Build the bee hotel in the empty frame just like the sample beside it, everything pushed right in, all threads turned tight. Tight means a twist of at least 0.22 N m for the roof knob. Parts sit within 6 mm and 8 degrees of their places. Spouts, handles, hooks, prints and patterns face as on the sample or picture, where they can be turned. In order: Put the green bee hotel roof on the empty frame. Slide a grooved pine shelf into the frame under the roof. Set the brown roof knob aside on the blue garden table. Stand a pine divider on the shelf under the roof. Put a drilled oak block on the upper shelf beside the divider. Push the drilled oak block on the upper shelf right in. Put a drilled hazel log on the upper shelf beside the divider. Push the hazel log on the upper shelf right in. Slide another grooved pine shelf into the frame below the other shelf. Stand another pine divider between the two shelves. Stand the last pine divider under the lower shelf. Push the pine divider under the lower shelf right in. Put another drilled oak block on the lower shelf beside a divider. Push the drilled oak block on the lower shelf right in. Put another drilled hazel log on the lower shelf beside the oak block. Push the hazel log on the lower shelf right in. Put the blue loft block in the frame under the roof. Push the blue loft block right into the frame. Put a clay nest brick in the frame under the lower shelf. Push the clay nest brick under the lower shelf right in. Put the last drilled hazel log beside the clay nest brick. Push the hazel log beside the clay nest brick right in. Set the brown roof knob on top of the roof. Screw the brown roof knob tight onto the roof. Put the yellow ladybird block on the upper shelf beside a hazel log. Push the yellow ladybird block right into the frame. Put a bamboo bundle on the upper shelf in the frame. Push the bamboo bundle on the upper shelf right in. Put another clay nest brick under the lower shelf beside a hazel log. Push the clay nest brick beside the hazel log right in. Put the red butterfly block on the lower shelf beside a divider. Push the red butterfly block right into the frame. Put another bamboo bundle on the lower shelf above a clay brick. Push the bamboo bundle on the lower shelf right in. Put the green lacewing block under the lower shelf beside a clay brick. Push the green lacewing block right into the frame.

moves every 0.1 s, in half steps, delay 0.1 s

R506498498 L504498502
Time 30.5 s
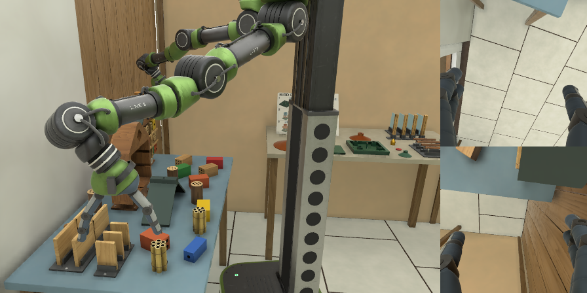C519 R415598745500600500401500490126t500425646i512574647m488574647e464511696 L450598406500600500599500510126t500575645i512426647m488426647e491527467

R506494498 L504492502e496488502
R506480498e500490498 L504480504e498478500
R504462498e500472498 L504462504e498466502
R504442498e498450498 L504444504e500458502
R506436498e498444498 L506436504e498446500
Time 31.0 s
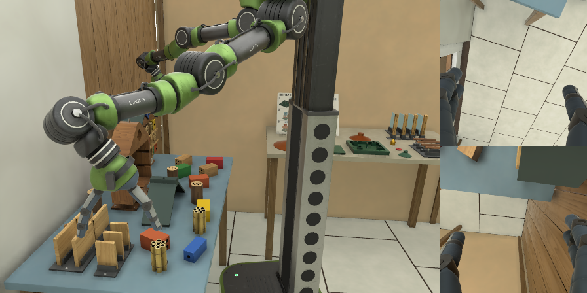C519 R415593745500600500401500490126t500425646i512574647m488574647e464506696 L450593406501600500599499510126t500575645i512426647m488426647e491523467

R506432498e498444498 L506434504e498440500
R506436498e500448498 L506436504e496432498
R506440498e500450498 L506438502e496432498
R506444498e500452498 L504442504e498438500
R506454498e502466496 L504454502e496434498
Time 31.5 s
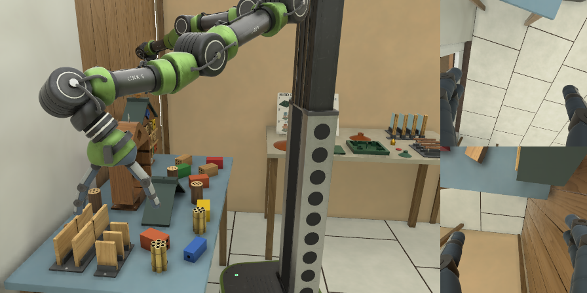C519 R415580745500600500401500490126t500425646i512574647m488574647e464493696 L450581406501600500599499510126t500575645i512426647m488426647e491512467

R506470498e502482496 L504470504e496452498
Le496470498
hold
hold
L504498502
hold
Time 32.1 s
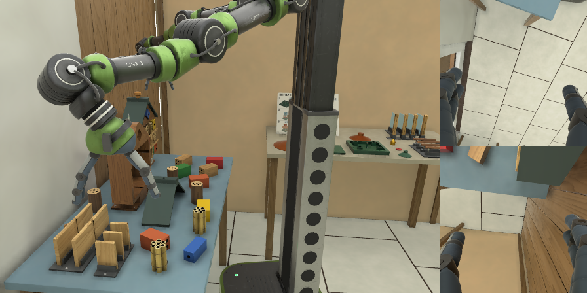C519 R415577745500600500401500490126t500425646i512574647m488574647e464490696 L450577406501600500599499510126t500575645i512426647m488426647e491506467

hold
B502501496
B509505483
B519510465
B527514450
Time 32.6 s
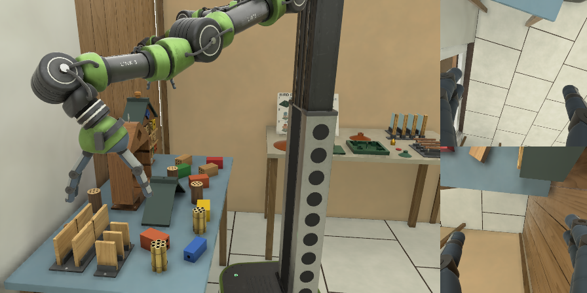C519 R421576750500600500400500495126t500425646i512574647m488574647e466490699 L439577410500600500600500505126t500575645i512426647m488426647e481506468

B531515444
B530514447
B523512458
B512507476
hold
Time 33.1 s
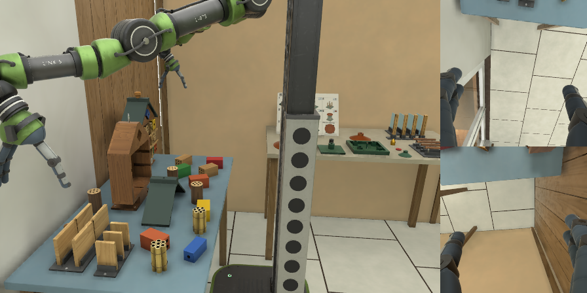C519 R433578764501600500401501511126t500425646i512574647m488574647e473490706 L396579425502600500599498489126t500575645i512426647m488426647e450506476

hold
hold
hold
hold
hold
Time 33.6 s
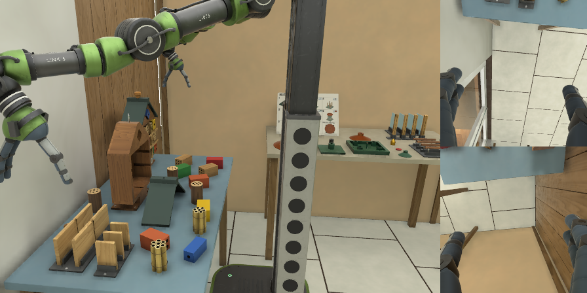C519 R437577764500600500401500511126t500425646i512574647m488574647e473490706 L399577426500600500599500489126t500575645i512426647m488426647e451506476

hold
hold
hold
hold
hold
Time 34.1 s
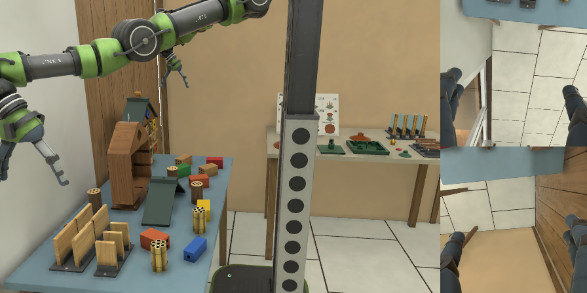C519 R436577764500600500401500511126t500425646i512574647m488574647e473490706 L399577425500600500599500489126t500575645i512426647m488426647e451506476

hold
L503502503t500499500i500501500m500501500
L500516508499498502500t500491500i500509500m500509500
L498534517499494504500t500488500i500512500m500512500
L495560530498488509500t500489500i500511500m500511500
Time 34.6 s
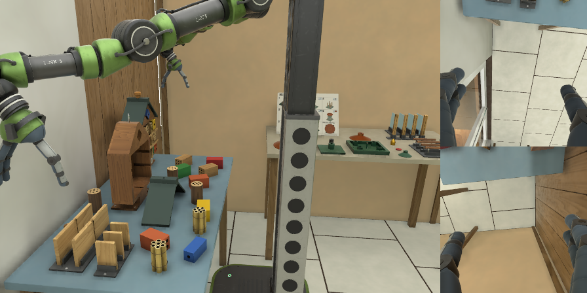C519 R435577764500600500401500511126t500425646i512574647m488574647e473490706 L398580426500600500599500490116t500567646i512434647m488434647e451507477

L492584543499482513500t500489500i500511500m500511500
L490602558498478515500t500489500i500511500m500511500
L488610567498474515500t500489500i500511500m500511500
L490612579499472513500t500489500i500511500m500511500
L495608588501468512500t500489500i500511500m500511500
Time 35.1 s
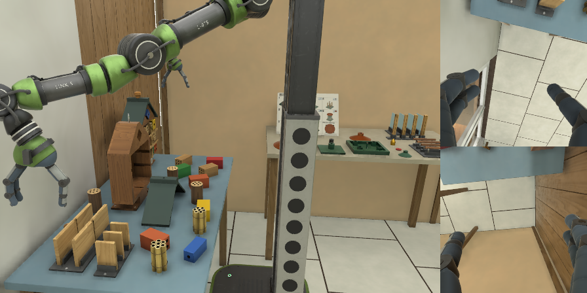C519 R436577764500600500401500511126t500425646i512574647m488574647e473490706 L395600437491600497599509505083t500551646i512451647m488451647e452516482

L502602594500466510500t500489500i500511500m500511500
L506596601500464510500t500489500i500511500m500511500
L512590606502464508500t500492499i500506499m500506499
L515586610502464508500t500498500i500502500m500502500
L517580613503462505500t500492498i500506499m500506499
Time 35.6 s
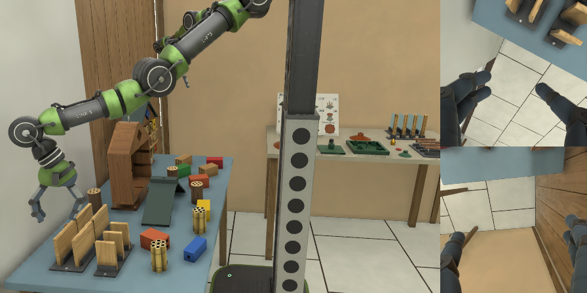C519 R436577764500600500401500511126t500425646i512574647m488574647e473490706 L395620458486599495594515530057t500537645i512463646m488463646e459534493

L522576616503462505500t500482496i500514498m500514498
L527568619503462505500t500496500i500503500m500503500
L534562621503462505500t500506502i500497501m500497501
L539552624505462505500
R505496497 L545542625505462503500
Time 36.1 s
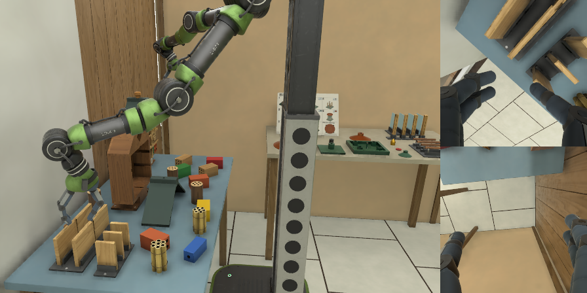C519 R436577764500600500401500511126t500425646i512574647m488574647e473490706 L400634482484598492582517554050t500534646i512467647m488467647e471550507

L551532625507462502500t500502500i500498500m500498500
L558524626506464501500
L562514625506466501500
L563506624508466498500
L567500624508466498500
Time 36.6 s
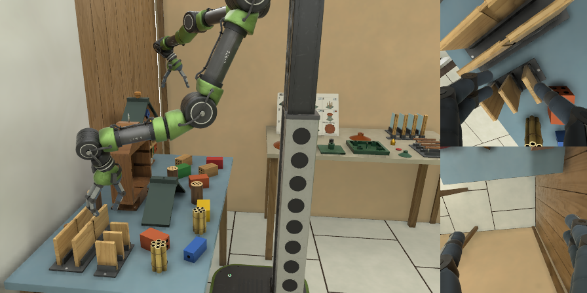C519 R436577764500600500401500511126t500425646i512574647m488574647e473490706 L412639511486599492564515576054t500536646i512465647m488465647e489561519

L569496623507468496500
L571494621507468496500
L569490621509468496500
L570490619509468496500
L569488621509468496500
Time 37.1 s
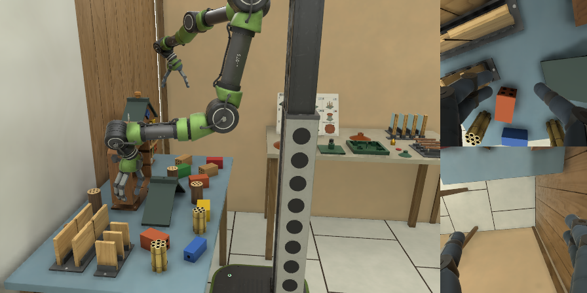C519 R436577764500600500401500511126t500425646i512574647m488574647e473490706 L425638534490599493547511588054t500536646i512465647m488465647e507566526

L567488622509470496500
L565486622509470496500
L561488623509470494500
L557488624509470494500
L548490622508470492500
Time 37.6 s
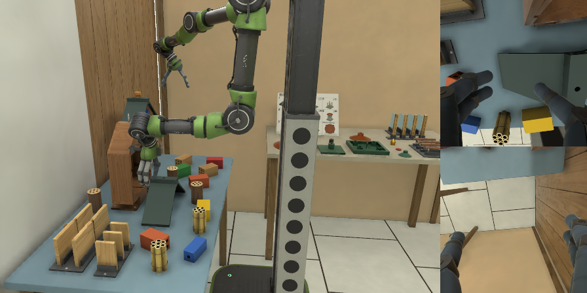C519 R436577764500600500401500511126t500425646i512574647m488574647e473491706 L438635559495600496527505596054t500536646i512465647m488465647e520568528

L542492613508472492500
L531492593507478494500
L523494569505484495500
L514496540503490497500
hold
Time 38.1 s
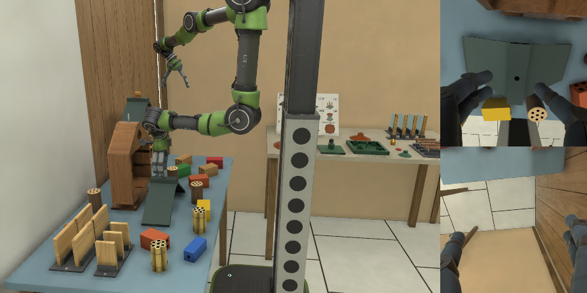C519 R436577764500600500401500511126t500425646i512574647m488574647e473491706 L444634578500600499512501599054t500536646i512465647m488465647e521568528

hold
hold
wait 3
L501500496
hold
hold
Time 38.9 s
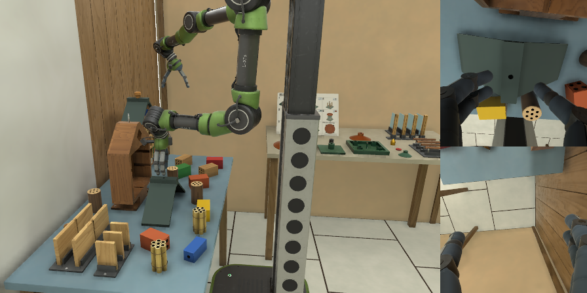C519 R436577764500600500401500511126t500425646i512574647m488574647e473490706 L444634579500600500512500599054t500536646i512465647m488465647e521568528

hold
L503510495
L504524493
L504542491
L504550493
L503548495
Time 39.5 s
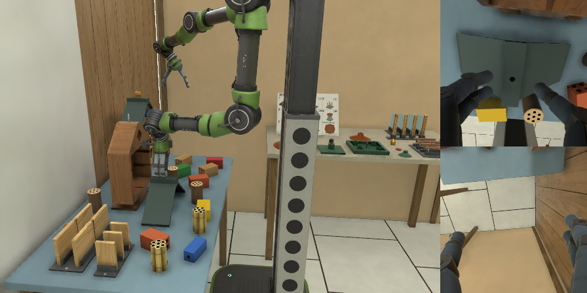C519 R436577764500600500401500511126t500425646i512574647m488574647e473490706 L444639578500600500512500599054t500536646i512465647m488465647e521568528

L501538498
L501522498
hold
hold
hold
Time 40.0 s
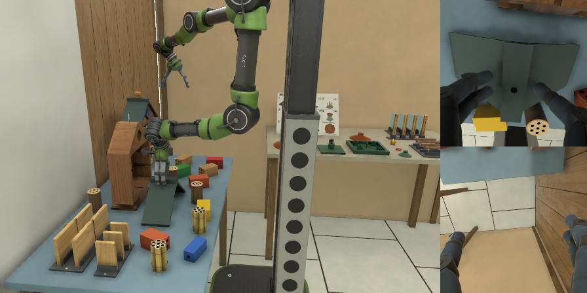C519 R436577764500600500401500511126t500425646i512574647m488574647e473490706 L445645577500600500512500599054t500536646i512465647m488465647e520568528

Lt500496500i500504500m500504500
Lt500488500i500512500m500512500
Lt500488500i500512500m500512500
Lt500487500i500512500m500512500
Lt500494500i500505500m500505500
Lt500491497i500506498m500506498
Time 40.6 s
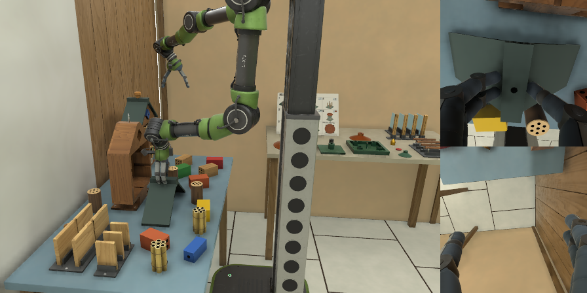C519 R436577764500600500401500511126t500425646i512574647m488574647e473490706 L445645577500600500512500599027t500522646i512478647m488478647e520568528

Lt500481491i500514494m500514494
Lt500471484i500523490m500523490
L501496498t500471484i500524490m500524490
L502482500t500471485i500525490m500525490
L502462500t500472486
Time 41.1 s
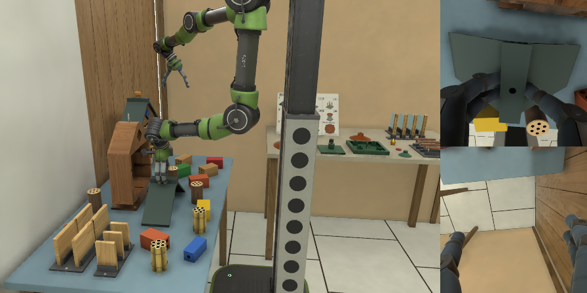C519 R436577764500600500401500511126t500425646i512574647m488574647e473490706 L445644577500600500512500599024t500519644i512479646m488479646e520568528

L501436504
L501414506
L501394514
L500382518500500502500
L498374525
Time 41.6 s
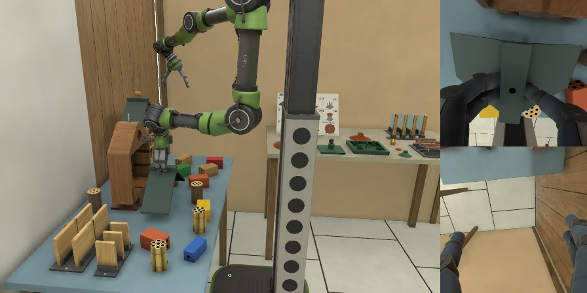C519 R436577764500600500401500511126t500425646i512574647m488574647e473490706 L444625580499600500512500599023t500519644i512479646m488479646e522568528

L496372528
L493370531502502500500
L491370531
L487370532
L485372532
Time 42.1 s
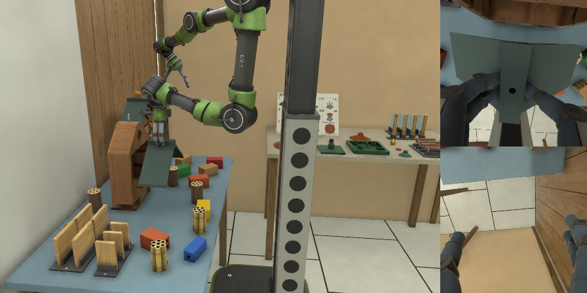C519 R436577764500600500401500511126t500425646i512574647m488574647e473490706 L443601586499600501512500599023t500519644i512479646m488479646e516567531

L477372530
L468374530500500502500
L451382528
L434396524
L413414521500498502500
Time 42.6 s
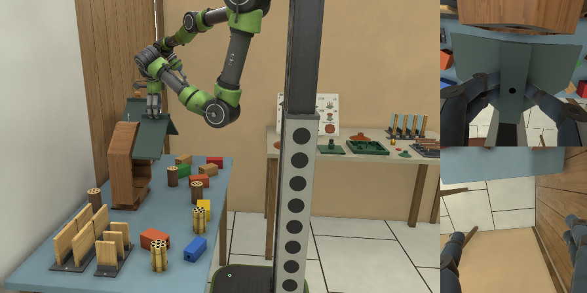C519 R436577764500600500401500511126t500425646i512574647m488574647e473490706 L435577593498600501512500599023t500519644i512479646m488479646e500564539

L397436517
L390462513500498500500
L395484507500500498500
L415502504499500496500
L438508501
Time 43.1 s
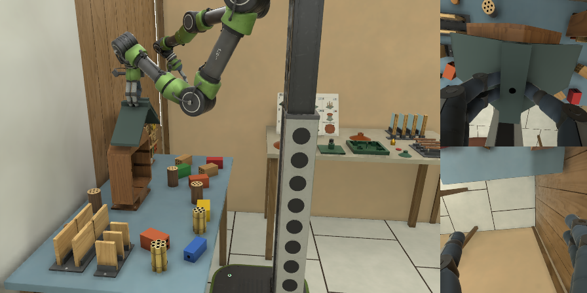C519 R435577765500600500401500511126t500425646i512574647m488574647e473490706 L413570596500600500512500599023t500519644i512479646m488479646e481556546

L465508500
hold
hold
hold
hold
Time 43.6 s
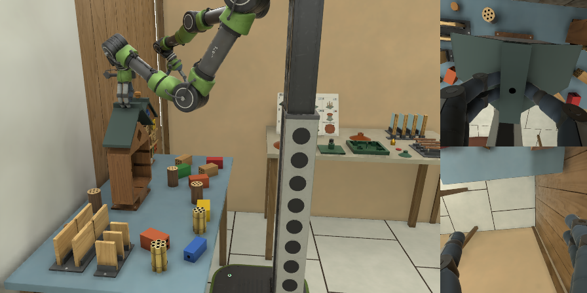C519 R436577765500600500401500511126t500425646i512574647m488574647e473490706 L409571596500600500511500599023t500519644i512479646m488479646e478554547

hold
L501500498
L501504498498500500500
L503508497496500501500
L504510499494500501500
L504510499
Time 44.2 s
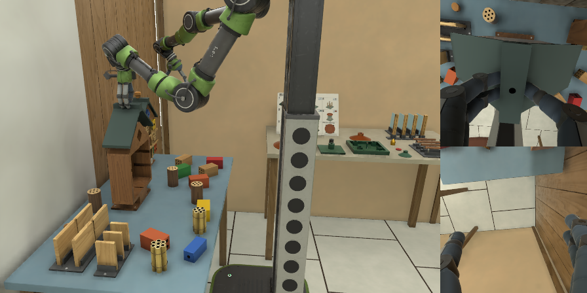C519 R436577765500600500401500511126t500425646i512574647m488574647e473490706 L409573596500600498511502599023t500519644i512479646m488479646e478554547

L501510498t500473487
L501512498
L501512498
L503512497
L503510497
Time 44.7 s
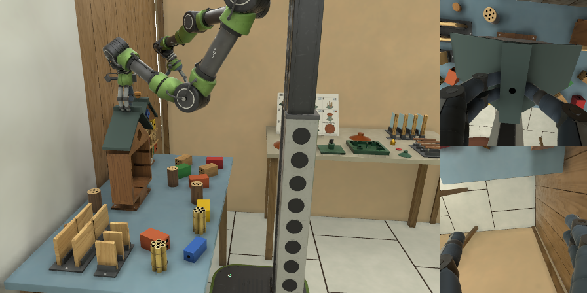C519 R435577765500600500401500511126t500425646i512574647m488574647e473490706 L409575596500600497511503599024t500519644i512479646m488479646e479554547

L503510497
L501510498
L501512498
L501512498
L503512497
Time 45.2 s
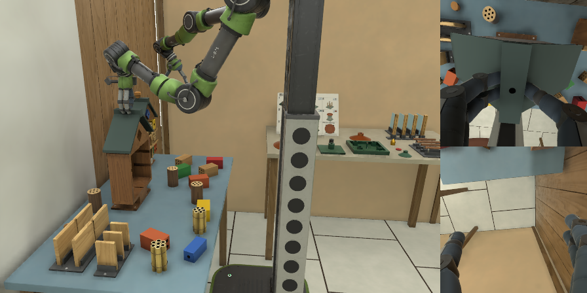C519 R436577765500600500401500511126t500425646i512574647m488574647e473490706 L409578597499600497512503599024t500519644i512479646m488479646e480555547

L503510497
L503512497
L501512498
L501512498
L501510498
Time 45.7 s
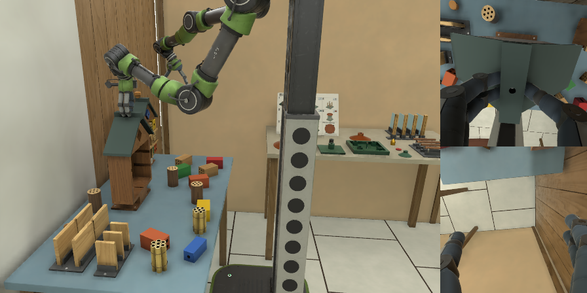C519 R436577765500600500401500511126t500425646i512574647m488574647e473490706 L409581597500600497512503599024t500519644i512479646m488479646e481556546

L503510497
L503512497
L503512497
L503512497
L501508498
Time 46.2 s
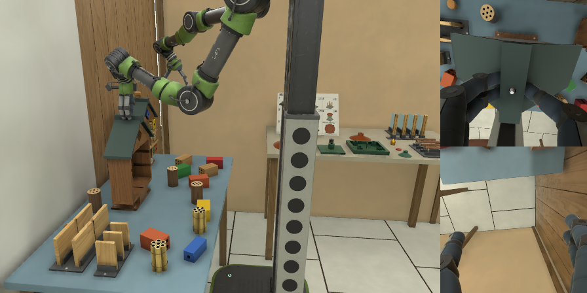C519 R436577765500600500401500511126t500425646i512574647m488574647e473490706 L409584596499600497511503599024t500519644i512479646m488479646e481556546

hold
hold
L501498498t500474488i500526489m500526489
hold
hold
hold
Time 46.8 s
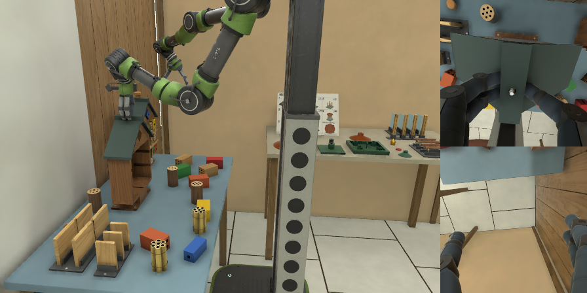C519 R436577764500600500401500511126t500425646i512574647m488574647e473490706 L409584597499600497511503599024t500519644i512479646m488479646e481556546

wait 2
Lt500486495i500514496m500514496
Lt500499500i500501500m500501500
Lt500501500i500499500m500499500
Lt500502500i500497500m500497500
Lt500503500i500497500m500497500
Lt500509500i500492500m500492500
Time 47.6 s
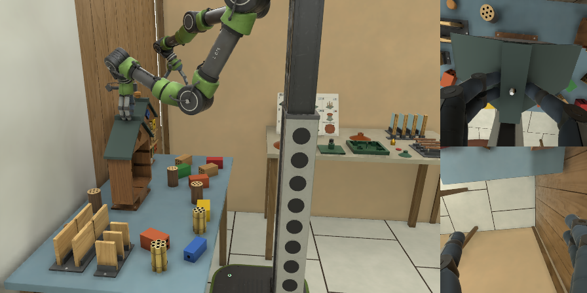C519 R436577765500600500401500511126t500425646i512574647m488574647e473490706 L409584597499600497511503599030t500523645i512476646m488476646e481556546

Lt500513500i500490500m500490500
Lt500511501
Li500495500m500495500
hold
L503492495
L501480496
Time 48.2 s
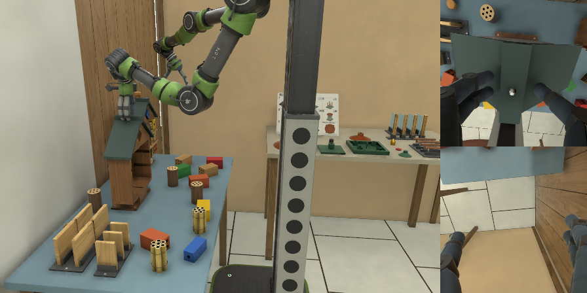C519 R436577765500600500401500511126t500425646i512574647m488574647e473490706 L409584597499600497511503599053t500536646i512466646m488466646e481556546

L501464496
L501450496
L501446496
L503450495
L501462498
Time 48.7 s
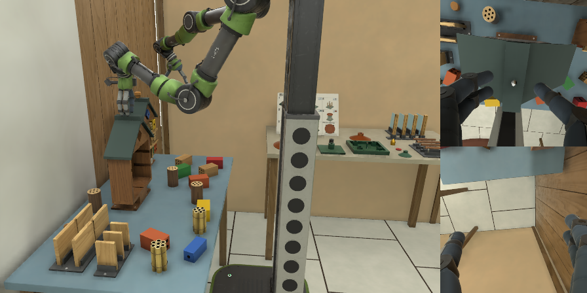C519 R436577765500600500401500511126t500425646i512574647m488574647e473490706 L408575596499600497511503599053t500536646i512466646m488466646e479555547

hold
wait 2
L503498497
hold
L502498493t500496500i500504500m500504500
L498498482500494500500t500488500i500512500m500512500
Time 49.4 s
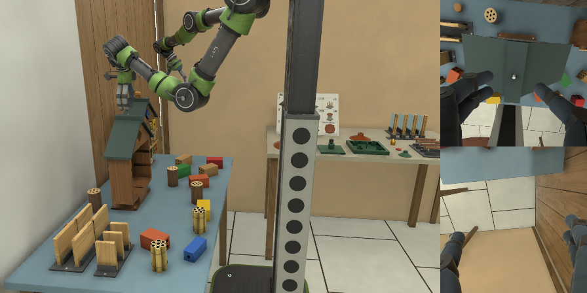C519 R436577765500600500401500511126t500425646i512574647m488574647e473490706 L408572596499600497511503599052t500535646i512466646m488466646e478554547

L491498465500486500500t500488500
L484502442502476500500t500489500i500511500m500511500
L479506421502468501500t500492498i500506499m500506499
L477520405502460501500t500497500i500502500m500502500
L477532397502456501500t500492498i500505499m500505499
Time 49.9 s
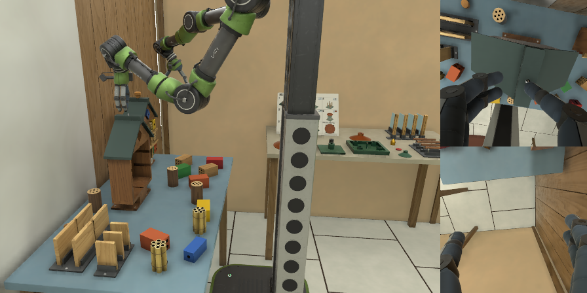C519 R436577765500600500401500511126t500425646i512574647m488574647e473490706 L405573587500600498498502600024t500520645i512479646m488479646e479556542

L479548396502452500500t500484494i500513496m500512496
L482560400502452500500t500497499i500502500m500502500
L484570403500452500500t500507502i500497501m500497501
L487576404500452500500
L487580404498452500500m500497501
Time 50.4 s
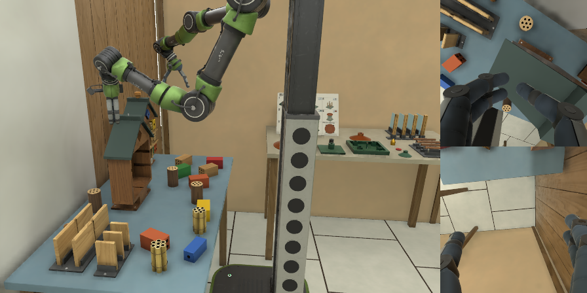C519 R436577764500600500401500511126t500425646i512574647m488574647e473490706 L401586565501600499462501592019t500518645i512482646m488482646e487560534

L487582406498452500500
L489584406498452500500i500499501
L490584408500452502500
L490584408500452502500
L490586408500452502500
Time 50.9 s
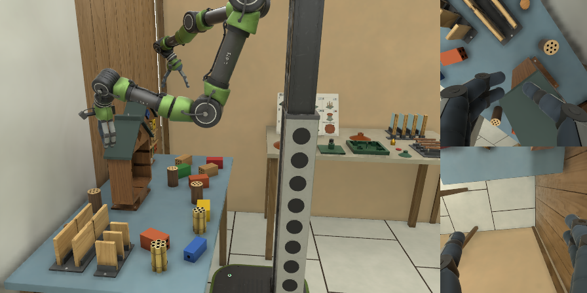C519 R436577764500600500401500511126t500425646i512574647m488574647e473490706 L398601548501600500435501576023t500520645i512480647m488481646e494563529

L490586408499452502500
L492586407498452500500
L492586407498452500500
L492584407499452502500
L492584407499452502500
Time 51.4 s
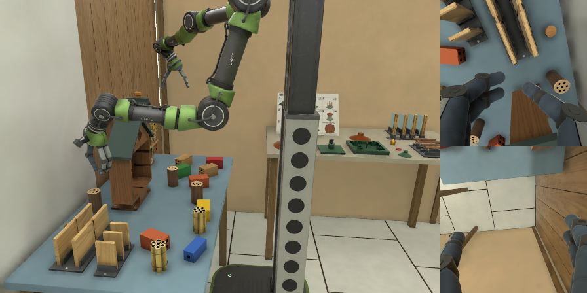C519 R436577764500600500401500511126t500425646i512574647m488574647e473490706 L396619529501600500413501550023t500520645i512480647m488481646e497564525

L494584407499452502500
L493580413500456502500
L495574419500458502500
L496560435500466502500
L498544449499474502500
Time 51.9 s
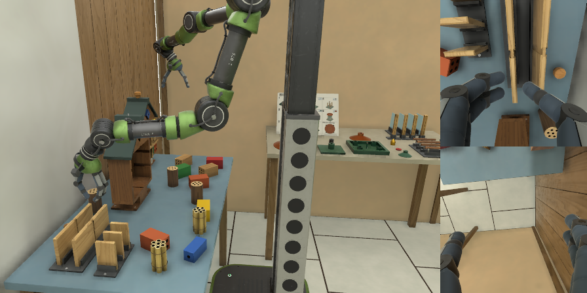C519 R436577764500600500401500511126t500425646i512574647m488574647e473490706 L394636512501600500402501520023t500520645i512480647m488481646e494563522

L499524471
hold
L502502493
hold
hold
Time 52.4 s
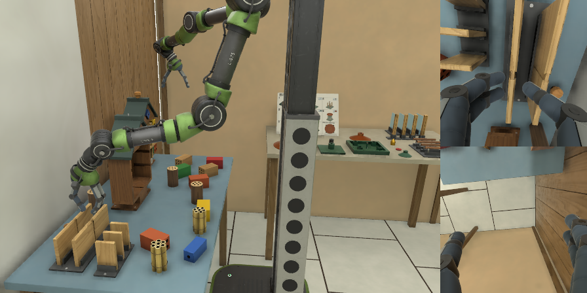C519 R436577764500600500401500511126t500425646i512574647m488574647e473490706 L393640507500600500401500512023t500520645i512480647m488481646e493563521

L502520500
L502540500
L502564500
L502576500502498500500
L502572500
L503558497
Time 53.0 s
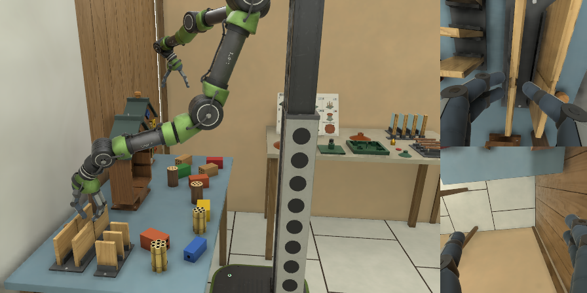C519 R436577764500600500401500511126t500425646i512574647m488574647e473490706 L393651507500600500401500511023t500520645i512480647m488481646e488561520

L503534497500500500500
hold
hold
hold
hold
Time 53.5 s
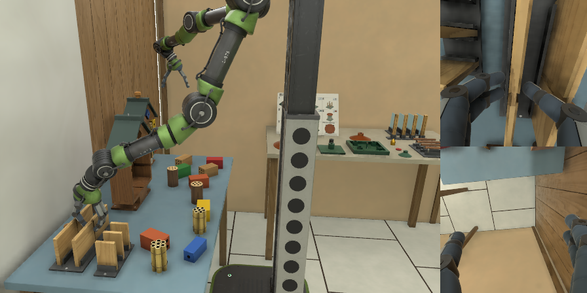C519 R436577764500600500401500511126t500425646i512574647m488574647e473490706 L394657507500600500401500511023t500520645i512480647m488481646e486560520

Lt500496501i500506500m500504501
hold
Lt500495500i500506500m500505500
Lt500494500i500506500m500506500
Lt500494500i500506500m500506500
Lt500494500i500506500m500506500
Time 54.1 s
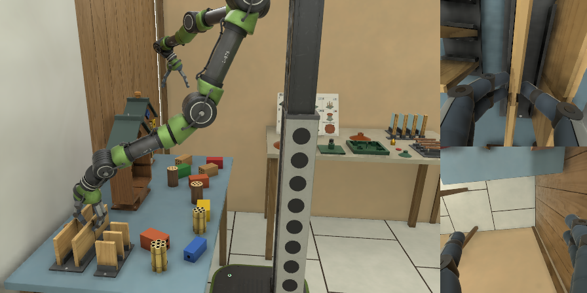C519 R436577764500600500401500511126t500425646i512574647m488574647e473490706 L394657507500600500401500511008t500513646i512488647m488488647e486560520

Lt500499499i500501499m500503499
Lt500487494i500510495m500509496
Lt500476486i500519490m500518491
Lt500468480i500525487m500524487
L500488498t500472483i500523488m500522488
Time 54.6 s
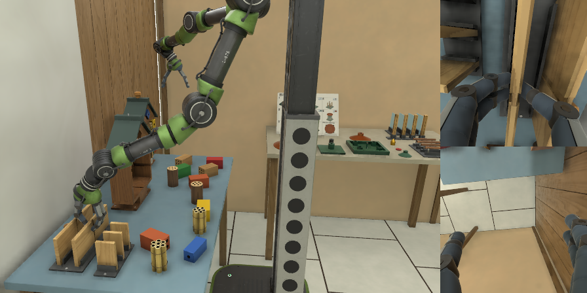C519 R436577764500600500401500511126t500425646i512574647m488574647e473490706 L394657507501600500401501511003t500510644i512490646m488490646e486560520

L500470498t500478488i500519491m500518491
L502446501498502500500t500476486i500522489m500521489
L507426504496504501500t500473484i500524488m500523488
L518422514488510503500t500472483i500525487m500524487
L530432523481518505500
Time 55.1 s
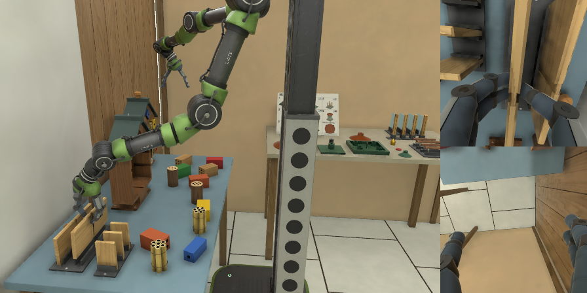C519 R436577764500600500401500511126t500425646i512574647m488574647e473490706 L395645508500600496401500515003t500510644i512490646m488490646e492562522

L543450535474526504500
L551466539470532505500
L554478542467534506500
L554486542467534506500
L556488544467534506500
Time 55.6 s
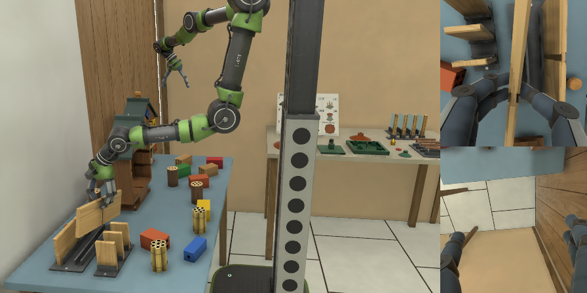C519 R436577764500600500401500511126t500425646i512574647m488574647e473490706 L403639516493597477406501534003t500510644i512490646m488490646e508567527

L558490543467534506500
L559490541466536504500
L559490541466536504500
L561490539466536504500
L561492539466534504500
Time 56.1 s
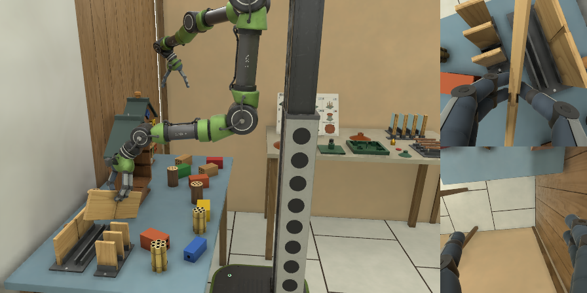C519 R436577764500600500401500511126t500425646i512574647m488574647e473490706 L416637525480588456418510557003t500510644i512490646m488490646e524568527

L560494537466534504500
L560496537466534504500
L560496537466534504500
L560498537468536504500
L559498537468536504500
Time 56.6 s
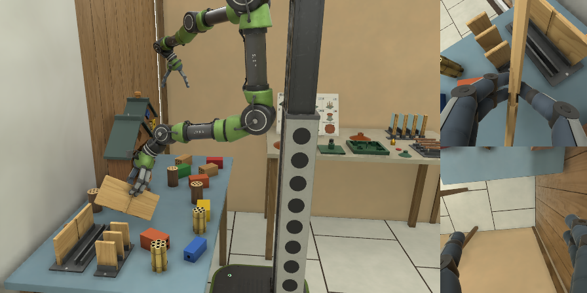C519 R436577764500600500401500511126t500425646i512574647m488574647e473491706 L427636532467576443432522570003t500510644i512490646m488490646e536567523

L557500538466536504500
L555500538466534502500
L555500538466534502500
L552502537466534502500
L552502537466534504500
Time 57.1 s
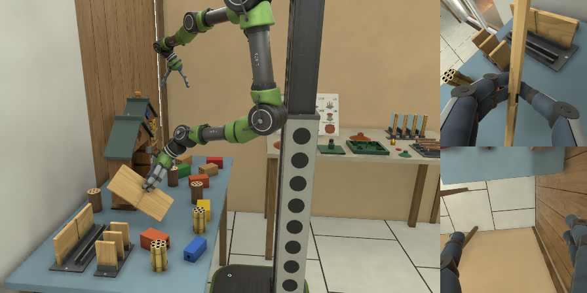C519 R436577764500600500401500511126t500425646i512574647m488574647e473491706 L438636541449558437452541577003t500510644i512490646m488490646e541565515

L550502537468534504500
L550502537468534504500
L546502538466536502500
L544502539466536502500
L541502539466536504500
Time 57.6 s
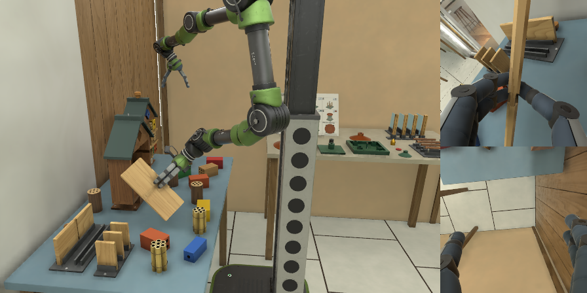C519 R436577764500600500401500511126t500425646i512574647m488574647e473491706 L446636548433543439468557576003t500510644i512490646m488490646e538564508

L537502540466534504500
L531502542466534504500
L525498543466534504500t500473484i500526486
L517498545466534504500
L512496549466534504500
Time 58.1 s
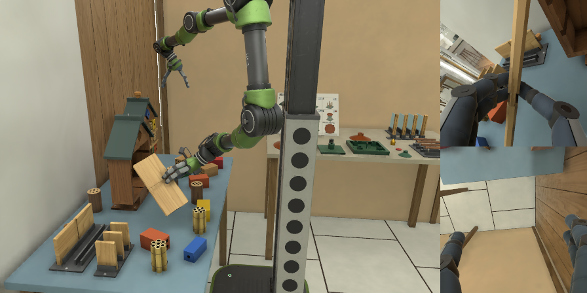C519 R436577764500600500401500511126t500425646i512574647m488574647e473491706 L452636558417526450485576564003t500510644i512490646m488490646e533565506

L504494550466534504500
L500494549466534504500
L494494551468534504500
L490494552467534506500
L488494552467534506500
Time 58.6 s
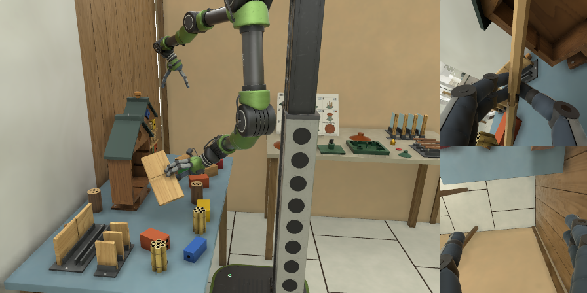C519 R436577764500600500401500511126t500425646i512574647m488574647e473491706 L451635568407514465495587548003t500510644i512490646m488490646e529566510

L486494553467536506500
L484494553466536504500
L482492554466534504500
L480492554464534505500
L478492555465534507500
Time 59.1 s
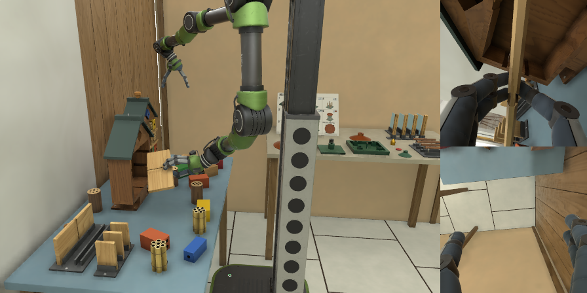C519 R436577764500600500401500511126t500425646i512574647m488574647e473491706 L447633580401504487501597526003t500510644i512490646m488490646e527567515

L478494553467532506500t500474485m500525486
L479494548468532506500
L483494541472526505500
L487496532478522503500
L493496522486514501500
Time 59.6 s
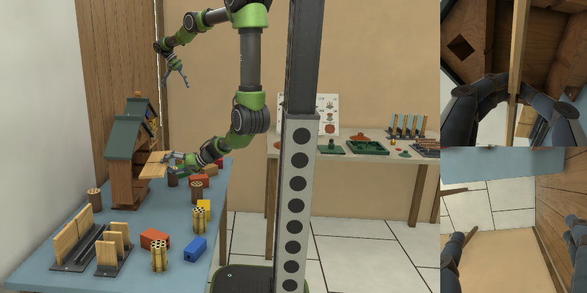C519 R436577764500600500401500511126t500425646i512574647m488574647e473491706 L443632591400500508500600504003t500510644i512490646m488490646e526567519

L497496511492508502500
hold
hold
hold
L503498497499500506500
L503496495501500512500
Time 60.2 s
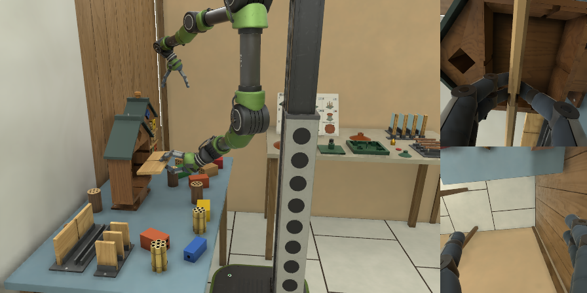C519 R436577764500600500401500511126t500425646i512574647m488574647e473491706 L442632593401500511500600500003t500510644i512490646m488490646e526567519

L501496496499500515500
L495496497499500513500
L487498499500500508500
L482498500
L478498501
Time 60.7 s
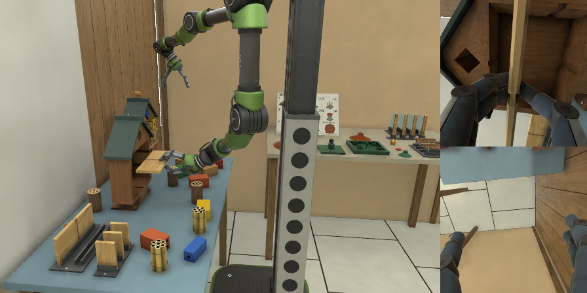C519 R436577764500600500401500511126t500425646i512574647m488574647e473491706 L441631592401492511492600500003t500510644i512490646m488490646e525568522

L476498502
L475498500
L475498500
L475498500
L475498500
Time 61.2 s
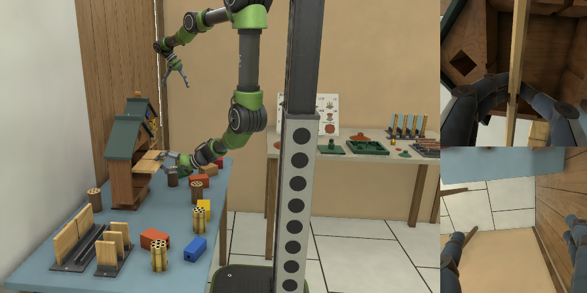C519 R436577764500600500401500511126t500425646i512574647m488574647e473491706 L437631593401492511492600500002t500510644i512490646m488491646e524568524

L477498497
L484500496500500500500
hold
hold
Lt500474486i500527485
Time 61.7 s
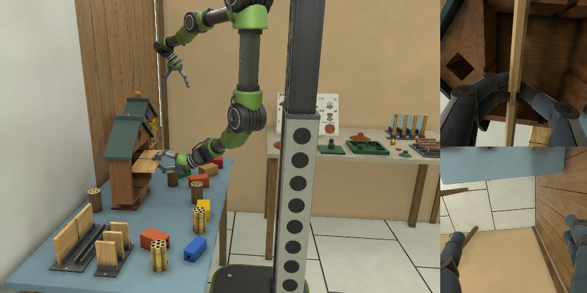C519 R436577765500600500401500511126t500425646i512574647m488574647e473491706 L434631594401492512491600500002t500510644i512490646m488491646e524568526

hold
L488498495
L476498496
L464498496
L454500497
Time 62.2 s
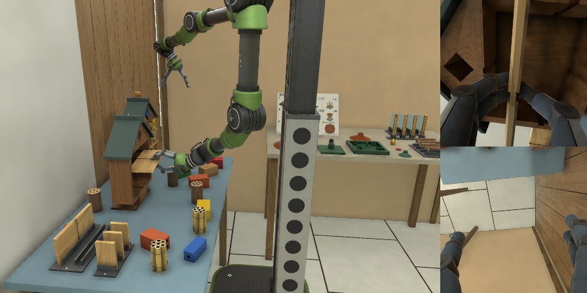C519 R436577764500600500401500511126t500425646i512574647m488574647e473491706 L431631594401492512491600500002t500510644i512490646m488491646e523568527

L448500498
L447500501
L451498500
L457498500
L463498499
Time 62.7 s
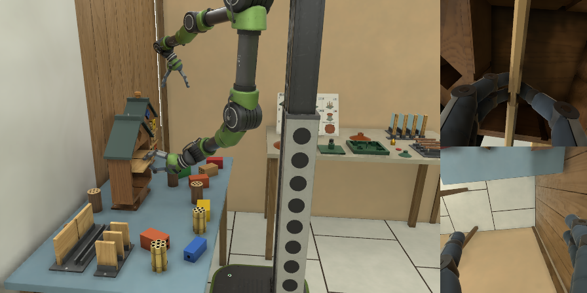C519 R436577764500600500401500511126t500425646i512574647m488574647e473491706 L423631595401492512491600500002t500510644i512490646m488491646e520568531

L467498500
L469498499
L471498499
L477498499
L484498500
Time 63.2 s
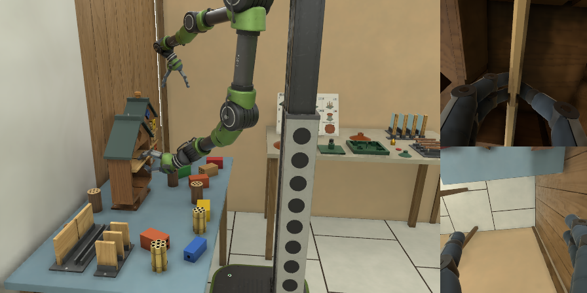C519 R436577764500600500401500511126t500425646i512574647m488574647e473491706 L418631595401492512491600499002t500510644i512490646m488491646e518567534

hold
hold
hold
L500500498500500500500
Lt500472482i500525487m500523488
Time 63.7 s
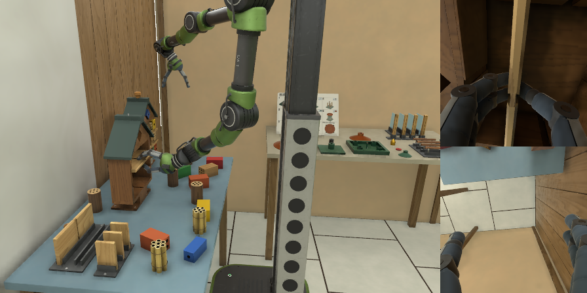C519 R436577764500600500401500511126t500425646i512574647m488574647e473491706 L418631595401492512491600499002t500510644i512490646m488491646e518567534

hold
hold
hold
L501498498
hold
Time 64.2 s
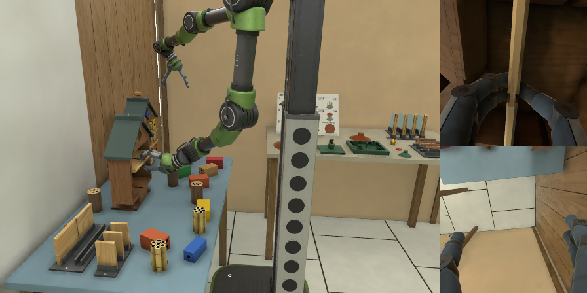C519 R436577764500600500401500511126t500425646i512574647m488574647e473491706 L418631595401491512491600499002t500509644i512490646m488490646e518567533

hold
hold
L501498498
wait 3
Lt500476487i500522490m500521490
Lt500490495i500510496m500509496
Lt500501500i500499500m500499500
Lt500502500i500498500m500498500
Lt500502500i500497500m500497500
Lt500503500i500497500m500497500
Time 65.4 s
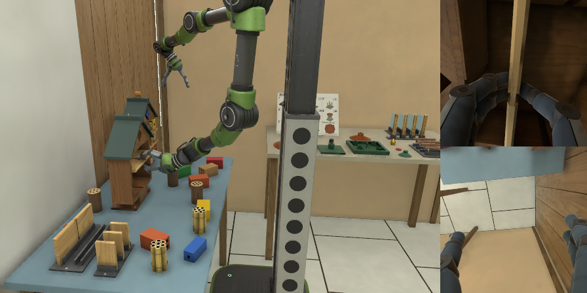C519 R436577764500600500401500511126t500425646i512574647m488574647e473490706 L418631595401492512491600499008t500512644i512488647m488488646e518567533

Lt500507500i500493500m500494500
Lt500509501i500494500m500494500
Lt500505501
hold
hold
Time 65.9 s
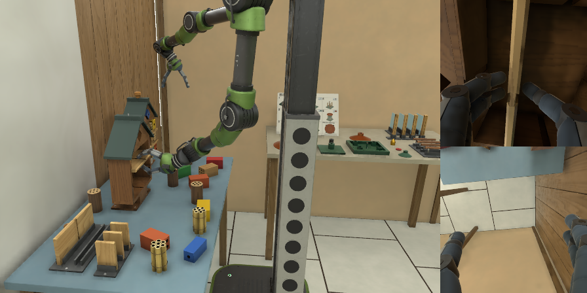C519 R436577764500600500401500511126t500425646i512574647m488574647e473490706 L418631595401492512492600499023t500521645i512481647m488481646e518567533

L512500497
L524500496
L546498493
L567498490
L573498488
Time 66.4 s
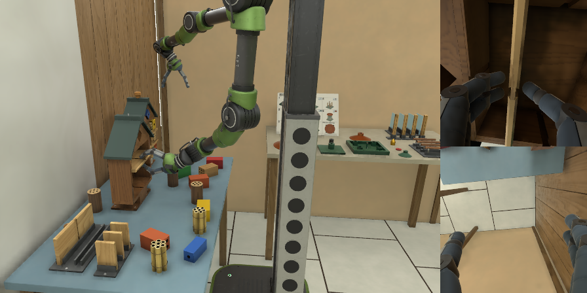C519 R436577764500600500401500511126t500425646i512574647m488574647e473490706 L424631594401492512492600499023t500520645i512481647m488481646e521568530

L567498490
L546498493
L526500496
hold
hold
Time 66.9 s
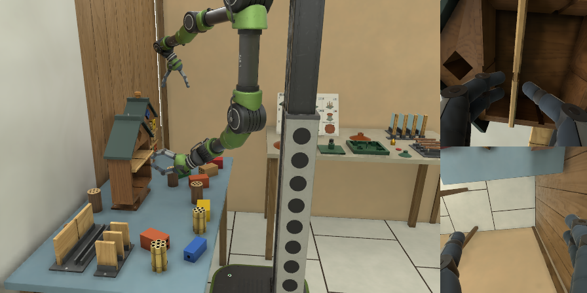C519 R436577764500600500401500511126t500425646i512574647m488574647e473491706 L433631593401492512492600499023t500520645i512481647m488481646e524568526

hold
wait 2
R505498495
R505502495e500514498 L501498498e501506498
R503508495e500518500 Le503512495
R503514495e500522500 L501498498e506518490
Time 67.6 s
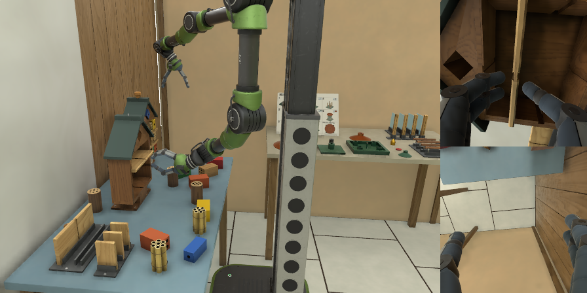C519 R436578764500600500401500511126t500425646i512574647m488574647e473491706 L433631593401492512492600499023t500520645i512481647m488481646e524568525

R503518495e500526500 Le507522488
R503522495e500532500 Le507526486
R505526495e500536500 Le509530485
R505530497e500540500 Le508534484
R505536497e500544500 Le510538483
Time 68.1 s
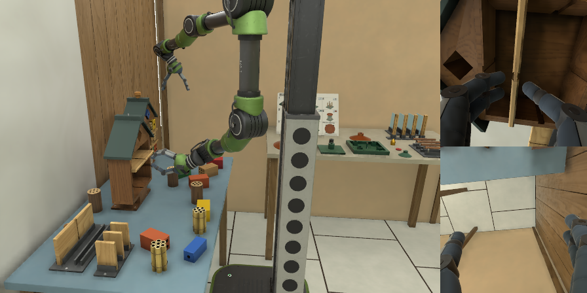C519 R436583764500600500401500511126t500425646i512574647m488574647e473497706 L433631593401492512492600499023t500520645i512481647m488481646e526574522

R503540497e500550500 Le510542483
R503542495e500552498 L502496500e510544481
R503546495e500556498 Le510548481
R503548495e500556498 Le510550481
R503552495e500560500 Le510552483
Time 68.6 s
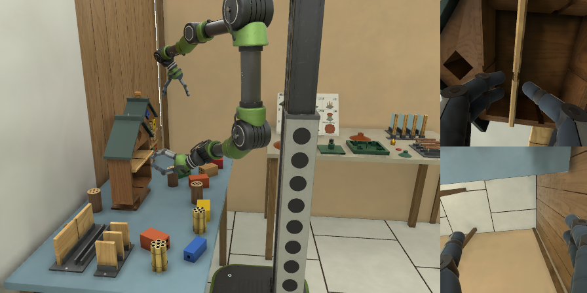C519 R436592764500600500401500511126t500425646i512574647m488574647e473507706 L433631593401492512492600499023t500520645i512481647m488481646e528583518

R503552495e501562498 Le508552484
R503554495e501568498 Le509552485
R503556497e501572498 Le507552488
R505558497e503574497 Le507554488
R503558497e503574497 Le506554490
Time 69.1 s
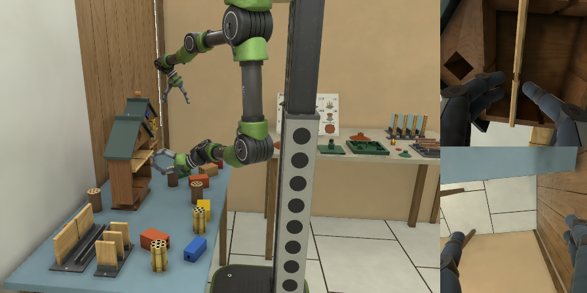C519 R436604764500600500401500511126t500425646i512574647m488574647e473520706 L433631593401492512492600499023t500520645i512481647m488481646e530594514

R503556497e503574497 Le506554490
R503556495e501574498 Le504554493
R503556495e501572498 Le504554493
R503556495e501566498 Le503554495
R503554495e500562498 Le503554495
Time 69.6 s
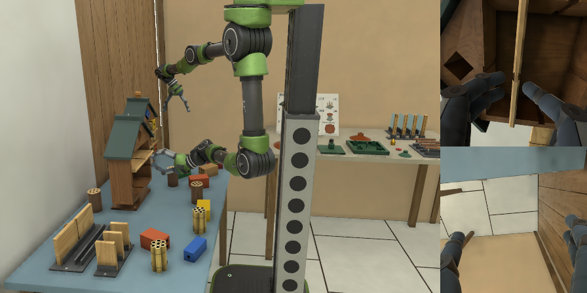C519 R436616764500600500401500511126t500425646i512574647m488574647e473534705 L433631593401492512492600499023t500520645i512481647m488481646e531605512

R503550495e500554500 Le501554498
R503548497e498548500 Le501554498
R503544497e499540502 Le500556500
R505542497e497532503 L501500498e500556500
R503538495e497532503 Le499552502
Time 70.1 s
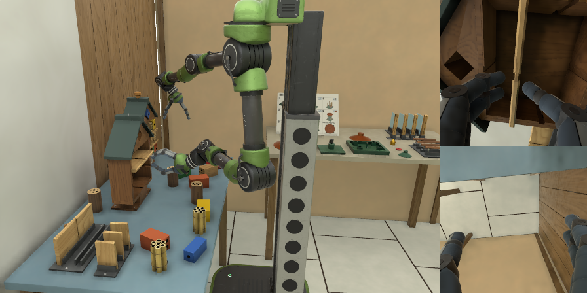C519 R436627764500600500401500511126t500425646i512574647m488574647e473543706 L433631593401492512492600499023t500520645i512481647m488481646e532616511

R503536495e498534500 Le499546502
R503530495e500534500 Le499538504
R503528497e500534500 Le499532504
R503522497e501530498
R503518497e501526498
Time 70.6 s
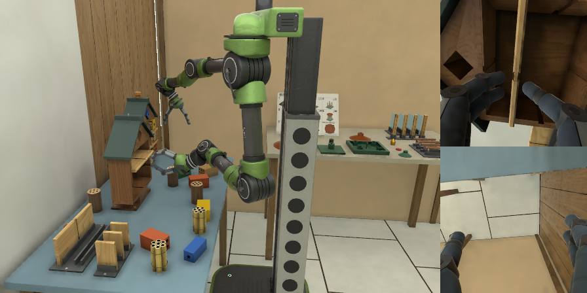C519 R436634764500600500401500511126t500425646i512574647m488574647e473548706 L433631593401492512492600499023t500520645i512481647m488481646e532624511

R503512495e502520500
R503508495e502518500
hold
hold
hold
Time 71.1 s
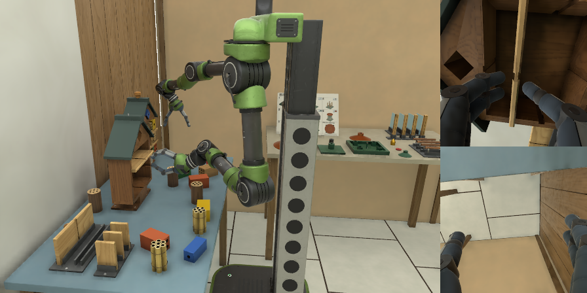C519 R436637764500600500401500511126t500425646i512574647m488574647e473551706 L433631593401492512492600499023t500520645i512481647m488481646e531626511

L501500498t500501500i500499500m500499500
L500500490503496497500t500509500i500491500m500490500
L497498480508492492500t500511500i500489500m500489500
L496494466513486485500
L493490454517482477500
L491488445522478474500m500498500
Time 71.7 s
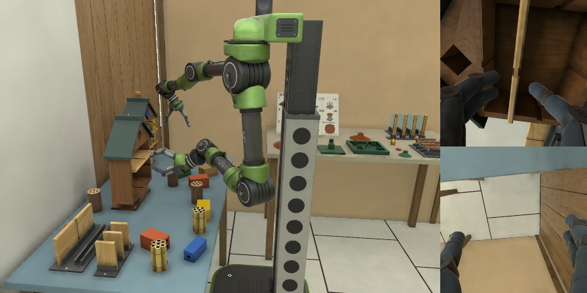C519 R436637764500600500401500511126t500425646i512574647m488574647e473551706 L432631590400497507497600504043t500531645i512471647m488471646e532626511

L489490439524474471500
L490490434525474469500
L490492433525472469500
L491496430525474469500
L491500428525474469500
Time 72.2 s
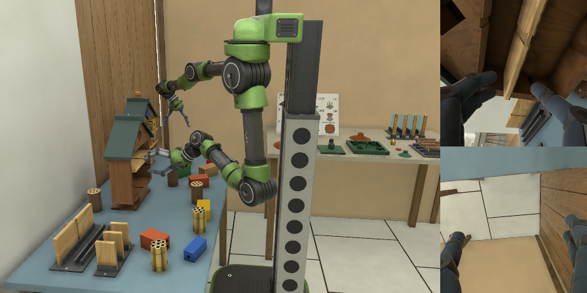C519 R436637764500600500401500511126t500425646i512574647m488574647e473551706 L430630577402518490516596522045t500531645i512470647m488470646e534626514

L491508428525474469500
L486516427525474469500
L482528428527476469500
L478542427529478468500
L474554426532478470500
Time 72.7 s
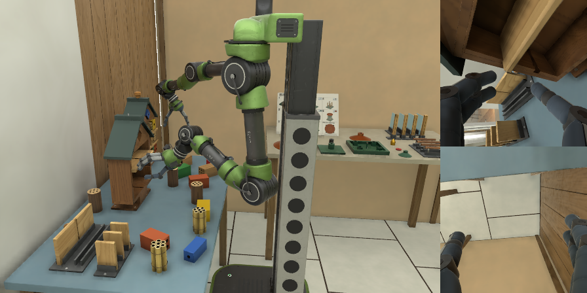C519 R436637764500600500401500511126t500425646i512574647m488574647e473551706 L427633562412542479531585543045t500531645i512470647m488470646e536626518

L467564424532480472500
L459570424532480472500
L448570424535480473500
L435560429535480475500
L420542435535480475500
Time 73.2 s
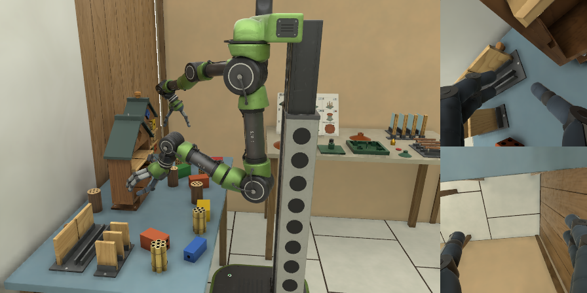C519 R436637764500600500401500511126t500425646i512574647m488574647e473551706 L419647547426564480539565565045t500531645i512470647m488470646e532627525

L404516445533480475500
L393492456533480475500
L381472467533478475500
L375462477533478475500
L372464484533476473500
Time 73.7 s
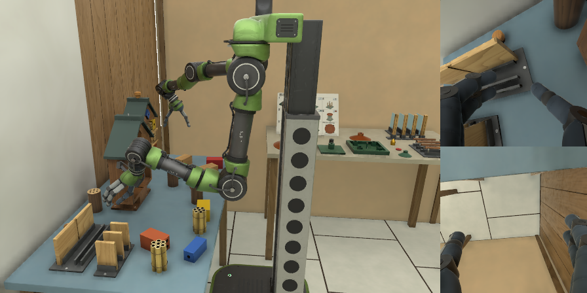C519 R436637764500600500401500511126t500425646i512574647m488574647e473551706 L399650538441580488537540584045t500531645i512470647m488470646e503626528

L375474485533476473500
L384496481531476474500
L395522476529476474500
L412546470527476475500
L430558468525476477500
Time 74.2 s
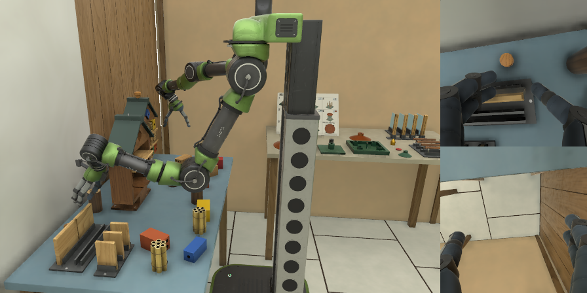C519 R435637764500600500401500511126t500425646i512574647m488574647e473551706 L372650535461592499525512596045t500531645i512470647m488470646e474614524

L452558471520480483500
L470546477516486488500
L486528485509492494500
hold
L500504498502498500500
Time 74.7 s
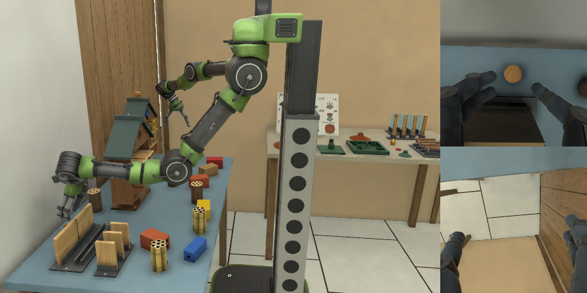C519 R436637764500600500401500511126t500425646i512574647m488574647e473551706 L366659531469595505516500599045t500531645i512470647m488470646e466608520

hold
hold
hold
L498514499500496500500
L494532499500494500500
L490552500500494500500
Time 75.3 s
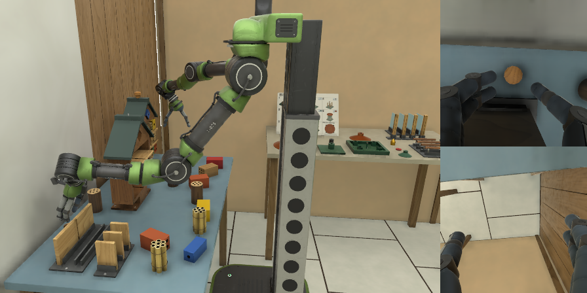C519 R436637764500600500401500511126t500425646i512574647m488574647e473551706 L365660531469595505515500599045t500531645i512470647m488470646e466608520

L488562501500494500500
L490558500
L494546499
L498526499
hold
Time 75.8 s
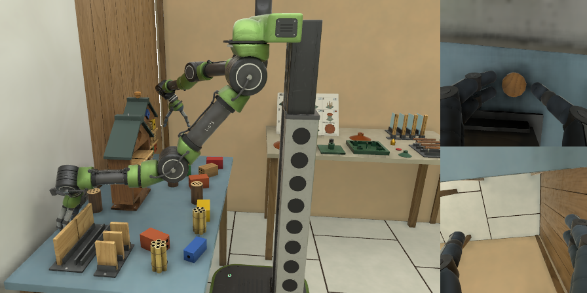C519 R435637764500600500401500511126t500425646i512574647m488574647e473551706 L363671531470595504512500599045t500531645i512470647m488470646e463606520

L502502500
L502500500
hold
hold
Lt500492500i500509500m500508500
Lt500488500i500513500m500512500
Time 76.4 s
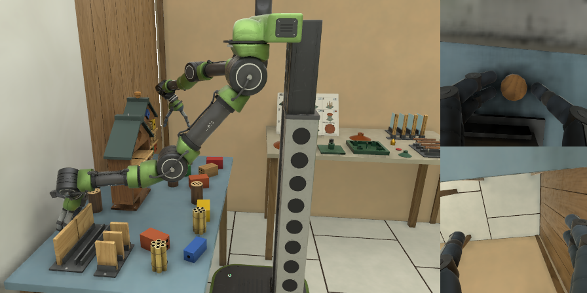C519 R436637764500600500401500511126t500425646i512574647m488574647e473551706 L363672531469595504512500599042t500530645i512471647m488471646e463606520

Lt500488500m500512500
Lt500496499i500504499m500503499
Lt500487495i500510496m500510497
Lt500476488i500519492m500519492
L501488498t500471485i500523490m500524490
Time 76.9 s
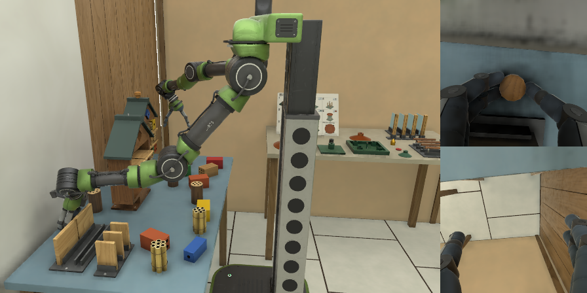C519 R436637764500600500401500511126t500425646i512574647m488574647e473551706 L363672531470595504512500599024t500521644i512480646m488479646e463606520

L501472498i500523490
L504448493499498502500t500472486i500525489m500526489
L508426484499496504500
L515408468498492507500t500473487
L523400449498488511500
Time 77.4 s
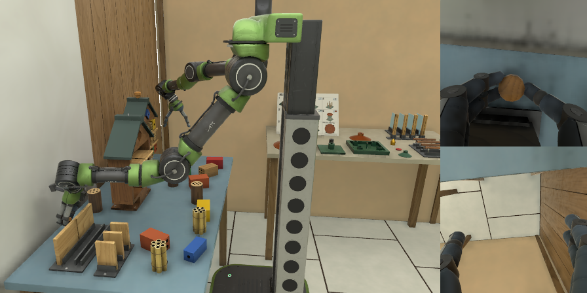C519 R436637764500600500401500511126t500425646i512574647m488574647e473551706 L364659528467594502509501600023t500519644i512480646m488479646e466608520

L533396434498484515500
L543398424498482517500
L554404419497480519500
L564412416497480519500
L574424414497478519500
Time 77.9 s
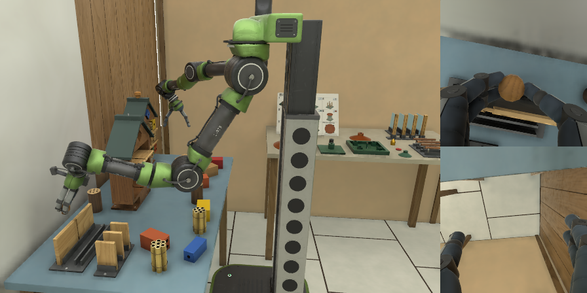C519 R436637764500600500401500511126t500425646i512574647m488574647e473551706 L372641514456590496497503600023t500519644i512480646m488479646e477615517

L582432414497478519500
L588440413495476520500
L592444414495476520500
L594446413495476520500
L594448415495476522500
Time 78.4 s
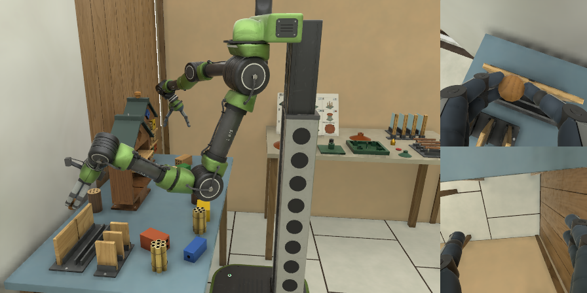C519 R436637764500600500401500511126t500425646i512574647m488574647e473551706 L391627495445582484479504598023t500519644i512480646m488479646e493622515

L594450415495476522500
L596450415495476522500
L593452417495478520500
L588454423496478517500
L576462434496480516500
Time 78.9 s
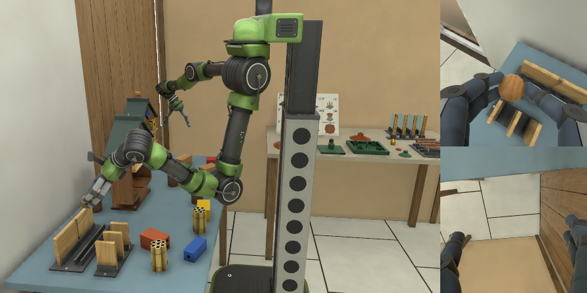C519 R436637764500600500401500511126t500425646i512574647m488574647e473551706 L408618479437573473464503593023t500519644i512480646m488479646e508626517

L561470448497484513500
R503498497 L541480465
hold
L508494492
L503498495500498500500
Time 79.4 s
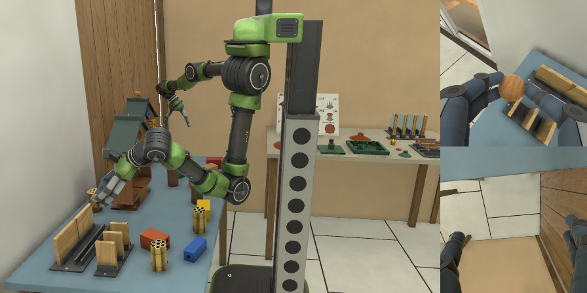C519 R436637764500600500401500511126t500425646i512574647m488574647e473551706 L416613473435569468458502591023t500519644i512480646m488479646e512627518

hold
hold
L502502500
R503506497e500512500 L502512500e500510500
R503524497e500528498 L501528498e500528500
R503542497e500548498 L501544498e500544500
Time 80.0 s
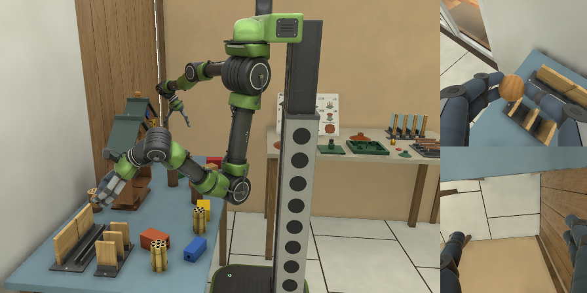C519 R436638764500600500401500511126t500425646i512574647m488574647e473552706 L416614472435569467457502590023t500519644i512480646m488479646e512628519

R503550497e500558498 L501552498e500552500
R501544498e500552498 L501546498e498550499
R501530498e500534500 L501532498t500474488i500526489m500527488e498536499
hold
hold
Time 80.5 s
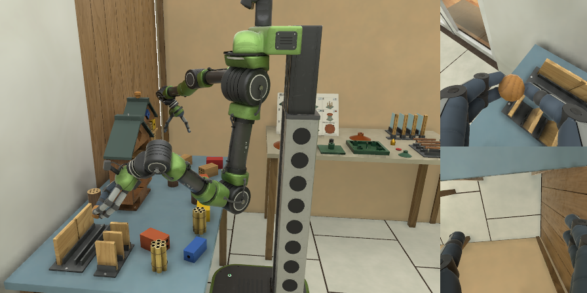C519 R436647764500600500401500511126t500425646i512574647m488574647e473561706 L415623472435569467457502590023t500519644i512480646m488479646e512637518

hold
L508508515500502498500
L512516534501502496500
L520526563504504491500
L525536586505504488500
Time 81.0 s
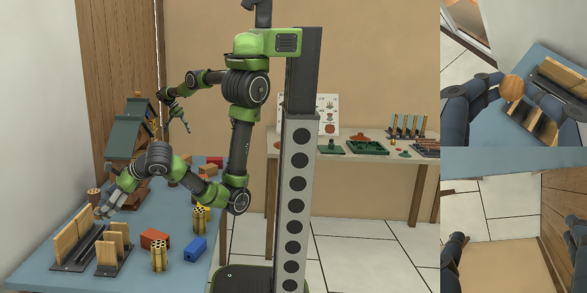C519 R436647764500600500401500511126t500425646i512574647m488574647e473561706 L417625475436570468458503591023t500520644i512480646m488479646e515637521

R503496497 L532544603506506484500
L536550615508508484500
L537552619508508482500
L540554620508508482500
L538554620508508482500
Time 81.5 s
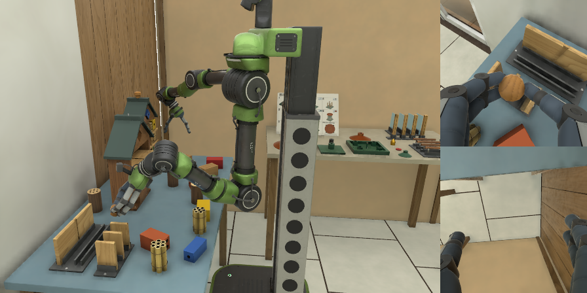C519 R436647764500600500401500511126t500425646i512574647m488574647e473561706 L423634498443578474462503592023t500520644i512480646m488479646e527637530

L540556620508508482500
L542556620508508482500
L544556619508508482500
L547556616508508484500
L549554616508508484500
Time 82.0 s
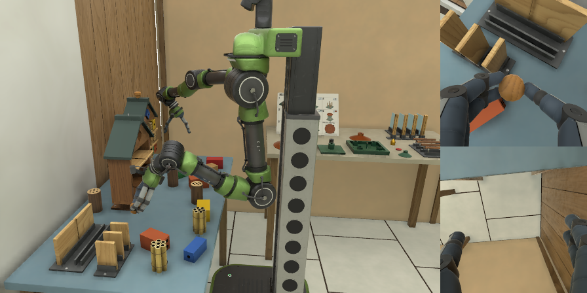C519 R436647764500600500401500511126t500425646i512574647m488574647e473561706 L431646523453586480467504594023t500520644i512480646m488479646e541636530

L553554615508508484500
L553554617508508484500
L555554616508508484500
L555554614509508485500
L555550608509508485500
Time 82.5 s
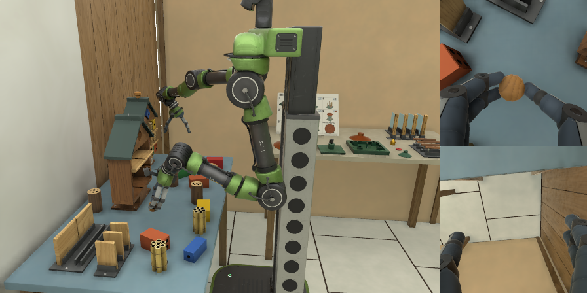C519 R436647764500600500401500511126t500425646i512574647m488574647e473561706 L443659550463592487473503596023t500520644i512480646m488479646e548634522

L551546599509508487500
L542538580507506488500
L531528558506506492500
L519516535
L510506516503502497500
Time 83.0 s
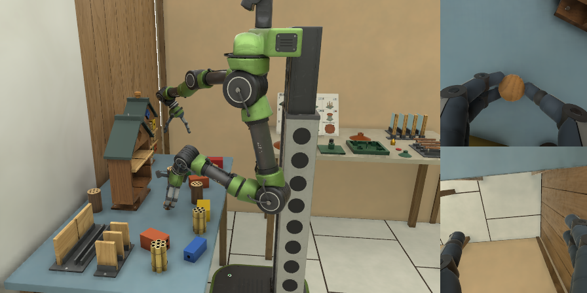C519 R436647764500600500401500511126t500425646i512574647m488574647e473561706 L451666566469595492477500597023t500520644i512480646m488479646e547634515

hold
L502500500
hold
hold
L501502498
L500506500499500502500t500474489
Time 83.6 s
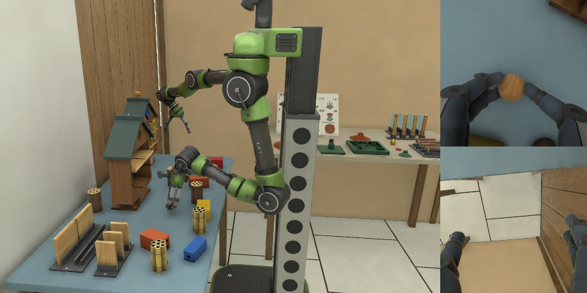C519 R436647764500600500401500511126t500425646i512574647m488574647e473561706 L451667566470595493477500597023t500520644i512480646m488479646e547634515

L500510500
L500510500497498503500
L500512500497498503500
L500512500
L500512500499500502500
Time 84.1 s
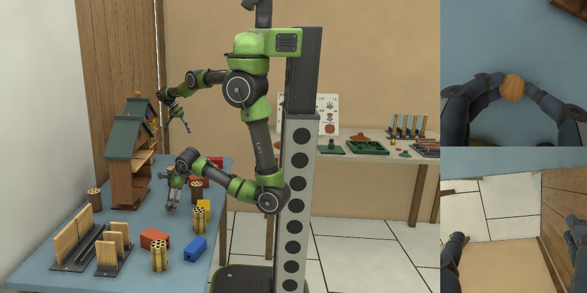C519 R436647764500600500401500511126t500425646i512574647m488574647e473561706 L451669567469595491477501597023t500520644i512481646m488480646e547633514

L500512498499500502500
L501512498
L501512498
L502514500
L502514500
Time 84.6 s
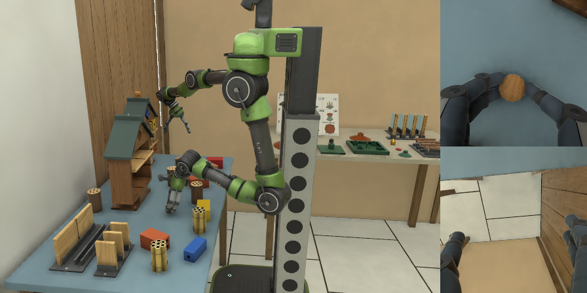C519 R436647764500600500401500511126t500425646i512574647m488574647e473561706 L451671567468594490477502597023t500520644i512481646m488480646e547633514

hold
L501498498
hold
hold
hold
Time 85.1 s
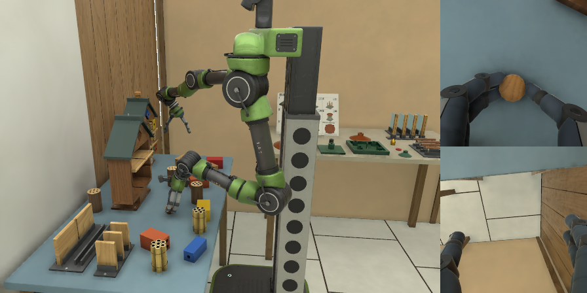C519 R436647764500600500401500511126t500425646i512574647m488574647e473561706 L451672567468594490477502597023t500520644i512481646m488480646e547633514

hold
hold
Lt500478491i500520492m500521491
Lt500491497i500508497m500508497
Lt500501500i500499500m500499500
Lt500502500i500498500m500498500
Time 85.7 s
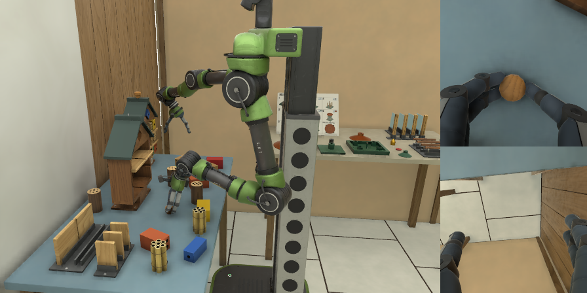C519 R436647764500600500401500511126t500425646i512574647m488574647e473561706 L451672567468594490477502597026t500522644i512480646m488478646e547633514

Lt500503500i500497500m500497500
Lt500503500i500497500m500497500
Lt500508500i500491500m500493500
Lt500507501
hold
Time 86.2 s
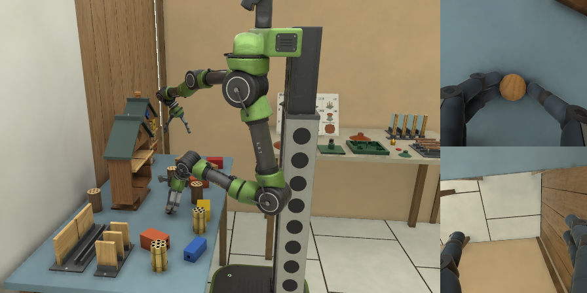C519 R436647764500600500401500511126t500425646i512574647m488574647e473561706 L451672567468594490477502597041t500530645i512472647m488472646e547633514

Li500498500
hold
L504488499
L506474501
L511454502500498500500
L513442503
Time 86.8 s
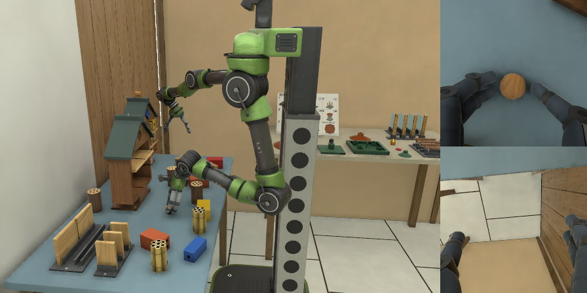C519 R436647764500600500401500511126t500425646i512574647m488574647e473561706 L451670567468594490476502597044t500531646i512470647m488470646e547633514

L513442503
L511450503
L507468502
hold
hold
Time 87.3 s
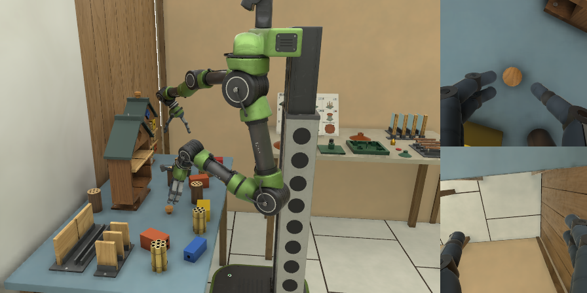C519 R436647764500600500401500511126t500425646i512574647m488574647e473561706 L453660568468594490476502597044t500531646i512470647m488470646e545634514

L501498498
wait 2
R503494497 L501496498
R503486497e500494500 L501488498e498490500
R503472497e500480500 L501476498e498476500
R503458497e500466498 L501460498e500460500
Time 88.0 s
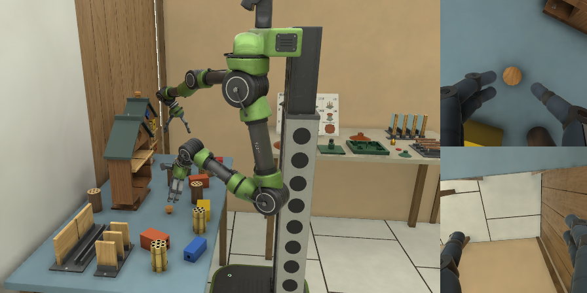C519 R436645764500600500401500511126t500425646i512574647m488574647e473559706 L453658568468594490476502597044t500531646i512470647m488470646e545633514

R503444495e498446500 L501446498e498450500
R503432495e498432500 L502434500e495446503
R503428495e498432500 L502432500e495444503
R503430495e500438500 L502434500e495444503
R503436497e500444500 L501438498e498444500
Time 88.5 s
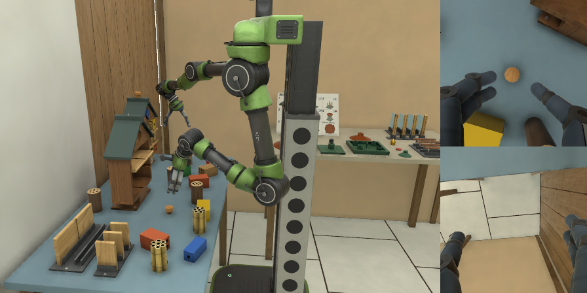C519 R436634764500600500401500511126t500425646i512574647m488574647e472546706 L453647568468594490476502597044t500531646i512470647m488470646e545622514

R503440497e500448500 L501442498e498444500
R503442497e500450500 L501444498e498444500
R503442495e500450500 L501444498e500444500
R503440495e500448500 L501442498e498444500
R503438495e500448500 L501442498e498444500
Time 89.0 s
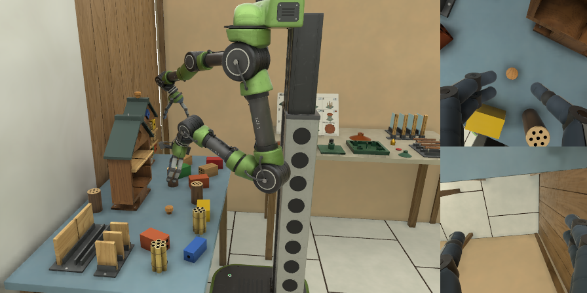C519 R436622764500600500401500511126t500425646i512574647m488574647e472534706 L453635568468594490476502597044t500531646i512470647m488470646e545610514

R503440497e500448500 L501444498e498444500
R503440497e500448500 L501444498e498444500
R503442497e500450500 L501444498e498444500
R503448495e501454498 L501450498e500444500
R503458495e503474497 L501460498e501448498
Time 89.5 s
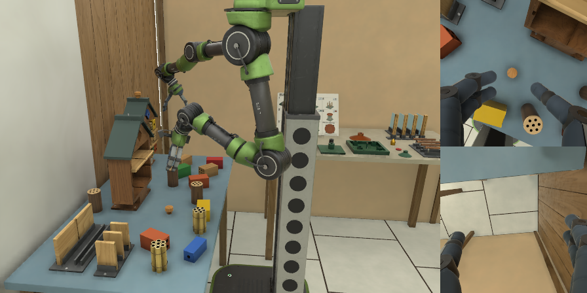C519 R436611764500600500401500511126t500425646i512574647m488574647e472523706 L453623568468594490476502597044t500531646i512470647m488470646e545598514

R503474495
hold
hold
hold
L494502483500502500500t500497500i500502500m500502501
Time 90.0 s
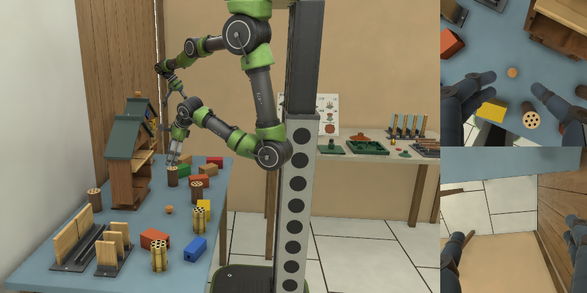C519 R436607764500600500401500511126t500425646i512574647m488574647e473521706 L453620568468594490476502597044t500531646i512470647m488470646e546594514

L483510465500506500500t500489500i500511500m500510501
L470520437500510498500t500489500i500512500m500511500
L456530414500512498500t500496499i500504499m500504499
L446536396499514496500t500486495i500511497m500512497
L441540385499516496500t500496499i500503499m500503499
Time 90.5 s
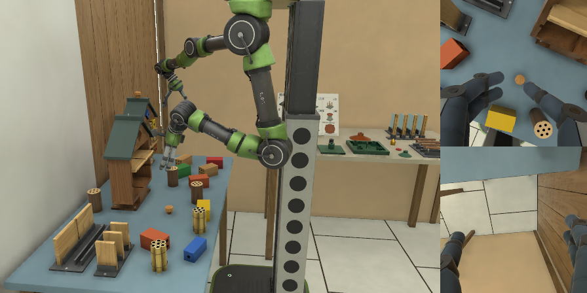C519 R436607764500600500401500511126t500425646i512574647m488574647e473521706 L445625553469595492483503599017t500516643i512482645m488482645e547594521

L440542381499518496500t500487496i500510497m500510497
L441542378500518498500t500504503i500498502m500498502
L443542376500518498500t500497500i500503500m500503500
L443542376501518498500t500507503i500496502m500496502
L442542374501518498500
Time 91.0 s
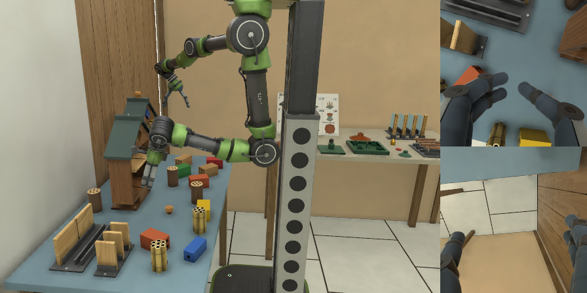C519 R436607764500600500401500511126t500425646i512574647m488574647e473521706 L434633532470595496495502600012t500514644i512485646m488485646e535597529

L445540376501518498500
L448536379501518498500
L454530388501518496500
L465520406501516496500
L476512428501512496500
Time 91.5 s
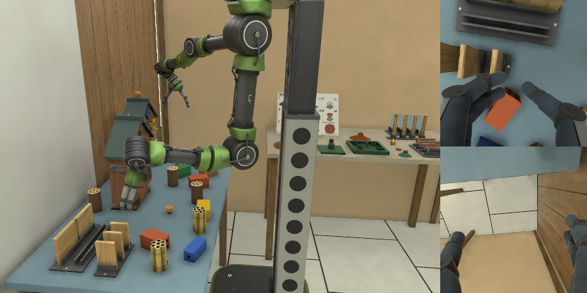C519 R436607764500600500401500511126t500425646i512574647m488574647e473521706 L423641507473596502509500600020t500519646i512482646m488482647e516597524

L487506456
L495502479500504498500
hold
hold
hold
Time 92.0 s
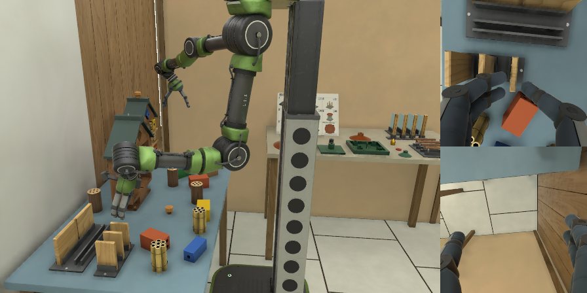C519 R436607764500600500401500511126t500425646i512574647m488574647e473521706 L421642503474597503512500599020t500519646i512482646m488482647e511597521

hold
L500516498
L496532499
L490552500
L485562499502498500500
L485560499
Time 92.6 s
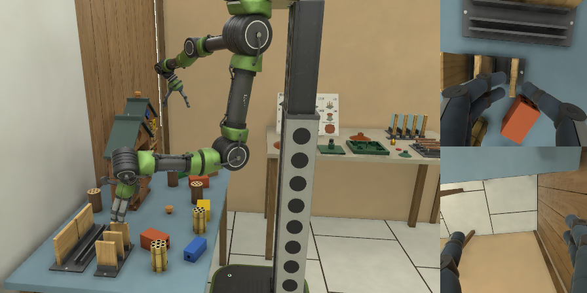C519 R436607764500600500401500511126t500425646i512574647m488574647e473521706 L420649503474597503511500599020t500519646i512482646m488482647e510597521

L489548498
L496528499
hold
hold
hold
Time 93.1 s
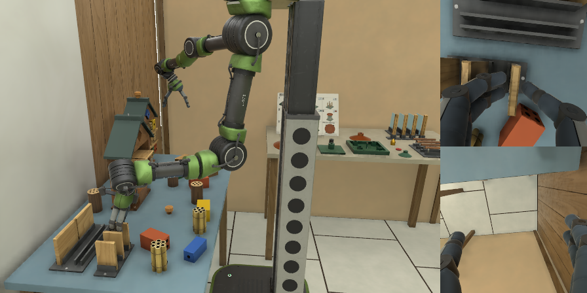C519 R436607764500600500401500511126t500425646i512574647m488574647e473521706 L418655503474597503511499599020t500519646i512482646m488482647e509596521

L501500498
hold
Lt500495500i500505500m500505500
hold
Lt500495500m500505500
Lt500495500i500505500m500505500
Lt500495500i500505500m500505500
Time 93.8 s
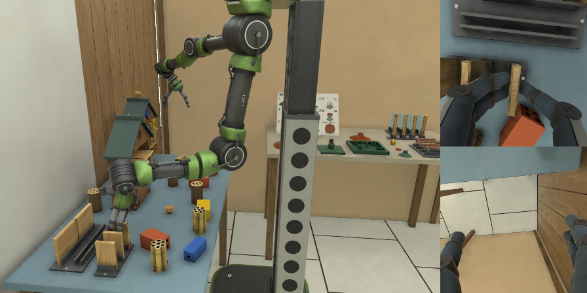C519 R436607764500600500401500511126t500425646i512574647m488574647e473521706 L418655503474597503511499599009t500513646i512487647m488487647e509596521

Lt500499500i500505500m500505500
Lt500493497i500504498m500505498
Lt500481490i500513494m500513494
Lt500471482i500520489m500521488
Lt500470481i500523488m500523487
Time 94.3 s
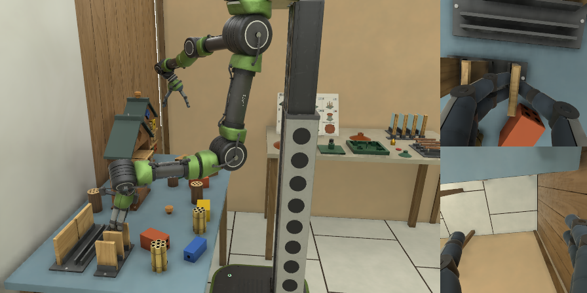C519 R436607764500600500401500511126t500425646i512574647m488574647e473521706 L418655503474597503511499599004t500511645i512490646m488490646e509596521

L502488500i500523488m500524487
L502470500
L502448501498502500500
L503428505495506503500
L506428517487510505500
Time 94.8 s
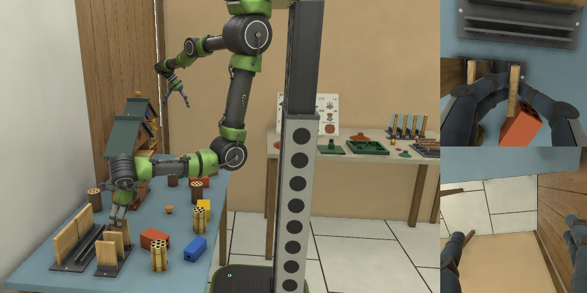C519 R436607764500600500401500511126t500425646i512574647m488574647e473521706 L418648504474597502512501599003t500510644i512490646m488490646e509597521

L512442530480518509500
L514464542472524511500
L518484547467528510500
L518494549464530511500
L520498549464532511500
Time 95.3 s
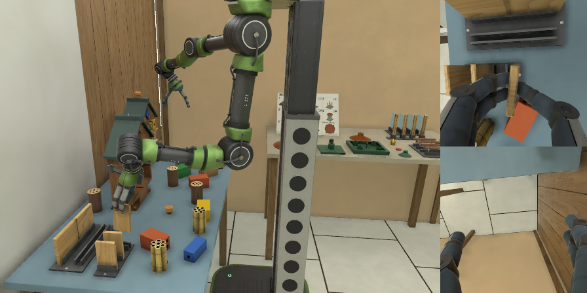C519 R436607764500600500401500511126t500425646i512574647m488574647e473521706 L421641511467594489526521594003t500510644i512490646m488490646e516597525

L520496547466534511500t500472483i500524487
L522494546466534511500
L523494544465534509500
L523494544465534509500
L523492544467534508500
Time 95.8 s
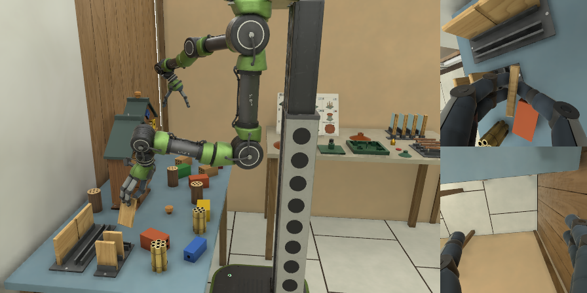C519 R436607764500600500401500511126t500425646i512574647m488574647e473521706 L425640522455585474546548575003t500510644i512490646m488490646e526598528

L523492544467534508500
L525492543467534508500
L525490541465534509500
L526492541465536507500
L525490541467536506500
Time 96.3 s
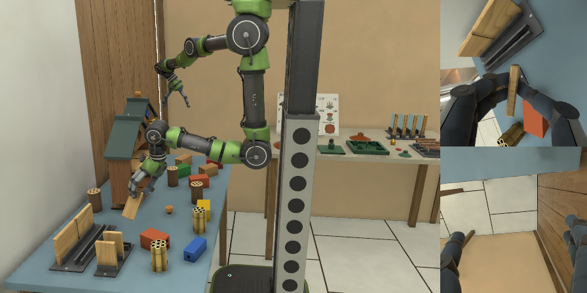C519 R436607764500600500401500511126t500425646i512574647m488574647e473521706 L429638530444576467558564551003t500510644i512490646m488490646e534597525

L525490541467536506500
L524490539467534508500
L526490539467534508500
L526490539467534508500
L526490539467536506500
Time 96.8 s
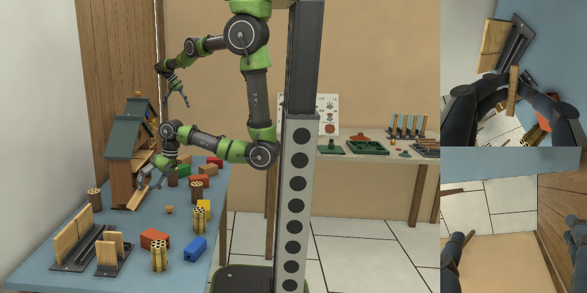C519 R436607764500600500401500511126t500425646i512574647m488574647e473521706 L434636538432565465563576518003t500510644i512490646m488490646e539596520

L526490539467536506500
L526490539465536509500t500473484m500525487
L526492539465536509500
L526490539465536509500
L526490537467534508500
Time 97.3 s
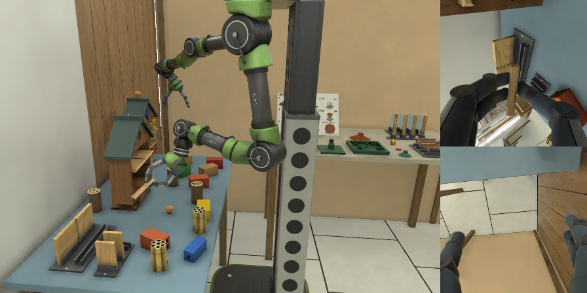C519 R436607764500600500401500511126t500425646i512574647m488574647e473521706 L439633548419551470558579480003t500510644i512490646m488490646e540595514

L526490537467534508500
L526490537467534508500
L526490537467536508500
L524490539467536506500
L524490539465536507500
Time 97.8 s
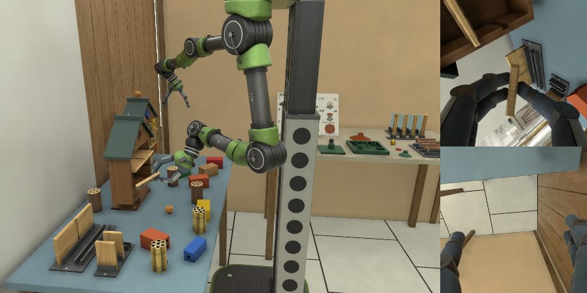C519 R436607764500600500401500511126t500425646i512574647m488574647e473521706 L443631555411542479546574451003t500510644i512490646m488490646e538594508

L524490539465534509500
L524490539465534509500
L522490540465534509500
L520490540465534509500
L518490541465534509500
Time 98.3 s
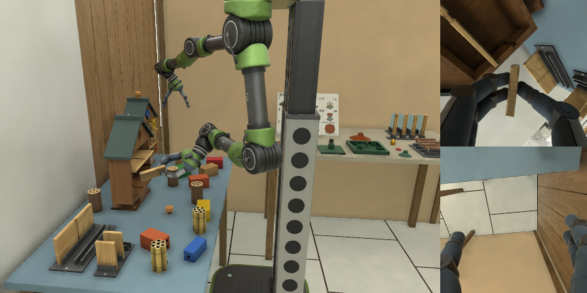C519 R436607764500600500401500511126t500425646i512574647m488574647e473521706 L447629565405532494525559423003t500510644i512490646m488490646e534594505

L517490543465532509500
L515488546463532507500t500473485i500525486m500525486
L512488549463530507500
L508488551461530508500
L506486556459528508500
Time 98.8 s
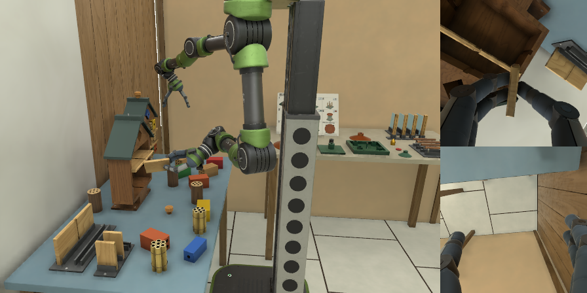C519 R436607764500600500401500511126t500425646i512574647m488574647e473521706 L450627574404528506506539408003t500510644i512490646m488490646e530595506

L502486559459524508500
L499484564458520506500
L499484564458516506500
L500486560462510505500
L501488547470506505500
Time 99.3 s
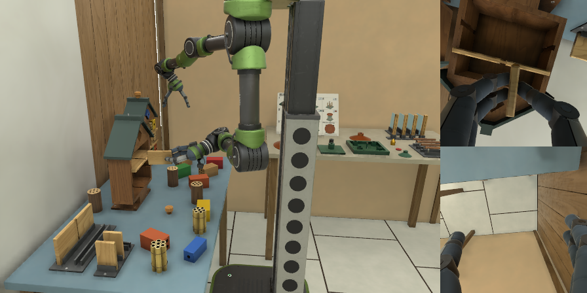C519 R436607764500600500401500511126t500425646i512574647m488574647e473521706 L449624587404526511491510401003t500510644i512490646m488490646e526597515

L501490531480502503500
L502494516
L501496504496500501500
hold
hold
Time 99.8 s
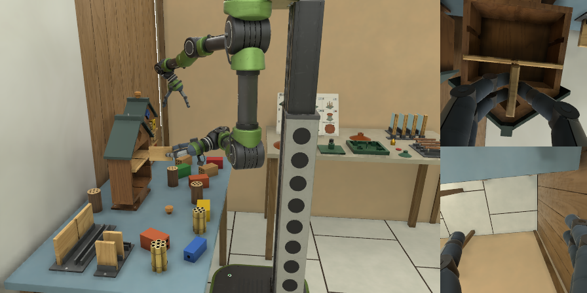C519 R436607764500600500401500511126t500425646i512574647m488574647e473520706 L449623592404526510490501401003t500510644i512490646m488490646e524597520

hold
L503500497500506500500
L503502495502512500500
L499502494502514501500
L492502494502512501500
L483500498
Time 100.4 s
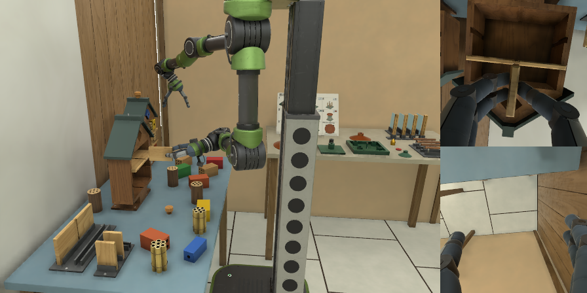C519 R436607764500600500401500511126t500425646i512574647m488574647e473521706 L449623591405526516484502401003t500510644i512490646m488490646e525597516

L477500499
L472498503
L469498501
L466498502
L461498501
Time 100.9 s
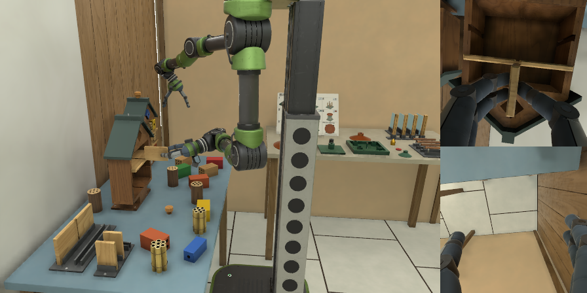C519 R436607764500600500401500511126t500425646i512574647m488574647e473521706 L442623592405525518482502402003t500510644i512490646m488490646e526597518

L457500502
L453500503
L451500504
L452498506
L451498504
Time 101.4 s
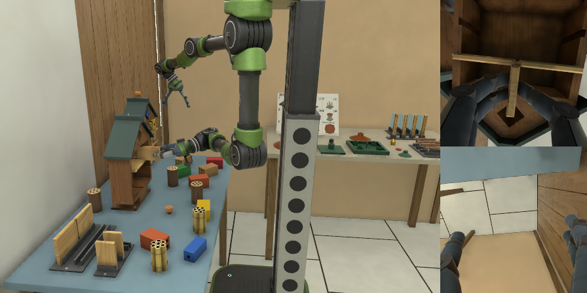C519 R436607764500600500401500511126t500425646i512574647m488574647e473521706 L434623593405525518482502402003t500510644i512490646m488490646e525597522

L451498504
L451498504
L453500503
L458500504t500474486i500525486
L464500503
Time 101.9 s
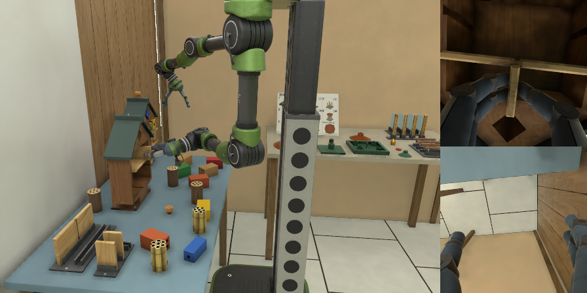C519 R436607764500600500401500511126t500425646i512574647m488574647e473521706 L424623594405525518482502402003t500510644i512490646m488490646e523598527

L469498501
L474498502
L476498502
L478498501
L484498500
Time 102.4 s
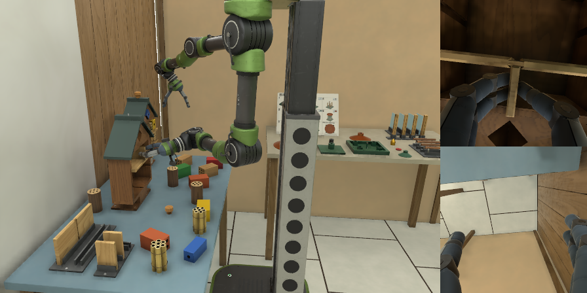C519 R436607764500600500401500511126t500425646i512574647m488574647e473521706 L420623595405526518482502402003t500510644i512490646m488490646e522598529

hold
hold
hold
L500500498500500500500
Lt500471482i500523488m500523488
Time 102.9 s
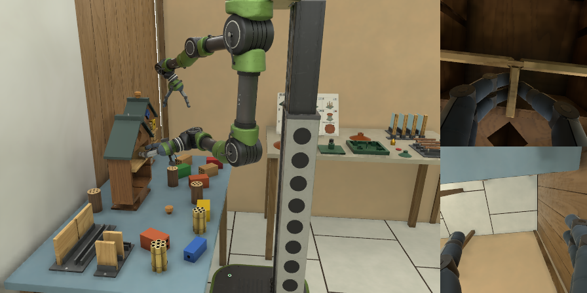C519 R436607764500600500401500511126t500425646i512574647m488574647e473521706 L420623594405526518482502402003t500510644i512490646m488490646e521598529

hold
L498500499
L501498498
hold
hold
hold
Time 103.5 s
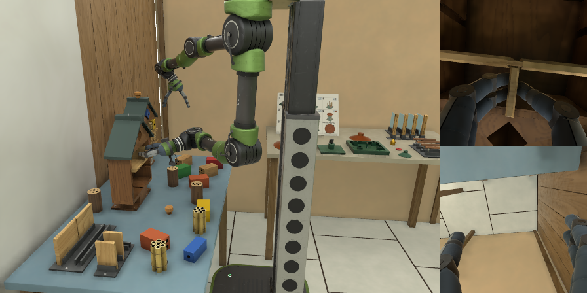C519 R436607764500600500401500511126t500425646i512574647m488574647e473521706 L420623594405526518482502402003t500510644i512489646m488489646e522598529

L501498498
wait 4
Lt500484492i500514494m500514494
Lt500498500i500502500m500502500
Lt500501500i500499500m500499500
Lt500502500i500498500m500498500
Lt500503499i500497499m500497499
Lt500505500i500496500m500495500
Lt500506501i500496500
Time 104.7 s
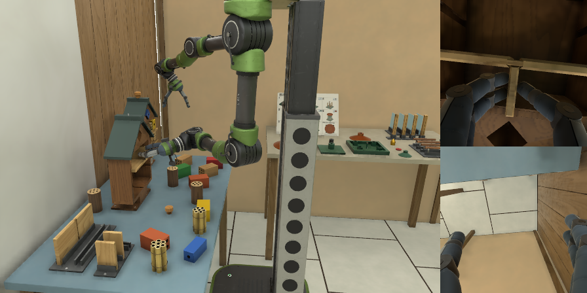C519 R436607764500600500401500511126t500425646i512574647m488574647e473520706 L420623594405526518482502402014t500515644i512484646m488484646e522598529

hold
Li500498500
hold
L508500498t500501500
L518500498
L538500495
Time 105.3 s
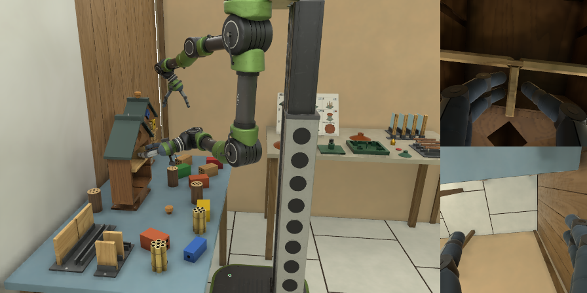C519 R436607764500600500401500511126t500425646i512574647m488574647e473520706 L421623594405526518482502402020t500519645i512482646m488482647e522598529

L560498492
L569498481504498501500
L562496468513494503500
L544496452522488507500
L524492439531482509500
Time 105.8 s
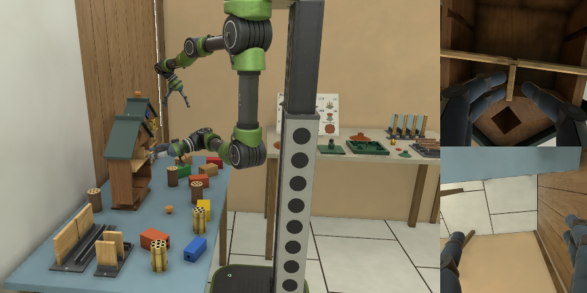C519 R436607764500600500401500511126t500425646i512574647m488574647e473520706 L432623590404524516485507401020t500519645i512482646m488482647e526597521

L508492430536478512500
L496490425540476511500
L491490422542474512500
L489488420542474512500
L489488420542474512500
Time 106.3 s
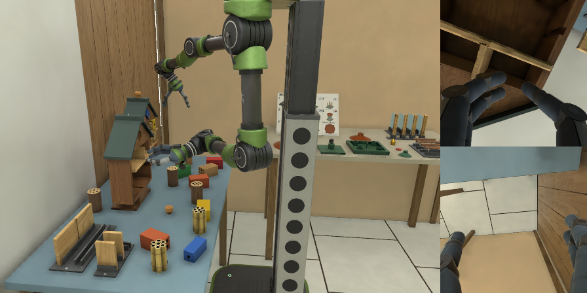C519 R436607764500600500401500511126t500425646i512574647m488574647e473521706 L432621574401512504501536407020t500519645i512482646m488482647e530597515

L489488420542476512500
L489488420542476512500
L489488420542474512500
L489488422542474512500
L489488422542474512500
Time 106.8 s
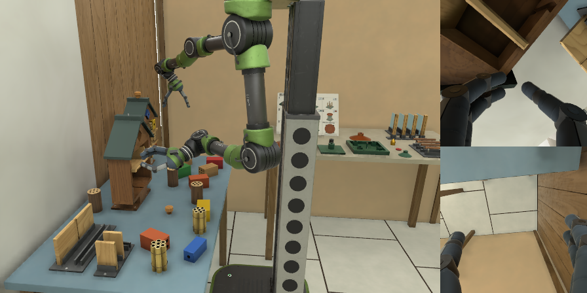C519 R436607764500600500401500511126t500425646i512574647m488574647e473521706 L429618559401505490511560421020t500519645i512482646m488482647e536595511

L487486423542476512500
L487486421542476512500
L487484421542476512500
L487484421542476512500
L487484421543476514500
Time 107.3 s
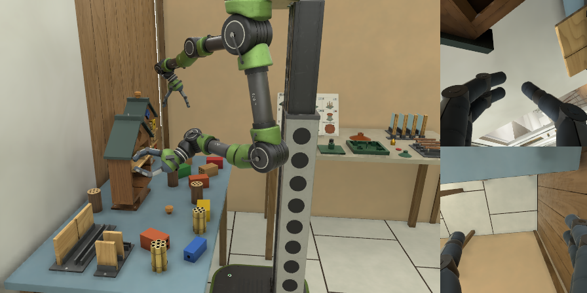C519 R436607764500600500401500511126t500425646i512574647m488574647e473521706 L426615541404502473516583447020t500519645i512482646m488482647e542594510

L485484421543476514500
L485484421543474514500
L485482423543476514500
L487482423540476513500
L487482421541476515500
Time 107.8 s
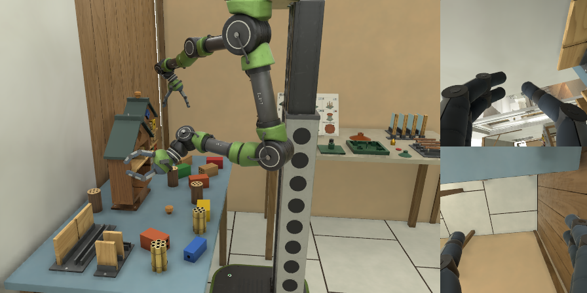C519 R436607764500600500401500511126t500425646i512574647m488574647e473521706 L423612527409503459515595474020t500519645i512482646m488482647e547593514

L487482421541476515500
L487484421543476514500
L487484421543476514500
L487484421541476515500
L487482421541476517500
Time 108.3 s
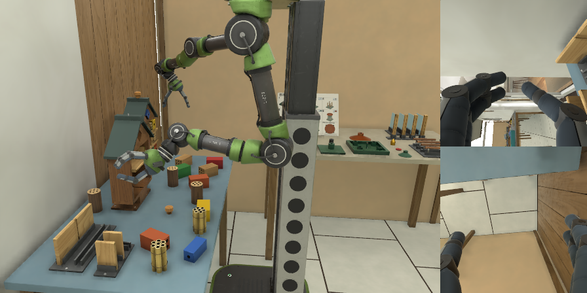C519 R436607764500600500401500511126t500425646i512574647m488574647e473521706 L420609511417508445507600505020t500519645i512482646m488482647e549594521

L487482421541476517500
L489482420541476517500
L491482420541476517500
L491482420541476517500
L491484420541478517500
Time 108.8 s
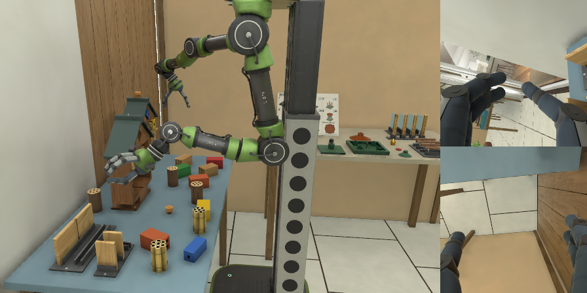C519 R436607764500600500401500511126t500425646i512574647m488574647e473521706 L417606495426517435492594534020t500519645i512482646m488482647e545595528

L492484418541478517500
L492484418541478517500
L494484417542478519500
L494484417542478519500
L494486417542478519500
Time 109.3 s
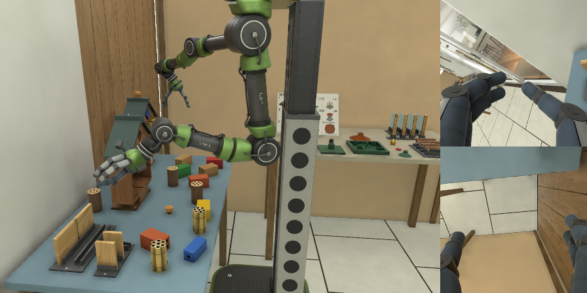C519 R436607764500600500401500511126t500425646i512574647m488574647e473521706 L415603478433528431474578557020t500519645i512482646m488482647e537597532

L494484415542478519500
L496484415542478519500
L497484414541478517500
L497486414541478517500
L497484414542478519500
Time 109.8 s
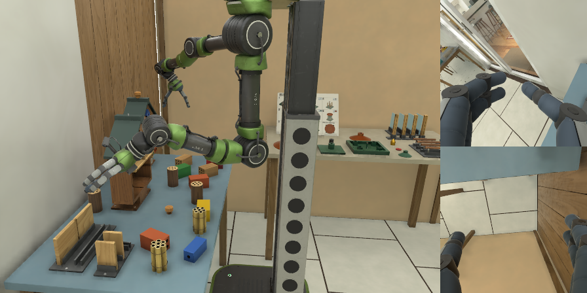C519 R436607764500600500401500511126t500425646i512574647m488574647e473521706 L414600461440541431456555571020t500519645i512482646m488482647e525598529

L497486414542478519500
L497484414542478519500
L499484414542480519500
L499484414542480519500
L500486416540480519500
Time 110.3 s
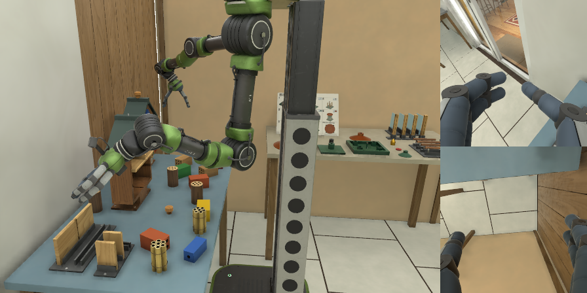C519 R436607764500600500401500511126t500425646i512574647m488574647e473521706 L413598443444554437438522575020t500519645i512482646m488482647e514597520

L499486420539480517500
L501488430535482516500
L501490444528486514500
L503492460519492510500
hold
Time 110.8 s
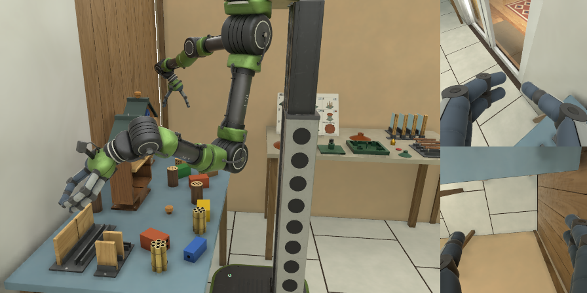C519 R436607764500600500401500511126t500425646i512574647m488574647e473521706 L413596431445561444429501571020t500519645i512482646m488482647e508595510

hold
hold
hold
R503506497500494500500t500507500i500493500m500493500
R502514493498486499500t500512500i500488500m500488500
R503530487495476497500t500511500i500489500m500489500
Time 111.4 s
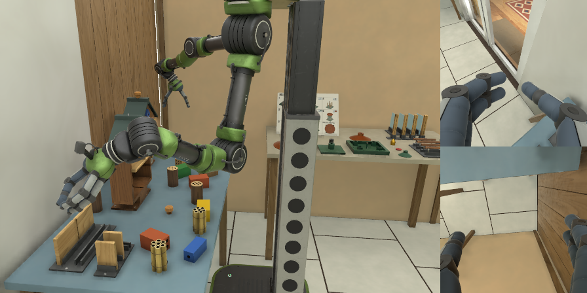C519 R436607764500600500400500510123t500429646i512569647m488569647e473522706 L413595430444562444429500571020t500519645i512482646m488482647e508595509

R504542483495466495500t500511499i500490499m500490499
R507554478492460494500t500511500i500489500m500489500e506588468
R509558471492456492500t500511500i500489500m500489500e511606460
R514560464492456492500t500512500i500488500m500488500
R516554457492456492500t500503500i500498500m500498500
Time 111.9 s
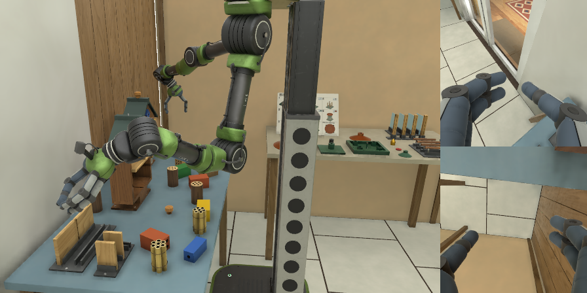C519 R436617760505600495401504484087t500447646i512552647m488552647e474540700 L413596430444562444429500571020t500519645i512482646m488482647e508595509

R521550450491456490500t500515499i500489500m500489500
R522546445493454489500t500501500i500499500m500499500
R526542438493454489500t500514498i500488499m500488499
R528538431493454489500t500498500i500500499m500500499
R531534426493454489500i500501500m500501500
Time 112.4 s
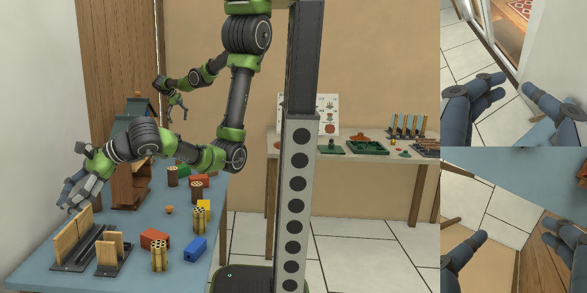C519 R440627750514599493412509453064t500460645i512541647m488541647e481563686 L413595430444562444429500571020t500519645i512482646m488482647e508595509

R535530424494454491500
R538528421494454491500
R539528416494454491500
R541526414494454491500
R540526412493452489500
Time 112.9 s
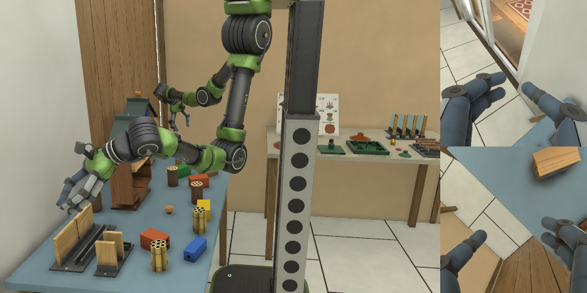C519 R448635732524597495435512425071t500456646i512544647m488544647e492581669 L413596430444562444429500571020t500519645i512482646m488482647e508595509

R540524412495454489500
R538524412495454489500
R538524410495454489500
R538526410495454489500
R537526408495454489500
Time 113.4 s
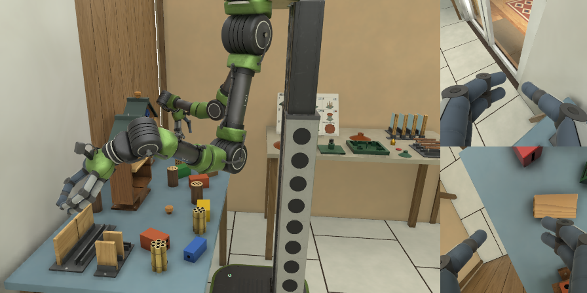C519 R455639716531595500461513409071t500456646i512544647m488544647e506592654 L413596430444562444429500571020t500519645i512482646m488482647e508595509

R537526408495454489500
R537524408495454489500
R535524409495454489500
R535524409495454489500
R535526409495454489500
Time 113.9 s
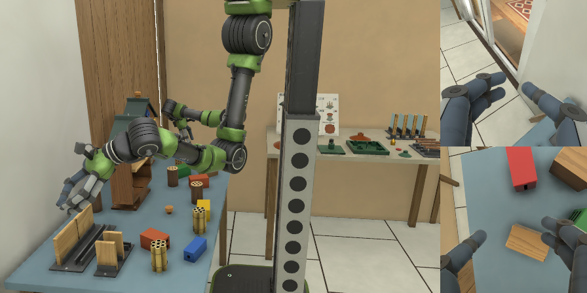C519 R463645695538592510498512401071t500456646i512544647m488544647e522597642 L413596430444562444429500571020t500519645i512482646m488482647e508595509

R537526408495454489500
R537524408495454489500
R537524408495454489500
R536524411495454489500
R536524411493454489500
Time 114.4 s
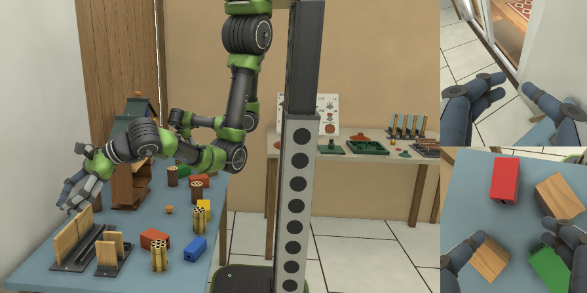C519 R470650677540589521531508405071t500456646i512544647m488544647e539598637 L413596430444562444429500571020t500519645i512482646m488482647e508595509

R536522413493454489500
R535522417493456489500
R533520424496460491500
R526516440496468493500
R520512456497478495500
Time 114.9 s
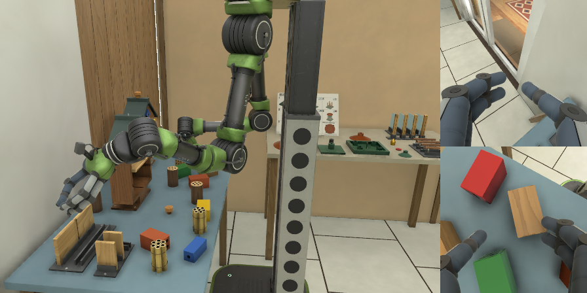C519 R476654661539587530557503418071t500456646i512544647m488544647e550596639 L413596430444562444429500571020t500519645i512482646m488482647e508595509

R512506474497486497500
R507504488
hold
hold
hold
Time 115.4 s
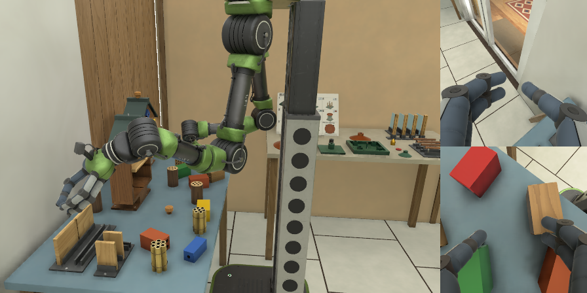C519 R478655657538587532564501423071t500456646i512544647m488544647e552596640 L413596430444562444429500571020t500519645i512482646m488482647e508595509

R513500486
R525502469
R541506449498498500500
R549510441
R550522451498496499500
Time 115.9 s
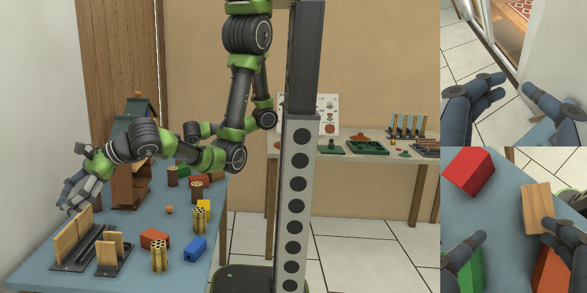C519 R482656651538587532564500423071t500456646i512544647m488544647e555595643 L413596430444562444429500571020t500519645i512482646m488482647e508595509

R542538469
R533558492
R526570506500500500500
R522566513
R517554512
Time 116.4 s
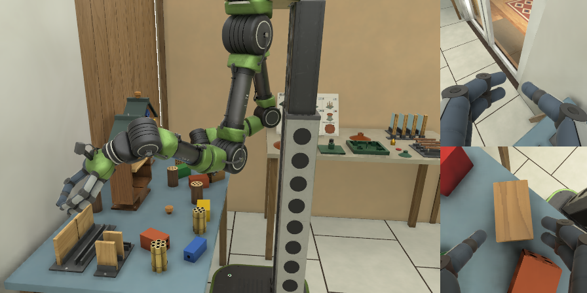C519 R489665647538586533565500424071t500456646i512544647m488544647e557595646 L413596430444562444429500571020t500519645i512482646m488482647e508595509

R510532508
hold
hold
hold
R502500501
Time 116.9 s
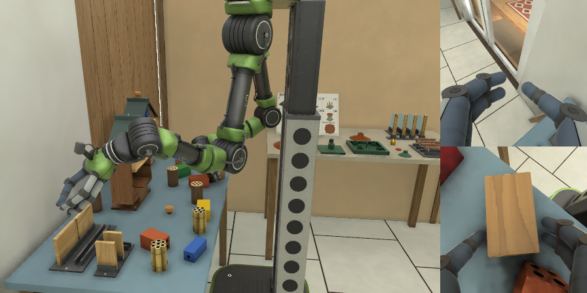C519 R491671648538587532565500424071t500456646i512544647m488544647e557595646 L413596430444562444429500571020t500519645i512482646m488482647e508595509

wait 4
R503500503
hold
hold
hold
Rt500504500i500496500m500496500
Rt500512500i500488500m500488500
Rt500512500i500488500m500488500
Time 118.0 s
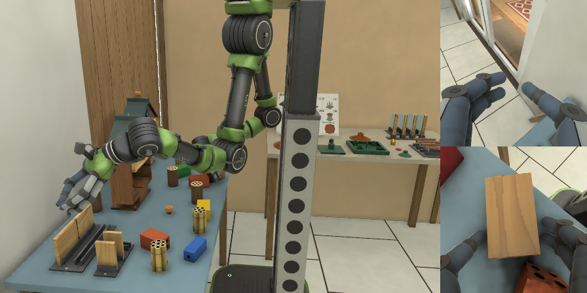C519 R491671648538587532565500424063t500460646i512540647m488540647e558594646 L413596430444562444429500571020t500519645i512482646m488482647e508595509

Rt500512500i500488500m500488500
Rt500504499i500497499m500497499
R502498500t500514497i500490498m500490498
Rt500526491i500481495m500481495
Rt500532487i500474492m500474492
R502496501
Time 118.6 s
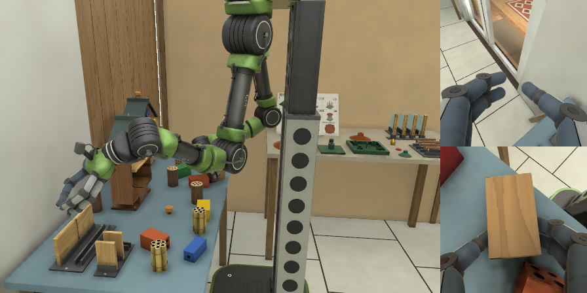C519 R491671648538587532565500424046t500469645i512533646m488533646e558594646 L413596430444562444429500571020t500519645i512482646m488482647e508595509

R502484501t500531488i500472492m500472492
R502466501500498500500
R500446502499490504500
R499432504500480508500
R499434506501470512500
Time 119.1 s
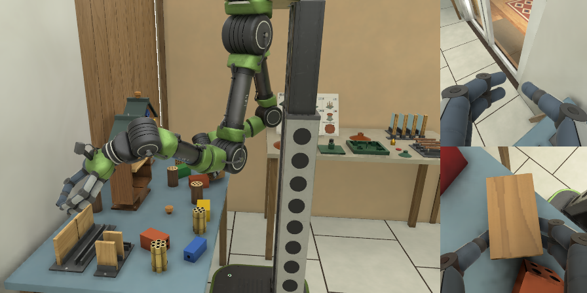C519 R491665648536587533567500426045t500470644i512533646m488533646e561593648 L413596430444562444429500571020t500519645i512482646m488482647e508595509

R498444507502464516500
R497460505502460516500
R494468501502460516500
R491474498502458516500
R489476497500458518500
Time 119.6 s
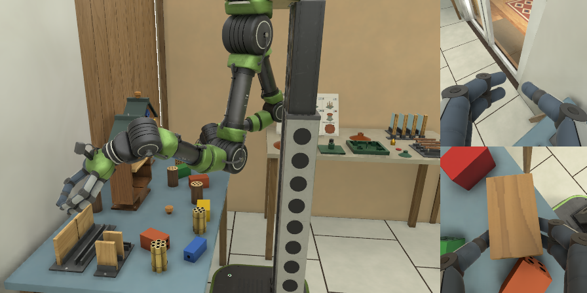C519 R489655649515590542585510448045t500470644i512533646m488533646e570589656 L413596430444562444429500571020t500519645i512482646m488482647e508595509

R488480493500458518500
R485482491500458518500
R483484488500458518500
R482486486500458518500
R482488484500460518500
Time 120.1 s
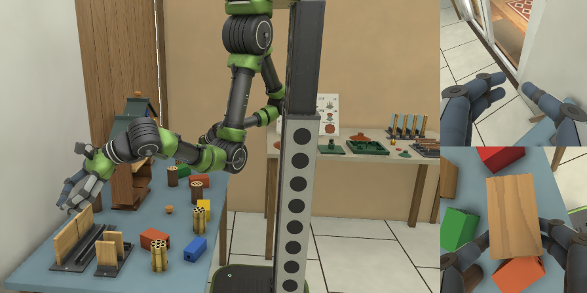C519 R486652647493590543594521472045t500470644i512533646m488533646e577583665 L413596430444562444429500571020t500519645i512482646m488482647e508595509

R481488482500460518500
R479490482500458518500
R481490480502458516500
R480490478502458518500
R479490474502458518500
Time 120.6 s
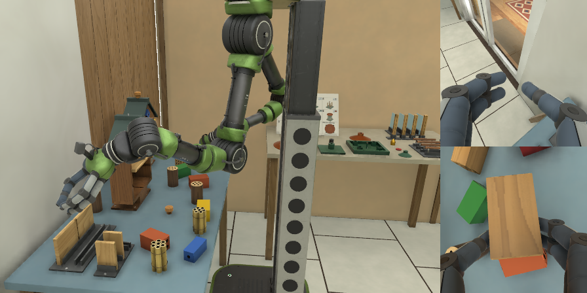C519 R481650643470587538595533501045t500470644i512533646m488533646e581579671 L413596430444562444429500571020t500519645i512482646m488482647e508595509

R479490472502458518500
R480488470502458516500
R479488466502458516500
R479486464502458516500
R477484458504458516500
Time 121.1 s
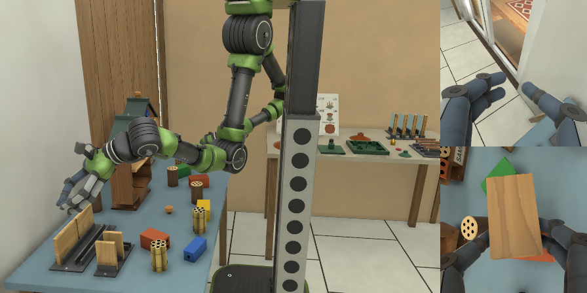C519 R475647637450582527586543528045t500470644i512533647m488533646e586576669 L413596430444562444429500571020t500519645i512482646m488482647e508595509

R475482455504456516500
R471480449505456513500
R471478447507456511500
R470476444510456506500
R467472440511456503500
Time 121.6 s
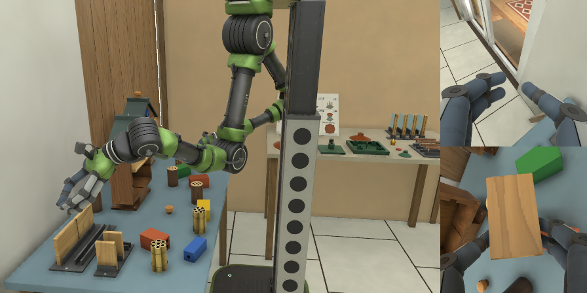C519 R469643627436575513568549554045t500470644i512533647m488533646e590576660 L413596430444562444429500571020t500519645i512482646m488482647e508595509

R464472439513458501500
R464472437514460497500
R463472433515462492500
R462472429518464489500
R458468422520464489500
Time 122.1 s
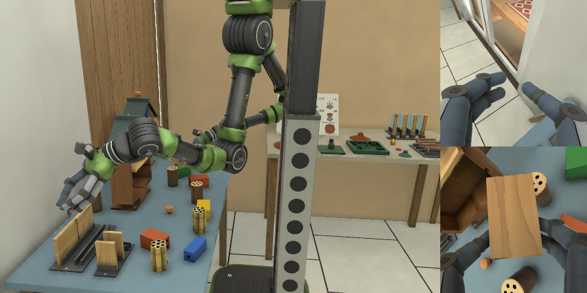C519 R462638613435576500550542576045t500470644i512533647m488533646e584582656 L413596430444562444429500571020t500519645i512482646m488482647e508595509

R457466416522464488500
R455460410524464488500
R456458404526466488500t500530489i500471491m500471491
R456456396528468487500
R457456391530468487500
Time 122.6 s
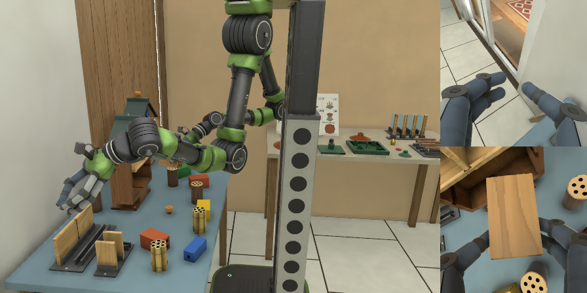C519 R452631595442581498531525592045t500470644i512533646m488533646e563592654 L413596430444562444429500571020t500519645i512482646m488482647e508595509

R459456393530472487500
R461460400528474487500
R469466417522480488500
R476472436517484492500
R486482460511490495500
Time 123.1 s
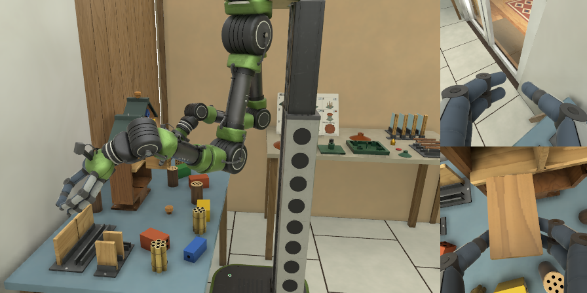C519 R444624575449586504515504599045t500470644i512533646m488533646e540597641 L413596430444562444429500571020t500519645i512482646m488482647e508595509

hold
hold
hold
hold
hold
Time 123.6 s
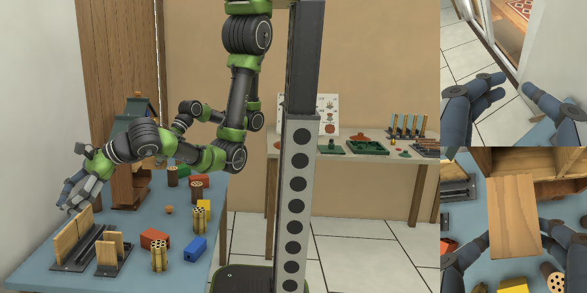C519 R443622571450587506512500599045t500470644i512533646m488533646e536598639 L413596430444562444429500571020t500519645i512482646m488482647e508595509

R494498501503500503500
R488496503507500504500
R480496503
R474496504
R470498505
R471498507
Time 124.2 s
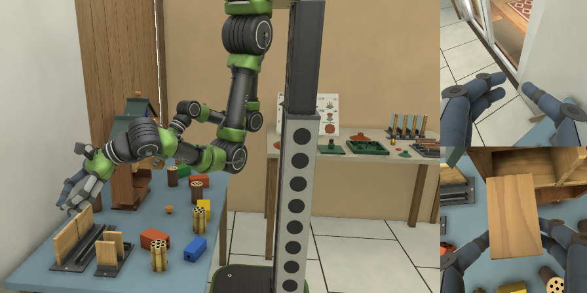C519 R439622571449586509512497599045t500470644i512533646m488533646e534598636 L413596430444562444429499571020t500519645i512482646m488482647e508595509

R471498507
R470496505500500502500
R470498505
R468498504 L502498501
R466498502
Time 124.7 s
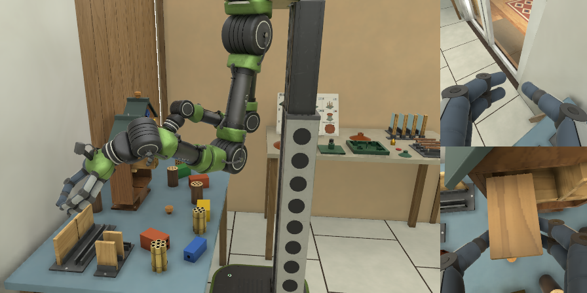C519 R432622572449585509512497599045t500470644i512533646m488533646e530597634 L413596430444562444429500571020t500519645i512482646m488482647e508595509

R462498503
R462500503
R462500503
R464500505
R466498504
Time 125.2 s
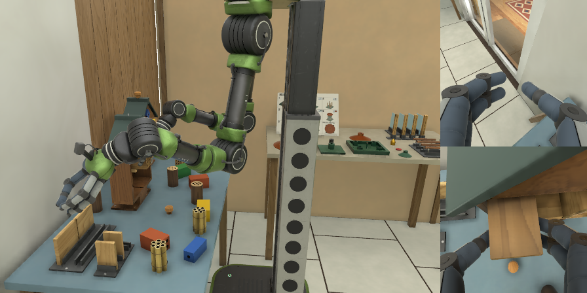C519 R423623573449585509512497599045t500470644i512533646m488533646e524597630 L413596430444562444429500571020t500519645i512482646m488482647e508595509

R476498504
hold
hold
hold
hold
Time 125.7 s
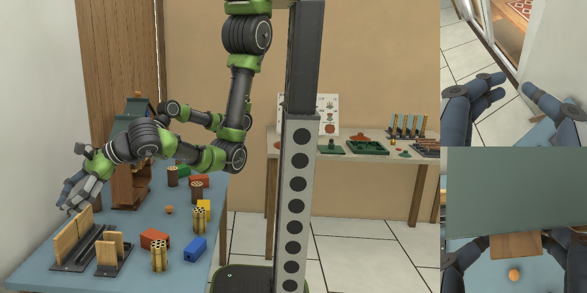C519 R420623573449585509512497599046t500469645i512533647m488533646e522597629 L413596430444562444429500571020t500519645i512482646m488482647e508595509

Rt500515497i500485497m500485497
Rt500501500i500499500m500499500
Rt500499500i500501500m500501500
Rt500498500i500503500m500503500
Rt500497500i500503500m500503500
Rt500491500i500507500m500508500
Rt500488500i500509500m500509500
Ri500507500m500507500
Rm500503500
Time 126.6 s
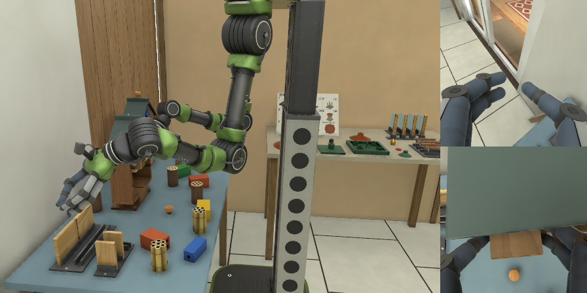C519 R420623573448585509512497599069t500457645i512543647m488543647e522597629 L413596430444562444429500571020t500519645i512482646m488482647e508595509

Rt500498501
R512500499
R529500499
R550498496
R571498495
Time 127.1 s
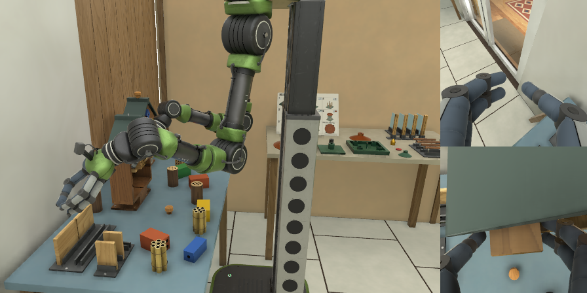C519 R422623572448585509512497599072t500455646i512544647m488544647e525597631 L413596430444562444429500571020t500519645i512482646m488482647e508595509

R576498490
R565500486
R541502474
R520506456
R499508453
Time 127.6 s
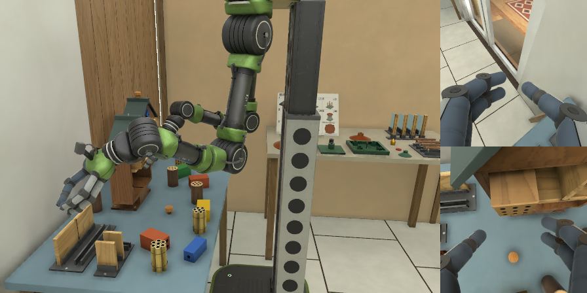C519 R435623569448585509512497599072t500455646i512544647m488544647e530597633 L413596430444562444429499571020t500519645i512482646m488482647e508595509

R484506461
R470504479
R457500492
R451498502
R451498504
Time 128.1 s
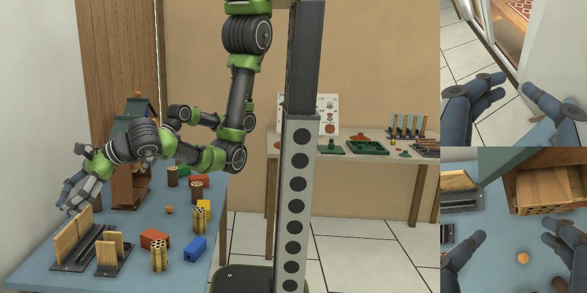C519 R429624563449585509512497599072t500455646i512544647m488544647e524597628 L413596430444562444429499571020t500519645i512482646m488482647e508595509

R458498504
R466498502
R474498504
hold
Ri500499500
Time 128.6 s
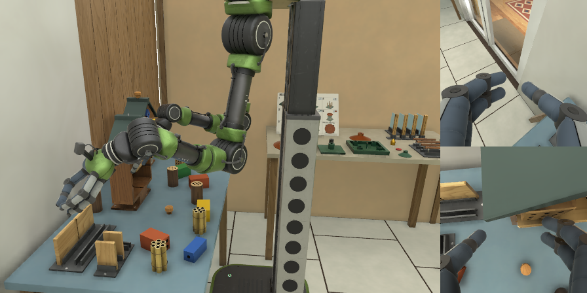C519 R422624563449586509513497599072t500455646i512545646m488544647e520596626 L413596430444562444429499571020t500519645i512482646m488482647e508595509

hold
R490498502
hold
R494496501
R510498500
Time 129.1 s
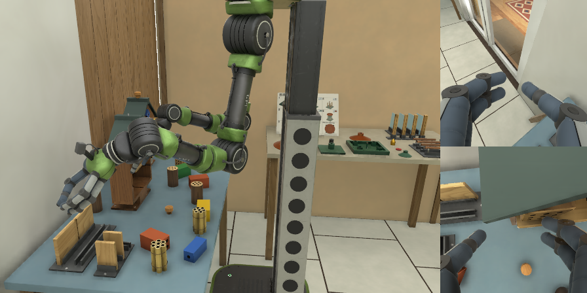C519 R422624563449586510514497599072t500455646i512544646m488544647e520596626 L413596430444562444429499571020t500519645i512482646m488482647e508595509

R531498501500496500500i500499501
R562504508501492494500
R587512518501488487500
R603522532502480481500
R606528546504472474500
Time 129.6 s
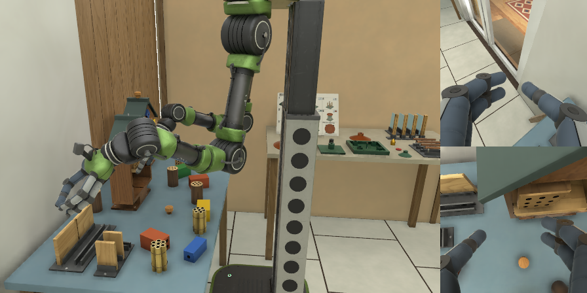C519 R431625564452587508509496600072t500455646i512543647m488544647e527597631 L412596430444562444429500571020t500519645i512482646m488482647e508595509

R605534557505468468500i500501500
R600536562504466466500
R598538563504464466500
R596538563504464466500
R597538561504464466500
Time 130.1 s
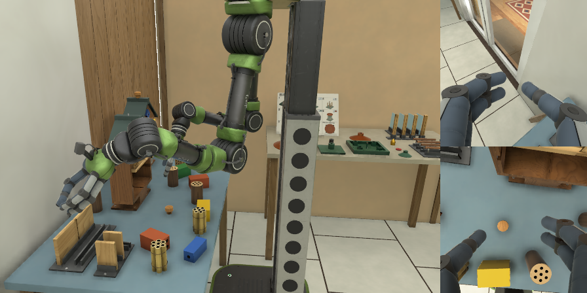C519 R452633575471596501485494599072t500455646i512544647m488544647e538598639 L413596430444562444429500571020t500519645i512482646m488482647e508595509

R597538561504464466500
R595536559504466466500
R586532555503468468500
R571526544502474475500
R551520533502482481500
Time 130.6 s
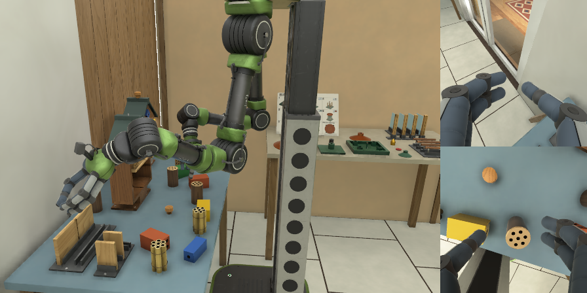C519 R472640587493600499460498592072t500455646i512544647m488544647e546597642 L413596430444562444429499571020t500519645i512482646m488482647e508595509

R531512519502490489500
R515506511
R507502504501498498500
hold
hold
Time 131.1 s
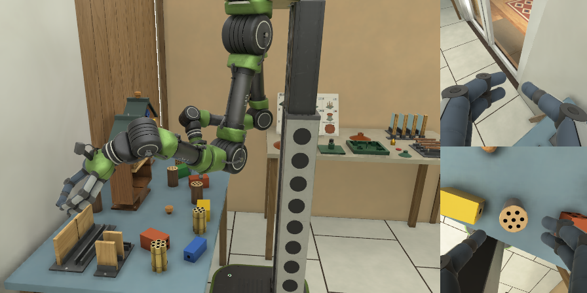C519 R477643590500600500454500589072t500455646i512544647m488544647e547597643 L413596430444562444429500571020t500519645i512482646m488482647e508595509

hold
R500512502
R500526502
R500544502
R502558501
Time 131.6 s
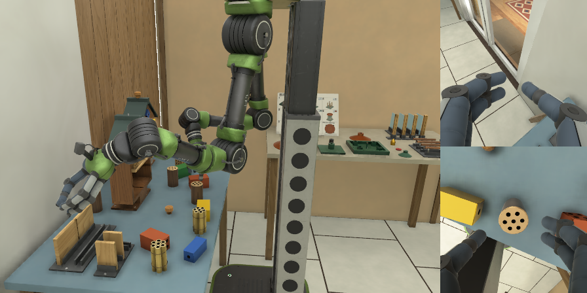C519 R477646590500600500455500589072t500455646i512544647m488544647e547597643 L413596430444562444429499571020t500519645i512482646m488482647e508595509

R502562501500500500500
R503562503
R502550501
R500538502
R502522501
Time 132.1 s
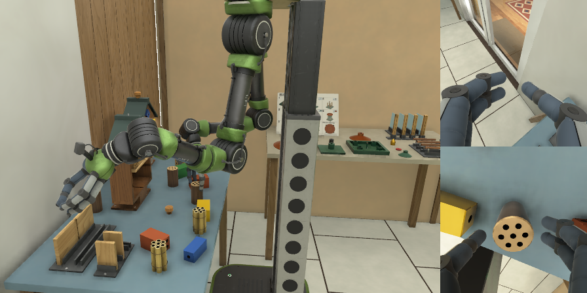C519 R477658590500600500455500589072t500455646i512544647m488544647e547597643 L413596430444562444429500571020t500519645i512482646m488482647e508595509

hold
hold
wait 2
Rt500508500i500492500m500492500
Rt500511500i500488500m500488500
Rt500512500i500488500m500488500
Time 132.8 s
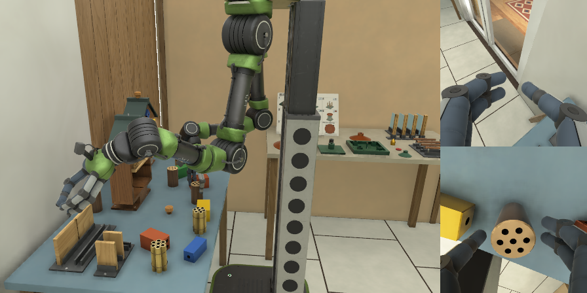C519 R477659590500600500455500589065t500458646i512541647m488540647e547597643 L413596430444562444429500571020t500519645i512482646m488482647e508595509

Rt500512500i500488500m500488500
Rt500508498i500494499m500494499
Rt500518494i500487496m500487496
Rt500530488i500478493m500478493
Rt500531487i500475492m500475492
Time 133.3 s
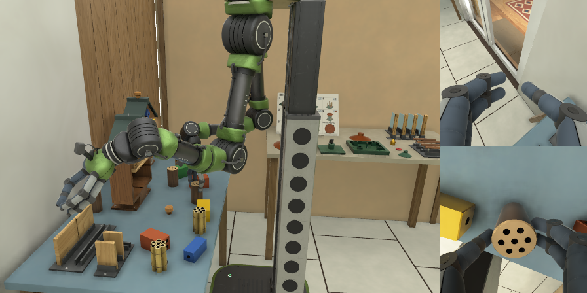C519 R477659590500600500455500589044t500469645i512531646m488530646e547597643 L413596430444562444429500571020t500519645i512482646m488482647e508595509

R500490502t500531488i500473492m500473492
R500472502
R498452499501498506500
R491436496506496517500i500472491
R484434496511494526500
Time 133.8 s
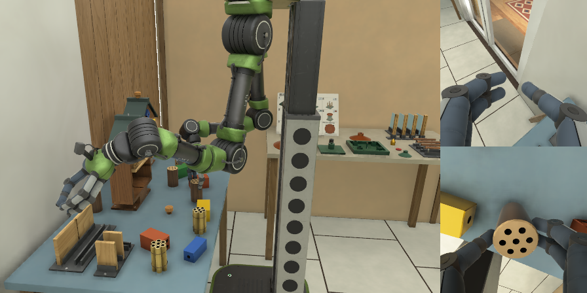C519 R476654590498600500454499589043t500471644i512531646m488530646e547597643 L413596430444562444429500571020t500519645i512482646m488482647e508595509

R480444495513492536500
R476456494514490540500
R475466492515490544500
R473472492515488544500
R476474494515488544500
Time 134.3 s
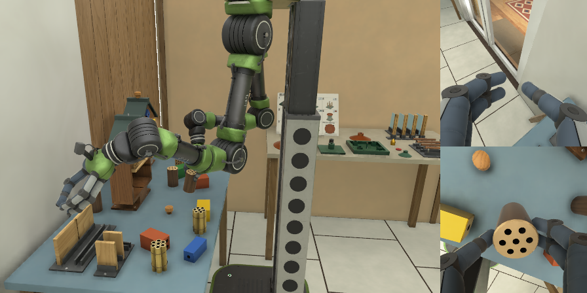C519 R471644589473596509452478585043t500471644i512531646m488530646e549596647 L413596430444562444429499571020t500519645i512482646m488482647e508595509

R474474494515488544500
R474474494515490544500
R474474494515490546500
R476474494515490546500
R476474494515488544500
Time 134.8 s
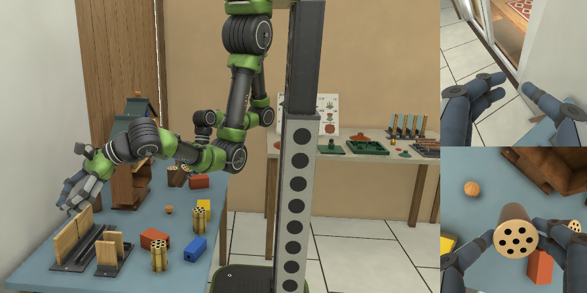C519 R464639588441579516457452577043t500471644i512531646m488530646e550595652 L413596430444562444429500571020t500519645i512482646m488482647e508595509

R476474494515488544500
R476474494515488544500
R476476494515488544500
R476474494515488544500
R474474494515490544500
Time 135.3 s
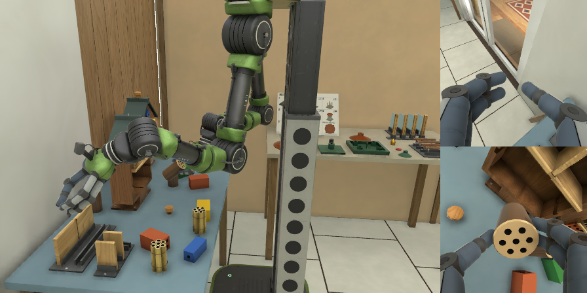C519 R458634586421558518467435568043t500471644i512531646m488530646e549594657 L413596430444562444429500571020t500519645i512482646m488482647e508595509

R474474494515490544500
R474476496515490546500
R474476496515488546500
R474476496515488544500
R472478496514488542500
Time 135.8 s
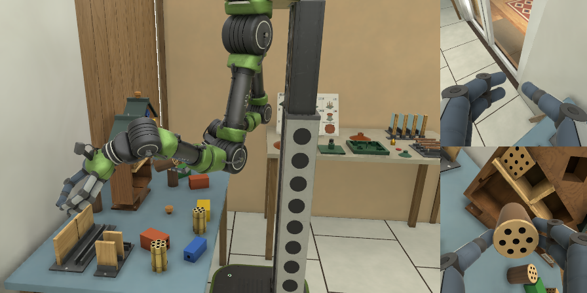C519 R452628585406529516486420558043t500471644i512531646m488530646e548594659 L413596430444562444429500571020t500519645i512482646m488482647e508595509

R470480497514490540500
R475482498513492536500
R479486499509494529500
R487490499507496519500
hold
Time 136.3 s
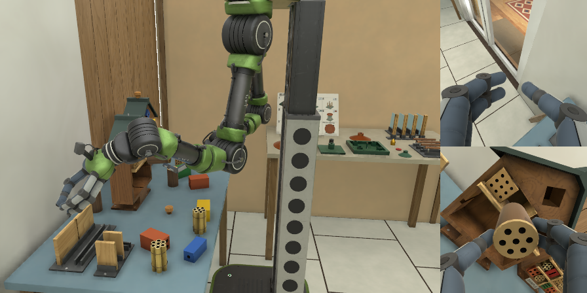C519 R446624584401503512503414550043t500471644i512531646m488530646e548594658 L413596430444562444429500571020t500519645i512482646m488482647e508595509

hold
R500498502
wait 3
Rt500529489m500473491
hold
R500496502
hold
hold
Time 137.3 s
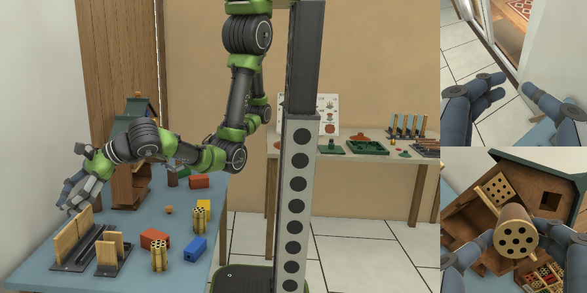C519 R445623584401501511505413549043t500471644i512531646m488530646e548594658 L413596430444562444429500571020t500519645i512482646m488482647e508595509

hold
R500500502503500503500
R497502503506500507500
R491504504508500508500
R483504504
R478502503505502505500
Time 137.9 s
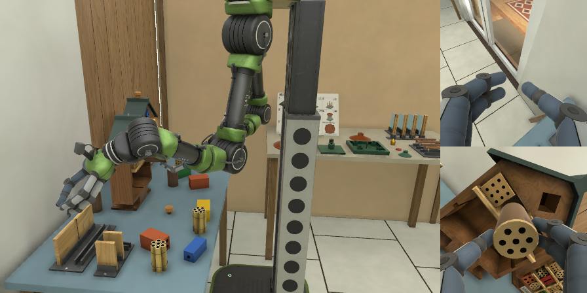C519 R444624584401497511508412547043t500471644i512531646m488530646e548595657 L413596430444562444429500571020t500519645i512482646m488482647e508595509

R474498504
R473498507
R472498505500500500500
R472498505
R472498505
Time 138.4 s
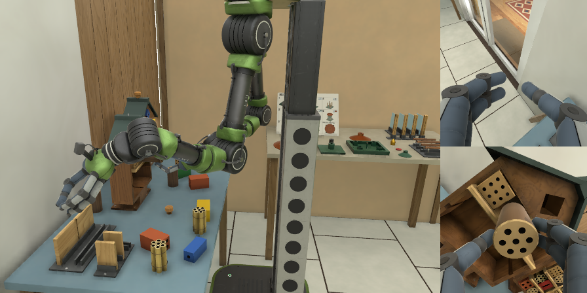C519 R438624585401496512509411545043t500471644i512531646m488530646e547595653 L413596430444562444429500571020t500519645i512482646m488482647e508595509

R471500507
R468502506
R468502506
R470502505
R479500505
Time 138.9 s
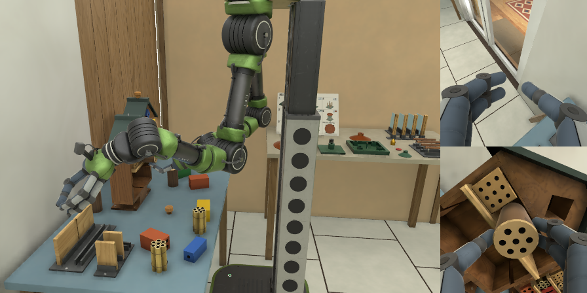C519 R431624586401496512509411545043t500471644i512531646m488530646e546596649 L413596430444562444429500571020t500519645i512482646m488482647e508595509

hold
hold
hold
Rt500522494i500478494m500479494
Rt500508499i500492499m500493499
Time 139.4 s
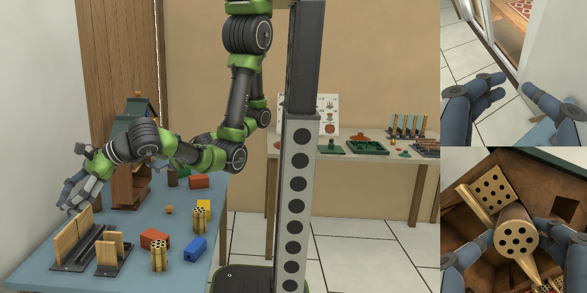C519 R429624586401496512509411545043t500471644i512531646m488530646e546596648 L413596430444562444429499571020t500519645i512482646m488482647e508595509

Rt500499500i500501500m500501500
Rt500498500i500502500m500502500
Rt500497500i500503500m500503500
Rt500497500i500504500m500504500
Rt500488500i500512500m500511500
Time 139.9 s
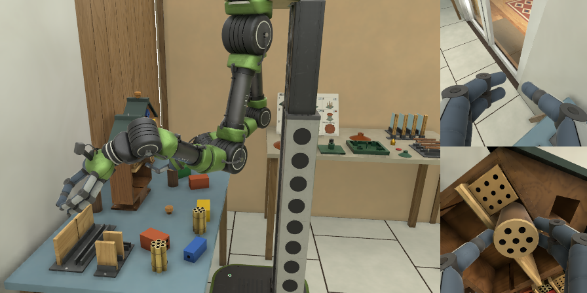C519 R429625586401496512509411545052t500466645i512536647m488535647e546596648 L413596430444562444429500571020t500519645i512482646m488482647e508595509

Ri500509500
Rt500491501
hold
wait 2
R504500501
R520498499
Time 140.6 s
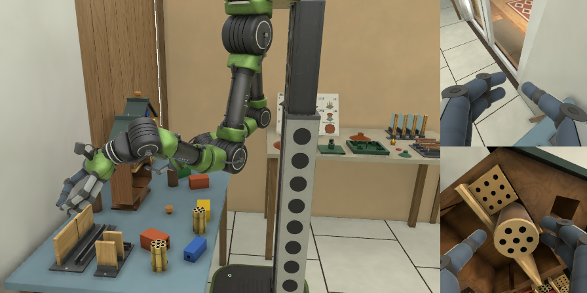C519 R429625586401496512509411545072t500455646i512543647m488544646e546596648 L413596430444562444429500571020t500519645i512482646m488482647e508595509

R539498499
R559498496
R571498497
R565492498500502502500
R550482504500504502500
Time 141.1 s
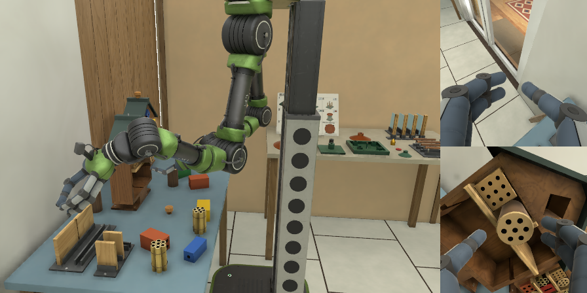C519 R438624585401496512509411545072t500455646i512543647m488544646e548595654 L413596430444562444429499571020t500519645i512482646m488482647e508595509

R532464513500510500500
R519450520500514500500
R508446523500516500500
R499452521500514500500
R483468516
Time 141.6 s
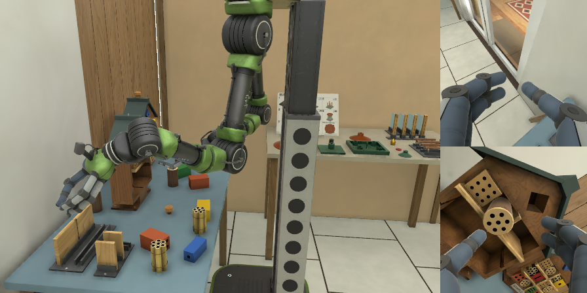C519 R443616588402496520513411544072t500455646i512543647m488544646e548595657 L413596430444562444429500571020t500519645i512482646m488482647e508595509

R468482512
R461492508
R461498508
R467498506
R472498505
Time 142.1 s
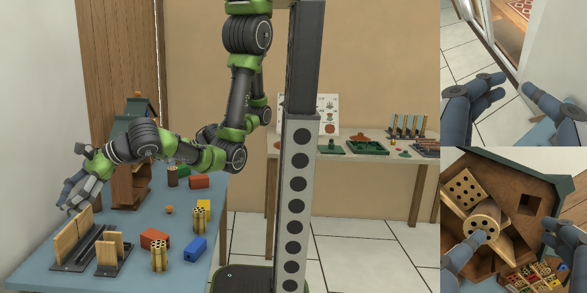C519 R437614590403496522514411544072t500455646i512543647m488544646e547596653 L413596430444562444429500571020t500519645i512482646m488482647e508595509

R483498504
hold
R499500502
hold
hold
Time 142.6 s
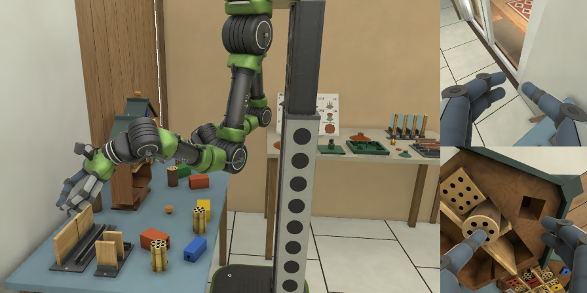C519 R434614590403496522514411544071t500455646i512543647m488544646e547596651 L413596430444562444429500571020t500519645i512482646m488482647e508595509

hold
R490498502
R479498505
R468498506
R465498507
R466500504
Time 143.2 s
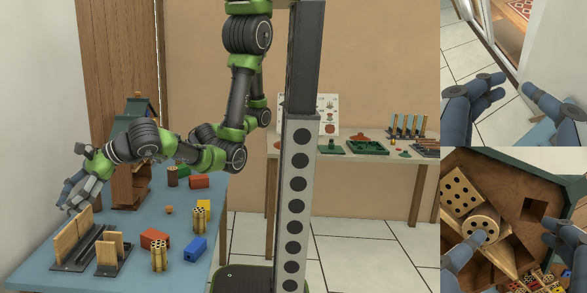C519 R428614591403496522514411544071t500455646i512543647m488544646e546596649 L413596430444562444429500571020t500519645i512482646m488482647e508595509

R470500505
R474498504
R479498505
hold
hold
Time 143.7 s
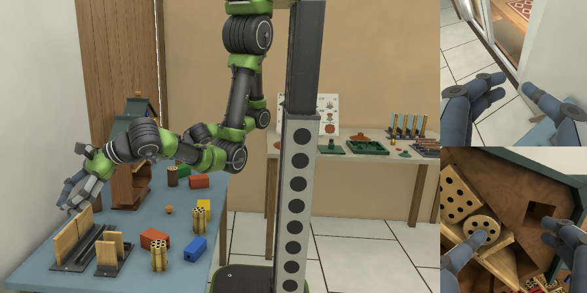C519 R425614591402497522513411544071t500456645i512543647m488544646e544597646 L413596430444562444429499571020t500519645i512482646m488482647e508595509

hold
R488498503499502504500t500499500
hold
R488496503t500498501
hold
R499496502t500497501 L494504510501498498500t500501500i500499500m500499500
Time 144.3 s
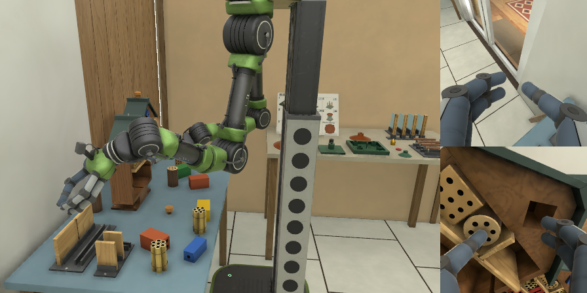C519 R425614591402497521512411544070t500456645i512543647m488544646e544597646 L413596430444562444429499571020t500519645i512482646m488482647e508595509

R516498500 L487512524507494496500
R534498504499502502500 L476526547513490493500m500499500
R551498516496504499500 L468538570520484491500
R558490541491508498500t500501500 L462548590526480488500
R553482573484516496500 L458554605532476486500
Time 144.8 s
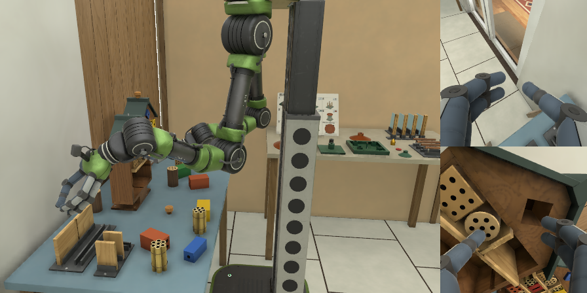C519 R430614592403497523513412545073t500454646i512543647m488544646e548596651 L409601437450568446425497566022t500520645i512481646m488481647e507595512

R542476603478524495500 L455558612534476486500
R530472622474528496500 L452562615535474483500
R520468631472532496500 L450564613535474483500
R517468636470534497500 L450564613535474483500
R513468637470536497500 L450564613535476485500
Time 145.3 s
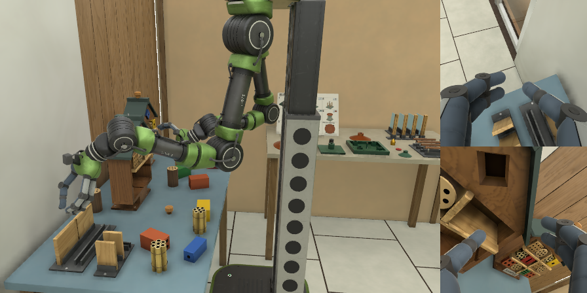C519 R437609614408506539519419556072t500454646i512543647m488544646e561592657 L400614460468584457413493550022t500520645i512481646m488481647e503595516

R511468639470536497500 L451562613535476485500
R505468639471536499500 L451562613535474485500
R499470640471538499500 L451564613535474483500
R493472640469538501500 L449564611533474484500
R487474641469538501500 L449564611534474486500
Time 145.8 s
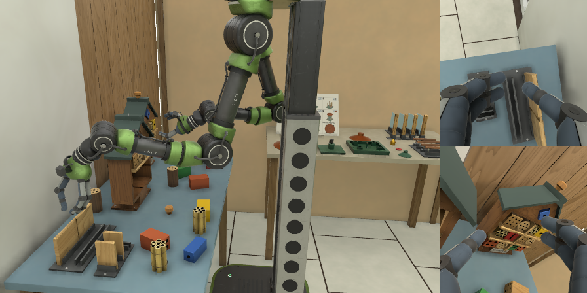C519 R438603643421518558533432566072t500454646i512543647m488544646e570590647 L390627483485596475405494531022t500520645i512481646m488481647e493593518

R487476641470538503500 L452562608534476486500
R487478641472536503500 L455558604532476486500
R492480642472534503500 L462550590528480487500
R494480644470532505500 L472538571522484490500
R502482644470530505500 L483524547515490494500
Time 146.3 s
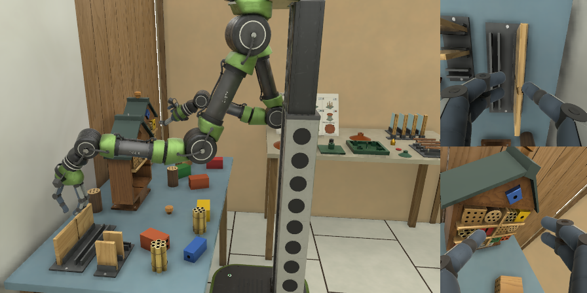C519 R435599672437531571551447568072t500454646i512543647m488544646e561594632 L380640504498600495401499514022t500520645i512481646m488481647e483589520

R509484644471528507500 L492512527
R517488644473526509500 L498504511
R523490643474526511500
R526492642472524511500
R528490641472524511500
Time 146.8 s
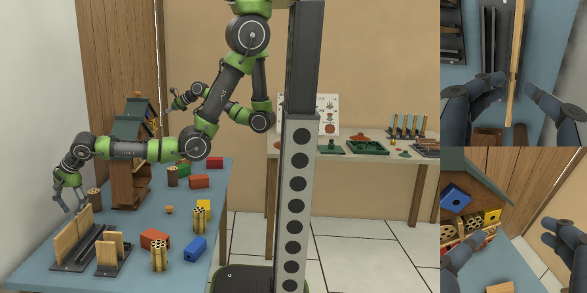C519 R438597702448543574566464566072t500454646i512543647m488544646e545597630 L378643509500600500401500511022t500520645i512481646m488481647e481588521

R531492643472522511500
R533492642474520512500 L502498500
R537494641474520512500
R539494641474520512500
R538492637474520512500
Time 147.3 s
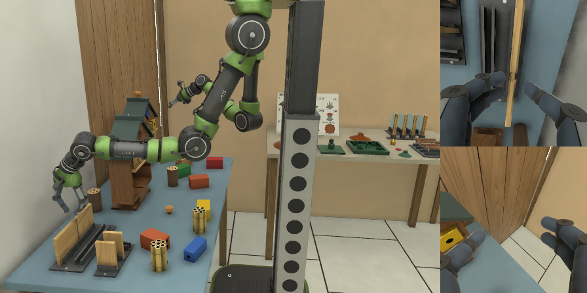C519 R444596731455553572577483561072t500454646i512543647m488544646e531597642 L378643509500600500401500511022t500520645i512481646m488481647e481588521

R536492631476518512500
R531494612480516511500
R526496588483512508500
R518496557489508507500
R512494530
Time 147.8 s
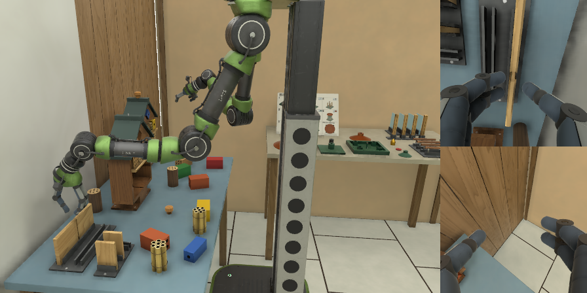C519 R450596755458561568584498553072t500454646i512543647m488544646e525595657 L378642509500600499401500511022t500520645i512481646m488481647e481588521

hold
hold
hold
hold
hold
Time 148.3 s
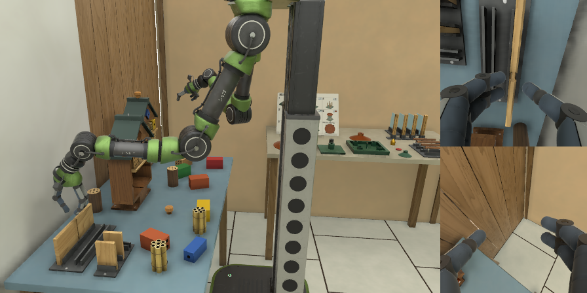C519 R451595757459561567585500552072t500454646i512543647m488544646e524595658 L378643509500600499401500511022t500520645i512481646m488481647e481588521

hold
R501500496 L502498500
hold
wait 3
L502518500502498500500
L502540500
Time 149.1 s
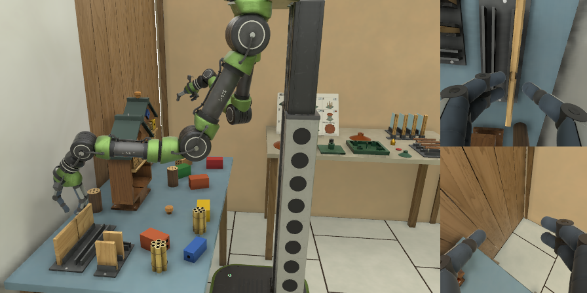C519 R451595757459561567585500552072t500454646i512543647m488544646e525595657 L378642509500600499401500511022t500520645i512481646m488481647e481588521

L502564500
L501574498
L501570498
L501556498
L502534500
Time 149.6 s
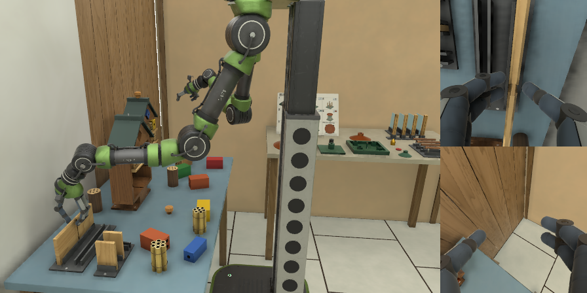C519 R451595757459561567585500552072t500454646i512543647m488544646e525595658 L378656509501600500401501510022t500520645i512481646m488481647e480587520

hold
hold
hold
Lt500496500i500504500m500505500
L502500500i500505500
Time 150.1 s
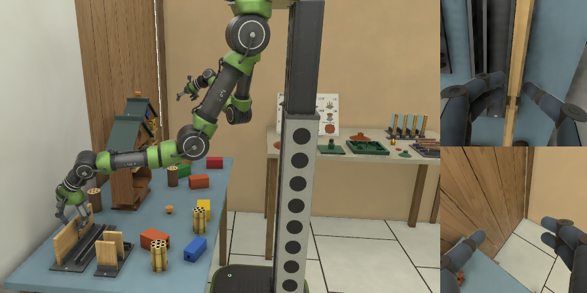C519 R451595757459561567585500552072t500454646i512543647m488544646e525595658 L378658509500600500401500510021t500519645i512482646m488482647e480587520

Lt500496500m500505500
Lt500496500i500505500m500506500
Lt500496500i500505500m500505500
Lt500496500i500505500m500506500
Lt500501500i500505500m500501500
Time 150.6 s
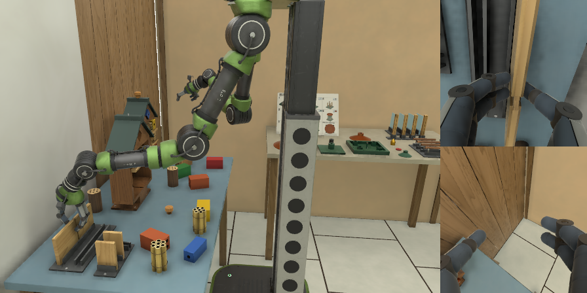C519 R451595757459561567585500552072t500454646i512543647m488544646e525595658 L378659509500600500401500510008t500514646i512489647m488489647e480587520

Lt500499500i500501500m500502499
Lt500487494i500508496m500510495
Lt500475487i500516492m500519491
L501496498t500469481i500523487m500525487
L501478498t500472483
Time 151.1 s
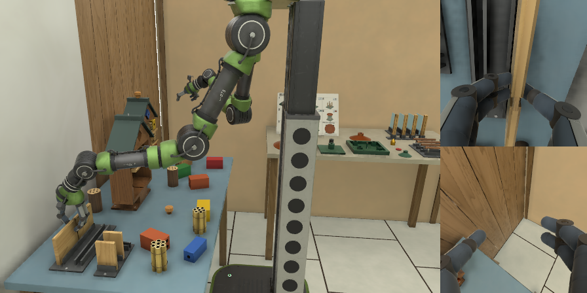C519 R451595757459561567585500552072t500454646i512543647m488544646e525595658 L379659509501600500401501510003t500511644i512491646m488491646e480587520

L502458500500502502500
L507434502497504503500
L514422505493506504500
L530424511484514504500
L546438518476520504500t500478488i500519490m500521489
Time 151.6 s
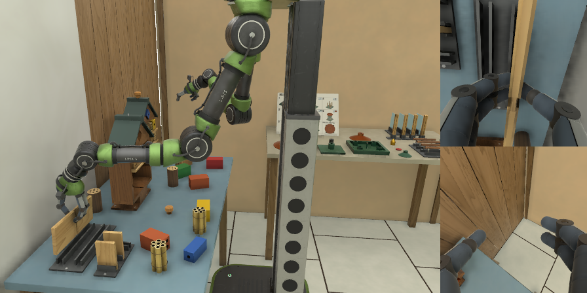C519 R451595757459561567585500552072t500454646i512543647m488544646e525595657 L380647510499600497401499513003t500510644i512491646m488491646e484589522

L560454525468526506500t500479489i500518491m500520490
L566468527465530509500t500476486i500521489m500523488
L569478528463532509500t500473485i500523488m500525487
L568484527463532509500
L568484527463530507500
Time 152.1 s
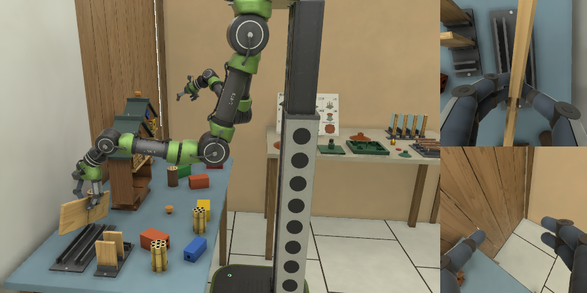C519 R451595757459561567585500552072t500454646i512543647m488544646e525595657 L393640515490596474406499534003t500510644i512491646m488491646e501595526

L569486528463530507500
L571484528463530507500
L571486528463532507500
L571484528463532509500
L569486528463532509500
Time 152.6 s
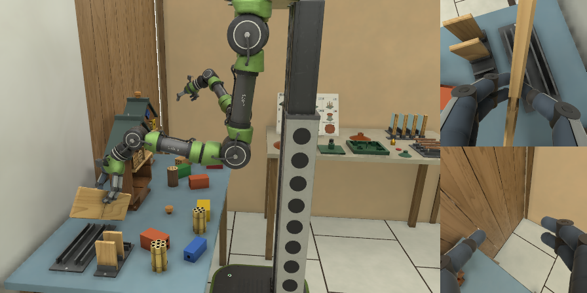C519 R451595757459561567585500552072t500454646i512543647m488544646e525595658 L406637520477585453415506553003t500510644i512491646m488491646e519598528

L569486528463532507500
L567488531465532507500
L567488531465532507500
L567488531465532507500
L567490531463530507500
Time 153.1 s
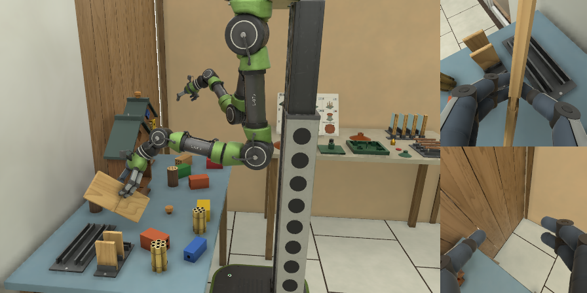C519 R451595757459561567585500552072t500454646i512543647m488544646e524595658 L419634526460570440429518568003t500510644i512491646m488491646e537596523

L565490531463532507500
L564492534463532507500
L561492532465532507500
L560492533465532507500
L560494533465532507500
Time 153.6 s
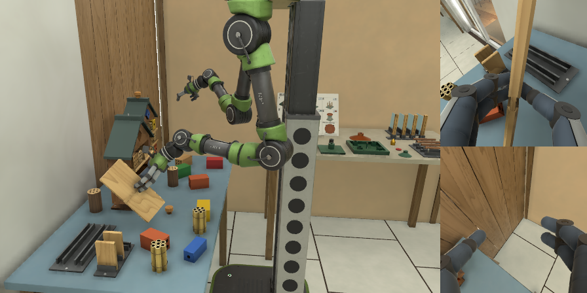C519 R451595757459561567585500552072t500454646i512543647m488544646e524595658 L432632533443550435444534575003t500510644i512491646m488491646e548593513

L560494533465532507500
L558496533465532507500
L556498534465532507500
L552500535465534507500
L550502537464534505500
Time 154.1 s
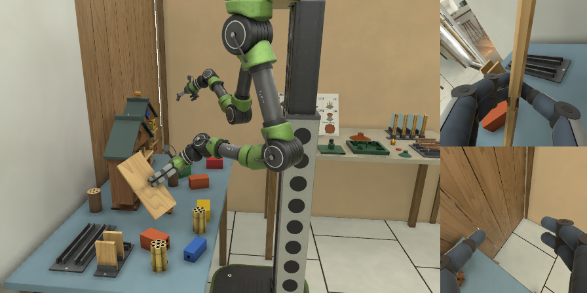C519 R451595757459561567585500552072t500454646i512543647m488544646e524595658 L444631541425529441461553576003t500510644i512491646m488491646e549589499

L546504538464534505500
L541508541464532505500t500474485i500524487m500525486
L538512544464532505500
L530516548464532503500
L525518552464532503500
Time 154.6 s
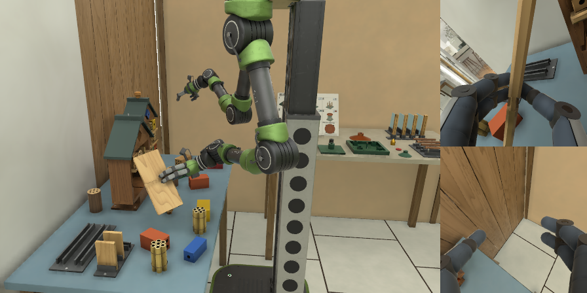C519 R451595757459561567585500552072t500454646i512543647m488544646e524595658 L451632550413515453475569568003t500510644i512491646m488491646e542588490

L520522555463532501500
L514524558463532501500
L509526562463532501500
L505526563463532501500
L499526564461532501500
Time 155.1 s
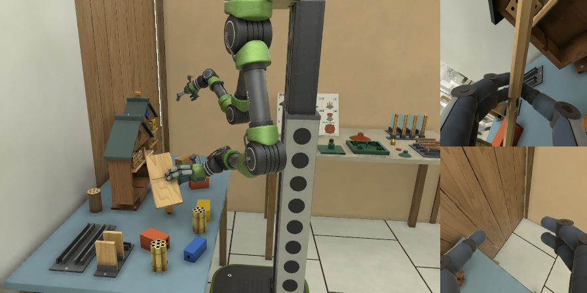C519 R451595757459561567585500552072t500454646i512543647m488544646e524595658 L453637562404504472488585552003t500510644i512491646m488491646e534590493

L494526567461530501500
L486528569461530499500
L480528571461528499500
L471528573461528499500
L463528575461528499500
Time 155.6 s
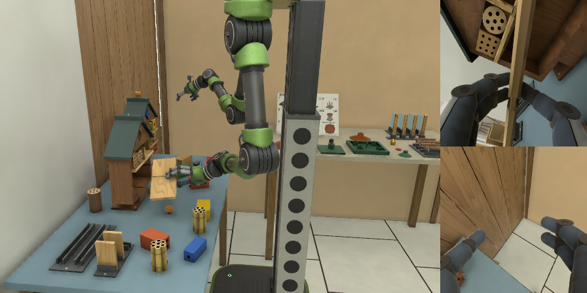C519 R451595757459561567585500552072t500454646i512543647m488544646e524595658 L450643577400498492496596527003t500510644i512491646m488491646e531594502

L458526572461526499500t500475486
L459524568465524498500
L464518556471520499500
L473512540479514497500
L485506522487508499500
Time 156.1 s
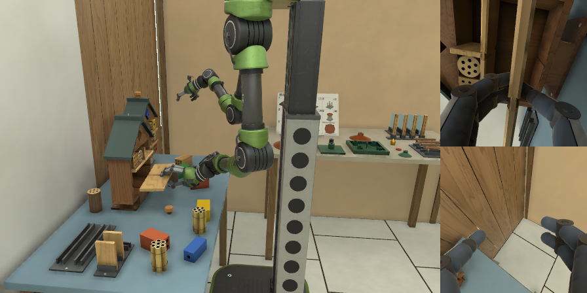C519 R451596757459561567585500552072t500454646i512543647m488544646e524595658 L441648591400499508499600504003t500511644i512491646m488491646e529596513

L494502510
hold
hold
hold
L503498497501500504500
L503496497500500510500
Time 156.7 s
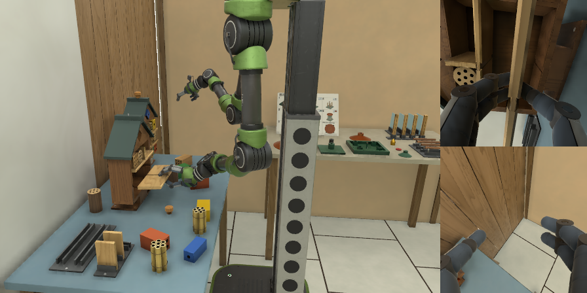C519 R451595757459561567585500552072t500454646i512543647m488544646e524595658 L440648593401499510499600501003t500511644i512491646m488491646e528597515

L500498498501500512500
L494498499500500510500
L485498499
L480496501501500504500
L477498499
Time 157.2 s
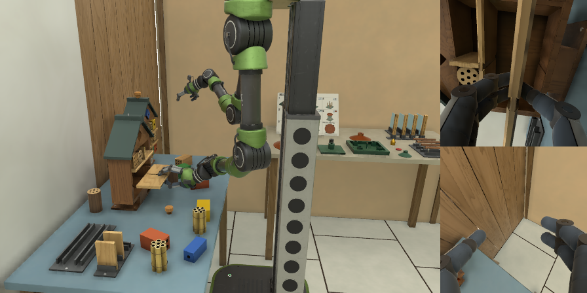C519 R451595757459561567585500552072t500454646i512543647m488544646e524595658 L439648593401493510494600502003t500511644i512491646m488491646e528597516

L478498501
L477498499
L476498502
L476498502t500475487i500524486m500526486
L476498504
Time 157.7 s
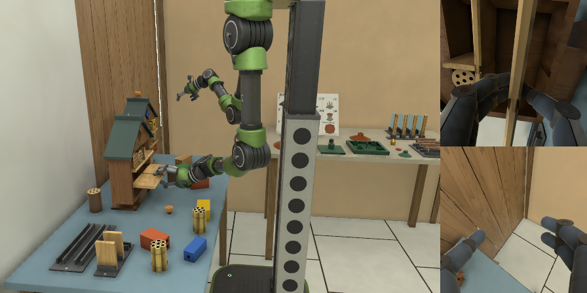C519 R451595757458561567585500552072t500454646i512543647m488544646e524595658 L434648593401493510493600502002t500511644i512491645m488491646e527597519

L481498505
hold
hold
L493496506
hold
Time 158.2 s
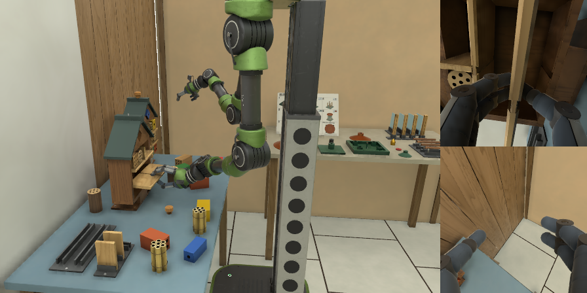C519 R451595757458561567585500552072t500454646i512543647m488544646e524595658 L432648593401493510493600502003t500511644i512491645m488491646e527597519

hold
L483496506
L469496508
L457496509
L451496510
L449498508
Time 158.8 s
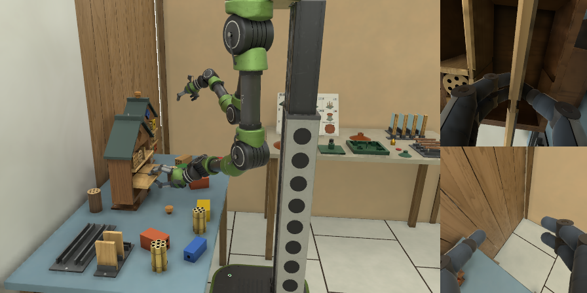C519 R451595757458561567585500552072t500454646i512543647m488544646e524595658 L427648594401493510493600502002t500511644i512491645m488491646e526597522

L449498509
L452498508
L458496506
L464496505
L468498504
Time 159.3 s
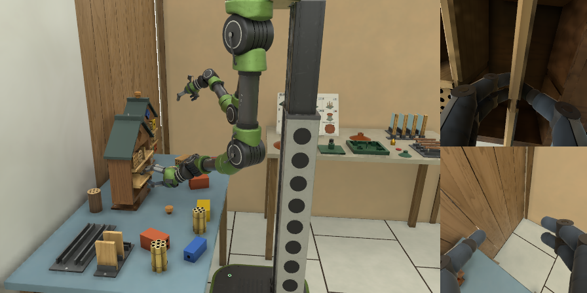C519 R451595757458561567585500552072t500454646i512543647m488544646e524595658 L419648595401493510493600502002t500511644i512491645m488491646e523598527

L470498503
L474498502
L480498501
hold
Lt500476488m500526485
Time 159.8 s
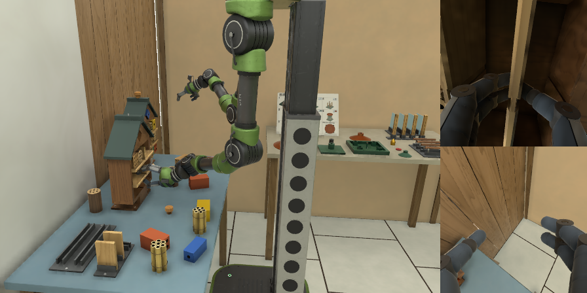C519 R451595757458561567585500552072t500454646i512543647m488544646e524595658 L416648595401493510493600502002t500510644i512491645m488491646e522598529

hold
hold
L498500499
hold
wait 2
L500500498
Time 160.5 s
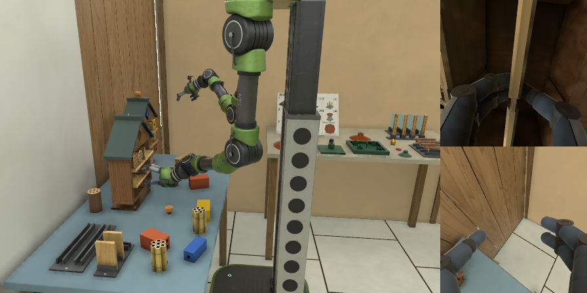C519 R451595757459561567585500552072t500454646i512543647m488544646e524595658 L417648595401493510493600502003t500511644i512491645m488491646e522598528

hold
hold
hold
L501498498
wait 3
L500500498t500480490i500519490m500521489
Lt500492497i500508497m500509497
Lt500501500i500499500m500499500
Lt500502500i500498500m500498500
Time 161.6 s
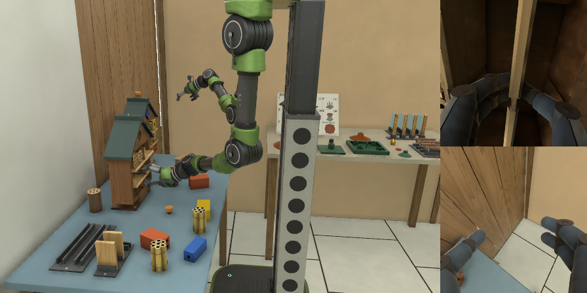C519 R451595757459561567585500552072t500454646i512543647m488544646e524595658 L417648595401493510493600502006t500513644i512490646m488489647e522598528

Lt500503500i500497500m500497500
Lt500504500i500497500m500497500
Lt500506500i500494500m500493499
Lt500505501m500495500
Lt500502501m500496500
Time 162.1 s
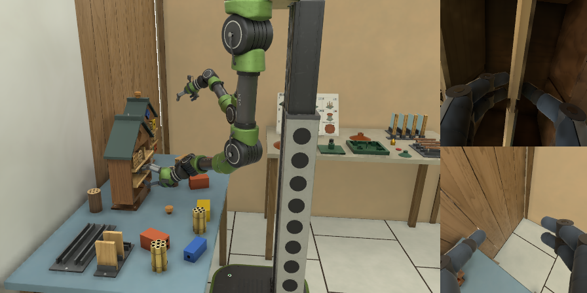C519 R451595757459561567585500552072t500454646i512543647m488544646e524595658 L416648595401493510493600502018t500519645i512484646m488484646e522598528

hold
L504498499
L512498497
L524498496
L546498493
L565498488t500501500
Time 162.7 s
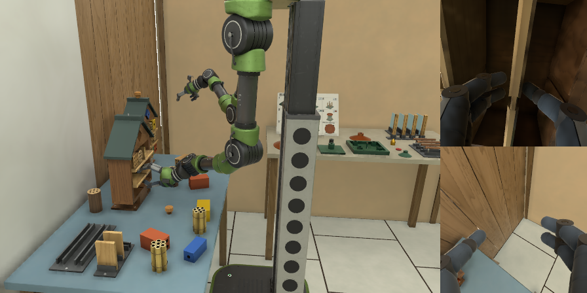C519 R451596757459561567585500552072t500454646i512543647m488544646e524595658 L418648595401493510493600502020t500519645i512483646m488482646e523598527

L570496477495504495500
L565496461487508491500
L545492442480512484500i500499501
L531492426473516482500
L515490418468520479500
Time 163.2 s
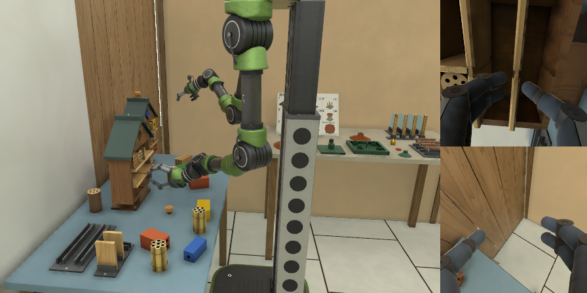C519 R451595757459561567585500552072t500454646i512543647m488544646e524595658 L431647587401502516500600492021t500520645i512482647m488482646e532596514

L506488414468520477500
L499488414465520476500
L495488413465522476500
L493488413465522476500
L489488414467522475500
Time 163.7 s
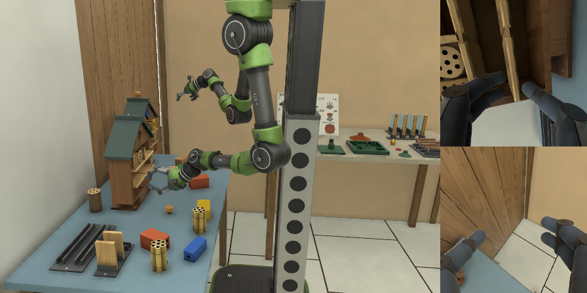C519 R451595757459561567585500552072t500454646i512543647m488544646e524595658 L431646571406522526513595470021t500520645i512481647m488482646e546593509

L489490412467524475500
L486490411467524475500
L486490411467524475500
L484490409467524473500
L484492409467524473500
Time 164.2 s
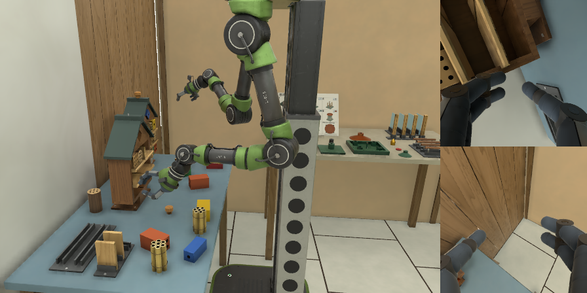C519 R451595757459561567585500552072t500454646i512543647m488544646e524595658 L428644552418547534523580444021t500520645i512481647m488482646e551593519

L483492407469526473500
L483492407469526475500
L481490406469526475500
L483492405469526473500
L483490403469526473500
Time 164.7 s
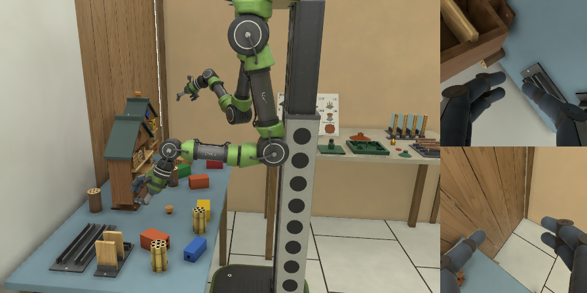C519 R451595757459561567585500552072t500454646i512543647m488544646e524595658 L425643535434566535524563426021t500520645i512481647m488482646e542596528

L483490403471526472500
L483490403471526472500
L483490403471526472500
L483492403471526472500
L483492405471526472500
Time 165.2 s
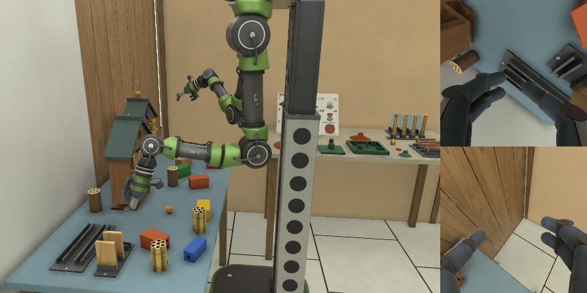C519 R451595757459561567585500552072t500454646i512543647m488544646e524595658 L421642515455584530519542411021t500520645i512481647m488482646e526598528

L483492405471528472500
L483492405471528472500
L483494405471528472500
L483496405471526472500
L485498405472526472500
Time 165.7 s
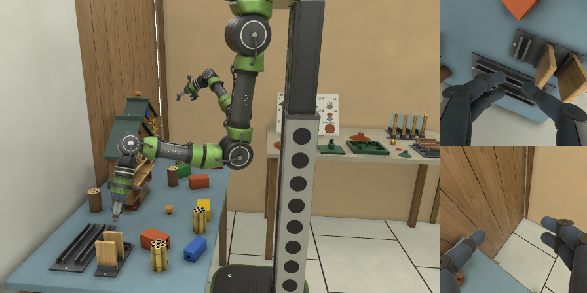C519 R451595757459561567585500552072t500454646i512543647m488544646e525595658 L418641494480597516505518402021t500520645i512481647m488482646e510597524

L484500409473524474500
L486502417475524475500
L490502433479520480500
L494502450484514485500
L497500470489508490500
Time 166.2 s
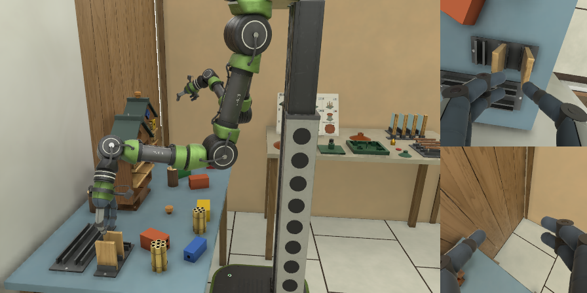C519 R451595757459561567585500552072t500454646i512543647m488544646e525595658 L415642478497600503492503400021t500520645i512481647m488482646e500595520

hold
hold
hold
hold
L502516500
L504534499
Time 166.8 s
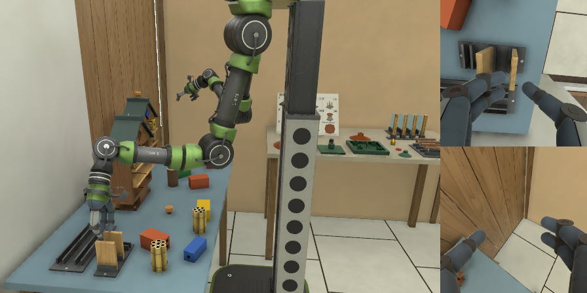C519 R451595757459561567585500552072t500454646i512543647m488544646e525595658 L415642476500600500489500401021t500520645i512481647m488482646e498594519

L504554499
L504564499500502502500
L502560500
L502548500
L502528500
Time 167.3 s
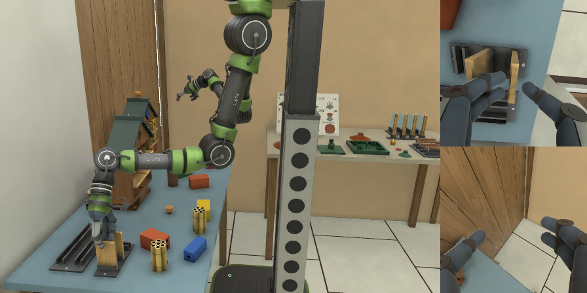C519 R451595757459561567585500552072t500454646i512543647m488544646e525595658 L415653476500600500488500401021t500520645i512481647m488482646e499594520

hold
hold
hold
hold
L502500500t500495500i500506500m500505500
hold
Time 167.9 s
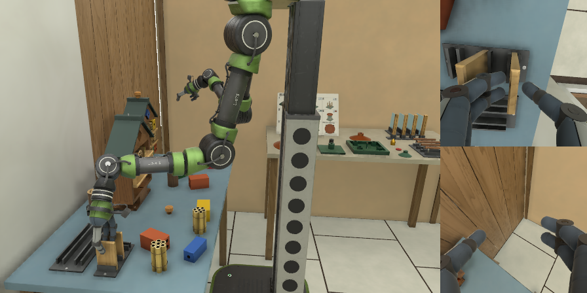C519 R451595757459561567585500552072t500454646i512543647m488544646e525595658 L415655476500600500488500401019t500519645i512482647m488483646e499594520

Lt500495500i500506499m500505500
Lt500495500i500506499m500505500
Lt500495500i500506500m500505500
Lt500495500m500505500
Lt500494497i500504498m500504498
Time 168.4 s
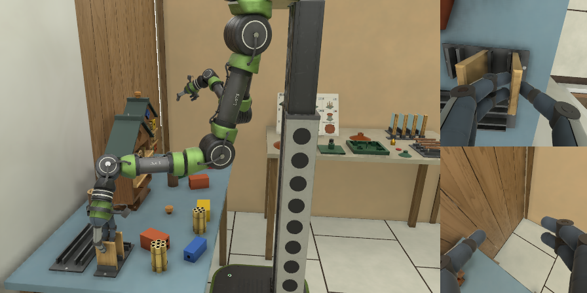C519 R451595757459561567585500552072t500454646i512543647m488544646e525595658 L415655476500600500488500401007t500513646i512489647m488489647e499594520

Lt500483491i500513493m500513494
Lt500473483i500521488m500521488
Lt500471482i500524487m500524488
L502488500m500524488
L502470500i500524487
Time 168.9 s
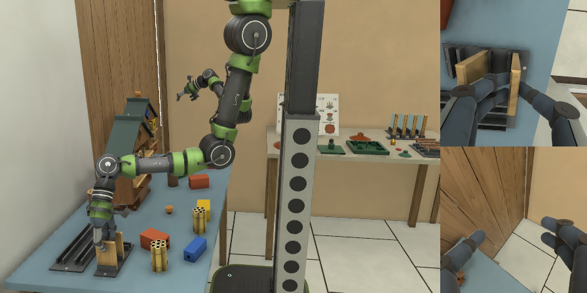C519 R451595757459561567585500552072t500454646i512543647m488544646e525595658 L415655476500600500488500401004t500510644i512490646m488490646e499594520

L504448499
L504426501499500502500
L513410509498498507500
L526398520498498515500
L540396538496498524500
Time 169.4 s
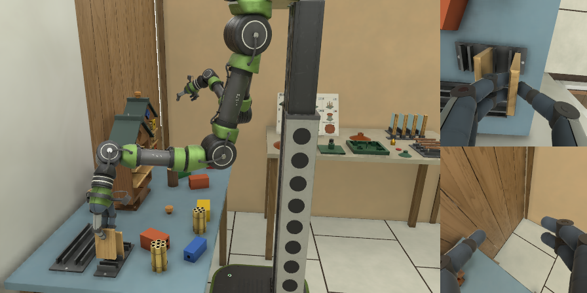C519 R451595757459561567585500552072t500454646i512543647m488544646e525595658 L416641477496600499489499401003t500510644i512490646m488490646e502595521

L554400553495498532500
L559416574495498538500
L562436592496498542500
L556462610498498544500
L550482622501498545500
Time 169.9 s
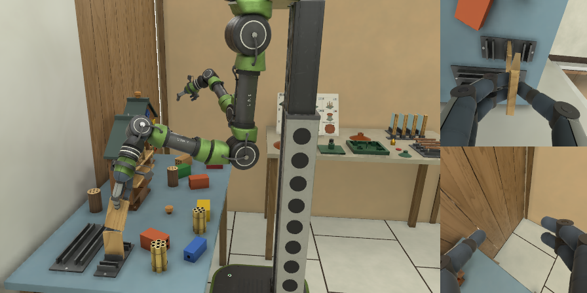C519 R451595757459561567585500552072t500454646i512543647m488544646e525595658 L427625492470595495492492401003t500510644i512490646m488490646e526598528

L546500629505500546500
L544512629505502546500t500473484i500525487m500524487
L542522630507502546500
L542528630507504546500
L540530630509504545500
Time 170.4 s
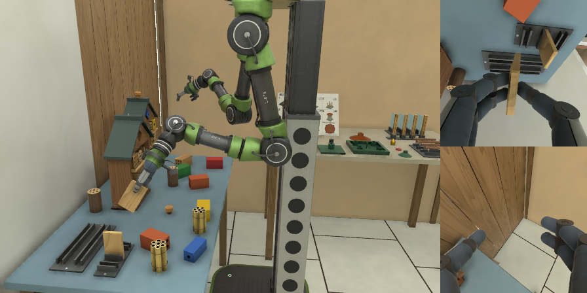C519 R451595757459561567585500552072t500454646i512543647m488544646e524595658 L435626519441581497494492400003t500510644i512490646m488490646e552593521

L540534630509506547500
L540534630511506547500
L538536629509508547500
L537536627509508547500
L537536625509508547500
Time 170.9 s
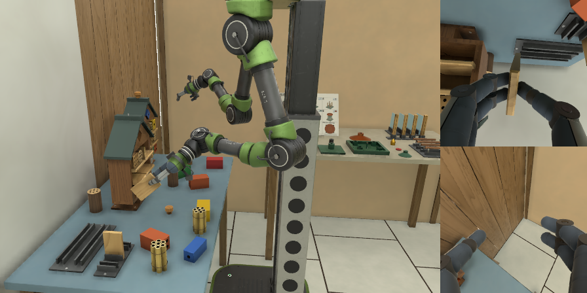C519 R451595757459561567585500552072t500454646i512543647m488544646e524595658 L443633548416555505492496400003t500510644i512490646m488490646e549590501

L536534623509508547500
L534532621509508547500
L530528622509506547500
L526524621509506547500
L519520619507504546500t500474485i500525486m500525487
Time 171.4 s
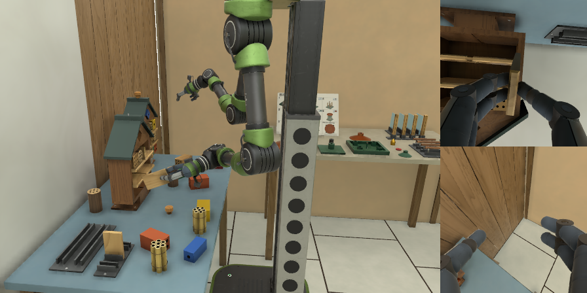C519 R451595757459561567585500552072t500454646i512543647m488544646e524595658 L448638571404526510489499401003t500510644i512490646m488490646e530595506

L511514613507502544500
L505508598505500538500
L500502576505500530500
L500500549502500518500
L500500525502500510500
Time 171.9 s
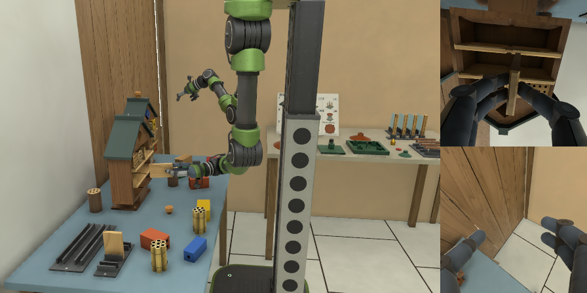C519 R451596757459561567585500552072t500454646i512543647m488544646e524595658 L449640590401501511489499401003t500510644i512490646m488490646e523598528

hold
hold
L502498500
hold
hold
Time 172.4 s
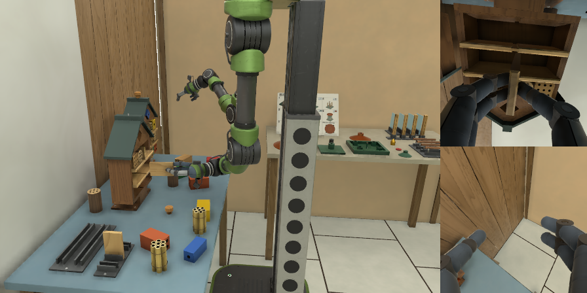C519 R451595757459561567585500552072t500454646i512543647m488544646e524595658 L449640592401499511489500401003t500510644i512490646m488490646e522598530

L501498498500506500500
L503498495502510500500
L499498496502512501500
L493498496502510501500
L483498498
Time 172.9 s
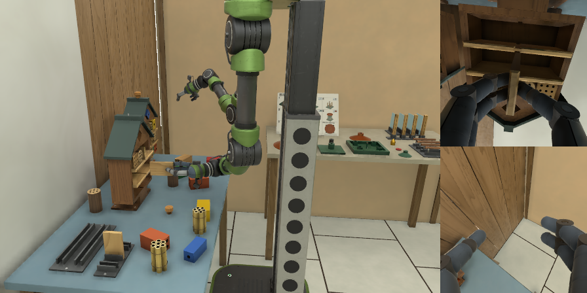C519 R451595757459561567585500552072t500454646i512543647m488544646e524595658 L448640592401499517483500401003t500510644i512490646m488490646e523598527

L475498500500504500500
L469498501
L468498504
L466498502
L464498503
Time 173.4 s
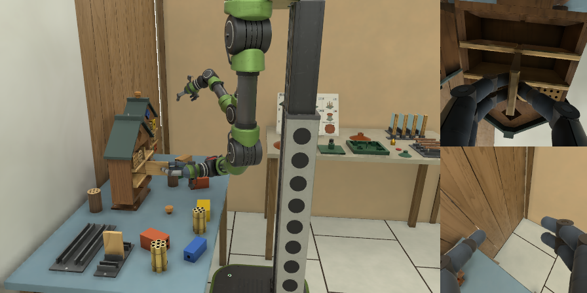C519 R451596757459561567585500552072t500454646i512543647m488544646e524595658 L442640592402499519481500402003t500510644i512490646m488490646e523598528

L457498502
L453500503
L451500504
L451498504t500475486i500526486m500525486
L451498504
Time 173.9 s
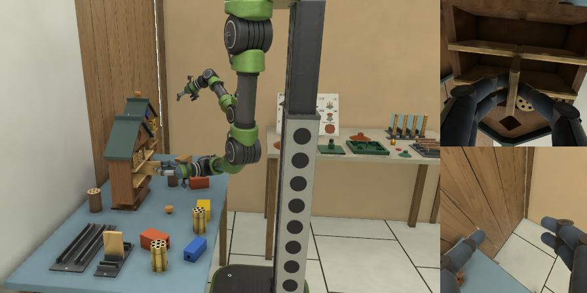C519 R451595757459561567585500552072t500454646i512543647m488544646e524595658 L434640593402499519481500402003t500510644i512490646m488490646e521598531

L451498504
L451498504
L454498505
L457498502
L462498503
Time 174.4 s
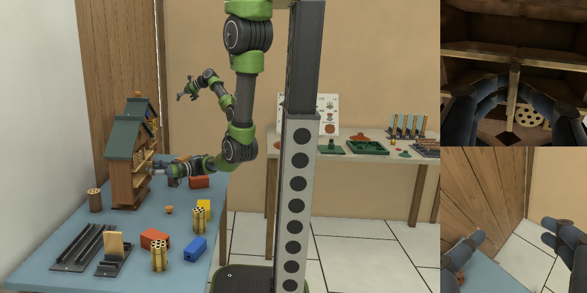C519 R451595757459561567585500552072t500454646i512543647m488544646e524595658 L424640594402499519481500402003t500510644i512490646m488490646e518597535

L467498502
L472498503
L476498502
L478498501
L484498500
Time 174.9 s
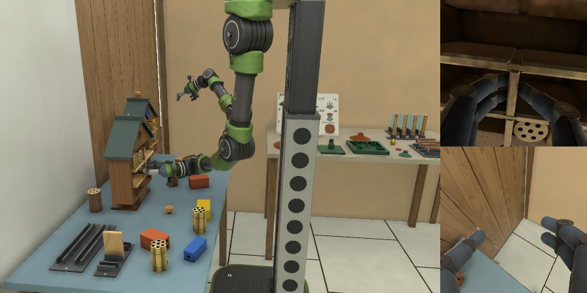C519 R451595757459561567585500552072t500454646i512543647m488544646e524595658 L419640595402499519481500402003t500510644i512490646m488490646e516597538

hold
hold
L488498501
hold
hold
L500500498
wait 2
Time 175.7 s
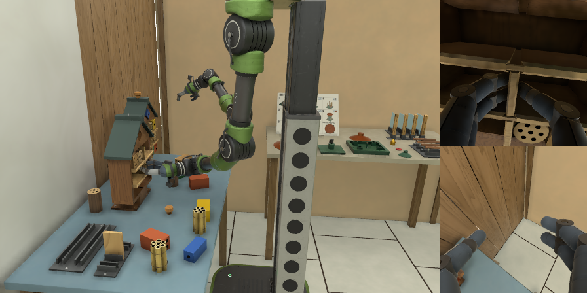C519 R451595757458561567585500552072t500454646i512543647m488544646e524595658 L420640595402499519481500402003t500510644i512490646m488490646e516597538

hold
L500500498
Lt500475487i500526485m500525486
hold
hold
L501500498
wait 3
Lt500480490i500522489m500521490
Lt500492497i500509497m500508497
Lt500501500i500499500m500499500
Lt500502500i500498500m500498500
Lt500503500i500497500m500497500
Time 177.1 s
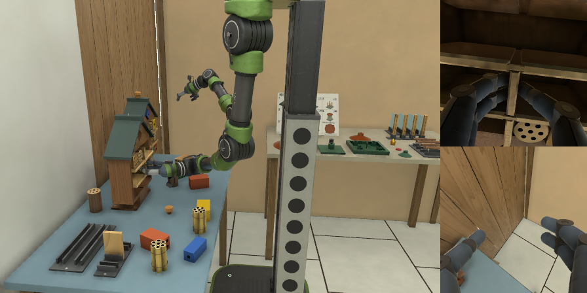C519 R451595757459561567585500552072t500454646i512543647m488544646e525595658 L420640595402499519481500402007t500512645i512488647m488488647e516597538

L500498498t500503500i500497500m500497500
Lt500505501i500495500m500495500
hold
hold
Lt500502500
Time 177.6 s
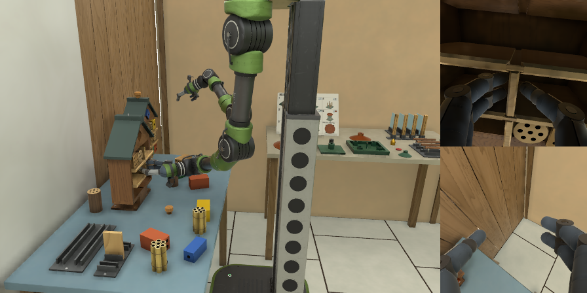C519 R451595757459561567585500552072t500454646i512543647m488544646e525595658 L419640595402499519481500402018t500518645i512483647m488483647e516597538

Li500499500
L512498497
L524498496
L546498495
L562498491500500500500
L565498480499500494500
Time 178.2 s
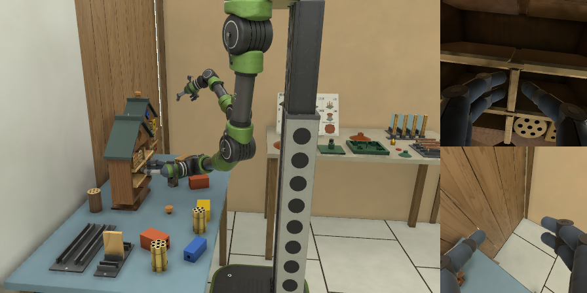C519 R451595757459561567585500552072t500454646i512543647m488544646e525595658 L424640594402499519481500402020t500519645i512482647m488482647e519597535

L555498466497500486500
L534498446496498476500
L515500428494498467500
L500500416494496458500
L490498410493498456500
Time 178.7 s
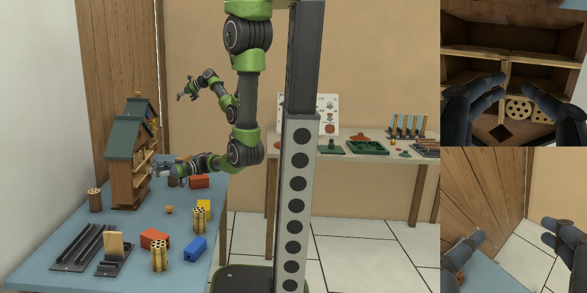C519 R451595757459561567585500552072t500454646i512543647m488544646e524595658 L432640583403517517483500402020t500519645i512482647m488482647e526597521

L486498409493498454500
L484496409493498454500
L484496409493496454500
L482496410493496454500
L482498410491496455500
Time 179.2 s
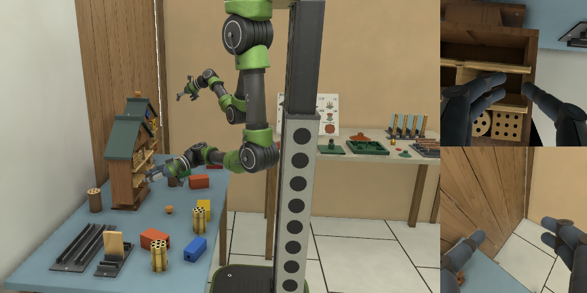C519 R451595757459561567585500552072t500454646i512543647m488544646e524595658 L429641567412546514484501401020t500519645i512482647m488482647e536596513

L480498408491498455500
L480498408493498454500
L478498409493496454500
L478496409493496454500
L477498407492496452500
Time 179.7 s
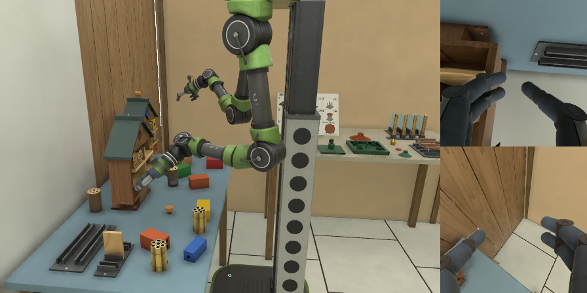C519 R451595757459561567585500552072t500454646i512543647m488544646e524595658 L424641546434574509487500401020t500519645i512482647m488482647e539596518

L477498407492498452500
L477498405492498452500
L477498405492498452500
L479498404492498452500
L479498404492500452500
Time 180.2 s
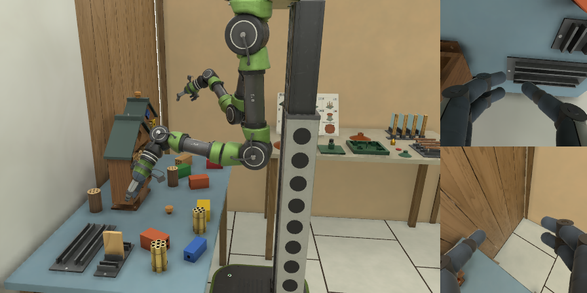C519 R451595757459561567585500552072t500454646i512543647m488544646e524595658 L420642529459591505488500401020t500519645i512482647m488482647e527598526

L479498404493500454500
L479498404492498452500
L479498404494498452500
L479498404494498452500
L481500404495500454500
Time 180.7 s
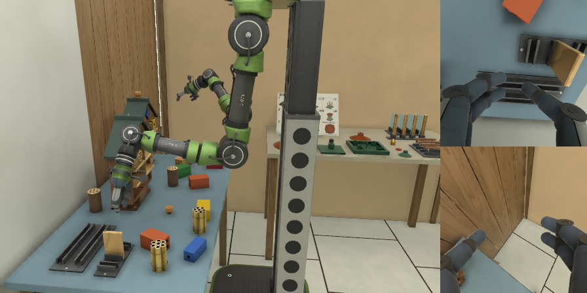C519 R451595757459561567585500552072t500454646i512543647m488544646e525595658 L416642510492600500489500401020t500519645i512482647m488482647e506596527

L482502410495500456500
L483502416496500458500
L487502431496498466500
L491502447496500474500
L496502468
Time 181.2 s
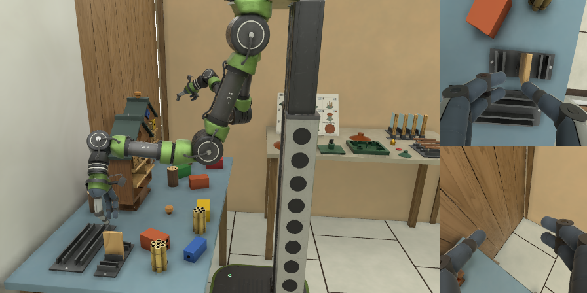C519 R451595757459561567585500552072t500454646i512543647m488544646e525595658 L413643492523597498489500401020t500519645i512482647m488482647e488591522

L500500484
hold
hold
hold
hold
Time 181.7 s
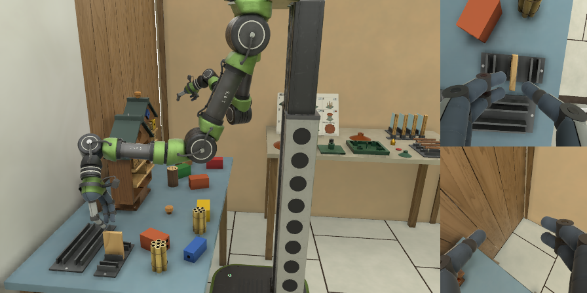C519 R451595757459561567585500552072t500454646i512543647m488544646e525595657 L413643490526597497489500401020t500519645i512482647m488482647e486590522

L506514499
L512530499500498500500
L518550498
L520560497
L518558498
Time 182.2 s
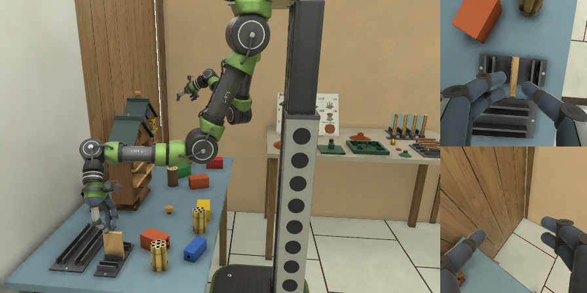C519 R451595757459561567585500552072t500454646i512543647m488544646e525595658 L415651490526597497489500401020t500519645i512482647m488482647e487591522

L516548498
L510528500
L506514499
hold
hold
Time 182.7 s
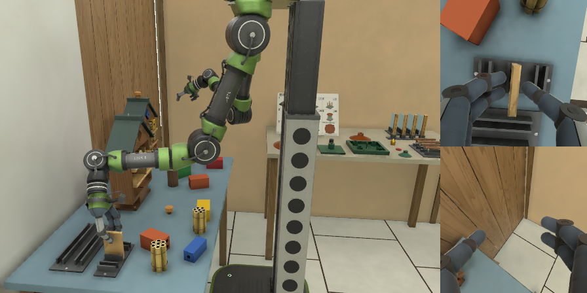C519 R451595757459561567585500552072t500454646i512543647m488544646e525595658 L416656490526597497489500401020t500519645i512482647m488482647e489591522

hold
Lt500496500i500504500m500504500
Lt500495500i500505500m500505500
Li500505500m500505500
Lt500495500i500505500m500505500
Lt500495500i500505500m500505500
Lt500495500i500505500m500505500
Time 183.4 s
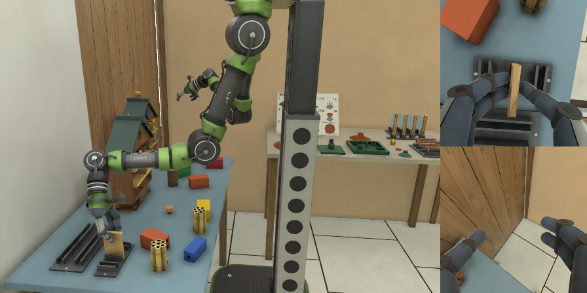C519 R451595757459561567585500552072t500454646i512543647m488544646e525595658 L416656490526597497489500401009t500513645i512488647m488488647e489591522

Lt500495498i500505498m500504498
Lt500483491i500513493m500513493
Lt500473483i500522488m500522488
Lt500471481i500524487m500524487
L502496500t500472482
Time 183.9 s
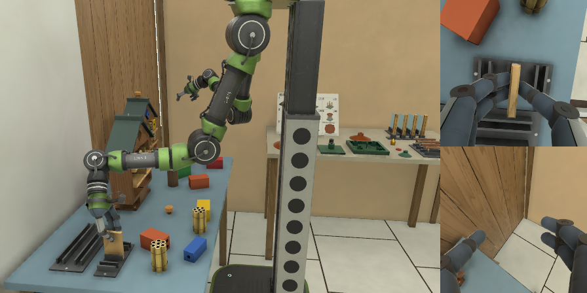C519 R451595757459561567585500552072t500454646i512543647m488544646e525595658 L416656490526597497489500401004t500510644i512489646m488489646e489591522

L502480500t500473483
L502460500
L503438503500500502500
L507428513501500506500
L514438534501500512500
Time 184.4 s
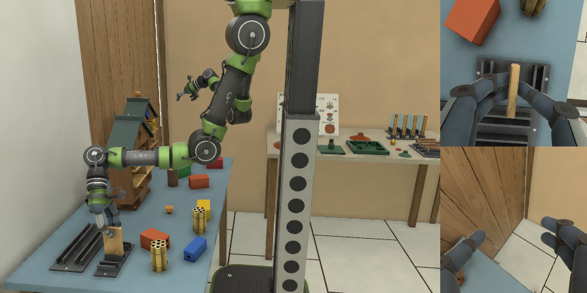C519 R451595757459561567585500552072t500454646i512543647m488544646e525595658 L417648490525597497490500401003t500510644i512489646m488489646e490592522

L524458556501498520500
L535486584499498531500
L544506604500498541500
L550518620501498547500
L551520625502498549500
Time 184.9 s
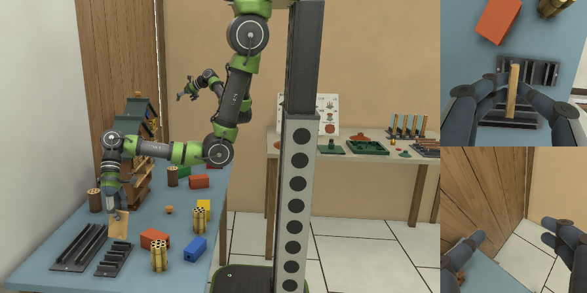C519 R451595757459561567585500552072t500454646i512543647m488544646e525595657 L422644505506600497491497400003t500510644i512489646m488489646e509597527

L554522627504498550500
L553522625504498550500
L555524624506498550500
L555522622506498550500
L554522621506500550500
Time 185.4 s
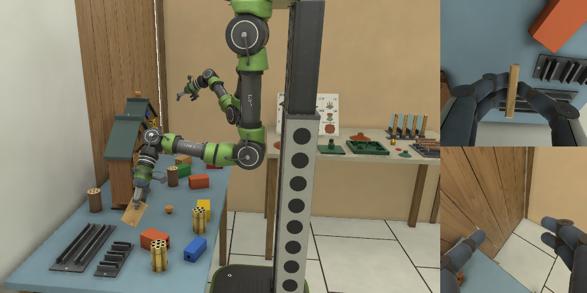C519 R451595757459561567585500552072t500454646i512543647m488544646e524595658 L431648531471596498493496400003t500510644i512489646m488489646e533597524

L552522621506500550500
L550524620506500550500
L549524618508502550500
L545522615508502550500
L542522613508504550500t500474484i500525487m500525487
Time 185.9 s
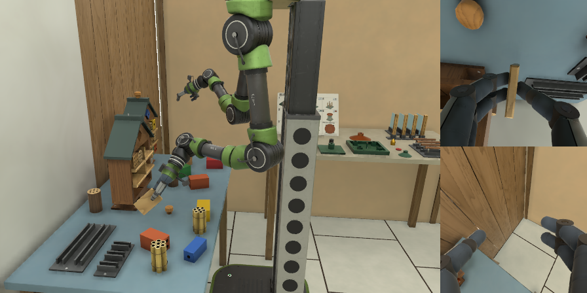C519 R451595757459561567585500552072t500454646i512543647m488544646e524595658 L442653558436577501495497400003t500510644i512489646m488489646e536596513

L537522610506504550500
L533522609506504550500
L527518602508504550500
L523516595508504550500
L518510582507506546500
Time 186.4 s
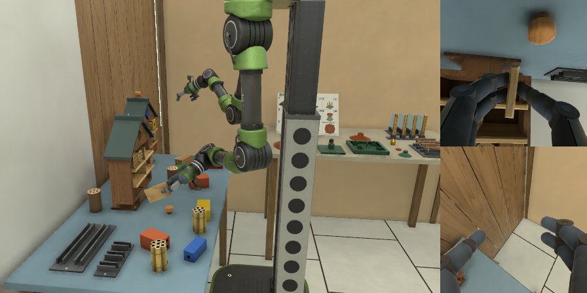C519 R451595757459561567585500552072t500454646i512543647m488544646e524595658 L447656580413550506493499400003t500510644i512489646m488489646e526597519

L511506571507506544500
L508500556505506536500
L504498540504504526500
L501498522
L500498510501502506500
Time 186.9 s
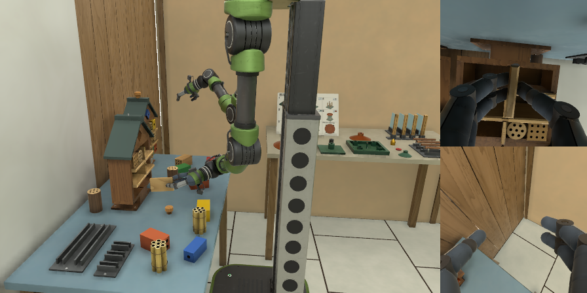C519 R451595757459561567585500552072t500454646i512543647m488544646e524595658 L448656592404527510490500401003t500510644i512489646m488489646e522598531

hold
hold
hold
L503500495502506501500
L504500493503510503500
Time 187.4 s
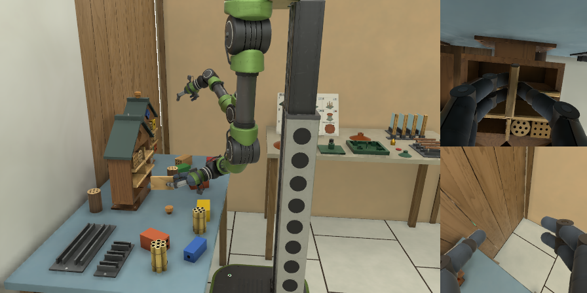C519 R451595757459561567585500552072t500454646i512543647m488544646e525595658 L448656592404527511489501401003t500510644i512489646m488489646e522598531

L502500493503514503500
L497498495503514503500
L487498497
L477500497
L471498501
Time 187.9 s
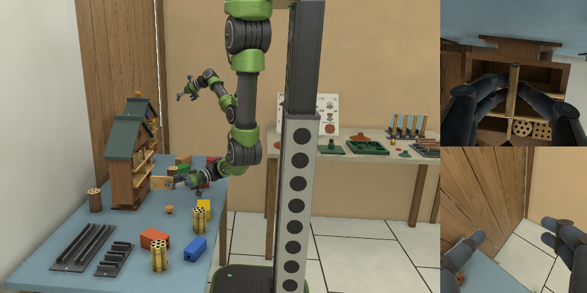C519 R451595757459561567585500552072t500454646i512543647m488544646e524595658 L447657592405525519481502402003t500510644i512489646m488489646e523598527

L469498501
L467498502t500474485i500525486
L466500502
L462498503
L460498504
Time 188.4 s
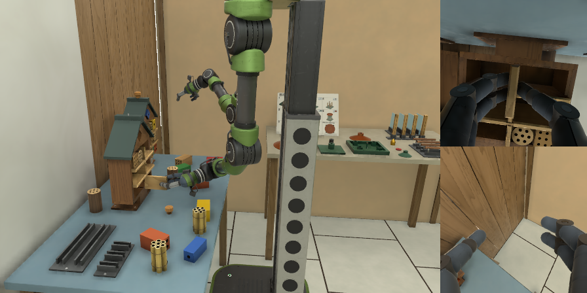C519 R451595757459561567585500552072t500454646i512543647m488544646e524595658 L439657592405525519481502402003t500510644i512490646m488489646e522598530

L456498505
L458498504
L455498503
L457498502
L457498502
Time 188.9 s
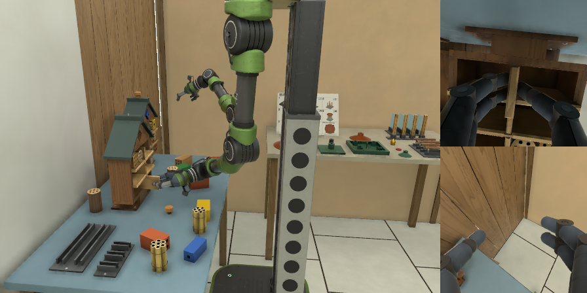C519 R451595757459561567585500552072t500454646i512543647m488544646e524595658 L431657593405525519481502402003t500510644i512490646m488489646e520597534

L458498504
L458498504
L462498503
L471498501
hold
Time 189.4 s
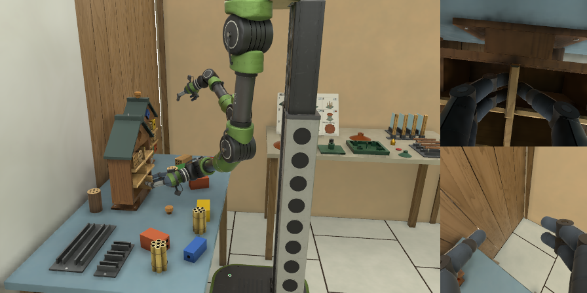C519 R451595757459561567585500552072t500454646i512543647m488544646e524595658 L424657594405525519481502402003t500510644i512490646m488489646e517597537

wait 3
Lt500481490i500520490m500520490
Lt500493497i500507497m500507497
Lt500501500i500499500m500499500
Lt500502500i500498500m500498500
Lt500503500i500497500m500497500
Lt500504500i500496500m500496500
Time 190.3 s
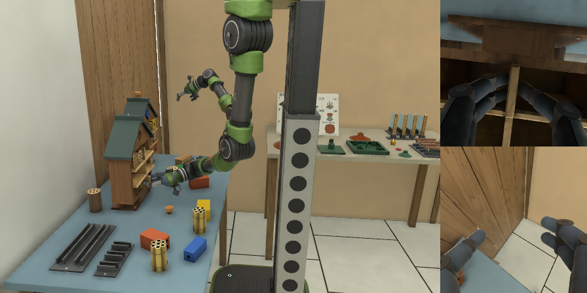C519 R451595757459561567585500552072t500454646i512543647m488544646e524595658 L423656594405525519481502402008t500513644i512487646m488487646e516597538

Lt500509501i500492500m500492500
Lt500507501
Lt500505501
hold
L506498499
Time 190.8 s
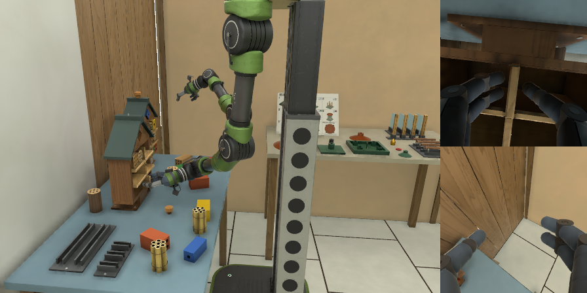C519 R451595757459561567585500552072t500454646i512543647m488544646e524595658 L423656594405525519481502402025t500521645i512479646m488479646e516597538

L520500497t500501500
L540500494
L558500492
L568498492
L560498500500506500500
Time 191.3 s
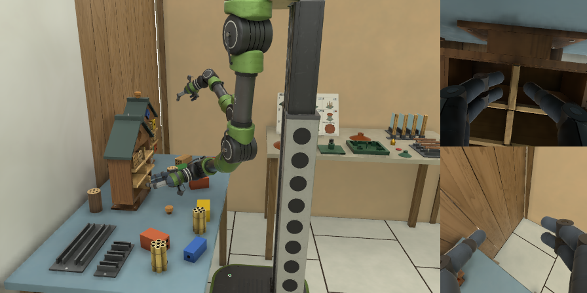C519 R451595757459561567585500552072t500454646i512543647m488544646e525595658 L431657593405525519481502402026t500522645i512479646m488479646e519597534

L544498512500510502500
L524498521500516500500
L509498527500516500500
L489498521500514500500
L473498515
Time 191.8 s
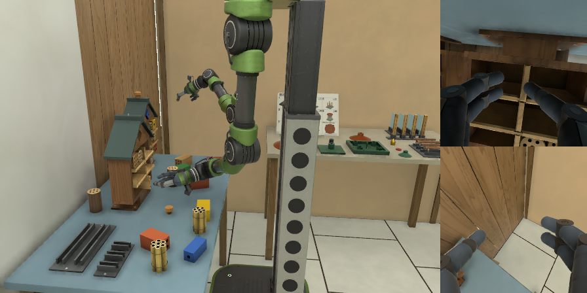C519 R451596757459561567585500552072t500454646i512543647m488544646e524595658 L435656598407525527472502404026t500522645i512479646m488479646e521598531

L463498507
L460498504
L464498503
L466498504
Lt500502501
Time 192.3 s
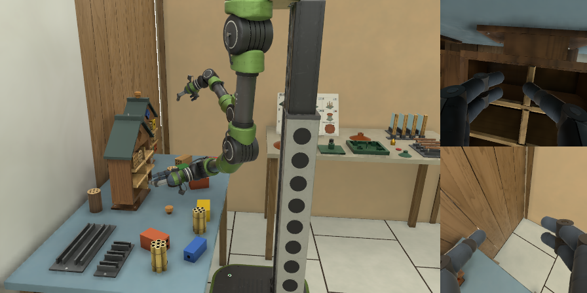C519 R451595757458561567585500552072t500454646i512543647m488544646e525595658 L429656598407525528471501404023t500519644i512479646m488479646e519597534

L484498504
Lt500505502
Lt500506503
hold
Lt500507503
R498506492500502502500 L497498503t500508503
R498518484499504504500 L512498499t500509503
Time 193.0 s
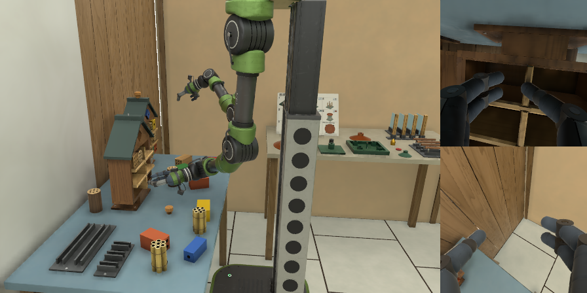C519 R451595757458561567585500552072t500454646i512543647m488544646e525595657 L429656598407525528472501404023t500519644i512479646m488479646e519597535

R499538471500510510500 L529496491504500501500t500509503
R500556459502514516500 L540494478509496502500
R505574443501518522500 L541488459516490504500t500500501
R506584433502522526500 L529480443524484506500t500496499
R507594426503524528500 L514474433532480506500t500495498
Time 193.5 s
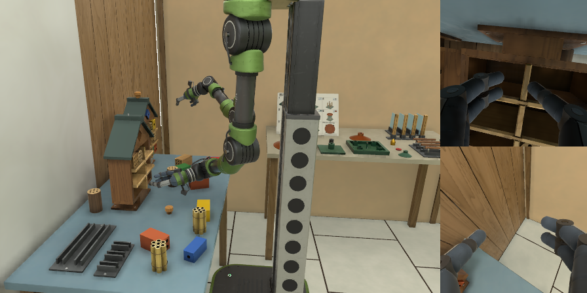C519 R450605750459557571589508545072t500454646i512543647m488544646e531597643 L434655595406522526474506404031t500527647i512479646m488479646e522598529

R504598423503526528500 L498470426539478507500
R502600423501528529500 L490470424541476508500
R501596421500530527500 L483468424543476508500
R502590423500530525500 L484470426541476508500
R502578425497530521500 L485470432537478507500
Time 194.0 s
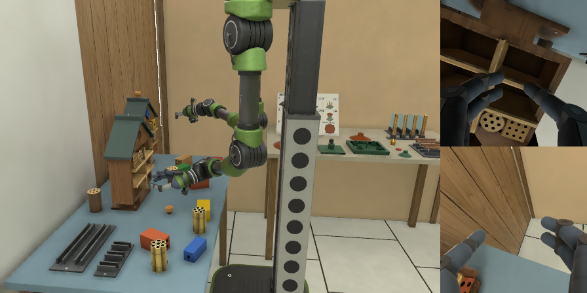C519 R450625735462549579592526528072t500454646i512543647m488544646e542597628 L433649580402511516489532406026t500522645i512479646m488479646e527597520

R502568432496528517500 L489474437535480508500
R499560436493528512500 L488474441532482506500
R497556439489528507500 L488476441532482506500
R495552437484528504500 L488474441532480506500
R494548435479530499500 L486472435535478508500
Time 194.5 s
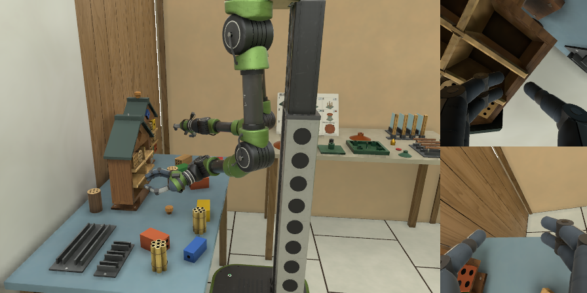C519 R450639722474549583593536508072t500454646i512543647m488544646e549596627 L430644567400504504499554416026t500522645i512479646m488479646e531596515

R494544434474530494500 L485470430537478509500
R492540432470530489500 L484468426541476508500
R492534434468528487500 L483468424541476508500
R491528436468528487500 L483466424542476510500
R490524441468528487500 L483468422542476510500
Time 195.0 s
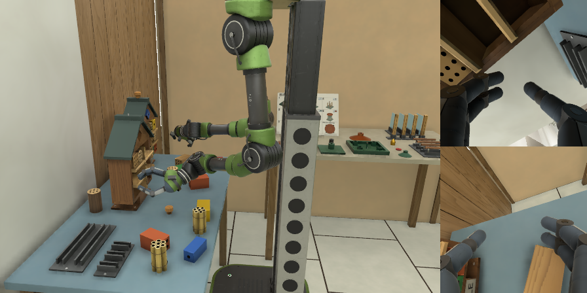C519 R449647708494564576593531482072t500454646i512543647m488544646e547597633 L426638552401500488508575434026t500522645i512479646m488479646e538595512

R488520443468526485500 L483468422542476510500
R489518445468526485500 L483468422542476510500
R489516445468524485500 L485466423542476510500
R489516447468524485500 L485466423542476510500
R490516451470522487500 L485468423542474510500
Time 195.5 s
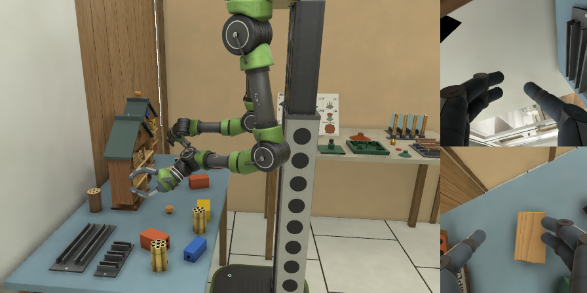C519 R447653695515580557590513458072t500454646i512544647m488544646e537598637 L422630534405499470511593464026t500522645i512479646m488479646e545594514

R491514457472520488500 L485468423542474510500
R494512467477516491500 L485468423542474512500
R496508476484512494500 L485466423542476512500
R499502486491506496500 L485468423542476512500
L487468423540476513500
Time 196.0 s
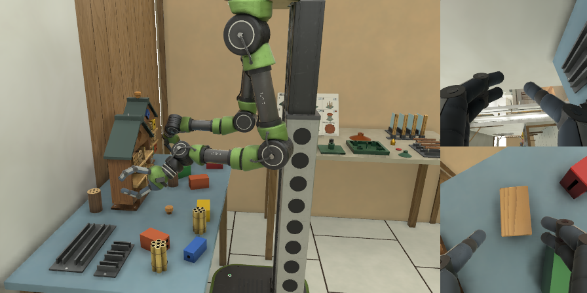C519 R445655688526586543585501448072t500454646i512544647m488544646e530598638 L419625520411503455508599492026t500522645i512479646m488479646e549594519

L488468425540476513500
L488468425540476513500
L487468423541476515500
L487470423541476515500
L489470422541476515500
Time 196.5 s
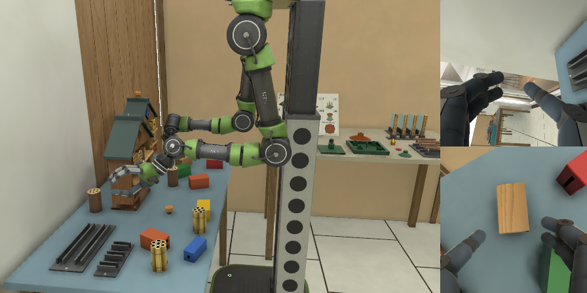C519 R445655688527587542585500447072t500454646i512544647m488544646e530598638 L416618502420511441496597524026t500522645i512479646m488479646e547594526

L491470422541476515500
L493470419541476515500
L493470419541476515500
L495470419541476515500
L495470419541478515500
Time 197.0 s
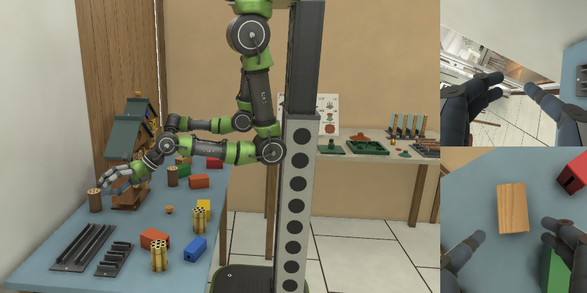C519 R445655688527587542585500447072t500454646i512544647m488544646e530598638 L414613487428521434482587547026t500522645i512479646m488479646e541596531

L496472418541478517500
L496470418541478517500
L498470418541478517500
L498470418541478517500
L498472418539478517500
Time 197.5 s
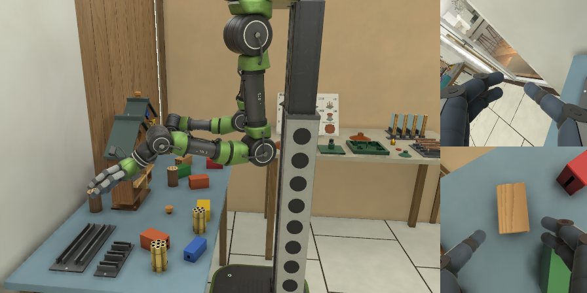C519 R445655688527587542585500447072t500454646i512544647m488544646e530598638 L413608471435534431465567566026t500522645i512479646m488479646e531597531

L500472418539478517500
L500472416541478517500
L502470415541478517500
L502470415541478517500
L502472417541478517500
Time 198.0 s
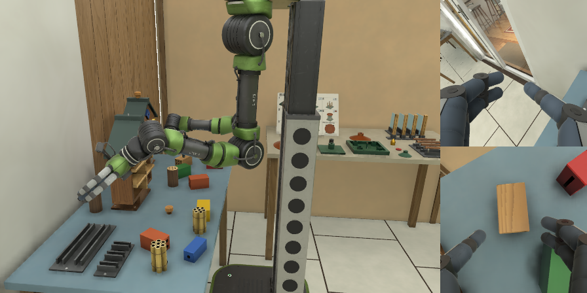C519 R445655688527587542585500447072t500454646i512544647m488544646e530598638 L413603454441546433447541575026t500522645i512479646m488479646e520598525

L502472417542480519500
L502472417540480519500
L503472421537480518500
L503474429534482514500
L505480443530486511500
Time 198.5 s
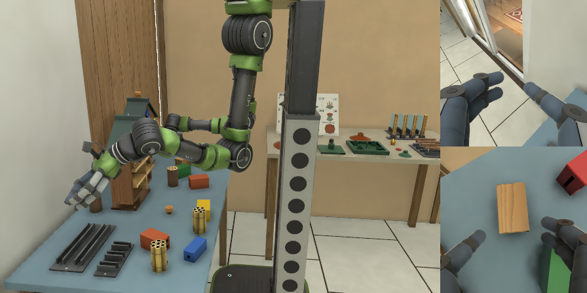C519 R445655688527587542585500447072t500454646i512544647m488544646e530598638 L413598437444557440433512574026t500522645i512479646m488479646e510596514

L504484458521490509500
R502500501 L503490477
L503494489505496503500
L502496500
hold
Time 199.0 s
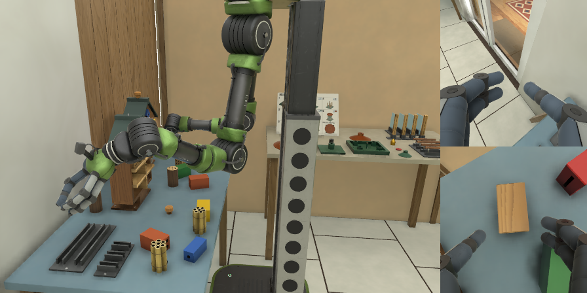C519 R445655688527587542585500447072t500454646i512544647m488544646e530598638 L413596430445562444429500570026t500522645i512479646m488479646e508595510

hold
hold
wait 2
R501500504
hold
hold
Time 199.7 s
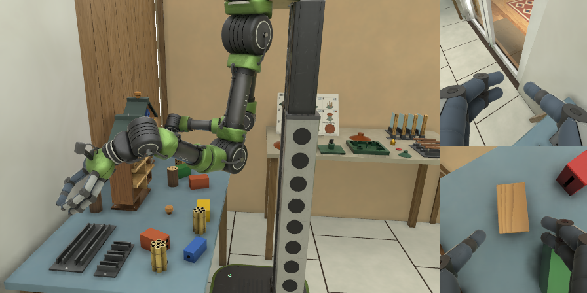C519 R445655688527587542585500447072t500454646i512544647m488544646e530598638 L413596430445562444429500570026t500522645i512479646m488479646e508595510

hold
R502502501
R505512503
R506524507
R509542512
R510554516
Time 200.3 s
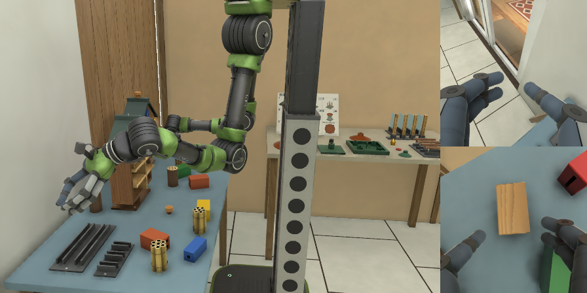C519 R446659689527587542585500447072t500454646i512544647m488544646e530598638 L413596430445562444429500570026t500522645i512479646m488479646e508595510

R513560518
R513558518
R512548516
R509536512 L502498501
R506522507
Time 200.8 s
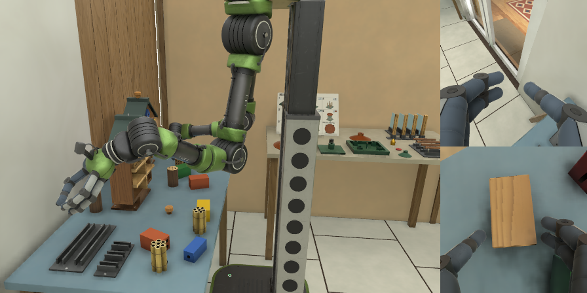C519 R448669692527587542585500447072t500454646i512543647m488544646e528597639 L413596430445562444429500570026t500522645i512479646m488479646e508595510

hold
hold
R502500501
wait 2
Rt500508500i500492500m500492500
Rt500512500i500488500m500488500
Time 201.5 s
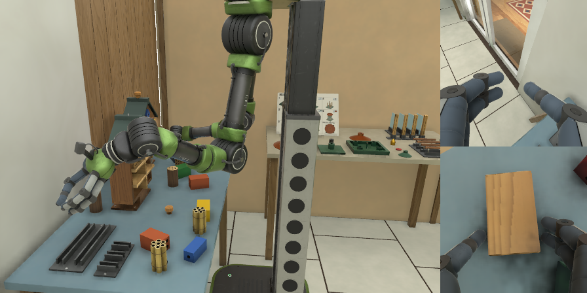C519 R448671693527587542585500447072t500455646i512543647m488544647e528597639 L413596430445562444429500570026t500522645i512479646m488479646e508595510

Rt500512500i500488500m500488500
Rt500512500i500488500m500488500
Rt500508498i500494499m500494499
Rt500519494i500486497m500487497
Rt500530488i500477493m500478493
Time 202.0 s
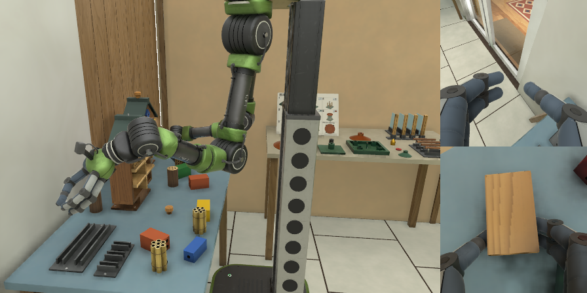C519 R448671693527587542585500447048t500467646i512532647m488532647e528597639 L413596430445562444429500570026t500522645i512479646m488479646e508595510

Rt500531487i500475492m500475492
R502490500t500532487i500472491m500472491
R502474500t500531488 L502498501
R503452495501496504500
R504432484506488507500
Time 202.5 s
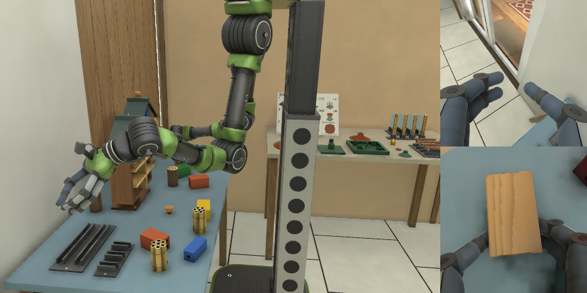C519 R448669693526587542585500447045t500469644i512532647m488532646e530598638 L413596430445562444429500570026t500522645i512479646m488479646e508595510

R505426472509478512500
R507430461512470516500
R508442457515464519500
R509454454515462519500
R512462450515462519500
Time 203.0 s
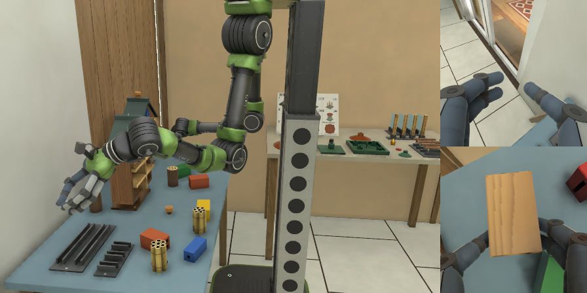C519 R449655685507585553593513466045t500469644i512532647m488532646e545597635 L413596430445562444429500570026t500522645i512479646m488479646e508595510

R514468447515460519500
R518474446515460519500
R520480446513460519500
R521484443513460518500
R521488443513458518500
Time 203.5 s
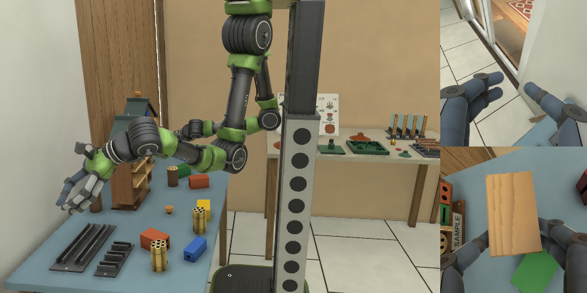C519 R451650675483579559596527492045t500469644i512532647m488532646e563593635 L413596430445562444429500570026t500522645i512479646m488479646e508595510

R521490443512458516500
R521492443510456516500
R523490441510456514500
R523490441509456512500
R520488439509456510500
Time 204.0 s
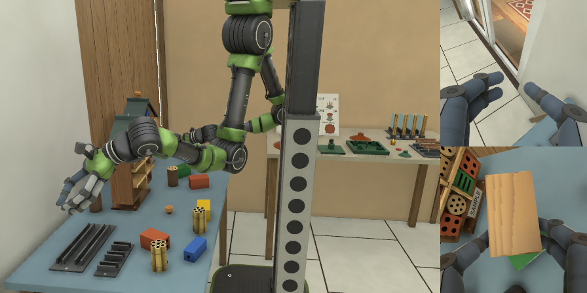C519 R454648663457571556590537523045t500469644i512532647m488532646e577587638 L413596430445562444429500570026t500522645i512479646m488479646e508595510

R516488440508454506500
R516488440507454504500
R512486439506454501500
R509486436506454499500
R505486435507454494500t500530489
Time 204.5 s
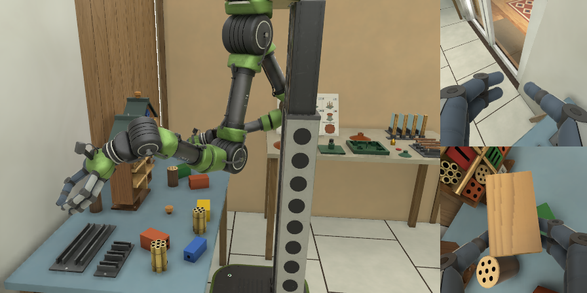C519 R456645649437566541575537555045t500469644i512532647m488532646e585583639 L413596430445562444429500570026t500522645i512479646m488479646e508595510

R504488433508454490500
R500488432507456486500
R497490431508458484500
R493490430508458482500
R491490428510458481500
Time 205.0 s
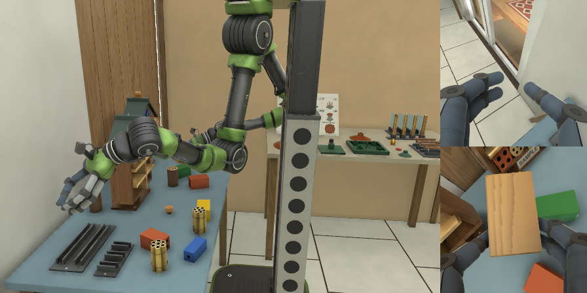C519 R456643636432569526559529576045t500469644i512532647m488532646e586583641 L413596430445562444429500570026t500522645i512479646m488479646e508595510

R488488427510458481500
R485490423511460479500
R483490422511462479500
R480490418513462478500
R476488417513462476500
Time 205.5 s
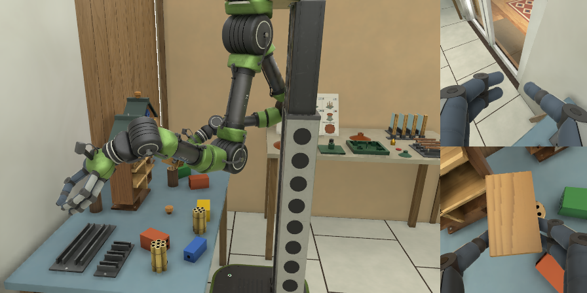C519 R453641620438577513538515591045t500469644i512532647m488532646e577587646 L413596430445562444429500570026t500522645i512479646m488479646e508595510

R471488416513464478500
R470488421513466478500
R473492431512472481500
R478492446509478485500
R485494465506484490500
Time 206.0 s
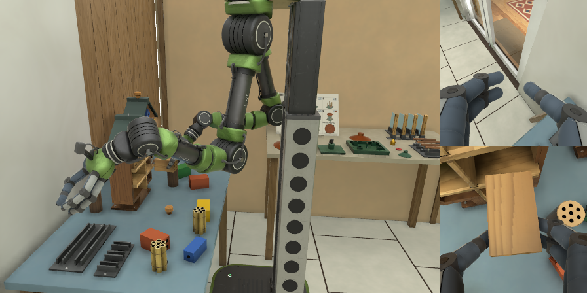C519 R448640603448585507516502599045t500469644i512532647m488532646e559594646 L413596430445562444429500570026t500522645i512479646m488479646e508595510

hold
hold
hold
hold
hold
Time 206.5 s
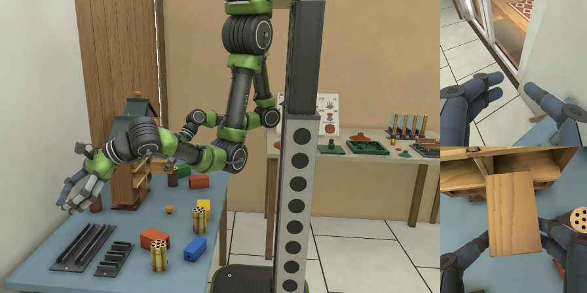C519 R446639600450587506511500599045t500469644i512532647m488532646e556595645 L413596430445562444429500570026t500522645i512479646m488479646e508595510

R496498501502502501500
R490496502505504505500t500530490i500471490
R484496504
R479498505505502503500
R474498504
R470498505
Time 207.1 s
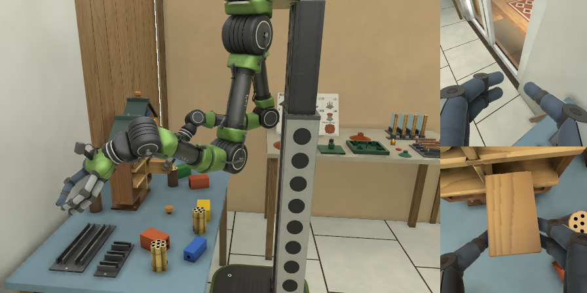C519 R443639601449586509513497599045t500469644i512531646m488531646e553595644 L413596430445562444429500570026t500522645i512479646m488479646e508595510

R470498505
R470498505
R472498505
R470498505
R466498504
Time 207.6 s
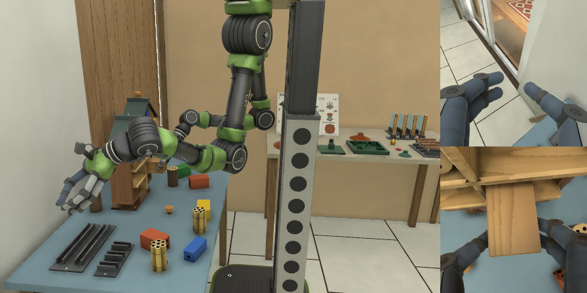C519 R436639601449586509513497599045t500469644i512531646m488531646e548597642 L413596430445562444429500570026t500522645i512479646m488479646e508595510

R466500502
R465500500
R467500500
R478498501
hold
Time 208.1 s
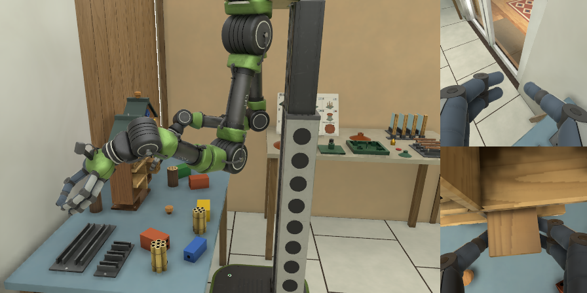C519 R429639601449586509513497599045t500469644i512531646m488531646e542597639 L413596430445562444429500570026t500522645i512479646m488479646e508595510

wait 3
R500500500t500516496i500485496m500485496
Rt500499500i500499500m500499500
Rt500499500i500501500m500501500
Rt500498500i500502500m500502500
Rt500497500i500503500m500503500
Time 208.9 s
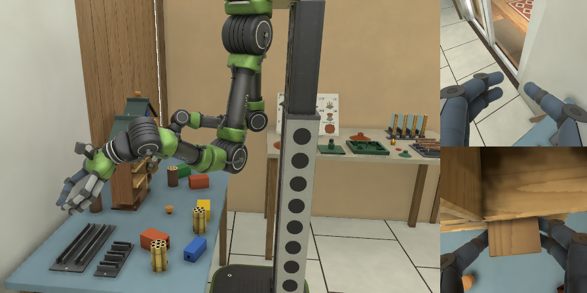C519 R428640601449586509513497599051t500466645i512534647m488534647e541597639 L413596430445562444429500570026t500522645i512479646m488479646e508595510

Rt500492500i500508500m500508500
Rt500489501i500510500m500510500
Ri500508500m500508500
Ri500504500m500504500
hold
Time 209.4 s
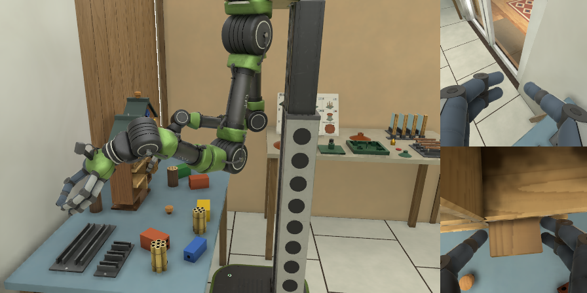C519 R428640601449586509513497599071t500455645i512544647m488544647e541597639 L413596430445562444429500570026t500522645i512479646m488479646e508595510

R513498501
R531498499
R555498497498500500500
R579500495
R582498498499502504500
R569498506502502510500
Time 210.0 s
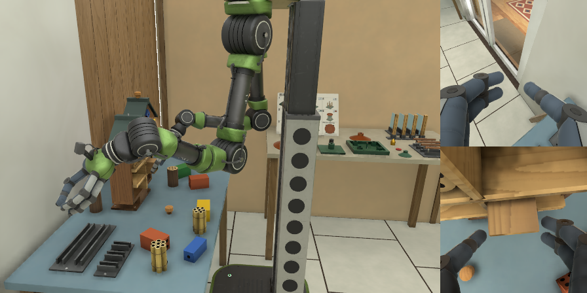C519 R439639600449585509513497599071t500455645i512544647m488544647e551596643 L413596430445562444429500570026t500522645i512479646m488479646e508595510

R547500517503506520500
R528502530505508530500
R516502541505510538500
R512500549507510544500
R512500549507510544500
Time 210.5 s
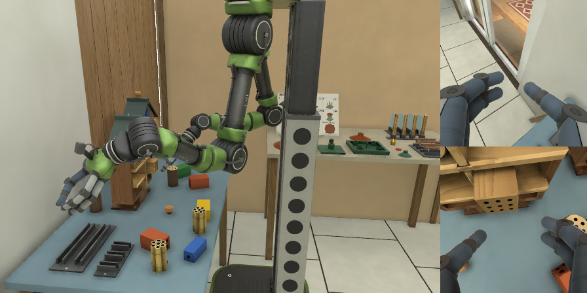C519 R444639605436575514518497598071t500455645i512544647m488544647e564592650 L413596430445562444429500570026t500522645i512479646m488479646e508595510

R510500543508510539500
R500500533505508530500
R483500523503504520500
R466500514
R453498509501502506500
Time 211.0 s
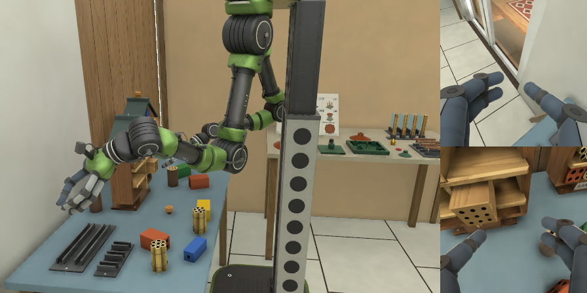C519 R444639612421558520524498597071t500455645i512544647m488544647e569590652 L413596430445562444429500570026t500522645i512479646m488479646e508595510

R446498507
R442498506
R444500506
R450500504
R458500504
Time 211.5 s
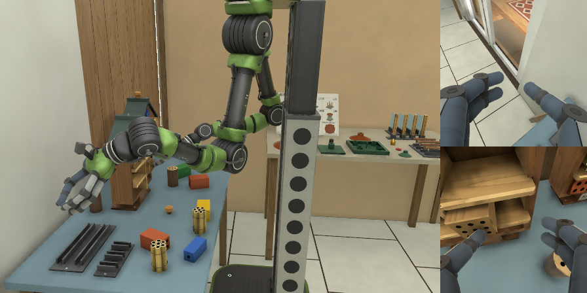C519 R432639614421557521525498597071t500455645i512544647m488544647e561594646 L413596430445562444429500570026t500522645i512479646m488479646e508595510

R464498505
R474498504
R483496504
R483498504
Rt500498501
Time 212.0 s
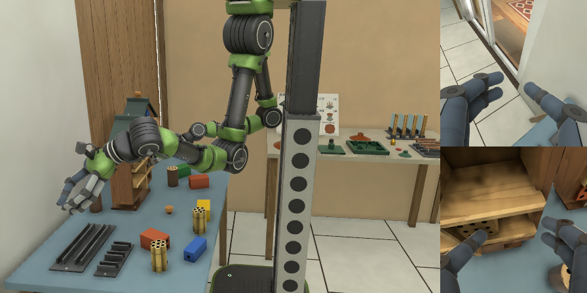C519 R428639614421558520523498597070t500457645i512544647m488544647e558595644 L414596430445562444429500570026t500522645i512479646m488479646e508595510

Rt500497501
hold
R489498505t500496501
R505498503t500495501
R523498503498504500500
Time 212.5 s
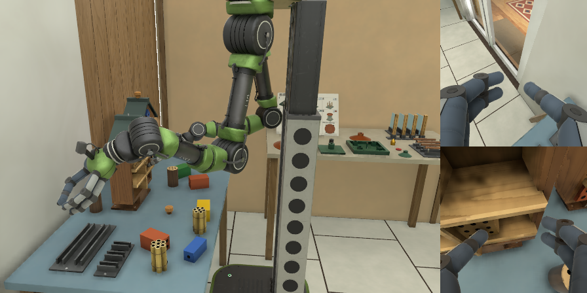C519 R428639613421558519522498597069t500457645i512544647m488544647e558594644 L414596430445562444429500570026t500522645i512479646m488479646e508595510

R543500506496504491500t500495501
R561502512493502481500t500498500
R560502525489504470500t500501500
R550502535487506462500t500502499
R535502543485506456500t500502499
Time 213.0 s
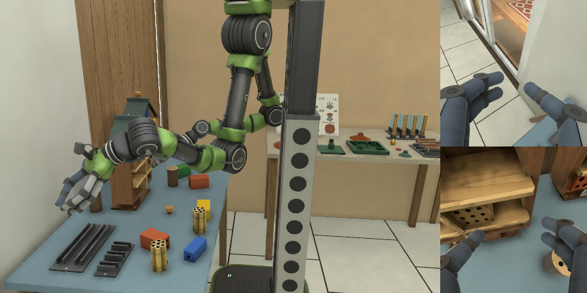C519 R437640616430569518525500597073t500453646i512544647m488544647e564593645 L413596430445562444429500570026t500522645i512479646m488479646e508595510

R526502547485506454500
R522502548482506453500
R521502551482508453500
R523504550484508452500
R520502549484506452500
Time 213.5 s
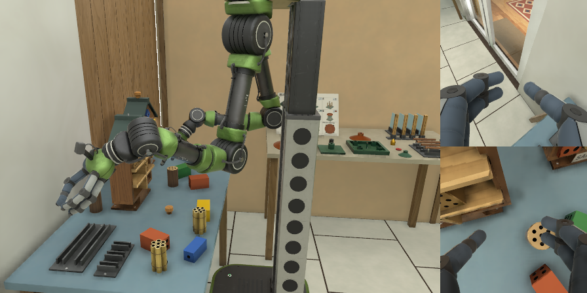C519 R442641625454588512529503596072t500455645i512544647m488544647e559595637 L413596430445562444429500570026t500522645i512479646m488479646e508595510

R520502547484506452500
R515502544484506452500
R509504535487504454500
R502502526488504458500
R498502515491502465500
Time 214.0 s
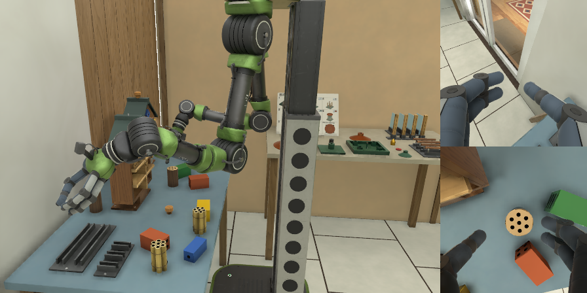C519 R446642633485599503534503594072t500455645i512544647m488544647e543597636 L413596430445562444429500570026t500522645i512479646m488479646e508595510

R496500507496502474500
R496500501498500484500
hold
hold
hold
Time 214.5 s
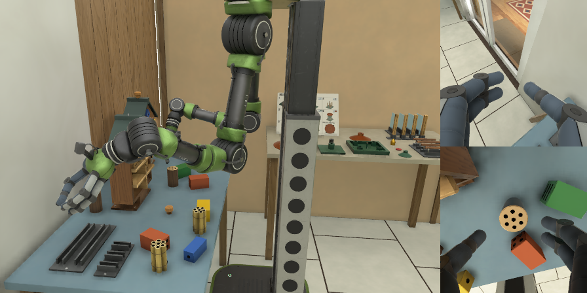C519 R445643634500600500534500594072t500455645i512544647m488544647e536598637 L413596430445562444429500570026t500522645i512479646m488479646e508595510

R500512502
R500526502
R500544502500498500500
R502558501
R502562501
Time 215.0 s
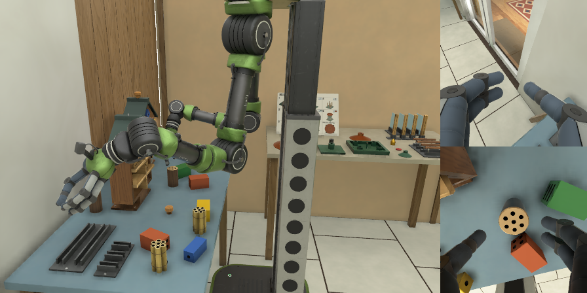C519 R445647634500600500534500594072t500455645i512544647m488544647e536598637 L413596430445562444429500570026t500522645i512479646m488479646e508595510

R502562501
R502550501
R502538501
R502522501
hold
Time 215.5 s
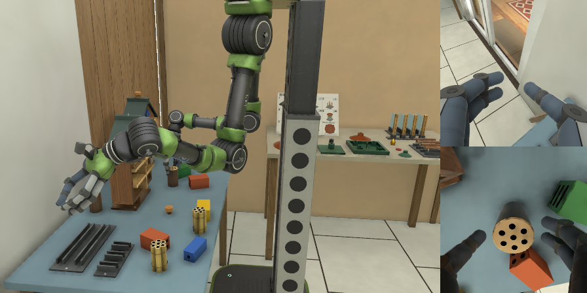C519 R445658634500600500534500594072t500455645i512544647m488544647e536598637 L413596430445562444429500570026t500522645i512479646m488479646e508595510

hold
hold
Rt500505500i500496500m500496500
Rt500512500i500488500m500488500
Rt500512500i500488500m500488500
Rt500512500i500488500m500488500
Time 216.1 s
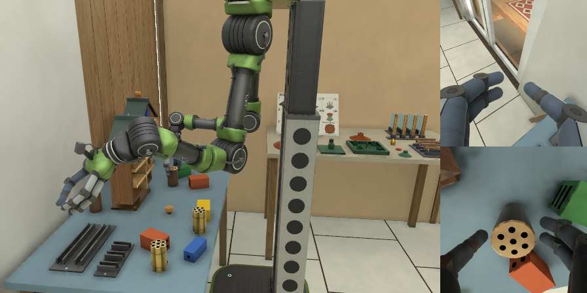C519 R445659634500600500534500594058t500462645i512537647m488537647e536598637 L413596430445562444429500570026t500522645i512479646m488479646e508595510

Rt500504500i500497500m500497500
Rt500513497i500491498m500491498
Rt500524492i500482495m500482495
Rt500531487i500475492m500476492
R500496502t500529488m500476492
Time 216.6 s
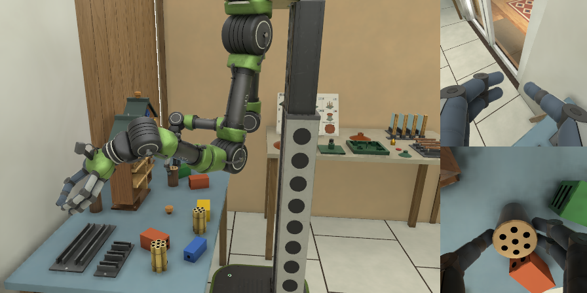C519 R445659634500600500534500594043t500471644i512531646m488531646e536598637 L413596430445562444429500570026t500522645i512479646m488479646e508595510

R500480502t500530488i500472491m500473491
R502462500502498501500m500472491
R507448496508492508500
R517446494517484512500
R522460490525478517500
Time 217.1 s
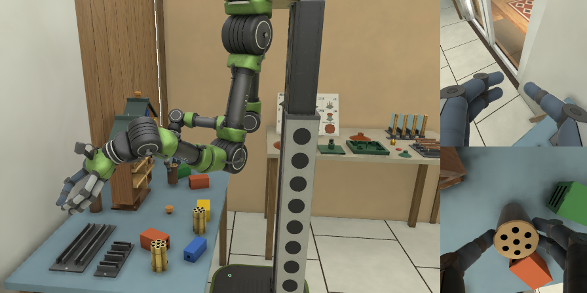C519 R445653634498600502531498595042t500471644i512531646m488531646e538598637 L413596430445562444429500570026t500522645i512479646m488479646e508595510

R524476488529474520500
R521488487532472521500
R519492485532470521500
R517494486532470521500
R515494484532470521500
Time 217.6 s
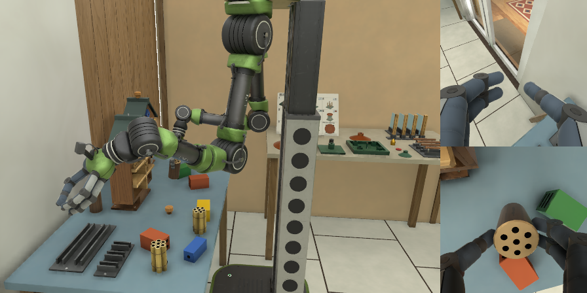C519 R449649632482596521514481597042t500471644i512531646m488531646e549597637 L413596430445562444429500570026t500522645i512479646m488479646e508595510

R512492483532470521500
R512492483532470521500
R512492483531470519500
R512492483532470521500
R510492483532470521500
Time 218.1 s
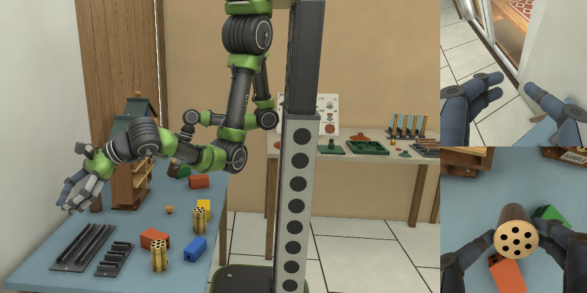C519 R451647628461584538497458591042t500471644i512531646m488531646e557595642 L413596430445562444429500570026t500522645i512479646m488479646e508595510

R510490483532468521500
R510490483531468519500
R510490483531468519500
R510492483532470521500
R508492484532470521500
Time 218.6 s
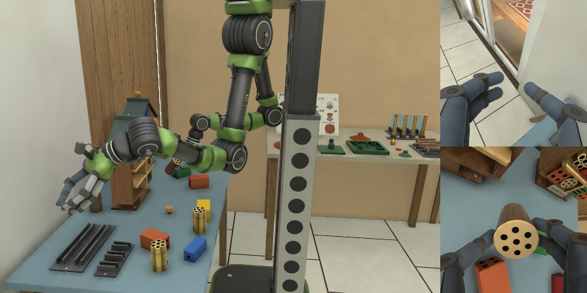C519 R452645625443569544487439578042t500471644i512531646m488531646e561593649 L413596430445562444429500570026t500522645i512479646m488479646e508595510

R510492483532470521500
R508490484532470521500
R509492485532470521500
R509492485532470521500
R507494486531470519500
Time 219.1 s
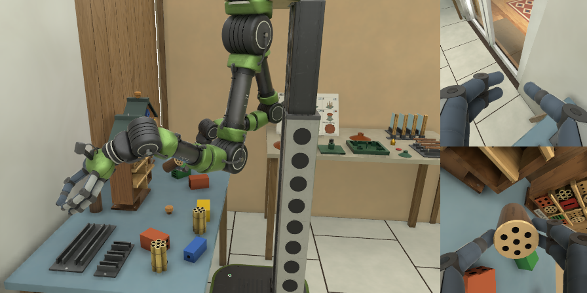C519 R453643621424549544482421558042t500471644i512531646m488531646e562591657 L413596430445562444429500570026t500522645i512479646m488479646e508595510

R506492484531470519500
R504494484532470521500
R502494485532468521500
R501494485532470521500
R499494486532470521500
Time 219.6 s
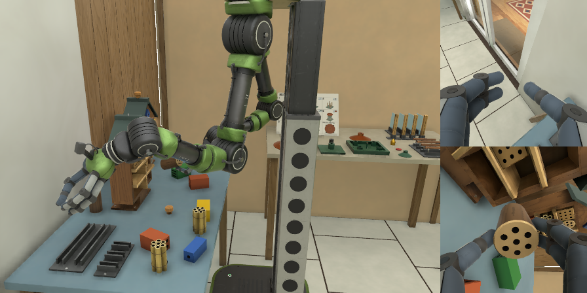C519 R453642618410528534484408535042t500471644i512531646m488531646e562590663 L413596430445562444429500570026t500522645i512479646m488479646e508595510

R494494485532470521500
R491496488532470521500
R486496487532472521500
R485498487529476520500
R485498489525480517500t500529490
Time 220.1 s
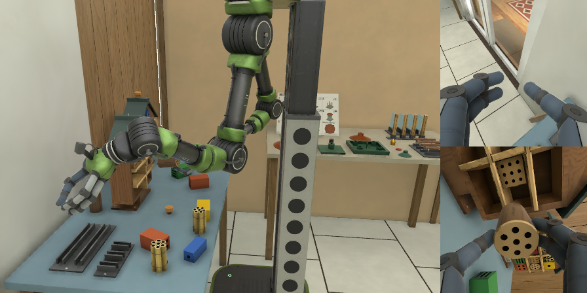C519 R450640614402506517495400508042t500471644i512531646m488531646e561590664 L413596430445562444429500570026t500522645i512479646m488479646e508595510

R488500493517486512500
R493498496
R498500499505496503500
R500498500
hold
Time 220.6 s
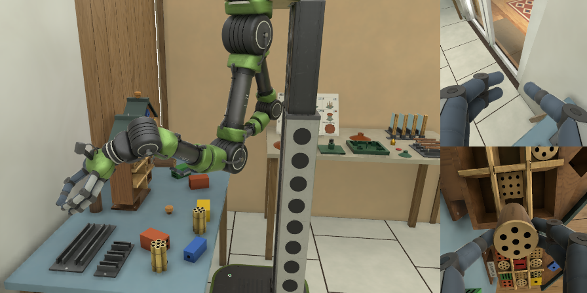C519 R449640613401500511500400500042t500471644i512530646m488530646e561590663 L413596430445562444429500570026t500522645i512479646m488479646e508595510

hold
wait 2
R499500502503500503500
R495500503507500504500
R488500503508500506500
R483500504507500504500
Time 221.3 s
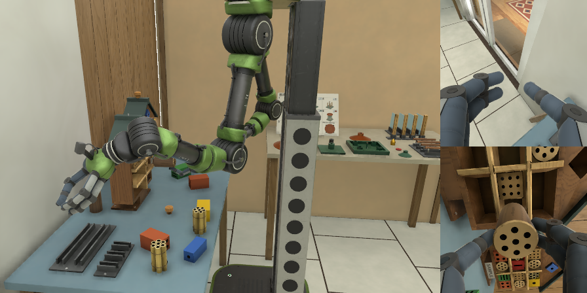C519 R447640613401497511502400497042t500471644i512530646m488530646e560591662 L413596430445562444429500570026t500522645i512479646m488479646e508595510

R476500504
R474498504
R472498505
R472498505
R472498505
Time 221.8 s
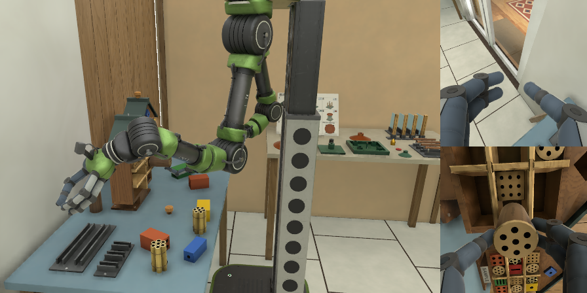C519 R442640614401497511503400495042t500471644i512530646m488530646e560592658 L413596430445562444429500570026t500522645i512479646m488479646e508595510

R472498503
R472500503
R468502504
R468502506
R470502505
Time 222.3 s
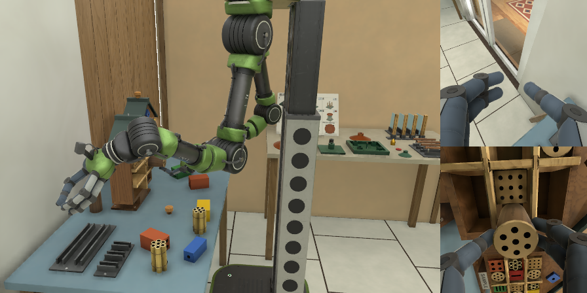C519 R435641614401497511503400495042t500471644i512530646m488530646e558593653 L413596430445562444429500570026t500522645i512479646m488479646e508595510

R481502505
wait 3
Rt500523493i500479494m500479494
Rt500508499i500493499m500493499
Rt500499500i500501500m500501500
Rt500498500i500502500m500502500
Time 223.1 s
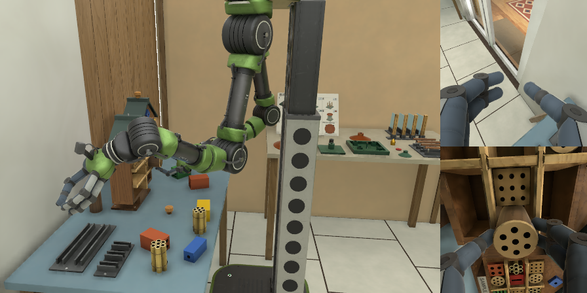C519 R433641615401496511503400495045t500469645i512531647m488531647e557594651 L413596430445562444429500570026t500522645i512479646m488479646e508595510

Rt500497500i500503500m500503500
Rt500497500i500504500m500504500
Rt500488500i500512500m500512500
Ri500510500m500510500
Rt500491501
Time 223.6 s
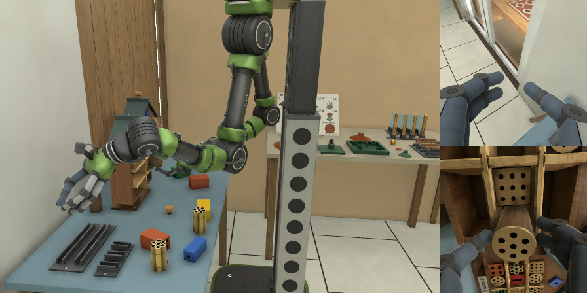C519 R433641615401497511503400495065t500459645i512541647m488541647e557594651 L413596430445562444429500570026t500522645i512479646m488479646e508595510

hold
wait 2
R504498501
R518498500
R536498497
R558498494
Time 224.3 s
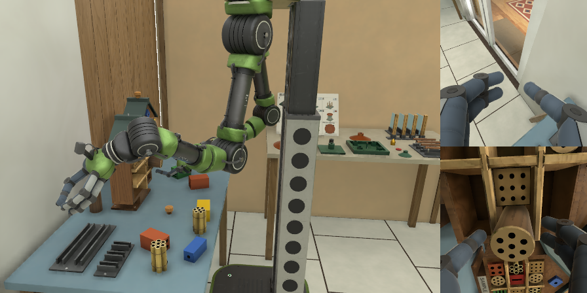C519 R435641615401497511503400495071t500455646i512544647m488543647e558594652 L413596430445562444429500570026t500522645i512479646m488479646e508595510

R568496494
R563490495499500502500
R547480497499500506500
R530458497500500510500
R518442498501500514500
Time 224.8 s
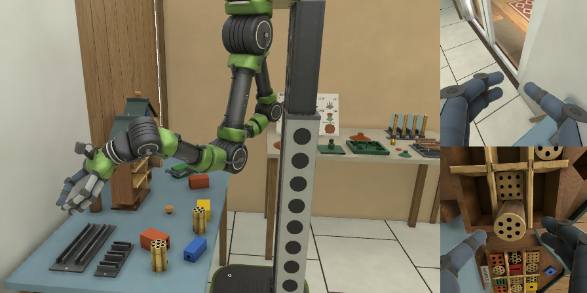C519 R445639614401495511504400496071t500455646i512544647m488543647e560591661 L413596430445562444429500570026t500522645i512479646m488479646e508595510

R510436498502498516500
R500444498501498514500
R484462502
R468478504499500506500
R460490506
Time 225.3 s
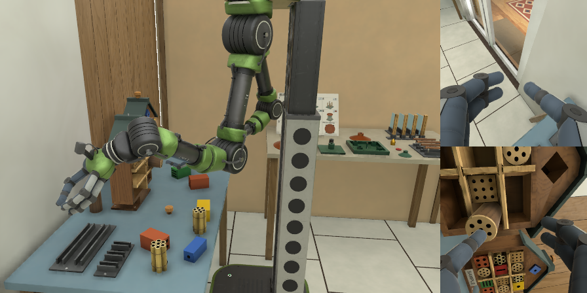C519 R445629613401487510513401495071t500455646i512544647m488543647e562590662 L413596430445562444429500570026t500522645i512479646m488479646e508595510

R460496506
R466500504
R472500505
R483500504
hold
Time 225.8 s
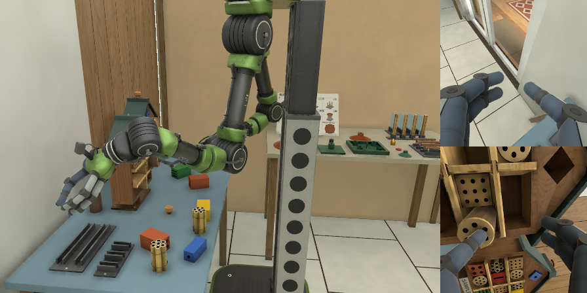C519 R438628614402486510514401495071t500455646i512544647m488543647e561592656 L413596430445562444429500570026t500522645i512479646m488479646e508595510

hold
hold
hold
R486498503
R470498505
R456498507
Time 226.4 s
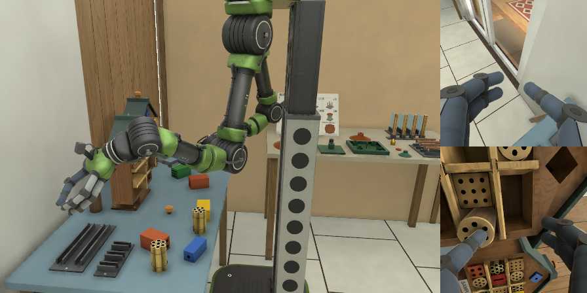C519 R436628614402486510514401495071t500455646i512544647m488543647e560593655 L413596430445562444429500570026t500522645i512479646m488479646e508595510

R454500507
R460498506
R468500504
R480498503
hold
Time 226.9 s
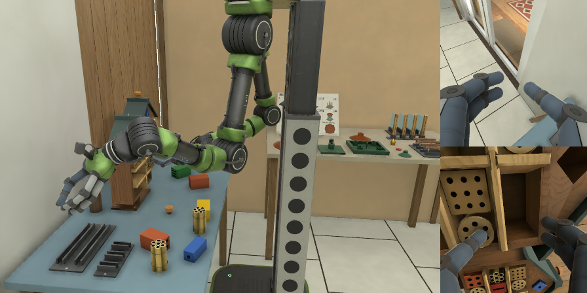C519 R428628615401487510513401495070t500457645i512544647m488543647e557594650 L413596430445562444429500570026t500522645i512479646m488479646e508595510

Rt500498500
Rt500498500
Rt500497500
Rt500497501
R494496501501500504500
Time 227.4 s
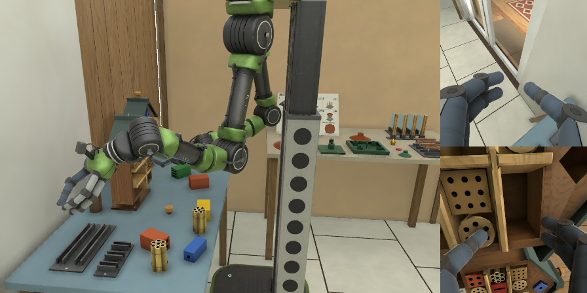C519 R428628615401488510512401495070t500457645i512544647m488543647e557594650 L414596430445562444429500570026t500522645i512479646m488479646e508595510

R504498501t500496501
R520498499t500496501
R539500499499500502500
R549500498t500500501
R549498498t500502500
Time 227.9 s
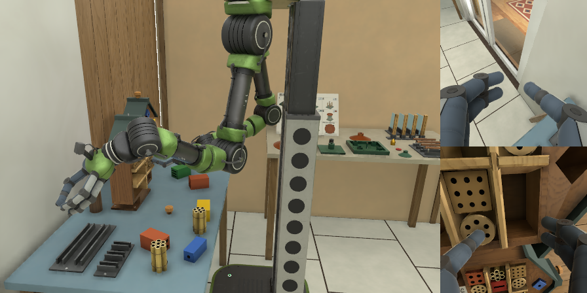C519 R432628615401487510512401495074t500453646i512544647m488543647e559593653 L413596430445562444429500570026t500522645i512479646m488479646e508595510

R539498499500500500500
hold
hold
hold
hold
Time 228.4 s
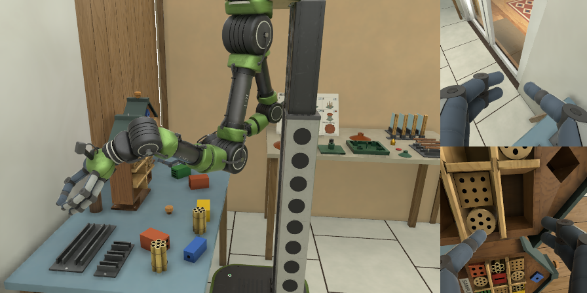C519 R437628614401487510512401495072t500455646i512544647m488543647e561592656 L413596430445562444429500570026t500522645i512479646m488479646e508595510

hold
R507502486497500495500t500504500i500496500m500497500
R511506469491498488500i500497500
R517510442485496479500t500515498i500488499m500488499
R521514425481496472500t500504500i500496500m500496500
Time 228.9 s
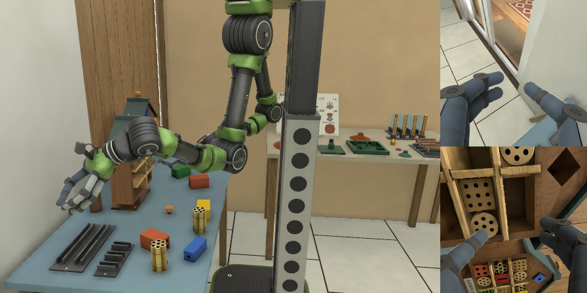C519 R438629610401493510507400499061t500461645i512539647m488539646e559592657 L413596430445562444429500570026t500522645i512479646m488479646e508595510

R527516407477494464500t500498500i500501500m500501500
R529518398476494461500
R531518391475494459500
R531518391474494459500
R531518391474494459500
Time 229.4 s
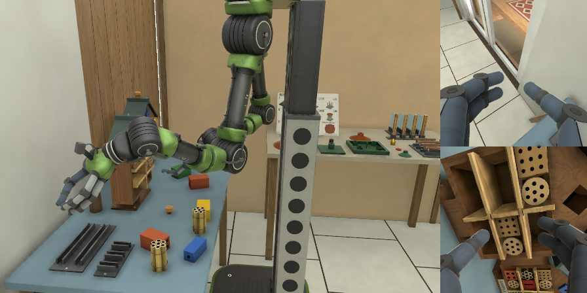C519 R443634590402521506480403516063t500459645i512540647m488540646e550595655 L413596430445562444429500570026t500522645i512479646m488479646e508595510

R531518391473492457500
R531516391475492457500
R532516393475492457500
R532516393475494457500
R532516395473494457500
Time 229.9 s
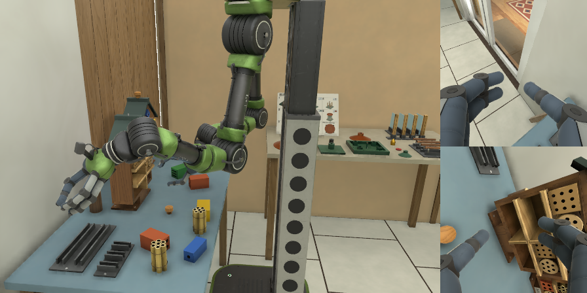C519 R450638567413549495452418531064t500459645i512540647m488540646e540597645 L413596430445562444429500570026t500522645i512479646m488479646e508595510

R532516395473494457500
R534516397475494459500
R534518397475494459500
R537518398475494457500
R539522400475494457500
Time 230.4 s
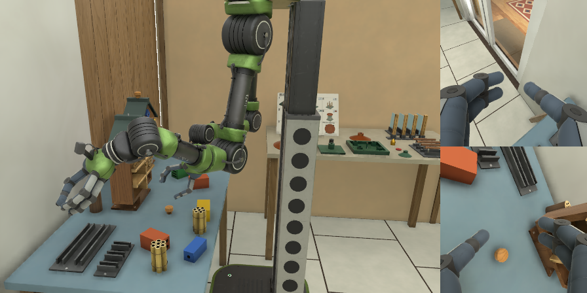C519 R457642545431570482430442541064t500459645i512540647m488540646e532598633 L413596430445562444429500570026t500522645i512479646m488479646e508595510

R544524401475492457500
R550530403475492457500
R560536407475492457500
R573542410477492456500
R584544414477492458500
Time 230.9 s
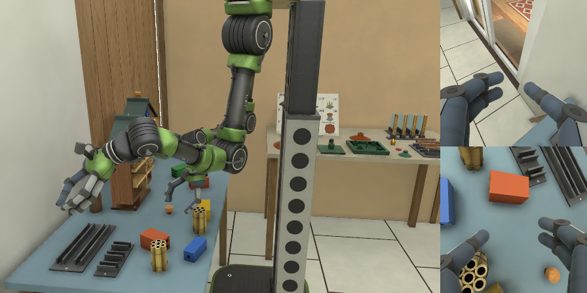C519 R469651522459584464414477545064t500459645i512540647m488540646e525596623 L413596430445562444429500570026t500522645i512479646m488479646e508595510

R592538420480494462500
R592530430484496467500
R579520446488496474500
R562512460491498482500
R538506478
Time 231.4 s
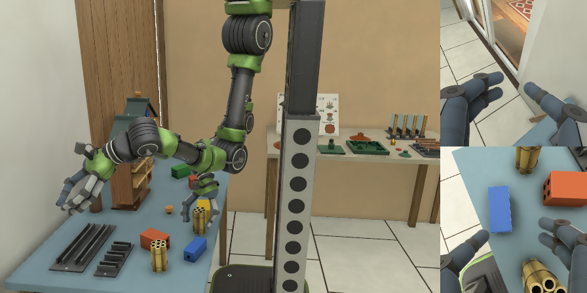C519 R485656510476587456410498544064t500459645i512540647m488540646e524595617 L413596430445562444429500570026t500522645i512479646m488479646e508595510

hold
R508500498
hold
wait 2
R499516496500498500500
R495536489
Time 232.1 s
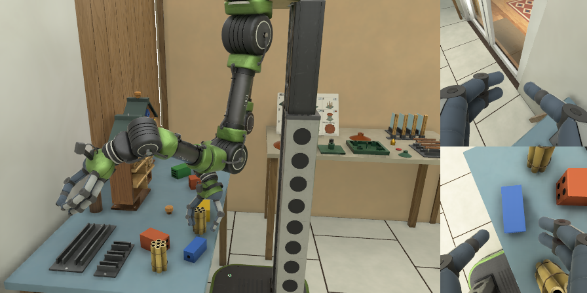C519 R487656508478587455410500543064t500459645i512540647m488540646e524595616 L413596430445562444429500570026t500522645i512479646m488479646e508595510

R492560483
R489572480
R491566482
R492554485
R498532492
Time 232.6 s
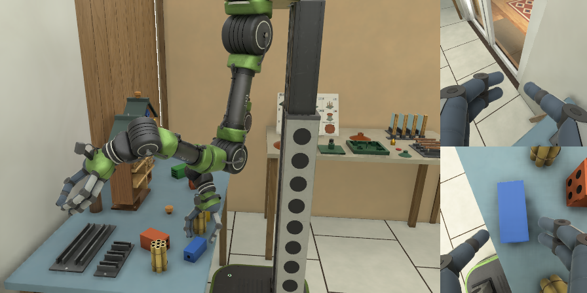C519 R485670504479587455410500543064t500459645i512540647m488540646e520592609 L413596430445562444429500570026t500522645i512479646m488479646e508595510

hold
hold
hold
hold
Rt500508500i500492500m500492500
Rt500512500i500488500m500488500
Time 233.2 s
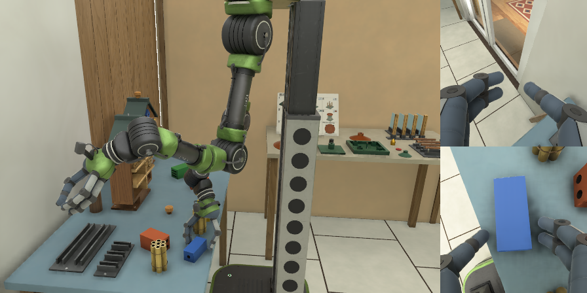C519 R485671504479587455410500543063t500459645i512540647m488540646e519592608 L413596430445562444429500570026t500522645i512479646m488479646e508595510

Rt500512500i500488500m500488500
Rt500512500i500488500m500488500
Rt500505500i500496500m500496500
Rt500508498i500494499m500494499
Rt500520492i500485495m500486495
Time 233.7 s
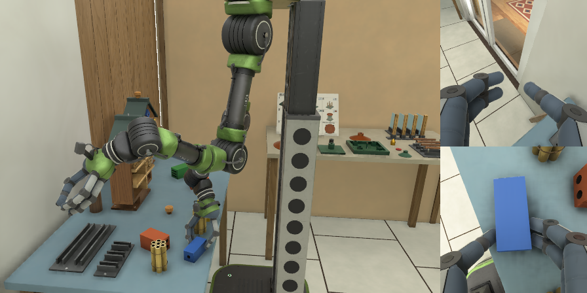C519 R485671504479587455410500543036t500473646i512526647m488526647e519592608 L413596430445562444429500570026t500522645i512479646m488479646e508595510

Rt500530486i500476491m500477491
R500488502t500530486i500475491m500475491
R500470502i500474490m500474490
R494448508500502500500i500473490m500474491
R480432521502506501500
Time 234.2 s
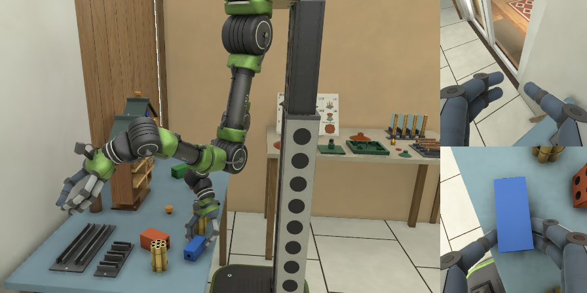C519 R485669504479587455410500543032t500476644i512526646m488526646e520592609 L413596430445562444429500570026t500522645i512479646m488479646e508595510

R463424542504512501500
R443424563509518504500
R431426581514526507500
R430426591517532510500
R435424596521536511500
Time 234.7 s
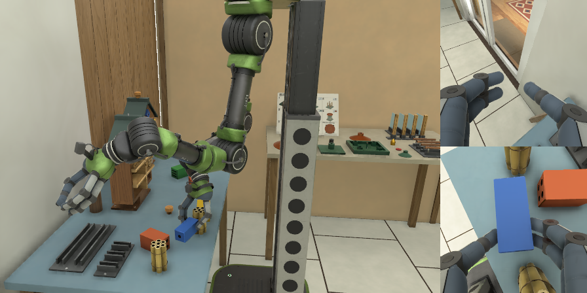C519 R475654514472588462415496552032t500476644i512526646m488526646e522595618 L413596430445562444429500570026t500522645i512479646m488479646e508595510

R442424599524538513500
R448424599526540514500
R454426598527542516500
R458428599527542516500
R460428598527542516500
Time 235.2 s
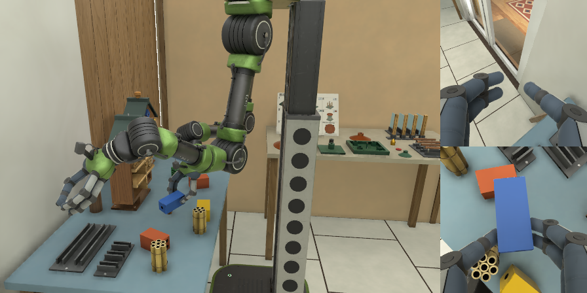C519 R462638537456589490435476572032t500476644i512526646m488526646e526596625 L413596430445562444429500570026t500522645i512479646m488479646e508595510

R462430598529540516500
R462430598529540516500
R464430597529540516500
R464430597529542516500
R464432597529542516500
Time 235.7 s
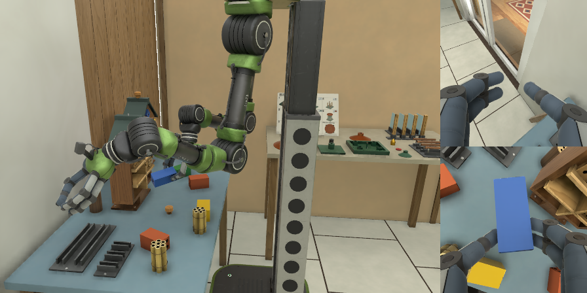C519 R454624557448583520461456581032t500476644i512526646m488526646e526597626 L413596430445562444429500570026t500522645i512479646m488479646e508595510

R464432597528542514500
R462434598528540514500
R462434598526540514500
R462438596527540516500
R461442592526538514500
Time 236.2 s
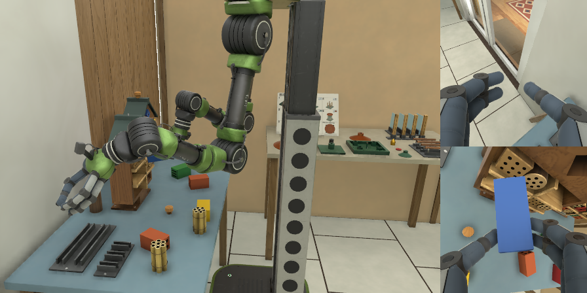C519 R446611576450573546486440579032t500476644i512526646m488526646e523596623 L413596430445562444429500570026t500522645i512479646m488479646e508595510

R464452581524532513500
R470462563519526510500
R481474542512518507500
R492486525
hold
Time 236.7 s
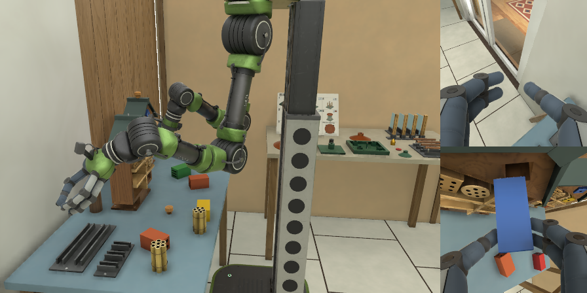C519 R440603591457562565506430571032t500476644i512526646m488526646e519595621 L413596430445562444429500570026t500522645i512479646m488479646e508595510

hold
hold
hold
R496500501504502501500
R490500500508504500500
R482500500
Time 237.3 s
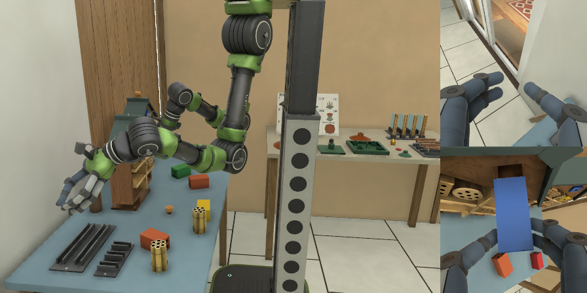C519 R439603591457561567507429570032t500476644i512526646m488526646e519595621 L413596430445562444429500570026t500522645i512479646m488479646e508595510

R474500502504502501500
R470500505t500528488m500473490
R467498506
R465498507
R462498505
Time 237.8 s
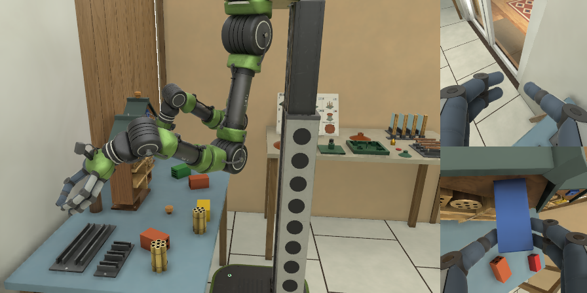C519 R433603591458559569509427568032t500476644i512526646m488526646e515594618 L413596430445562444429500570026t500522645i512479646m488479646e508595510

R463500507
R465498507
R476500504
hold
hold
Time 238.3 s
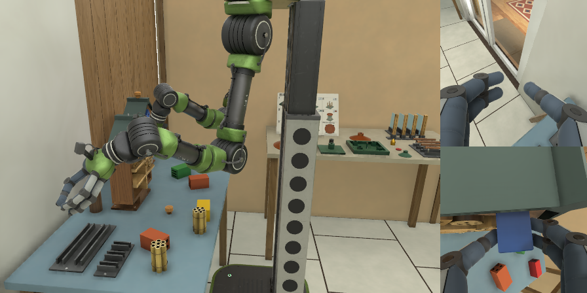C519 R426603592458559569508427568032t500476644i512526646m488526646e511592617 L413596430445562444429500570026t500522645i512479646m488479646e508595510

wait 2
Rt500515495i500486496m500486496
Rt500501500i500499500m500499500
Rt500499500i500501500m500501500
Rt500498500i500503500m500503500
Rt500497500i500503500m500503500
Rt500492500i500508500m500508500
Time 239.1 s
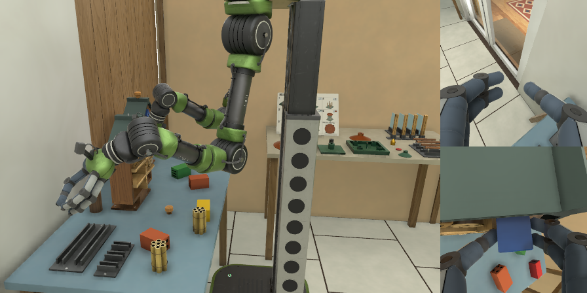C519 R426603592458559569509427568039t500473645i512529647m488529646e511592617 L413596430445562444429500570026t500522645i512479646m488479646e508595510

Rt500483501i500515500m500515500
hold
hold
Rt500496500
Rt500498500
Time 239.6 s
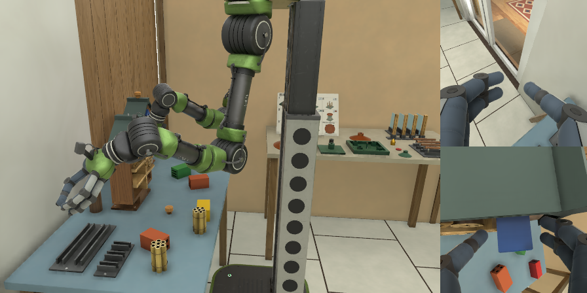C519 R426603592458559569509427568071t500456646i512543647m488543646e511592617 L413596430445562444429500570026t500522645i512479646m488479646e508595510

hold
R513498501
R529498499
R552500495
R575500494
R578504491500498500500
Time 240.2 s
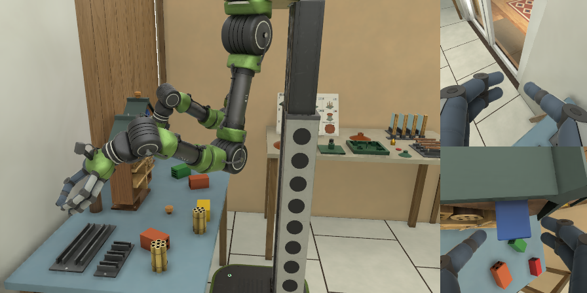C519 R432603591457559569508427568071t500455646i512543647m488543646e515594619 L413596430445562444429500570026t500522645i512479646m488479646e508595510

R567508490
R546522485500494500500
R527540477500488500500
R510548475500484500500
R497544478500484500500
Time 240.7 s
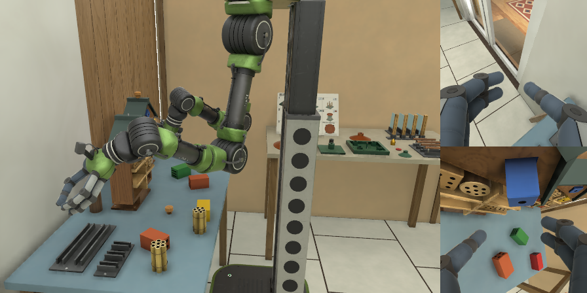C519 R441608587454559566505427568071t500455646i512543647m488543646e521596622 L413596430445562444429500570026t500522645i512479646m488479646e508595510

R481530488
R464516496
R451506504
R444500508
R446498507
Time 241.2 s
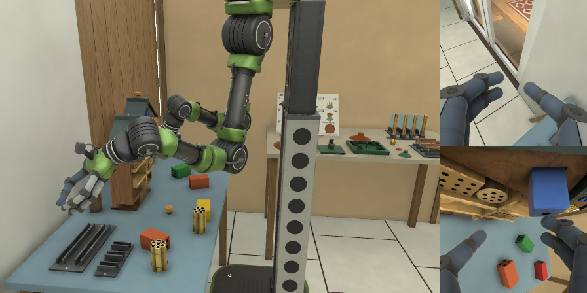C519 R434612586451559564502427568071t500455646i512544647m488543646e519595621 L413596430445562444429500570026t500522645i512479646m488479646e508595510

R450498506
R458498506
R465498507
R475498506
hold
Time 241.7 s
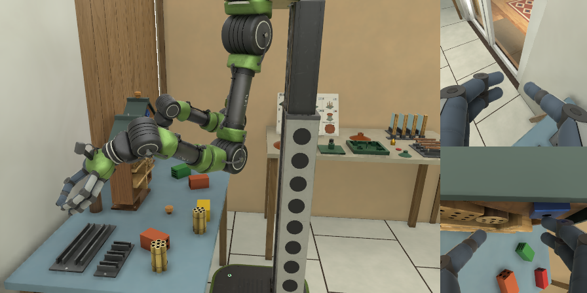C519 R426612587451559565502427568071t500455646i512543646m488543646e514593618 L413596430445562444429500570026t500522645i512479646m488479646e508595510

R488500503500498500500
hold
Ri500502501
hold
R492498502
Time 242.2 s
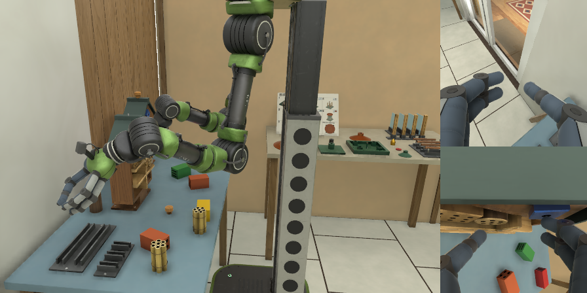C519 R426612587451558565503427568071t500455646i512543646m488543646e514593618 L414596430445562444429500570026t500522645i512479646m488479646e508595510

R509498502
R527500500i500502501
R550506504507490496500
R570512510513484495500i500501500
R572516517520474491500i500499500
R563520524524468490500
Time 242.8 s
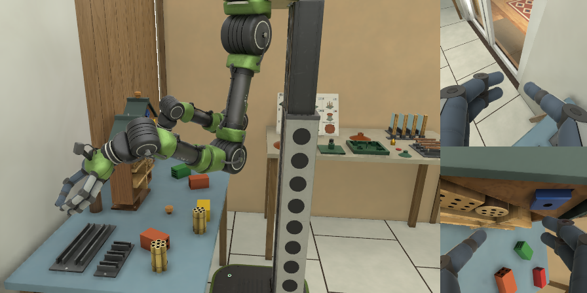C519 R433614587448556565498424565072t500455646i512545647m488543646e520595622 L413596430445562444429500570026t500522645i512479646m488479646e508595510

R550524527528464487500
R541526531528462487500
R536526530528462487500
R536526530528462487500
R536526530528462487500
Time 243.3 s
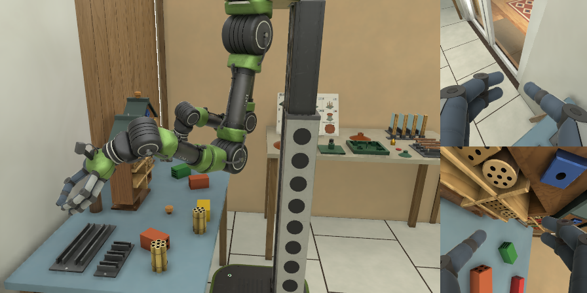C519 R443619593435549559474414543071t500455646i512544647m488543646e529597631 L413596430445562444429500570026t500522645i512479646m488479646e508595510

R537526532528464487500
R537524532528464487500
R537526532528464487500
R534526531528462487500
R534526531528462487500
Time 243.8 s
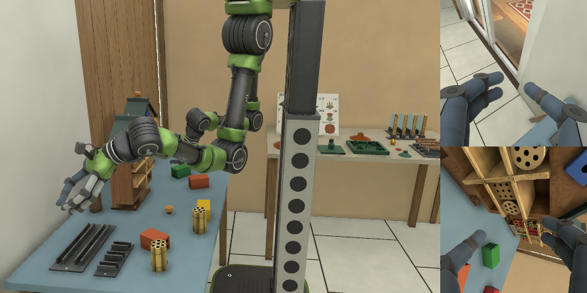C519 R449624598426545551459411519071t500455646i512544647m488543646e538598641 L413596430445562444429500570026t500522645i512479646m488479646e508595510

R534524531528462487500
R537524532528462487500
R535524533528462487500
R535524533528462487500
R535526533528462487500
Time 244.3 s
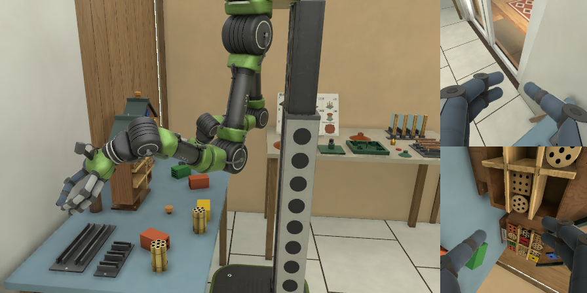C519 R455629604418543538450414489071t500455646i512544647m488543646e545596651 L413596430445562444429500570026t500522645i512479646m488479646e508595510

R535526533528462487500
R535524533528462489500
R534524531528464489500
R534524531528464489500
R536524530528464487500
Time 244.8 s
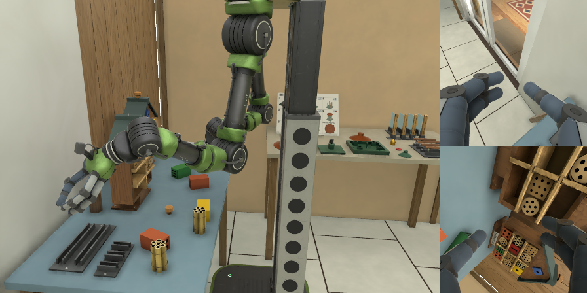C519 R462634610414545524450424459071t500455646i512544647m488543646e551593661 L413596430445562444429500570026t500522645i512479646m488479646e508595510

R535524533528462487500
R535524533528462487500
R534524531528462487500
R534524531528462487500
R534524531528462487500
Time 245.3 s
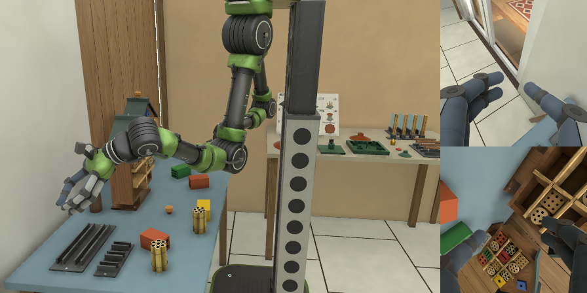C519 R469639616414549510458439433071t500455646i512544647m488543646e557588671 L413596430445562444429500570026t500522645i512479646m488479646e508595510

R533524533528462487500
R532524531528462487500
R532522531528462487500
R534524529528462487500
R534524531528462487500
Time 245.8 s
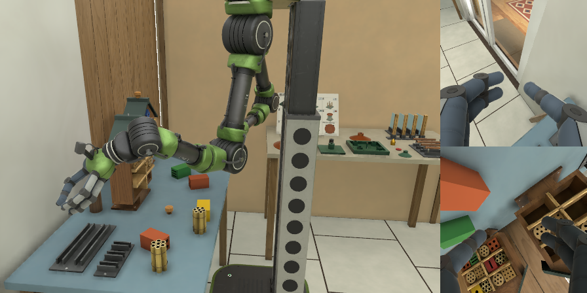C519 R475645622418557497474458413071t500455646i512544647m488543646e561583680 L413596430445562444429500570026t500522645i512479646m488479646e508595510

R534524531528462487500
R532524531528464487500
R532524531528464487500
R532524529528462487500
R534522529528462489500
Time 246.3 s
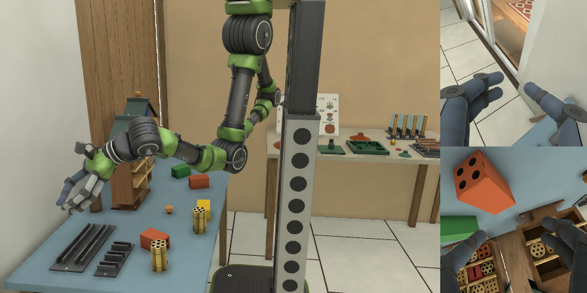C519 R482650628426566488496478403071t500455646i512544647m488543646e564578687 L413596430445562444429500570026t500522645i512479646m488479646e508595510

R534522529528462489500
R531522527526464489500
R529520526524468488500
R524516521520474491500
R518512514515480492500
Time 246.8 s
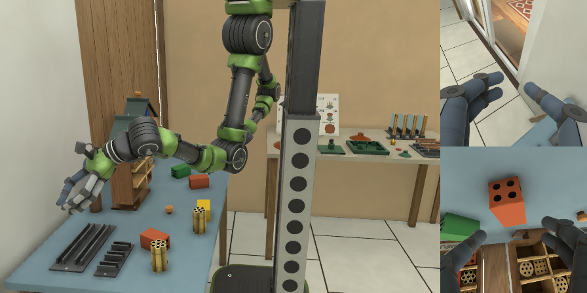C519 R489655634436575483522497402071t500455646i512544647m488543646e565573693 L413596430445562444429500570026t500522645i512479646m488479646e508595510

R510506508
hold
R502500501502498500500
hold
hold
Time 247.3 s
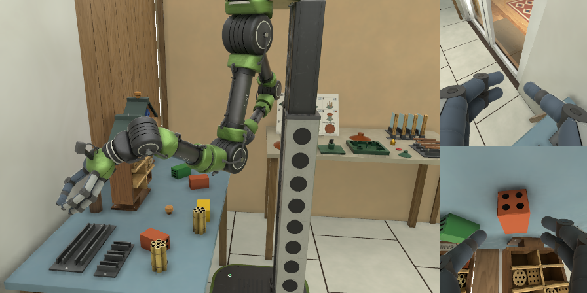C519 R490656635438577483527500404071t500455646i512544647m488543646e565572694 L413596430445562444429500570026t500522645i512479646m488479646e508595510

R498512499
R491524496
R484542494
R478552493
R475556492
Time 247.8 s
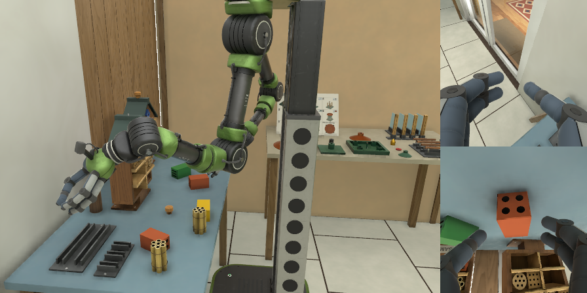C519 R488660634438577483527500404071t500455646i512544647m488543646e570575687 L413596430445562444429500570026t500522645i512479646m488479646e508595510

R476556494498500500500
R480546495
R485536498
R491520498
hold
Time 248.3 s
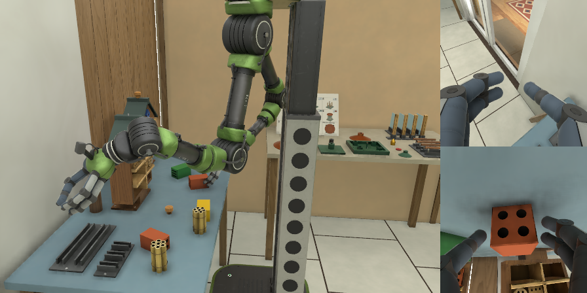C519 R484670633438577482527500404071t500455646i512544647m488543646e574580676 L413596430445562444429500570026t500522645i512479646m488479646e508595510

hold
hold
Rt500504500i500496500m500496500
Rt500512500i500489500m500488500
Rt500512500i500488500m500488500
Rt500512500i500488500m500488500
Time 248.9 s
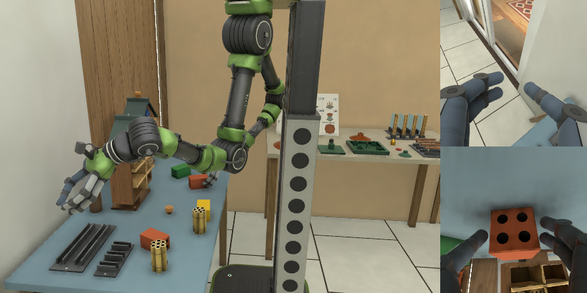C519 R483671632438577482527500404058t500462646i512538647m488537647e574580675 L413596430445562444429500570026t500522645i512479646m488479646e508595510

Rt500503499i500497499m500498500
R502500501t500512497i500491498m500490498
Rt500525492i500482495m500481495
Rt500532487i500475492m500474492
R502496500t500531488
R502482500t500532488i500473492m500472492
R499464496t500531488
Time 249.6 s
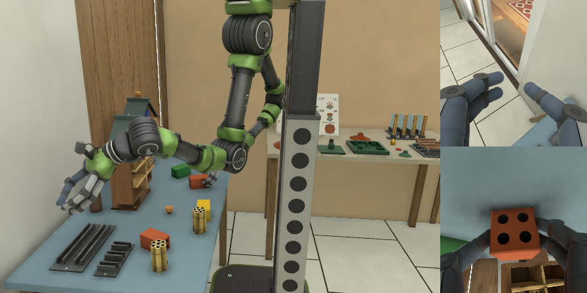C519 R483671633438577482527500404045t500470644i512532646m488532646e574580676 L413596430445562444429500570026t500522645i512479646m488479646e508595510

R490448486500502500500
R478442470500506502500
R461450444500510502500
R446464421499514502500
R434476401498516500500
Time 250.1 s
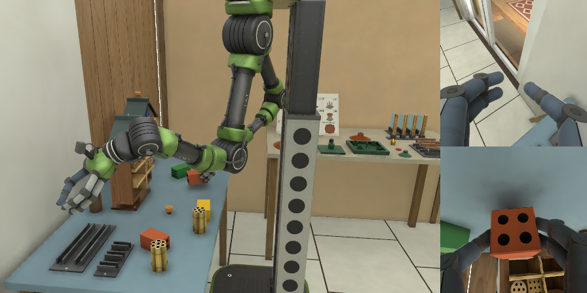C519 R478661625437576485523500403045t500470644i512532646m488532647e567583676 L413596430445562444429500570026t500522645i512479646m488479646e508595510

R430484390500520500500
R428486382500520500500
R427488380500520500500
R428486382500520500500
R428486382500520500500
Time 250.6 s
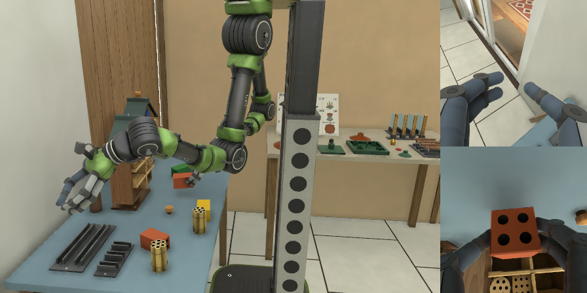C519 R464659604436577493510500401045t500470644i512532646m488532647e548595656 L413596430445562444429500570026t500522645i512479646m488479646e508595510

R428486382498522500500
R428486384499522502500
R432486389499520502500
R436486398500518500500
R447488418500514500500
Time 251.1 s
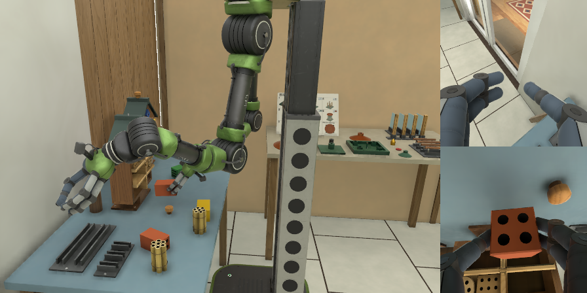C519 R449657581435576503495500400045t500470644i512532646m488532647e530597630 L413596430445562444429500570026t500522645i512479646m488479646e508595510

R461490440500510500500
R480494468
R492496485
hold
hold
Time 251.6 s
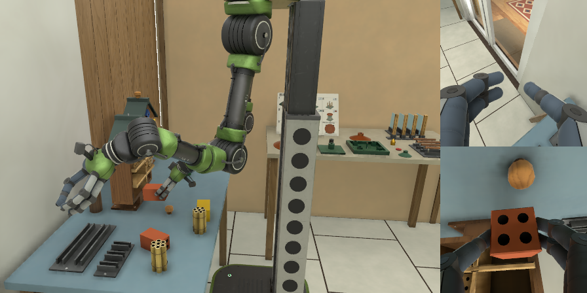C519 R443656571436577507489500401045t500470644i512532646m488532647e523595620 L413596430445562444429500570026t500522645i512479646m488479646e508595510

hold
hold
R503496503499498504500
R504496507498498509500
R500496508498496511500
R492496508498498509500
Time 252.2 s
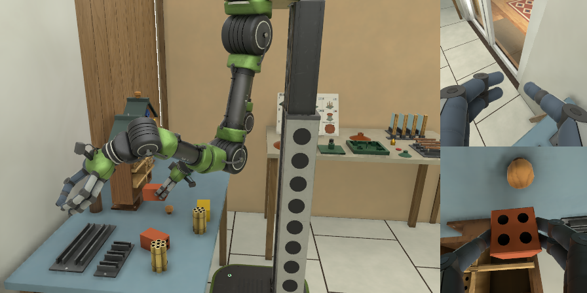C519 R443656571434575506490499400045t500470644i512532646m488532647e524596621 L413596430445562444429500570026t500522645i512479646m488479646e508595510

R483496506
R477496506
R472496505
R472496505
R472496505t500530489m500471490
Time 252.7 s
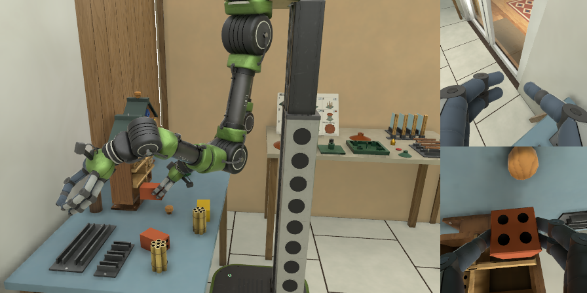C519 R438656572432573505491498400045t500470644i512532646m488532647e523595621 L413596430445562444429500570026t500522645i512479646m488479646e508595510

R472496505
R473498507
R470498505
R470498503
R466498502
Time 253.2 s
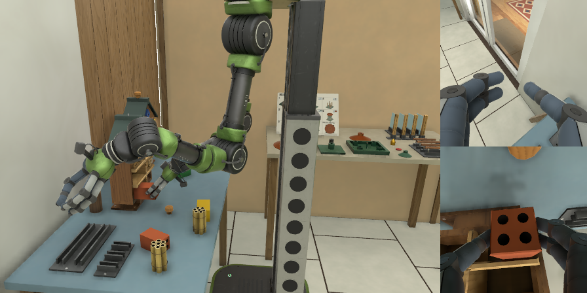C519 R432656573432573505491498400045t500470644i512532646m488532646e520595619 L413596430445562444429500570026t500522645i512479646m488479646e508595510

R466498502
R466496502
R466496502
R470498503
R480498501
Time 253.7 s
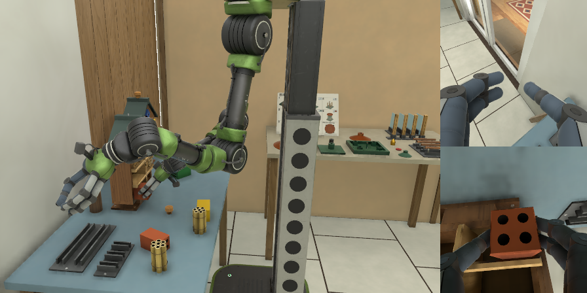C519 R424656573432573505491498400045t500470644i512532646m488532646e516593616 L413596430445562444429500570026t500522645i512479646m488479646e508595510

hold
hold
R500496502
hold
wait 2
R502498501t500523493i500480495m500478494
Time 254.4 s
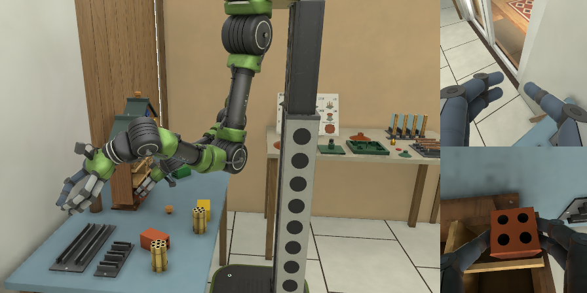C519 R422656573432573505491498400046t500469645i512532646m488532647e515593615 L413596430445562444429500570026t500522645i512479646m488479646e508595510

Rt500508499i500493499m500492499
Rt500499500i500501500m500501500
Rt500498500i500502500m500502500
Rt500497500i500503500m500503500
Rt500497500i500504500m500504500
R502500501t500488500i500510500m500510500
Rt500490501i500508500m500508500
hold
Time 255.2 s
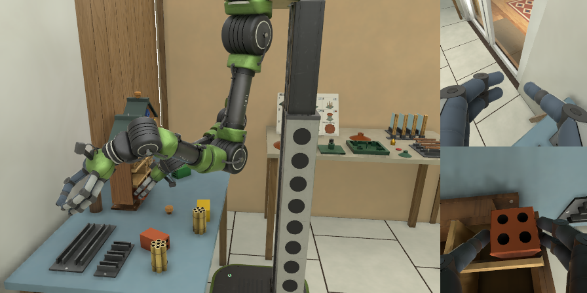C519 R422656573432573505491498400069t500457645i512542647m488542647e515593615 L413596430445562444429500570026t500522645i512479646m488479646e508595510

hold
R504498501t500499500i500501500
R518498500
R538498497
R563498495m500501500
R574498492500500502500
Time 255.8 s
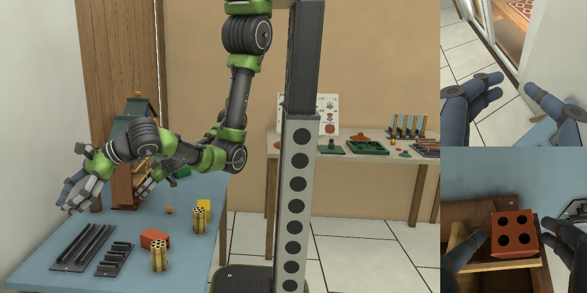C519 R425656573432573505491498400071t500455646i512543647m488543647e517594616 L413596430445562444429500570026t500522645i512479646m488479646e508595510

R562500485500496510500
R540500478500492518500
R520502471501490531500
R506502464501488537500
R501502463501488537500
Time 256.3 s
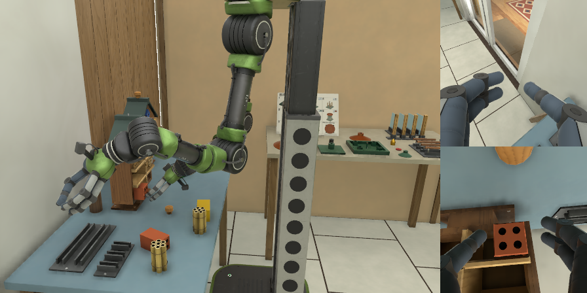C519 R435656568422563502496498400071t500455646i512543647m488544647e522595618 L413596430445562444429500570026t500522645i512479646m488479646e508595510

R498500467502488533500
R488500478500492525500
R475500490500494516500
R460500495
R451498502
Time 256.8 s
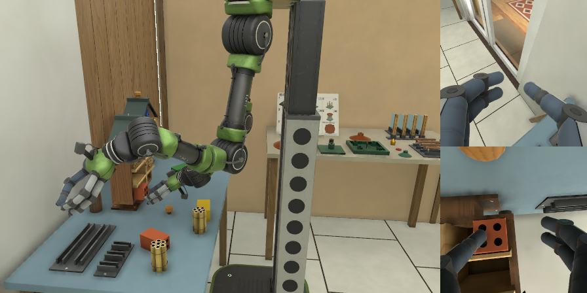C519 R431656563413549498502499400071t500455646i512543647m488544647e521594614 L413596430445562444429500570026t500522645i512479646m488479646e508595510

R451498504
R455498503
R462498503
R470500503
R478498503
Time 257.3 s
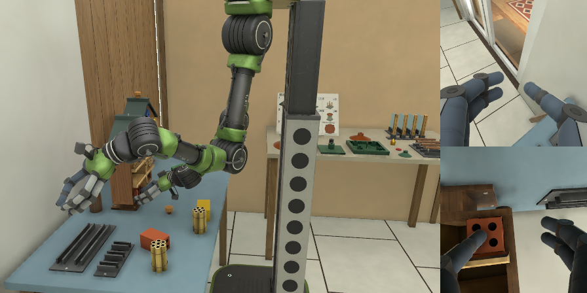C519 R423656563413549498502499400071t500456645i512543647m488544647e516592611 L413596430445562444429500570026t500522645i512479646m488479646e508595510

hold
Rt500498501
Rt500497501
hold
Rt500496501
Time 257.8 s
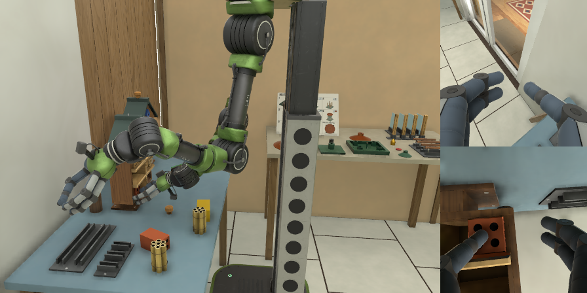C519 R422656563413549500500499400069t500457645i512543647m488544647e516592610 L414596430445562444429500570026t500522645i512479646m488479646e508595510

R496498499t500495501 L497502511502500500500t500509500i500491500m500491500
R512498497500496500500 L490506527503500497500t500517500i500483500m500483500
R532496503499498502500t500495501 L482514552508502492500t500521500i500479500m500479500
R548494513495504503500 L476522578511502487500
R558488533487510507500t500501500 L473530599515502484500
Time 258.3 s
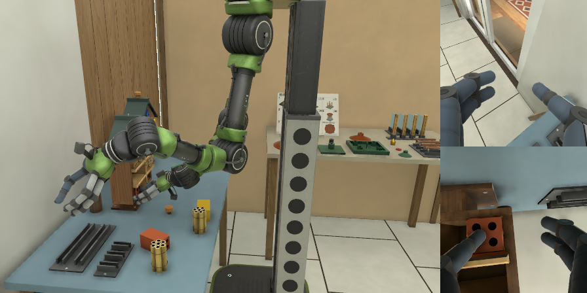C519 R425656564413548500499498400074t500452646i512543647m488544647e518593612 L410598437447566447429500570065t500542646i512460647m488460647e508595512

R554478551478516512500 L470534614519500483500
R541474568471522515500t500502500 L466536622520500481500
R530470579467524518500 L463536625520500481500
R521468585465526519500 L461538627520502481500
R518466588464526521500 L461540627520502481500
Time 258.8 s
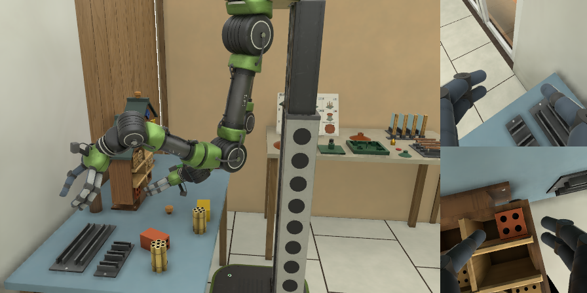C519 R433651577408540504486478403072t500454646i512543647m488544647e527597626 L404606461456578456429500570071t500545645i512457646m488457647e507596517

R518464590464526521500 L463540626520502481500
R518464590464526521500 L463540626520502481500
R516464591464528519500 L463538626520502481500
R516464591464528519500 L463538626520502481500
R514464591464528519500 L463538626520500481500
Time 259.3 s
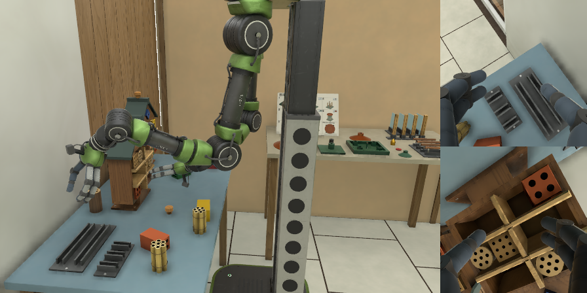C519 R436644593405530512475454415072t500454646i512543647m488544647e536598639 L396614484467588467430500571071t500545645i512457646m488457647e502595520

R514464591466528521500 L463540626522500480500
R512466590466528521500 L463538626522500480500
R510464590466528521500 L463540626520502481500
R507466589464528519500 L463540624520502481500
R507466589464526519500 L463540624520502481500
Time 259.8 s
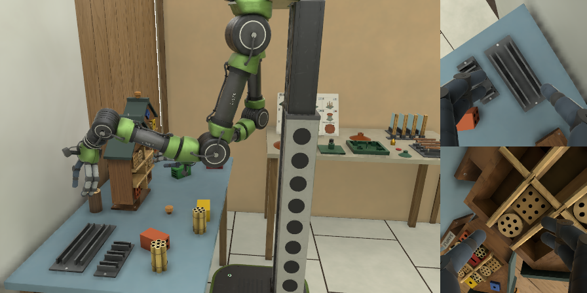C519 R438636614405521525468429437072t500454646i512543647m488544647e546596648 L388624513481596481430500571071t500545645i512457646m488457647e493593523

R505466589464528519500 L463538624520502481500
R503466590466528521500 L463538626520502481500
R501466588466528521500 L463540626520500481500
R501468588465528519500 L463540626522500480500
R499468589465528519500 L463540624522500480500
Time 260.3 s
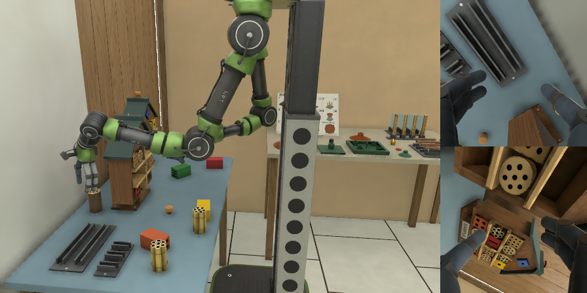C519 R439630630409516537469413461072t500454646i512543647m488544647e556594651 L381632536494600493430501572071t500545645i512457646m488457647e480588528

R499470587465528519500 L463540624522502480500
R497470587466530521500 L466538622520500483500
R497470587466530521500 L468534615519500483500
R497470587466530521500 L475528599515500486500
R499470587465528519500 L480522577512500489500
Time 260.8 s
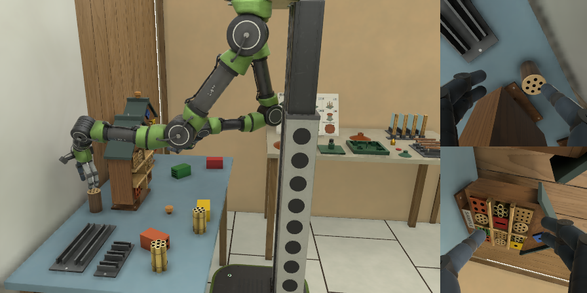C519 R438624649416515552476403490072t500454646i512543647m488544647e563593646 L374640561508599507431501572071t500545645i512457646m488457647e466578535

R499470587465528519500 L488514552509500494500
R499470587468528520500
R499470587468528520500
R499472587468528520500
R501472586466530521500
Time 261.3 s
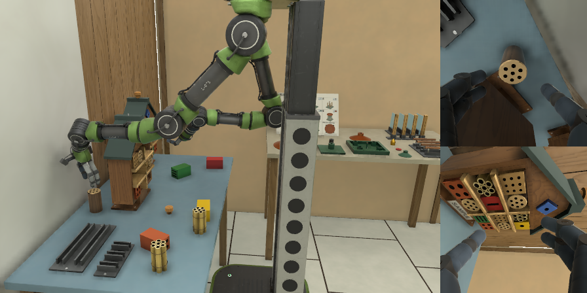C519 R437618667425519563490402517072t500454646i512543647m488544647e564593637 L371642570512599512431500572071t500545645i512457646m488457647e461574537

R501474586466530521500
R503472586466528523500
R503474588466528523500
R507474587466528523500
R509472586466528523500
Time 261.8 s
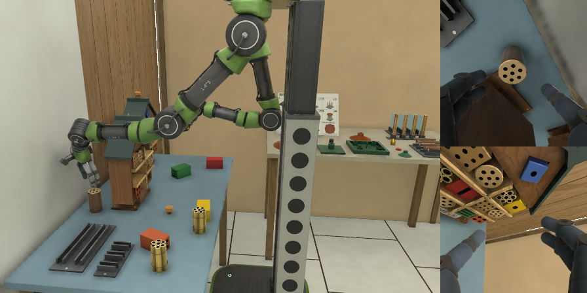C519 R437614685436525572511409541072t500454646i512543647m488544647e558595631 L371642570512599512431500572071t500545645i512457646m488457647e461574537

R509472588466526523500
R511474588466526523500
R514474589467526525500
R516474589467526525500
R516474589467526525500
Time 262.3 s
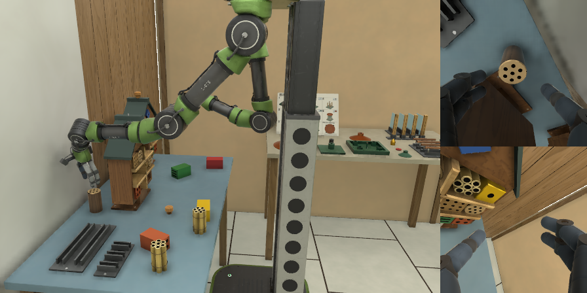C519 R439608704445533577534425557072t500454646i512543647m488544647e548596629 L371642570512599512431500572071t500545645i512457646m488457647e461574537

R518476588467526525500
R518476588467526525500
R520476590467526525500
R520474590467526525500
R520474590467524525500
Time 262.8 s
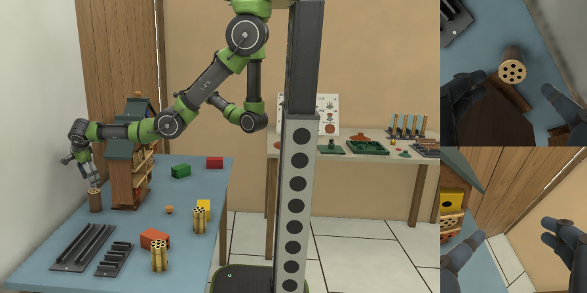C519 R443604722452543577556447564072t500454646i512543647m488544647e537598634 L371642570512599512431500572071t500545645i512457646m488457647e461574537

R522474589467524525500
R522474589467524525500
R524474589467526525500
R524474589467526525500
R523476587467524525500
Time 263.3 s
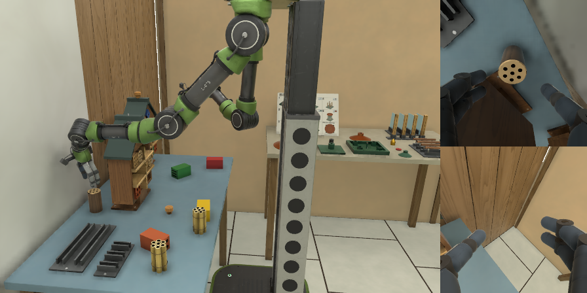C519 R447599741457553573574474562072t500454646i512543647m488544647e529597646 L371642570512599512431500572071t500545645i512457646m488457647e461574537

R522478581471522524500
R519480569474518521500
R515482554479516515500
R512486534486510512500
R508492517493506506500
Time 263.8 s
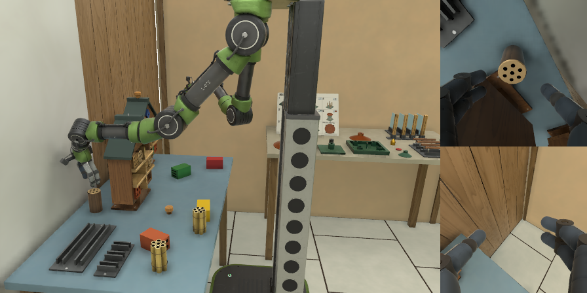C519 R450596756459561568584497554072t500454646i512543647m488544647e525595657 L371642570512599512431500572071t500545645i512457646m488457647e461574537

hold
hold
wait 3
R501498496
L501498496
R501496496
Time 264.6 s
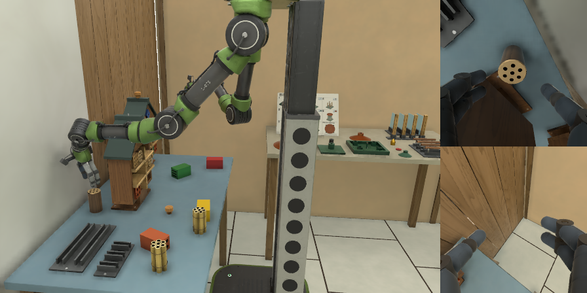C519 R451595757459561567585500552072t500454646i512543647m488544647e525595658 L371642570512599512431500572071t500545645i512457646m488457647e461574537

hold
hold
hold
L504512499
L506526501
L509546502501500498500
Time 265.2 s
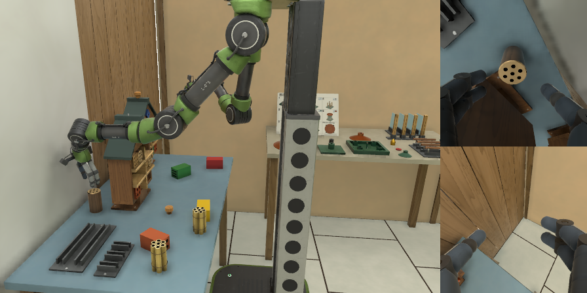C519 R451595757459561567585500552072t500454646i512543647m488544647e525595658 L371643570512599512431500572071t500545645i512457646m488457647e461574537

R501498498 L509558504
L511564503
L511562503
L509550504
L507538504
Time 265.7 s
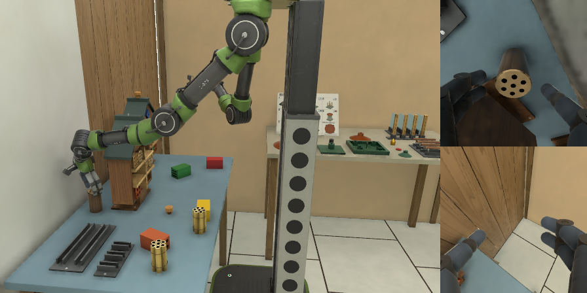C519 R451595757459561567585500552072t500454646i512543647m488544647e525595658 L373655571513598512431500572071t500545645i512457646m488457647e458571538

L507522502
hold
hold
hold
hold
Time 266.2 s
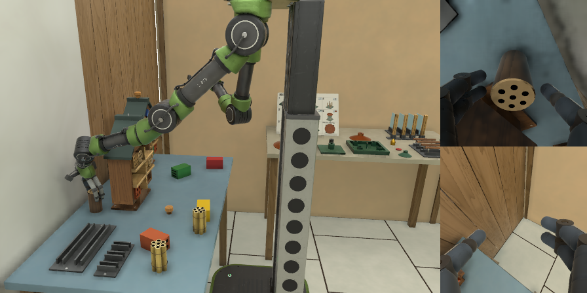C519 R451595757459561567585500552072t500454646i512543647m488544647e525595658 L373659572513598512431500572071t500545645i512457646m488457647e457570538

Lt500496500i500504500m500504500
Lt500488500i500512500m500512500
Lt500488500i500512500m500512500
Lt500488500i500512500m500512500
Lt500496500i500503500m500503500
Lt500487497i500510498m500510498
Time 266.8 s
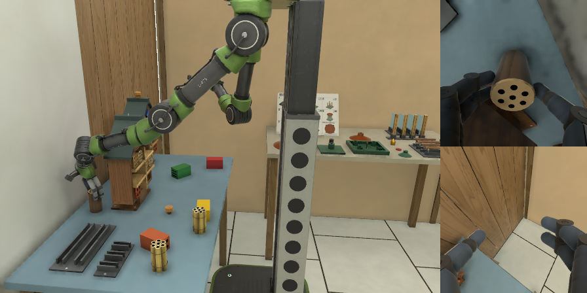C519 R451595757459561567585500552072t500454646i512543647m488544647e525595658 L373659572513598512431500572047t500532646i512469647m488469647e457570538

Lt500475491i500519495m500518495
Lt500468487i500525492m500525492
L501494498t500470488i500525492
L501478498t500470488i500528491m500527491
L502458500499502502500
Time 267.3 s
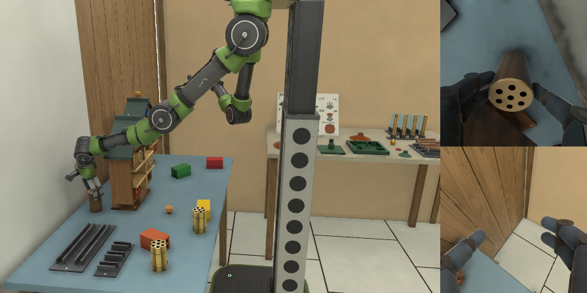C519 R451595757459561567585500552072t500454646i512543647m488544647e525595658 L373659572513598512431500572042t500529644i512469646m488470646e457570538

L504428507495506505500
L506404515492512508500
L507386527484520512500
L507378537477526516500
L508374548474530519500
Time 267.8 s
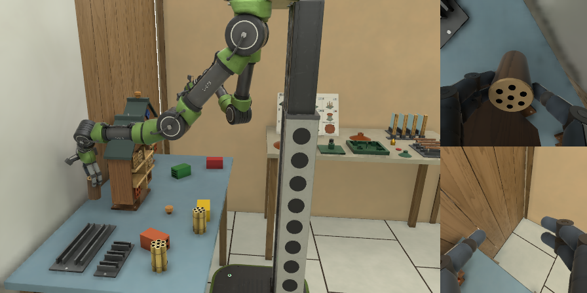C519 R451595757459561567585500552072t500454646i512543647m488544647e525595658 L374641575507600504438502578042t500529644i512469646m488470646e465577540

L508372551472532521500
L509372553472532521500
L511372553470534522500
L511372553470534522500
L515372554470534520500
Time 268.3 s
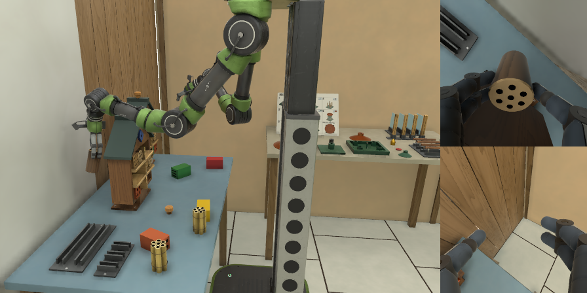C519 R451595757459561567585500552072t500454646i512543647m488544647e525595658 L375612587488598482459512590042t500529644i512469646m488470646e467576549

L520374555470532520500
L524378556470532520500
L530384556468532522500
L537388557468532522500
L547394556468532522500
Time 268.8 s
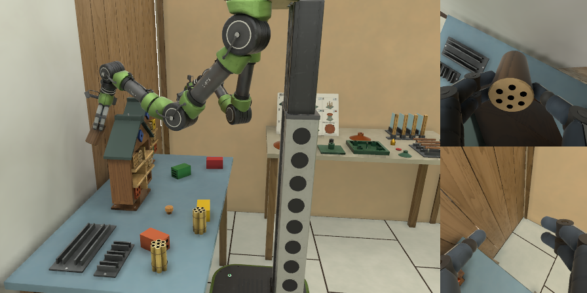C519 R451595757459561567585500552072t500454646i512543647m488544647e525595657 L379590597470590467475526593042t500529644i512469646m488470646e467573559

L555400557468532520500
L565412556468532520500
L577422553468530520500
L589436550468530522500
L601448549468530522500
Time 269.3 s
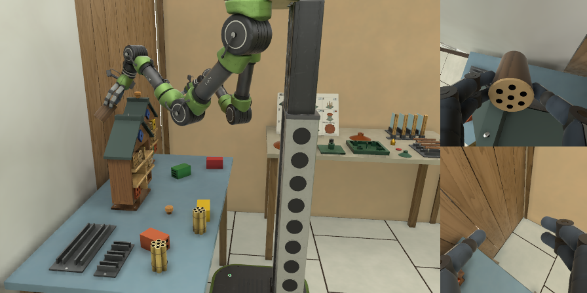C519 R451595757459561567585500552072t500454646i512543647m488544647e525595657 L393571610447573457492546588042t500529644i512469646m488470646e474572570

L612464547468530520500
L622478542468530520500
L632498534467530518500
L638516526465530519500
L638534516465530519500
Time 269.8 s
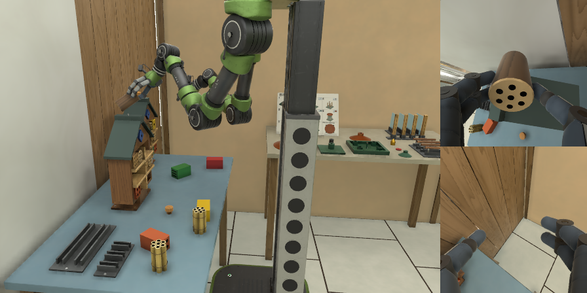C519 R451595757459561567585500552072t500454646i512543647m488544647e525595657 L416568618430556456502563578042t500529644i512469646m488470646e492580573

L636550508465530519500
L629566497467530516500
L620580487466528514500
L605594474466526514500
L588606464466526514500
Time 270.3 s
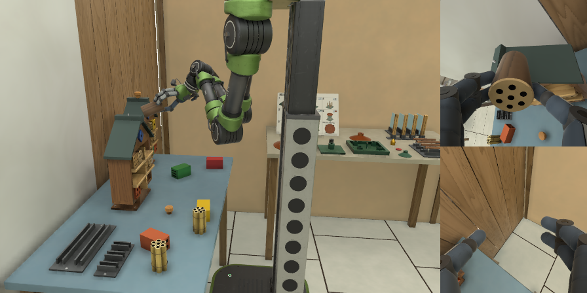C519 R451595757459561567585500552072t500454646i512543647m488544647e525595657 L443583617414535462508582557042t500529644i512469646m488470646e511591559

L567618455466526514500
L549626449468524514500
L534632444470522512500
L521632441470522512500
L510632438472522511500
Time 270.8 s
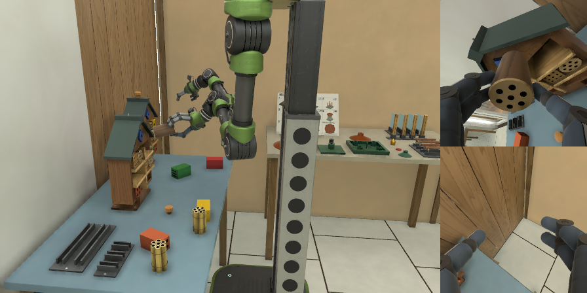C519 R451595757459561567585500552072t500454646i512543647m488544647e524595658 L451606608407520470508592538042t500529644i512469646m488470646e521597536

L503632435472520511500
L498632435474520511500
L494632434473520509500
L488630435473520509500
L484628436473520509500
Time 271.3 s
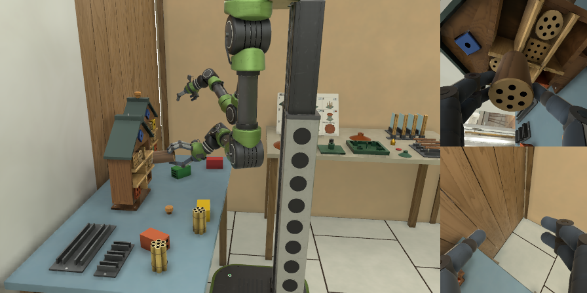C519 R451595757459561567585500552072t500454646i512543647m488544647e524595658 L450633596402508481504598518042t500529644i512469646m488470646e524597521

L481622439475518508500
L481612441477516508500
L484590450483514504500
L489566462486510503500
L494540477
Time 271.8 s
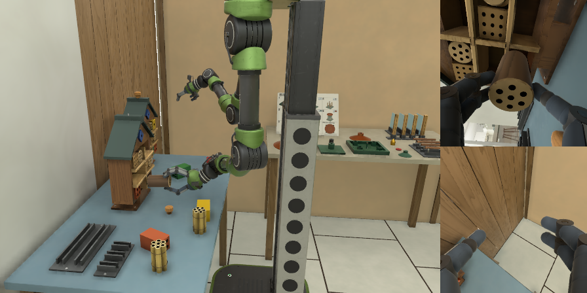C519 R451595757459561567585500552072t500454646i512543647m488544647e524595658 L445655585400501491500600502042t500529644i512469646m488470646e526597517

L499518488496504501500
hold
Lt500471489i500528490m500527491
hold
hold
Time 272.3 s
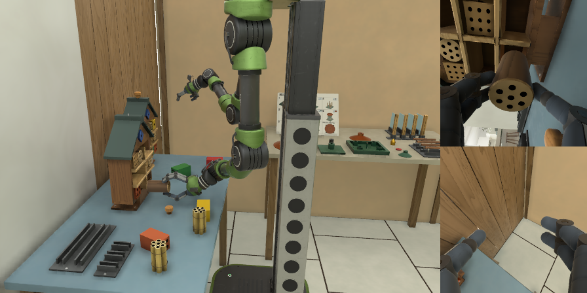C519 R451595757459561567585500552072t500454646i512543647m488544647e524595658 L445657584400500493500600501042t500529644i512470646m488470646e526597517

L500500498504500501500
L494500499507502504500
L488500501507502504500
L480500501507502504500
L476498502
L473498500
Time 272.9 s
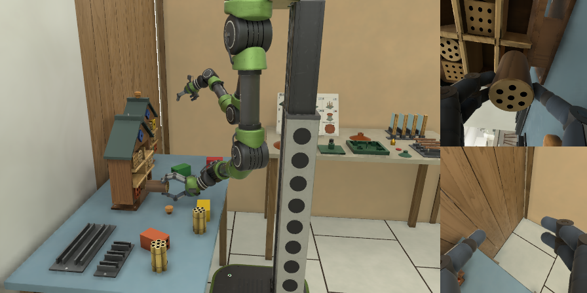C519 R451595757459561567585500552072t500454646i512543647m488544647e524595658 L443657584400498494498600504042t500529644i512470646m488470646e526597518

L471498501
L471498501
L469498501
L469498501
L467500502
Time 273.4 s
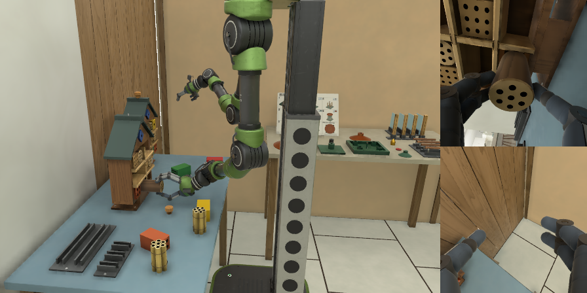C519 R451595757459561567585500552072t500454646i512543647m488544647e524595658 L436657585400498494498600505042t500529644i512470646m488470646e526597521

L468500504
L466502504
L469502501
L477500499
L489500498
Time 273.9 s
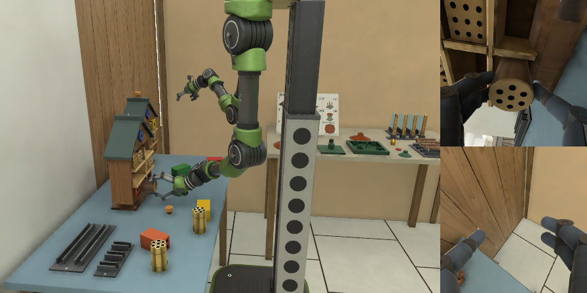C519 R451595757459561567585500552072t500454646i512543647m488544647e524595658 L430658586400498494498600505042t500529644i512469646m488470646e524598525

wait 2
Lt500478493i500522494m500521494
Lt500492499i500508499m500507499
Lt500501500i500499500m500499500
Lt500502500i500498500m500498500
Lt500503500i500497500m500497500
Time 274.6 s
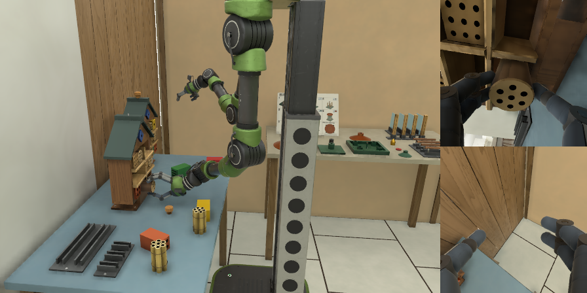C519 R451595757459561567585500552072t500454646i512543647m488544647e524595658 L429658586400498494498600505047t500531645i512467646m488468646e524598525

Lt500503500i500497500m500496500
Lt500513500i500489500m500489500
Lt500515500i500490500
Lt500511500
Lt500503500
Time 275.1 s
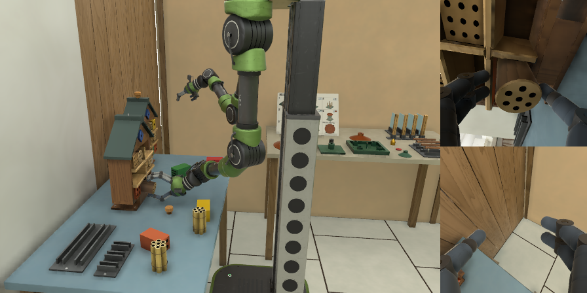C519 R451595757459561567585500552072t500454646i512543647m488544647e524595658 L429658586400498494498600505072t500546645i512457647m488457646e524598525

L504500499
L518498498t500499501
L538498495
L556498492
L566496490500500502500
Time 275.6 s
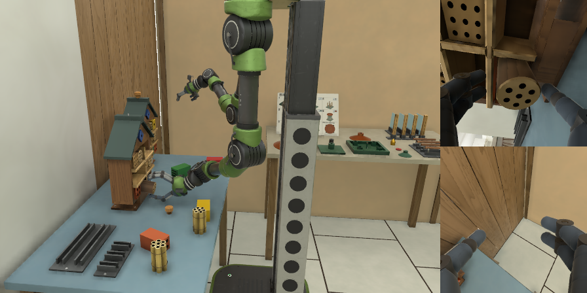C519 R451595757459561567585500552072t500454646i512543647m488544647e524595658 L433658585400498494498600505072t500546646i512456646m488456646e525598523

L557490490502500508500
L541480492502500518500
L527468493503500528500
L519460495503500536500
L518458498505500538500
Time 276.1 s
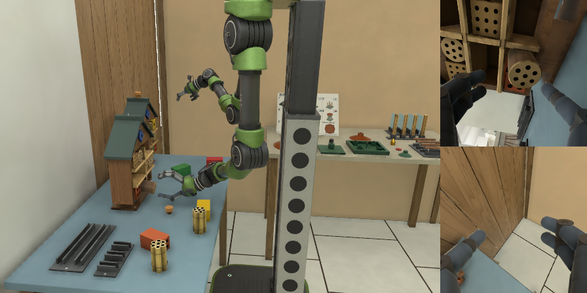C519 R451595757459561567585500552072t500454646i512543647m488544647e524595658 L441654584401488494488599506072t500545646i512456646m488456646e526597519

L514462499505500536500
L502470500504500526500
L487480499502500518500
L475488498
L467494500
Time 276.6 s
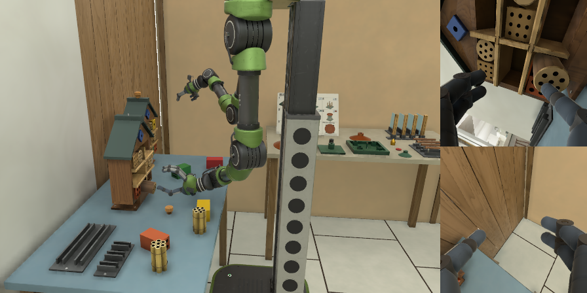C519 R451595757459561567585500552072t500454646i512543647m488544647e524595658 L442647584405469493468594509072t500545646i512456646m488456646e525597521

L467498502
L471498501
L482498500
hold
hold
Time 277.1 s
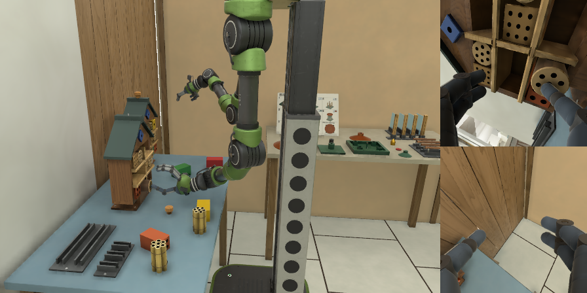C519 R451595757459561567585500552072t500454646i512543647m488544647e524595658 L436647585406468493467594509072t500545646i512456646m488456646e524598524

hold
L490500500
L478500501
L466500502
L464498503
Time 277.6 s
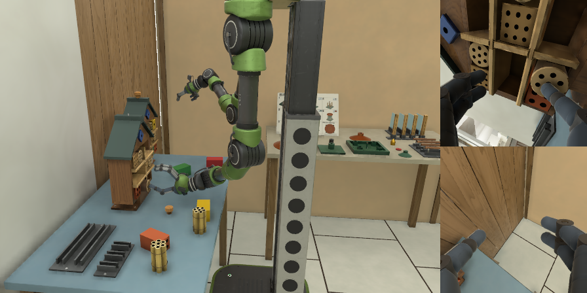C519 R451595757459561567585500552072t500454646i512543647m488544647e524595658 L433647585406468493467594509072t500545646i512456646m488456646e524598526

L466498502
L469498501
L475498500
L479500499
L482496502
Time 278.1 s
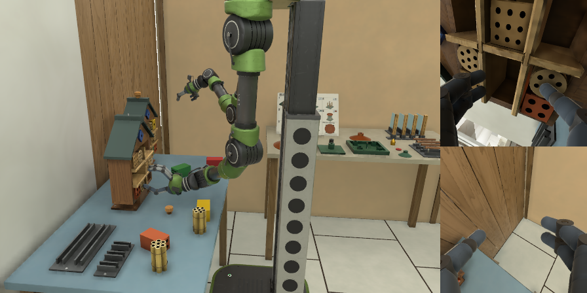C519 R451595757459561567585500552072t500454646i512543647m488544647e524595658 L427648585405469493468594508069t500543645i512456646m488456646e522598528

Lt500503500
Lt500504500
Lt500505500
Lt500506501
Lt500507501
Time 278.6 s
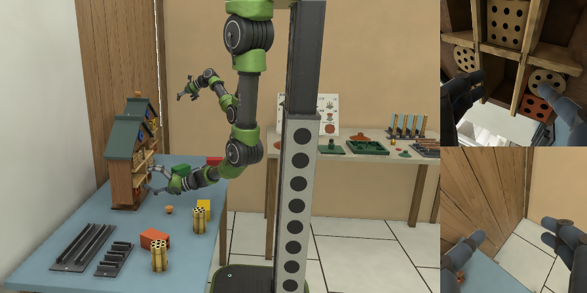C519 R451595757459561567585500552072t500454646i512543647m488544647e524595658 L427648585405470494470595508068t500541644i512456646m488456646e522598528

L494494501t500508501
L504494499t500509501
L520496497501500504500
L538500495500500502500t500509501
L548502492500500500500t500504501
L547502491500500498500t500497500
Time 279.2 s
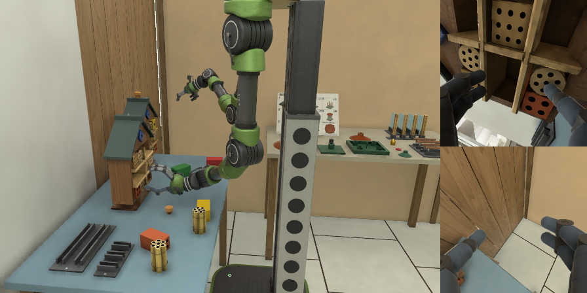C519 R450595757459561567585500552072t500454646i512543647m488544647e524595658 L431648585405469494469595508077t500551646i512456646m488456646e523598526

L537500491t500495499
hold
Lt500498500
hold
hold
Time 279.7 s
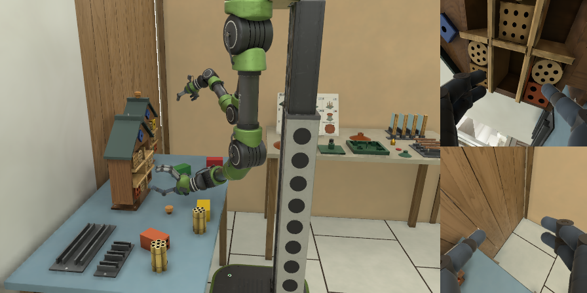C519 R451595757459561567585500552072t500454646i512543647m488544647e524595658 L436648584405470494470595508072t500546645i512456646m488456646e525598523

hold
R503496497
R503488497e500492500 L503490497e500492500
R501476498e500478500 L502478500e500478500
R501458498e500462500 L502460500e500462500
R501444498e499450502 L501444498e501452498
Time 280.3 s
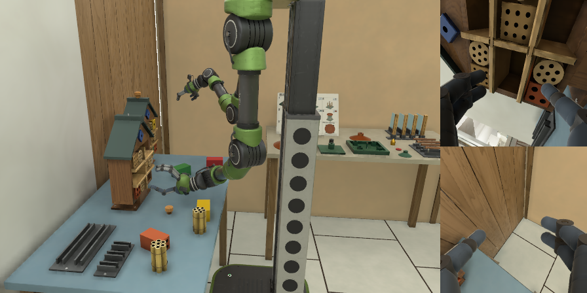C519 R451593757459561567585500552072t500454646i512543647m488544647e524592658 L436646584405470494470595508072t500546646i512456646m488456646e525595523

R501432498e497444505 L501434498e502446493
R503434497e499444504 L501436498e503444495
R503438497e499444502 L501440498e500446500
R501442498e500444500 L501442498e500446500
R501444498e500444500 L501444498e499444502
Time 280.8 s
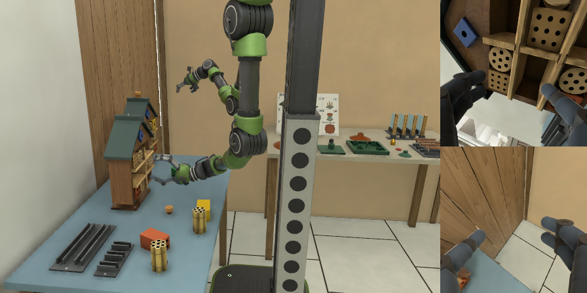C519 R451581757459561567585500552072t500454646i512543647m488544647e524581658 L436634584405470494470595508072t500545646i512456646m488456646e525584522

R501444498e500444500 L501444498e499444502
R503442497e500444500 L502444500e499444502
R503442497e500444500 L502444500e500444500
R501446498e500446500 L501446498e499446502
R501456498e501446496 L501456498e496446509
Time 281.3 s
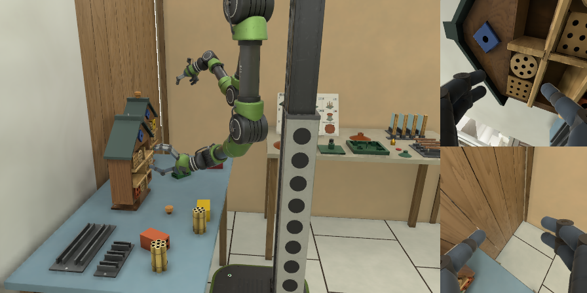C519 R451569757459561567585500552072t500454646i512543647m488544647e524569658 L436622585405470494470595508072t500545646i512456646m488456646e525572522

R501472498 Le496462509
hold
hold
hold
L503500497505498497500t500498500i500503500m500503500
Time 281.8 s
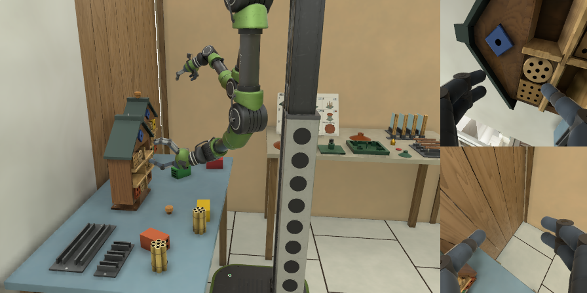C519 R451565757459561567585500552072t500454646i512543647m488544647e524565658 L436618585405470494470595508072t500545646i512456646m488456646e524567524

L507504494508494492500t500495500i500505500m500505500
L508512492515490484500i500505500m500505500
L510518489521486476500t500495500i500505500m500505500
L511522487526482471500t500495500i500505500m500505500
L511524487529482468500t500499500i500501500m500501500
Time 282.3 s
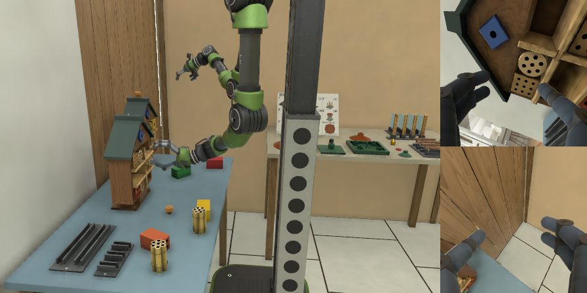C519 R451565757459561567585500552072t500454646i512543647m488544647e524565658 L437621583403483484480597516060t500539646i512463646m488463646e525567523

L511526487529480468500t500491498i500507499m500507499
L511526487529480466500t500498500i500502500m500502500
L513526486529480466500t500492499i500506500m500506500
L513526485531480466500t500502501i500499501m500498501
L511526485531480466500
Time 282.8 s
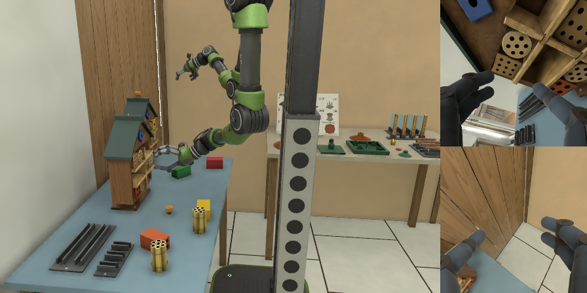C519 R451565757459561567585500552072t500454646i512543647m488544647e524565658 L439628580406513469501593537050t500534645i512467647m488467647e526567521

L511526485531480466500
L511526485529480466500m500499500
L511526485529480468500
L511526485529480468500
L511526485529480468500
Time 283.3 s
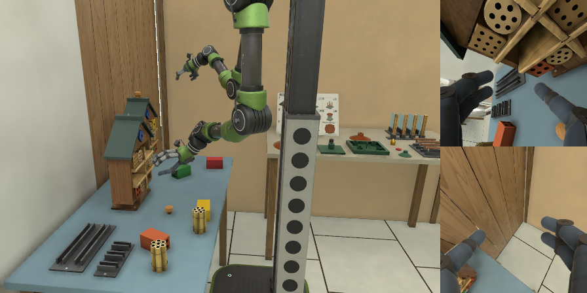C519 R451565757459561567585500552072t500454646i512543647m488544647e524565658 L441634577416539462514583554054t500536646i512466647m488465647e527567520

L511526485531480466500
L511526485531480466500
L511526485531480466500
L510526483529480466500
L510526483529480468500
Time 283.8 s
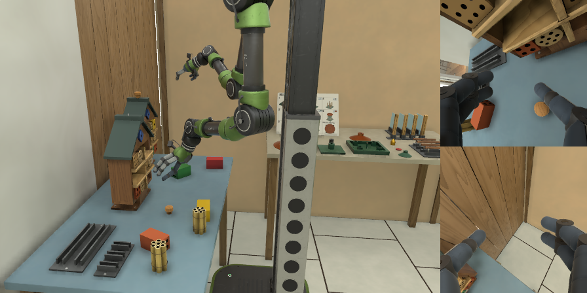C519 R451565757459561567585500552072t500454646i512543647m488544647e524565658 L443640574435566463523565573054t500536646i512466647m488465647e529567519

L510528483529480468500
L510528483529480468500
L510528483531480466500
L510528483531480466500
L510528483531480466500
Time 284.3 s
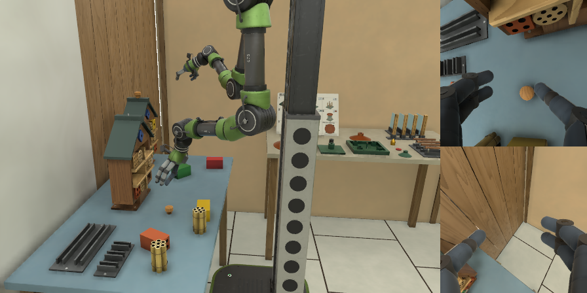C519 R451565757459561567585500552072t500454646i512543647m488544647e524565658 L446647571458586471524542588054t500536646i512466647m488465647e531567521

L510528483529480468500
L510528481529480468500
L510528481529480468500
L510528481529480468500
L510528483529480468500
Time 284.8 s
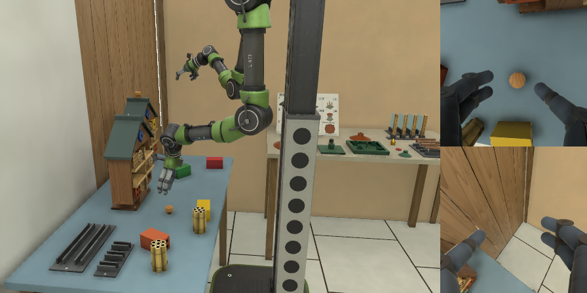C519 R451565757459561567585500552072t500454646i512543647m488544647e524565658 L448653568482597486518517597054t500536646i512466647m488465647e529567524

L508526484526482471500
L507520486521486476500
L506514490517490484500
L504508493510494491500
hold
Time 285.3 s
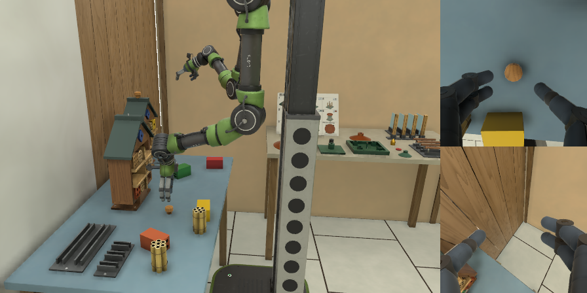C519 R451565757459561567585500552072t500454646i512543647m488544647e524565658 L450657567499600500510501600054t500536646i512466647m488465647e525568527

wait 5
L501500498
hold
hold
L501506498500494498500
L501512498500490498500
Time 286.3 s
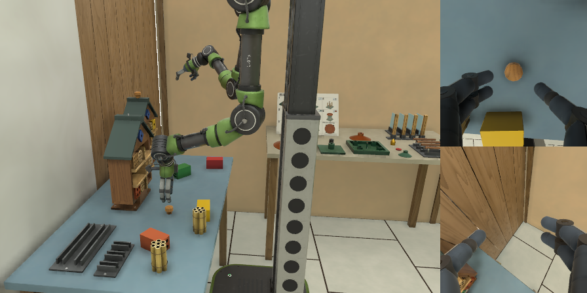C519 R451565757459561567585500552072t500454646i512543647m488544647e524565658 L450658566499600500509500600054t500536646i512466647m488465647e525568527

L500526500500482498500
L500538500500478500500
L502552500500480500500
L501558498
L501554498502494500500
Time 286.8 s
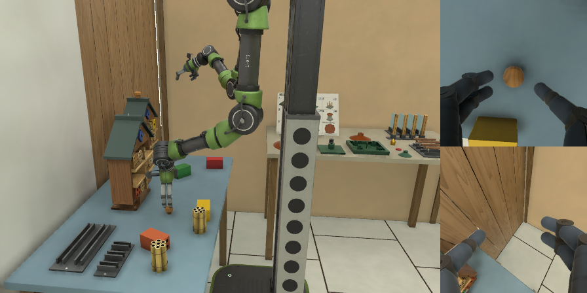C519 R451565757459561567585500552072t500454646i512543647m488544647e524565658 L450667566500600500496500600054t500536646i512466647m488465647e522568527

L501542498
L501526498
hold
hold
hold
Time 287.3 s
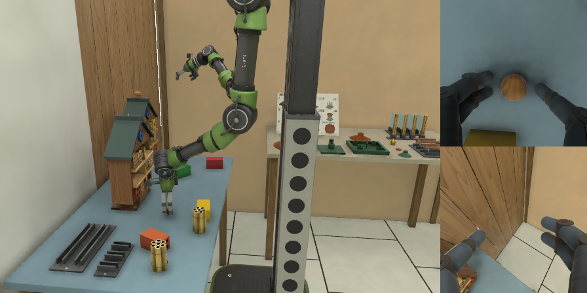C519 R451565757459561567585500552072t500454646i512543647m488544647e524565658 L450672566501600500496500600054t500536646i512466647m488465647e519567528

L502498500
hold
Lt500491500i500509500m500509500
Lt500488500i500513500m500512500
Lt500488500i500513500m500512500
Lt500491500m500508500
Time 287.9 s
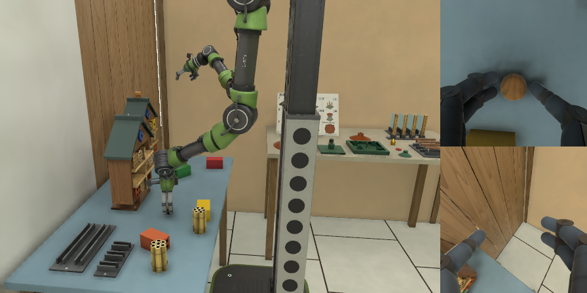C519 R451565757459561567585500552072t500454646i512543647m488544647e524565658 L450672566501600500496500600030t500524646i512478647m488476647e519567528

Lt500491497i500507498m500507498
Lt500481492i500515494m500515495
Lt500471486i500524490m500523491
Lt500471485i500525489m500524490
L501490498i500526489m500525490
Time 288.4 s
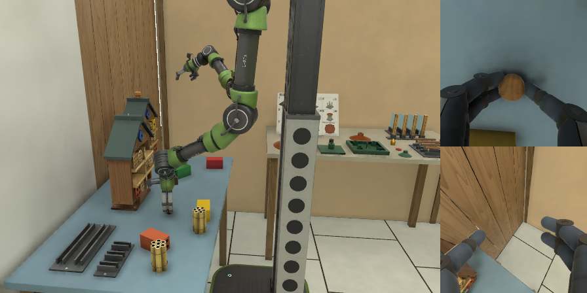C519 R451565757459561567585500552072t500454646i512543647m488544647e524565658 L450672566501600500496500600023t500519644i512480646m488479646e519567528

L501472498
L500448500500498500500t500473487
L499422502
L496400507500496502500
L493384512500494502500
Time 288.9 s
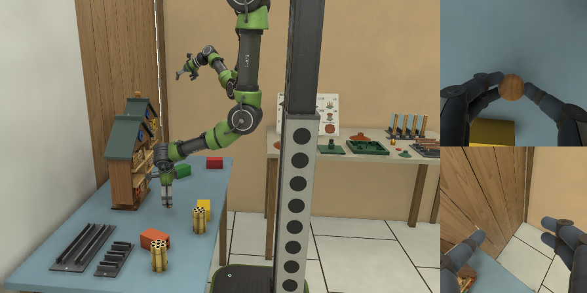C519 R451565757459561567585500552072t500454646i512543647m488544647e524565658 L450661567500600500494500600023t500519644i512480646m488479646e525568527

L490374517500490502500
L488368519502490500500
L486366520502490500500
L484364520502490500500
L480364521502488500500
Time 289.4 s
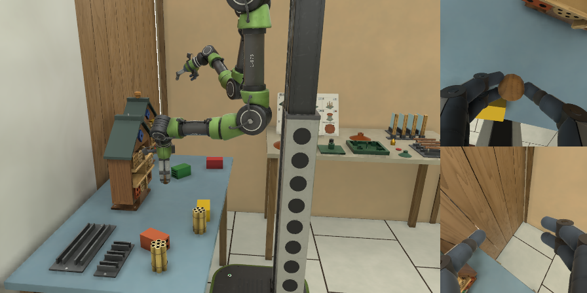C519 R451565757459561567585500552072t500454646i512543647m488544647e524565658 L447634571500600501488499599023t500519644i512480646m488479646e530567525

L479366524502488500500
L475366525500488498500
L471368526500490498500
L469368526500490498500
L467368527501490498500
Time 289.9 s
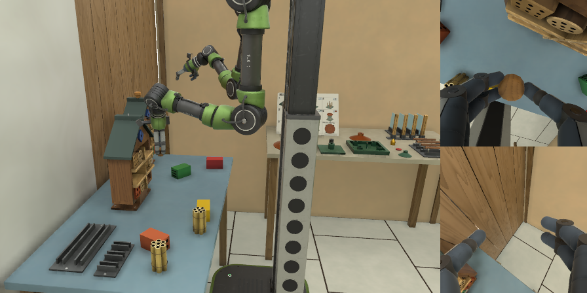C519 R451565757459561567585500552072t500454646i512543647m488544647e524565658 L441604577500600502479499598023t500519644i512480646m488479646e524568527

L465370527502488500500
L463370527502488500500
L458374531500488498500
L448380533500488498500
L435394539500486498500
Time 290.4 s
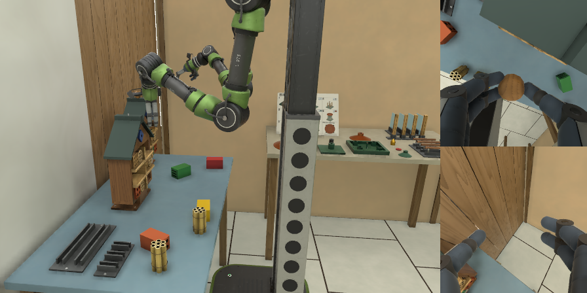C519 R451565757459561567585500552072t500454646i512543647m488544647e524565658 L433581583501600502471498596023t500519644i512480646m488479646e507566534

L420418544500486500500
L411444549500486500500
L405470550498486500500
L412488544498488500500t500473488m500526489
L428500534
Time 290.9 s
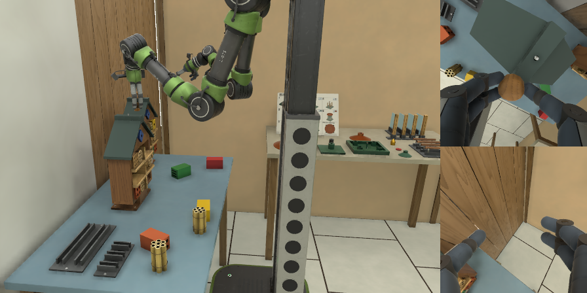C519 R451565757459561567585500552072t500454646i512543647m488544647e524565658 L415570593502600501462500593023t500519644i512480646m488479646e487559544

L454506522500494500500
L478504510
L492502502500498502500
hold
hold
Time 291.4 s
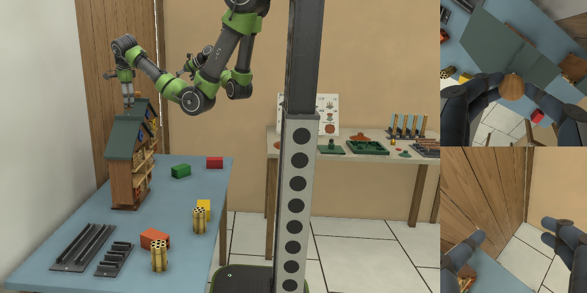C519 R451565757459561567585500552072t500454646i512543647m488544647e525565658 L408571596501600501460500592023t500520644i512480646m488479646e483557546

hold
hold
L502502500502500500500
L502506500501500498500
L502510500503502497500
L500510500
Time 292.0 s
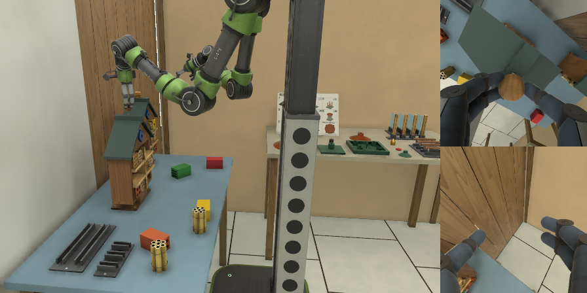C519 R451565757459561567585500552072t500454646i512543647m488544647e525565658 L408572596502600502460499592023t500520644i512480646m488479646e483557546

L500510500501502498500
L500508498
L501508498
L501508498
L503508497
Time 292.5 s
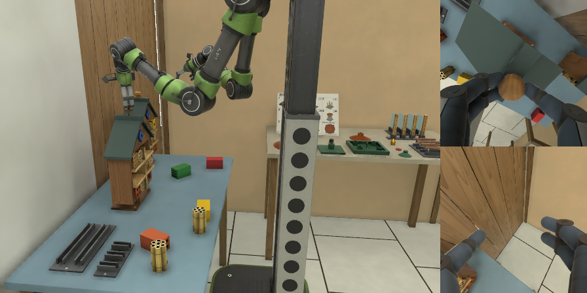C519 R451565757459561567585500552072t500454646i512543647m488544647e525565658 L408574596503600502461500592023t500520644i512480646m488479646e483557546

L503506497
L503506497
L501506498
L501508498
L501498498
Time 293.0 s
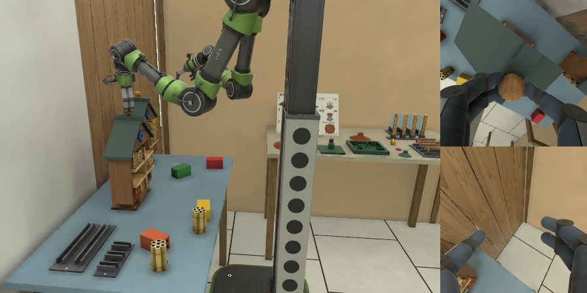C519 R451565757459561567585500552072t500454646i512543647m488544647e525565658 L408575596503600502461499592023t500520644i512480646m488480646e484557546

hold
hold
hold
hold
hold
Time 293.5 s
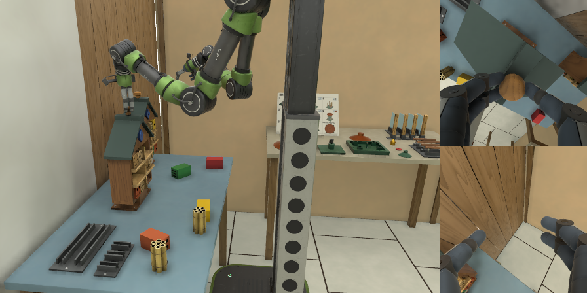C519 R451565757459561567585500552072t500454646i512543647m488544647e525565658 L408575596503600502461500592023t500520644i512481646m488480646e484557546

Lt500475489i500523491m500522491
Lt500488496i500511497m500510497
Lt500501500i500499500m500499500
Lt500502500i500498500m500498500
Lt500503500i500497500m500497500
Lt500503500i500497500m500497500
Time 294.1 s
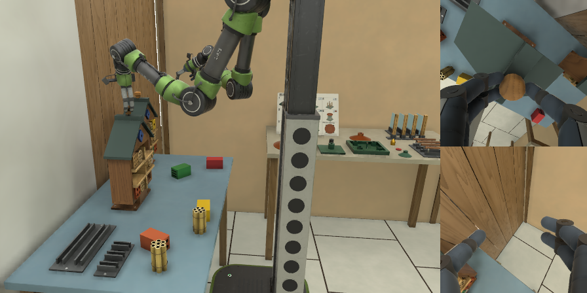C519 R451565757459561567585500552072t500454646i512543647m488544647e525565658 L408575596503600502461500592028t500523645i512478646m488478646e483557546

Lt500510500i500490500m500491500
Lt500512500i500487500m500488500
hold
hold
hold
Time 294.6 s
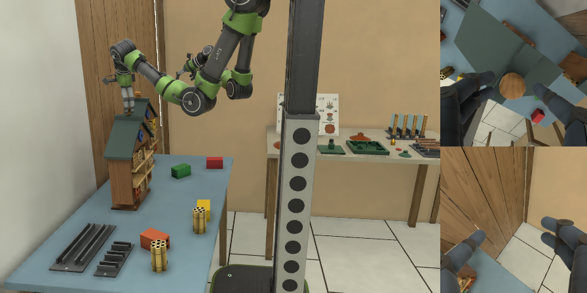C519 R451565757459561567585500552072t500454646i512543647m488544647e525565658 L408575596503600502461500592052t500535645i512466646m488466646e483557546

Lt500501501
Lt500501501
L506500490
L510500481499498502500
L512500474499498504500
L514498472497498505500
L513498478
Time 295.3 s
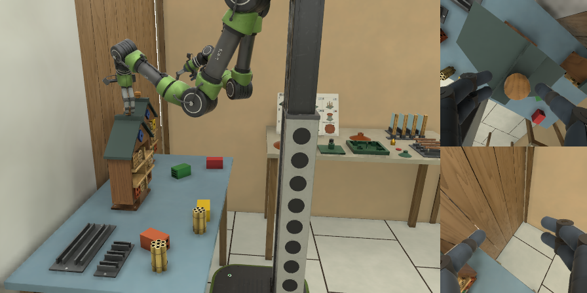C519 R451565757459561567585500552072t500454646i512543647m488544647e525565658 L409575594502600501460499592055t500537646i512464646m488465646e486558544

L511500487499500502500
L515500494
L522500499
L531500492t500497499
L537500485t500496499
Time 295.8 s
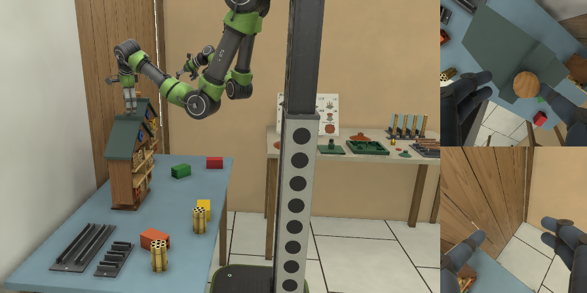C519 R451565757459561567585500552072t500454646i512543647m488544647e525565658 L413575593500600501460500592059t500541646i512464646m488465646e489560543

L534500471
L523500461t500493499
L507500453t500492499
L490500451t500491499
L471500456t500491500
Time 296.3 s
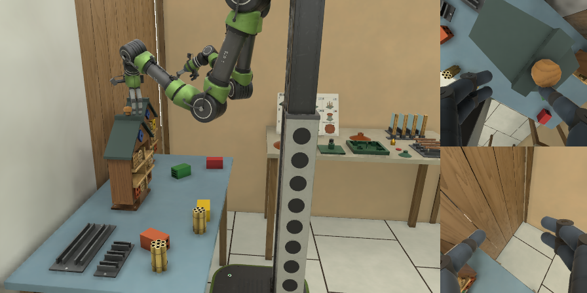C519 R451565757459561567585500552072t500454646i512543647m488544647e525565658 L418575588501600501461500592057t500539645i512464646m488465646e493562540

L454500464
L449502486
L452502506t500504501
L465500525t500506501
L480496536t500508501
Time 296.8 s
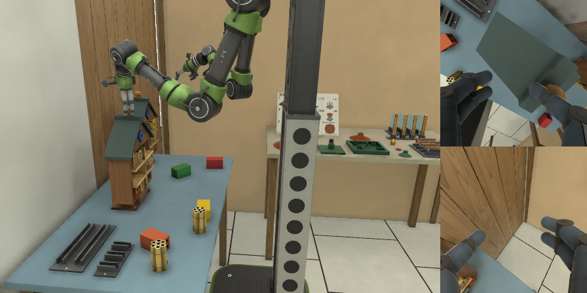C519 R450565756459561567585500552072t500454646i512543647m488544647e524565658 L409576583501600501460500592048t500529645i512464646m488465646e487560540

L498496542t500509501
L512496542t500509501
L526498537t500508500
L538500530t500504500
L543500514
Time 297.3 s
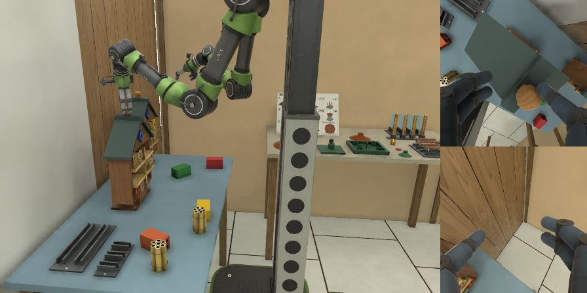C519 R450565757459561567585500552072t500454646i512543647m488544647e525565658 L408575591501600500459500591060t500541646i512464646m488465646e487559543

L541498500t500498500
L537500485t500497500
L530500472t500496500
L520500462t500495500
L507500455t500493499
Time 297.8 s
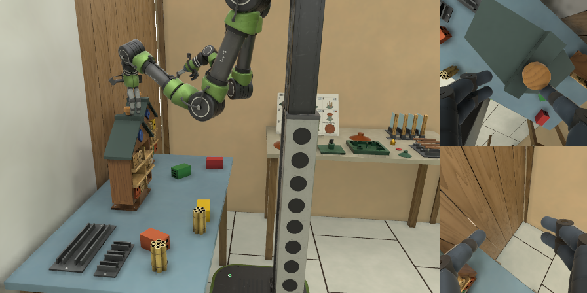C519 R451565757459561567585500552072t500454646i512543647m488544647e525565658 L417575590500600501461499592062t500543646i512464646m488465646e492561541

L490500453t500492499
L472500453t500490499
L454500462t500492499
L441500477t500497500
L447502503t500502501
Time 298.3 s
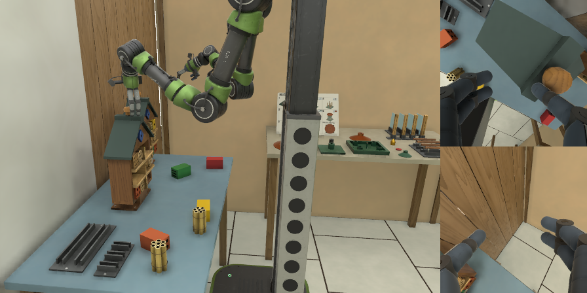C519 R451565757459561567585500552072t500454646i512543647m488544647e524565657 L414575583500600501461499592048t500530644i512464646m488465646e490561539

L458500523t500505501
L478498536t500506501
L498496544t500507501
L514496540t500506501
L527498535t500506501
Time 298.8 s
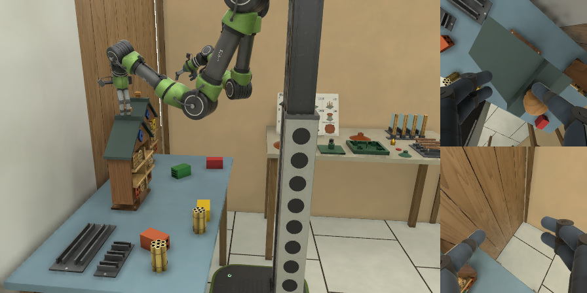C519 R450565757459561567585500552072t500454646i512543647m488544647e524565658 L406575588500600500459500591054t500535645i512464646m488465646e485559543

L539498523
L540498513
L541498500t500497499
L538500487
L532500472t500496499
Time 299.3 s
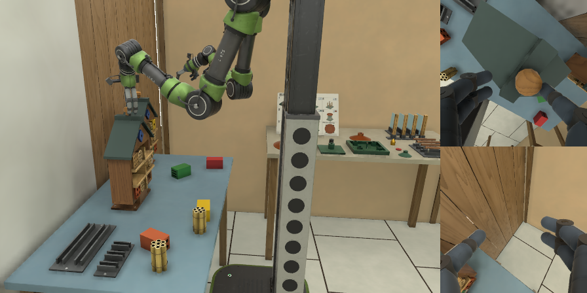C519 R451565757459561567585500552072t500454646i512543647m488544647e525565658 L414575592500600500460500592060t500541646i512464646m488465646e490560543

L522500462t500495499
L507500453t500493500
L490500451t500492500
L473500455t500491500
L454500462t500494499
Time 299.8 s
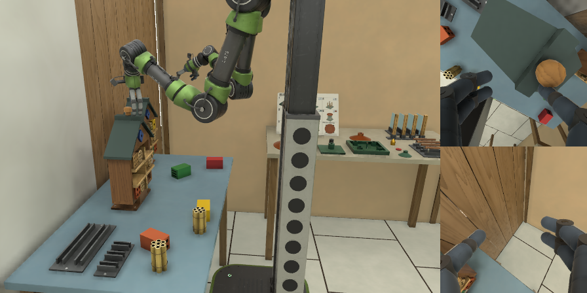C519 R452565758459561567585500552072t500454646i512543647m488544647e525565658 L418575587501600501462500592055t500536645i512464646m488465646e492562540

L444502481t500499500
L449502502t500503500
L463500524t500505501
L478498538t500507501
L496496542t500508501
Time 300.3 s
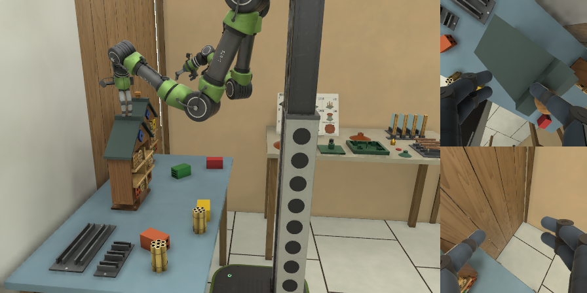C519 R450565757459561567585500552072t500454646i512543647m488544647e524565658 L407576585501600501460500592050t500531645i512464646m488465646e486559541

L512498542t500508501
L527498537t500509501
L538498530
L542498512
L541498500t500499500
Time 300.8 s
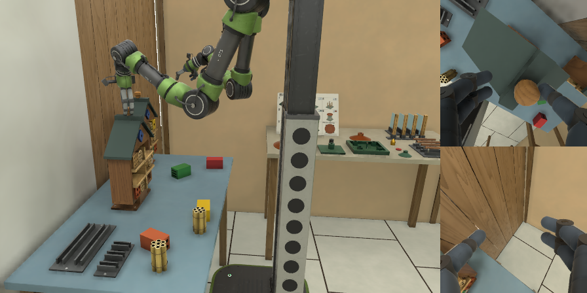C519 R451565757459561567585500552072t500454646i512543647m488544647e525565658 L411575593500600500460500592060t500542646i512464646m488465646e488559543

L537500485t500498500
L530500472t500497500
L520500462t500496500
L507500455t500494499
L492500452t500491499
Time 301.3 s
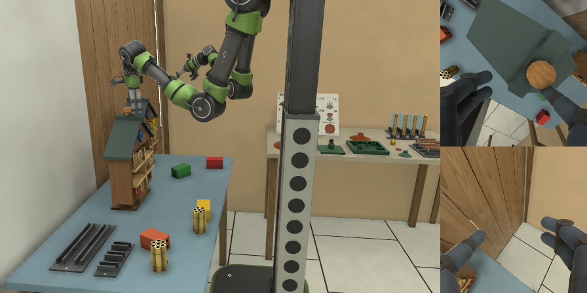C519 R451565757459561567585500552072t500454646i512543647m488544647e525565658 L417575590500600501461499592063t500544646i512464646m488465646e493562541

L474500453t500489499
L454500462t500489499
L438500476t500495500
L445502501t500502501
L456502523t500505501
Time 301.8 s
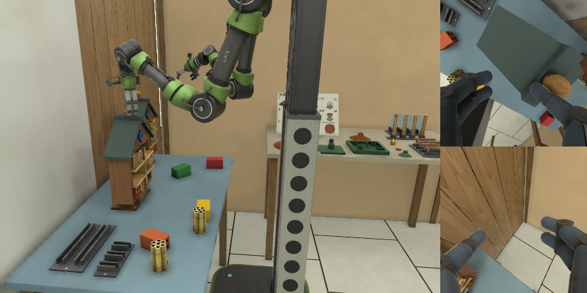C519 R451565756459561567585500552072t500454646i512543647m488544647e524565657 L411576582501600501461499592048t500530644i512464646m488465646e488560540

L478498536t500506501
L500496541t500506501
L512496540t500505500
L519498536t500505500
L520498530
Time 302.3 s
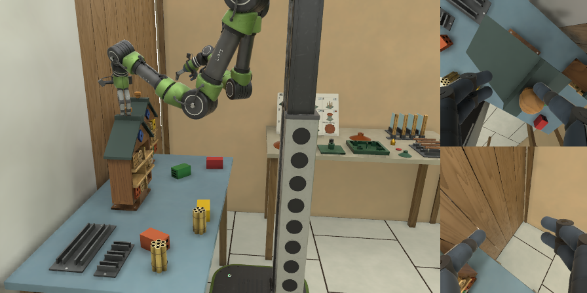C519 R450565757459561567585500552072t500454646i512543647m488544647e525565658 L407576590500600500459500591057t500538646i512464646m488465646e486559543

L515498521
L508498515t500499500
Lt500498500
hold
hold
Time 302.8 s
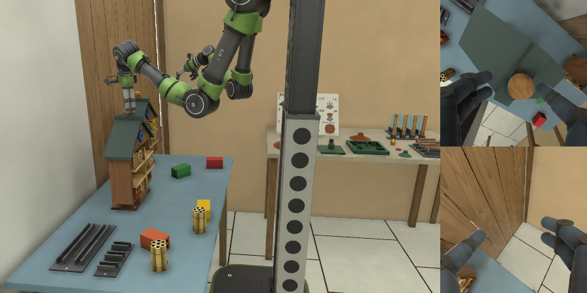C519 R451565757459561567585500552072t500454646i512543647m488544647e525565658 L409576594500600500460500592056t500538645i512464646m488465646e486558545

hold
hold
hold
hold
hold
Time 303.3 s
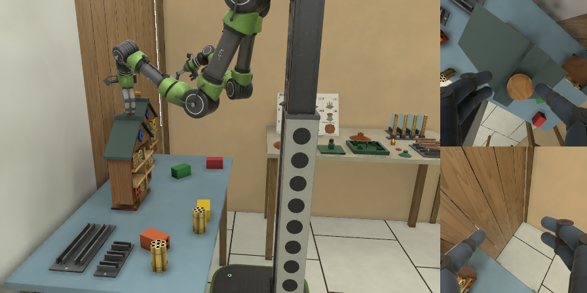C519 R451565757459561567585500552072t500454646i512543647m488544647e525565658 L409576594500600501460500592056t500537645i512464646m488465646e486558544

hold
L505498488
L510496481
L512498483
L512498489
L517498496
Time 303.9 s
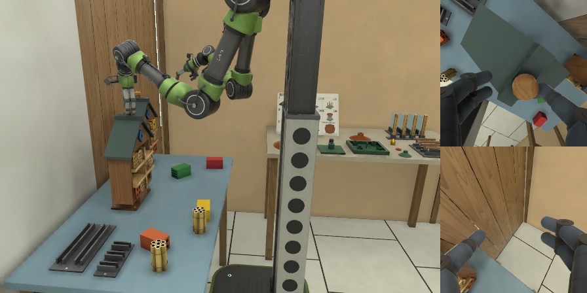C519 R451565757459561567585500552072t500454646i512543647m488544647e525565658 L410575592500600501460499592059t500540646i512464646m488465646e487559543

L526498498t500496500
L535500491
L537500483t500494499
L532500470
L521500458t500493499
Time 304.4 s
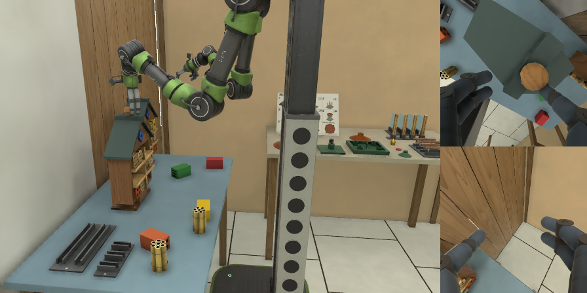C519 R451565757459561567585500552072t500454646i512543647m488544647e525565658 L416575591500600501460499592059t500540645i512464646m488465646e491561542

L503500452t500493499
L486500452t500492500
L469500458
L455500468
L452502489t500502500
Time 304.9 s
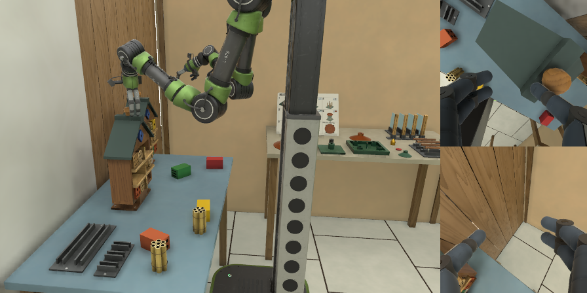C519 R451565757459561567585500552072t500454646i512543647m488544647e524565658 L413575583501600501461499592048t500530645i512464646m488465646e491561539

L454500507t500505500
L467498525t500506501
L480498536t500508501
L498498542t500509501
L512498542t500508501
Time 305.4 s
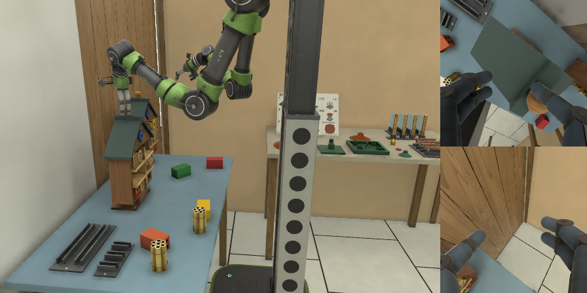C519 R450565757459561567585500552072t500454646i512543647m488544647e524565658 L407576586500600500459500591051t500532645i512464646m488465646e485559542

L526500537t500508501
L538500530t500505500
L543500514t500501500
L542498502t500499500
L538500487t500497500
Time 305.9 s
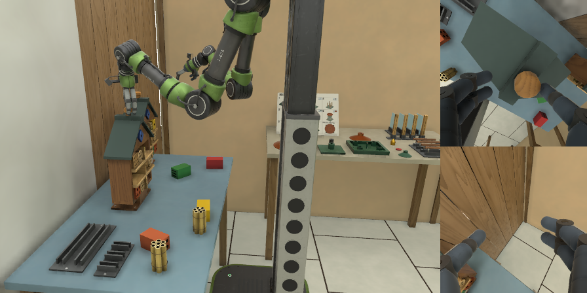C519 R451565757459561567585500552072t500454646i512543647m488544647e525565658 L413576593500600500460500592060t500542646i512464646m488465646e489560543

L531500474t500496500
L522500464t500495500
L510500456
L493500454t500492499
L476500454t500491499
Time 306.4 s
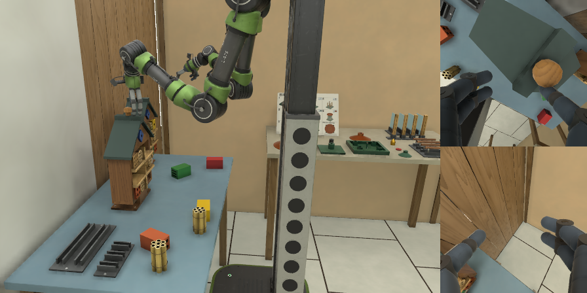C519 R451565758459561567585500552072t500454646i512543647m488544647e525565658 L418576588501600501462500592060t500542646i512464646m488465646e493562540

L458500463t500491499
L444500473
L448500496t500502500
L457502517t500505501
L475498533t500506501
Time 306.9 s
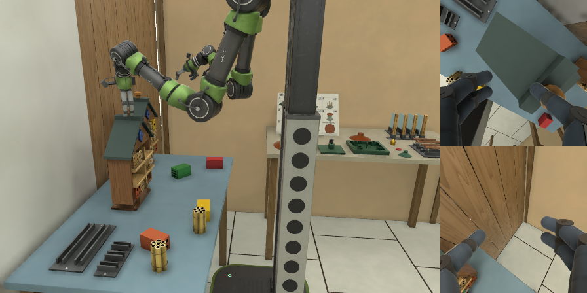C519 R450565756459561567585500552072t500454646i512543647m488544647e524565658 L409576583501600501460500592049t500530644i512464646m488465646e487560540

L492496541t500507501
L510496541t500507501
L522496538t500507501
L534498531t500505500
L540500519t500501500
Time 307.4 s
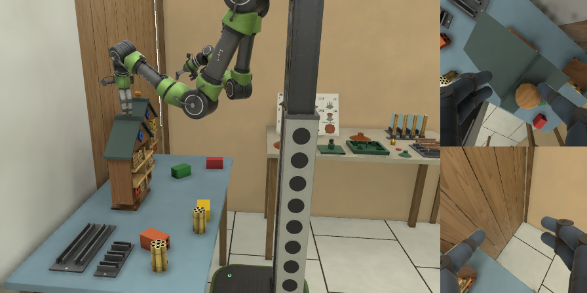C519 R451565757459561567585500552072t500454646i512543647m488544647e525565658 L409576591500600501459500591060t500541646i512464646m488465646e486559543

L540500505t500498500
L539500490t500497500
L536500479t500497500
L531500476t500496500
L525500475t500494499
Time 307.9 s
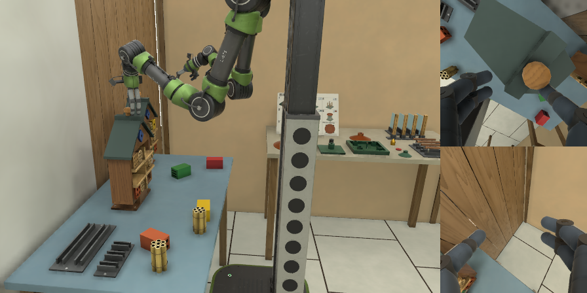C519 R451565757459561567585500552072t500454646i512543647m488544647e525565658 L416576591500600501460500592060t500542646i512464646m488465646e492561542

L522498480
L520498489t500494499
L519498503t500498500
L506498523t500501500
L489498538
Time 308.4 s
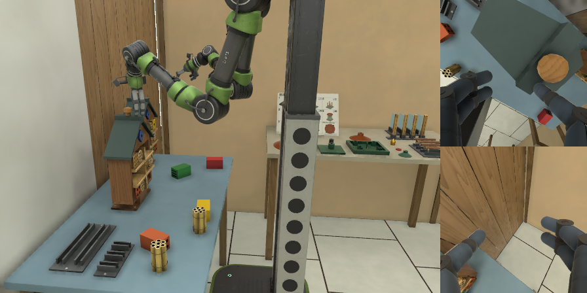C519 R451565757459561567585500552072t500454646i512543647m488544647e524565658 L420576590500600501460500592054t500535645i512464646m488465646e495562541

L471498540
L457498533
L446500522
L443500510500496500500
L457500502500486502500
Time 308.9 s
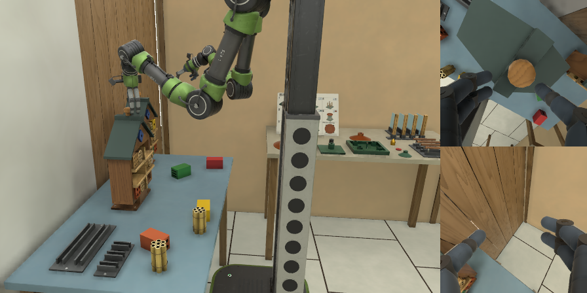C519 R451565757459561567585500552072t500454646i512543647m488544647e524565658 L411576597501600500460500592055t500537645i512464646m488465646e487559545

L477498497500472502500
L495500497500460502500
L501498498500456500500
L503498497500454500500
L501498498500458500500
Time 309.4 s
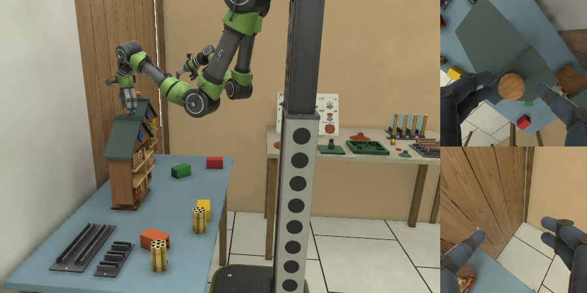C519 R451565757459561567585500552072t500454646i512543647m488544647e525565658 L408576597501600500438500579055t500537645i512464646m488465646e487558546

L501500498500470500500
hold
L501498498500494502500
hold
hold
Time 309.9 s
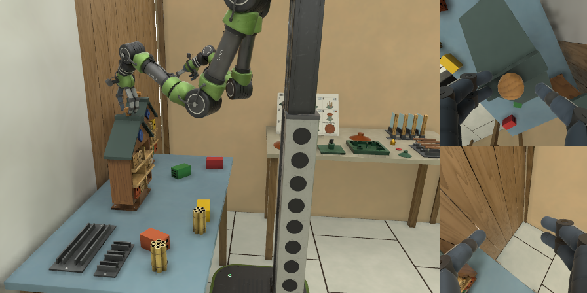C519 R451565757459561567585500552072t500454646i512543647m488544647e525565658 L408576597500600501428500570055t500537645i512464646m488465646e488559546

hold
Lt500492500i500508500m500508500
Lt500488500i500512500m500512500
Lt500488500i500512500m500512500
Lt500489500i500512500m500512500
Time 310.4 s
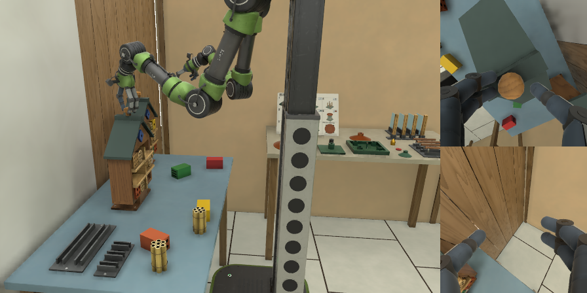C519 R451565757459561567585500552072t500454646i512543647m488544647e525565658 L408576597500600501428500570035t500527645i512474646m488474646e488559546

Lt500498500i500502500m500502500
Lt500490496i500508497m500508497
Lt500480491i500517494m500516494
Lt500473486i500523491m500523491
L502498500500512500500
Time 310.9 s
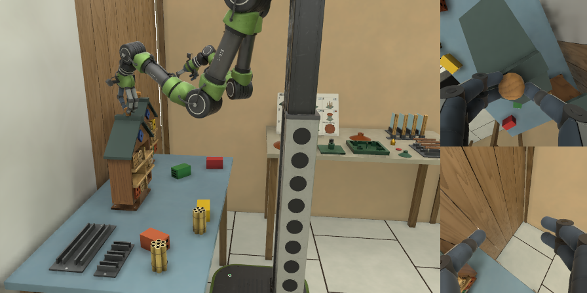C519 R451565757459561567585500552072t500454646i512543647m488544647e525565658 L408576597500600500428500570024t500519643i512479646m488479646e488559546

L501498498500534500500t500474488i500524491m500524491
L501498498502554500500
L501498498502566501500
L501498498502570501500
L501498498502572501500
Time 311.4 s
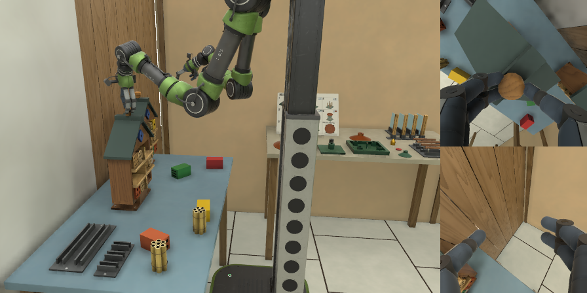C519 R451565757459561567585500552072t500454646i512543647m488544647e525565658 L408576597500600500456500590023t500519643i512479646m488480646e485558546

L501498498500572502500
L501498498500572502500
L501498498502574500500
L501498498502574500500
L501498498502574500500
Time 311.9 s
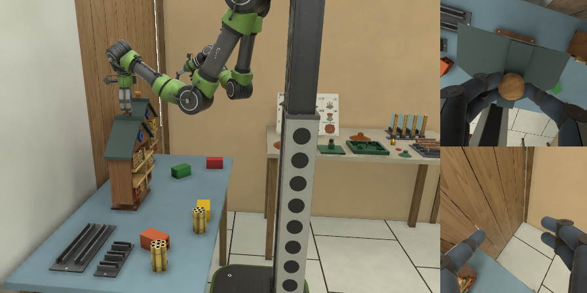C519 R451565757459561567585500552072t500454646i512543647m488544647e525565658 L409576597500600500510500599023t500519643i512479646m488480646e480555546

L501496498502572501500
L500496498502560501500
L500496498502538500500
hold
L500498498500506500500
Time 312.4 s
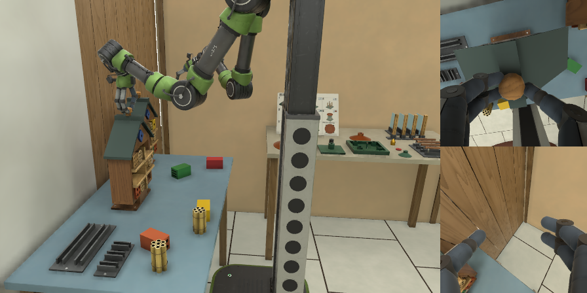C519 R451565757459561567585500552072t500454646i512543647m488544647e525565658 L409576597501600501541499591023t500520643i512479646m488480646e475552548

hold
hold
L501498498
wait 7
Lt500475488i500522491m500522491
Lt500488496i500511497m500511497
Lt500501500i500500501m500500501
Lt500502500i500498500m500499500
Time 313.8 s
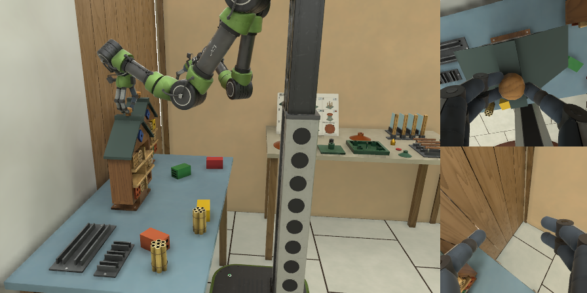C519 R451565757459561567585500552072t500454646i512543647m488544647e525565658 L409576597500600500541500591025t500521644i512479646m488479646e475552548

Lt500502500i500497500m500497500
Lt500503499i500497499m500497499
Lt500506501i500494500m500493500
L503500497t500507501
Lt500505502
Lt500503501i500498500
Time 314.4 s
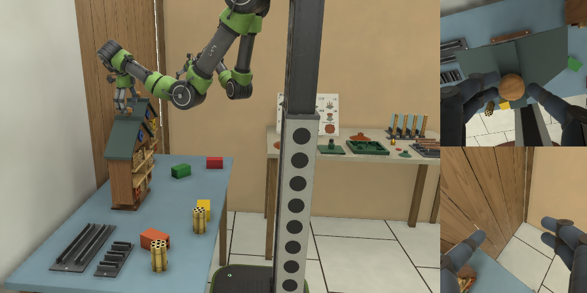C519 R451565757459561567585500552072t500454646i512543647m488544647e525565658 L409576597500600500541499591039t500528644i512472646m488472646e475552548

Li500498500
L501498498500480500500t500501500
L500498498500446500500
L500498498500416500500
L500498498500398500500
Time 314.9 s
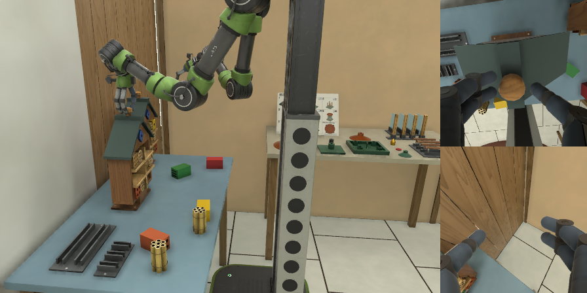C519 R451565757459561567585500552072t500454646i512543647m488544647e525565658 L408576597500600500519500598043t500531645i512470646m488471646e478554547

L501496498500394500500
L502498500500392500500
L502498500502392500500
L500498500502392501500
L500498498500414502500
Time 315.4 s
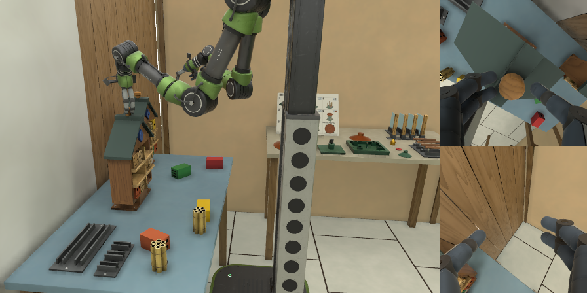C519 R451565757459561567585500552072t500454646i512543647m488544647e525565658 L408576597501600500446500584043t500531645i512470646m488471646e486558546

L501498498500448502500
hold
hold
L501498498500498500500
hold
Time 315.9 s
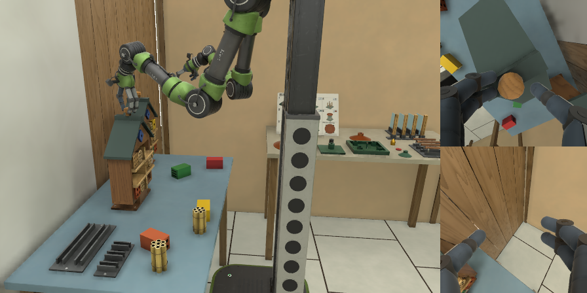C519 R451565757459561567585500552072t500454646i512543647m488544647e525565658 L408576597500600501428500569043t500531645i512470646m488471646e488559546

hold
Lt500495500i500504500m500504500
L503500497t500489500i500511500m500511500
Lt500489500i500511500m500511500
Lt500496500i500504500m500503500
Lt500494497i500504498m500504498
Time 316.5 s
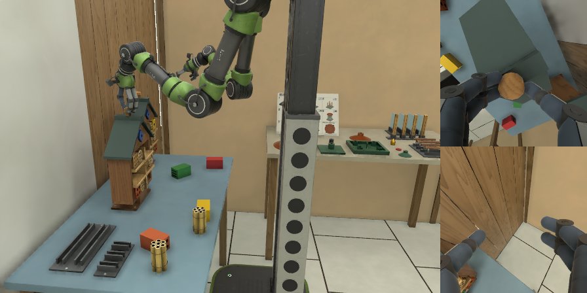C519 R451565757459561567585500552072t500454646i512543647m488544647e525565658 L408576597500600501428500569027t500522646i512477647m488478647e488559546

Lt500483492i500513495m500513495
Lt500472486i500522491m500522491
Li500522491m500522491
L501496498500506500500t500473487i500524491m500524491
L501496498500526500500
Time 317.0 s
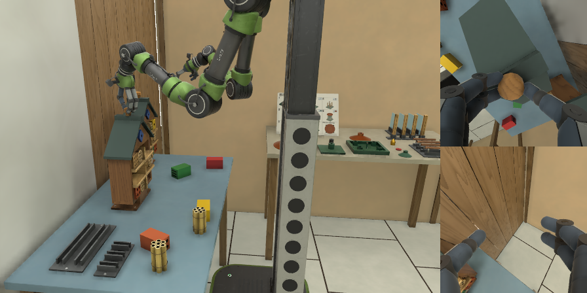C519 R451565757459561567585500552072t500454646i512543647m488544647e525565658 L408576597500600500428500570023t500519643i512478645m488479645e488559546

L501496498500546502500
L501496498502562501500
L501496498502570501500
L501496498502572501500
L501496498502572501500
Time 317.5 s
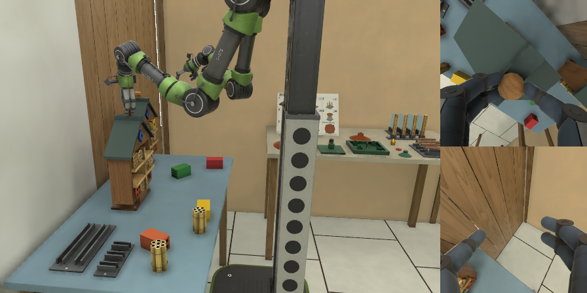C519 R451565757459561567585500552072t500454646i512543647m488544647e525565658 L408576597500600500466500594023t500519644i512479646m488479646e485558546

L501496498500572502500
L501496498500574500500
L501496498502574500500
L501496498502574500500
L501496498502572501500
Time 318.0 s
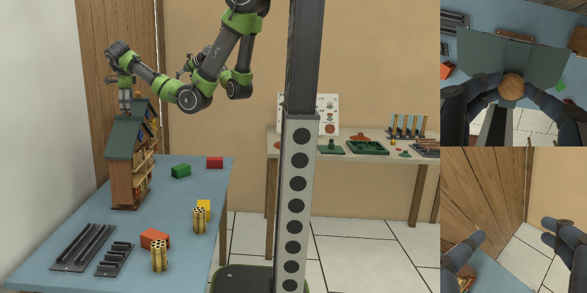C519 R451565757459561567585500552072t500454646i512543647m488544647e525565658 L409576597501600500511500599023t500519644i512479646m488479646e479554547

L500496498502568501500
L500496498502548501500
hold
hold
hold
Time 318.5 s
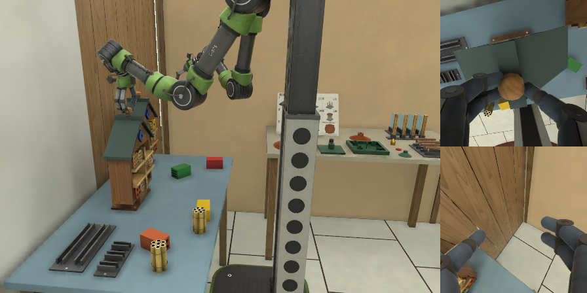C519 R451565757459561567585500552072t500454646i512543647m488544647e525565658 L409576597500600501541499591023t500519644i512479646m488479646e475552548

hold
L501498498500500500500
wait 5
L501498498
hold
Lt500476489i500521492m500521492
Lt500489496i500510497m500510497
Lt500501500i500499500m500499500
Lt500502500i500498500m500498500
Lt500502500i500497500m500497500
Lt500503500i500497500m500497500
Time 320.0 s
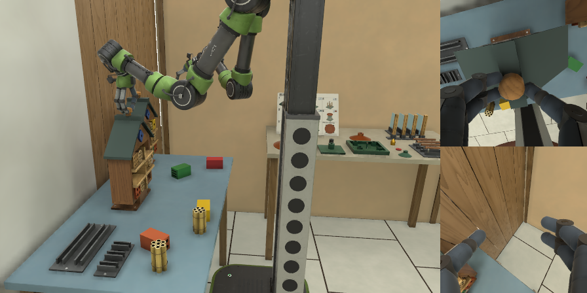C519 R451565757459561567585500552072t500454646i512543647m488544647e525565658 L409576597500600500541500591029t500522644i512476646m488477646e475552548

Lt500507500i500494500m500494500
Lt500507501
hold
Lt500503501
Li500499501m500499501
L501498498500476500500
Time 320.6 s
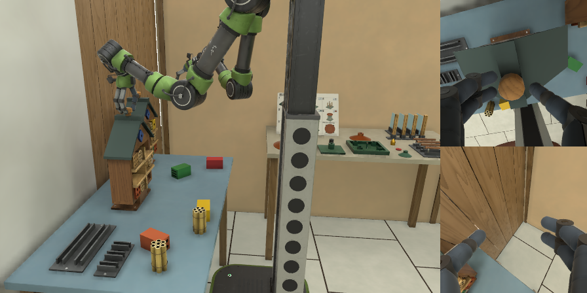C519 R451565757459561567585500552072t500454646i512543647m488544647e525565658 L409576597500600501541499591043t500530645i512470646m488471646e475552548

L500498498500442500500
L500498498500412500500
L500498498500398500500
L501496498500394500500
L501496498502392500500
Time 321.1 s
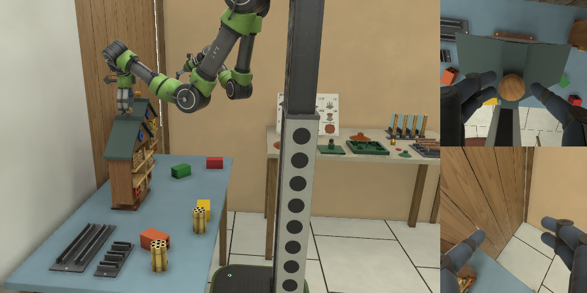C519 R451565757459561567585500552072t500454646i512543647m488544647e525565658 L408576597501600500495500600043t500530645i512470647m488470647e482556546

L501498498502392500500
L500498498500394500500
L500498500500418502500
L502498500500450502500
hold
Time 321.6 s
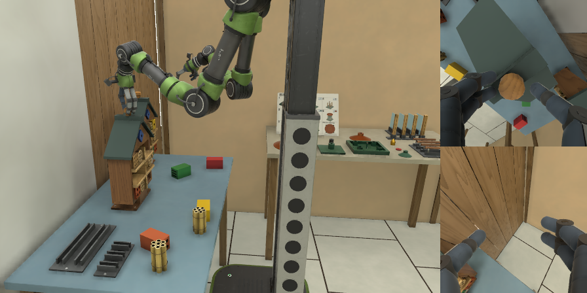C519 R451565757459561567585500552072t500454646i512543647m488544647e525565658 L408576597501600500432500573043t500530645i512470647m488470647e488559546

hold
hold
hold
Lt500495501i500506500m500507500
Lt500489501i500512500m500513500
Lt500488500i500512500m500513500
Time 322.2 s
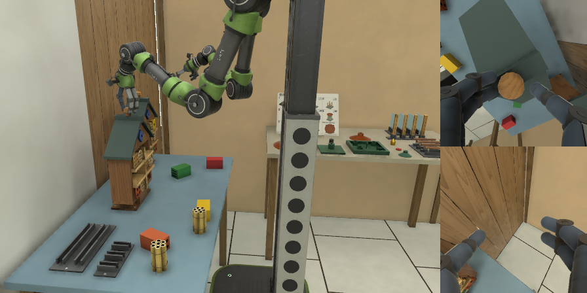C519 R451565757459561567585500552072t500454646i512543647m488544647e525565658 L408576597500600501428500569038t500528646i512473647m488473647e488559546

Lt500494498i500505499m500505499
Lt500488494i500511495m500511495
Lt500477489i500519492m500519492
L500498498500506500500t500472485i500523490m500523490
L501496498500526500500t500473486i500523491
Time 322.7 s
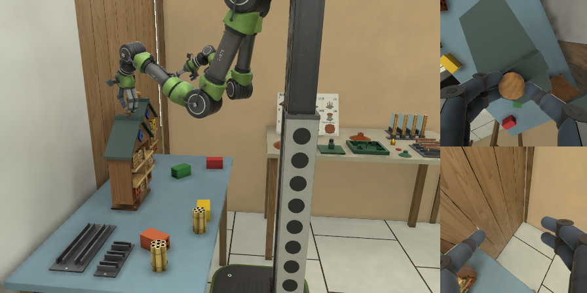C519 R451565757459561567585500552072t500454646i512543647m488544647e524565658 L408576597500600500429500570024t500520644i512478646m488480646e488559546

L501496498500548500500t500472486i500525490m500525490
L501496498502564501500
L501496498502570501500
L501496498502572501500
L501496498502574501500
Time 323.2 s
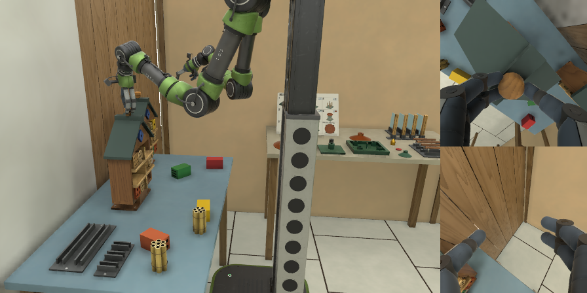C519 R451565757459561567585500552072t500454646i512543647m488544647e525565658 L408576597501600500457500590023t500519644i512478646m488480646e485558546

L500496498502574501500
L500496498502574501500
L499496496502572501500
L500496498502572501500
L500496498500572502500
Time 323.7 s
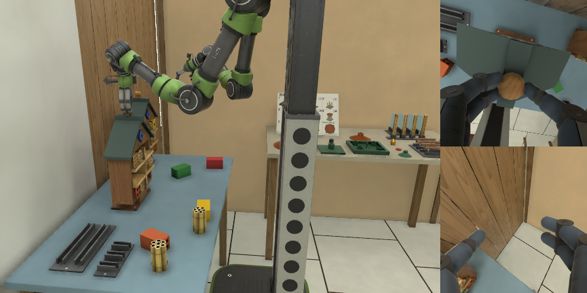C519 R451565757459561567585500552072t500454646i512543647m488544647e525565658 L409576597500600500507500600023t500519644i512479646m488480646e479555547

L500496498500568502500
L498496499502546500500
L498496499502526500500
hold
hold
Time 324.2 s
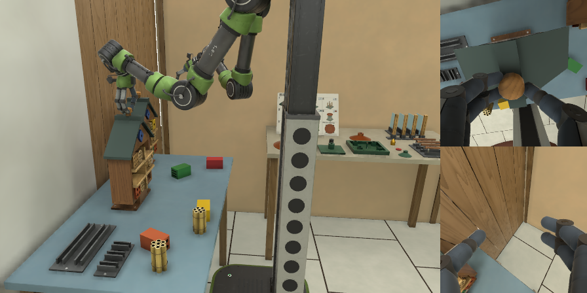C519 R451565757459561567585500552072t500454646i512543647m488544647e524565658 L409576597501600500540500591023t500519644i512479646m488480646e475552548

hold
L501500498500500500500
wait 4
L501498498500500500500
hold
hold
hold
Lt500483494i500516495m500515495
Lt500497499i500503499m500503499
Lt500501500i500499500m500499500
Lt500502500i500498500m500498500
Lt500503500i500497500m500497500
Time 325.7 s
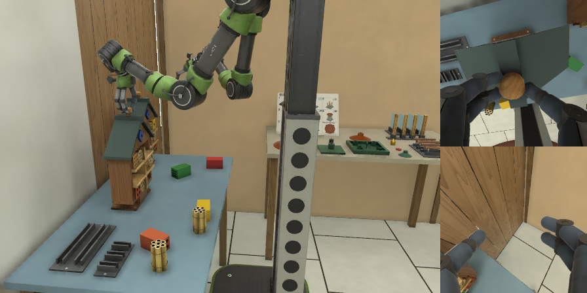C519 R451565757459561567585500552072t500454646i512543647m488544647e525565658 L409576597501600500541500591027t500522644i512477646m488478646e475552548

Lt500506500i500494500m500493500
Lt500508500i500494500m500492500
Lt500506501m500494500
hold
hold
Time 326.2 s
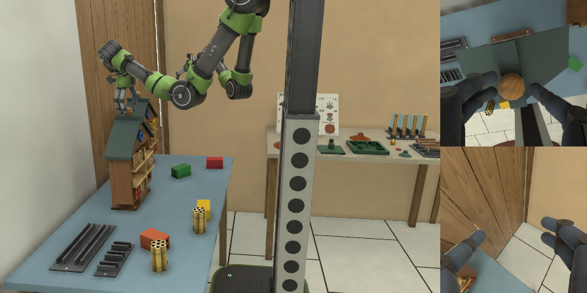C519 R451565757459561567585500552072t500454646i512543647m488544647e525565658 L409576597501600500541500591043t500530645i512470646m488470647e475552548

L501498498502492500500t500501500
L500498498502468501500
L498496499502442501500
L500498498500426500500
L500496498500420500500
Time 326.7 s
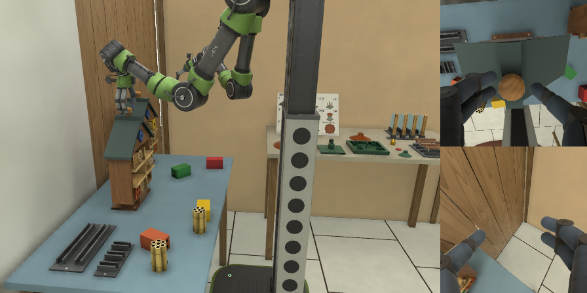C519 R451565757459561567585500552072t500454646i512543647m488544647e525565658 L408576597500600500517500599044t500531645i512470646m488470647e478554547

L501498498500420500500
L501498498500428500500
L501500498500452500500
hold
L501498498
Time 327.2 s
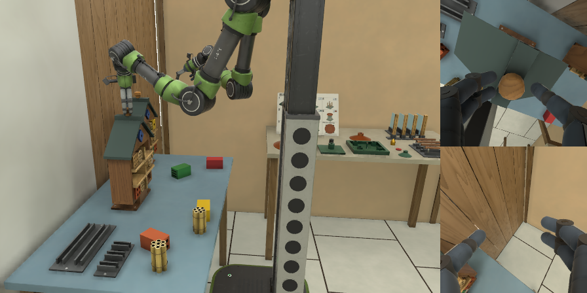C519 R451565757459561567585500552072t500454646i512543647m488544647e525565658 L408576597501600500474500596044t500531645i512470646m488470647e483557546

hold
hold
Lt500498500i500502500m500502500
Lt500490500i500511500m500511500
Lt500489500i500512500m500512500
Lt500489500i500511500m500512500
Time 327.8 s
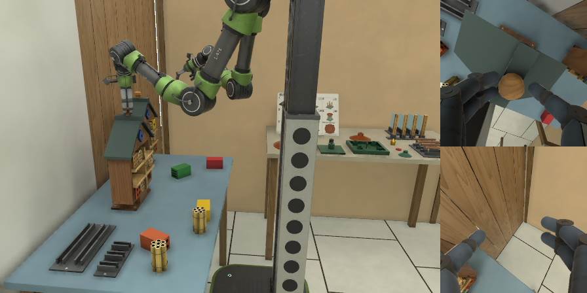C519 R451565757459561567585500552072t500454646i512543647m488544647e525565658 L408576597501600500473500596030t500524645i512477647m488477647e483557546

Lt500495499i500503499m500504499
Lt500486493i500511495m500512495
Lt500475487i500520491m500520491
Lt500472485i500523490m500523490
Lt500472486i500524491m500525490
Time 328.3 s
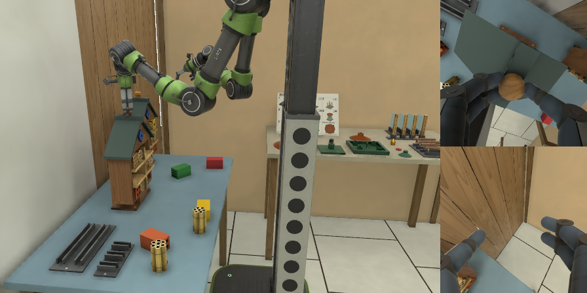C519 R451565757459561567585500552072t500454646i512543647m488544647e525565658 L408576597501600500473500596023t500519644i512480646m488479646e483557546

L501496498502516501500
L501496498502534501500
L501496498502550501500i500524490
L501496498502558501500
L501496498502552501500
L501496498502540500500
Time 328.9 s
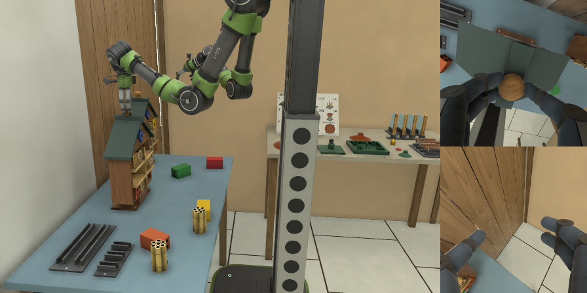C519 R451565757459561567585500552072t500454646i512543647m488544647e525565658 L408576597500600500503500600023t500519644i512480646m488479646e480555546

L501496498500530500500
L501496498500524500500
L501496498500522502500
L501498498500496500500
hold
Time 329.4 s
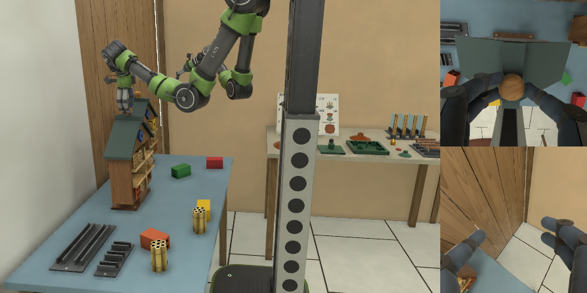C519 R451565757459561567585500552072t500454646i512543647m488544647e525565658 L408576597500600500518500598023t500520644i512480646m488479646e478554547

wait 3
Lt500483493i500515495m500516495
Lt500497499i500503499m500503499
Lt500501500i500499500m500499500
Lt500502500i500498500m500498500
Lt500503500i500497500m500497500
Lt500506500i500494500m500494500
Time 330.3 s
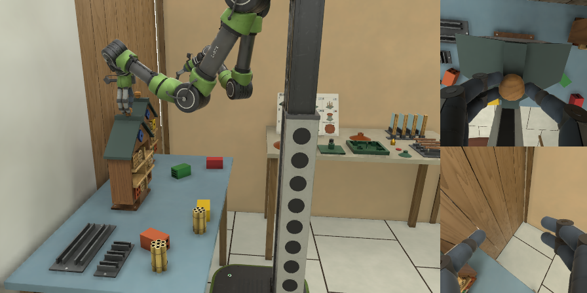C519 R451565757459561567585500552072t500454646i512543647m488544647e525565658 L408576597501600500513500599029t500523644i512477646m488476647e478554547

Lt500516501i500485500m500484500
Lt500520501i500480500m500481500
hold
Li500491500
hold
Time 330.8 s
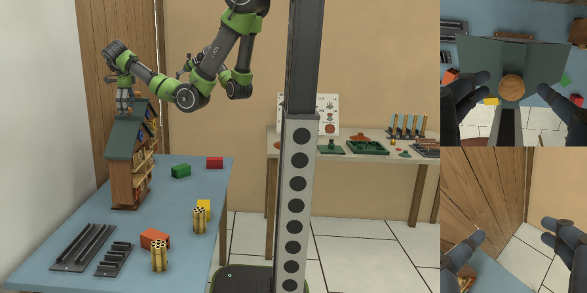C519 R451565757459561567585500552072t500454646i512543647m488544647e525565658 L408576597501600500513500599068t500543645i512458646m488458647e478554547

Lt500502500m500499500
L503492497500498500500
L503476497500494500500
L503462497502490500500
L507454496502490501500
L519462493502496501500
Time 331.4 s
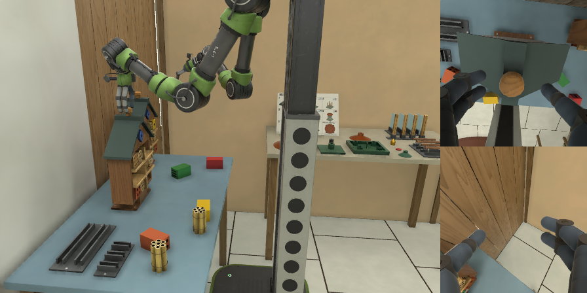C519 R451565757459561567585500552072t500454646i512543647m488544647e525565658 L408573597501600500509500600072t500545645i512457646m488456647e478554547

L538484487503506503500
L559510479504516507500
L578540473506528509500
L590562465507536511500
L593580461507540511500
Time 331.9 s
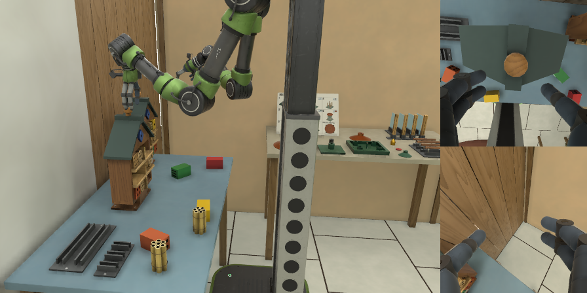C519 R451565757459561567585500552072t500454646i512543647m488544647e525565658 L418573594497600503518498598072t500545645i512457646m488456647e488560543

L593588459507542511500
L588594456507542511500
L586598454507542511500
L581602453507542511500
L579604454507542511500
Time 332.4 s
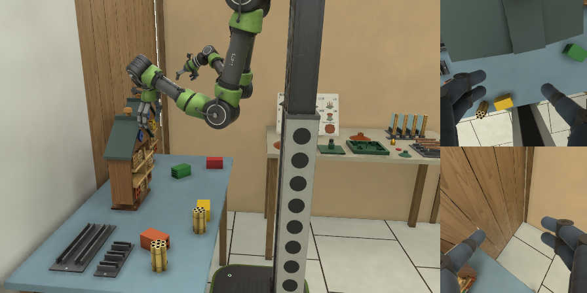C519 R451565757459561567585500552072t500454646i512543647m488544647e524565658 L436592586490599510546496589072t500545645i512457646m488456647e510567532

L579604452505542511500
L579604452505542511500
L576604450505544511500
L577604452505544511500
L576604450505544511500
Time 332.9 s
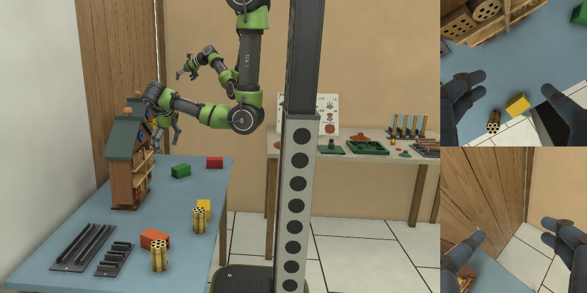C519 R451565757459561567585500552072t500454646i512543647m488544647e524565658 L453615575487597518573497568072t500545645i512457646m488456647e529567525

L578604450505544511500
L578602450505544511500
L578600448504546509500
L578598448504546509500
L577596446504546507500
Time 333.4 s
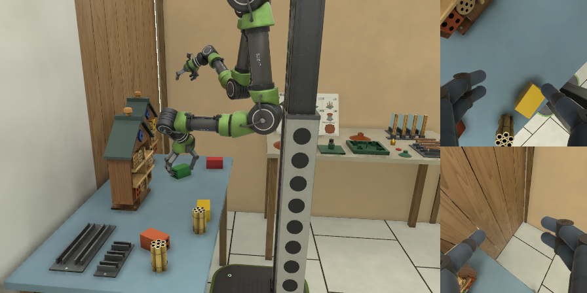C519 R451565757459561567585500552072t500454646i512543647m488544647e524565658 L467634566486596525589501545072t500545645i512457646m488456647e542566523

L577590446506546507500
L573582445505546505500
L565568445506544501500
L554552450505538497500
L539534459505530495500
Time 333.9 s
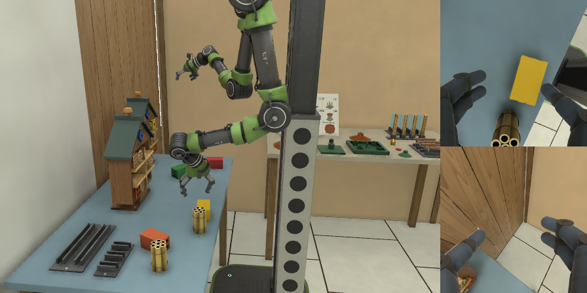C519 R451565757459561567585500552072t500454646i512543647m488544647e524565658 L481652556493594533599503515072t500545645i512457646m488456647e546564525

L526520471503520495500
hold
L506504492500506498500
hold
hold
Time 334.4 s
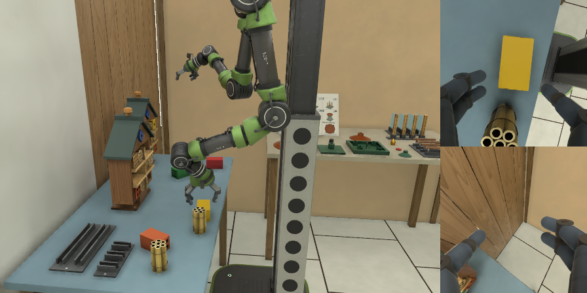C519 R451565757459561567585500552072t500454646i512543647m488544647e524565658 L486655551499594535600500503072t500545645i512457646m488456647e545565526

hold
hold
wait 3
L500518500
L501538504498498500500
L502562508
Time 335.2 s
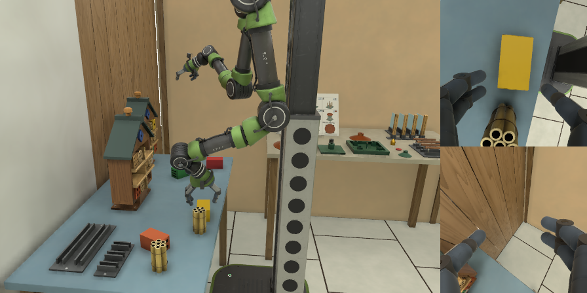C519 R451565757459561567585500552072t500454646i512543647m488544647e524565658 L486658551499594535600500503072t500545645i512457646m488456647e544565526

L501574512
L501568512
L500554510
L501532506
L500516502
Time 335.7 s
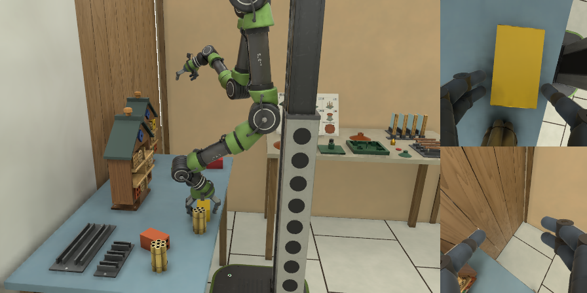C519 R451565757459561567585500552072t500454646i512543647m488544647e524565658 L485670554499594534600500503072t500545645i512456646m488456647e537566526

hold
hold
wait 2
Lt500491500i500509500m500508500
Lt500488500i500512500m500512500
Lt500488500i500512500m500512500
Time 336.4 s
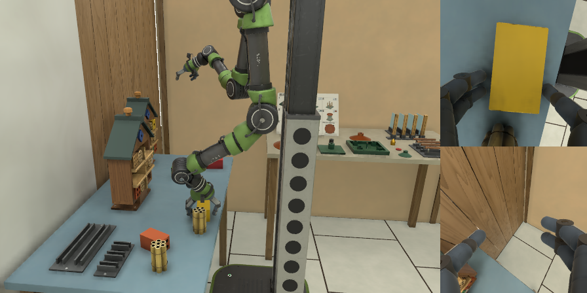C519 R451565757459561567585500552072t500454646i512543647m488544647e524565658 L485671554499594534600500503064t500541645i512460646m488460647e536567526

Lt500489500i500511500m500512500
Lt500494499i500504499m500504499
Lt500483495i500512497m500512497
Lt500471489i500521494m500521494
Lt500470488i500523493m500524493
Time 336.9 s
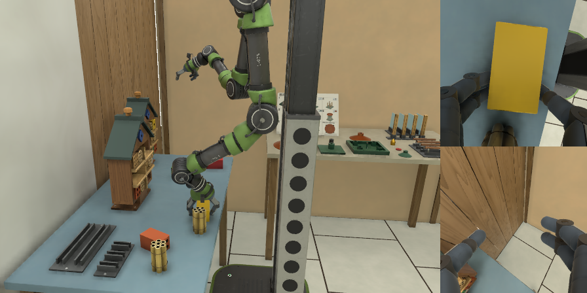C519 R451565757459561567585500552072t500454646i512543647m488544647e524565658 L485671554499594534600500503047t500532645i512468646m488468646e537567526

L502490500t500468488i500527492m500527492
L502474500i500528492m500528492
L497452505500496500500t500469489
L490434517500486502500
L479426532500476502500
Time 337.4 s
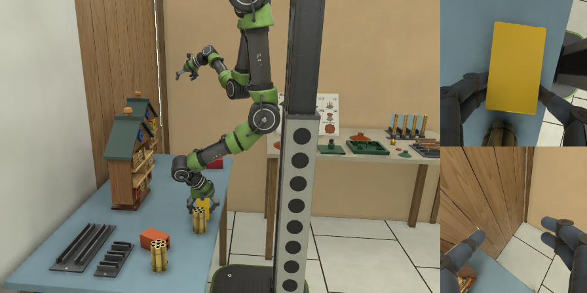C519 R451565757459561567585500552072t500454646i512543647m488544647e524565658 L485666555499594534600500504045t500530644i512468646m488468646e540566525

L470432546500466502500
L462440557502460500500
L462448563502454500500
L460452565502454500500
L458454566502452500500
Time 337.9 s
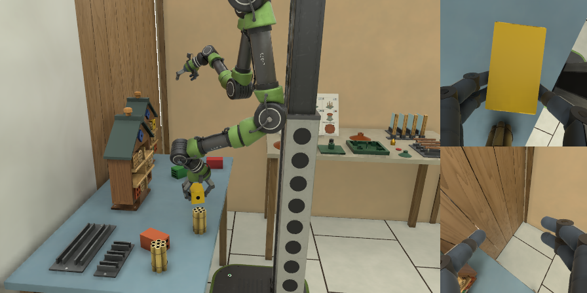C519 R451565757459561567585500552072t500454646i512543647m488544647e524565658 L477653566488594531594501533045t500530644i512468646m488468646e543565522

L458454566502454500500
L458454566502454501500
L459454568502454501500
L461454567502452501500
L460454565502452500500
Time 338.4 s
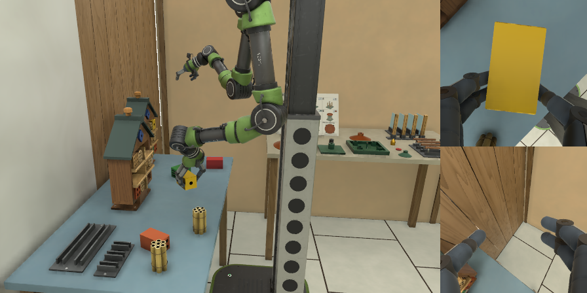C519 R451565757459561567585500552072t500454646i512543647m488544647e524565658 L468644580478594526578501562045t500530644i512468646m488468646e540566519

L460454565502452500500
L458452566502454500500
L459454568502454501500
L461452567502454501500
L461454567502454501500
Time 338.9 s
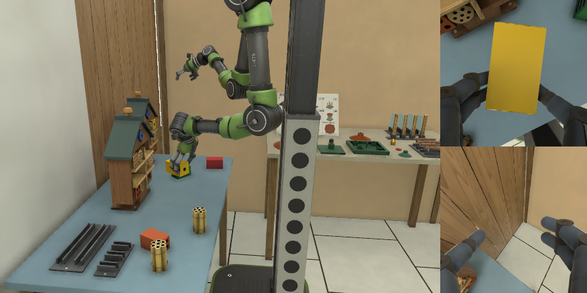C519 R451565757459561567585500552072t500454646i512543647m488544647e524565658 L460636592472594518556501583045t500530644i512468646m488468646e534566519

L461452567502454500500
L459454568502454500500
L460454565502454500500
L461458561502456501500
L467464551502464501500
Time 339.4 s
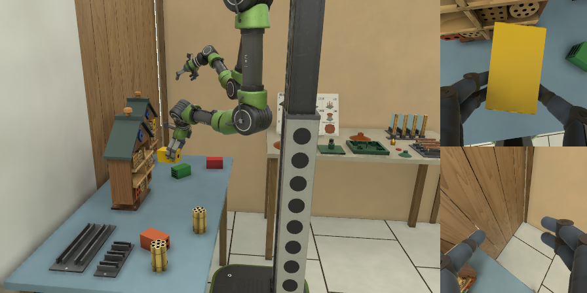C519 R451565757459561567585500552072t500454646i512543647m488544647e524565658 L451626606468594508527501596045t500530644i512468646m488468646e525567525

L475472539502472501500
L485480524500482502500
L493488512500490502500
hold
hold
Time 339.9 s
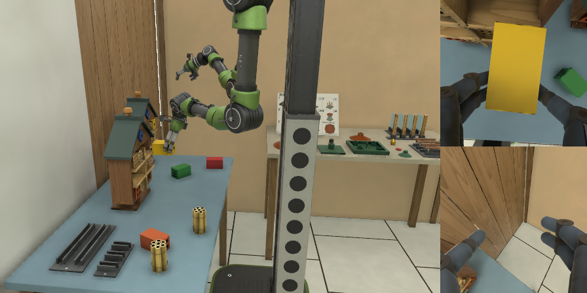C519 R451565757459561567585500552072t500454646i512543647m488544647e524565658 L447622613466594503510500599045t500530644i512468646m488468646e521568529

hold
L496498499499498502500
L487498499497496503500
L480498501497496503500
L475500500
L471500501
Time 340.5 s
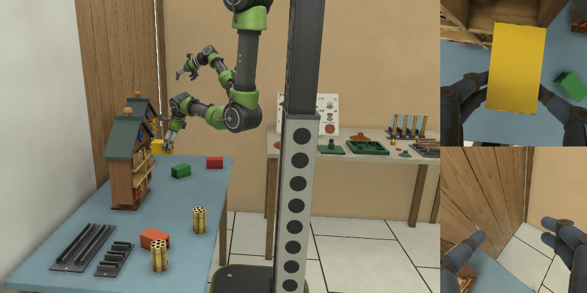C519 R451565757459561567585500552072t500454646i512543647m488544647e524565658 L444622613464593501508502600045t500530644i512468646m488468646e520567531

L471498499
L469496501
L469498501
L468498504
L464498505
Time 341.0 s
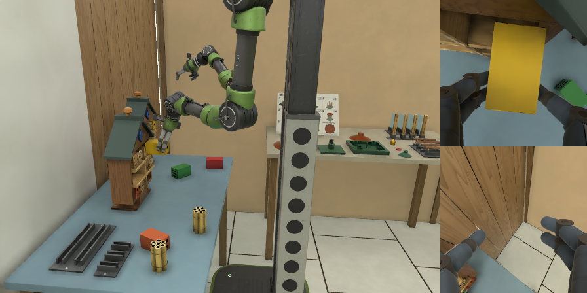C519 R451565757459561567585500552072t500454646i512543647m488544647e524565658 L438622614464593501508502600045t500530644i512468646m488468646e516567534

L464500505
L462500505
L464500505
L466498504
L478498501
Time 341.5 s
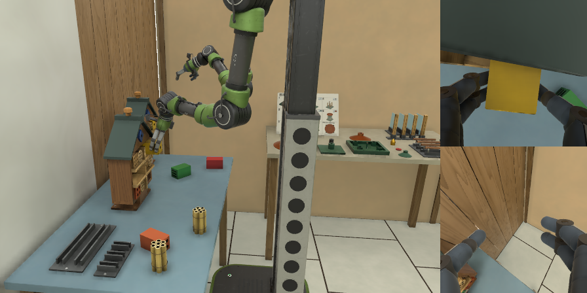C519 R451565757459561567585500552072t500454646i512543647m488544647e524565658 L430623615464593501508502600045t500530644i512468646m488468646e511566538

hold
L498498499
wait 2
Lt500484496i500515497m500515497
Lt500499500i500501500m500501500
Lt500501500i500499500m500499500
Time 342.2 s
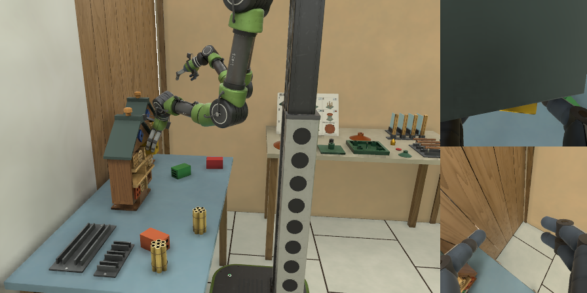C519 R451565757459561567585500552072t500454646i512543647m488544647e524565658 L427622616464593501508502600048t500532645i512467647m488467647e510566539

Lt500502500i500497500m500497500
Lt500503500i500497500m500497500
Lt500508500i500492500m500492500
Lt500511501i500491500m500491500
hold
hold
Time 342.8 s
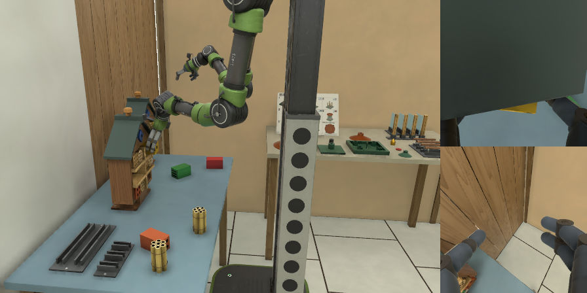C519 R451565757459561567585500552072t500454646i512543647m488544647e524565658 L427622616464593501508502600070t500544645i512457647m488457647e510566539

hold
L512498497
L528500495
L548500492
L566500490
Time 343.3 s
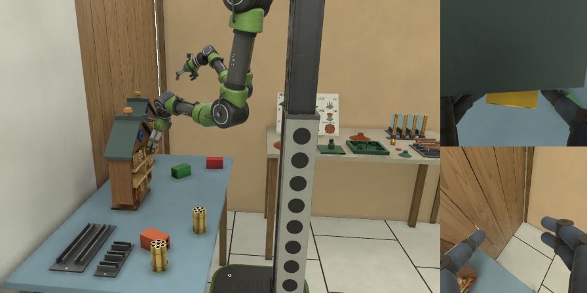C519 R451565757459561567585500552072t500454646i512543647m488544647e524565658 L431623616464593501508502600071t500545646i512457647m488456647e512566538

L572498493
L563498497
L547500513501500506500
L530504532501500512500
L517504545502500516500
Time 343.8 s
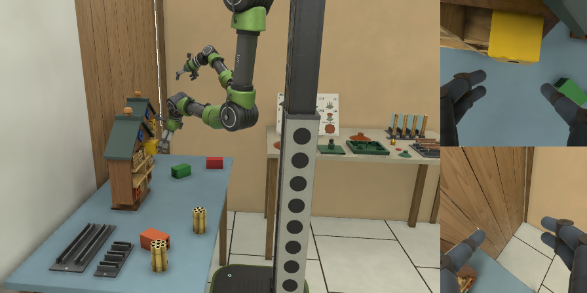C519 R451565757459561567585500552072t500454646i512543647m488544647e524565658 L442623617462592501508502600071t500545646i512457647m488456647e518567533

L505504544501500514500
L488502534502500510500
L470500522501500506500
L458500512
L450498508
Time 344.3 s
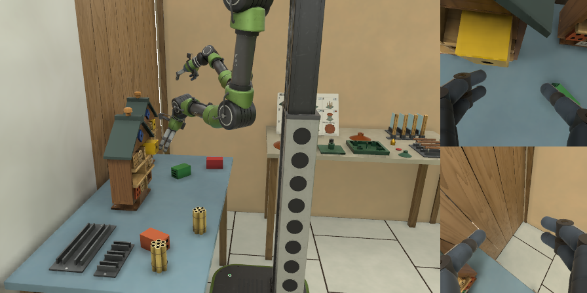C519 R451565757459561567585500552072t500454646i512543647m488544647e524565658 L437623624455590502508502600071t500545646i512457647m488456647e515567537

L450498506
L456498505
L462498503
L467498502
L478498501
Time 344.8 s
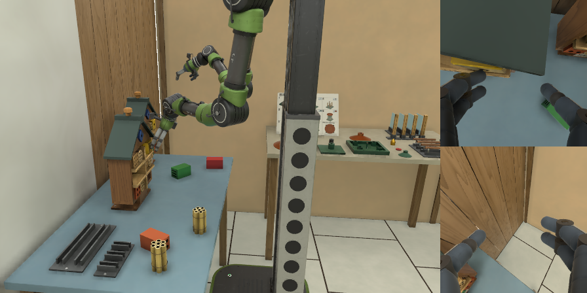C519 R451565757459561567585500552072t500454646i512543647m488544647e524565658 L429623625455590502508502600071t500545646i512456647m488456647e510566542

L487498499
hold
hold
hold
L508498498500502502500
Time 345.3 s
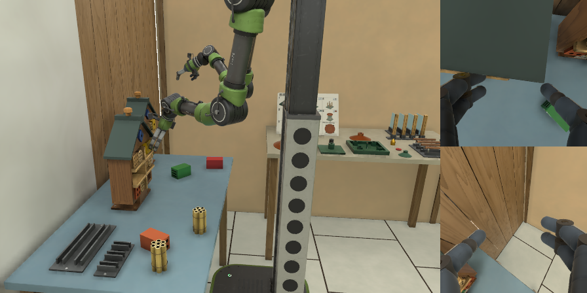C519 R451565757459561567585500552072t500454646i512543647m488544647e525565658 L429624625456590501507502600071t500545646i512456646m488456647e509565543

L527498493i500499501
L547500480501498498500
L558504459501494496500
L554510427502486491500
L541514397504478491500i500501500
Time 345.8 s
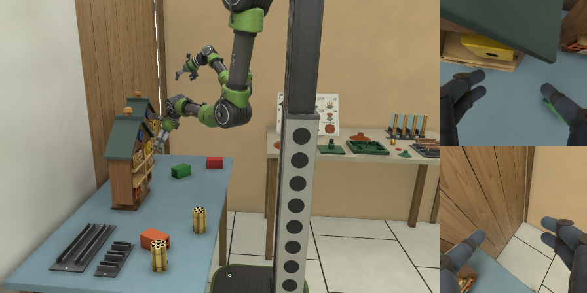C519 R450565757459561567585500552072t500454646i512543647m488544647e524565658 L436624620458591501504501600072t500545646i512455647m488456647e515567536

L527518374505472488500
L516520362507470486500
L508522358506468484500
L506522356506468484500
L504520357505468486500
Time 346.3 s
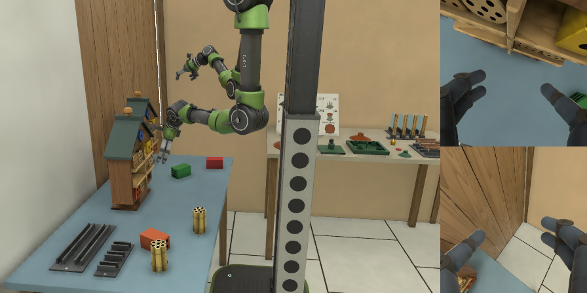C519 R451565757459561567585500552072t500454646i512543647m488544647e524565658 L440629590469595497481497598072t500545646i512456647m488456647e528567523

L506520355505468486500
L506520355505466486500
L506522355504466484500
L506520355504466484500
L506520355502466485500
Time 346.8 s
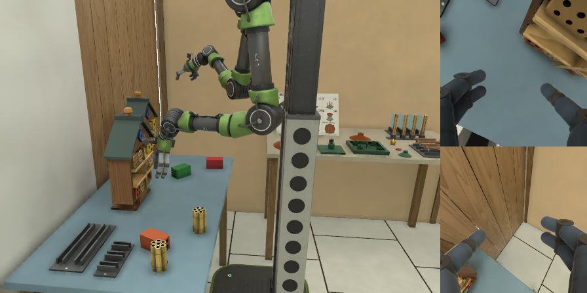C519 R451565757459561567585500552072t500454646i512543647m488544647e524565658 L441633564479598495460496592072t500545646i512456647m488456647e540566521

L508520356503466487500
L510520355503464487500
L512520355503464487500
L512520355505464488500
L516520354503466489500
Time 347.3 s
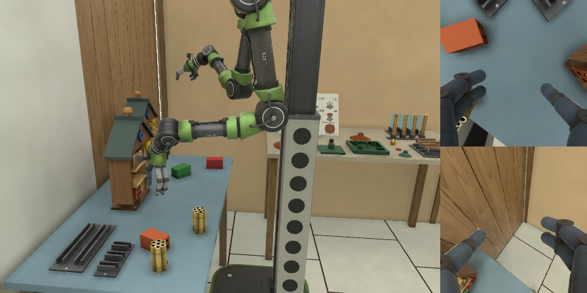C519 R451565757459561567585500552072t500454646i512543647m488544647e524565658 L443637535490599495438498579072t500545646i512456647m488456647e544565529

L520518355504466491500
L524516356504466491500
L530516355504464491500
L535516356504464493500
L537514357502466493500
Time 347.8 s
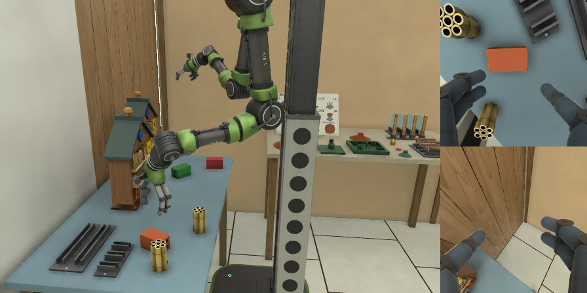C519 R451565757459561567585500552072t500454646i512543647m488544647e524565658 L448641506497600498421499561072t500545646i512456647m488456647e537566535

L538514363503468495500
L535512374503470495500
L530510396501474496500
L524506422501480496500
L515504453
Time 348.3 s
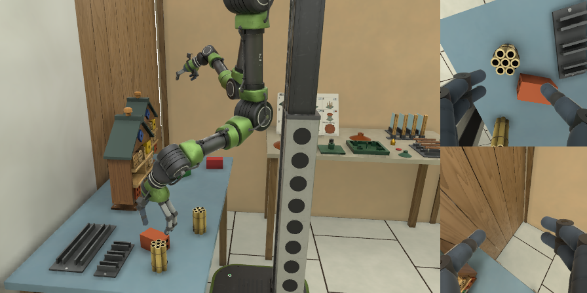C519 R451565757459561567585500552072t500454646i512543647m488544647e524565658 L455643481500600500410500543072t500545646i512456647m488456647e529567534

hold
hold
hold
hold
L500518498
L500538498499500502500
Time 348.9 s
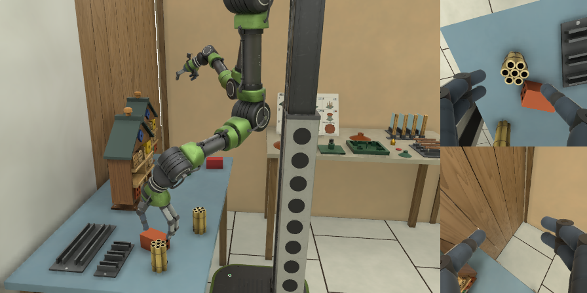C519 R451565757459561567585500552072t500454646i512543647m488544647e524565658 L455643479501600500409501542072t500545646i512456647m488456647e528567533

L500562498
L500574498
L500570498
L502556500
L502534500
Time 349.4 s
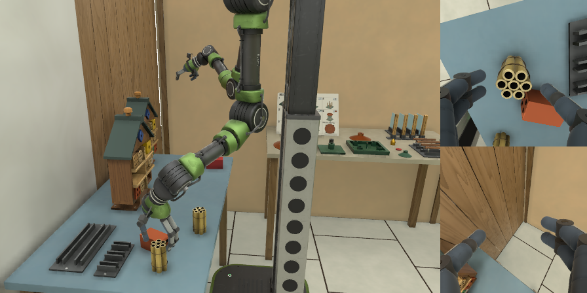C519 R451565757459561567585500552072t500454646i512543647m488544647e524565658 L455656479500600500409500542072t500545646i512456647m488456647e525567530

hold
hold
hold
hold
Lt500492500i500508500m500508500
Lt500488500i500511500m500512500
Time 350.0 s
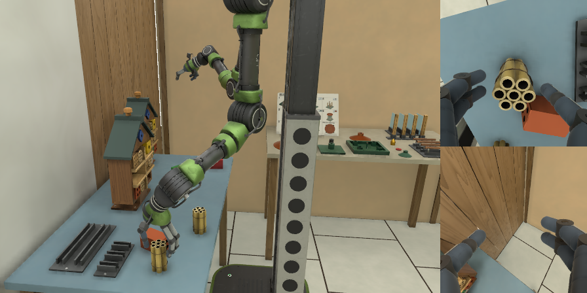C519 R451565757459561567585500552072t500454646i512543647m488544647e524565658 L455659479500600499409500542064t500541646i512460647m488460647e524568529

Lt500488500i500512500m500512500
Lt500489500i500512500m500512500
Lt500492498i500507499m500506499
Lt500481494i500514496m500514496
Lt500470488i500522493m500523493
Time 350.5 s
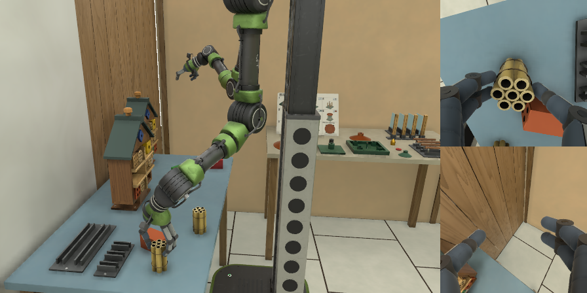C519 R451565757459561567585500552072t500454646i512543647m488544647e524565658 L455659479500600500409500542044t500530645i512469647m488469646e524568529

Lt500469487i500525492m500526492
L500490500t500469487i500527491m500527491
L500472500
L495450505496504501500
L486430518490510500500t500470488
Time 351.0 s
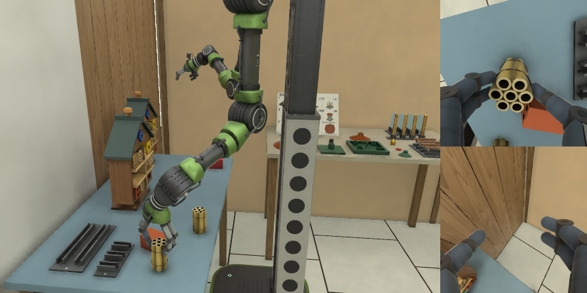C519 R451565757459561567585500552072t500454646i512543647m488544647e524565658 L454654480500600498410500543042t500529644i512470646m488469646e525567530

L473424533482518502500
L462430548474526502500
L457442560470530503500
L455452569468534504500
L459462576468534504500
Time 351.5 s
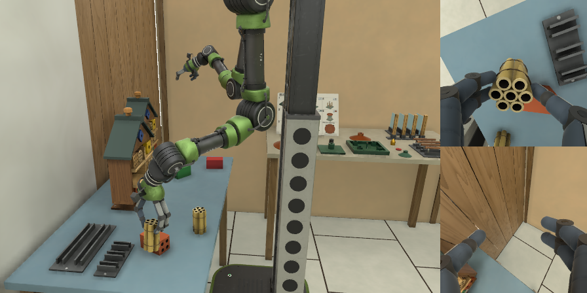C519 R451565757459561567585500552072t500454646i512543647m488544647e524565658 L446641490496598480419509558042t500529644i512470646m488469646e534567535

L462468579467534506500
L469476584469534508500
L473478585469536510500
L480482585469536510500
L484482586469536510500
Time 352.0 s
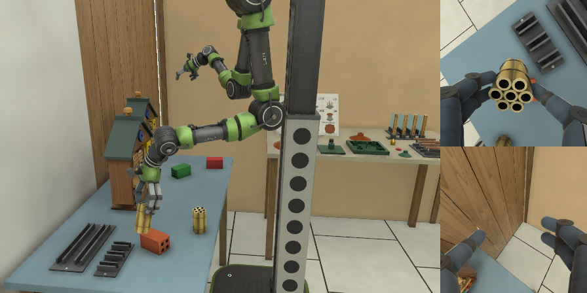C519 R451565757459561567585500552072t500454646i512543647m488544647e524565658 L440637507484590460435521573042t500529644i512470646m488469646e542565532

L492484586470536512500
L498484585472536513500
L505486581473536515500
L507486581475536516500
L511486580475538516500
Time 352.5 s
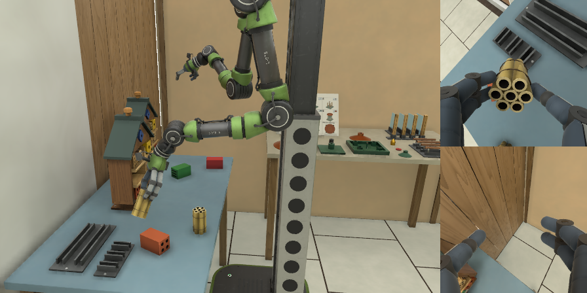C519 R451565757459561567585500552072t500454646i512543647m488544647e524565658 L439633522467579449451531581042t500529644i512470646m488469646e549564523

L513486579475538516500
L515486577475538516500
L516488574475538516500
L516488574475538516500
L518488574475538516500
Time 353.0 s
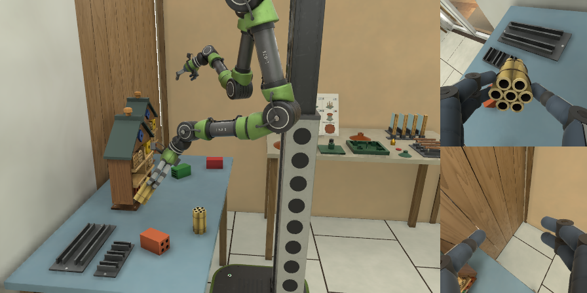C519 R451565757459561567585500552072t500454646i512543647m488544647e524565658 L441631538444565448469542585042t500529644i512470646m488469646e550562513

L520488573478538518500
L520490573478538518500
L520490571478538518500
L520490571478538518500
L520490571476538518500
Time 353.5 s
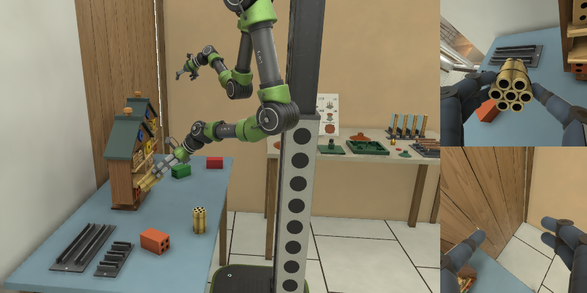C519 R451565757459561567585500552072t500454646i512543647m488544647e524565658 L444628554424548456486554583042t500529644i512470646m488469646e544562505

L520490573476536518500
L520490573476536518500
L520490573476536520500
L518492574476536520500
L516492574476536520500
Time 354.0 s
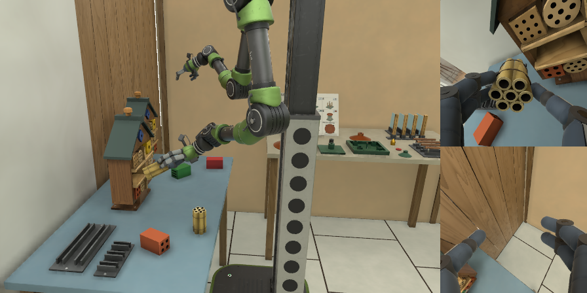C519 R451565757459561567585500552072t500454646i512543647m488544647e524565658 L447626569409530471498567575042t500529644i512470646m488469646e536563503

L514492575476536520500
L512492575478536520500
L508492576477536522500
L504494577477536522500
L500494576477536522500
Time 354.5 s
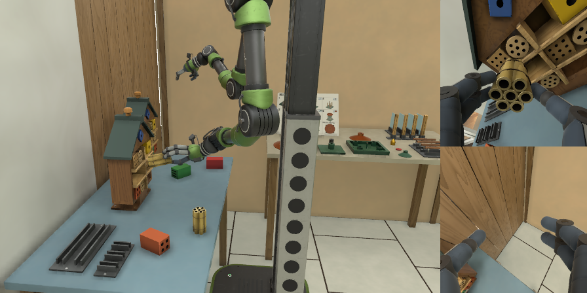C519 R451565757459561567585500552072t500454646i512543647m488544647e524565658 L449624586401512492504579562042t500529644i512470646m488469646e530565507

L495494573478534520500
L493494564481528517500
L492496549485522514500
L495496532490514511500
L498498515495508505500
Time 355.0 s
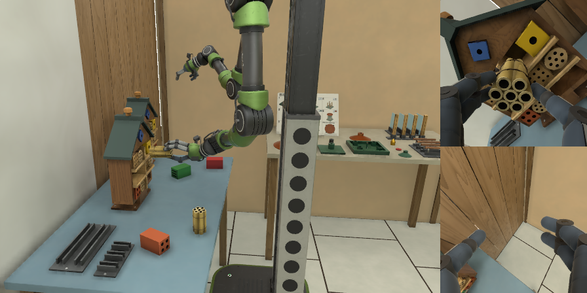C519 R451565757459561567585500552072t500454646i512543647m488544647e524565658 L447623599401500510505587550042t500529644i512470646m488469646e528566513

hold
hold
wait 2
Lt500470489m500528491
L500500498499500502500
L498502500493498506500
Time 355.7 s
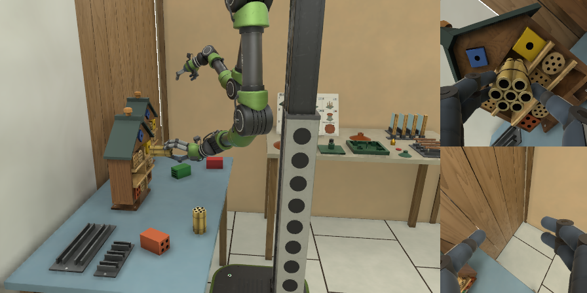C519 R451565757459561567585500552072t500454646i512543647m488544647e524565658 L447623600401500511505587549042t500529644i512470646m488469646e528566514

L494504501490498509500
L488504503490496509500
L482502500491498506500
L476500502
L471500501
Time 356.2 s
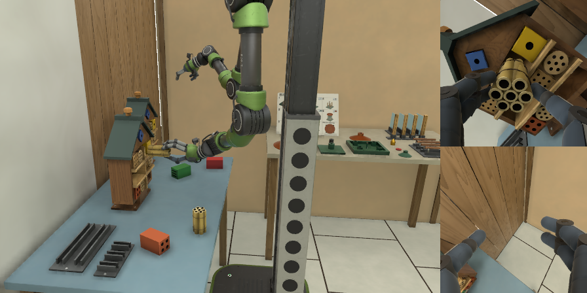C519 R451565757459561567585500552072t500454646i512543647m488544647e524565658 L444624601401496510500590544042t500529644i512470646m488469646e526567518

L469500501
L469498501
L469498501
L467500500
L465500500
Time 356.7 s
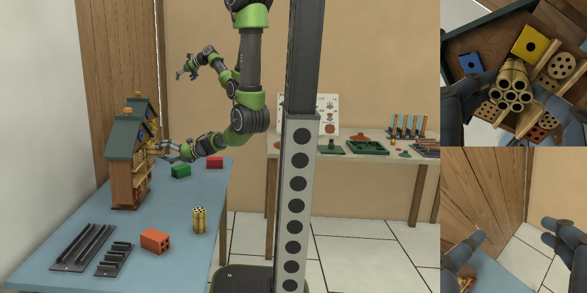C519 R451565757459561567585500552072t500454646i512543647m488544647e524565658 L437624601401496510500590543042t500529644i512470646m488469646e526567521

L461502501
L462500503
L469502501
hold
hold
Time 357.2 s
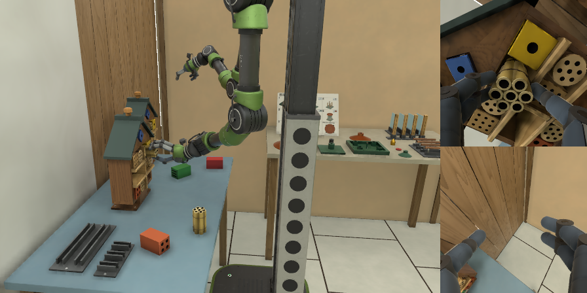C519 R451565757459561567585500552072t500454646i512543647m488544647e524565658 L430624602401496510500590543042t500529644i512470646m488469646e524568525

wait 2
Lt500477493i500521494m500522494
Lt500492499i500507499m500508499
Lt500501500i500499500m500499500
Lt500502500i500498500m500498500
Lt500502500i500497500m500497500
Lt500503500i500496500m500496500
Lt500513500i500488500m500488500
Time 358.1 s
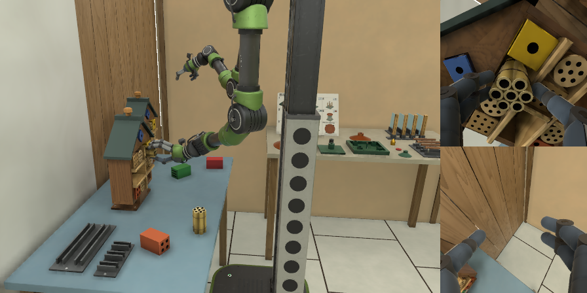C519 R451565757459561567585500552072t500454646i512543647m488544647e524565658 L430624602401496510500590543049t500532645i512467647m488466647e524568525

Li500490500m500490500
Lt500509501
Lm500498500
L503498497
L517498496
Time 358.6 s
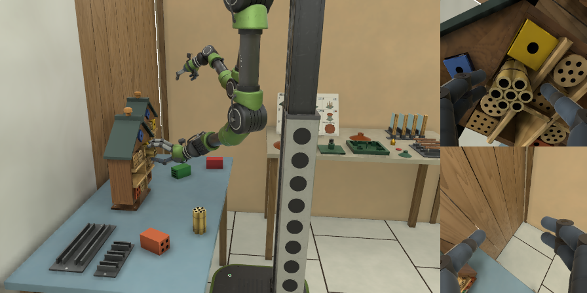C519 R451565757459561567585500552072t500454646i512543647m488544647e524565658 L430624602401496510500590543071t500545646i512456647m488456647e524568525

L535498493
L558498492
L569498489
L563492487501500504500
L548480486501498506500
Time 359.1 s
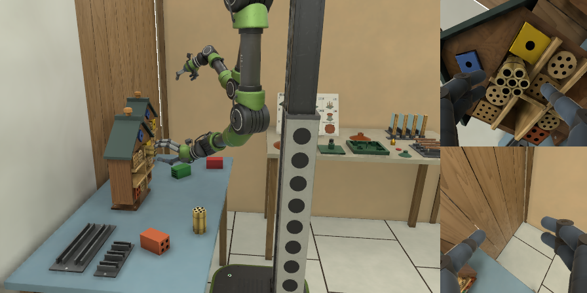C519 R451565757459561567585500552072t500454646i512543647m488544647e524565658 L440624601401495510500590543071t500545646i512456647m488456647e526567520

L530462480501494512500
L519446475502490516500
L508444473502490518500
L501450477502490516500
L485466487
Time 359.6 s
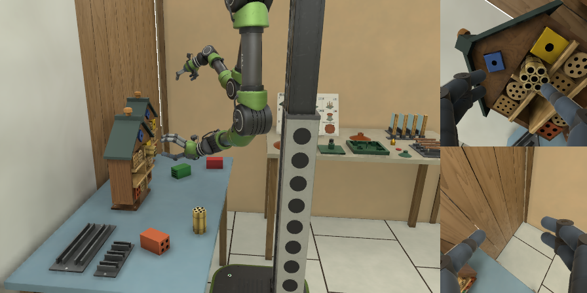C519 R451565757459561567585500552072t500454646i512543647m488544647e524565658 L443614596401485504488589544071t500545646i512456647m488456647e527567515

L469480493
L457490500
L449496502
L448498505
L448500505
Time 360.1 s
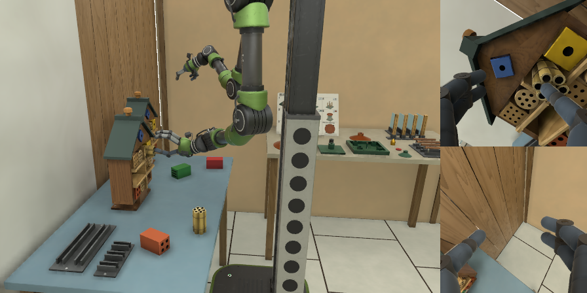C519 R451565757459561567585500552072t500454646i512543647m488544647e524565658 L435612596401484503487589544071t500545646i512456647m488456647e527567518

L451498504
L457498502
L465498500
L471498501
L482498500
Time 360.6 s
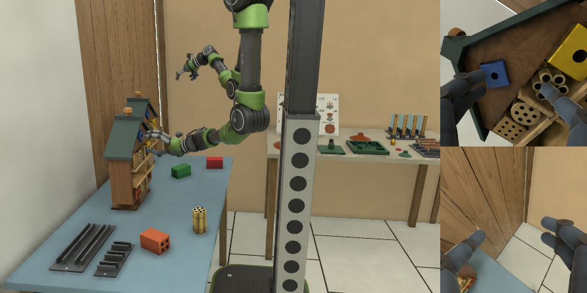C519 R451565757459561567585500552072t500454646i512543647m488544647e524565658 L427613597401484503487589544070t500544645i512456647m488456647e526567522

Lt500502500
hold
L485496499501498504500t500503500
Lt500503501
Lt500504501
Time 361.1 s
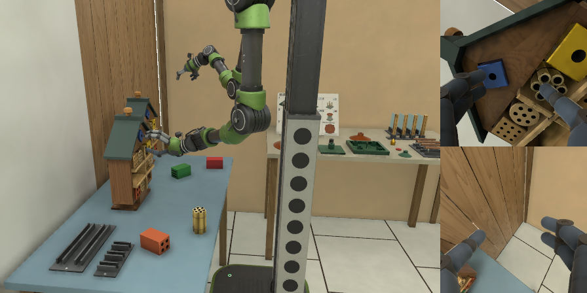C519 R451565757459561567585500552072t500454646i512543647m488544647e524565658 L427613597401485504489589544069t500543645i512456647m488456647e526567523

hold
L495496497t500505501
L513496495501498504500
L530500489502498500500t500505501
L544508479502498493500
L548516461504498483500t500499500
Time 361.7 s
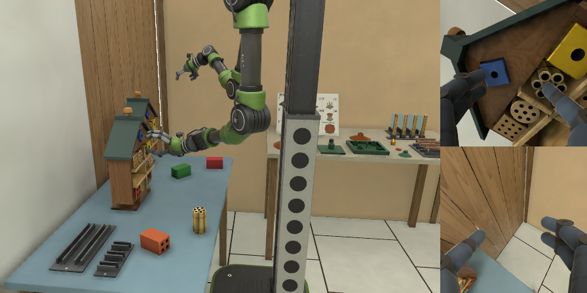C519 R450565757459561567585500552072t500454646i512543647m488544647e524565658 L431614596401487503490589544074t500548646i512456647m488456647e527567520

L540524443507496471500t500498500
L524530430509494463500
L510536421512492458500
L500542418514492455500t500499500
L497544414514490455500
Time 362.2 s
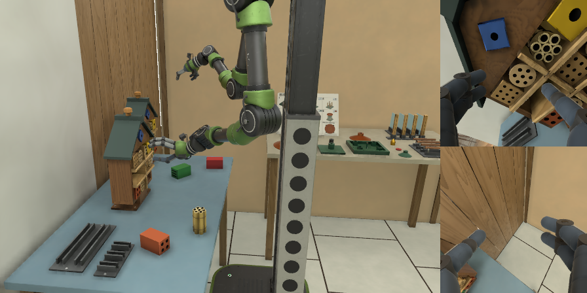C519 R451565757459561567585500552072t500454646i512543647m488544647e524565658 L434621581401515499512586550072t500546646i512456647m488456647e535565510

L499546414516490455500
L501546411516490455500
L503546411518490454500
L502548409518492456500
L502548407520492456500
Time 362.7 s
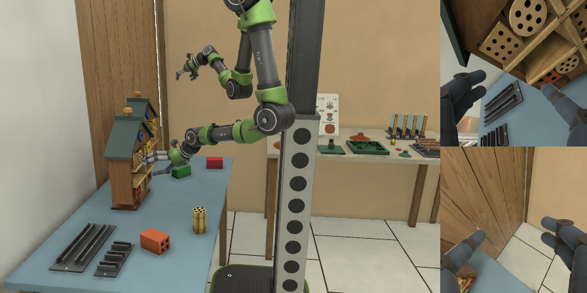C519 R451565757459561567585500552072t500454646i512543647m488544647e524565658 L434631564410543495532574560072t500545646i512456647m488456647e546563512

L503550404521494458500
L507550402523494457500
L510550397523496459500
L515550391525496459500
L523548383527496460500
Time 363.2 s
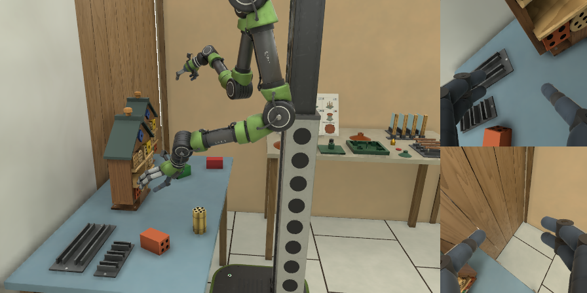C519 R451565757459561567585500552072t500454646i512543647m488544647e524565658 L436642544427568501549551571072t500545646i512456647m488456647e548564526

L534544378530494462500
L546540376531494466500
L555536373529494468500
L564532373528494471500
L567530377526494471500
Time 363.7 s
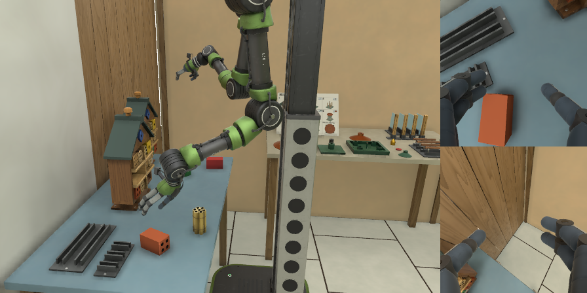C519 R451565757459561567585500552072t500454646i512543647m488544647e524565658 L446652517446583517555520581072t500545646i512456647m488456647e535566534

L567528385524494473500
L558524401521496476500
L546518421518496481500
L532512447511498485500
L520506471
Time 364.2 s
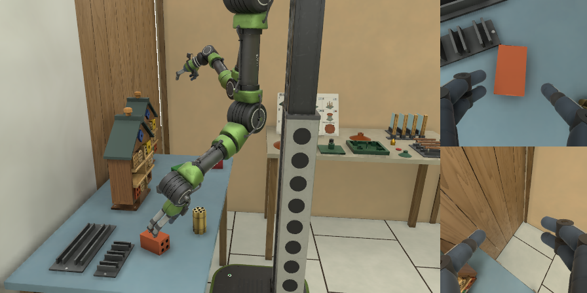C519 R451565757459561567585500552072t500454646i512543647m488544647e524565658 L456655501456586527554501584072t500545646i512456647m488456647e523568527

hold
hold
hold
L502500500500500500500
L500504498
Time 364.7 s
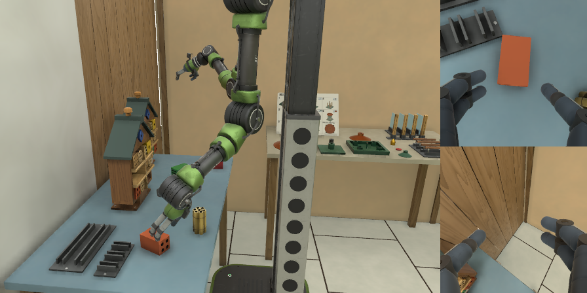C519 R451565757459561567585500552072t500454646i512543647m488544647e524565658 L457656500458587527554500584072t500545646i512456647m488456647e522568526

L494518501
L487536505
L482558511
L479570513
L481566513
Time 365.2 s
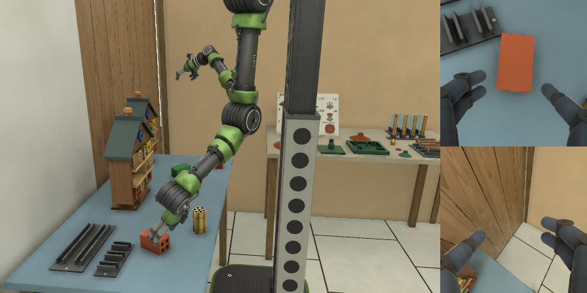C519 R451565757459561567585500552072t500454646i512543647m488544647e524565658 L454664501458586528554500584072t500545646i512456647m488456647e518567522

L486554510
L493532506
hold
hold
L502500500
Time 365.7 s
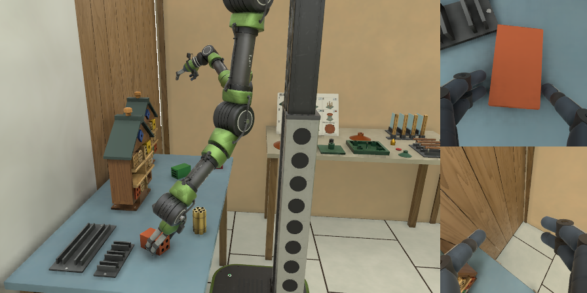C519 R451565757459561567585500552072t500454646i512543647m488544647e524565658 L452671503458586528554500584072t500545646i512456647m488456647e513567518

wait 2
Lt500492500i500508500m500508500
Lt500489500i500512500m500512500
Lt500489500i500512500m500512500
Lt500488500i500512500m500512500
Lt500495499i500504499m500503499
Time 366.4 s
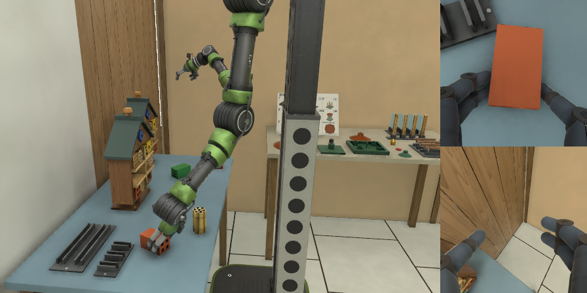C519 R451565757459561567585500552072t500454646i512543647m488544647e524565658 L452671503458586528554500584051t500535646i512467647m488467647e513567518

Lt500485496i500510498m500510498
Lt500473490i500519494m500520494
Lt500467487i500525492m500526492
L500488500t500469488i500526492
L500472500t500469488i500528491m500528491
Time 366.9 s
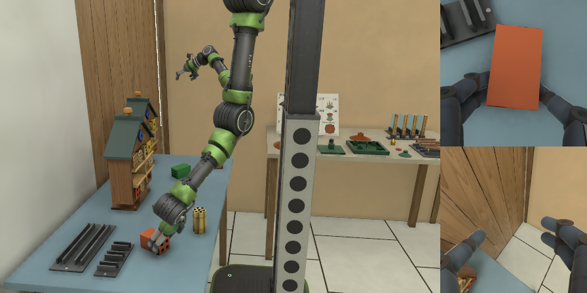C519 R451565757459561567585500552072t500454646i512543647m488544647e524565658 L452671503458586528554500584046t500531645i512468647m488468646e513567518

L500454508500498500500
L502444524498496500500
L500446551498494500500
L498460585498490500500
L497474612500488500500
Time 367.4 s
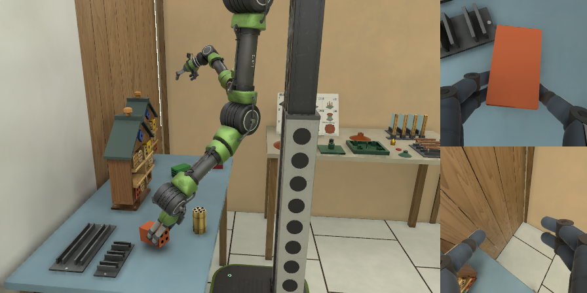C519 R451565757459561567585500552072t500454646i512543647m488544647e524565658 L452663508458587525552501585045t500531645i512468647m488468646e522568527

L497484630500484500500
L497488639500484500500
L498492643500482500500
L498492643500482502500
L498492643500482502500
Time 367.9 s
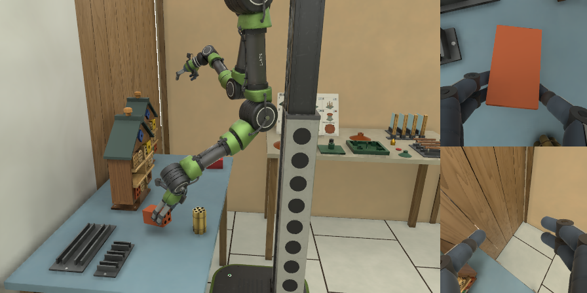C519 R451565757459561567585500552072t500454646i512543647m488544647e524565658 L450660534457588519543502590045t500531645i512468647m488468646e538566532

L498490643500482502500
L500490642502484501500
L500488642502484501500
L500490642502484501500
L498488643502482501500
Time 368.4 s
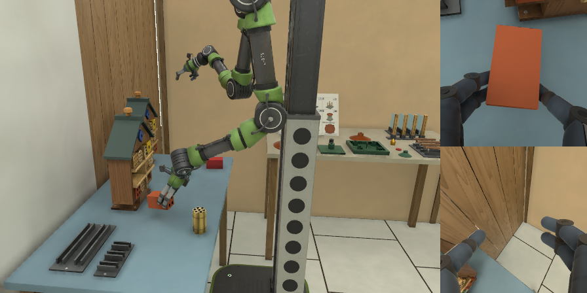C519 R451565757459561567585500552072t500454646i512543647m488544647e524565658 L450659563455588512531503595045t500531645i512468647m488468646e541566522

L500490644503482503500
L498488645505482503500
L498488645505484505500
L495486641505484505500
L492486636505486505500
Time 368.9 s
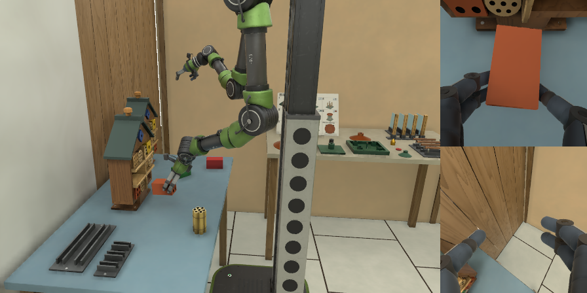C519 R451565757459561567585500552072t500454646i512543647m488544647e524565658 L449657592452588507519502598045t500531645i512468647m488468646e528567522

L492486617505488503500
L491488591505490503500
L494490559
hold
L500494510
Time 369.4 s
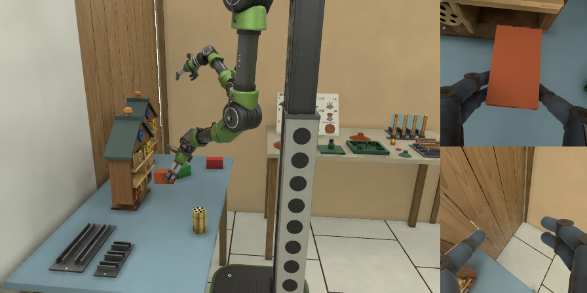C519 R451565757459561567585500552072t500454646i512543647m488544647e524565658 L447656613450587505511501599045t500531645i512468647m488468646e519567532

hold
hold
hold
L503500497499498504500
L503502497498496509500
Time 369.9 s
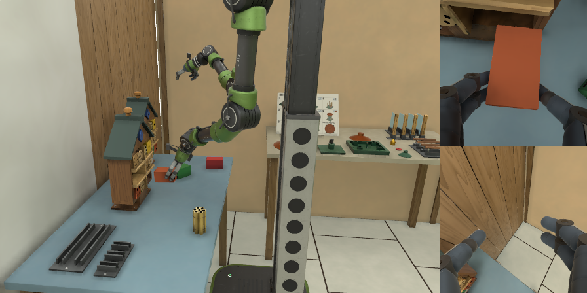C519 R451565757459561567585500552072t500454646i512543647m488544647e524565658 L447655613450587505511500599045t500531645i512468647m488468646e519567532

L499502496498498511500
L491500498500498508500
L484498500
L477496499
L473496500
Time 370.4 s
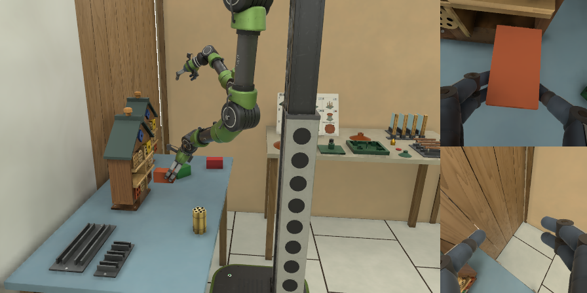C519 R451565757459561567585500552072t500454646i512543647m488544647e524565658 L444656613446584504509501600045t500531645i512468647m488468646e518567533

L473496500
L471496501
L471496501
L471498501
L472498503
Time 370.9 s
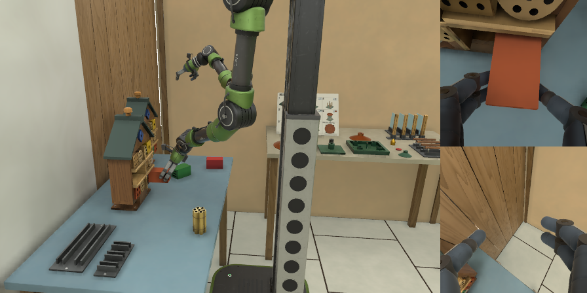C519 R451565757459561567585500552072t500454646i512543647m488544647e524565658 L439656614446584504509501600045t500531645i512468647m488468646e515567536

L468498504
L466498504
L467498506
L468498506
L480498503499500502500
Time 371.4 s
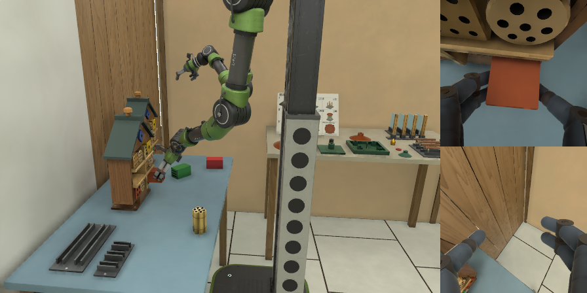C519 R451565757459561567585500552072t500454646i512543647m488544647e524565658 L432656615446584504509501600045t500531645i512468647m488468646e511566540

hold
hold
hold
L501498498t500476493i500522494m500522494
Lt500492499i500508499m500508499
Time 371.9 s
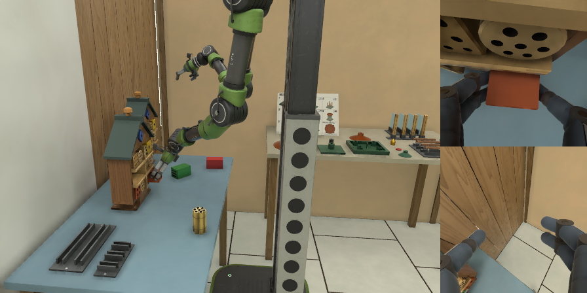C519 R451565757459561567585500552072t500454646i512543647m488544647e525565658 L430656615446584503509502600046t500531645i512468647m488468646e510566541

Lt500501500i500499500m500499500
Lt500502500i500498500m500498500
Lt500503500i500497500m500497500
Lt500503500i500496500m500496500
Lt500511500i500490500m500490500
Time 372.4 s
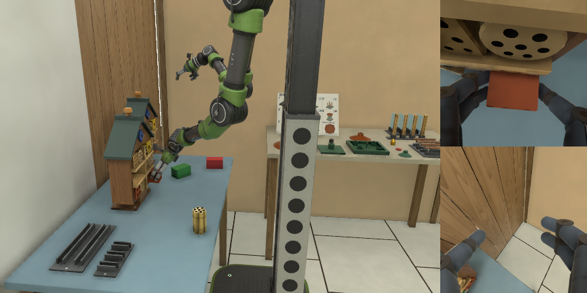C519 R451565757459561567585500552072t500454646i512543647m488544647e524565658 L430656615445584503509502600053t500535645i512465647m488465647e510566541

hold
Lm500494500
hold
L506498499
L518500498
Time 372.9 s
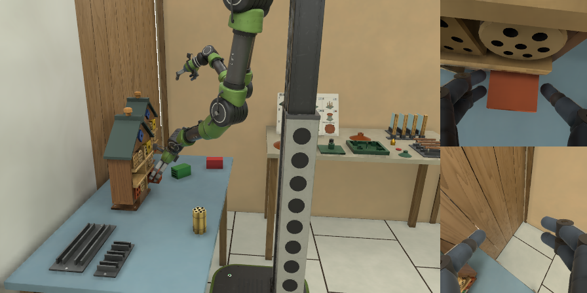C519 R451565757459561567585500552072t500454646i512543647m488544647e524565658 L430656615445584503509502600071t500545645i512456647m488457647e510566541

L536500495
L560500492
L572500493500502502500
L565502498501510506500
L547506509505518513500
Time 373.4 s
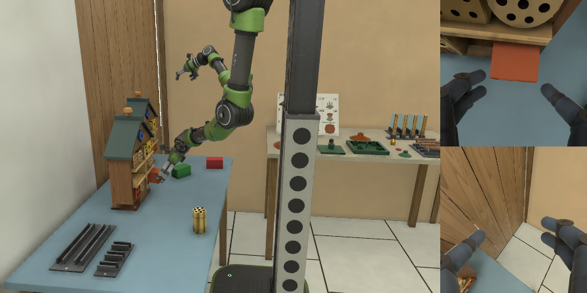C519 R451565757459561567585500552072t500454646i512543647m488544647e524565658 L441657615444583505512502599071t500545645i512456647m488457647e516567536

L533510517506528517500
L524514521505534521500
L520512522506534523500
L515510519505532521500
L506506517504524517500
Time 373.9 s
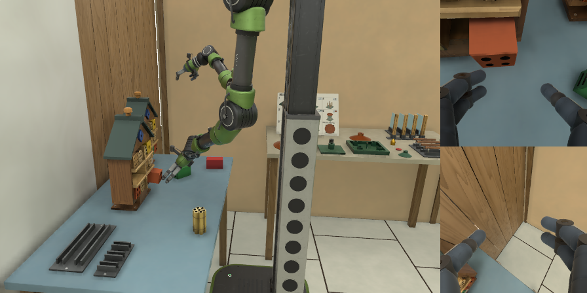C519 R451565757459561567585500552072t500454646i512543647m488544647e524565658 L445659619437575520531501595071t500545645i512456647m488457647e517567535

L495504514503518514500
L478502510
L463500507
L450498508
L444496508i500499500
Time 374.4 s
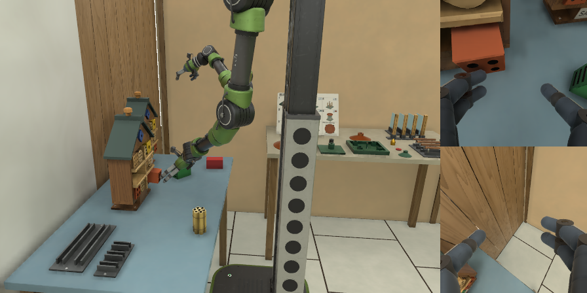C519 R451565757459561567585500552072t500454646i512543647m488544647e524565658 L441660622434570526538502592071t500545645i512457647m488457647e514566539

L448498507
L456498505
L464498505
L470498503
hold
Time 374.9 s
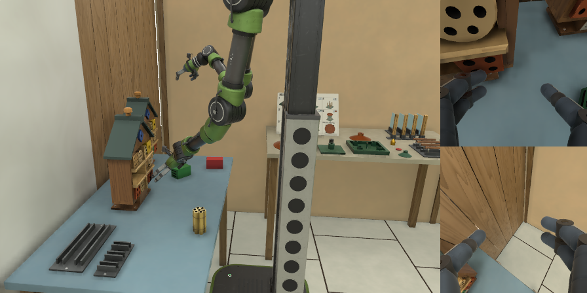C519 R451565757459561567585500552072t500454646i512543647m488544647e524565658 L432660623434571526538502592070t500545645i512458646m488457647e508565544

Li500497501
L486496503i500496501
Li500495501
Li500494501
hold
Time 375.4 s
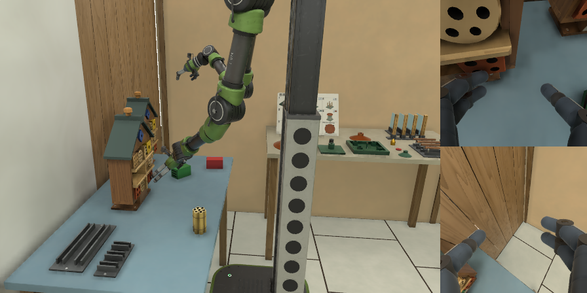C519 R451565757459561567585500552072t500454646i512543647m488544647e524565658 L432660623434571525537502593070t500545645i512459645m488457647e507565544

R504506493500498498500 L499496502i500493502
R510520483500494498500 L515496501i500492502
R523544470499488494500 L531496490502500500500i500492502
R536568454498482492500 L545494473502498500500i500493501
R551586440497476488500 L544490446502494500500i500500499
R559596432497472488500 L531480416502490501500i500503499
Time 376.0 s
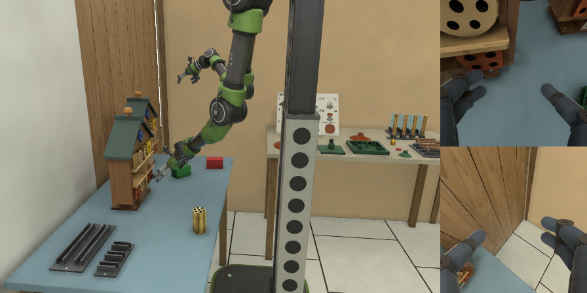C519 R454573752456563564581498558072t500454646i512543647m488544647e528566651 L436660621434571525537501593074t500545645i512452648m488457647e513566538

R562604427497470486500 L511472392504486501500i500504499
R560608428495470487500 L494468376504482501500
R559610428495470487500 L484464368504480501500
R559610428495468487500 L479460365502478500500
R560610428495468487500 L477458366502476500500
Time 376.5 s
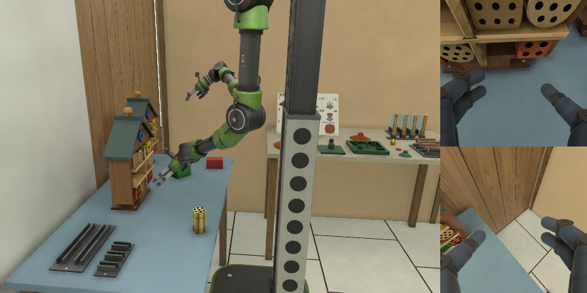C519 R466595738450569552567493574072t500454646i512543647m488544647e534568640 L437654598432570520527499596072t500545645i512455646m488457647e527567524

R562608427496470484500 L477456366500476500500
R562608427496470484500 L475456366500476502500
R562608425495470487500 L473456366499476502500
R562608425495468487500 L470456367498474500500
R562608425495468487500 L468456368498474500500
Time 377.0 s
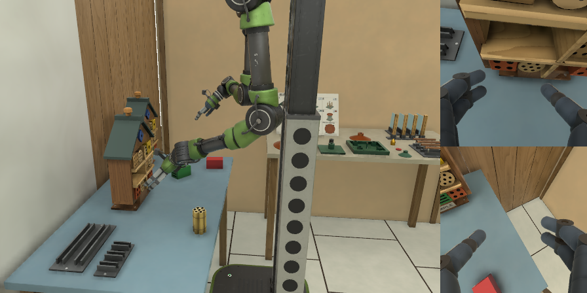C519 R479618723447575539548489587072t500454646i512543647m488544647e536567632 L432645571429570509511498599072t500545645i512456646m488457647e541566521

R564606427494468485500 L466458368498474500500
R564606427492468485500 L466458368498474500500
R566602426493468487500 L463458367496474501500
R570600425491466488500 L465458366496474501500
R572592425489466488500 L467460366496474501500
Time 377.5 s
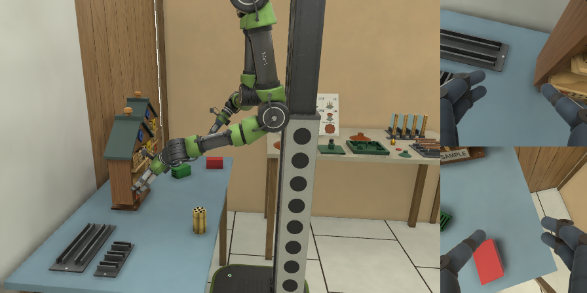C519 R492640707447581523526490596072t500454646i512543647m488544647e535567630 L424636544429570496493499600072t500545645i512456646m488457647e545565528

R575580428485464487500 L470458367496474501500
R568562440485468489500 L473458366496474501500
R557542455485474491500 L477454366497474503500
R538522472488482495500 L482454367497474503500
R521510485 L486454366499474504500
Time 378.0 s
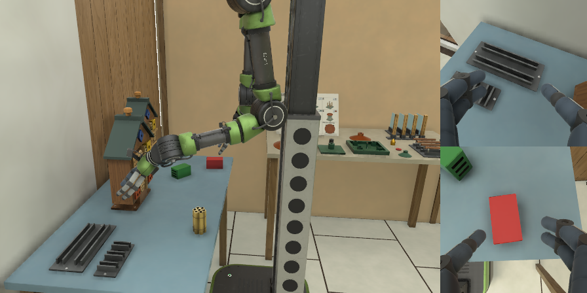C519 R506655694449586502502499600072t500454646i512543647m488544647e535567633 L418627513431569480474501596072t500545645i512456646m488457647e540566533

L488454365499474504500
L489454365497474505500
L492452366497474503500
L492452366497474503500
L494452366497474503500
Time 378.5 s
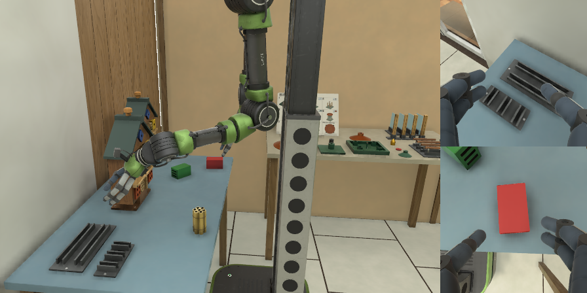C519 R507655693450586500500500600072t500454646i512543647m488544647e535568634 L416618489433567469459501591072t500545645i512456646m488457647e532567533

L494450366497474505500
L496450365497474505500
R502498500 L498450367497474505500
L498450367497476505500
L498450367497476505500
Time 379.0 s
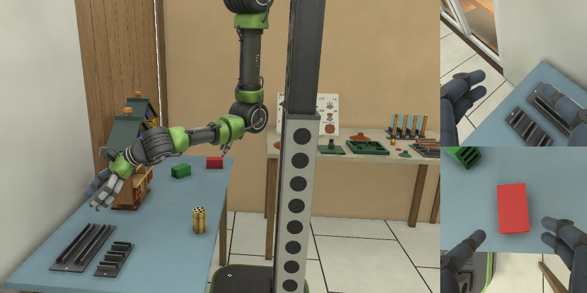C519 R507655693450586500500500600072t500454646i512543647m488544647e535568634 L414608461438565456443501582072t500545645i512456646m488457647e522568527

L497450369497476505500
L499454377499476504500
L499458393499480504500
L500466416499484502500
L501476444
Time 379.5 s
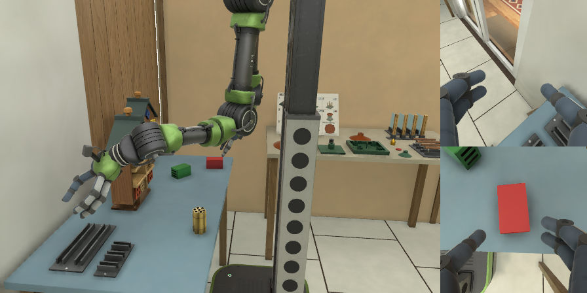C519 R507655693450586500500500600072t500454646i512543647m488544647e535567634 L413599435443563447431499572072t500545645i512456646m488457647e513566517

L503488470498494500500
hold
hold
hold
hold
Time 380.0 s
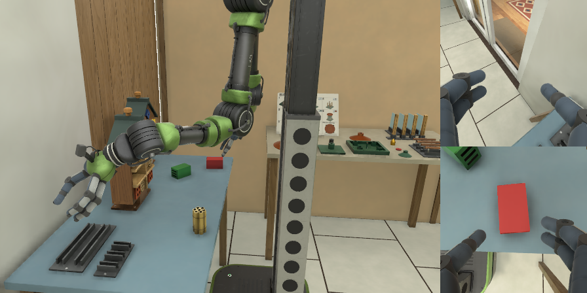C519 R507655693450586500500500600072t500454646i512543647m488544647e535567634 L414597430445562444428500570072t500545645i512456646m488457647e512566515

hold
hold
R503502503 L502496501
hold
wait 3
R498510499 L502500501
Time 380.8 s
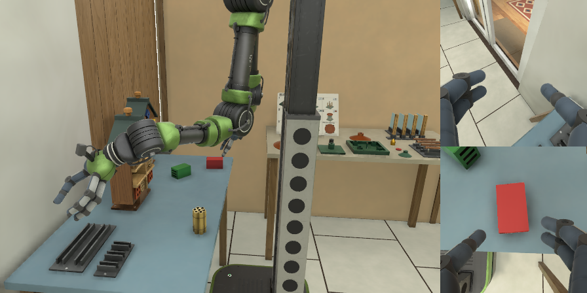C519 R507655693450586500500500600072t500454646i512543647m488544647e535568634 L414597430445562444428500570072t500545645i512456646m488457647e512566515

R491524498
R485542499
R482556500
R482560500
R482558500
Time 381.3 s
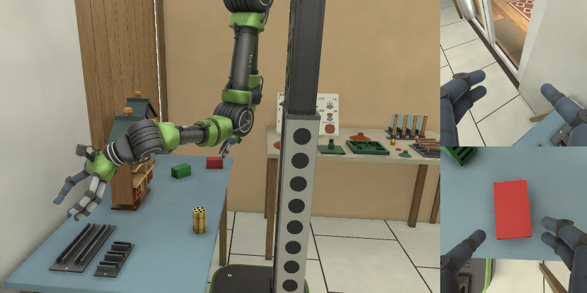C519 R504664693450586500500500600072t500454646i512543647m488544647e535568639 L414597430445562444429500570072t500545645i512456646m488457647e512566515

R485548499
R487536499
R494522499 L502498500
hold
hold
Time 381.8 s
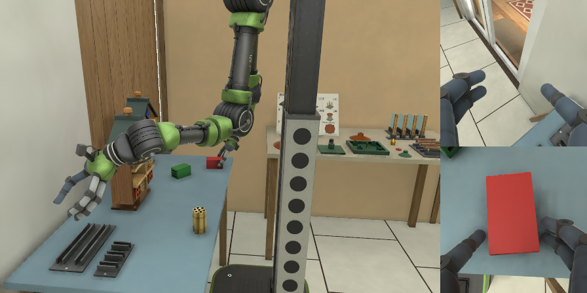C519 R502671693450586500500500600072t500454646i512543647m488544647e534567645 L414597430445562444428500570072t500545645i512456646m488457647e512566515

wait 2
Rt500508500i500492500m500492500
Rt500511500i500488500m500488500
Rt500511500i500488500m500488500
Rt500512500i500488500m500488500
Rt500505499i500497500m500497500
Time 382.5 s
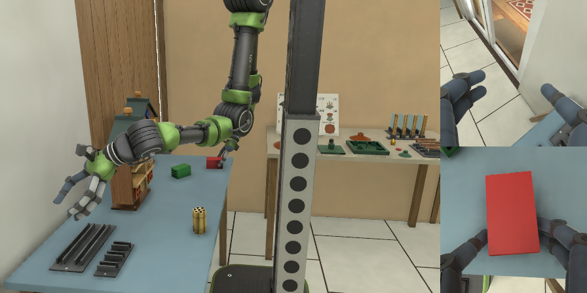C519 R502671693450587500500500600051t500465646i512533647m488533647e534567645 L414597430445562444428500570072t500545645i512456646m488457647e512566515

Rt500514496i500490498m500491498
Rt500526490i500481494m500481494
Rt500532487i500475492m500475492
R502490501
R500472500t500531488i500471491m500472491
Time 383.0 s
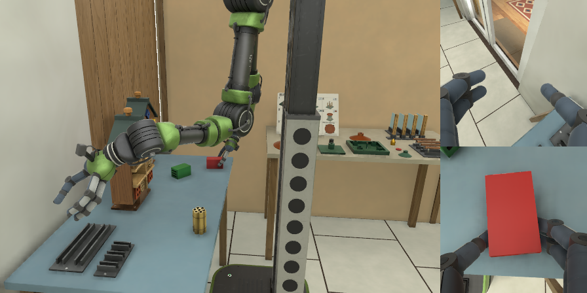C519 R502671693450587500500500600045t500469644i512532647m488532647e534567645 L414597430445562444428500570072t500545645i512456646m488457647e512566515

R498458492500500498500
R493448479498498499500
R485452454495496497500
R474464428493494496500
R464480404490492492500
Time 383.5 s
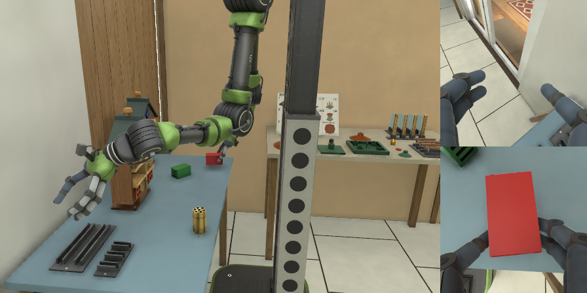C519 R499662687452588498499502600045t500469644i512532647m488532647e535568634 L414597430445562444428500570072t500545645i512456646m488457647e512566515

R456492389488492493500
R452498380487490491500
R445498378488490493500
R438498381488492493500
R429498388488492495500
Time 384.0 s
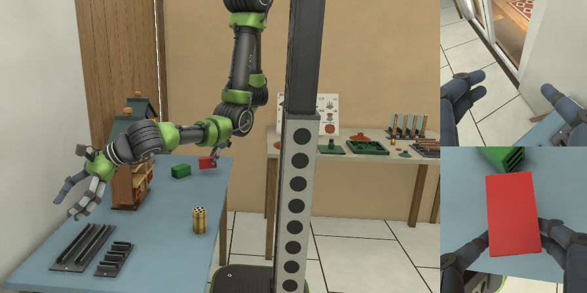C519 R490661666458590489493509599045t500469644i512532647m488532647e542566622 L414597430445562444428500570072t500545645i512456646m488457647e512566515

R422498393490494494500
R415496397493496496500
R413490398495500497500
R415482395500502498500
R422474391502506501500
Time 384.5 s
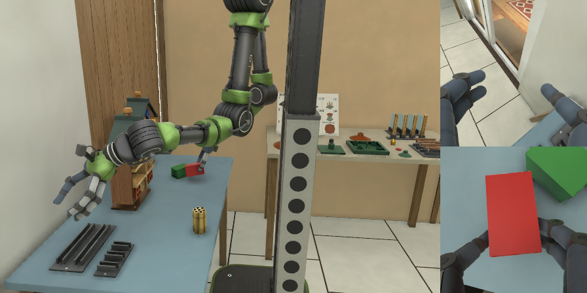C519 R473661644463591483491514599045t500469644i512532647m488532647e550566626 L414597430445562444428500570072t500545645i512456646m488457647e512566515

R429466388505508503500
R437460384508510506500
R442456382508512508500
R446452381509512510500
R450450380509514510500
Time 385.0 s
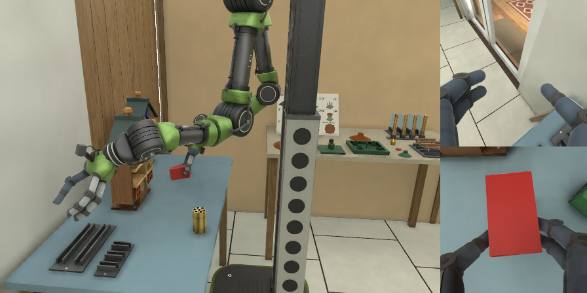C519 R459654621461592491497508600045t500469644i512532647m488532647e557565636 L414597430445562444428500570072t500545645i512456646m488457647e512566515

R452450380509514510500
R452448380507514513500
R453450382507512513500t500530489
R456454387505512513500
R462460402505510511500
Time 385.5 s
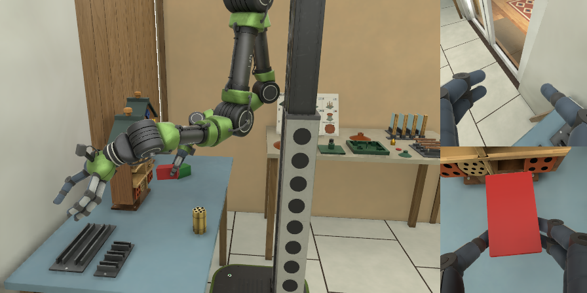C519 R449644597455589502506501600045t500469644i512532647m488532647e550566644 L414597430445562444428500570072t500545645i512456646m488457647e512566515

R471468423502508510500
R479478449502506508500
R491488473
R498494490499500502500
hold
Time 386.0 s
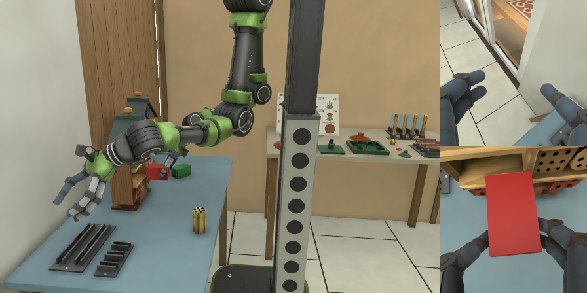C519 R444639584450587506511499599045t500469644i512532647m488532647e544567643 L413597430445562444428500570072t500545645i512456646m488457647e512566515

hold
hold
R499498502504502501500
R492498500507504502500
R482498500507504504500
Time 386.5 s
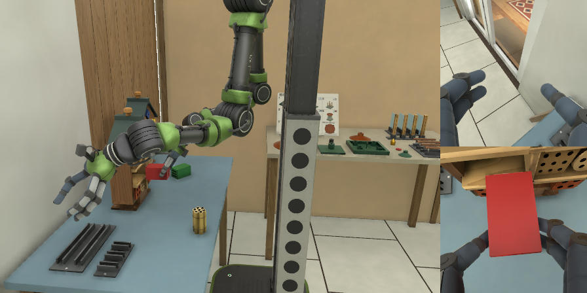C519 R444639584450586507511499599045t500469644i512532647m488532647e543567643 L414597430445562444428500570072t500545645i512456646m488457647e512566515

R476498502
R472496503
R472498505
R470498505
R468498506
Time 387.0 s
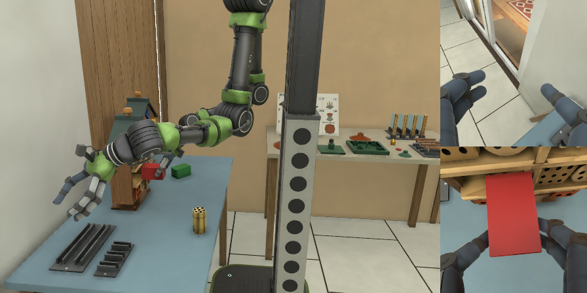C519 R438639584449585509513497599045t500469644i512532647m488532647e539567640 L414597430445562444428500570072t500545645i512456646m488457647e512566515

R469498508
R467498508
R467498510
R469500510
R479500507
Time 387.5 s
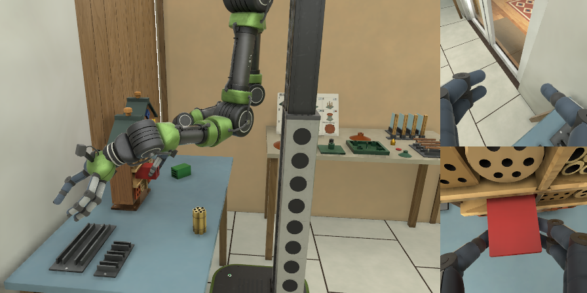C519 R431639585449586509513497599045t500469644i512532647m488532647e535568637 L414597430445562444428500570072t500545645i512456646m488457647e512566515

hold
hold
R501498504
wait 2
Rt500516496i500485496m500485496
R500500502t500501500i500500501m500500501
Rt500499500i500502500m500502500
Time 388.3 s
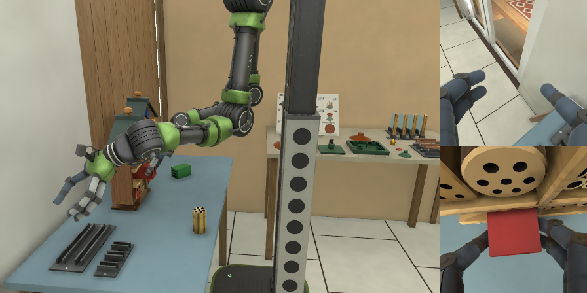C519 R429639586449585509512497599046t500468644i512532647m488532647e534568636 L414597430445562444428500570072t500545645i512456646m488457647e512566515

Rt500498500i500503500m500503500
Rt500497500i500503500m500503500
Rt500493500i500507500m500507500
Rt500489501i500510500m500510500
R502498501t500491501
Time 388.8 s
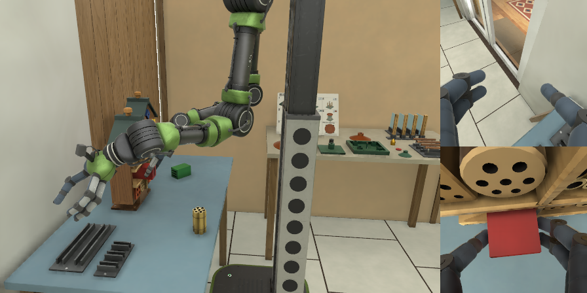C519 R429639586449585509513497599062t500460645i512540647m488540647e533568636 L414597430445562444429500570072t500545645i512456646m488457647e512566515

hold
hold
R513498501
R533498498
R557500496
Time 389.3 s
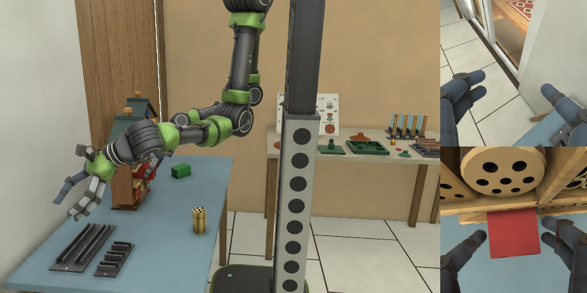C519 R431639586449585509513497599072t500455646i512544647m488544647e535568637 L413597430445562444428500570072t500545645i512456646m488457647e512566515

R579500493
R580500491
R567502486500498502500
R544506471499494506500
R524514449501488512500
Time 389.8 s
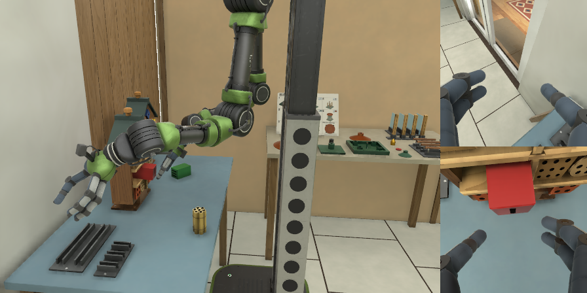C519 R444640582447584509511497599072t500455646i512544647m488544647e543567643 L414597430445562444428500570072t500545645i512456646m488457647e512566515

R510516438499484515500
R500516440501484514500
R488512458500488510500
R472506480
R458500496
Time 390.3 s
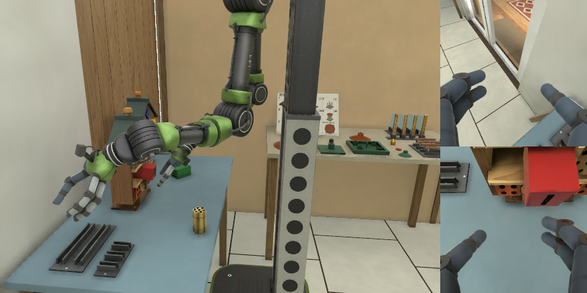C519 R442643573440580505503496600072t500455646i512544647m488544647e538567640 L413597430445562444428500570072t500545645i512456646m488457647e512566515

R446498507
R443498510
R441498510
R443498510
R449498510500500502500
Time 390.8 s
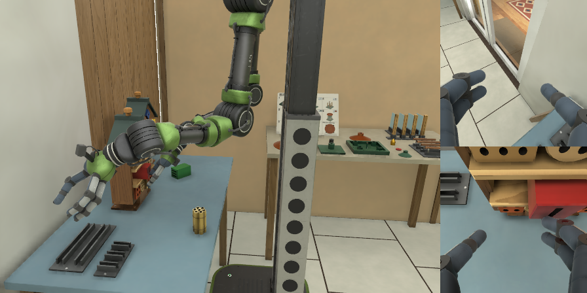C519 R430643574440580504503497600072t500455646i512544647m488544647e532567635 L413597430445562444429500570072t500545645i512456646m488457647e512566515

R457498509
R465498509
R475498506
R484498504
Ri500501500
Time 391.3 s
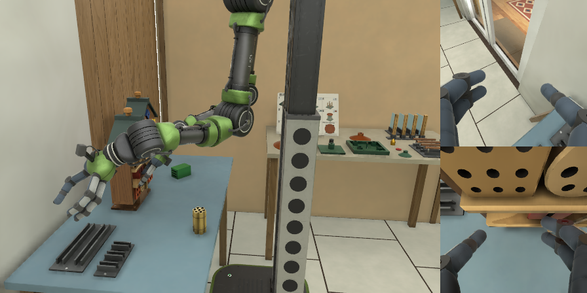C519 R425643575440580505503496600071t500455646i512543646m488544647e527567633 L414597430445562444428500570072t500545645i512456646m488457647e512566515

R488496501
hold
hold
R508496500i500502501
R530496497500498500500
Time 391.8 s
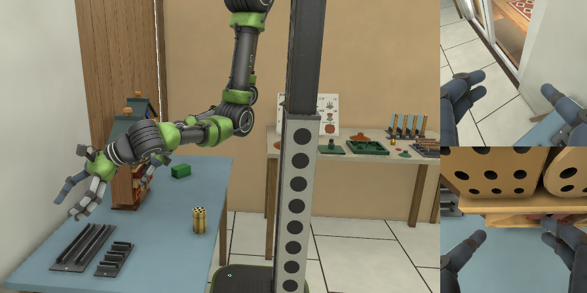C519 R425643575440580505504496600072t500455646i512544646m488544647e527567633 L414597430445562444428500570072t500545645i512456646m488457647e512566515

R558498486501496496500
R586502473501492487500
R602500452503488479500
R608496435503482470500i500499500
R609496422504478464500
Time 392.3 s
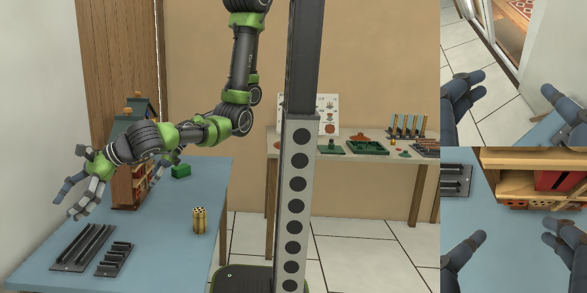C519 R440643568448585503498495600072t500455646i512545647m488544647e533568636 L414597430445562444428500570072t500545645i512456646m488457647e512566515

R607498414505476462500
R606498410505476460500
R608498410504474458500
R610496411504474458500
R610496411504474458500
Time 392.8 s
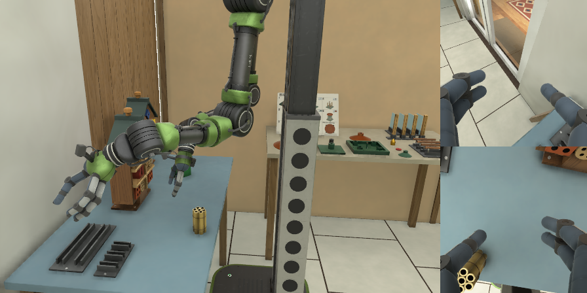C519 R462643550473596500479494598072t500455646i512544647m488544647e529567631 L413597430445562444428500570072t500545645i512456646m488457647e512566515

R604496413505476460500
R595498419503478462500
R578496433503482468500
R558498453500486475500
R537498473501492485500
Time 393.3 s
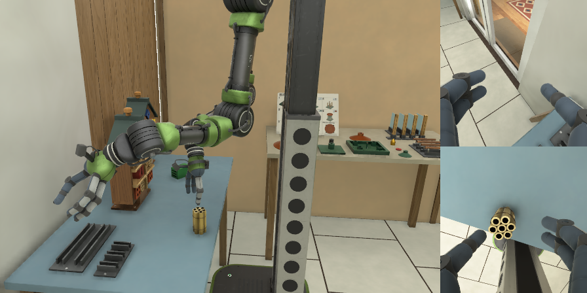C519 R482643534498600500464499593072t500455646i512544647m488544647e524565621 L414597430445562444428500570072t500545645i512456646m488457647e512566515

hold
hold
hold
hold
hold
R500518500
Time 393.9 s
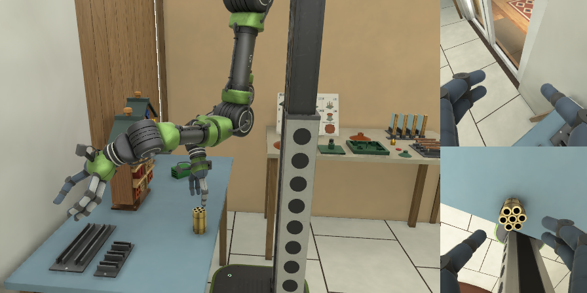C519 R483643533500600500463500593072t500455646i512544647m488544647e523565619 L414597430445562444428500570072t500545645i512456646m488457647e512566515

R500538500500500498500
R500562500
R500574500
R502572501
R502558501
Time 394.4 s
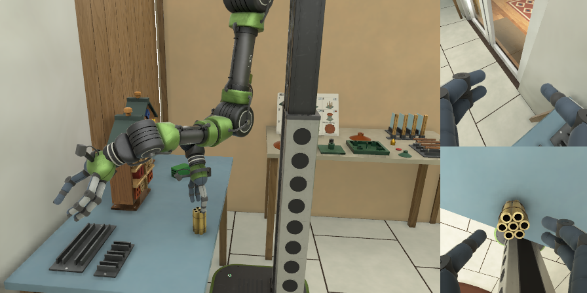C519 R483653533501600501463500593072t500455646i512544647m488544647e520564615 L414597430445562444428500570072t500545645i512456646m488457647e512566515

R502536501
hold
hold
hold
hold
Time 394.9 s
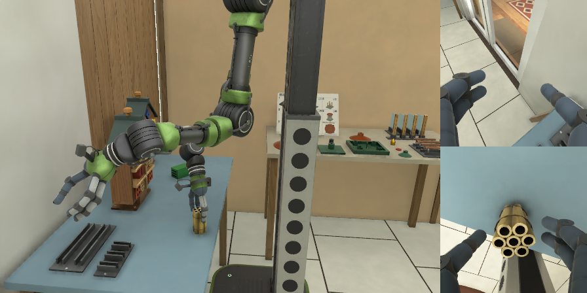C519 R483659533501600500463500593072t500455646i512544647m488544647e518563613 L414597430445562444428500570072t500545645i512456646m488457647e512566515

Rt500508500i500492500m500492500
Rt500512500i500488500m500488500
Rt500512500i500488500m500488500
Rt500512500i500488500m500488500
Rt500508498i500494499m500493499
Rt500519494i500486496m500486496
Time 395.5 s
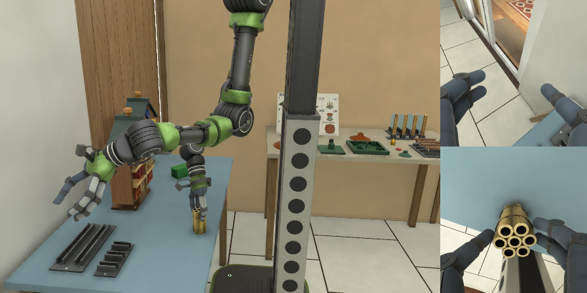C519 R483659533501600500463500593046t500468646i512531647m488531647e518563613 L414597430445562444428500570072t500545645i512456646m488457647e512566515

Rt500530488i500477493m500477493
Rt500532487i500475492m500474492
R500488502t500532487i500473491m500473491
R500470502t500531488m500472491
R498454507501498506500
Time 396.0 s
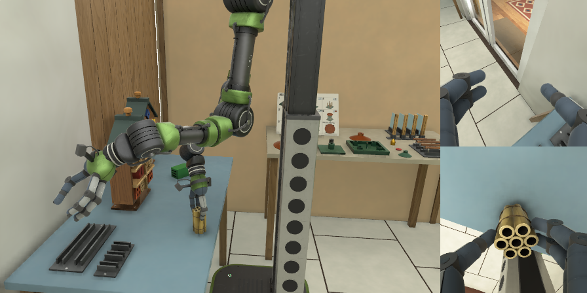C519 R483658533501600500463500593043t500471644i512531646m488531647e519563613 L414597430445562444428500570072t500545645i512456646m488457647e512566515

R489444515504494516500
R481448523509492527500
R475460531514490534500
R469472534516490539500
R466482537519488543500
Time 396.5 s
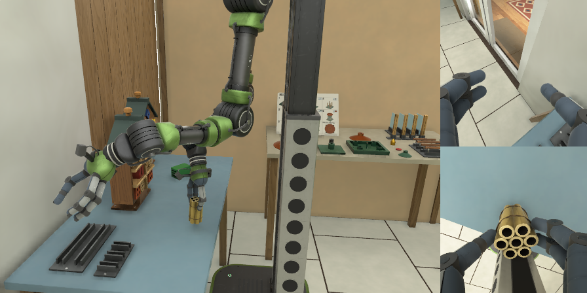C519 R479649536486599505459490591043t500471644i512531646m488531647e524565620 L414597430445562444428500570072t500545645i512456646m488457647e512566515

R466488539517488543500
R464490540517488545500
R464490540517488543500
R466490539519488545500
R466490539519488543500
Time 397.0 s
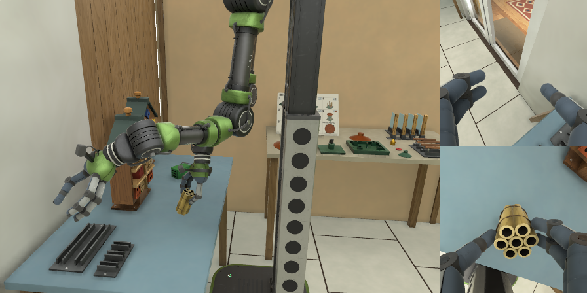C519 R470646545454587515459464584043t500471644i512531646m488531647e528566624 L414597430445562444428500570072t500545645i512456646m488457647e512566515

R466492539519486545500
R464492540517486543500
R464492540517488543500
R466492539517488543500
R466492539517488545500
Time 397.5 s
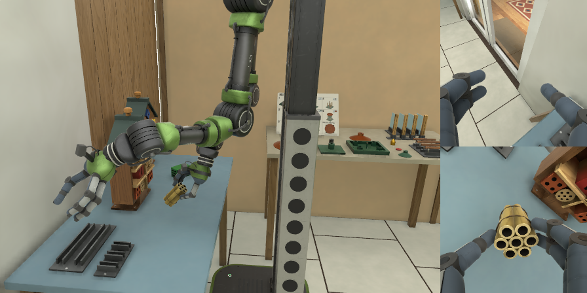C519 R463645552430569519465444575043t500471644i512531646m488531647e531567628 L414597430445562444428500570072t500545645i512456646m488457647e512566515

R467492541517488545500
R466492539517488545500
R466492539517488543500
R464492540517486543500
R465494542517486543500
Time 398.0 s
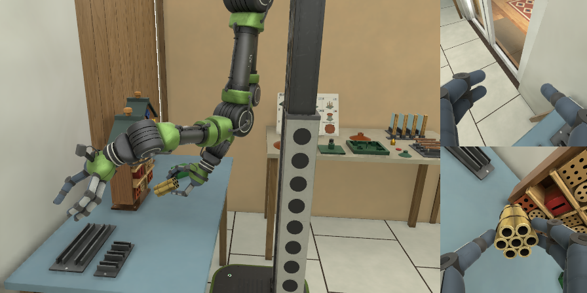C519 R455643560411542520480427565043t500471644i512531646m488531647e532567631 L414597430445562444428500570072t500545645i512456646m488457647e512566515

R465494542519488543500
R466494539517488543500
R466492537516488541500
R469494532515488535500
R476494527511492528500
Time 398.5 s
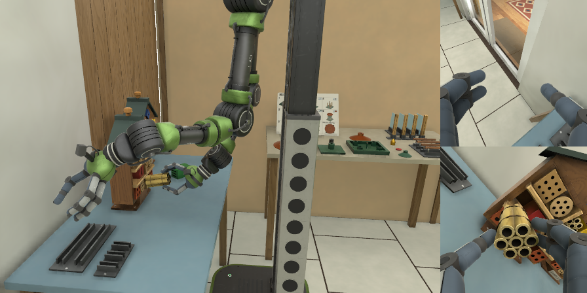C519 R446641569401509514500415553043t500471644i512531646m488531647e532567631 L414597430445562444428500570072t500545645i512456646m488457647e512566515

R486496518509494518500
hold
hold
hold
hold
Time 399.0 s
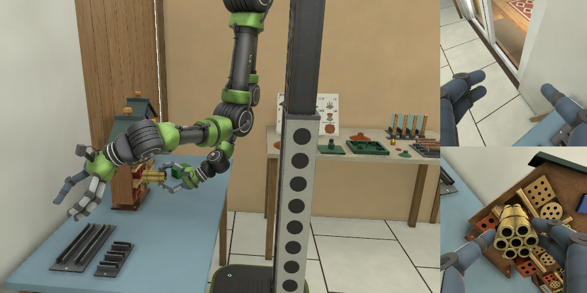C519 R444640571401501511505413550043t500471644i512531646m488531647e531567630 L414597430445562444428500570072t500545645i512456646m488457647e512566515

hold
R500498502
R500498502496500501500
R498498500493502504500
R496500501489504507500
R492502500487504507500
R486502501489502505500
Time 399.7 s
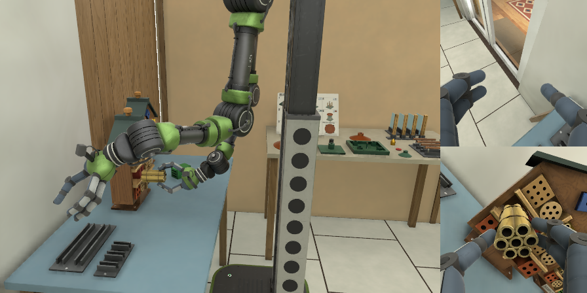C519 R443640571401499513508416554043t500471644i512531646m488531647e530567628 L414597430445562444428500570072t500545645i512456646m488457647e512566515

R480500503493502504500
R477498506
R475498506
R473498507
R472498505
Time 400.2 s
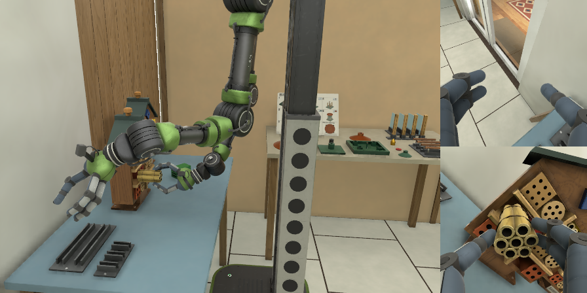C519 R438640571401497514510418556043t500471644i512531646m488531647e527567625 L414597430445562444428500570072t500545645i512456646m488457647e512566515

R472498503t500530489
R470500505
R470502505
R467502506
R467500506
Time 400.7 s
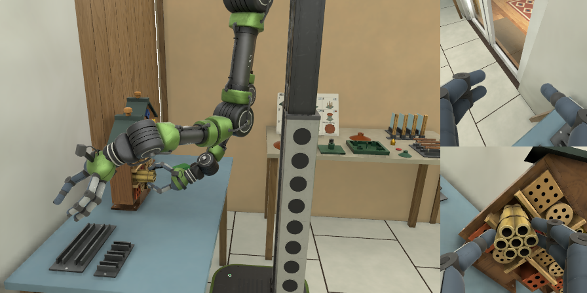C519 R430641572401497514510418556043t500471644i512531646m488531647e524566623 L414597430445562444428500570072t500545645i512456646m488457647e512566515

R467502506
R474502504
hold
hold
R500498502
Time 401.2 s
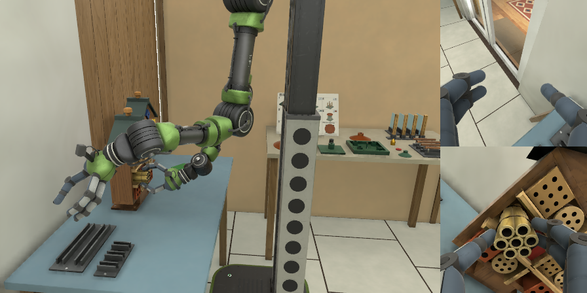C519 R426641572401497514510418556043t500471644i512531646m488531647e521565620 L414597430445562444428500570072t500545645i512456646m488457647e512566515

hold
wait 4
R502496501
hold
hold
hold
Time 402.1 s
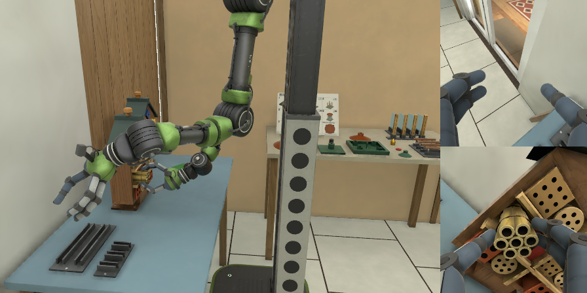C519 R426641572401498514510418556043t500471644i512531646m488531647e521565621 L414597430445562444428500570072t500545645i512456646m488457647e512566515

Rt500523493i500479494m500478494
Rt500508499i500493499m500492499
Rt500499500i500501500m500501500
Rt500498500i500502500m500502500
Rt500498500i500503500m500503500
Rt500497500i500504500m500504500
Rt500487500i500511500m500511500
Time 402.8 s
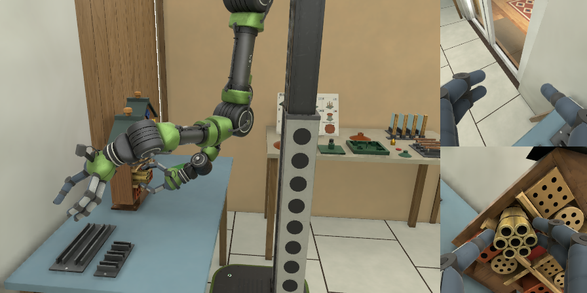C519 R426641572401497514510418556049t500467645i512533646m488534647e521565621 L414597430445562444428500570072t500545645i512456646m488457647e512566515

Rt500488500
hold
hold
R504500501
R518498500t500500501
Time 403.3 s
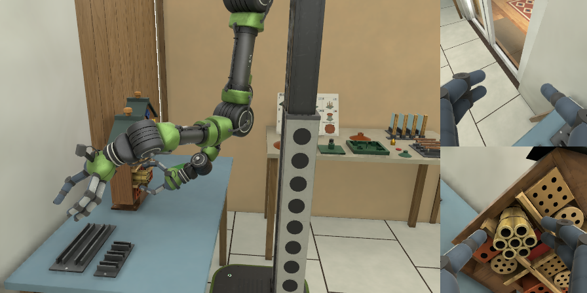C519 R426641572401497514510418556072t500455645i512544646m488544647e521565621 L414597430445562444428500570072t500545645i512456646m488457647e512566515

R534496498
R557496496
R569496495
R564490499499502502500
R551482506499504506500
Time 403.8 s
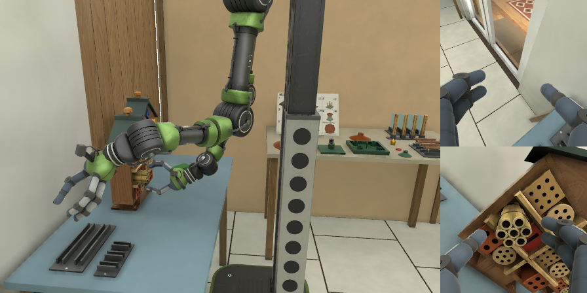C519 R435641572401498514510418556072t500455646i512544646m488544647e527566625 L414597430445562444428500570072t500545645i512456646m488457647e512566515

R535466518501508512500
R526452529502510518500
R516448533502510518500
R507454529502508516500
R489468521501506512500
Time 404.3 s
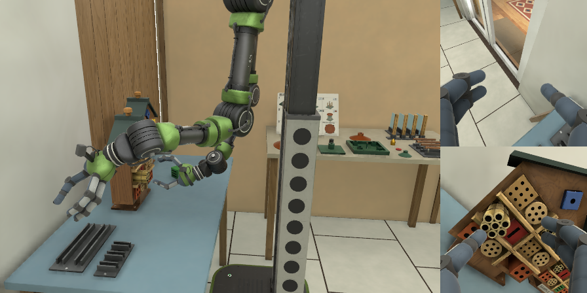C519 R441633576403489519520419555072t500455646i512544646m488544647e531567631 L413597430445562444428500570072t500545645i512456646m488457647e512566515

R471482515
R457492510
R450498508
R446498507
R446498507
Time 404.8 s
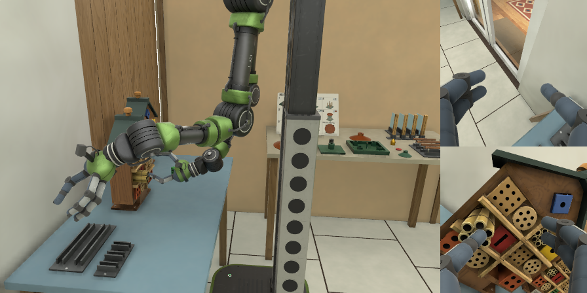C519 R434630578403485521525420554072t500455646i512544646m488544647e529567629 L413597430445562444428500570072t500545645i512456646m488457647e512566515

R452498508
R458498506
R467500506
R472500505
R483498504
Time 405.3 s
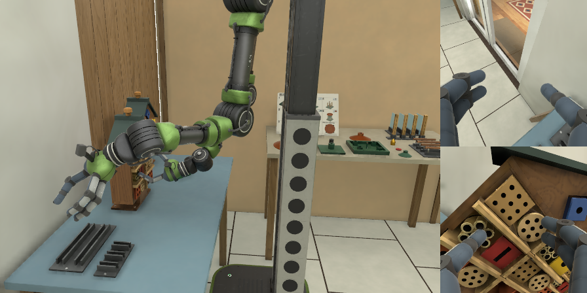C519 R425630579403485521524420554070t500456646i512544646m488544647e525566626 L414597430445562444428500570072t500545645i512456646m488457647e512566515

Rt500498500
Rt500497500
R487496505t500496500
R487496505t500496501
Rt500495501
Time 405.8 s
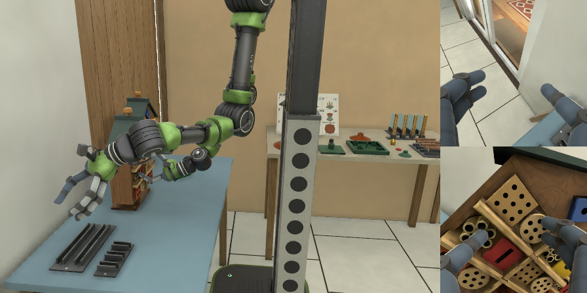C519 R424630579403486520523419555069t500458645i512544646m488544647e525566626 L414597430445562444428500570072t500545645i512456646m488457647e512566515

R497496505
R515496502500502502500t500494501
R534498506500502498500t500494501
R551502514498500490500t500496501
R559504531495500481500t500501500
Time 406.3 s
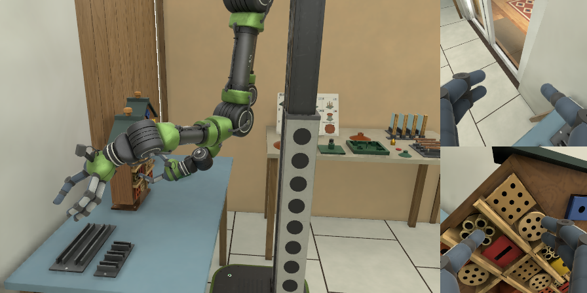C519 R428630580403488520521419555075t500452646i512544646m488544647e528567629 L413597430445562444429500570072t500545645i512456646m488457647e512566515

R556506552494500468500t500503500
R546510569492500461500
R537512582491500455500
R530516589489498453500
R529518594489498453500
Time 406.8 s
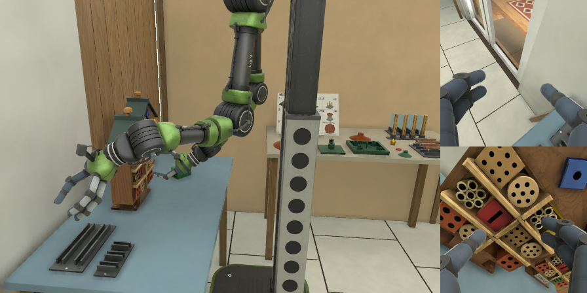C519 R437634593403516521499419559072t500454646i512544646m488544647e543567645 L414597430445562444429500570072t500545645i512456646m488457647e512566515

R530522598487498454500
R531522600485498454500
R532524603483496455500
R532526603479492456500
R532528605477490456500
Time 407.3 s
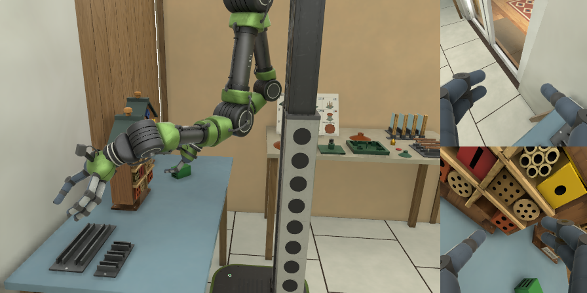C519 R444640617416552514470432567072t500455646i512544646m488544647e559564647 L414597430445562444429500570072t500545645i512456646m488457647e512566515

R531528608475488459500
R529528610474488459500
R528528615472488462500
R531530618470488462500
R532532624470486462500
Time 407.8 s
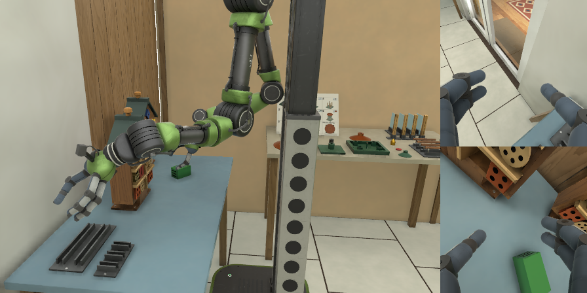C519 R449646637431572497450455574072t500455646i512544646m488544647e556565632 L414597430445562444429500570072t500545645i512456646m488457647e512566515

R535532627470486462500
R536530629470486462500
R537528625473486463500
R538526620474486463500
R534520605478488468500
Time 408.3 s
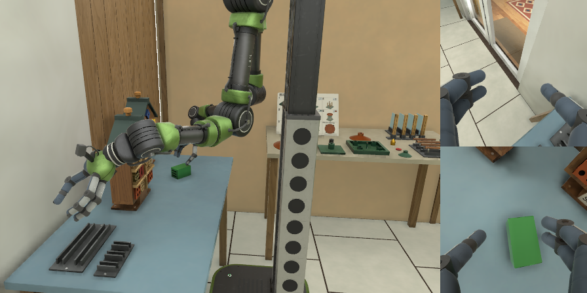C519 R457653661452584474434485574072t500455646i512544646m488544647e533568639 L413597430445562444429500570072t500545645i512456646m488457647e512566515

R529514584481490474500
R520508555487494481500
R512504530
hold
hold
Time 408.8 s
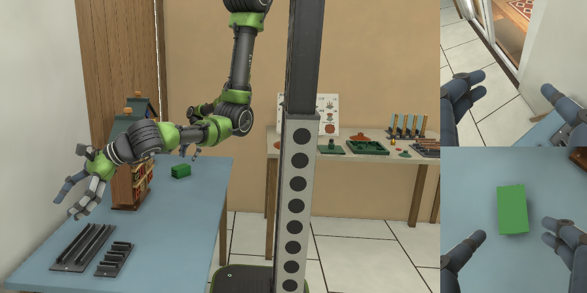C519 R461655672464586464430501572072t500455646i512544646m488544647e522566651 L414597430445562444429500570072t500545645i512456646m488457647e512566515

hold
hold
hold
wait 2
R502502500
hold
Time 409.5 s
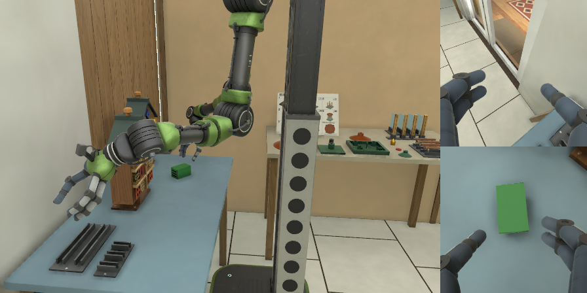C519 R461655672464586464430501572072t500455646i512544646m488544647e521566651 L414597430445562444428500570072t500545645i512456646m488457647e512566515

hold
hold
R498510499
R495524495502500501500
R491542490
R488556486
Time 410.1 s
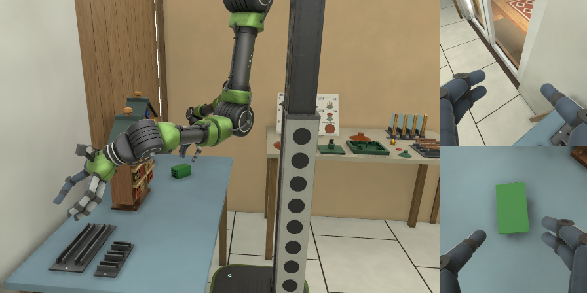C519 R460657672464586465430500572072t500455646i512544646m488544647e520565652 L414597430445562444428500570072t500545645i512456646m488457647e512566515

R488560484
R488558484
R491548488
R494536491
R497520495
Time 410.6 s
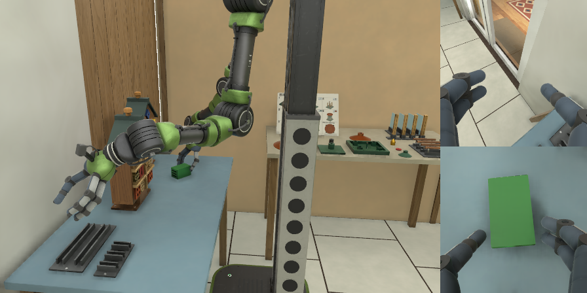C519 R457669669464586465430500572072t500455646i512544646m488544647e511562658 L413597430445562444429500570072t500545645i512456646m488457647e512566515

hold
hold
hold
hold
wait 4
Rt500508500i500491500m500492500
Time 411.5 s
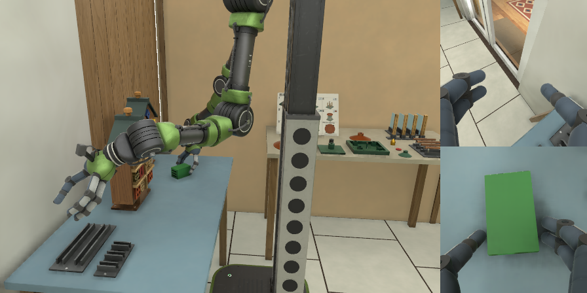C519 R457671668464587465430500572072t500455646i512544646m488544647e510562659 L414597430445562444428500570072t500545645i512456646m488457647e512566515

Rt500511500i500488500m500488500
Rt500512500i500488500m500488500
Rt500512500i500489500m500488500
Rt500505499i500497500m500496499
Rt500516495i500488497m500489497
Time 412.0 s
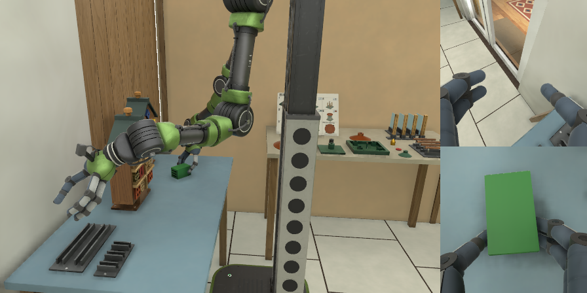C519 R457671668464587465430500572048t500466646i512532647m488532647e510562659 L414597430445562444428500570072t500545645i512456646m488457647e512566515

Rt500528490i500479494m500479494
Rt500532487i500474492m500475492
R502488500m500474492
R502472500t500531488i500472492m500472492
R500456490500502500500i500472491
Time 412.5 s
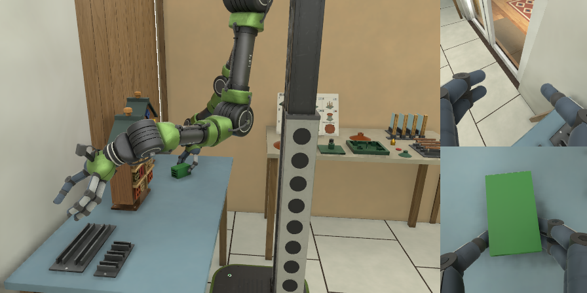C519 R457669668464587465430500572045t500469644i512532646m488532646e512562658 L413597430445562444428500570072t500545645i512456646m488457647e512566515

R498446476502508500500
R496450450502518500500
R495464421502528500500
R491478395500536500500
R489488381500542502500
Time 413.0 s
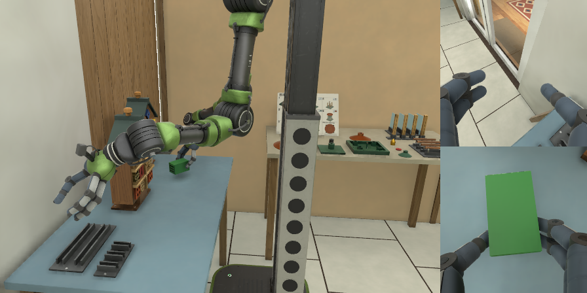C519 R455661658461588472440499580045t500469644i512532646m488532646e526567644 L414597430445562444428500570072t500545645i512456646m488457647e512566515

R489492373500546502500
R490492368500548502500
R490492368500550502500
R490490368500550502500
R490490368499550502500
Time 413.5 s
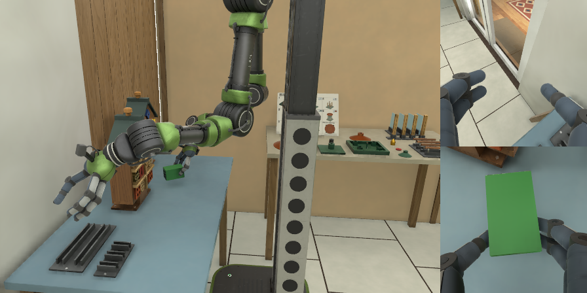C519 R452660631454588488470497595045t500469644i512532646m488532646e545567634 L414597430445562444428500570072t500545645i512456646m488457647e512566515

R488488369499548502500
R484488374497546503500
R480486383497544505500
R475484399495538505500
R474482420495530505500
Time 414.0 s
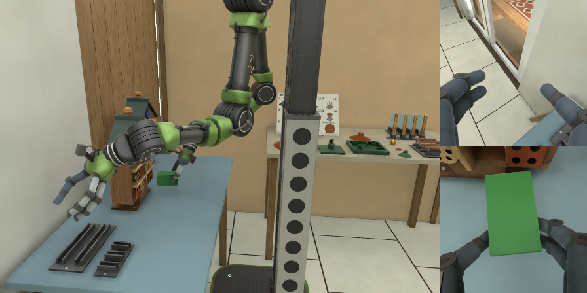C519 R449657607452588504502497600045t500469644i512532646m488532646e549566641 L414597430445562444428500570072t500545645i512456646m488457647e512566515

R478486446495518505500
hold
R496496491499504502500
hold
hold
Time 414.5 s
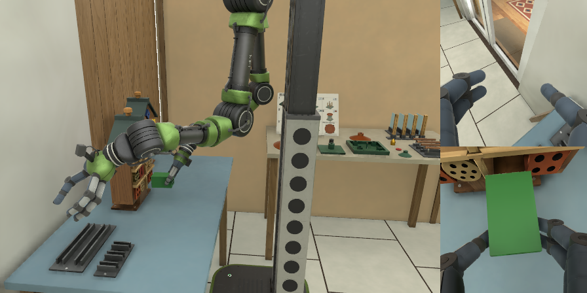C519 R446656600450587506511499599045t500469644i512532646m488532646e546567642 L414597430445562444428500570072t500545645i512456646m488457647e512566515

hold
R494498499501502504500
R487498499503504505500
R477498499
R474498502
R470498505
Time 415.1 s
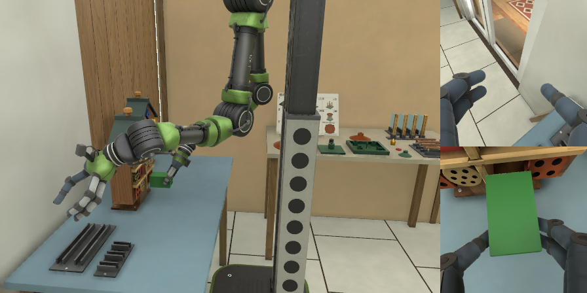C519 R442656600449585508513498599045t500469644i512532646m488532646e544567641 L414597430445562444428500570072t500545645i512456646m488457647e512566515

R470498505
R468498506
R468498506
R467500506
R462500505
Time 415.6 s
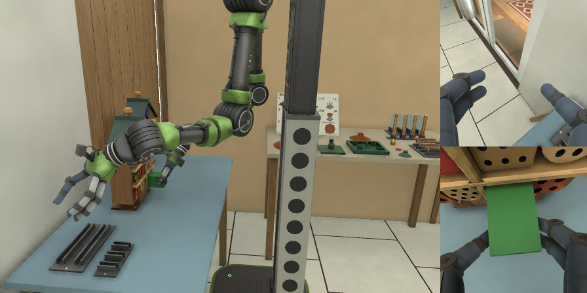C519 R436656601449585508513498599045t500469644i512532646m488532646e539567638 L414597430445562444428500570072t500545645i512456646m488457647e512566515

R464500505
R464500505
R476500504
R486498503
hold
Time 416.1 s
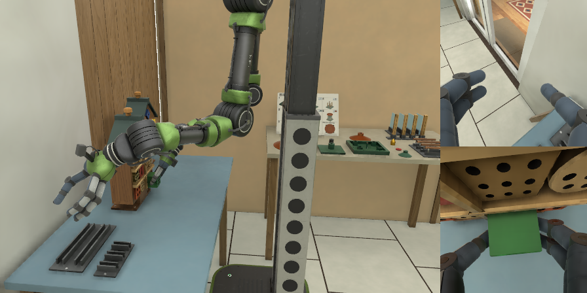C519 R429656601449585508513498599045t500469644i512532646m488532646e533568637 L413597430445562444428500570072t500545645i512456646m488457647e512566515

hold
Rt500530489i500471490m500472491
hold
Rt500516496i500485497m500485497
Rt500501500i500500501m500500501
Rt500499500i500502500m500502500
Rt500498500i500503500m500503500
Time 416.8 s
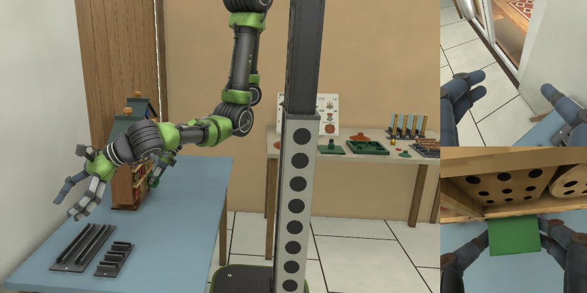C519 R429656602449585509513498599050t500467645i512534647m488534647e533568637 L414597430445562444428500570072t500545645i512456646m488457647e512566515

Rt500497500i500503500m500503500
Rt500492500i500507500m500507500
Rt500489501i500509500m500509500
hold
hold
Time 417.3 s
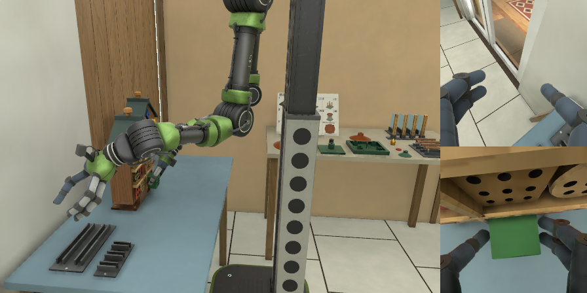C519 R429656602449585509513498599068t500457646i512542647m488542647e533568637 L414597430445562444428500570072t500545645i512456646m488457647e512566515

hold
R512500499
R530500497
R552500495
R573498495
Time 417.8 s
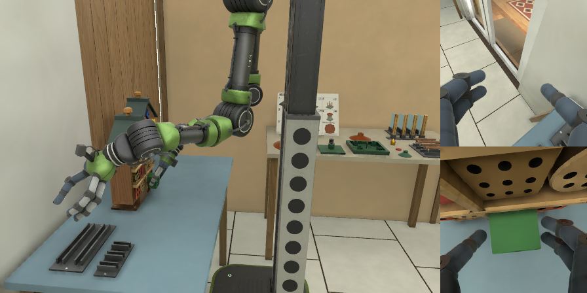C519 R432656601449585509513498599071t500455646i512544647m488544647e536568638 L413597430445562444428500570072t500545645i512456646m488457647e512566515

R571500489499496506500
R557504480499490515500
R535510473499484523500
R521516466499478531500
R512518464498476535500
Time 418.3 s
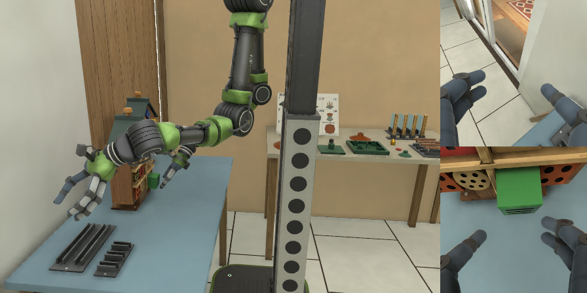C519 R442657596439579504505499600071t500455646i512544647m488544647e544567641 L414597430445562444428500570072t500545645i512456646m488457647e512566515

R510516465500476535500
R504512472501482531500
R495508481501486522500
R481504490499492515500
R465502498500494508500
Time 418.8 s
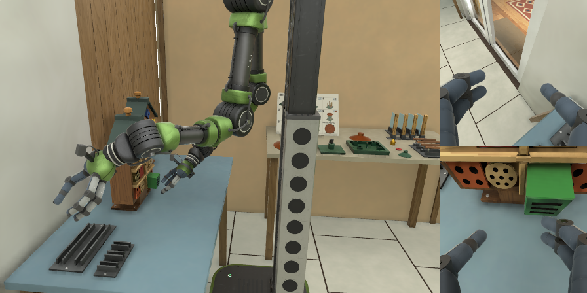C519 R441660590425566496493498600071t500455646i512544647m488544647e542567641 L414597430445562444428500570072t500545645i512456646m488457647e512566515

R451500504
R444498508
R444498508
R450498508
R456498507
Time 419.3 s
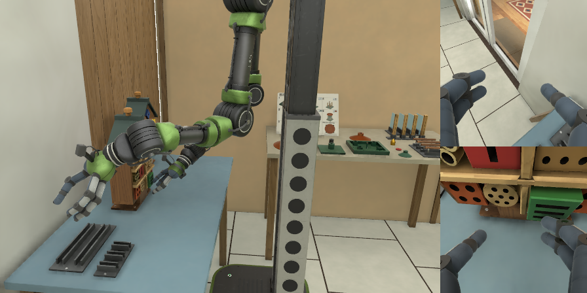C519 R431660591424565495492498600071t500455646i512544647m488544647e533568637 L413597430445562444429500570072t500545645i512456646m488457647e512566515

R465498507
R474498504
R484498502
hold
Ri500503501
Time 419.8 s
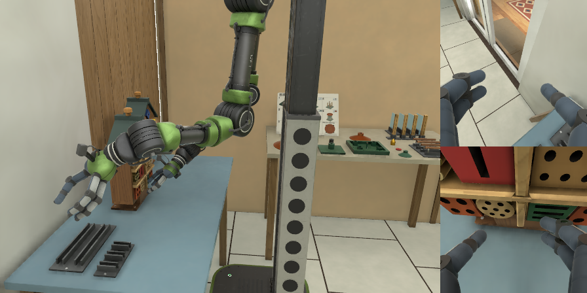C519 R428660592425565496493498600070t500455646i512542646m488544647e530567635 L414597430445562444429500570072t500545645i512456646m488457647e512566515

hold
Ri500504501
R490496500
R504498499i500504501
R522498499i500505501
R550498502500498500500
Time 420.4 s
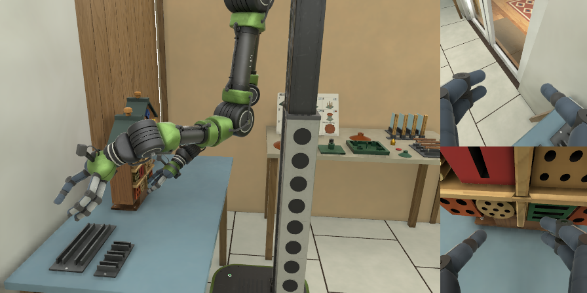C519 R428660592424565496493498600071t500455646i512543646m488544647e531567636 L414597430445562444428500570072t500545645i512456646m488457647e512566515

R579500512
R599500527i500499500
R609498541i500498500
R614498554
R614498563
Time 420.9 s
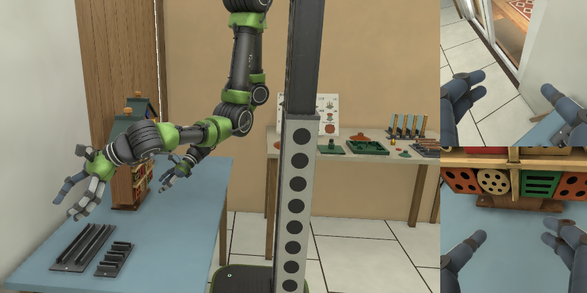C519 R444660596425566496493498600072t500455646i512545647m488544647e548567642 L414597430445562444428500570072t500545645i512456646m488457647e512566515

R615500565
R613500565
R608500562
R599498558
R579498546
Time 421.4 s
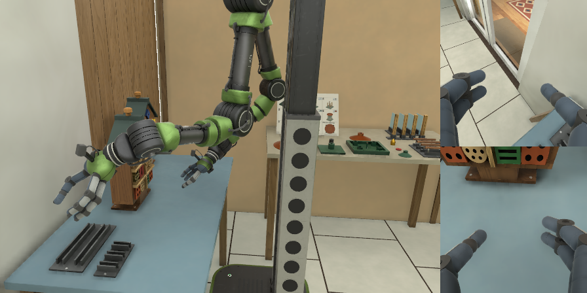C519 R467660609425566495492498600072t500455646i512545647m488544647e568561646 L414597430445562444429500570072t500545645i512456646m488457647e512566515

R560498533
R535500518
R519500510
hold
hold
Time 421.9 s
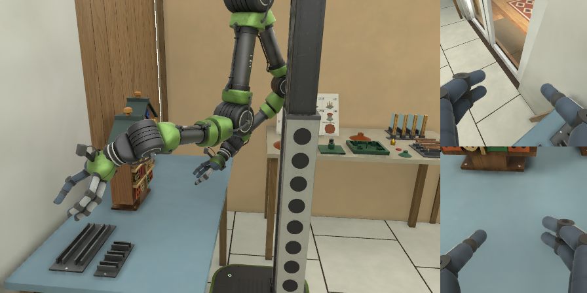C519 R477660614424565495492498600072t500455646i512545647m488544647e574559643 L414597430445562444428500570072t500545645i512456646m488457647e512566515

R500500502
hold
hold
hold
hold
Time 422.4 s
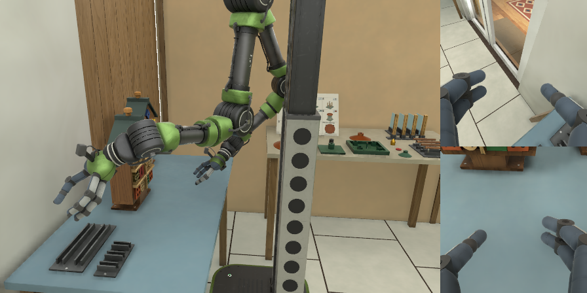C519 R477660614424565496492498600072t500455646i512545647m488544647e574559643 L414597430445562444428500570072t500545645i512456646m488457647e512566515

hold
hold
hold
hold
hold
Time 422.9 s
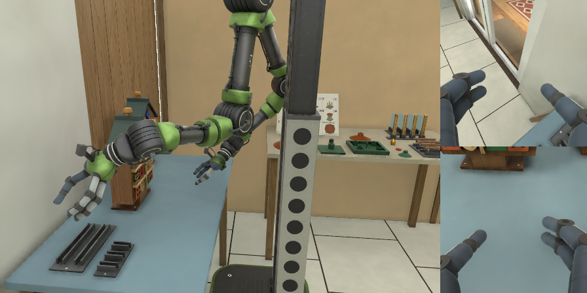C519 R477660614425565496492498600072t500455646i512545647m488544647e574559643 L414597430445562444428500570072t500545645i512456646m488457647e512566515

done
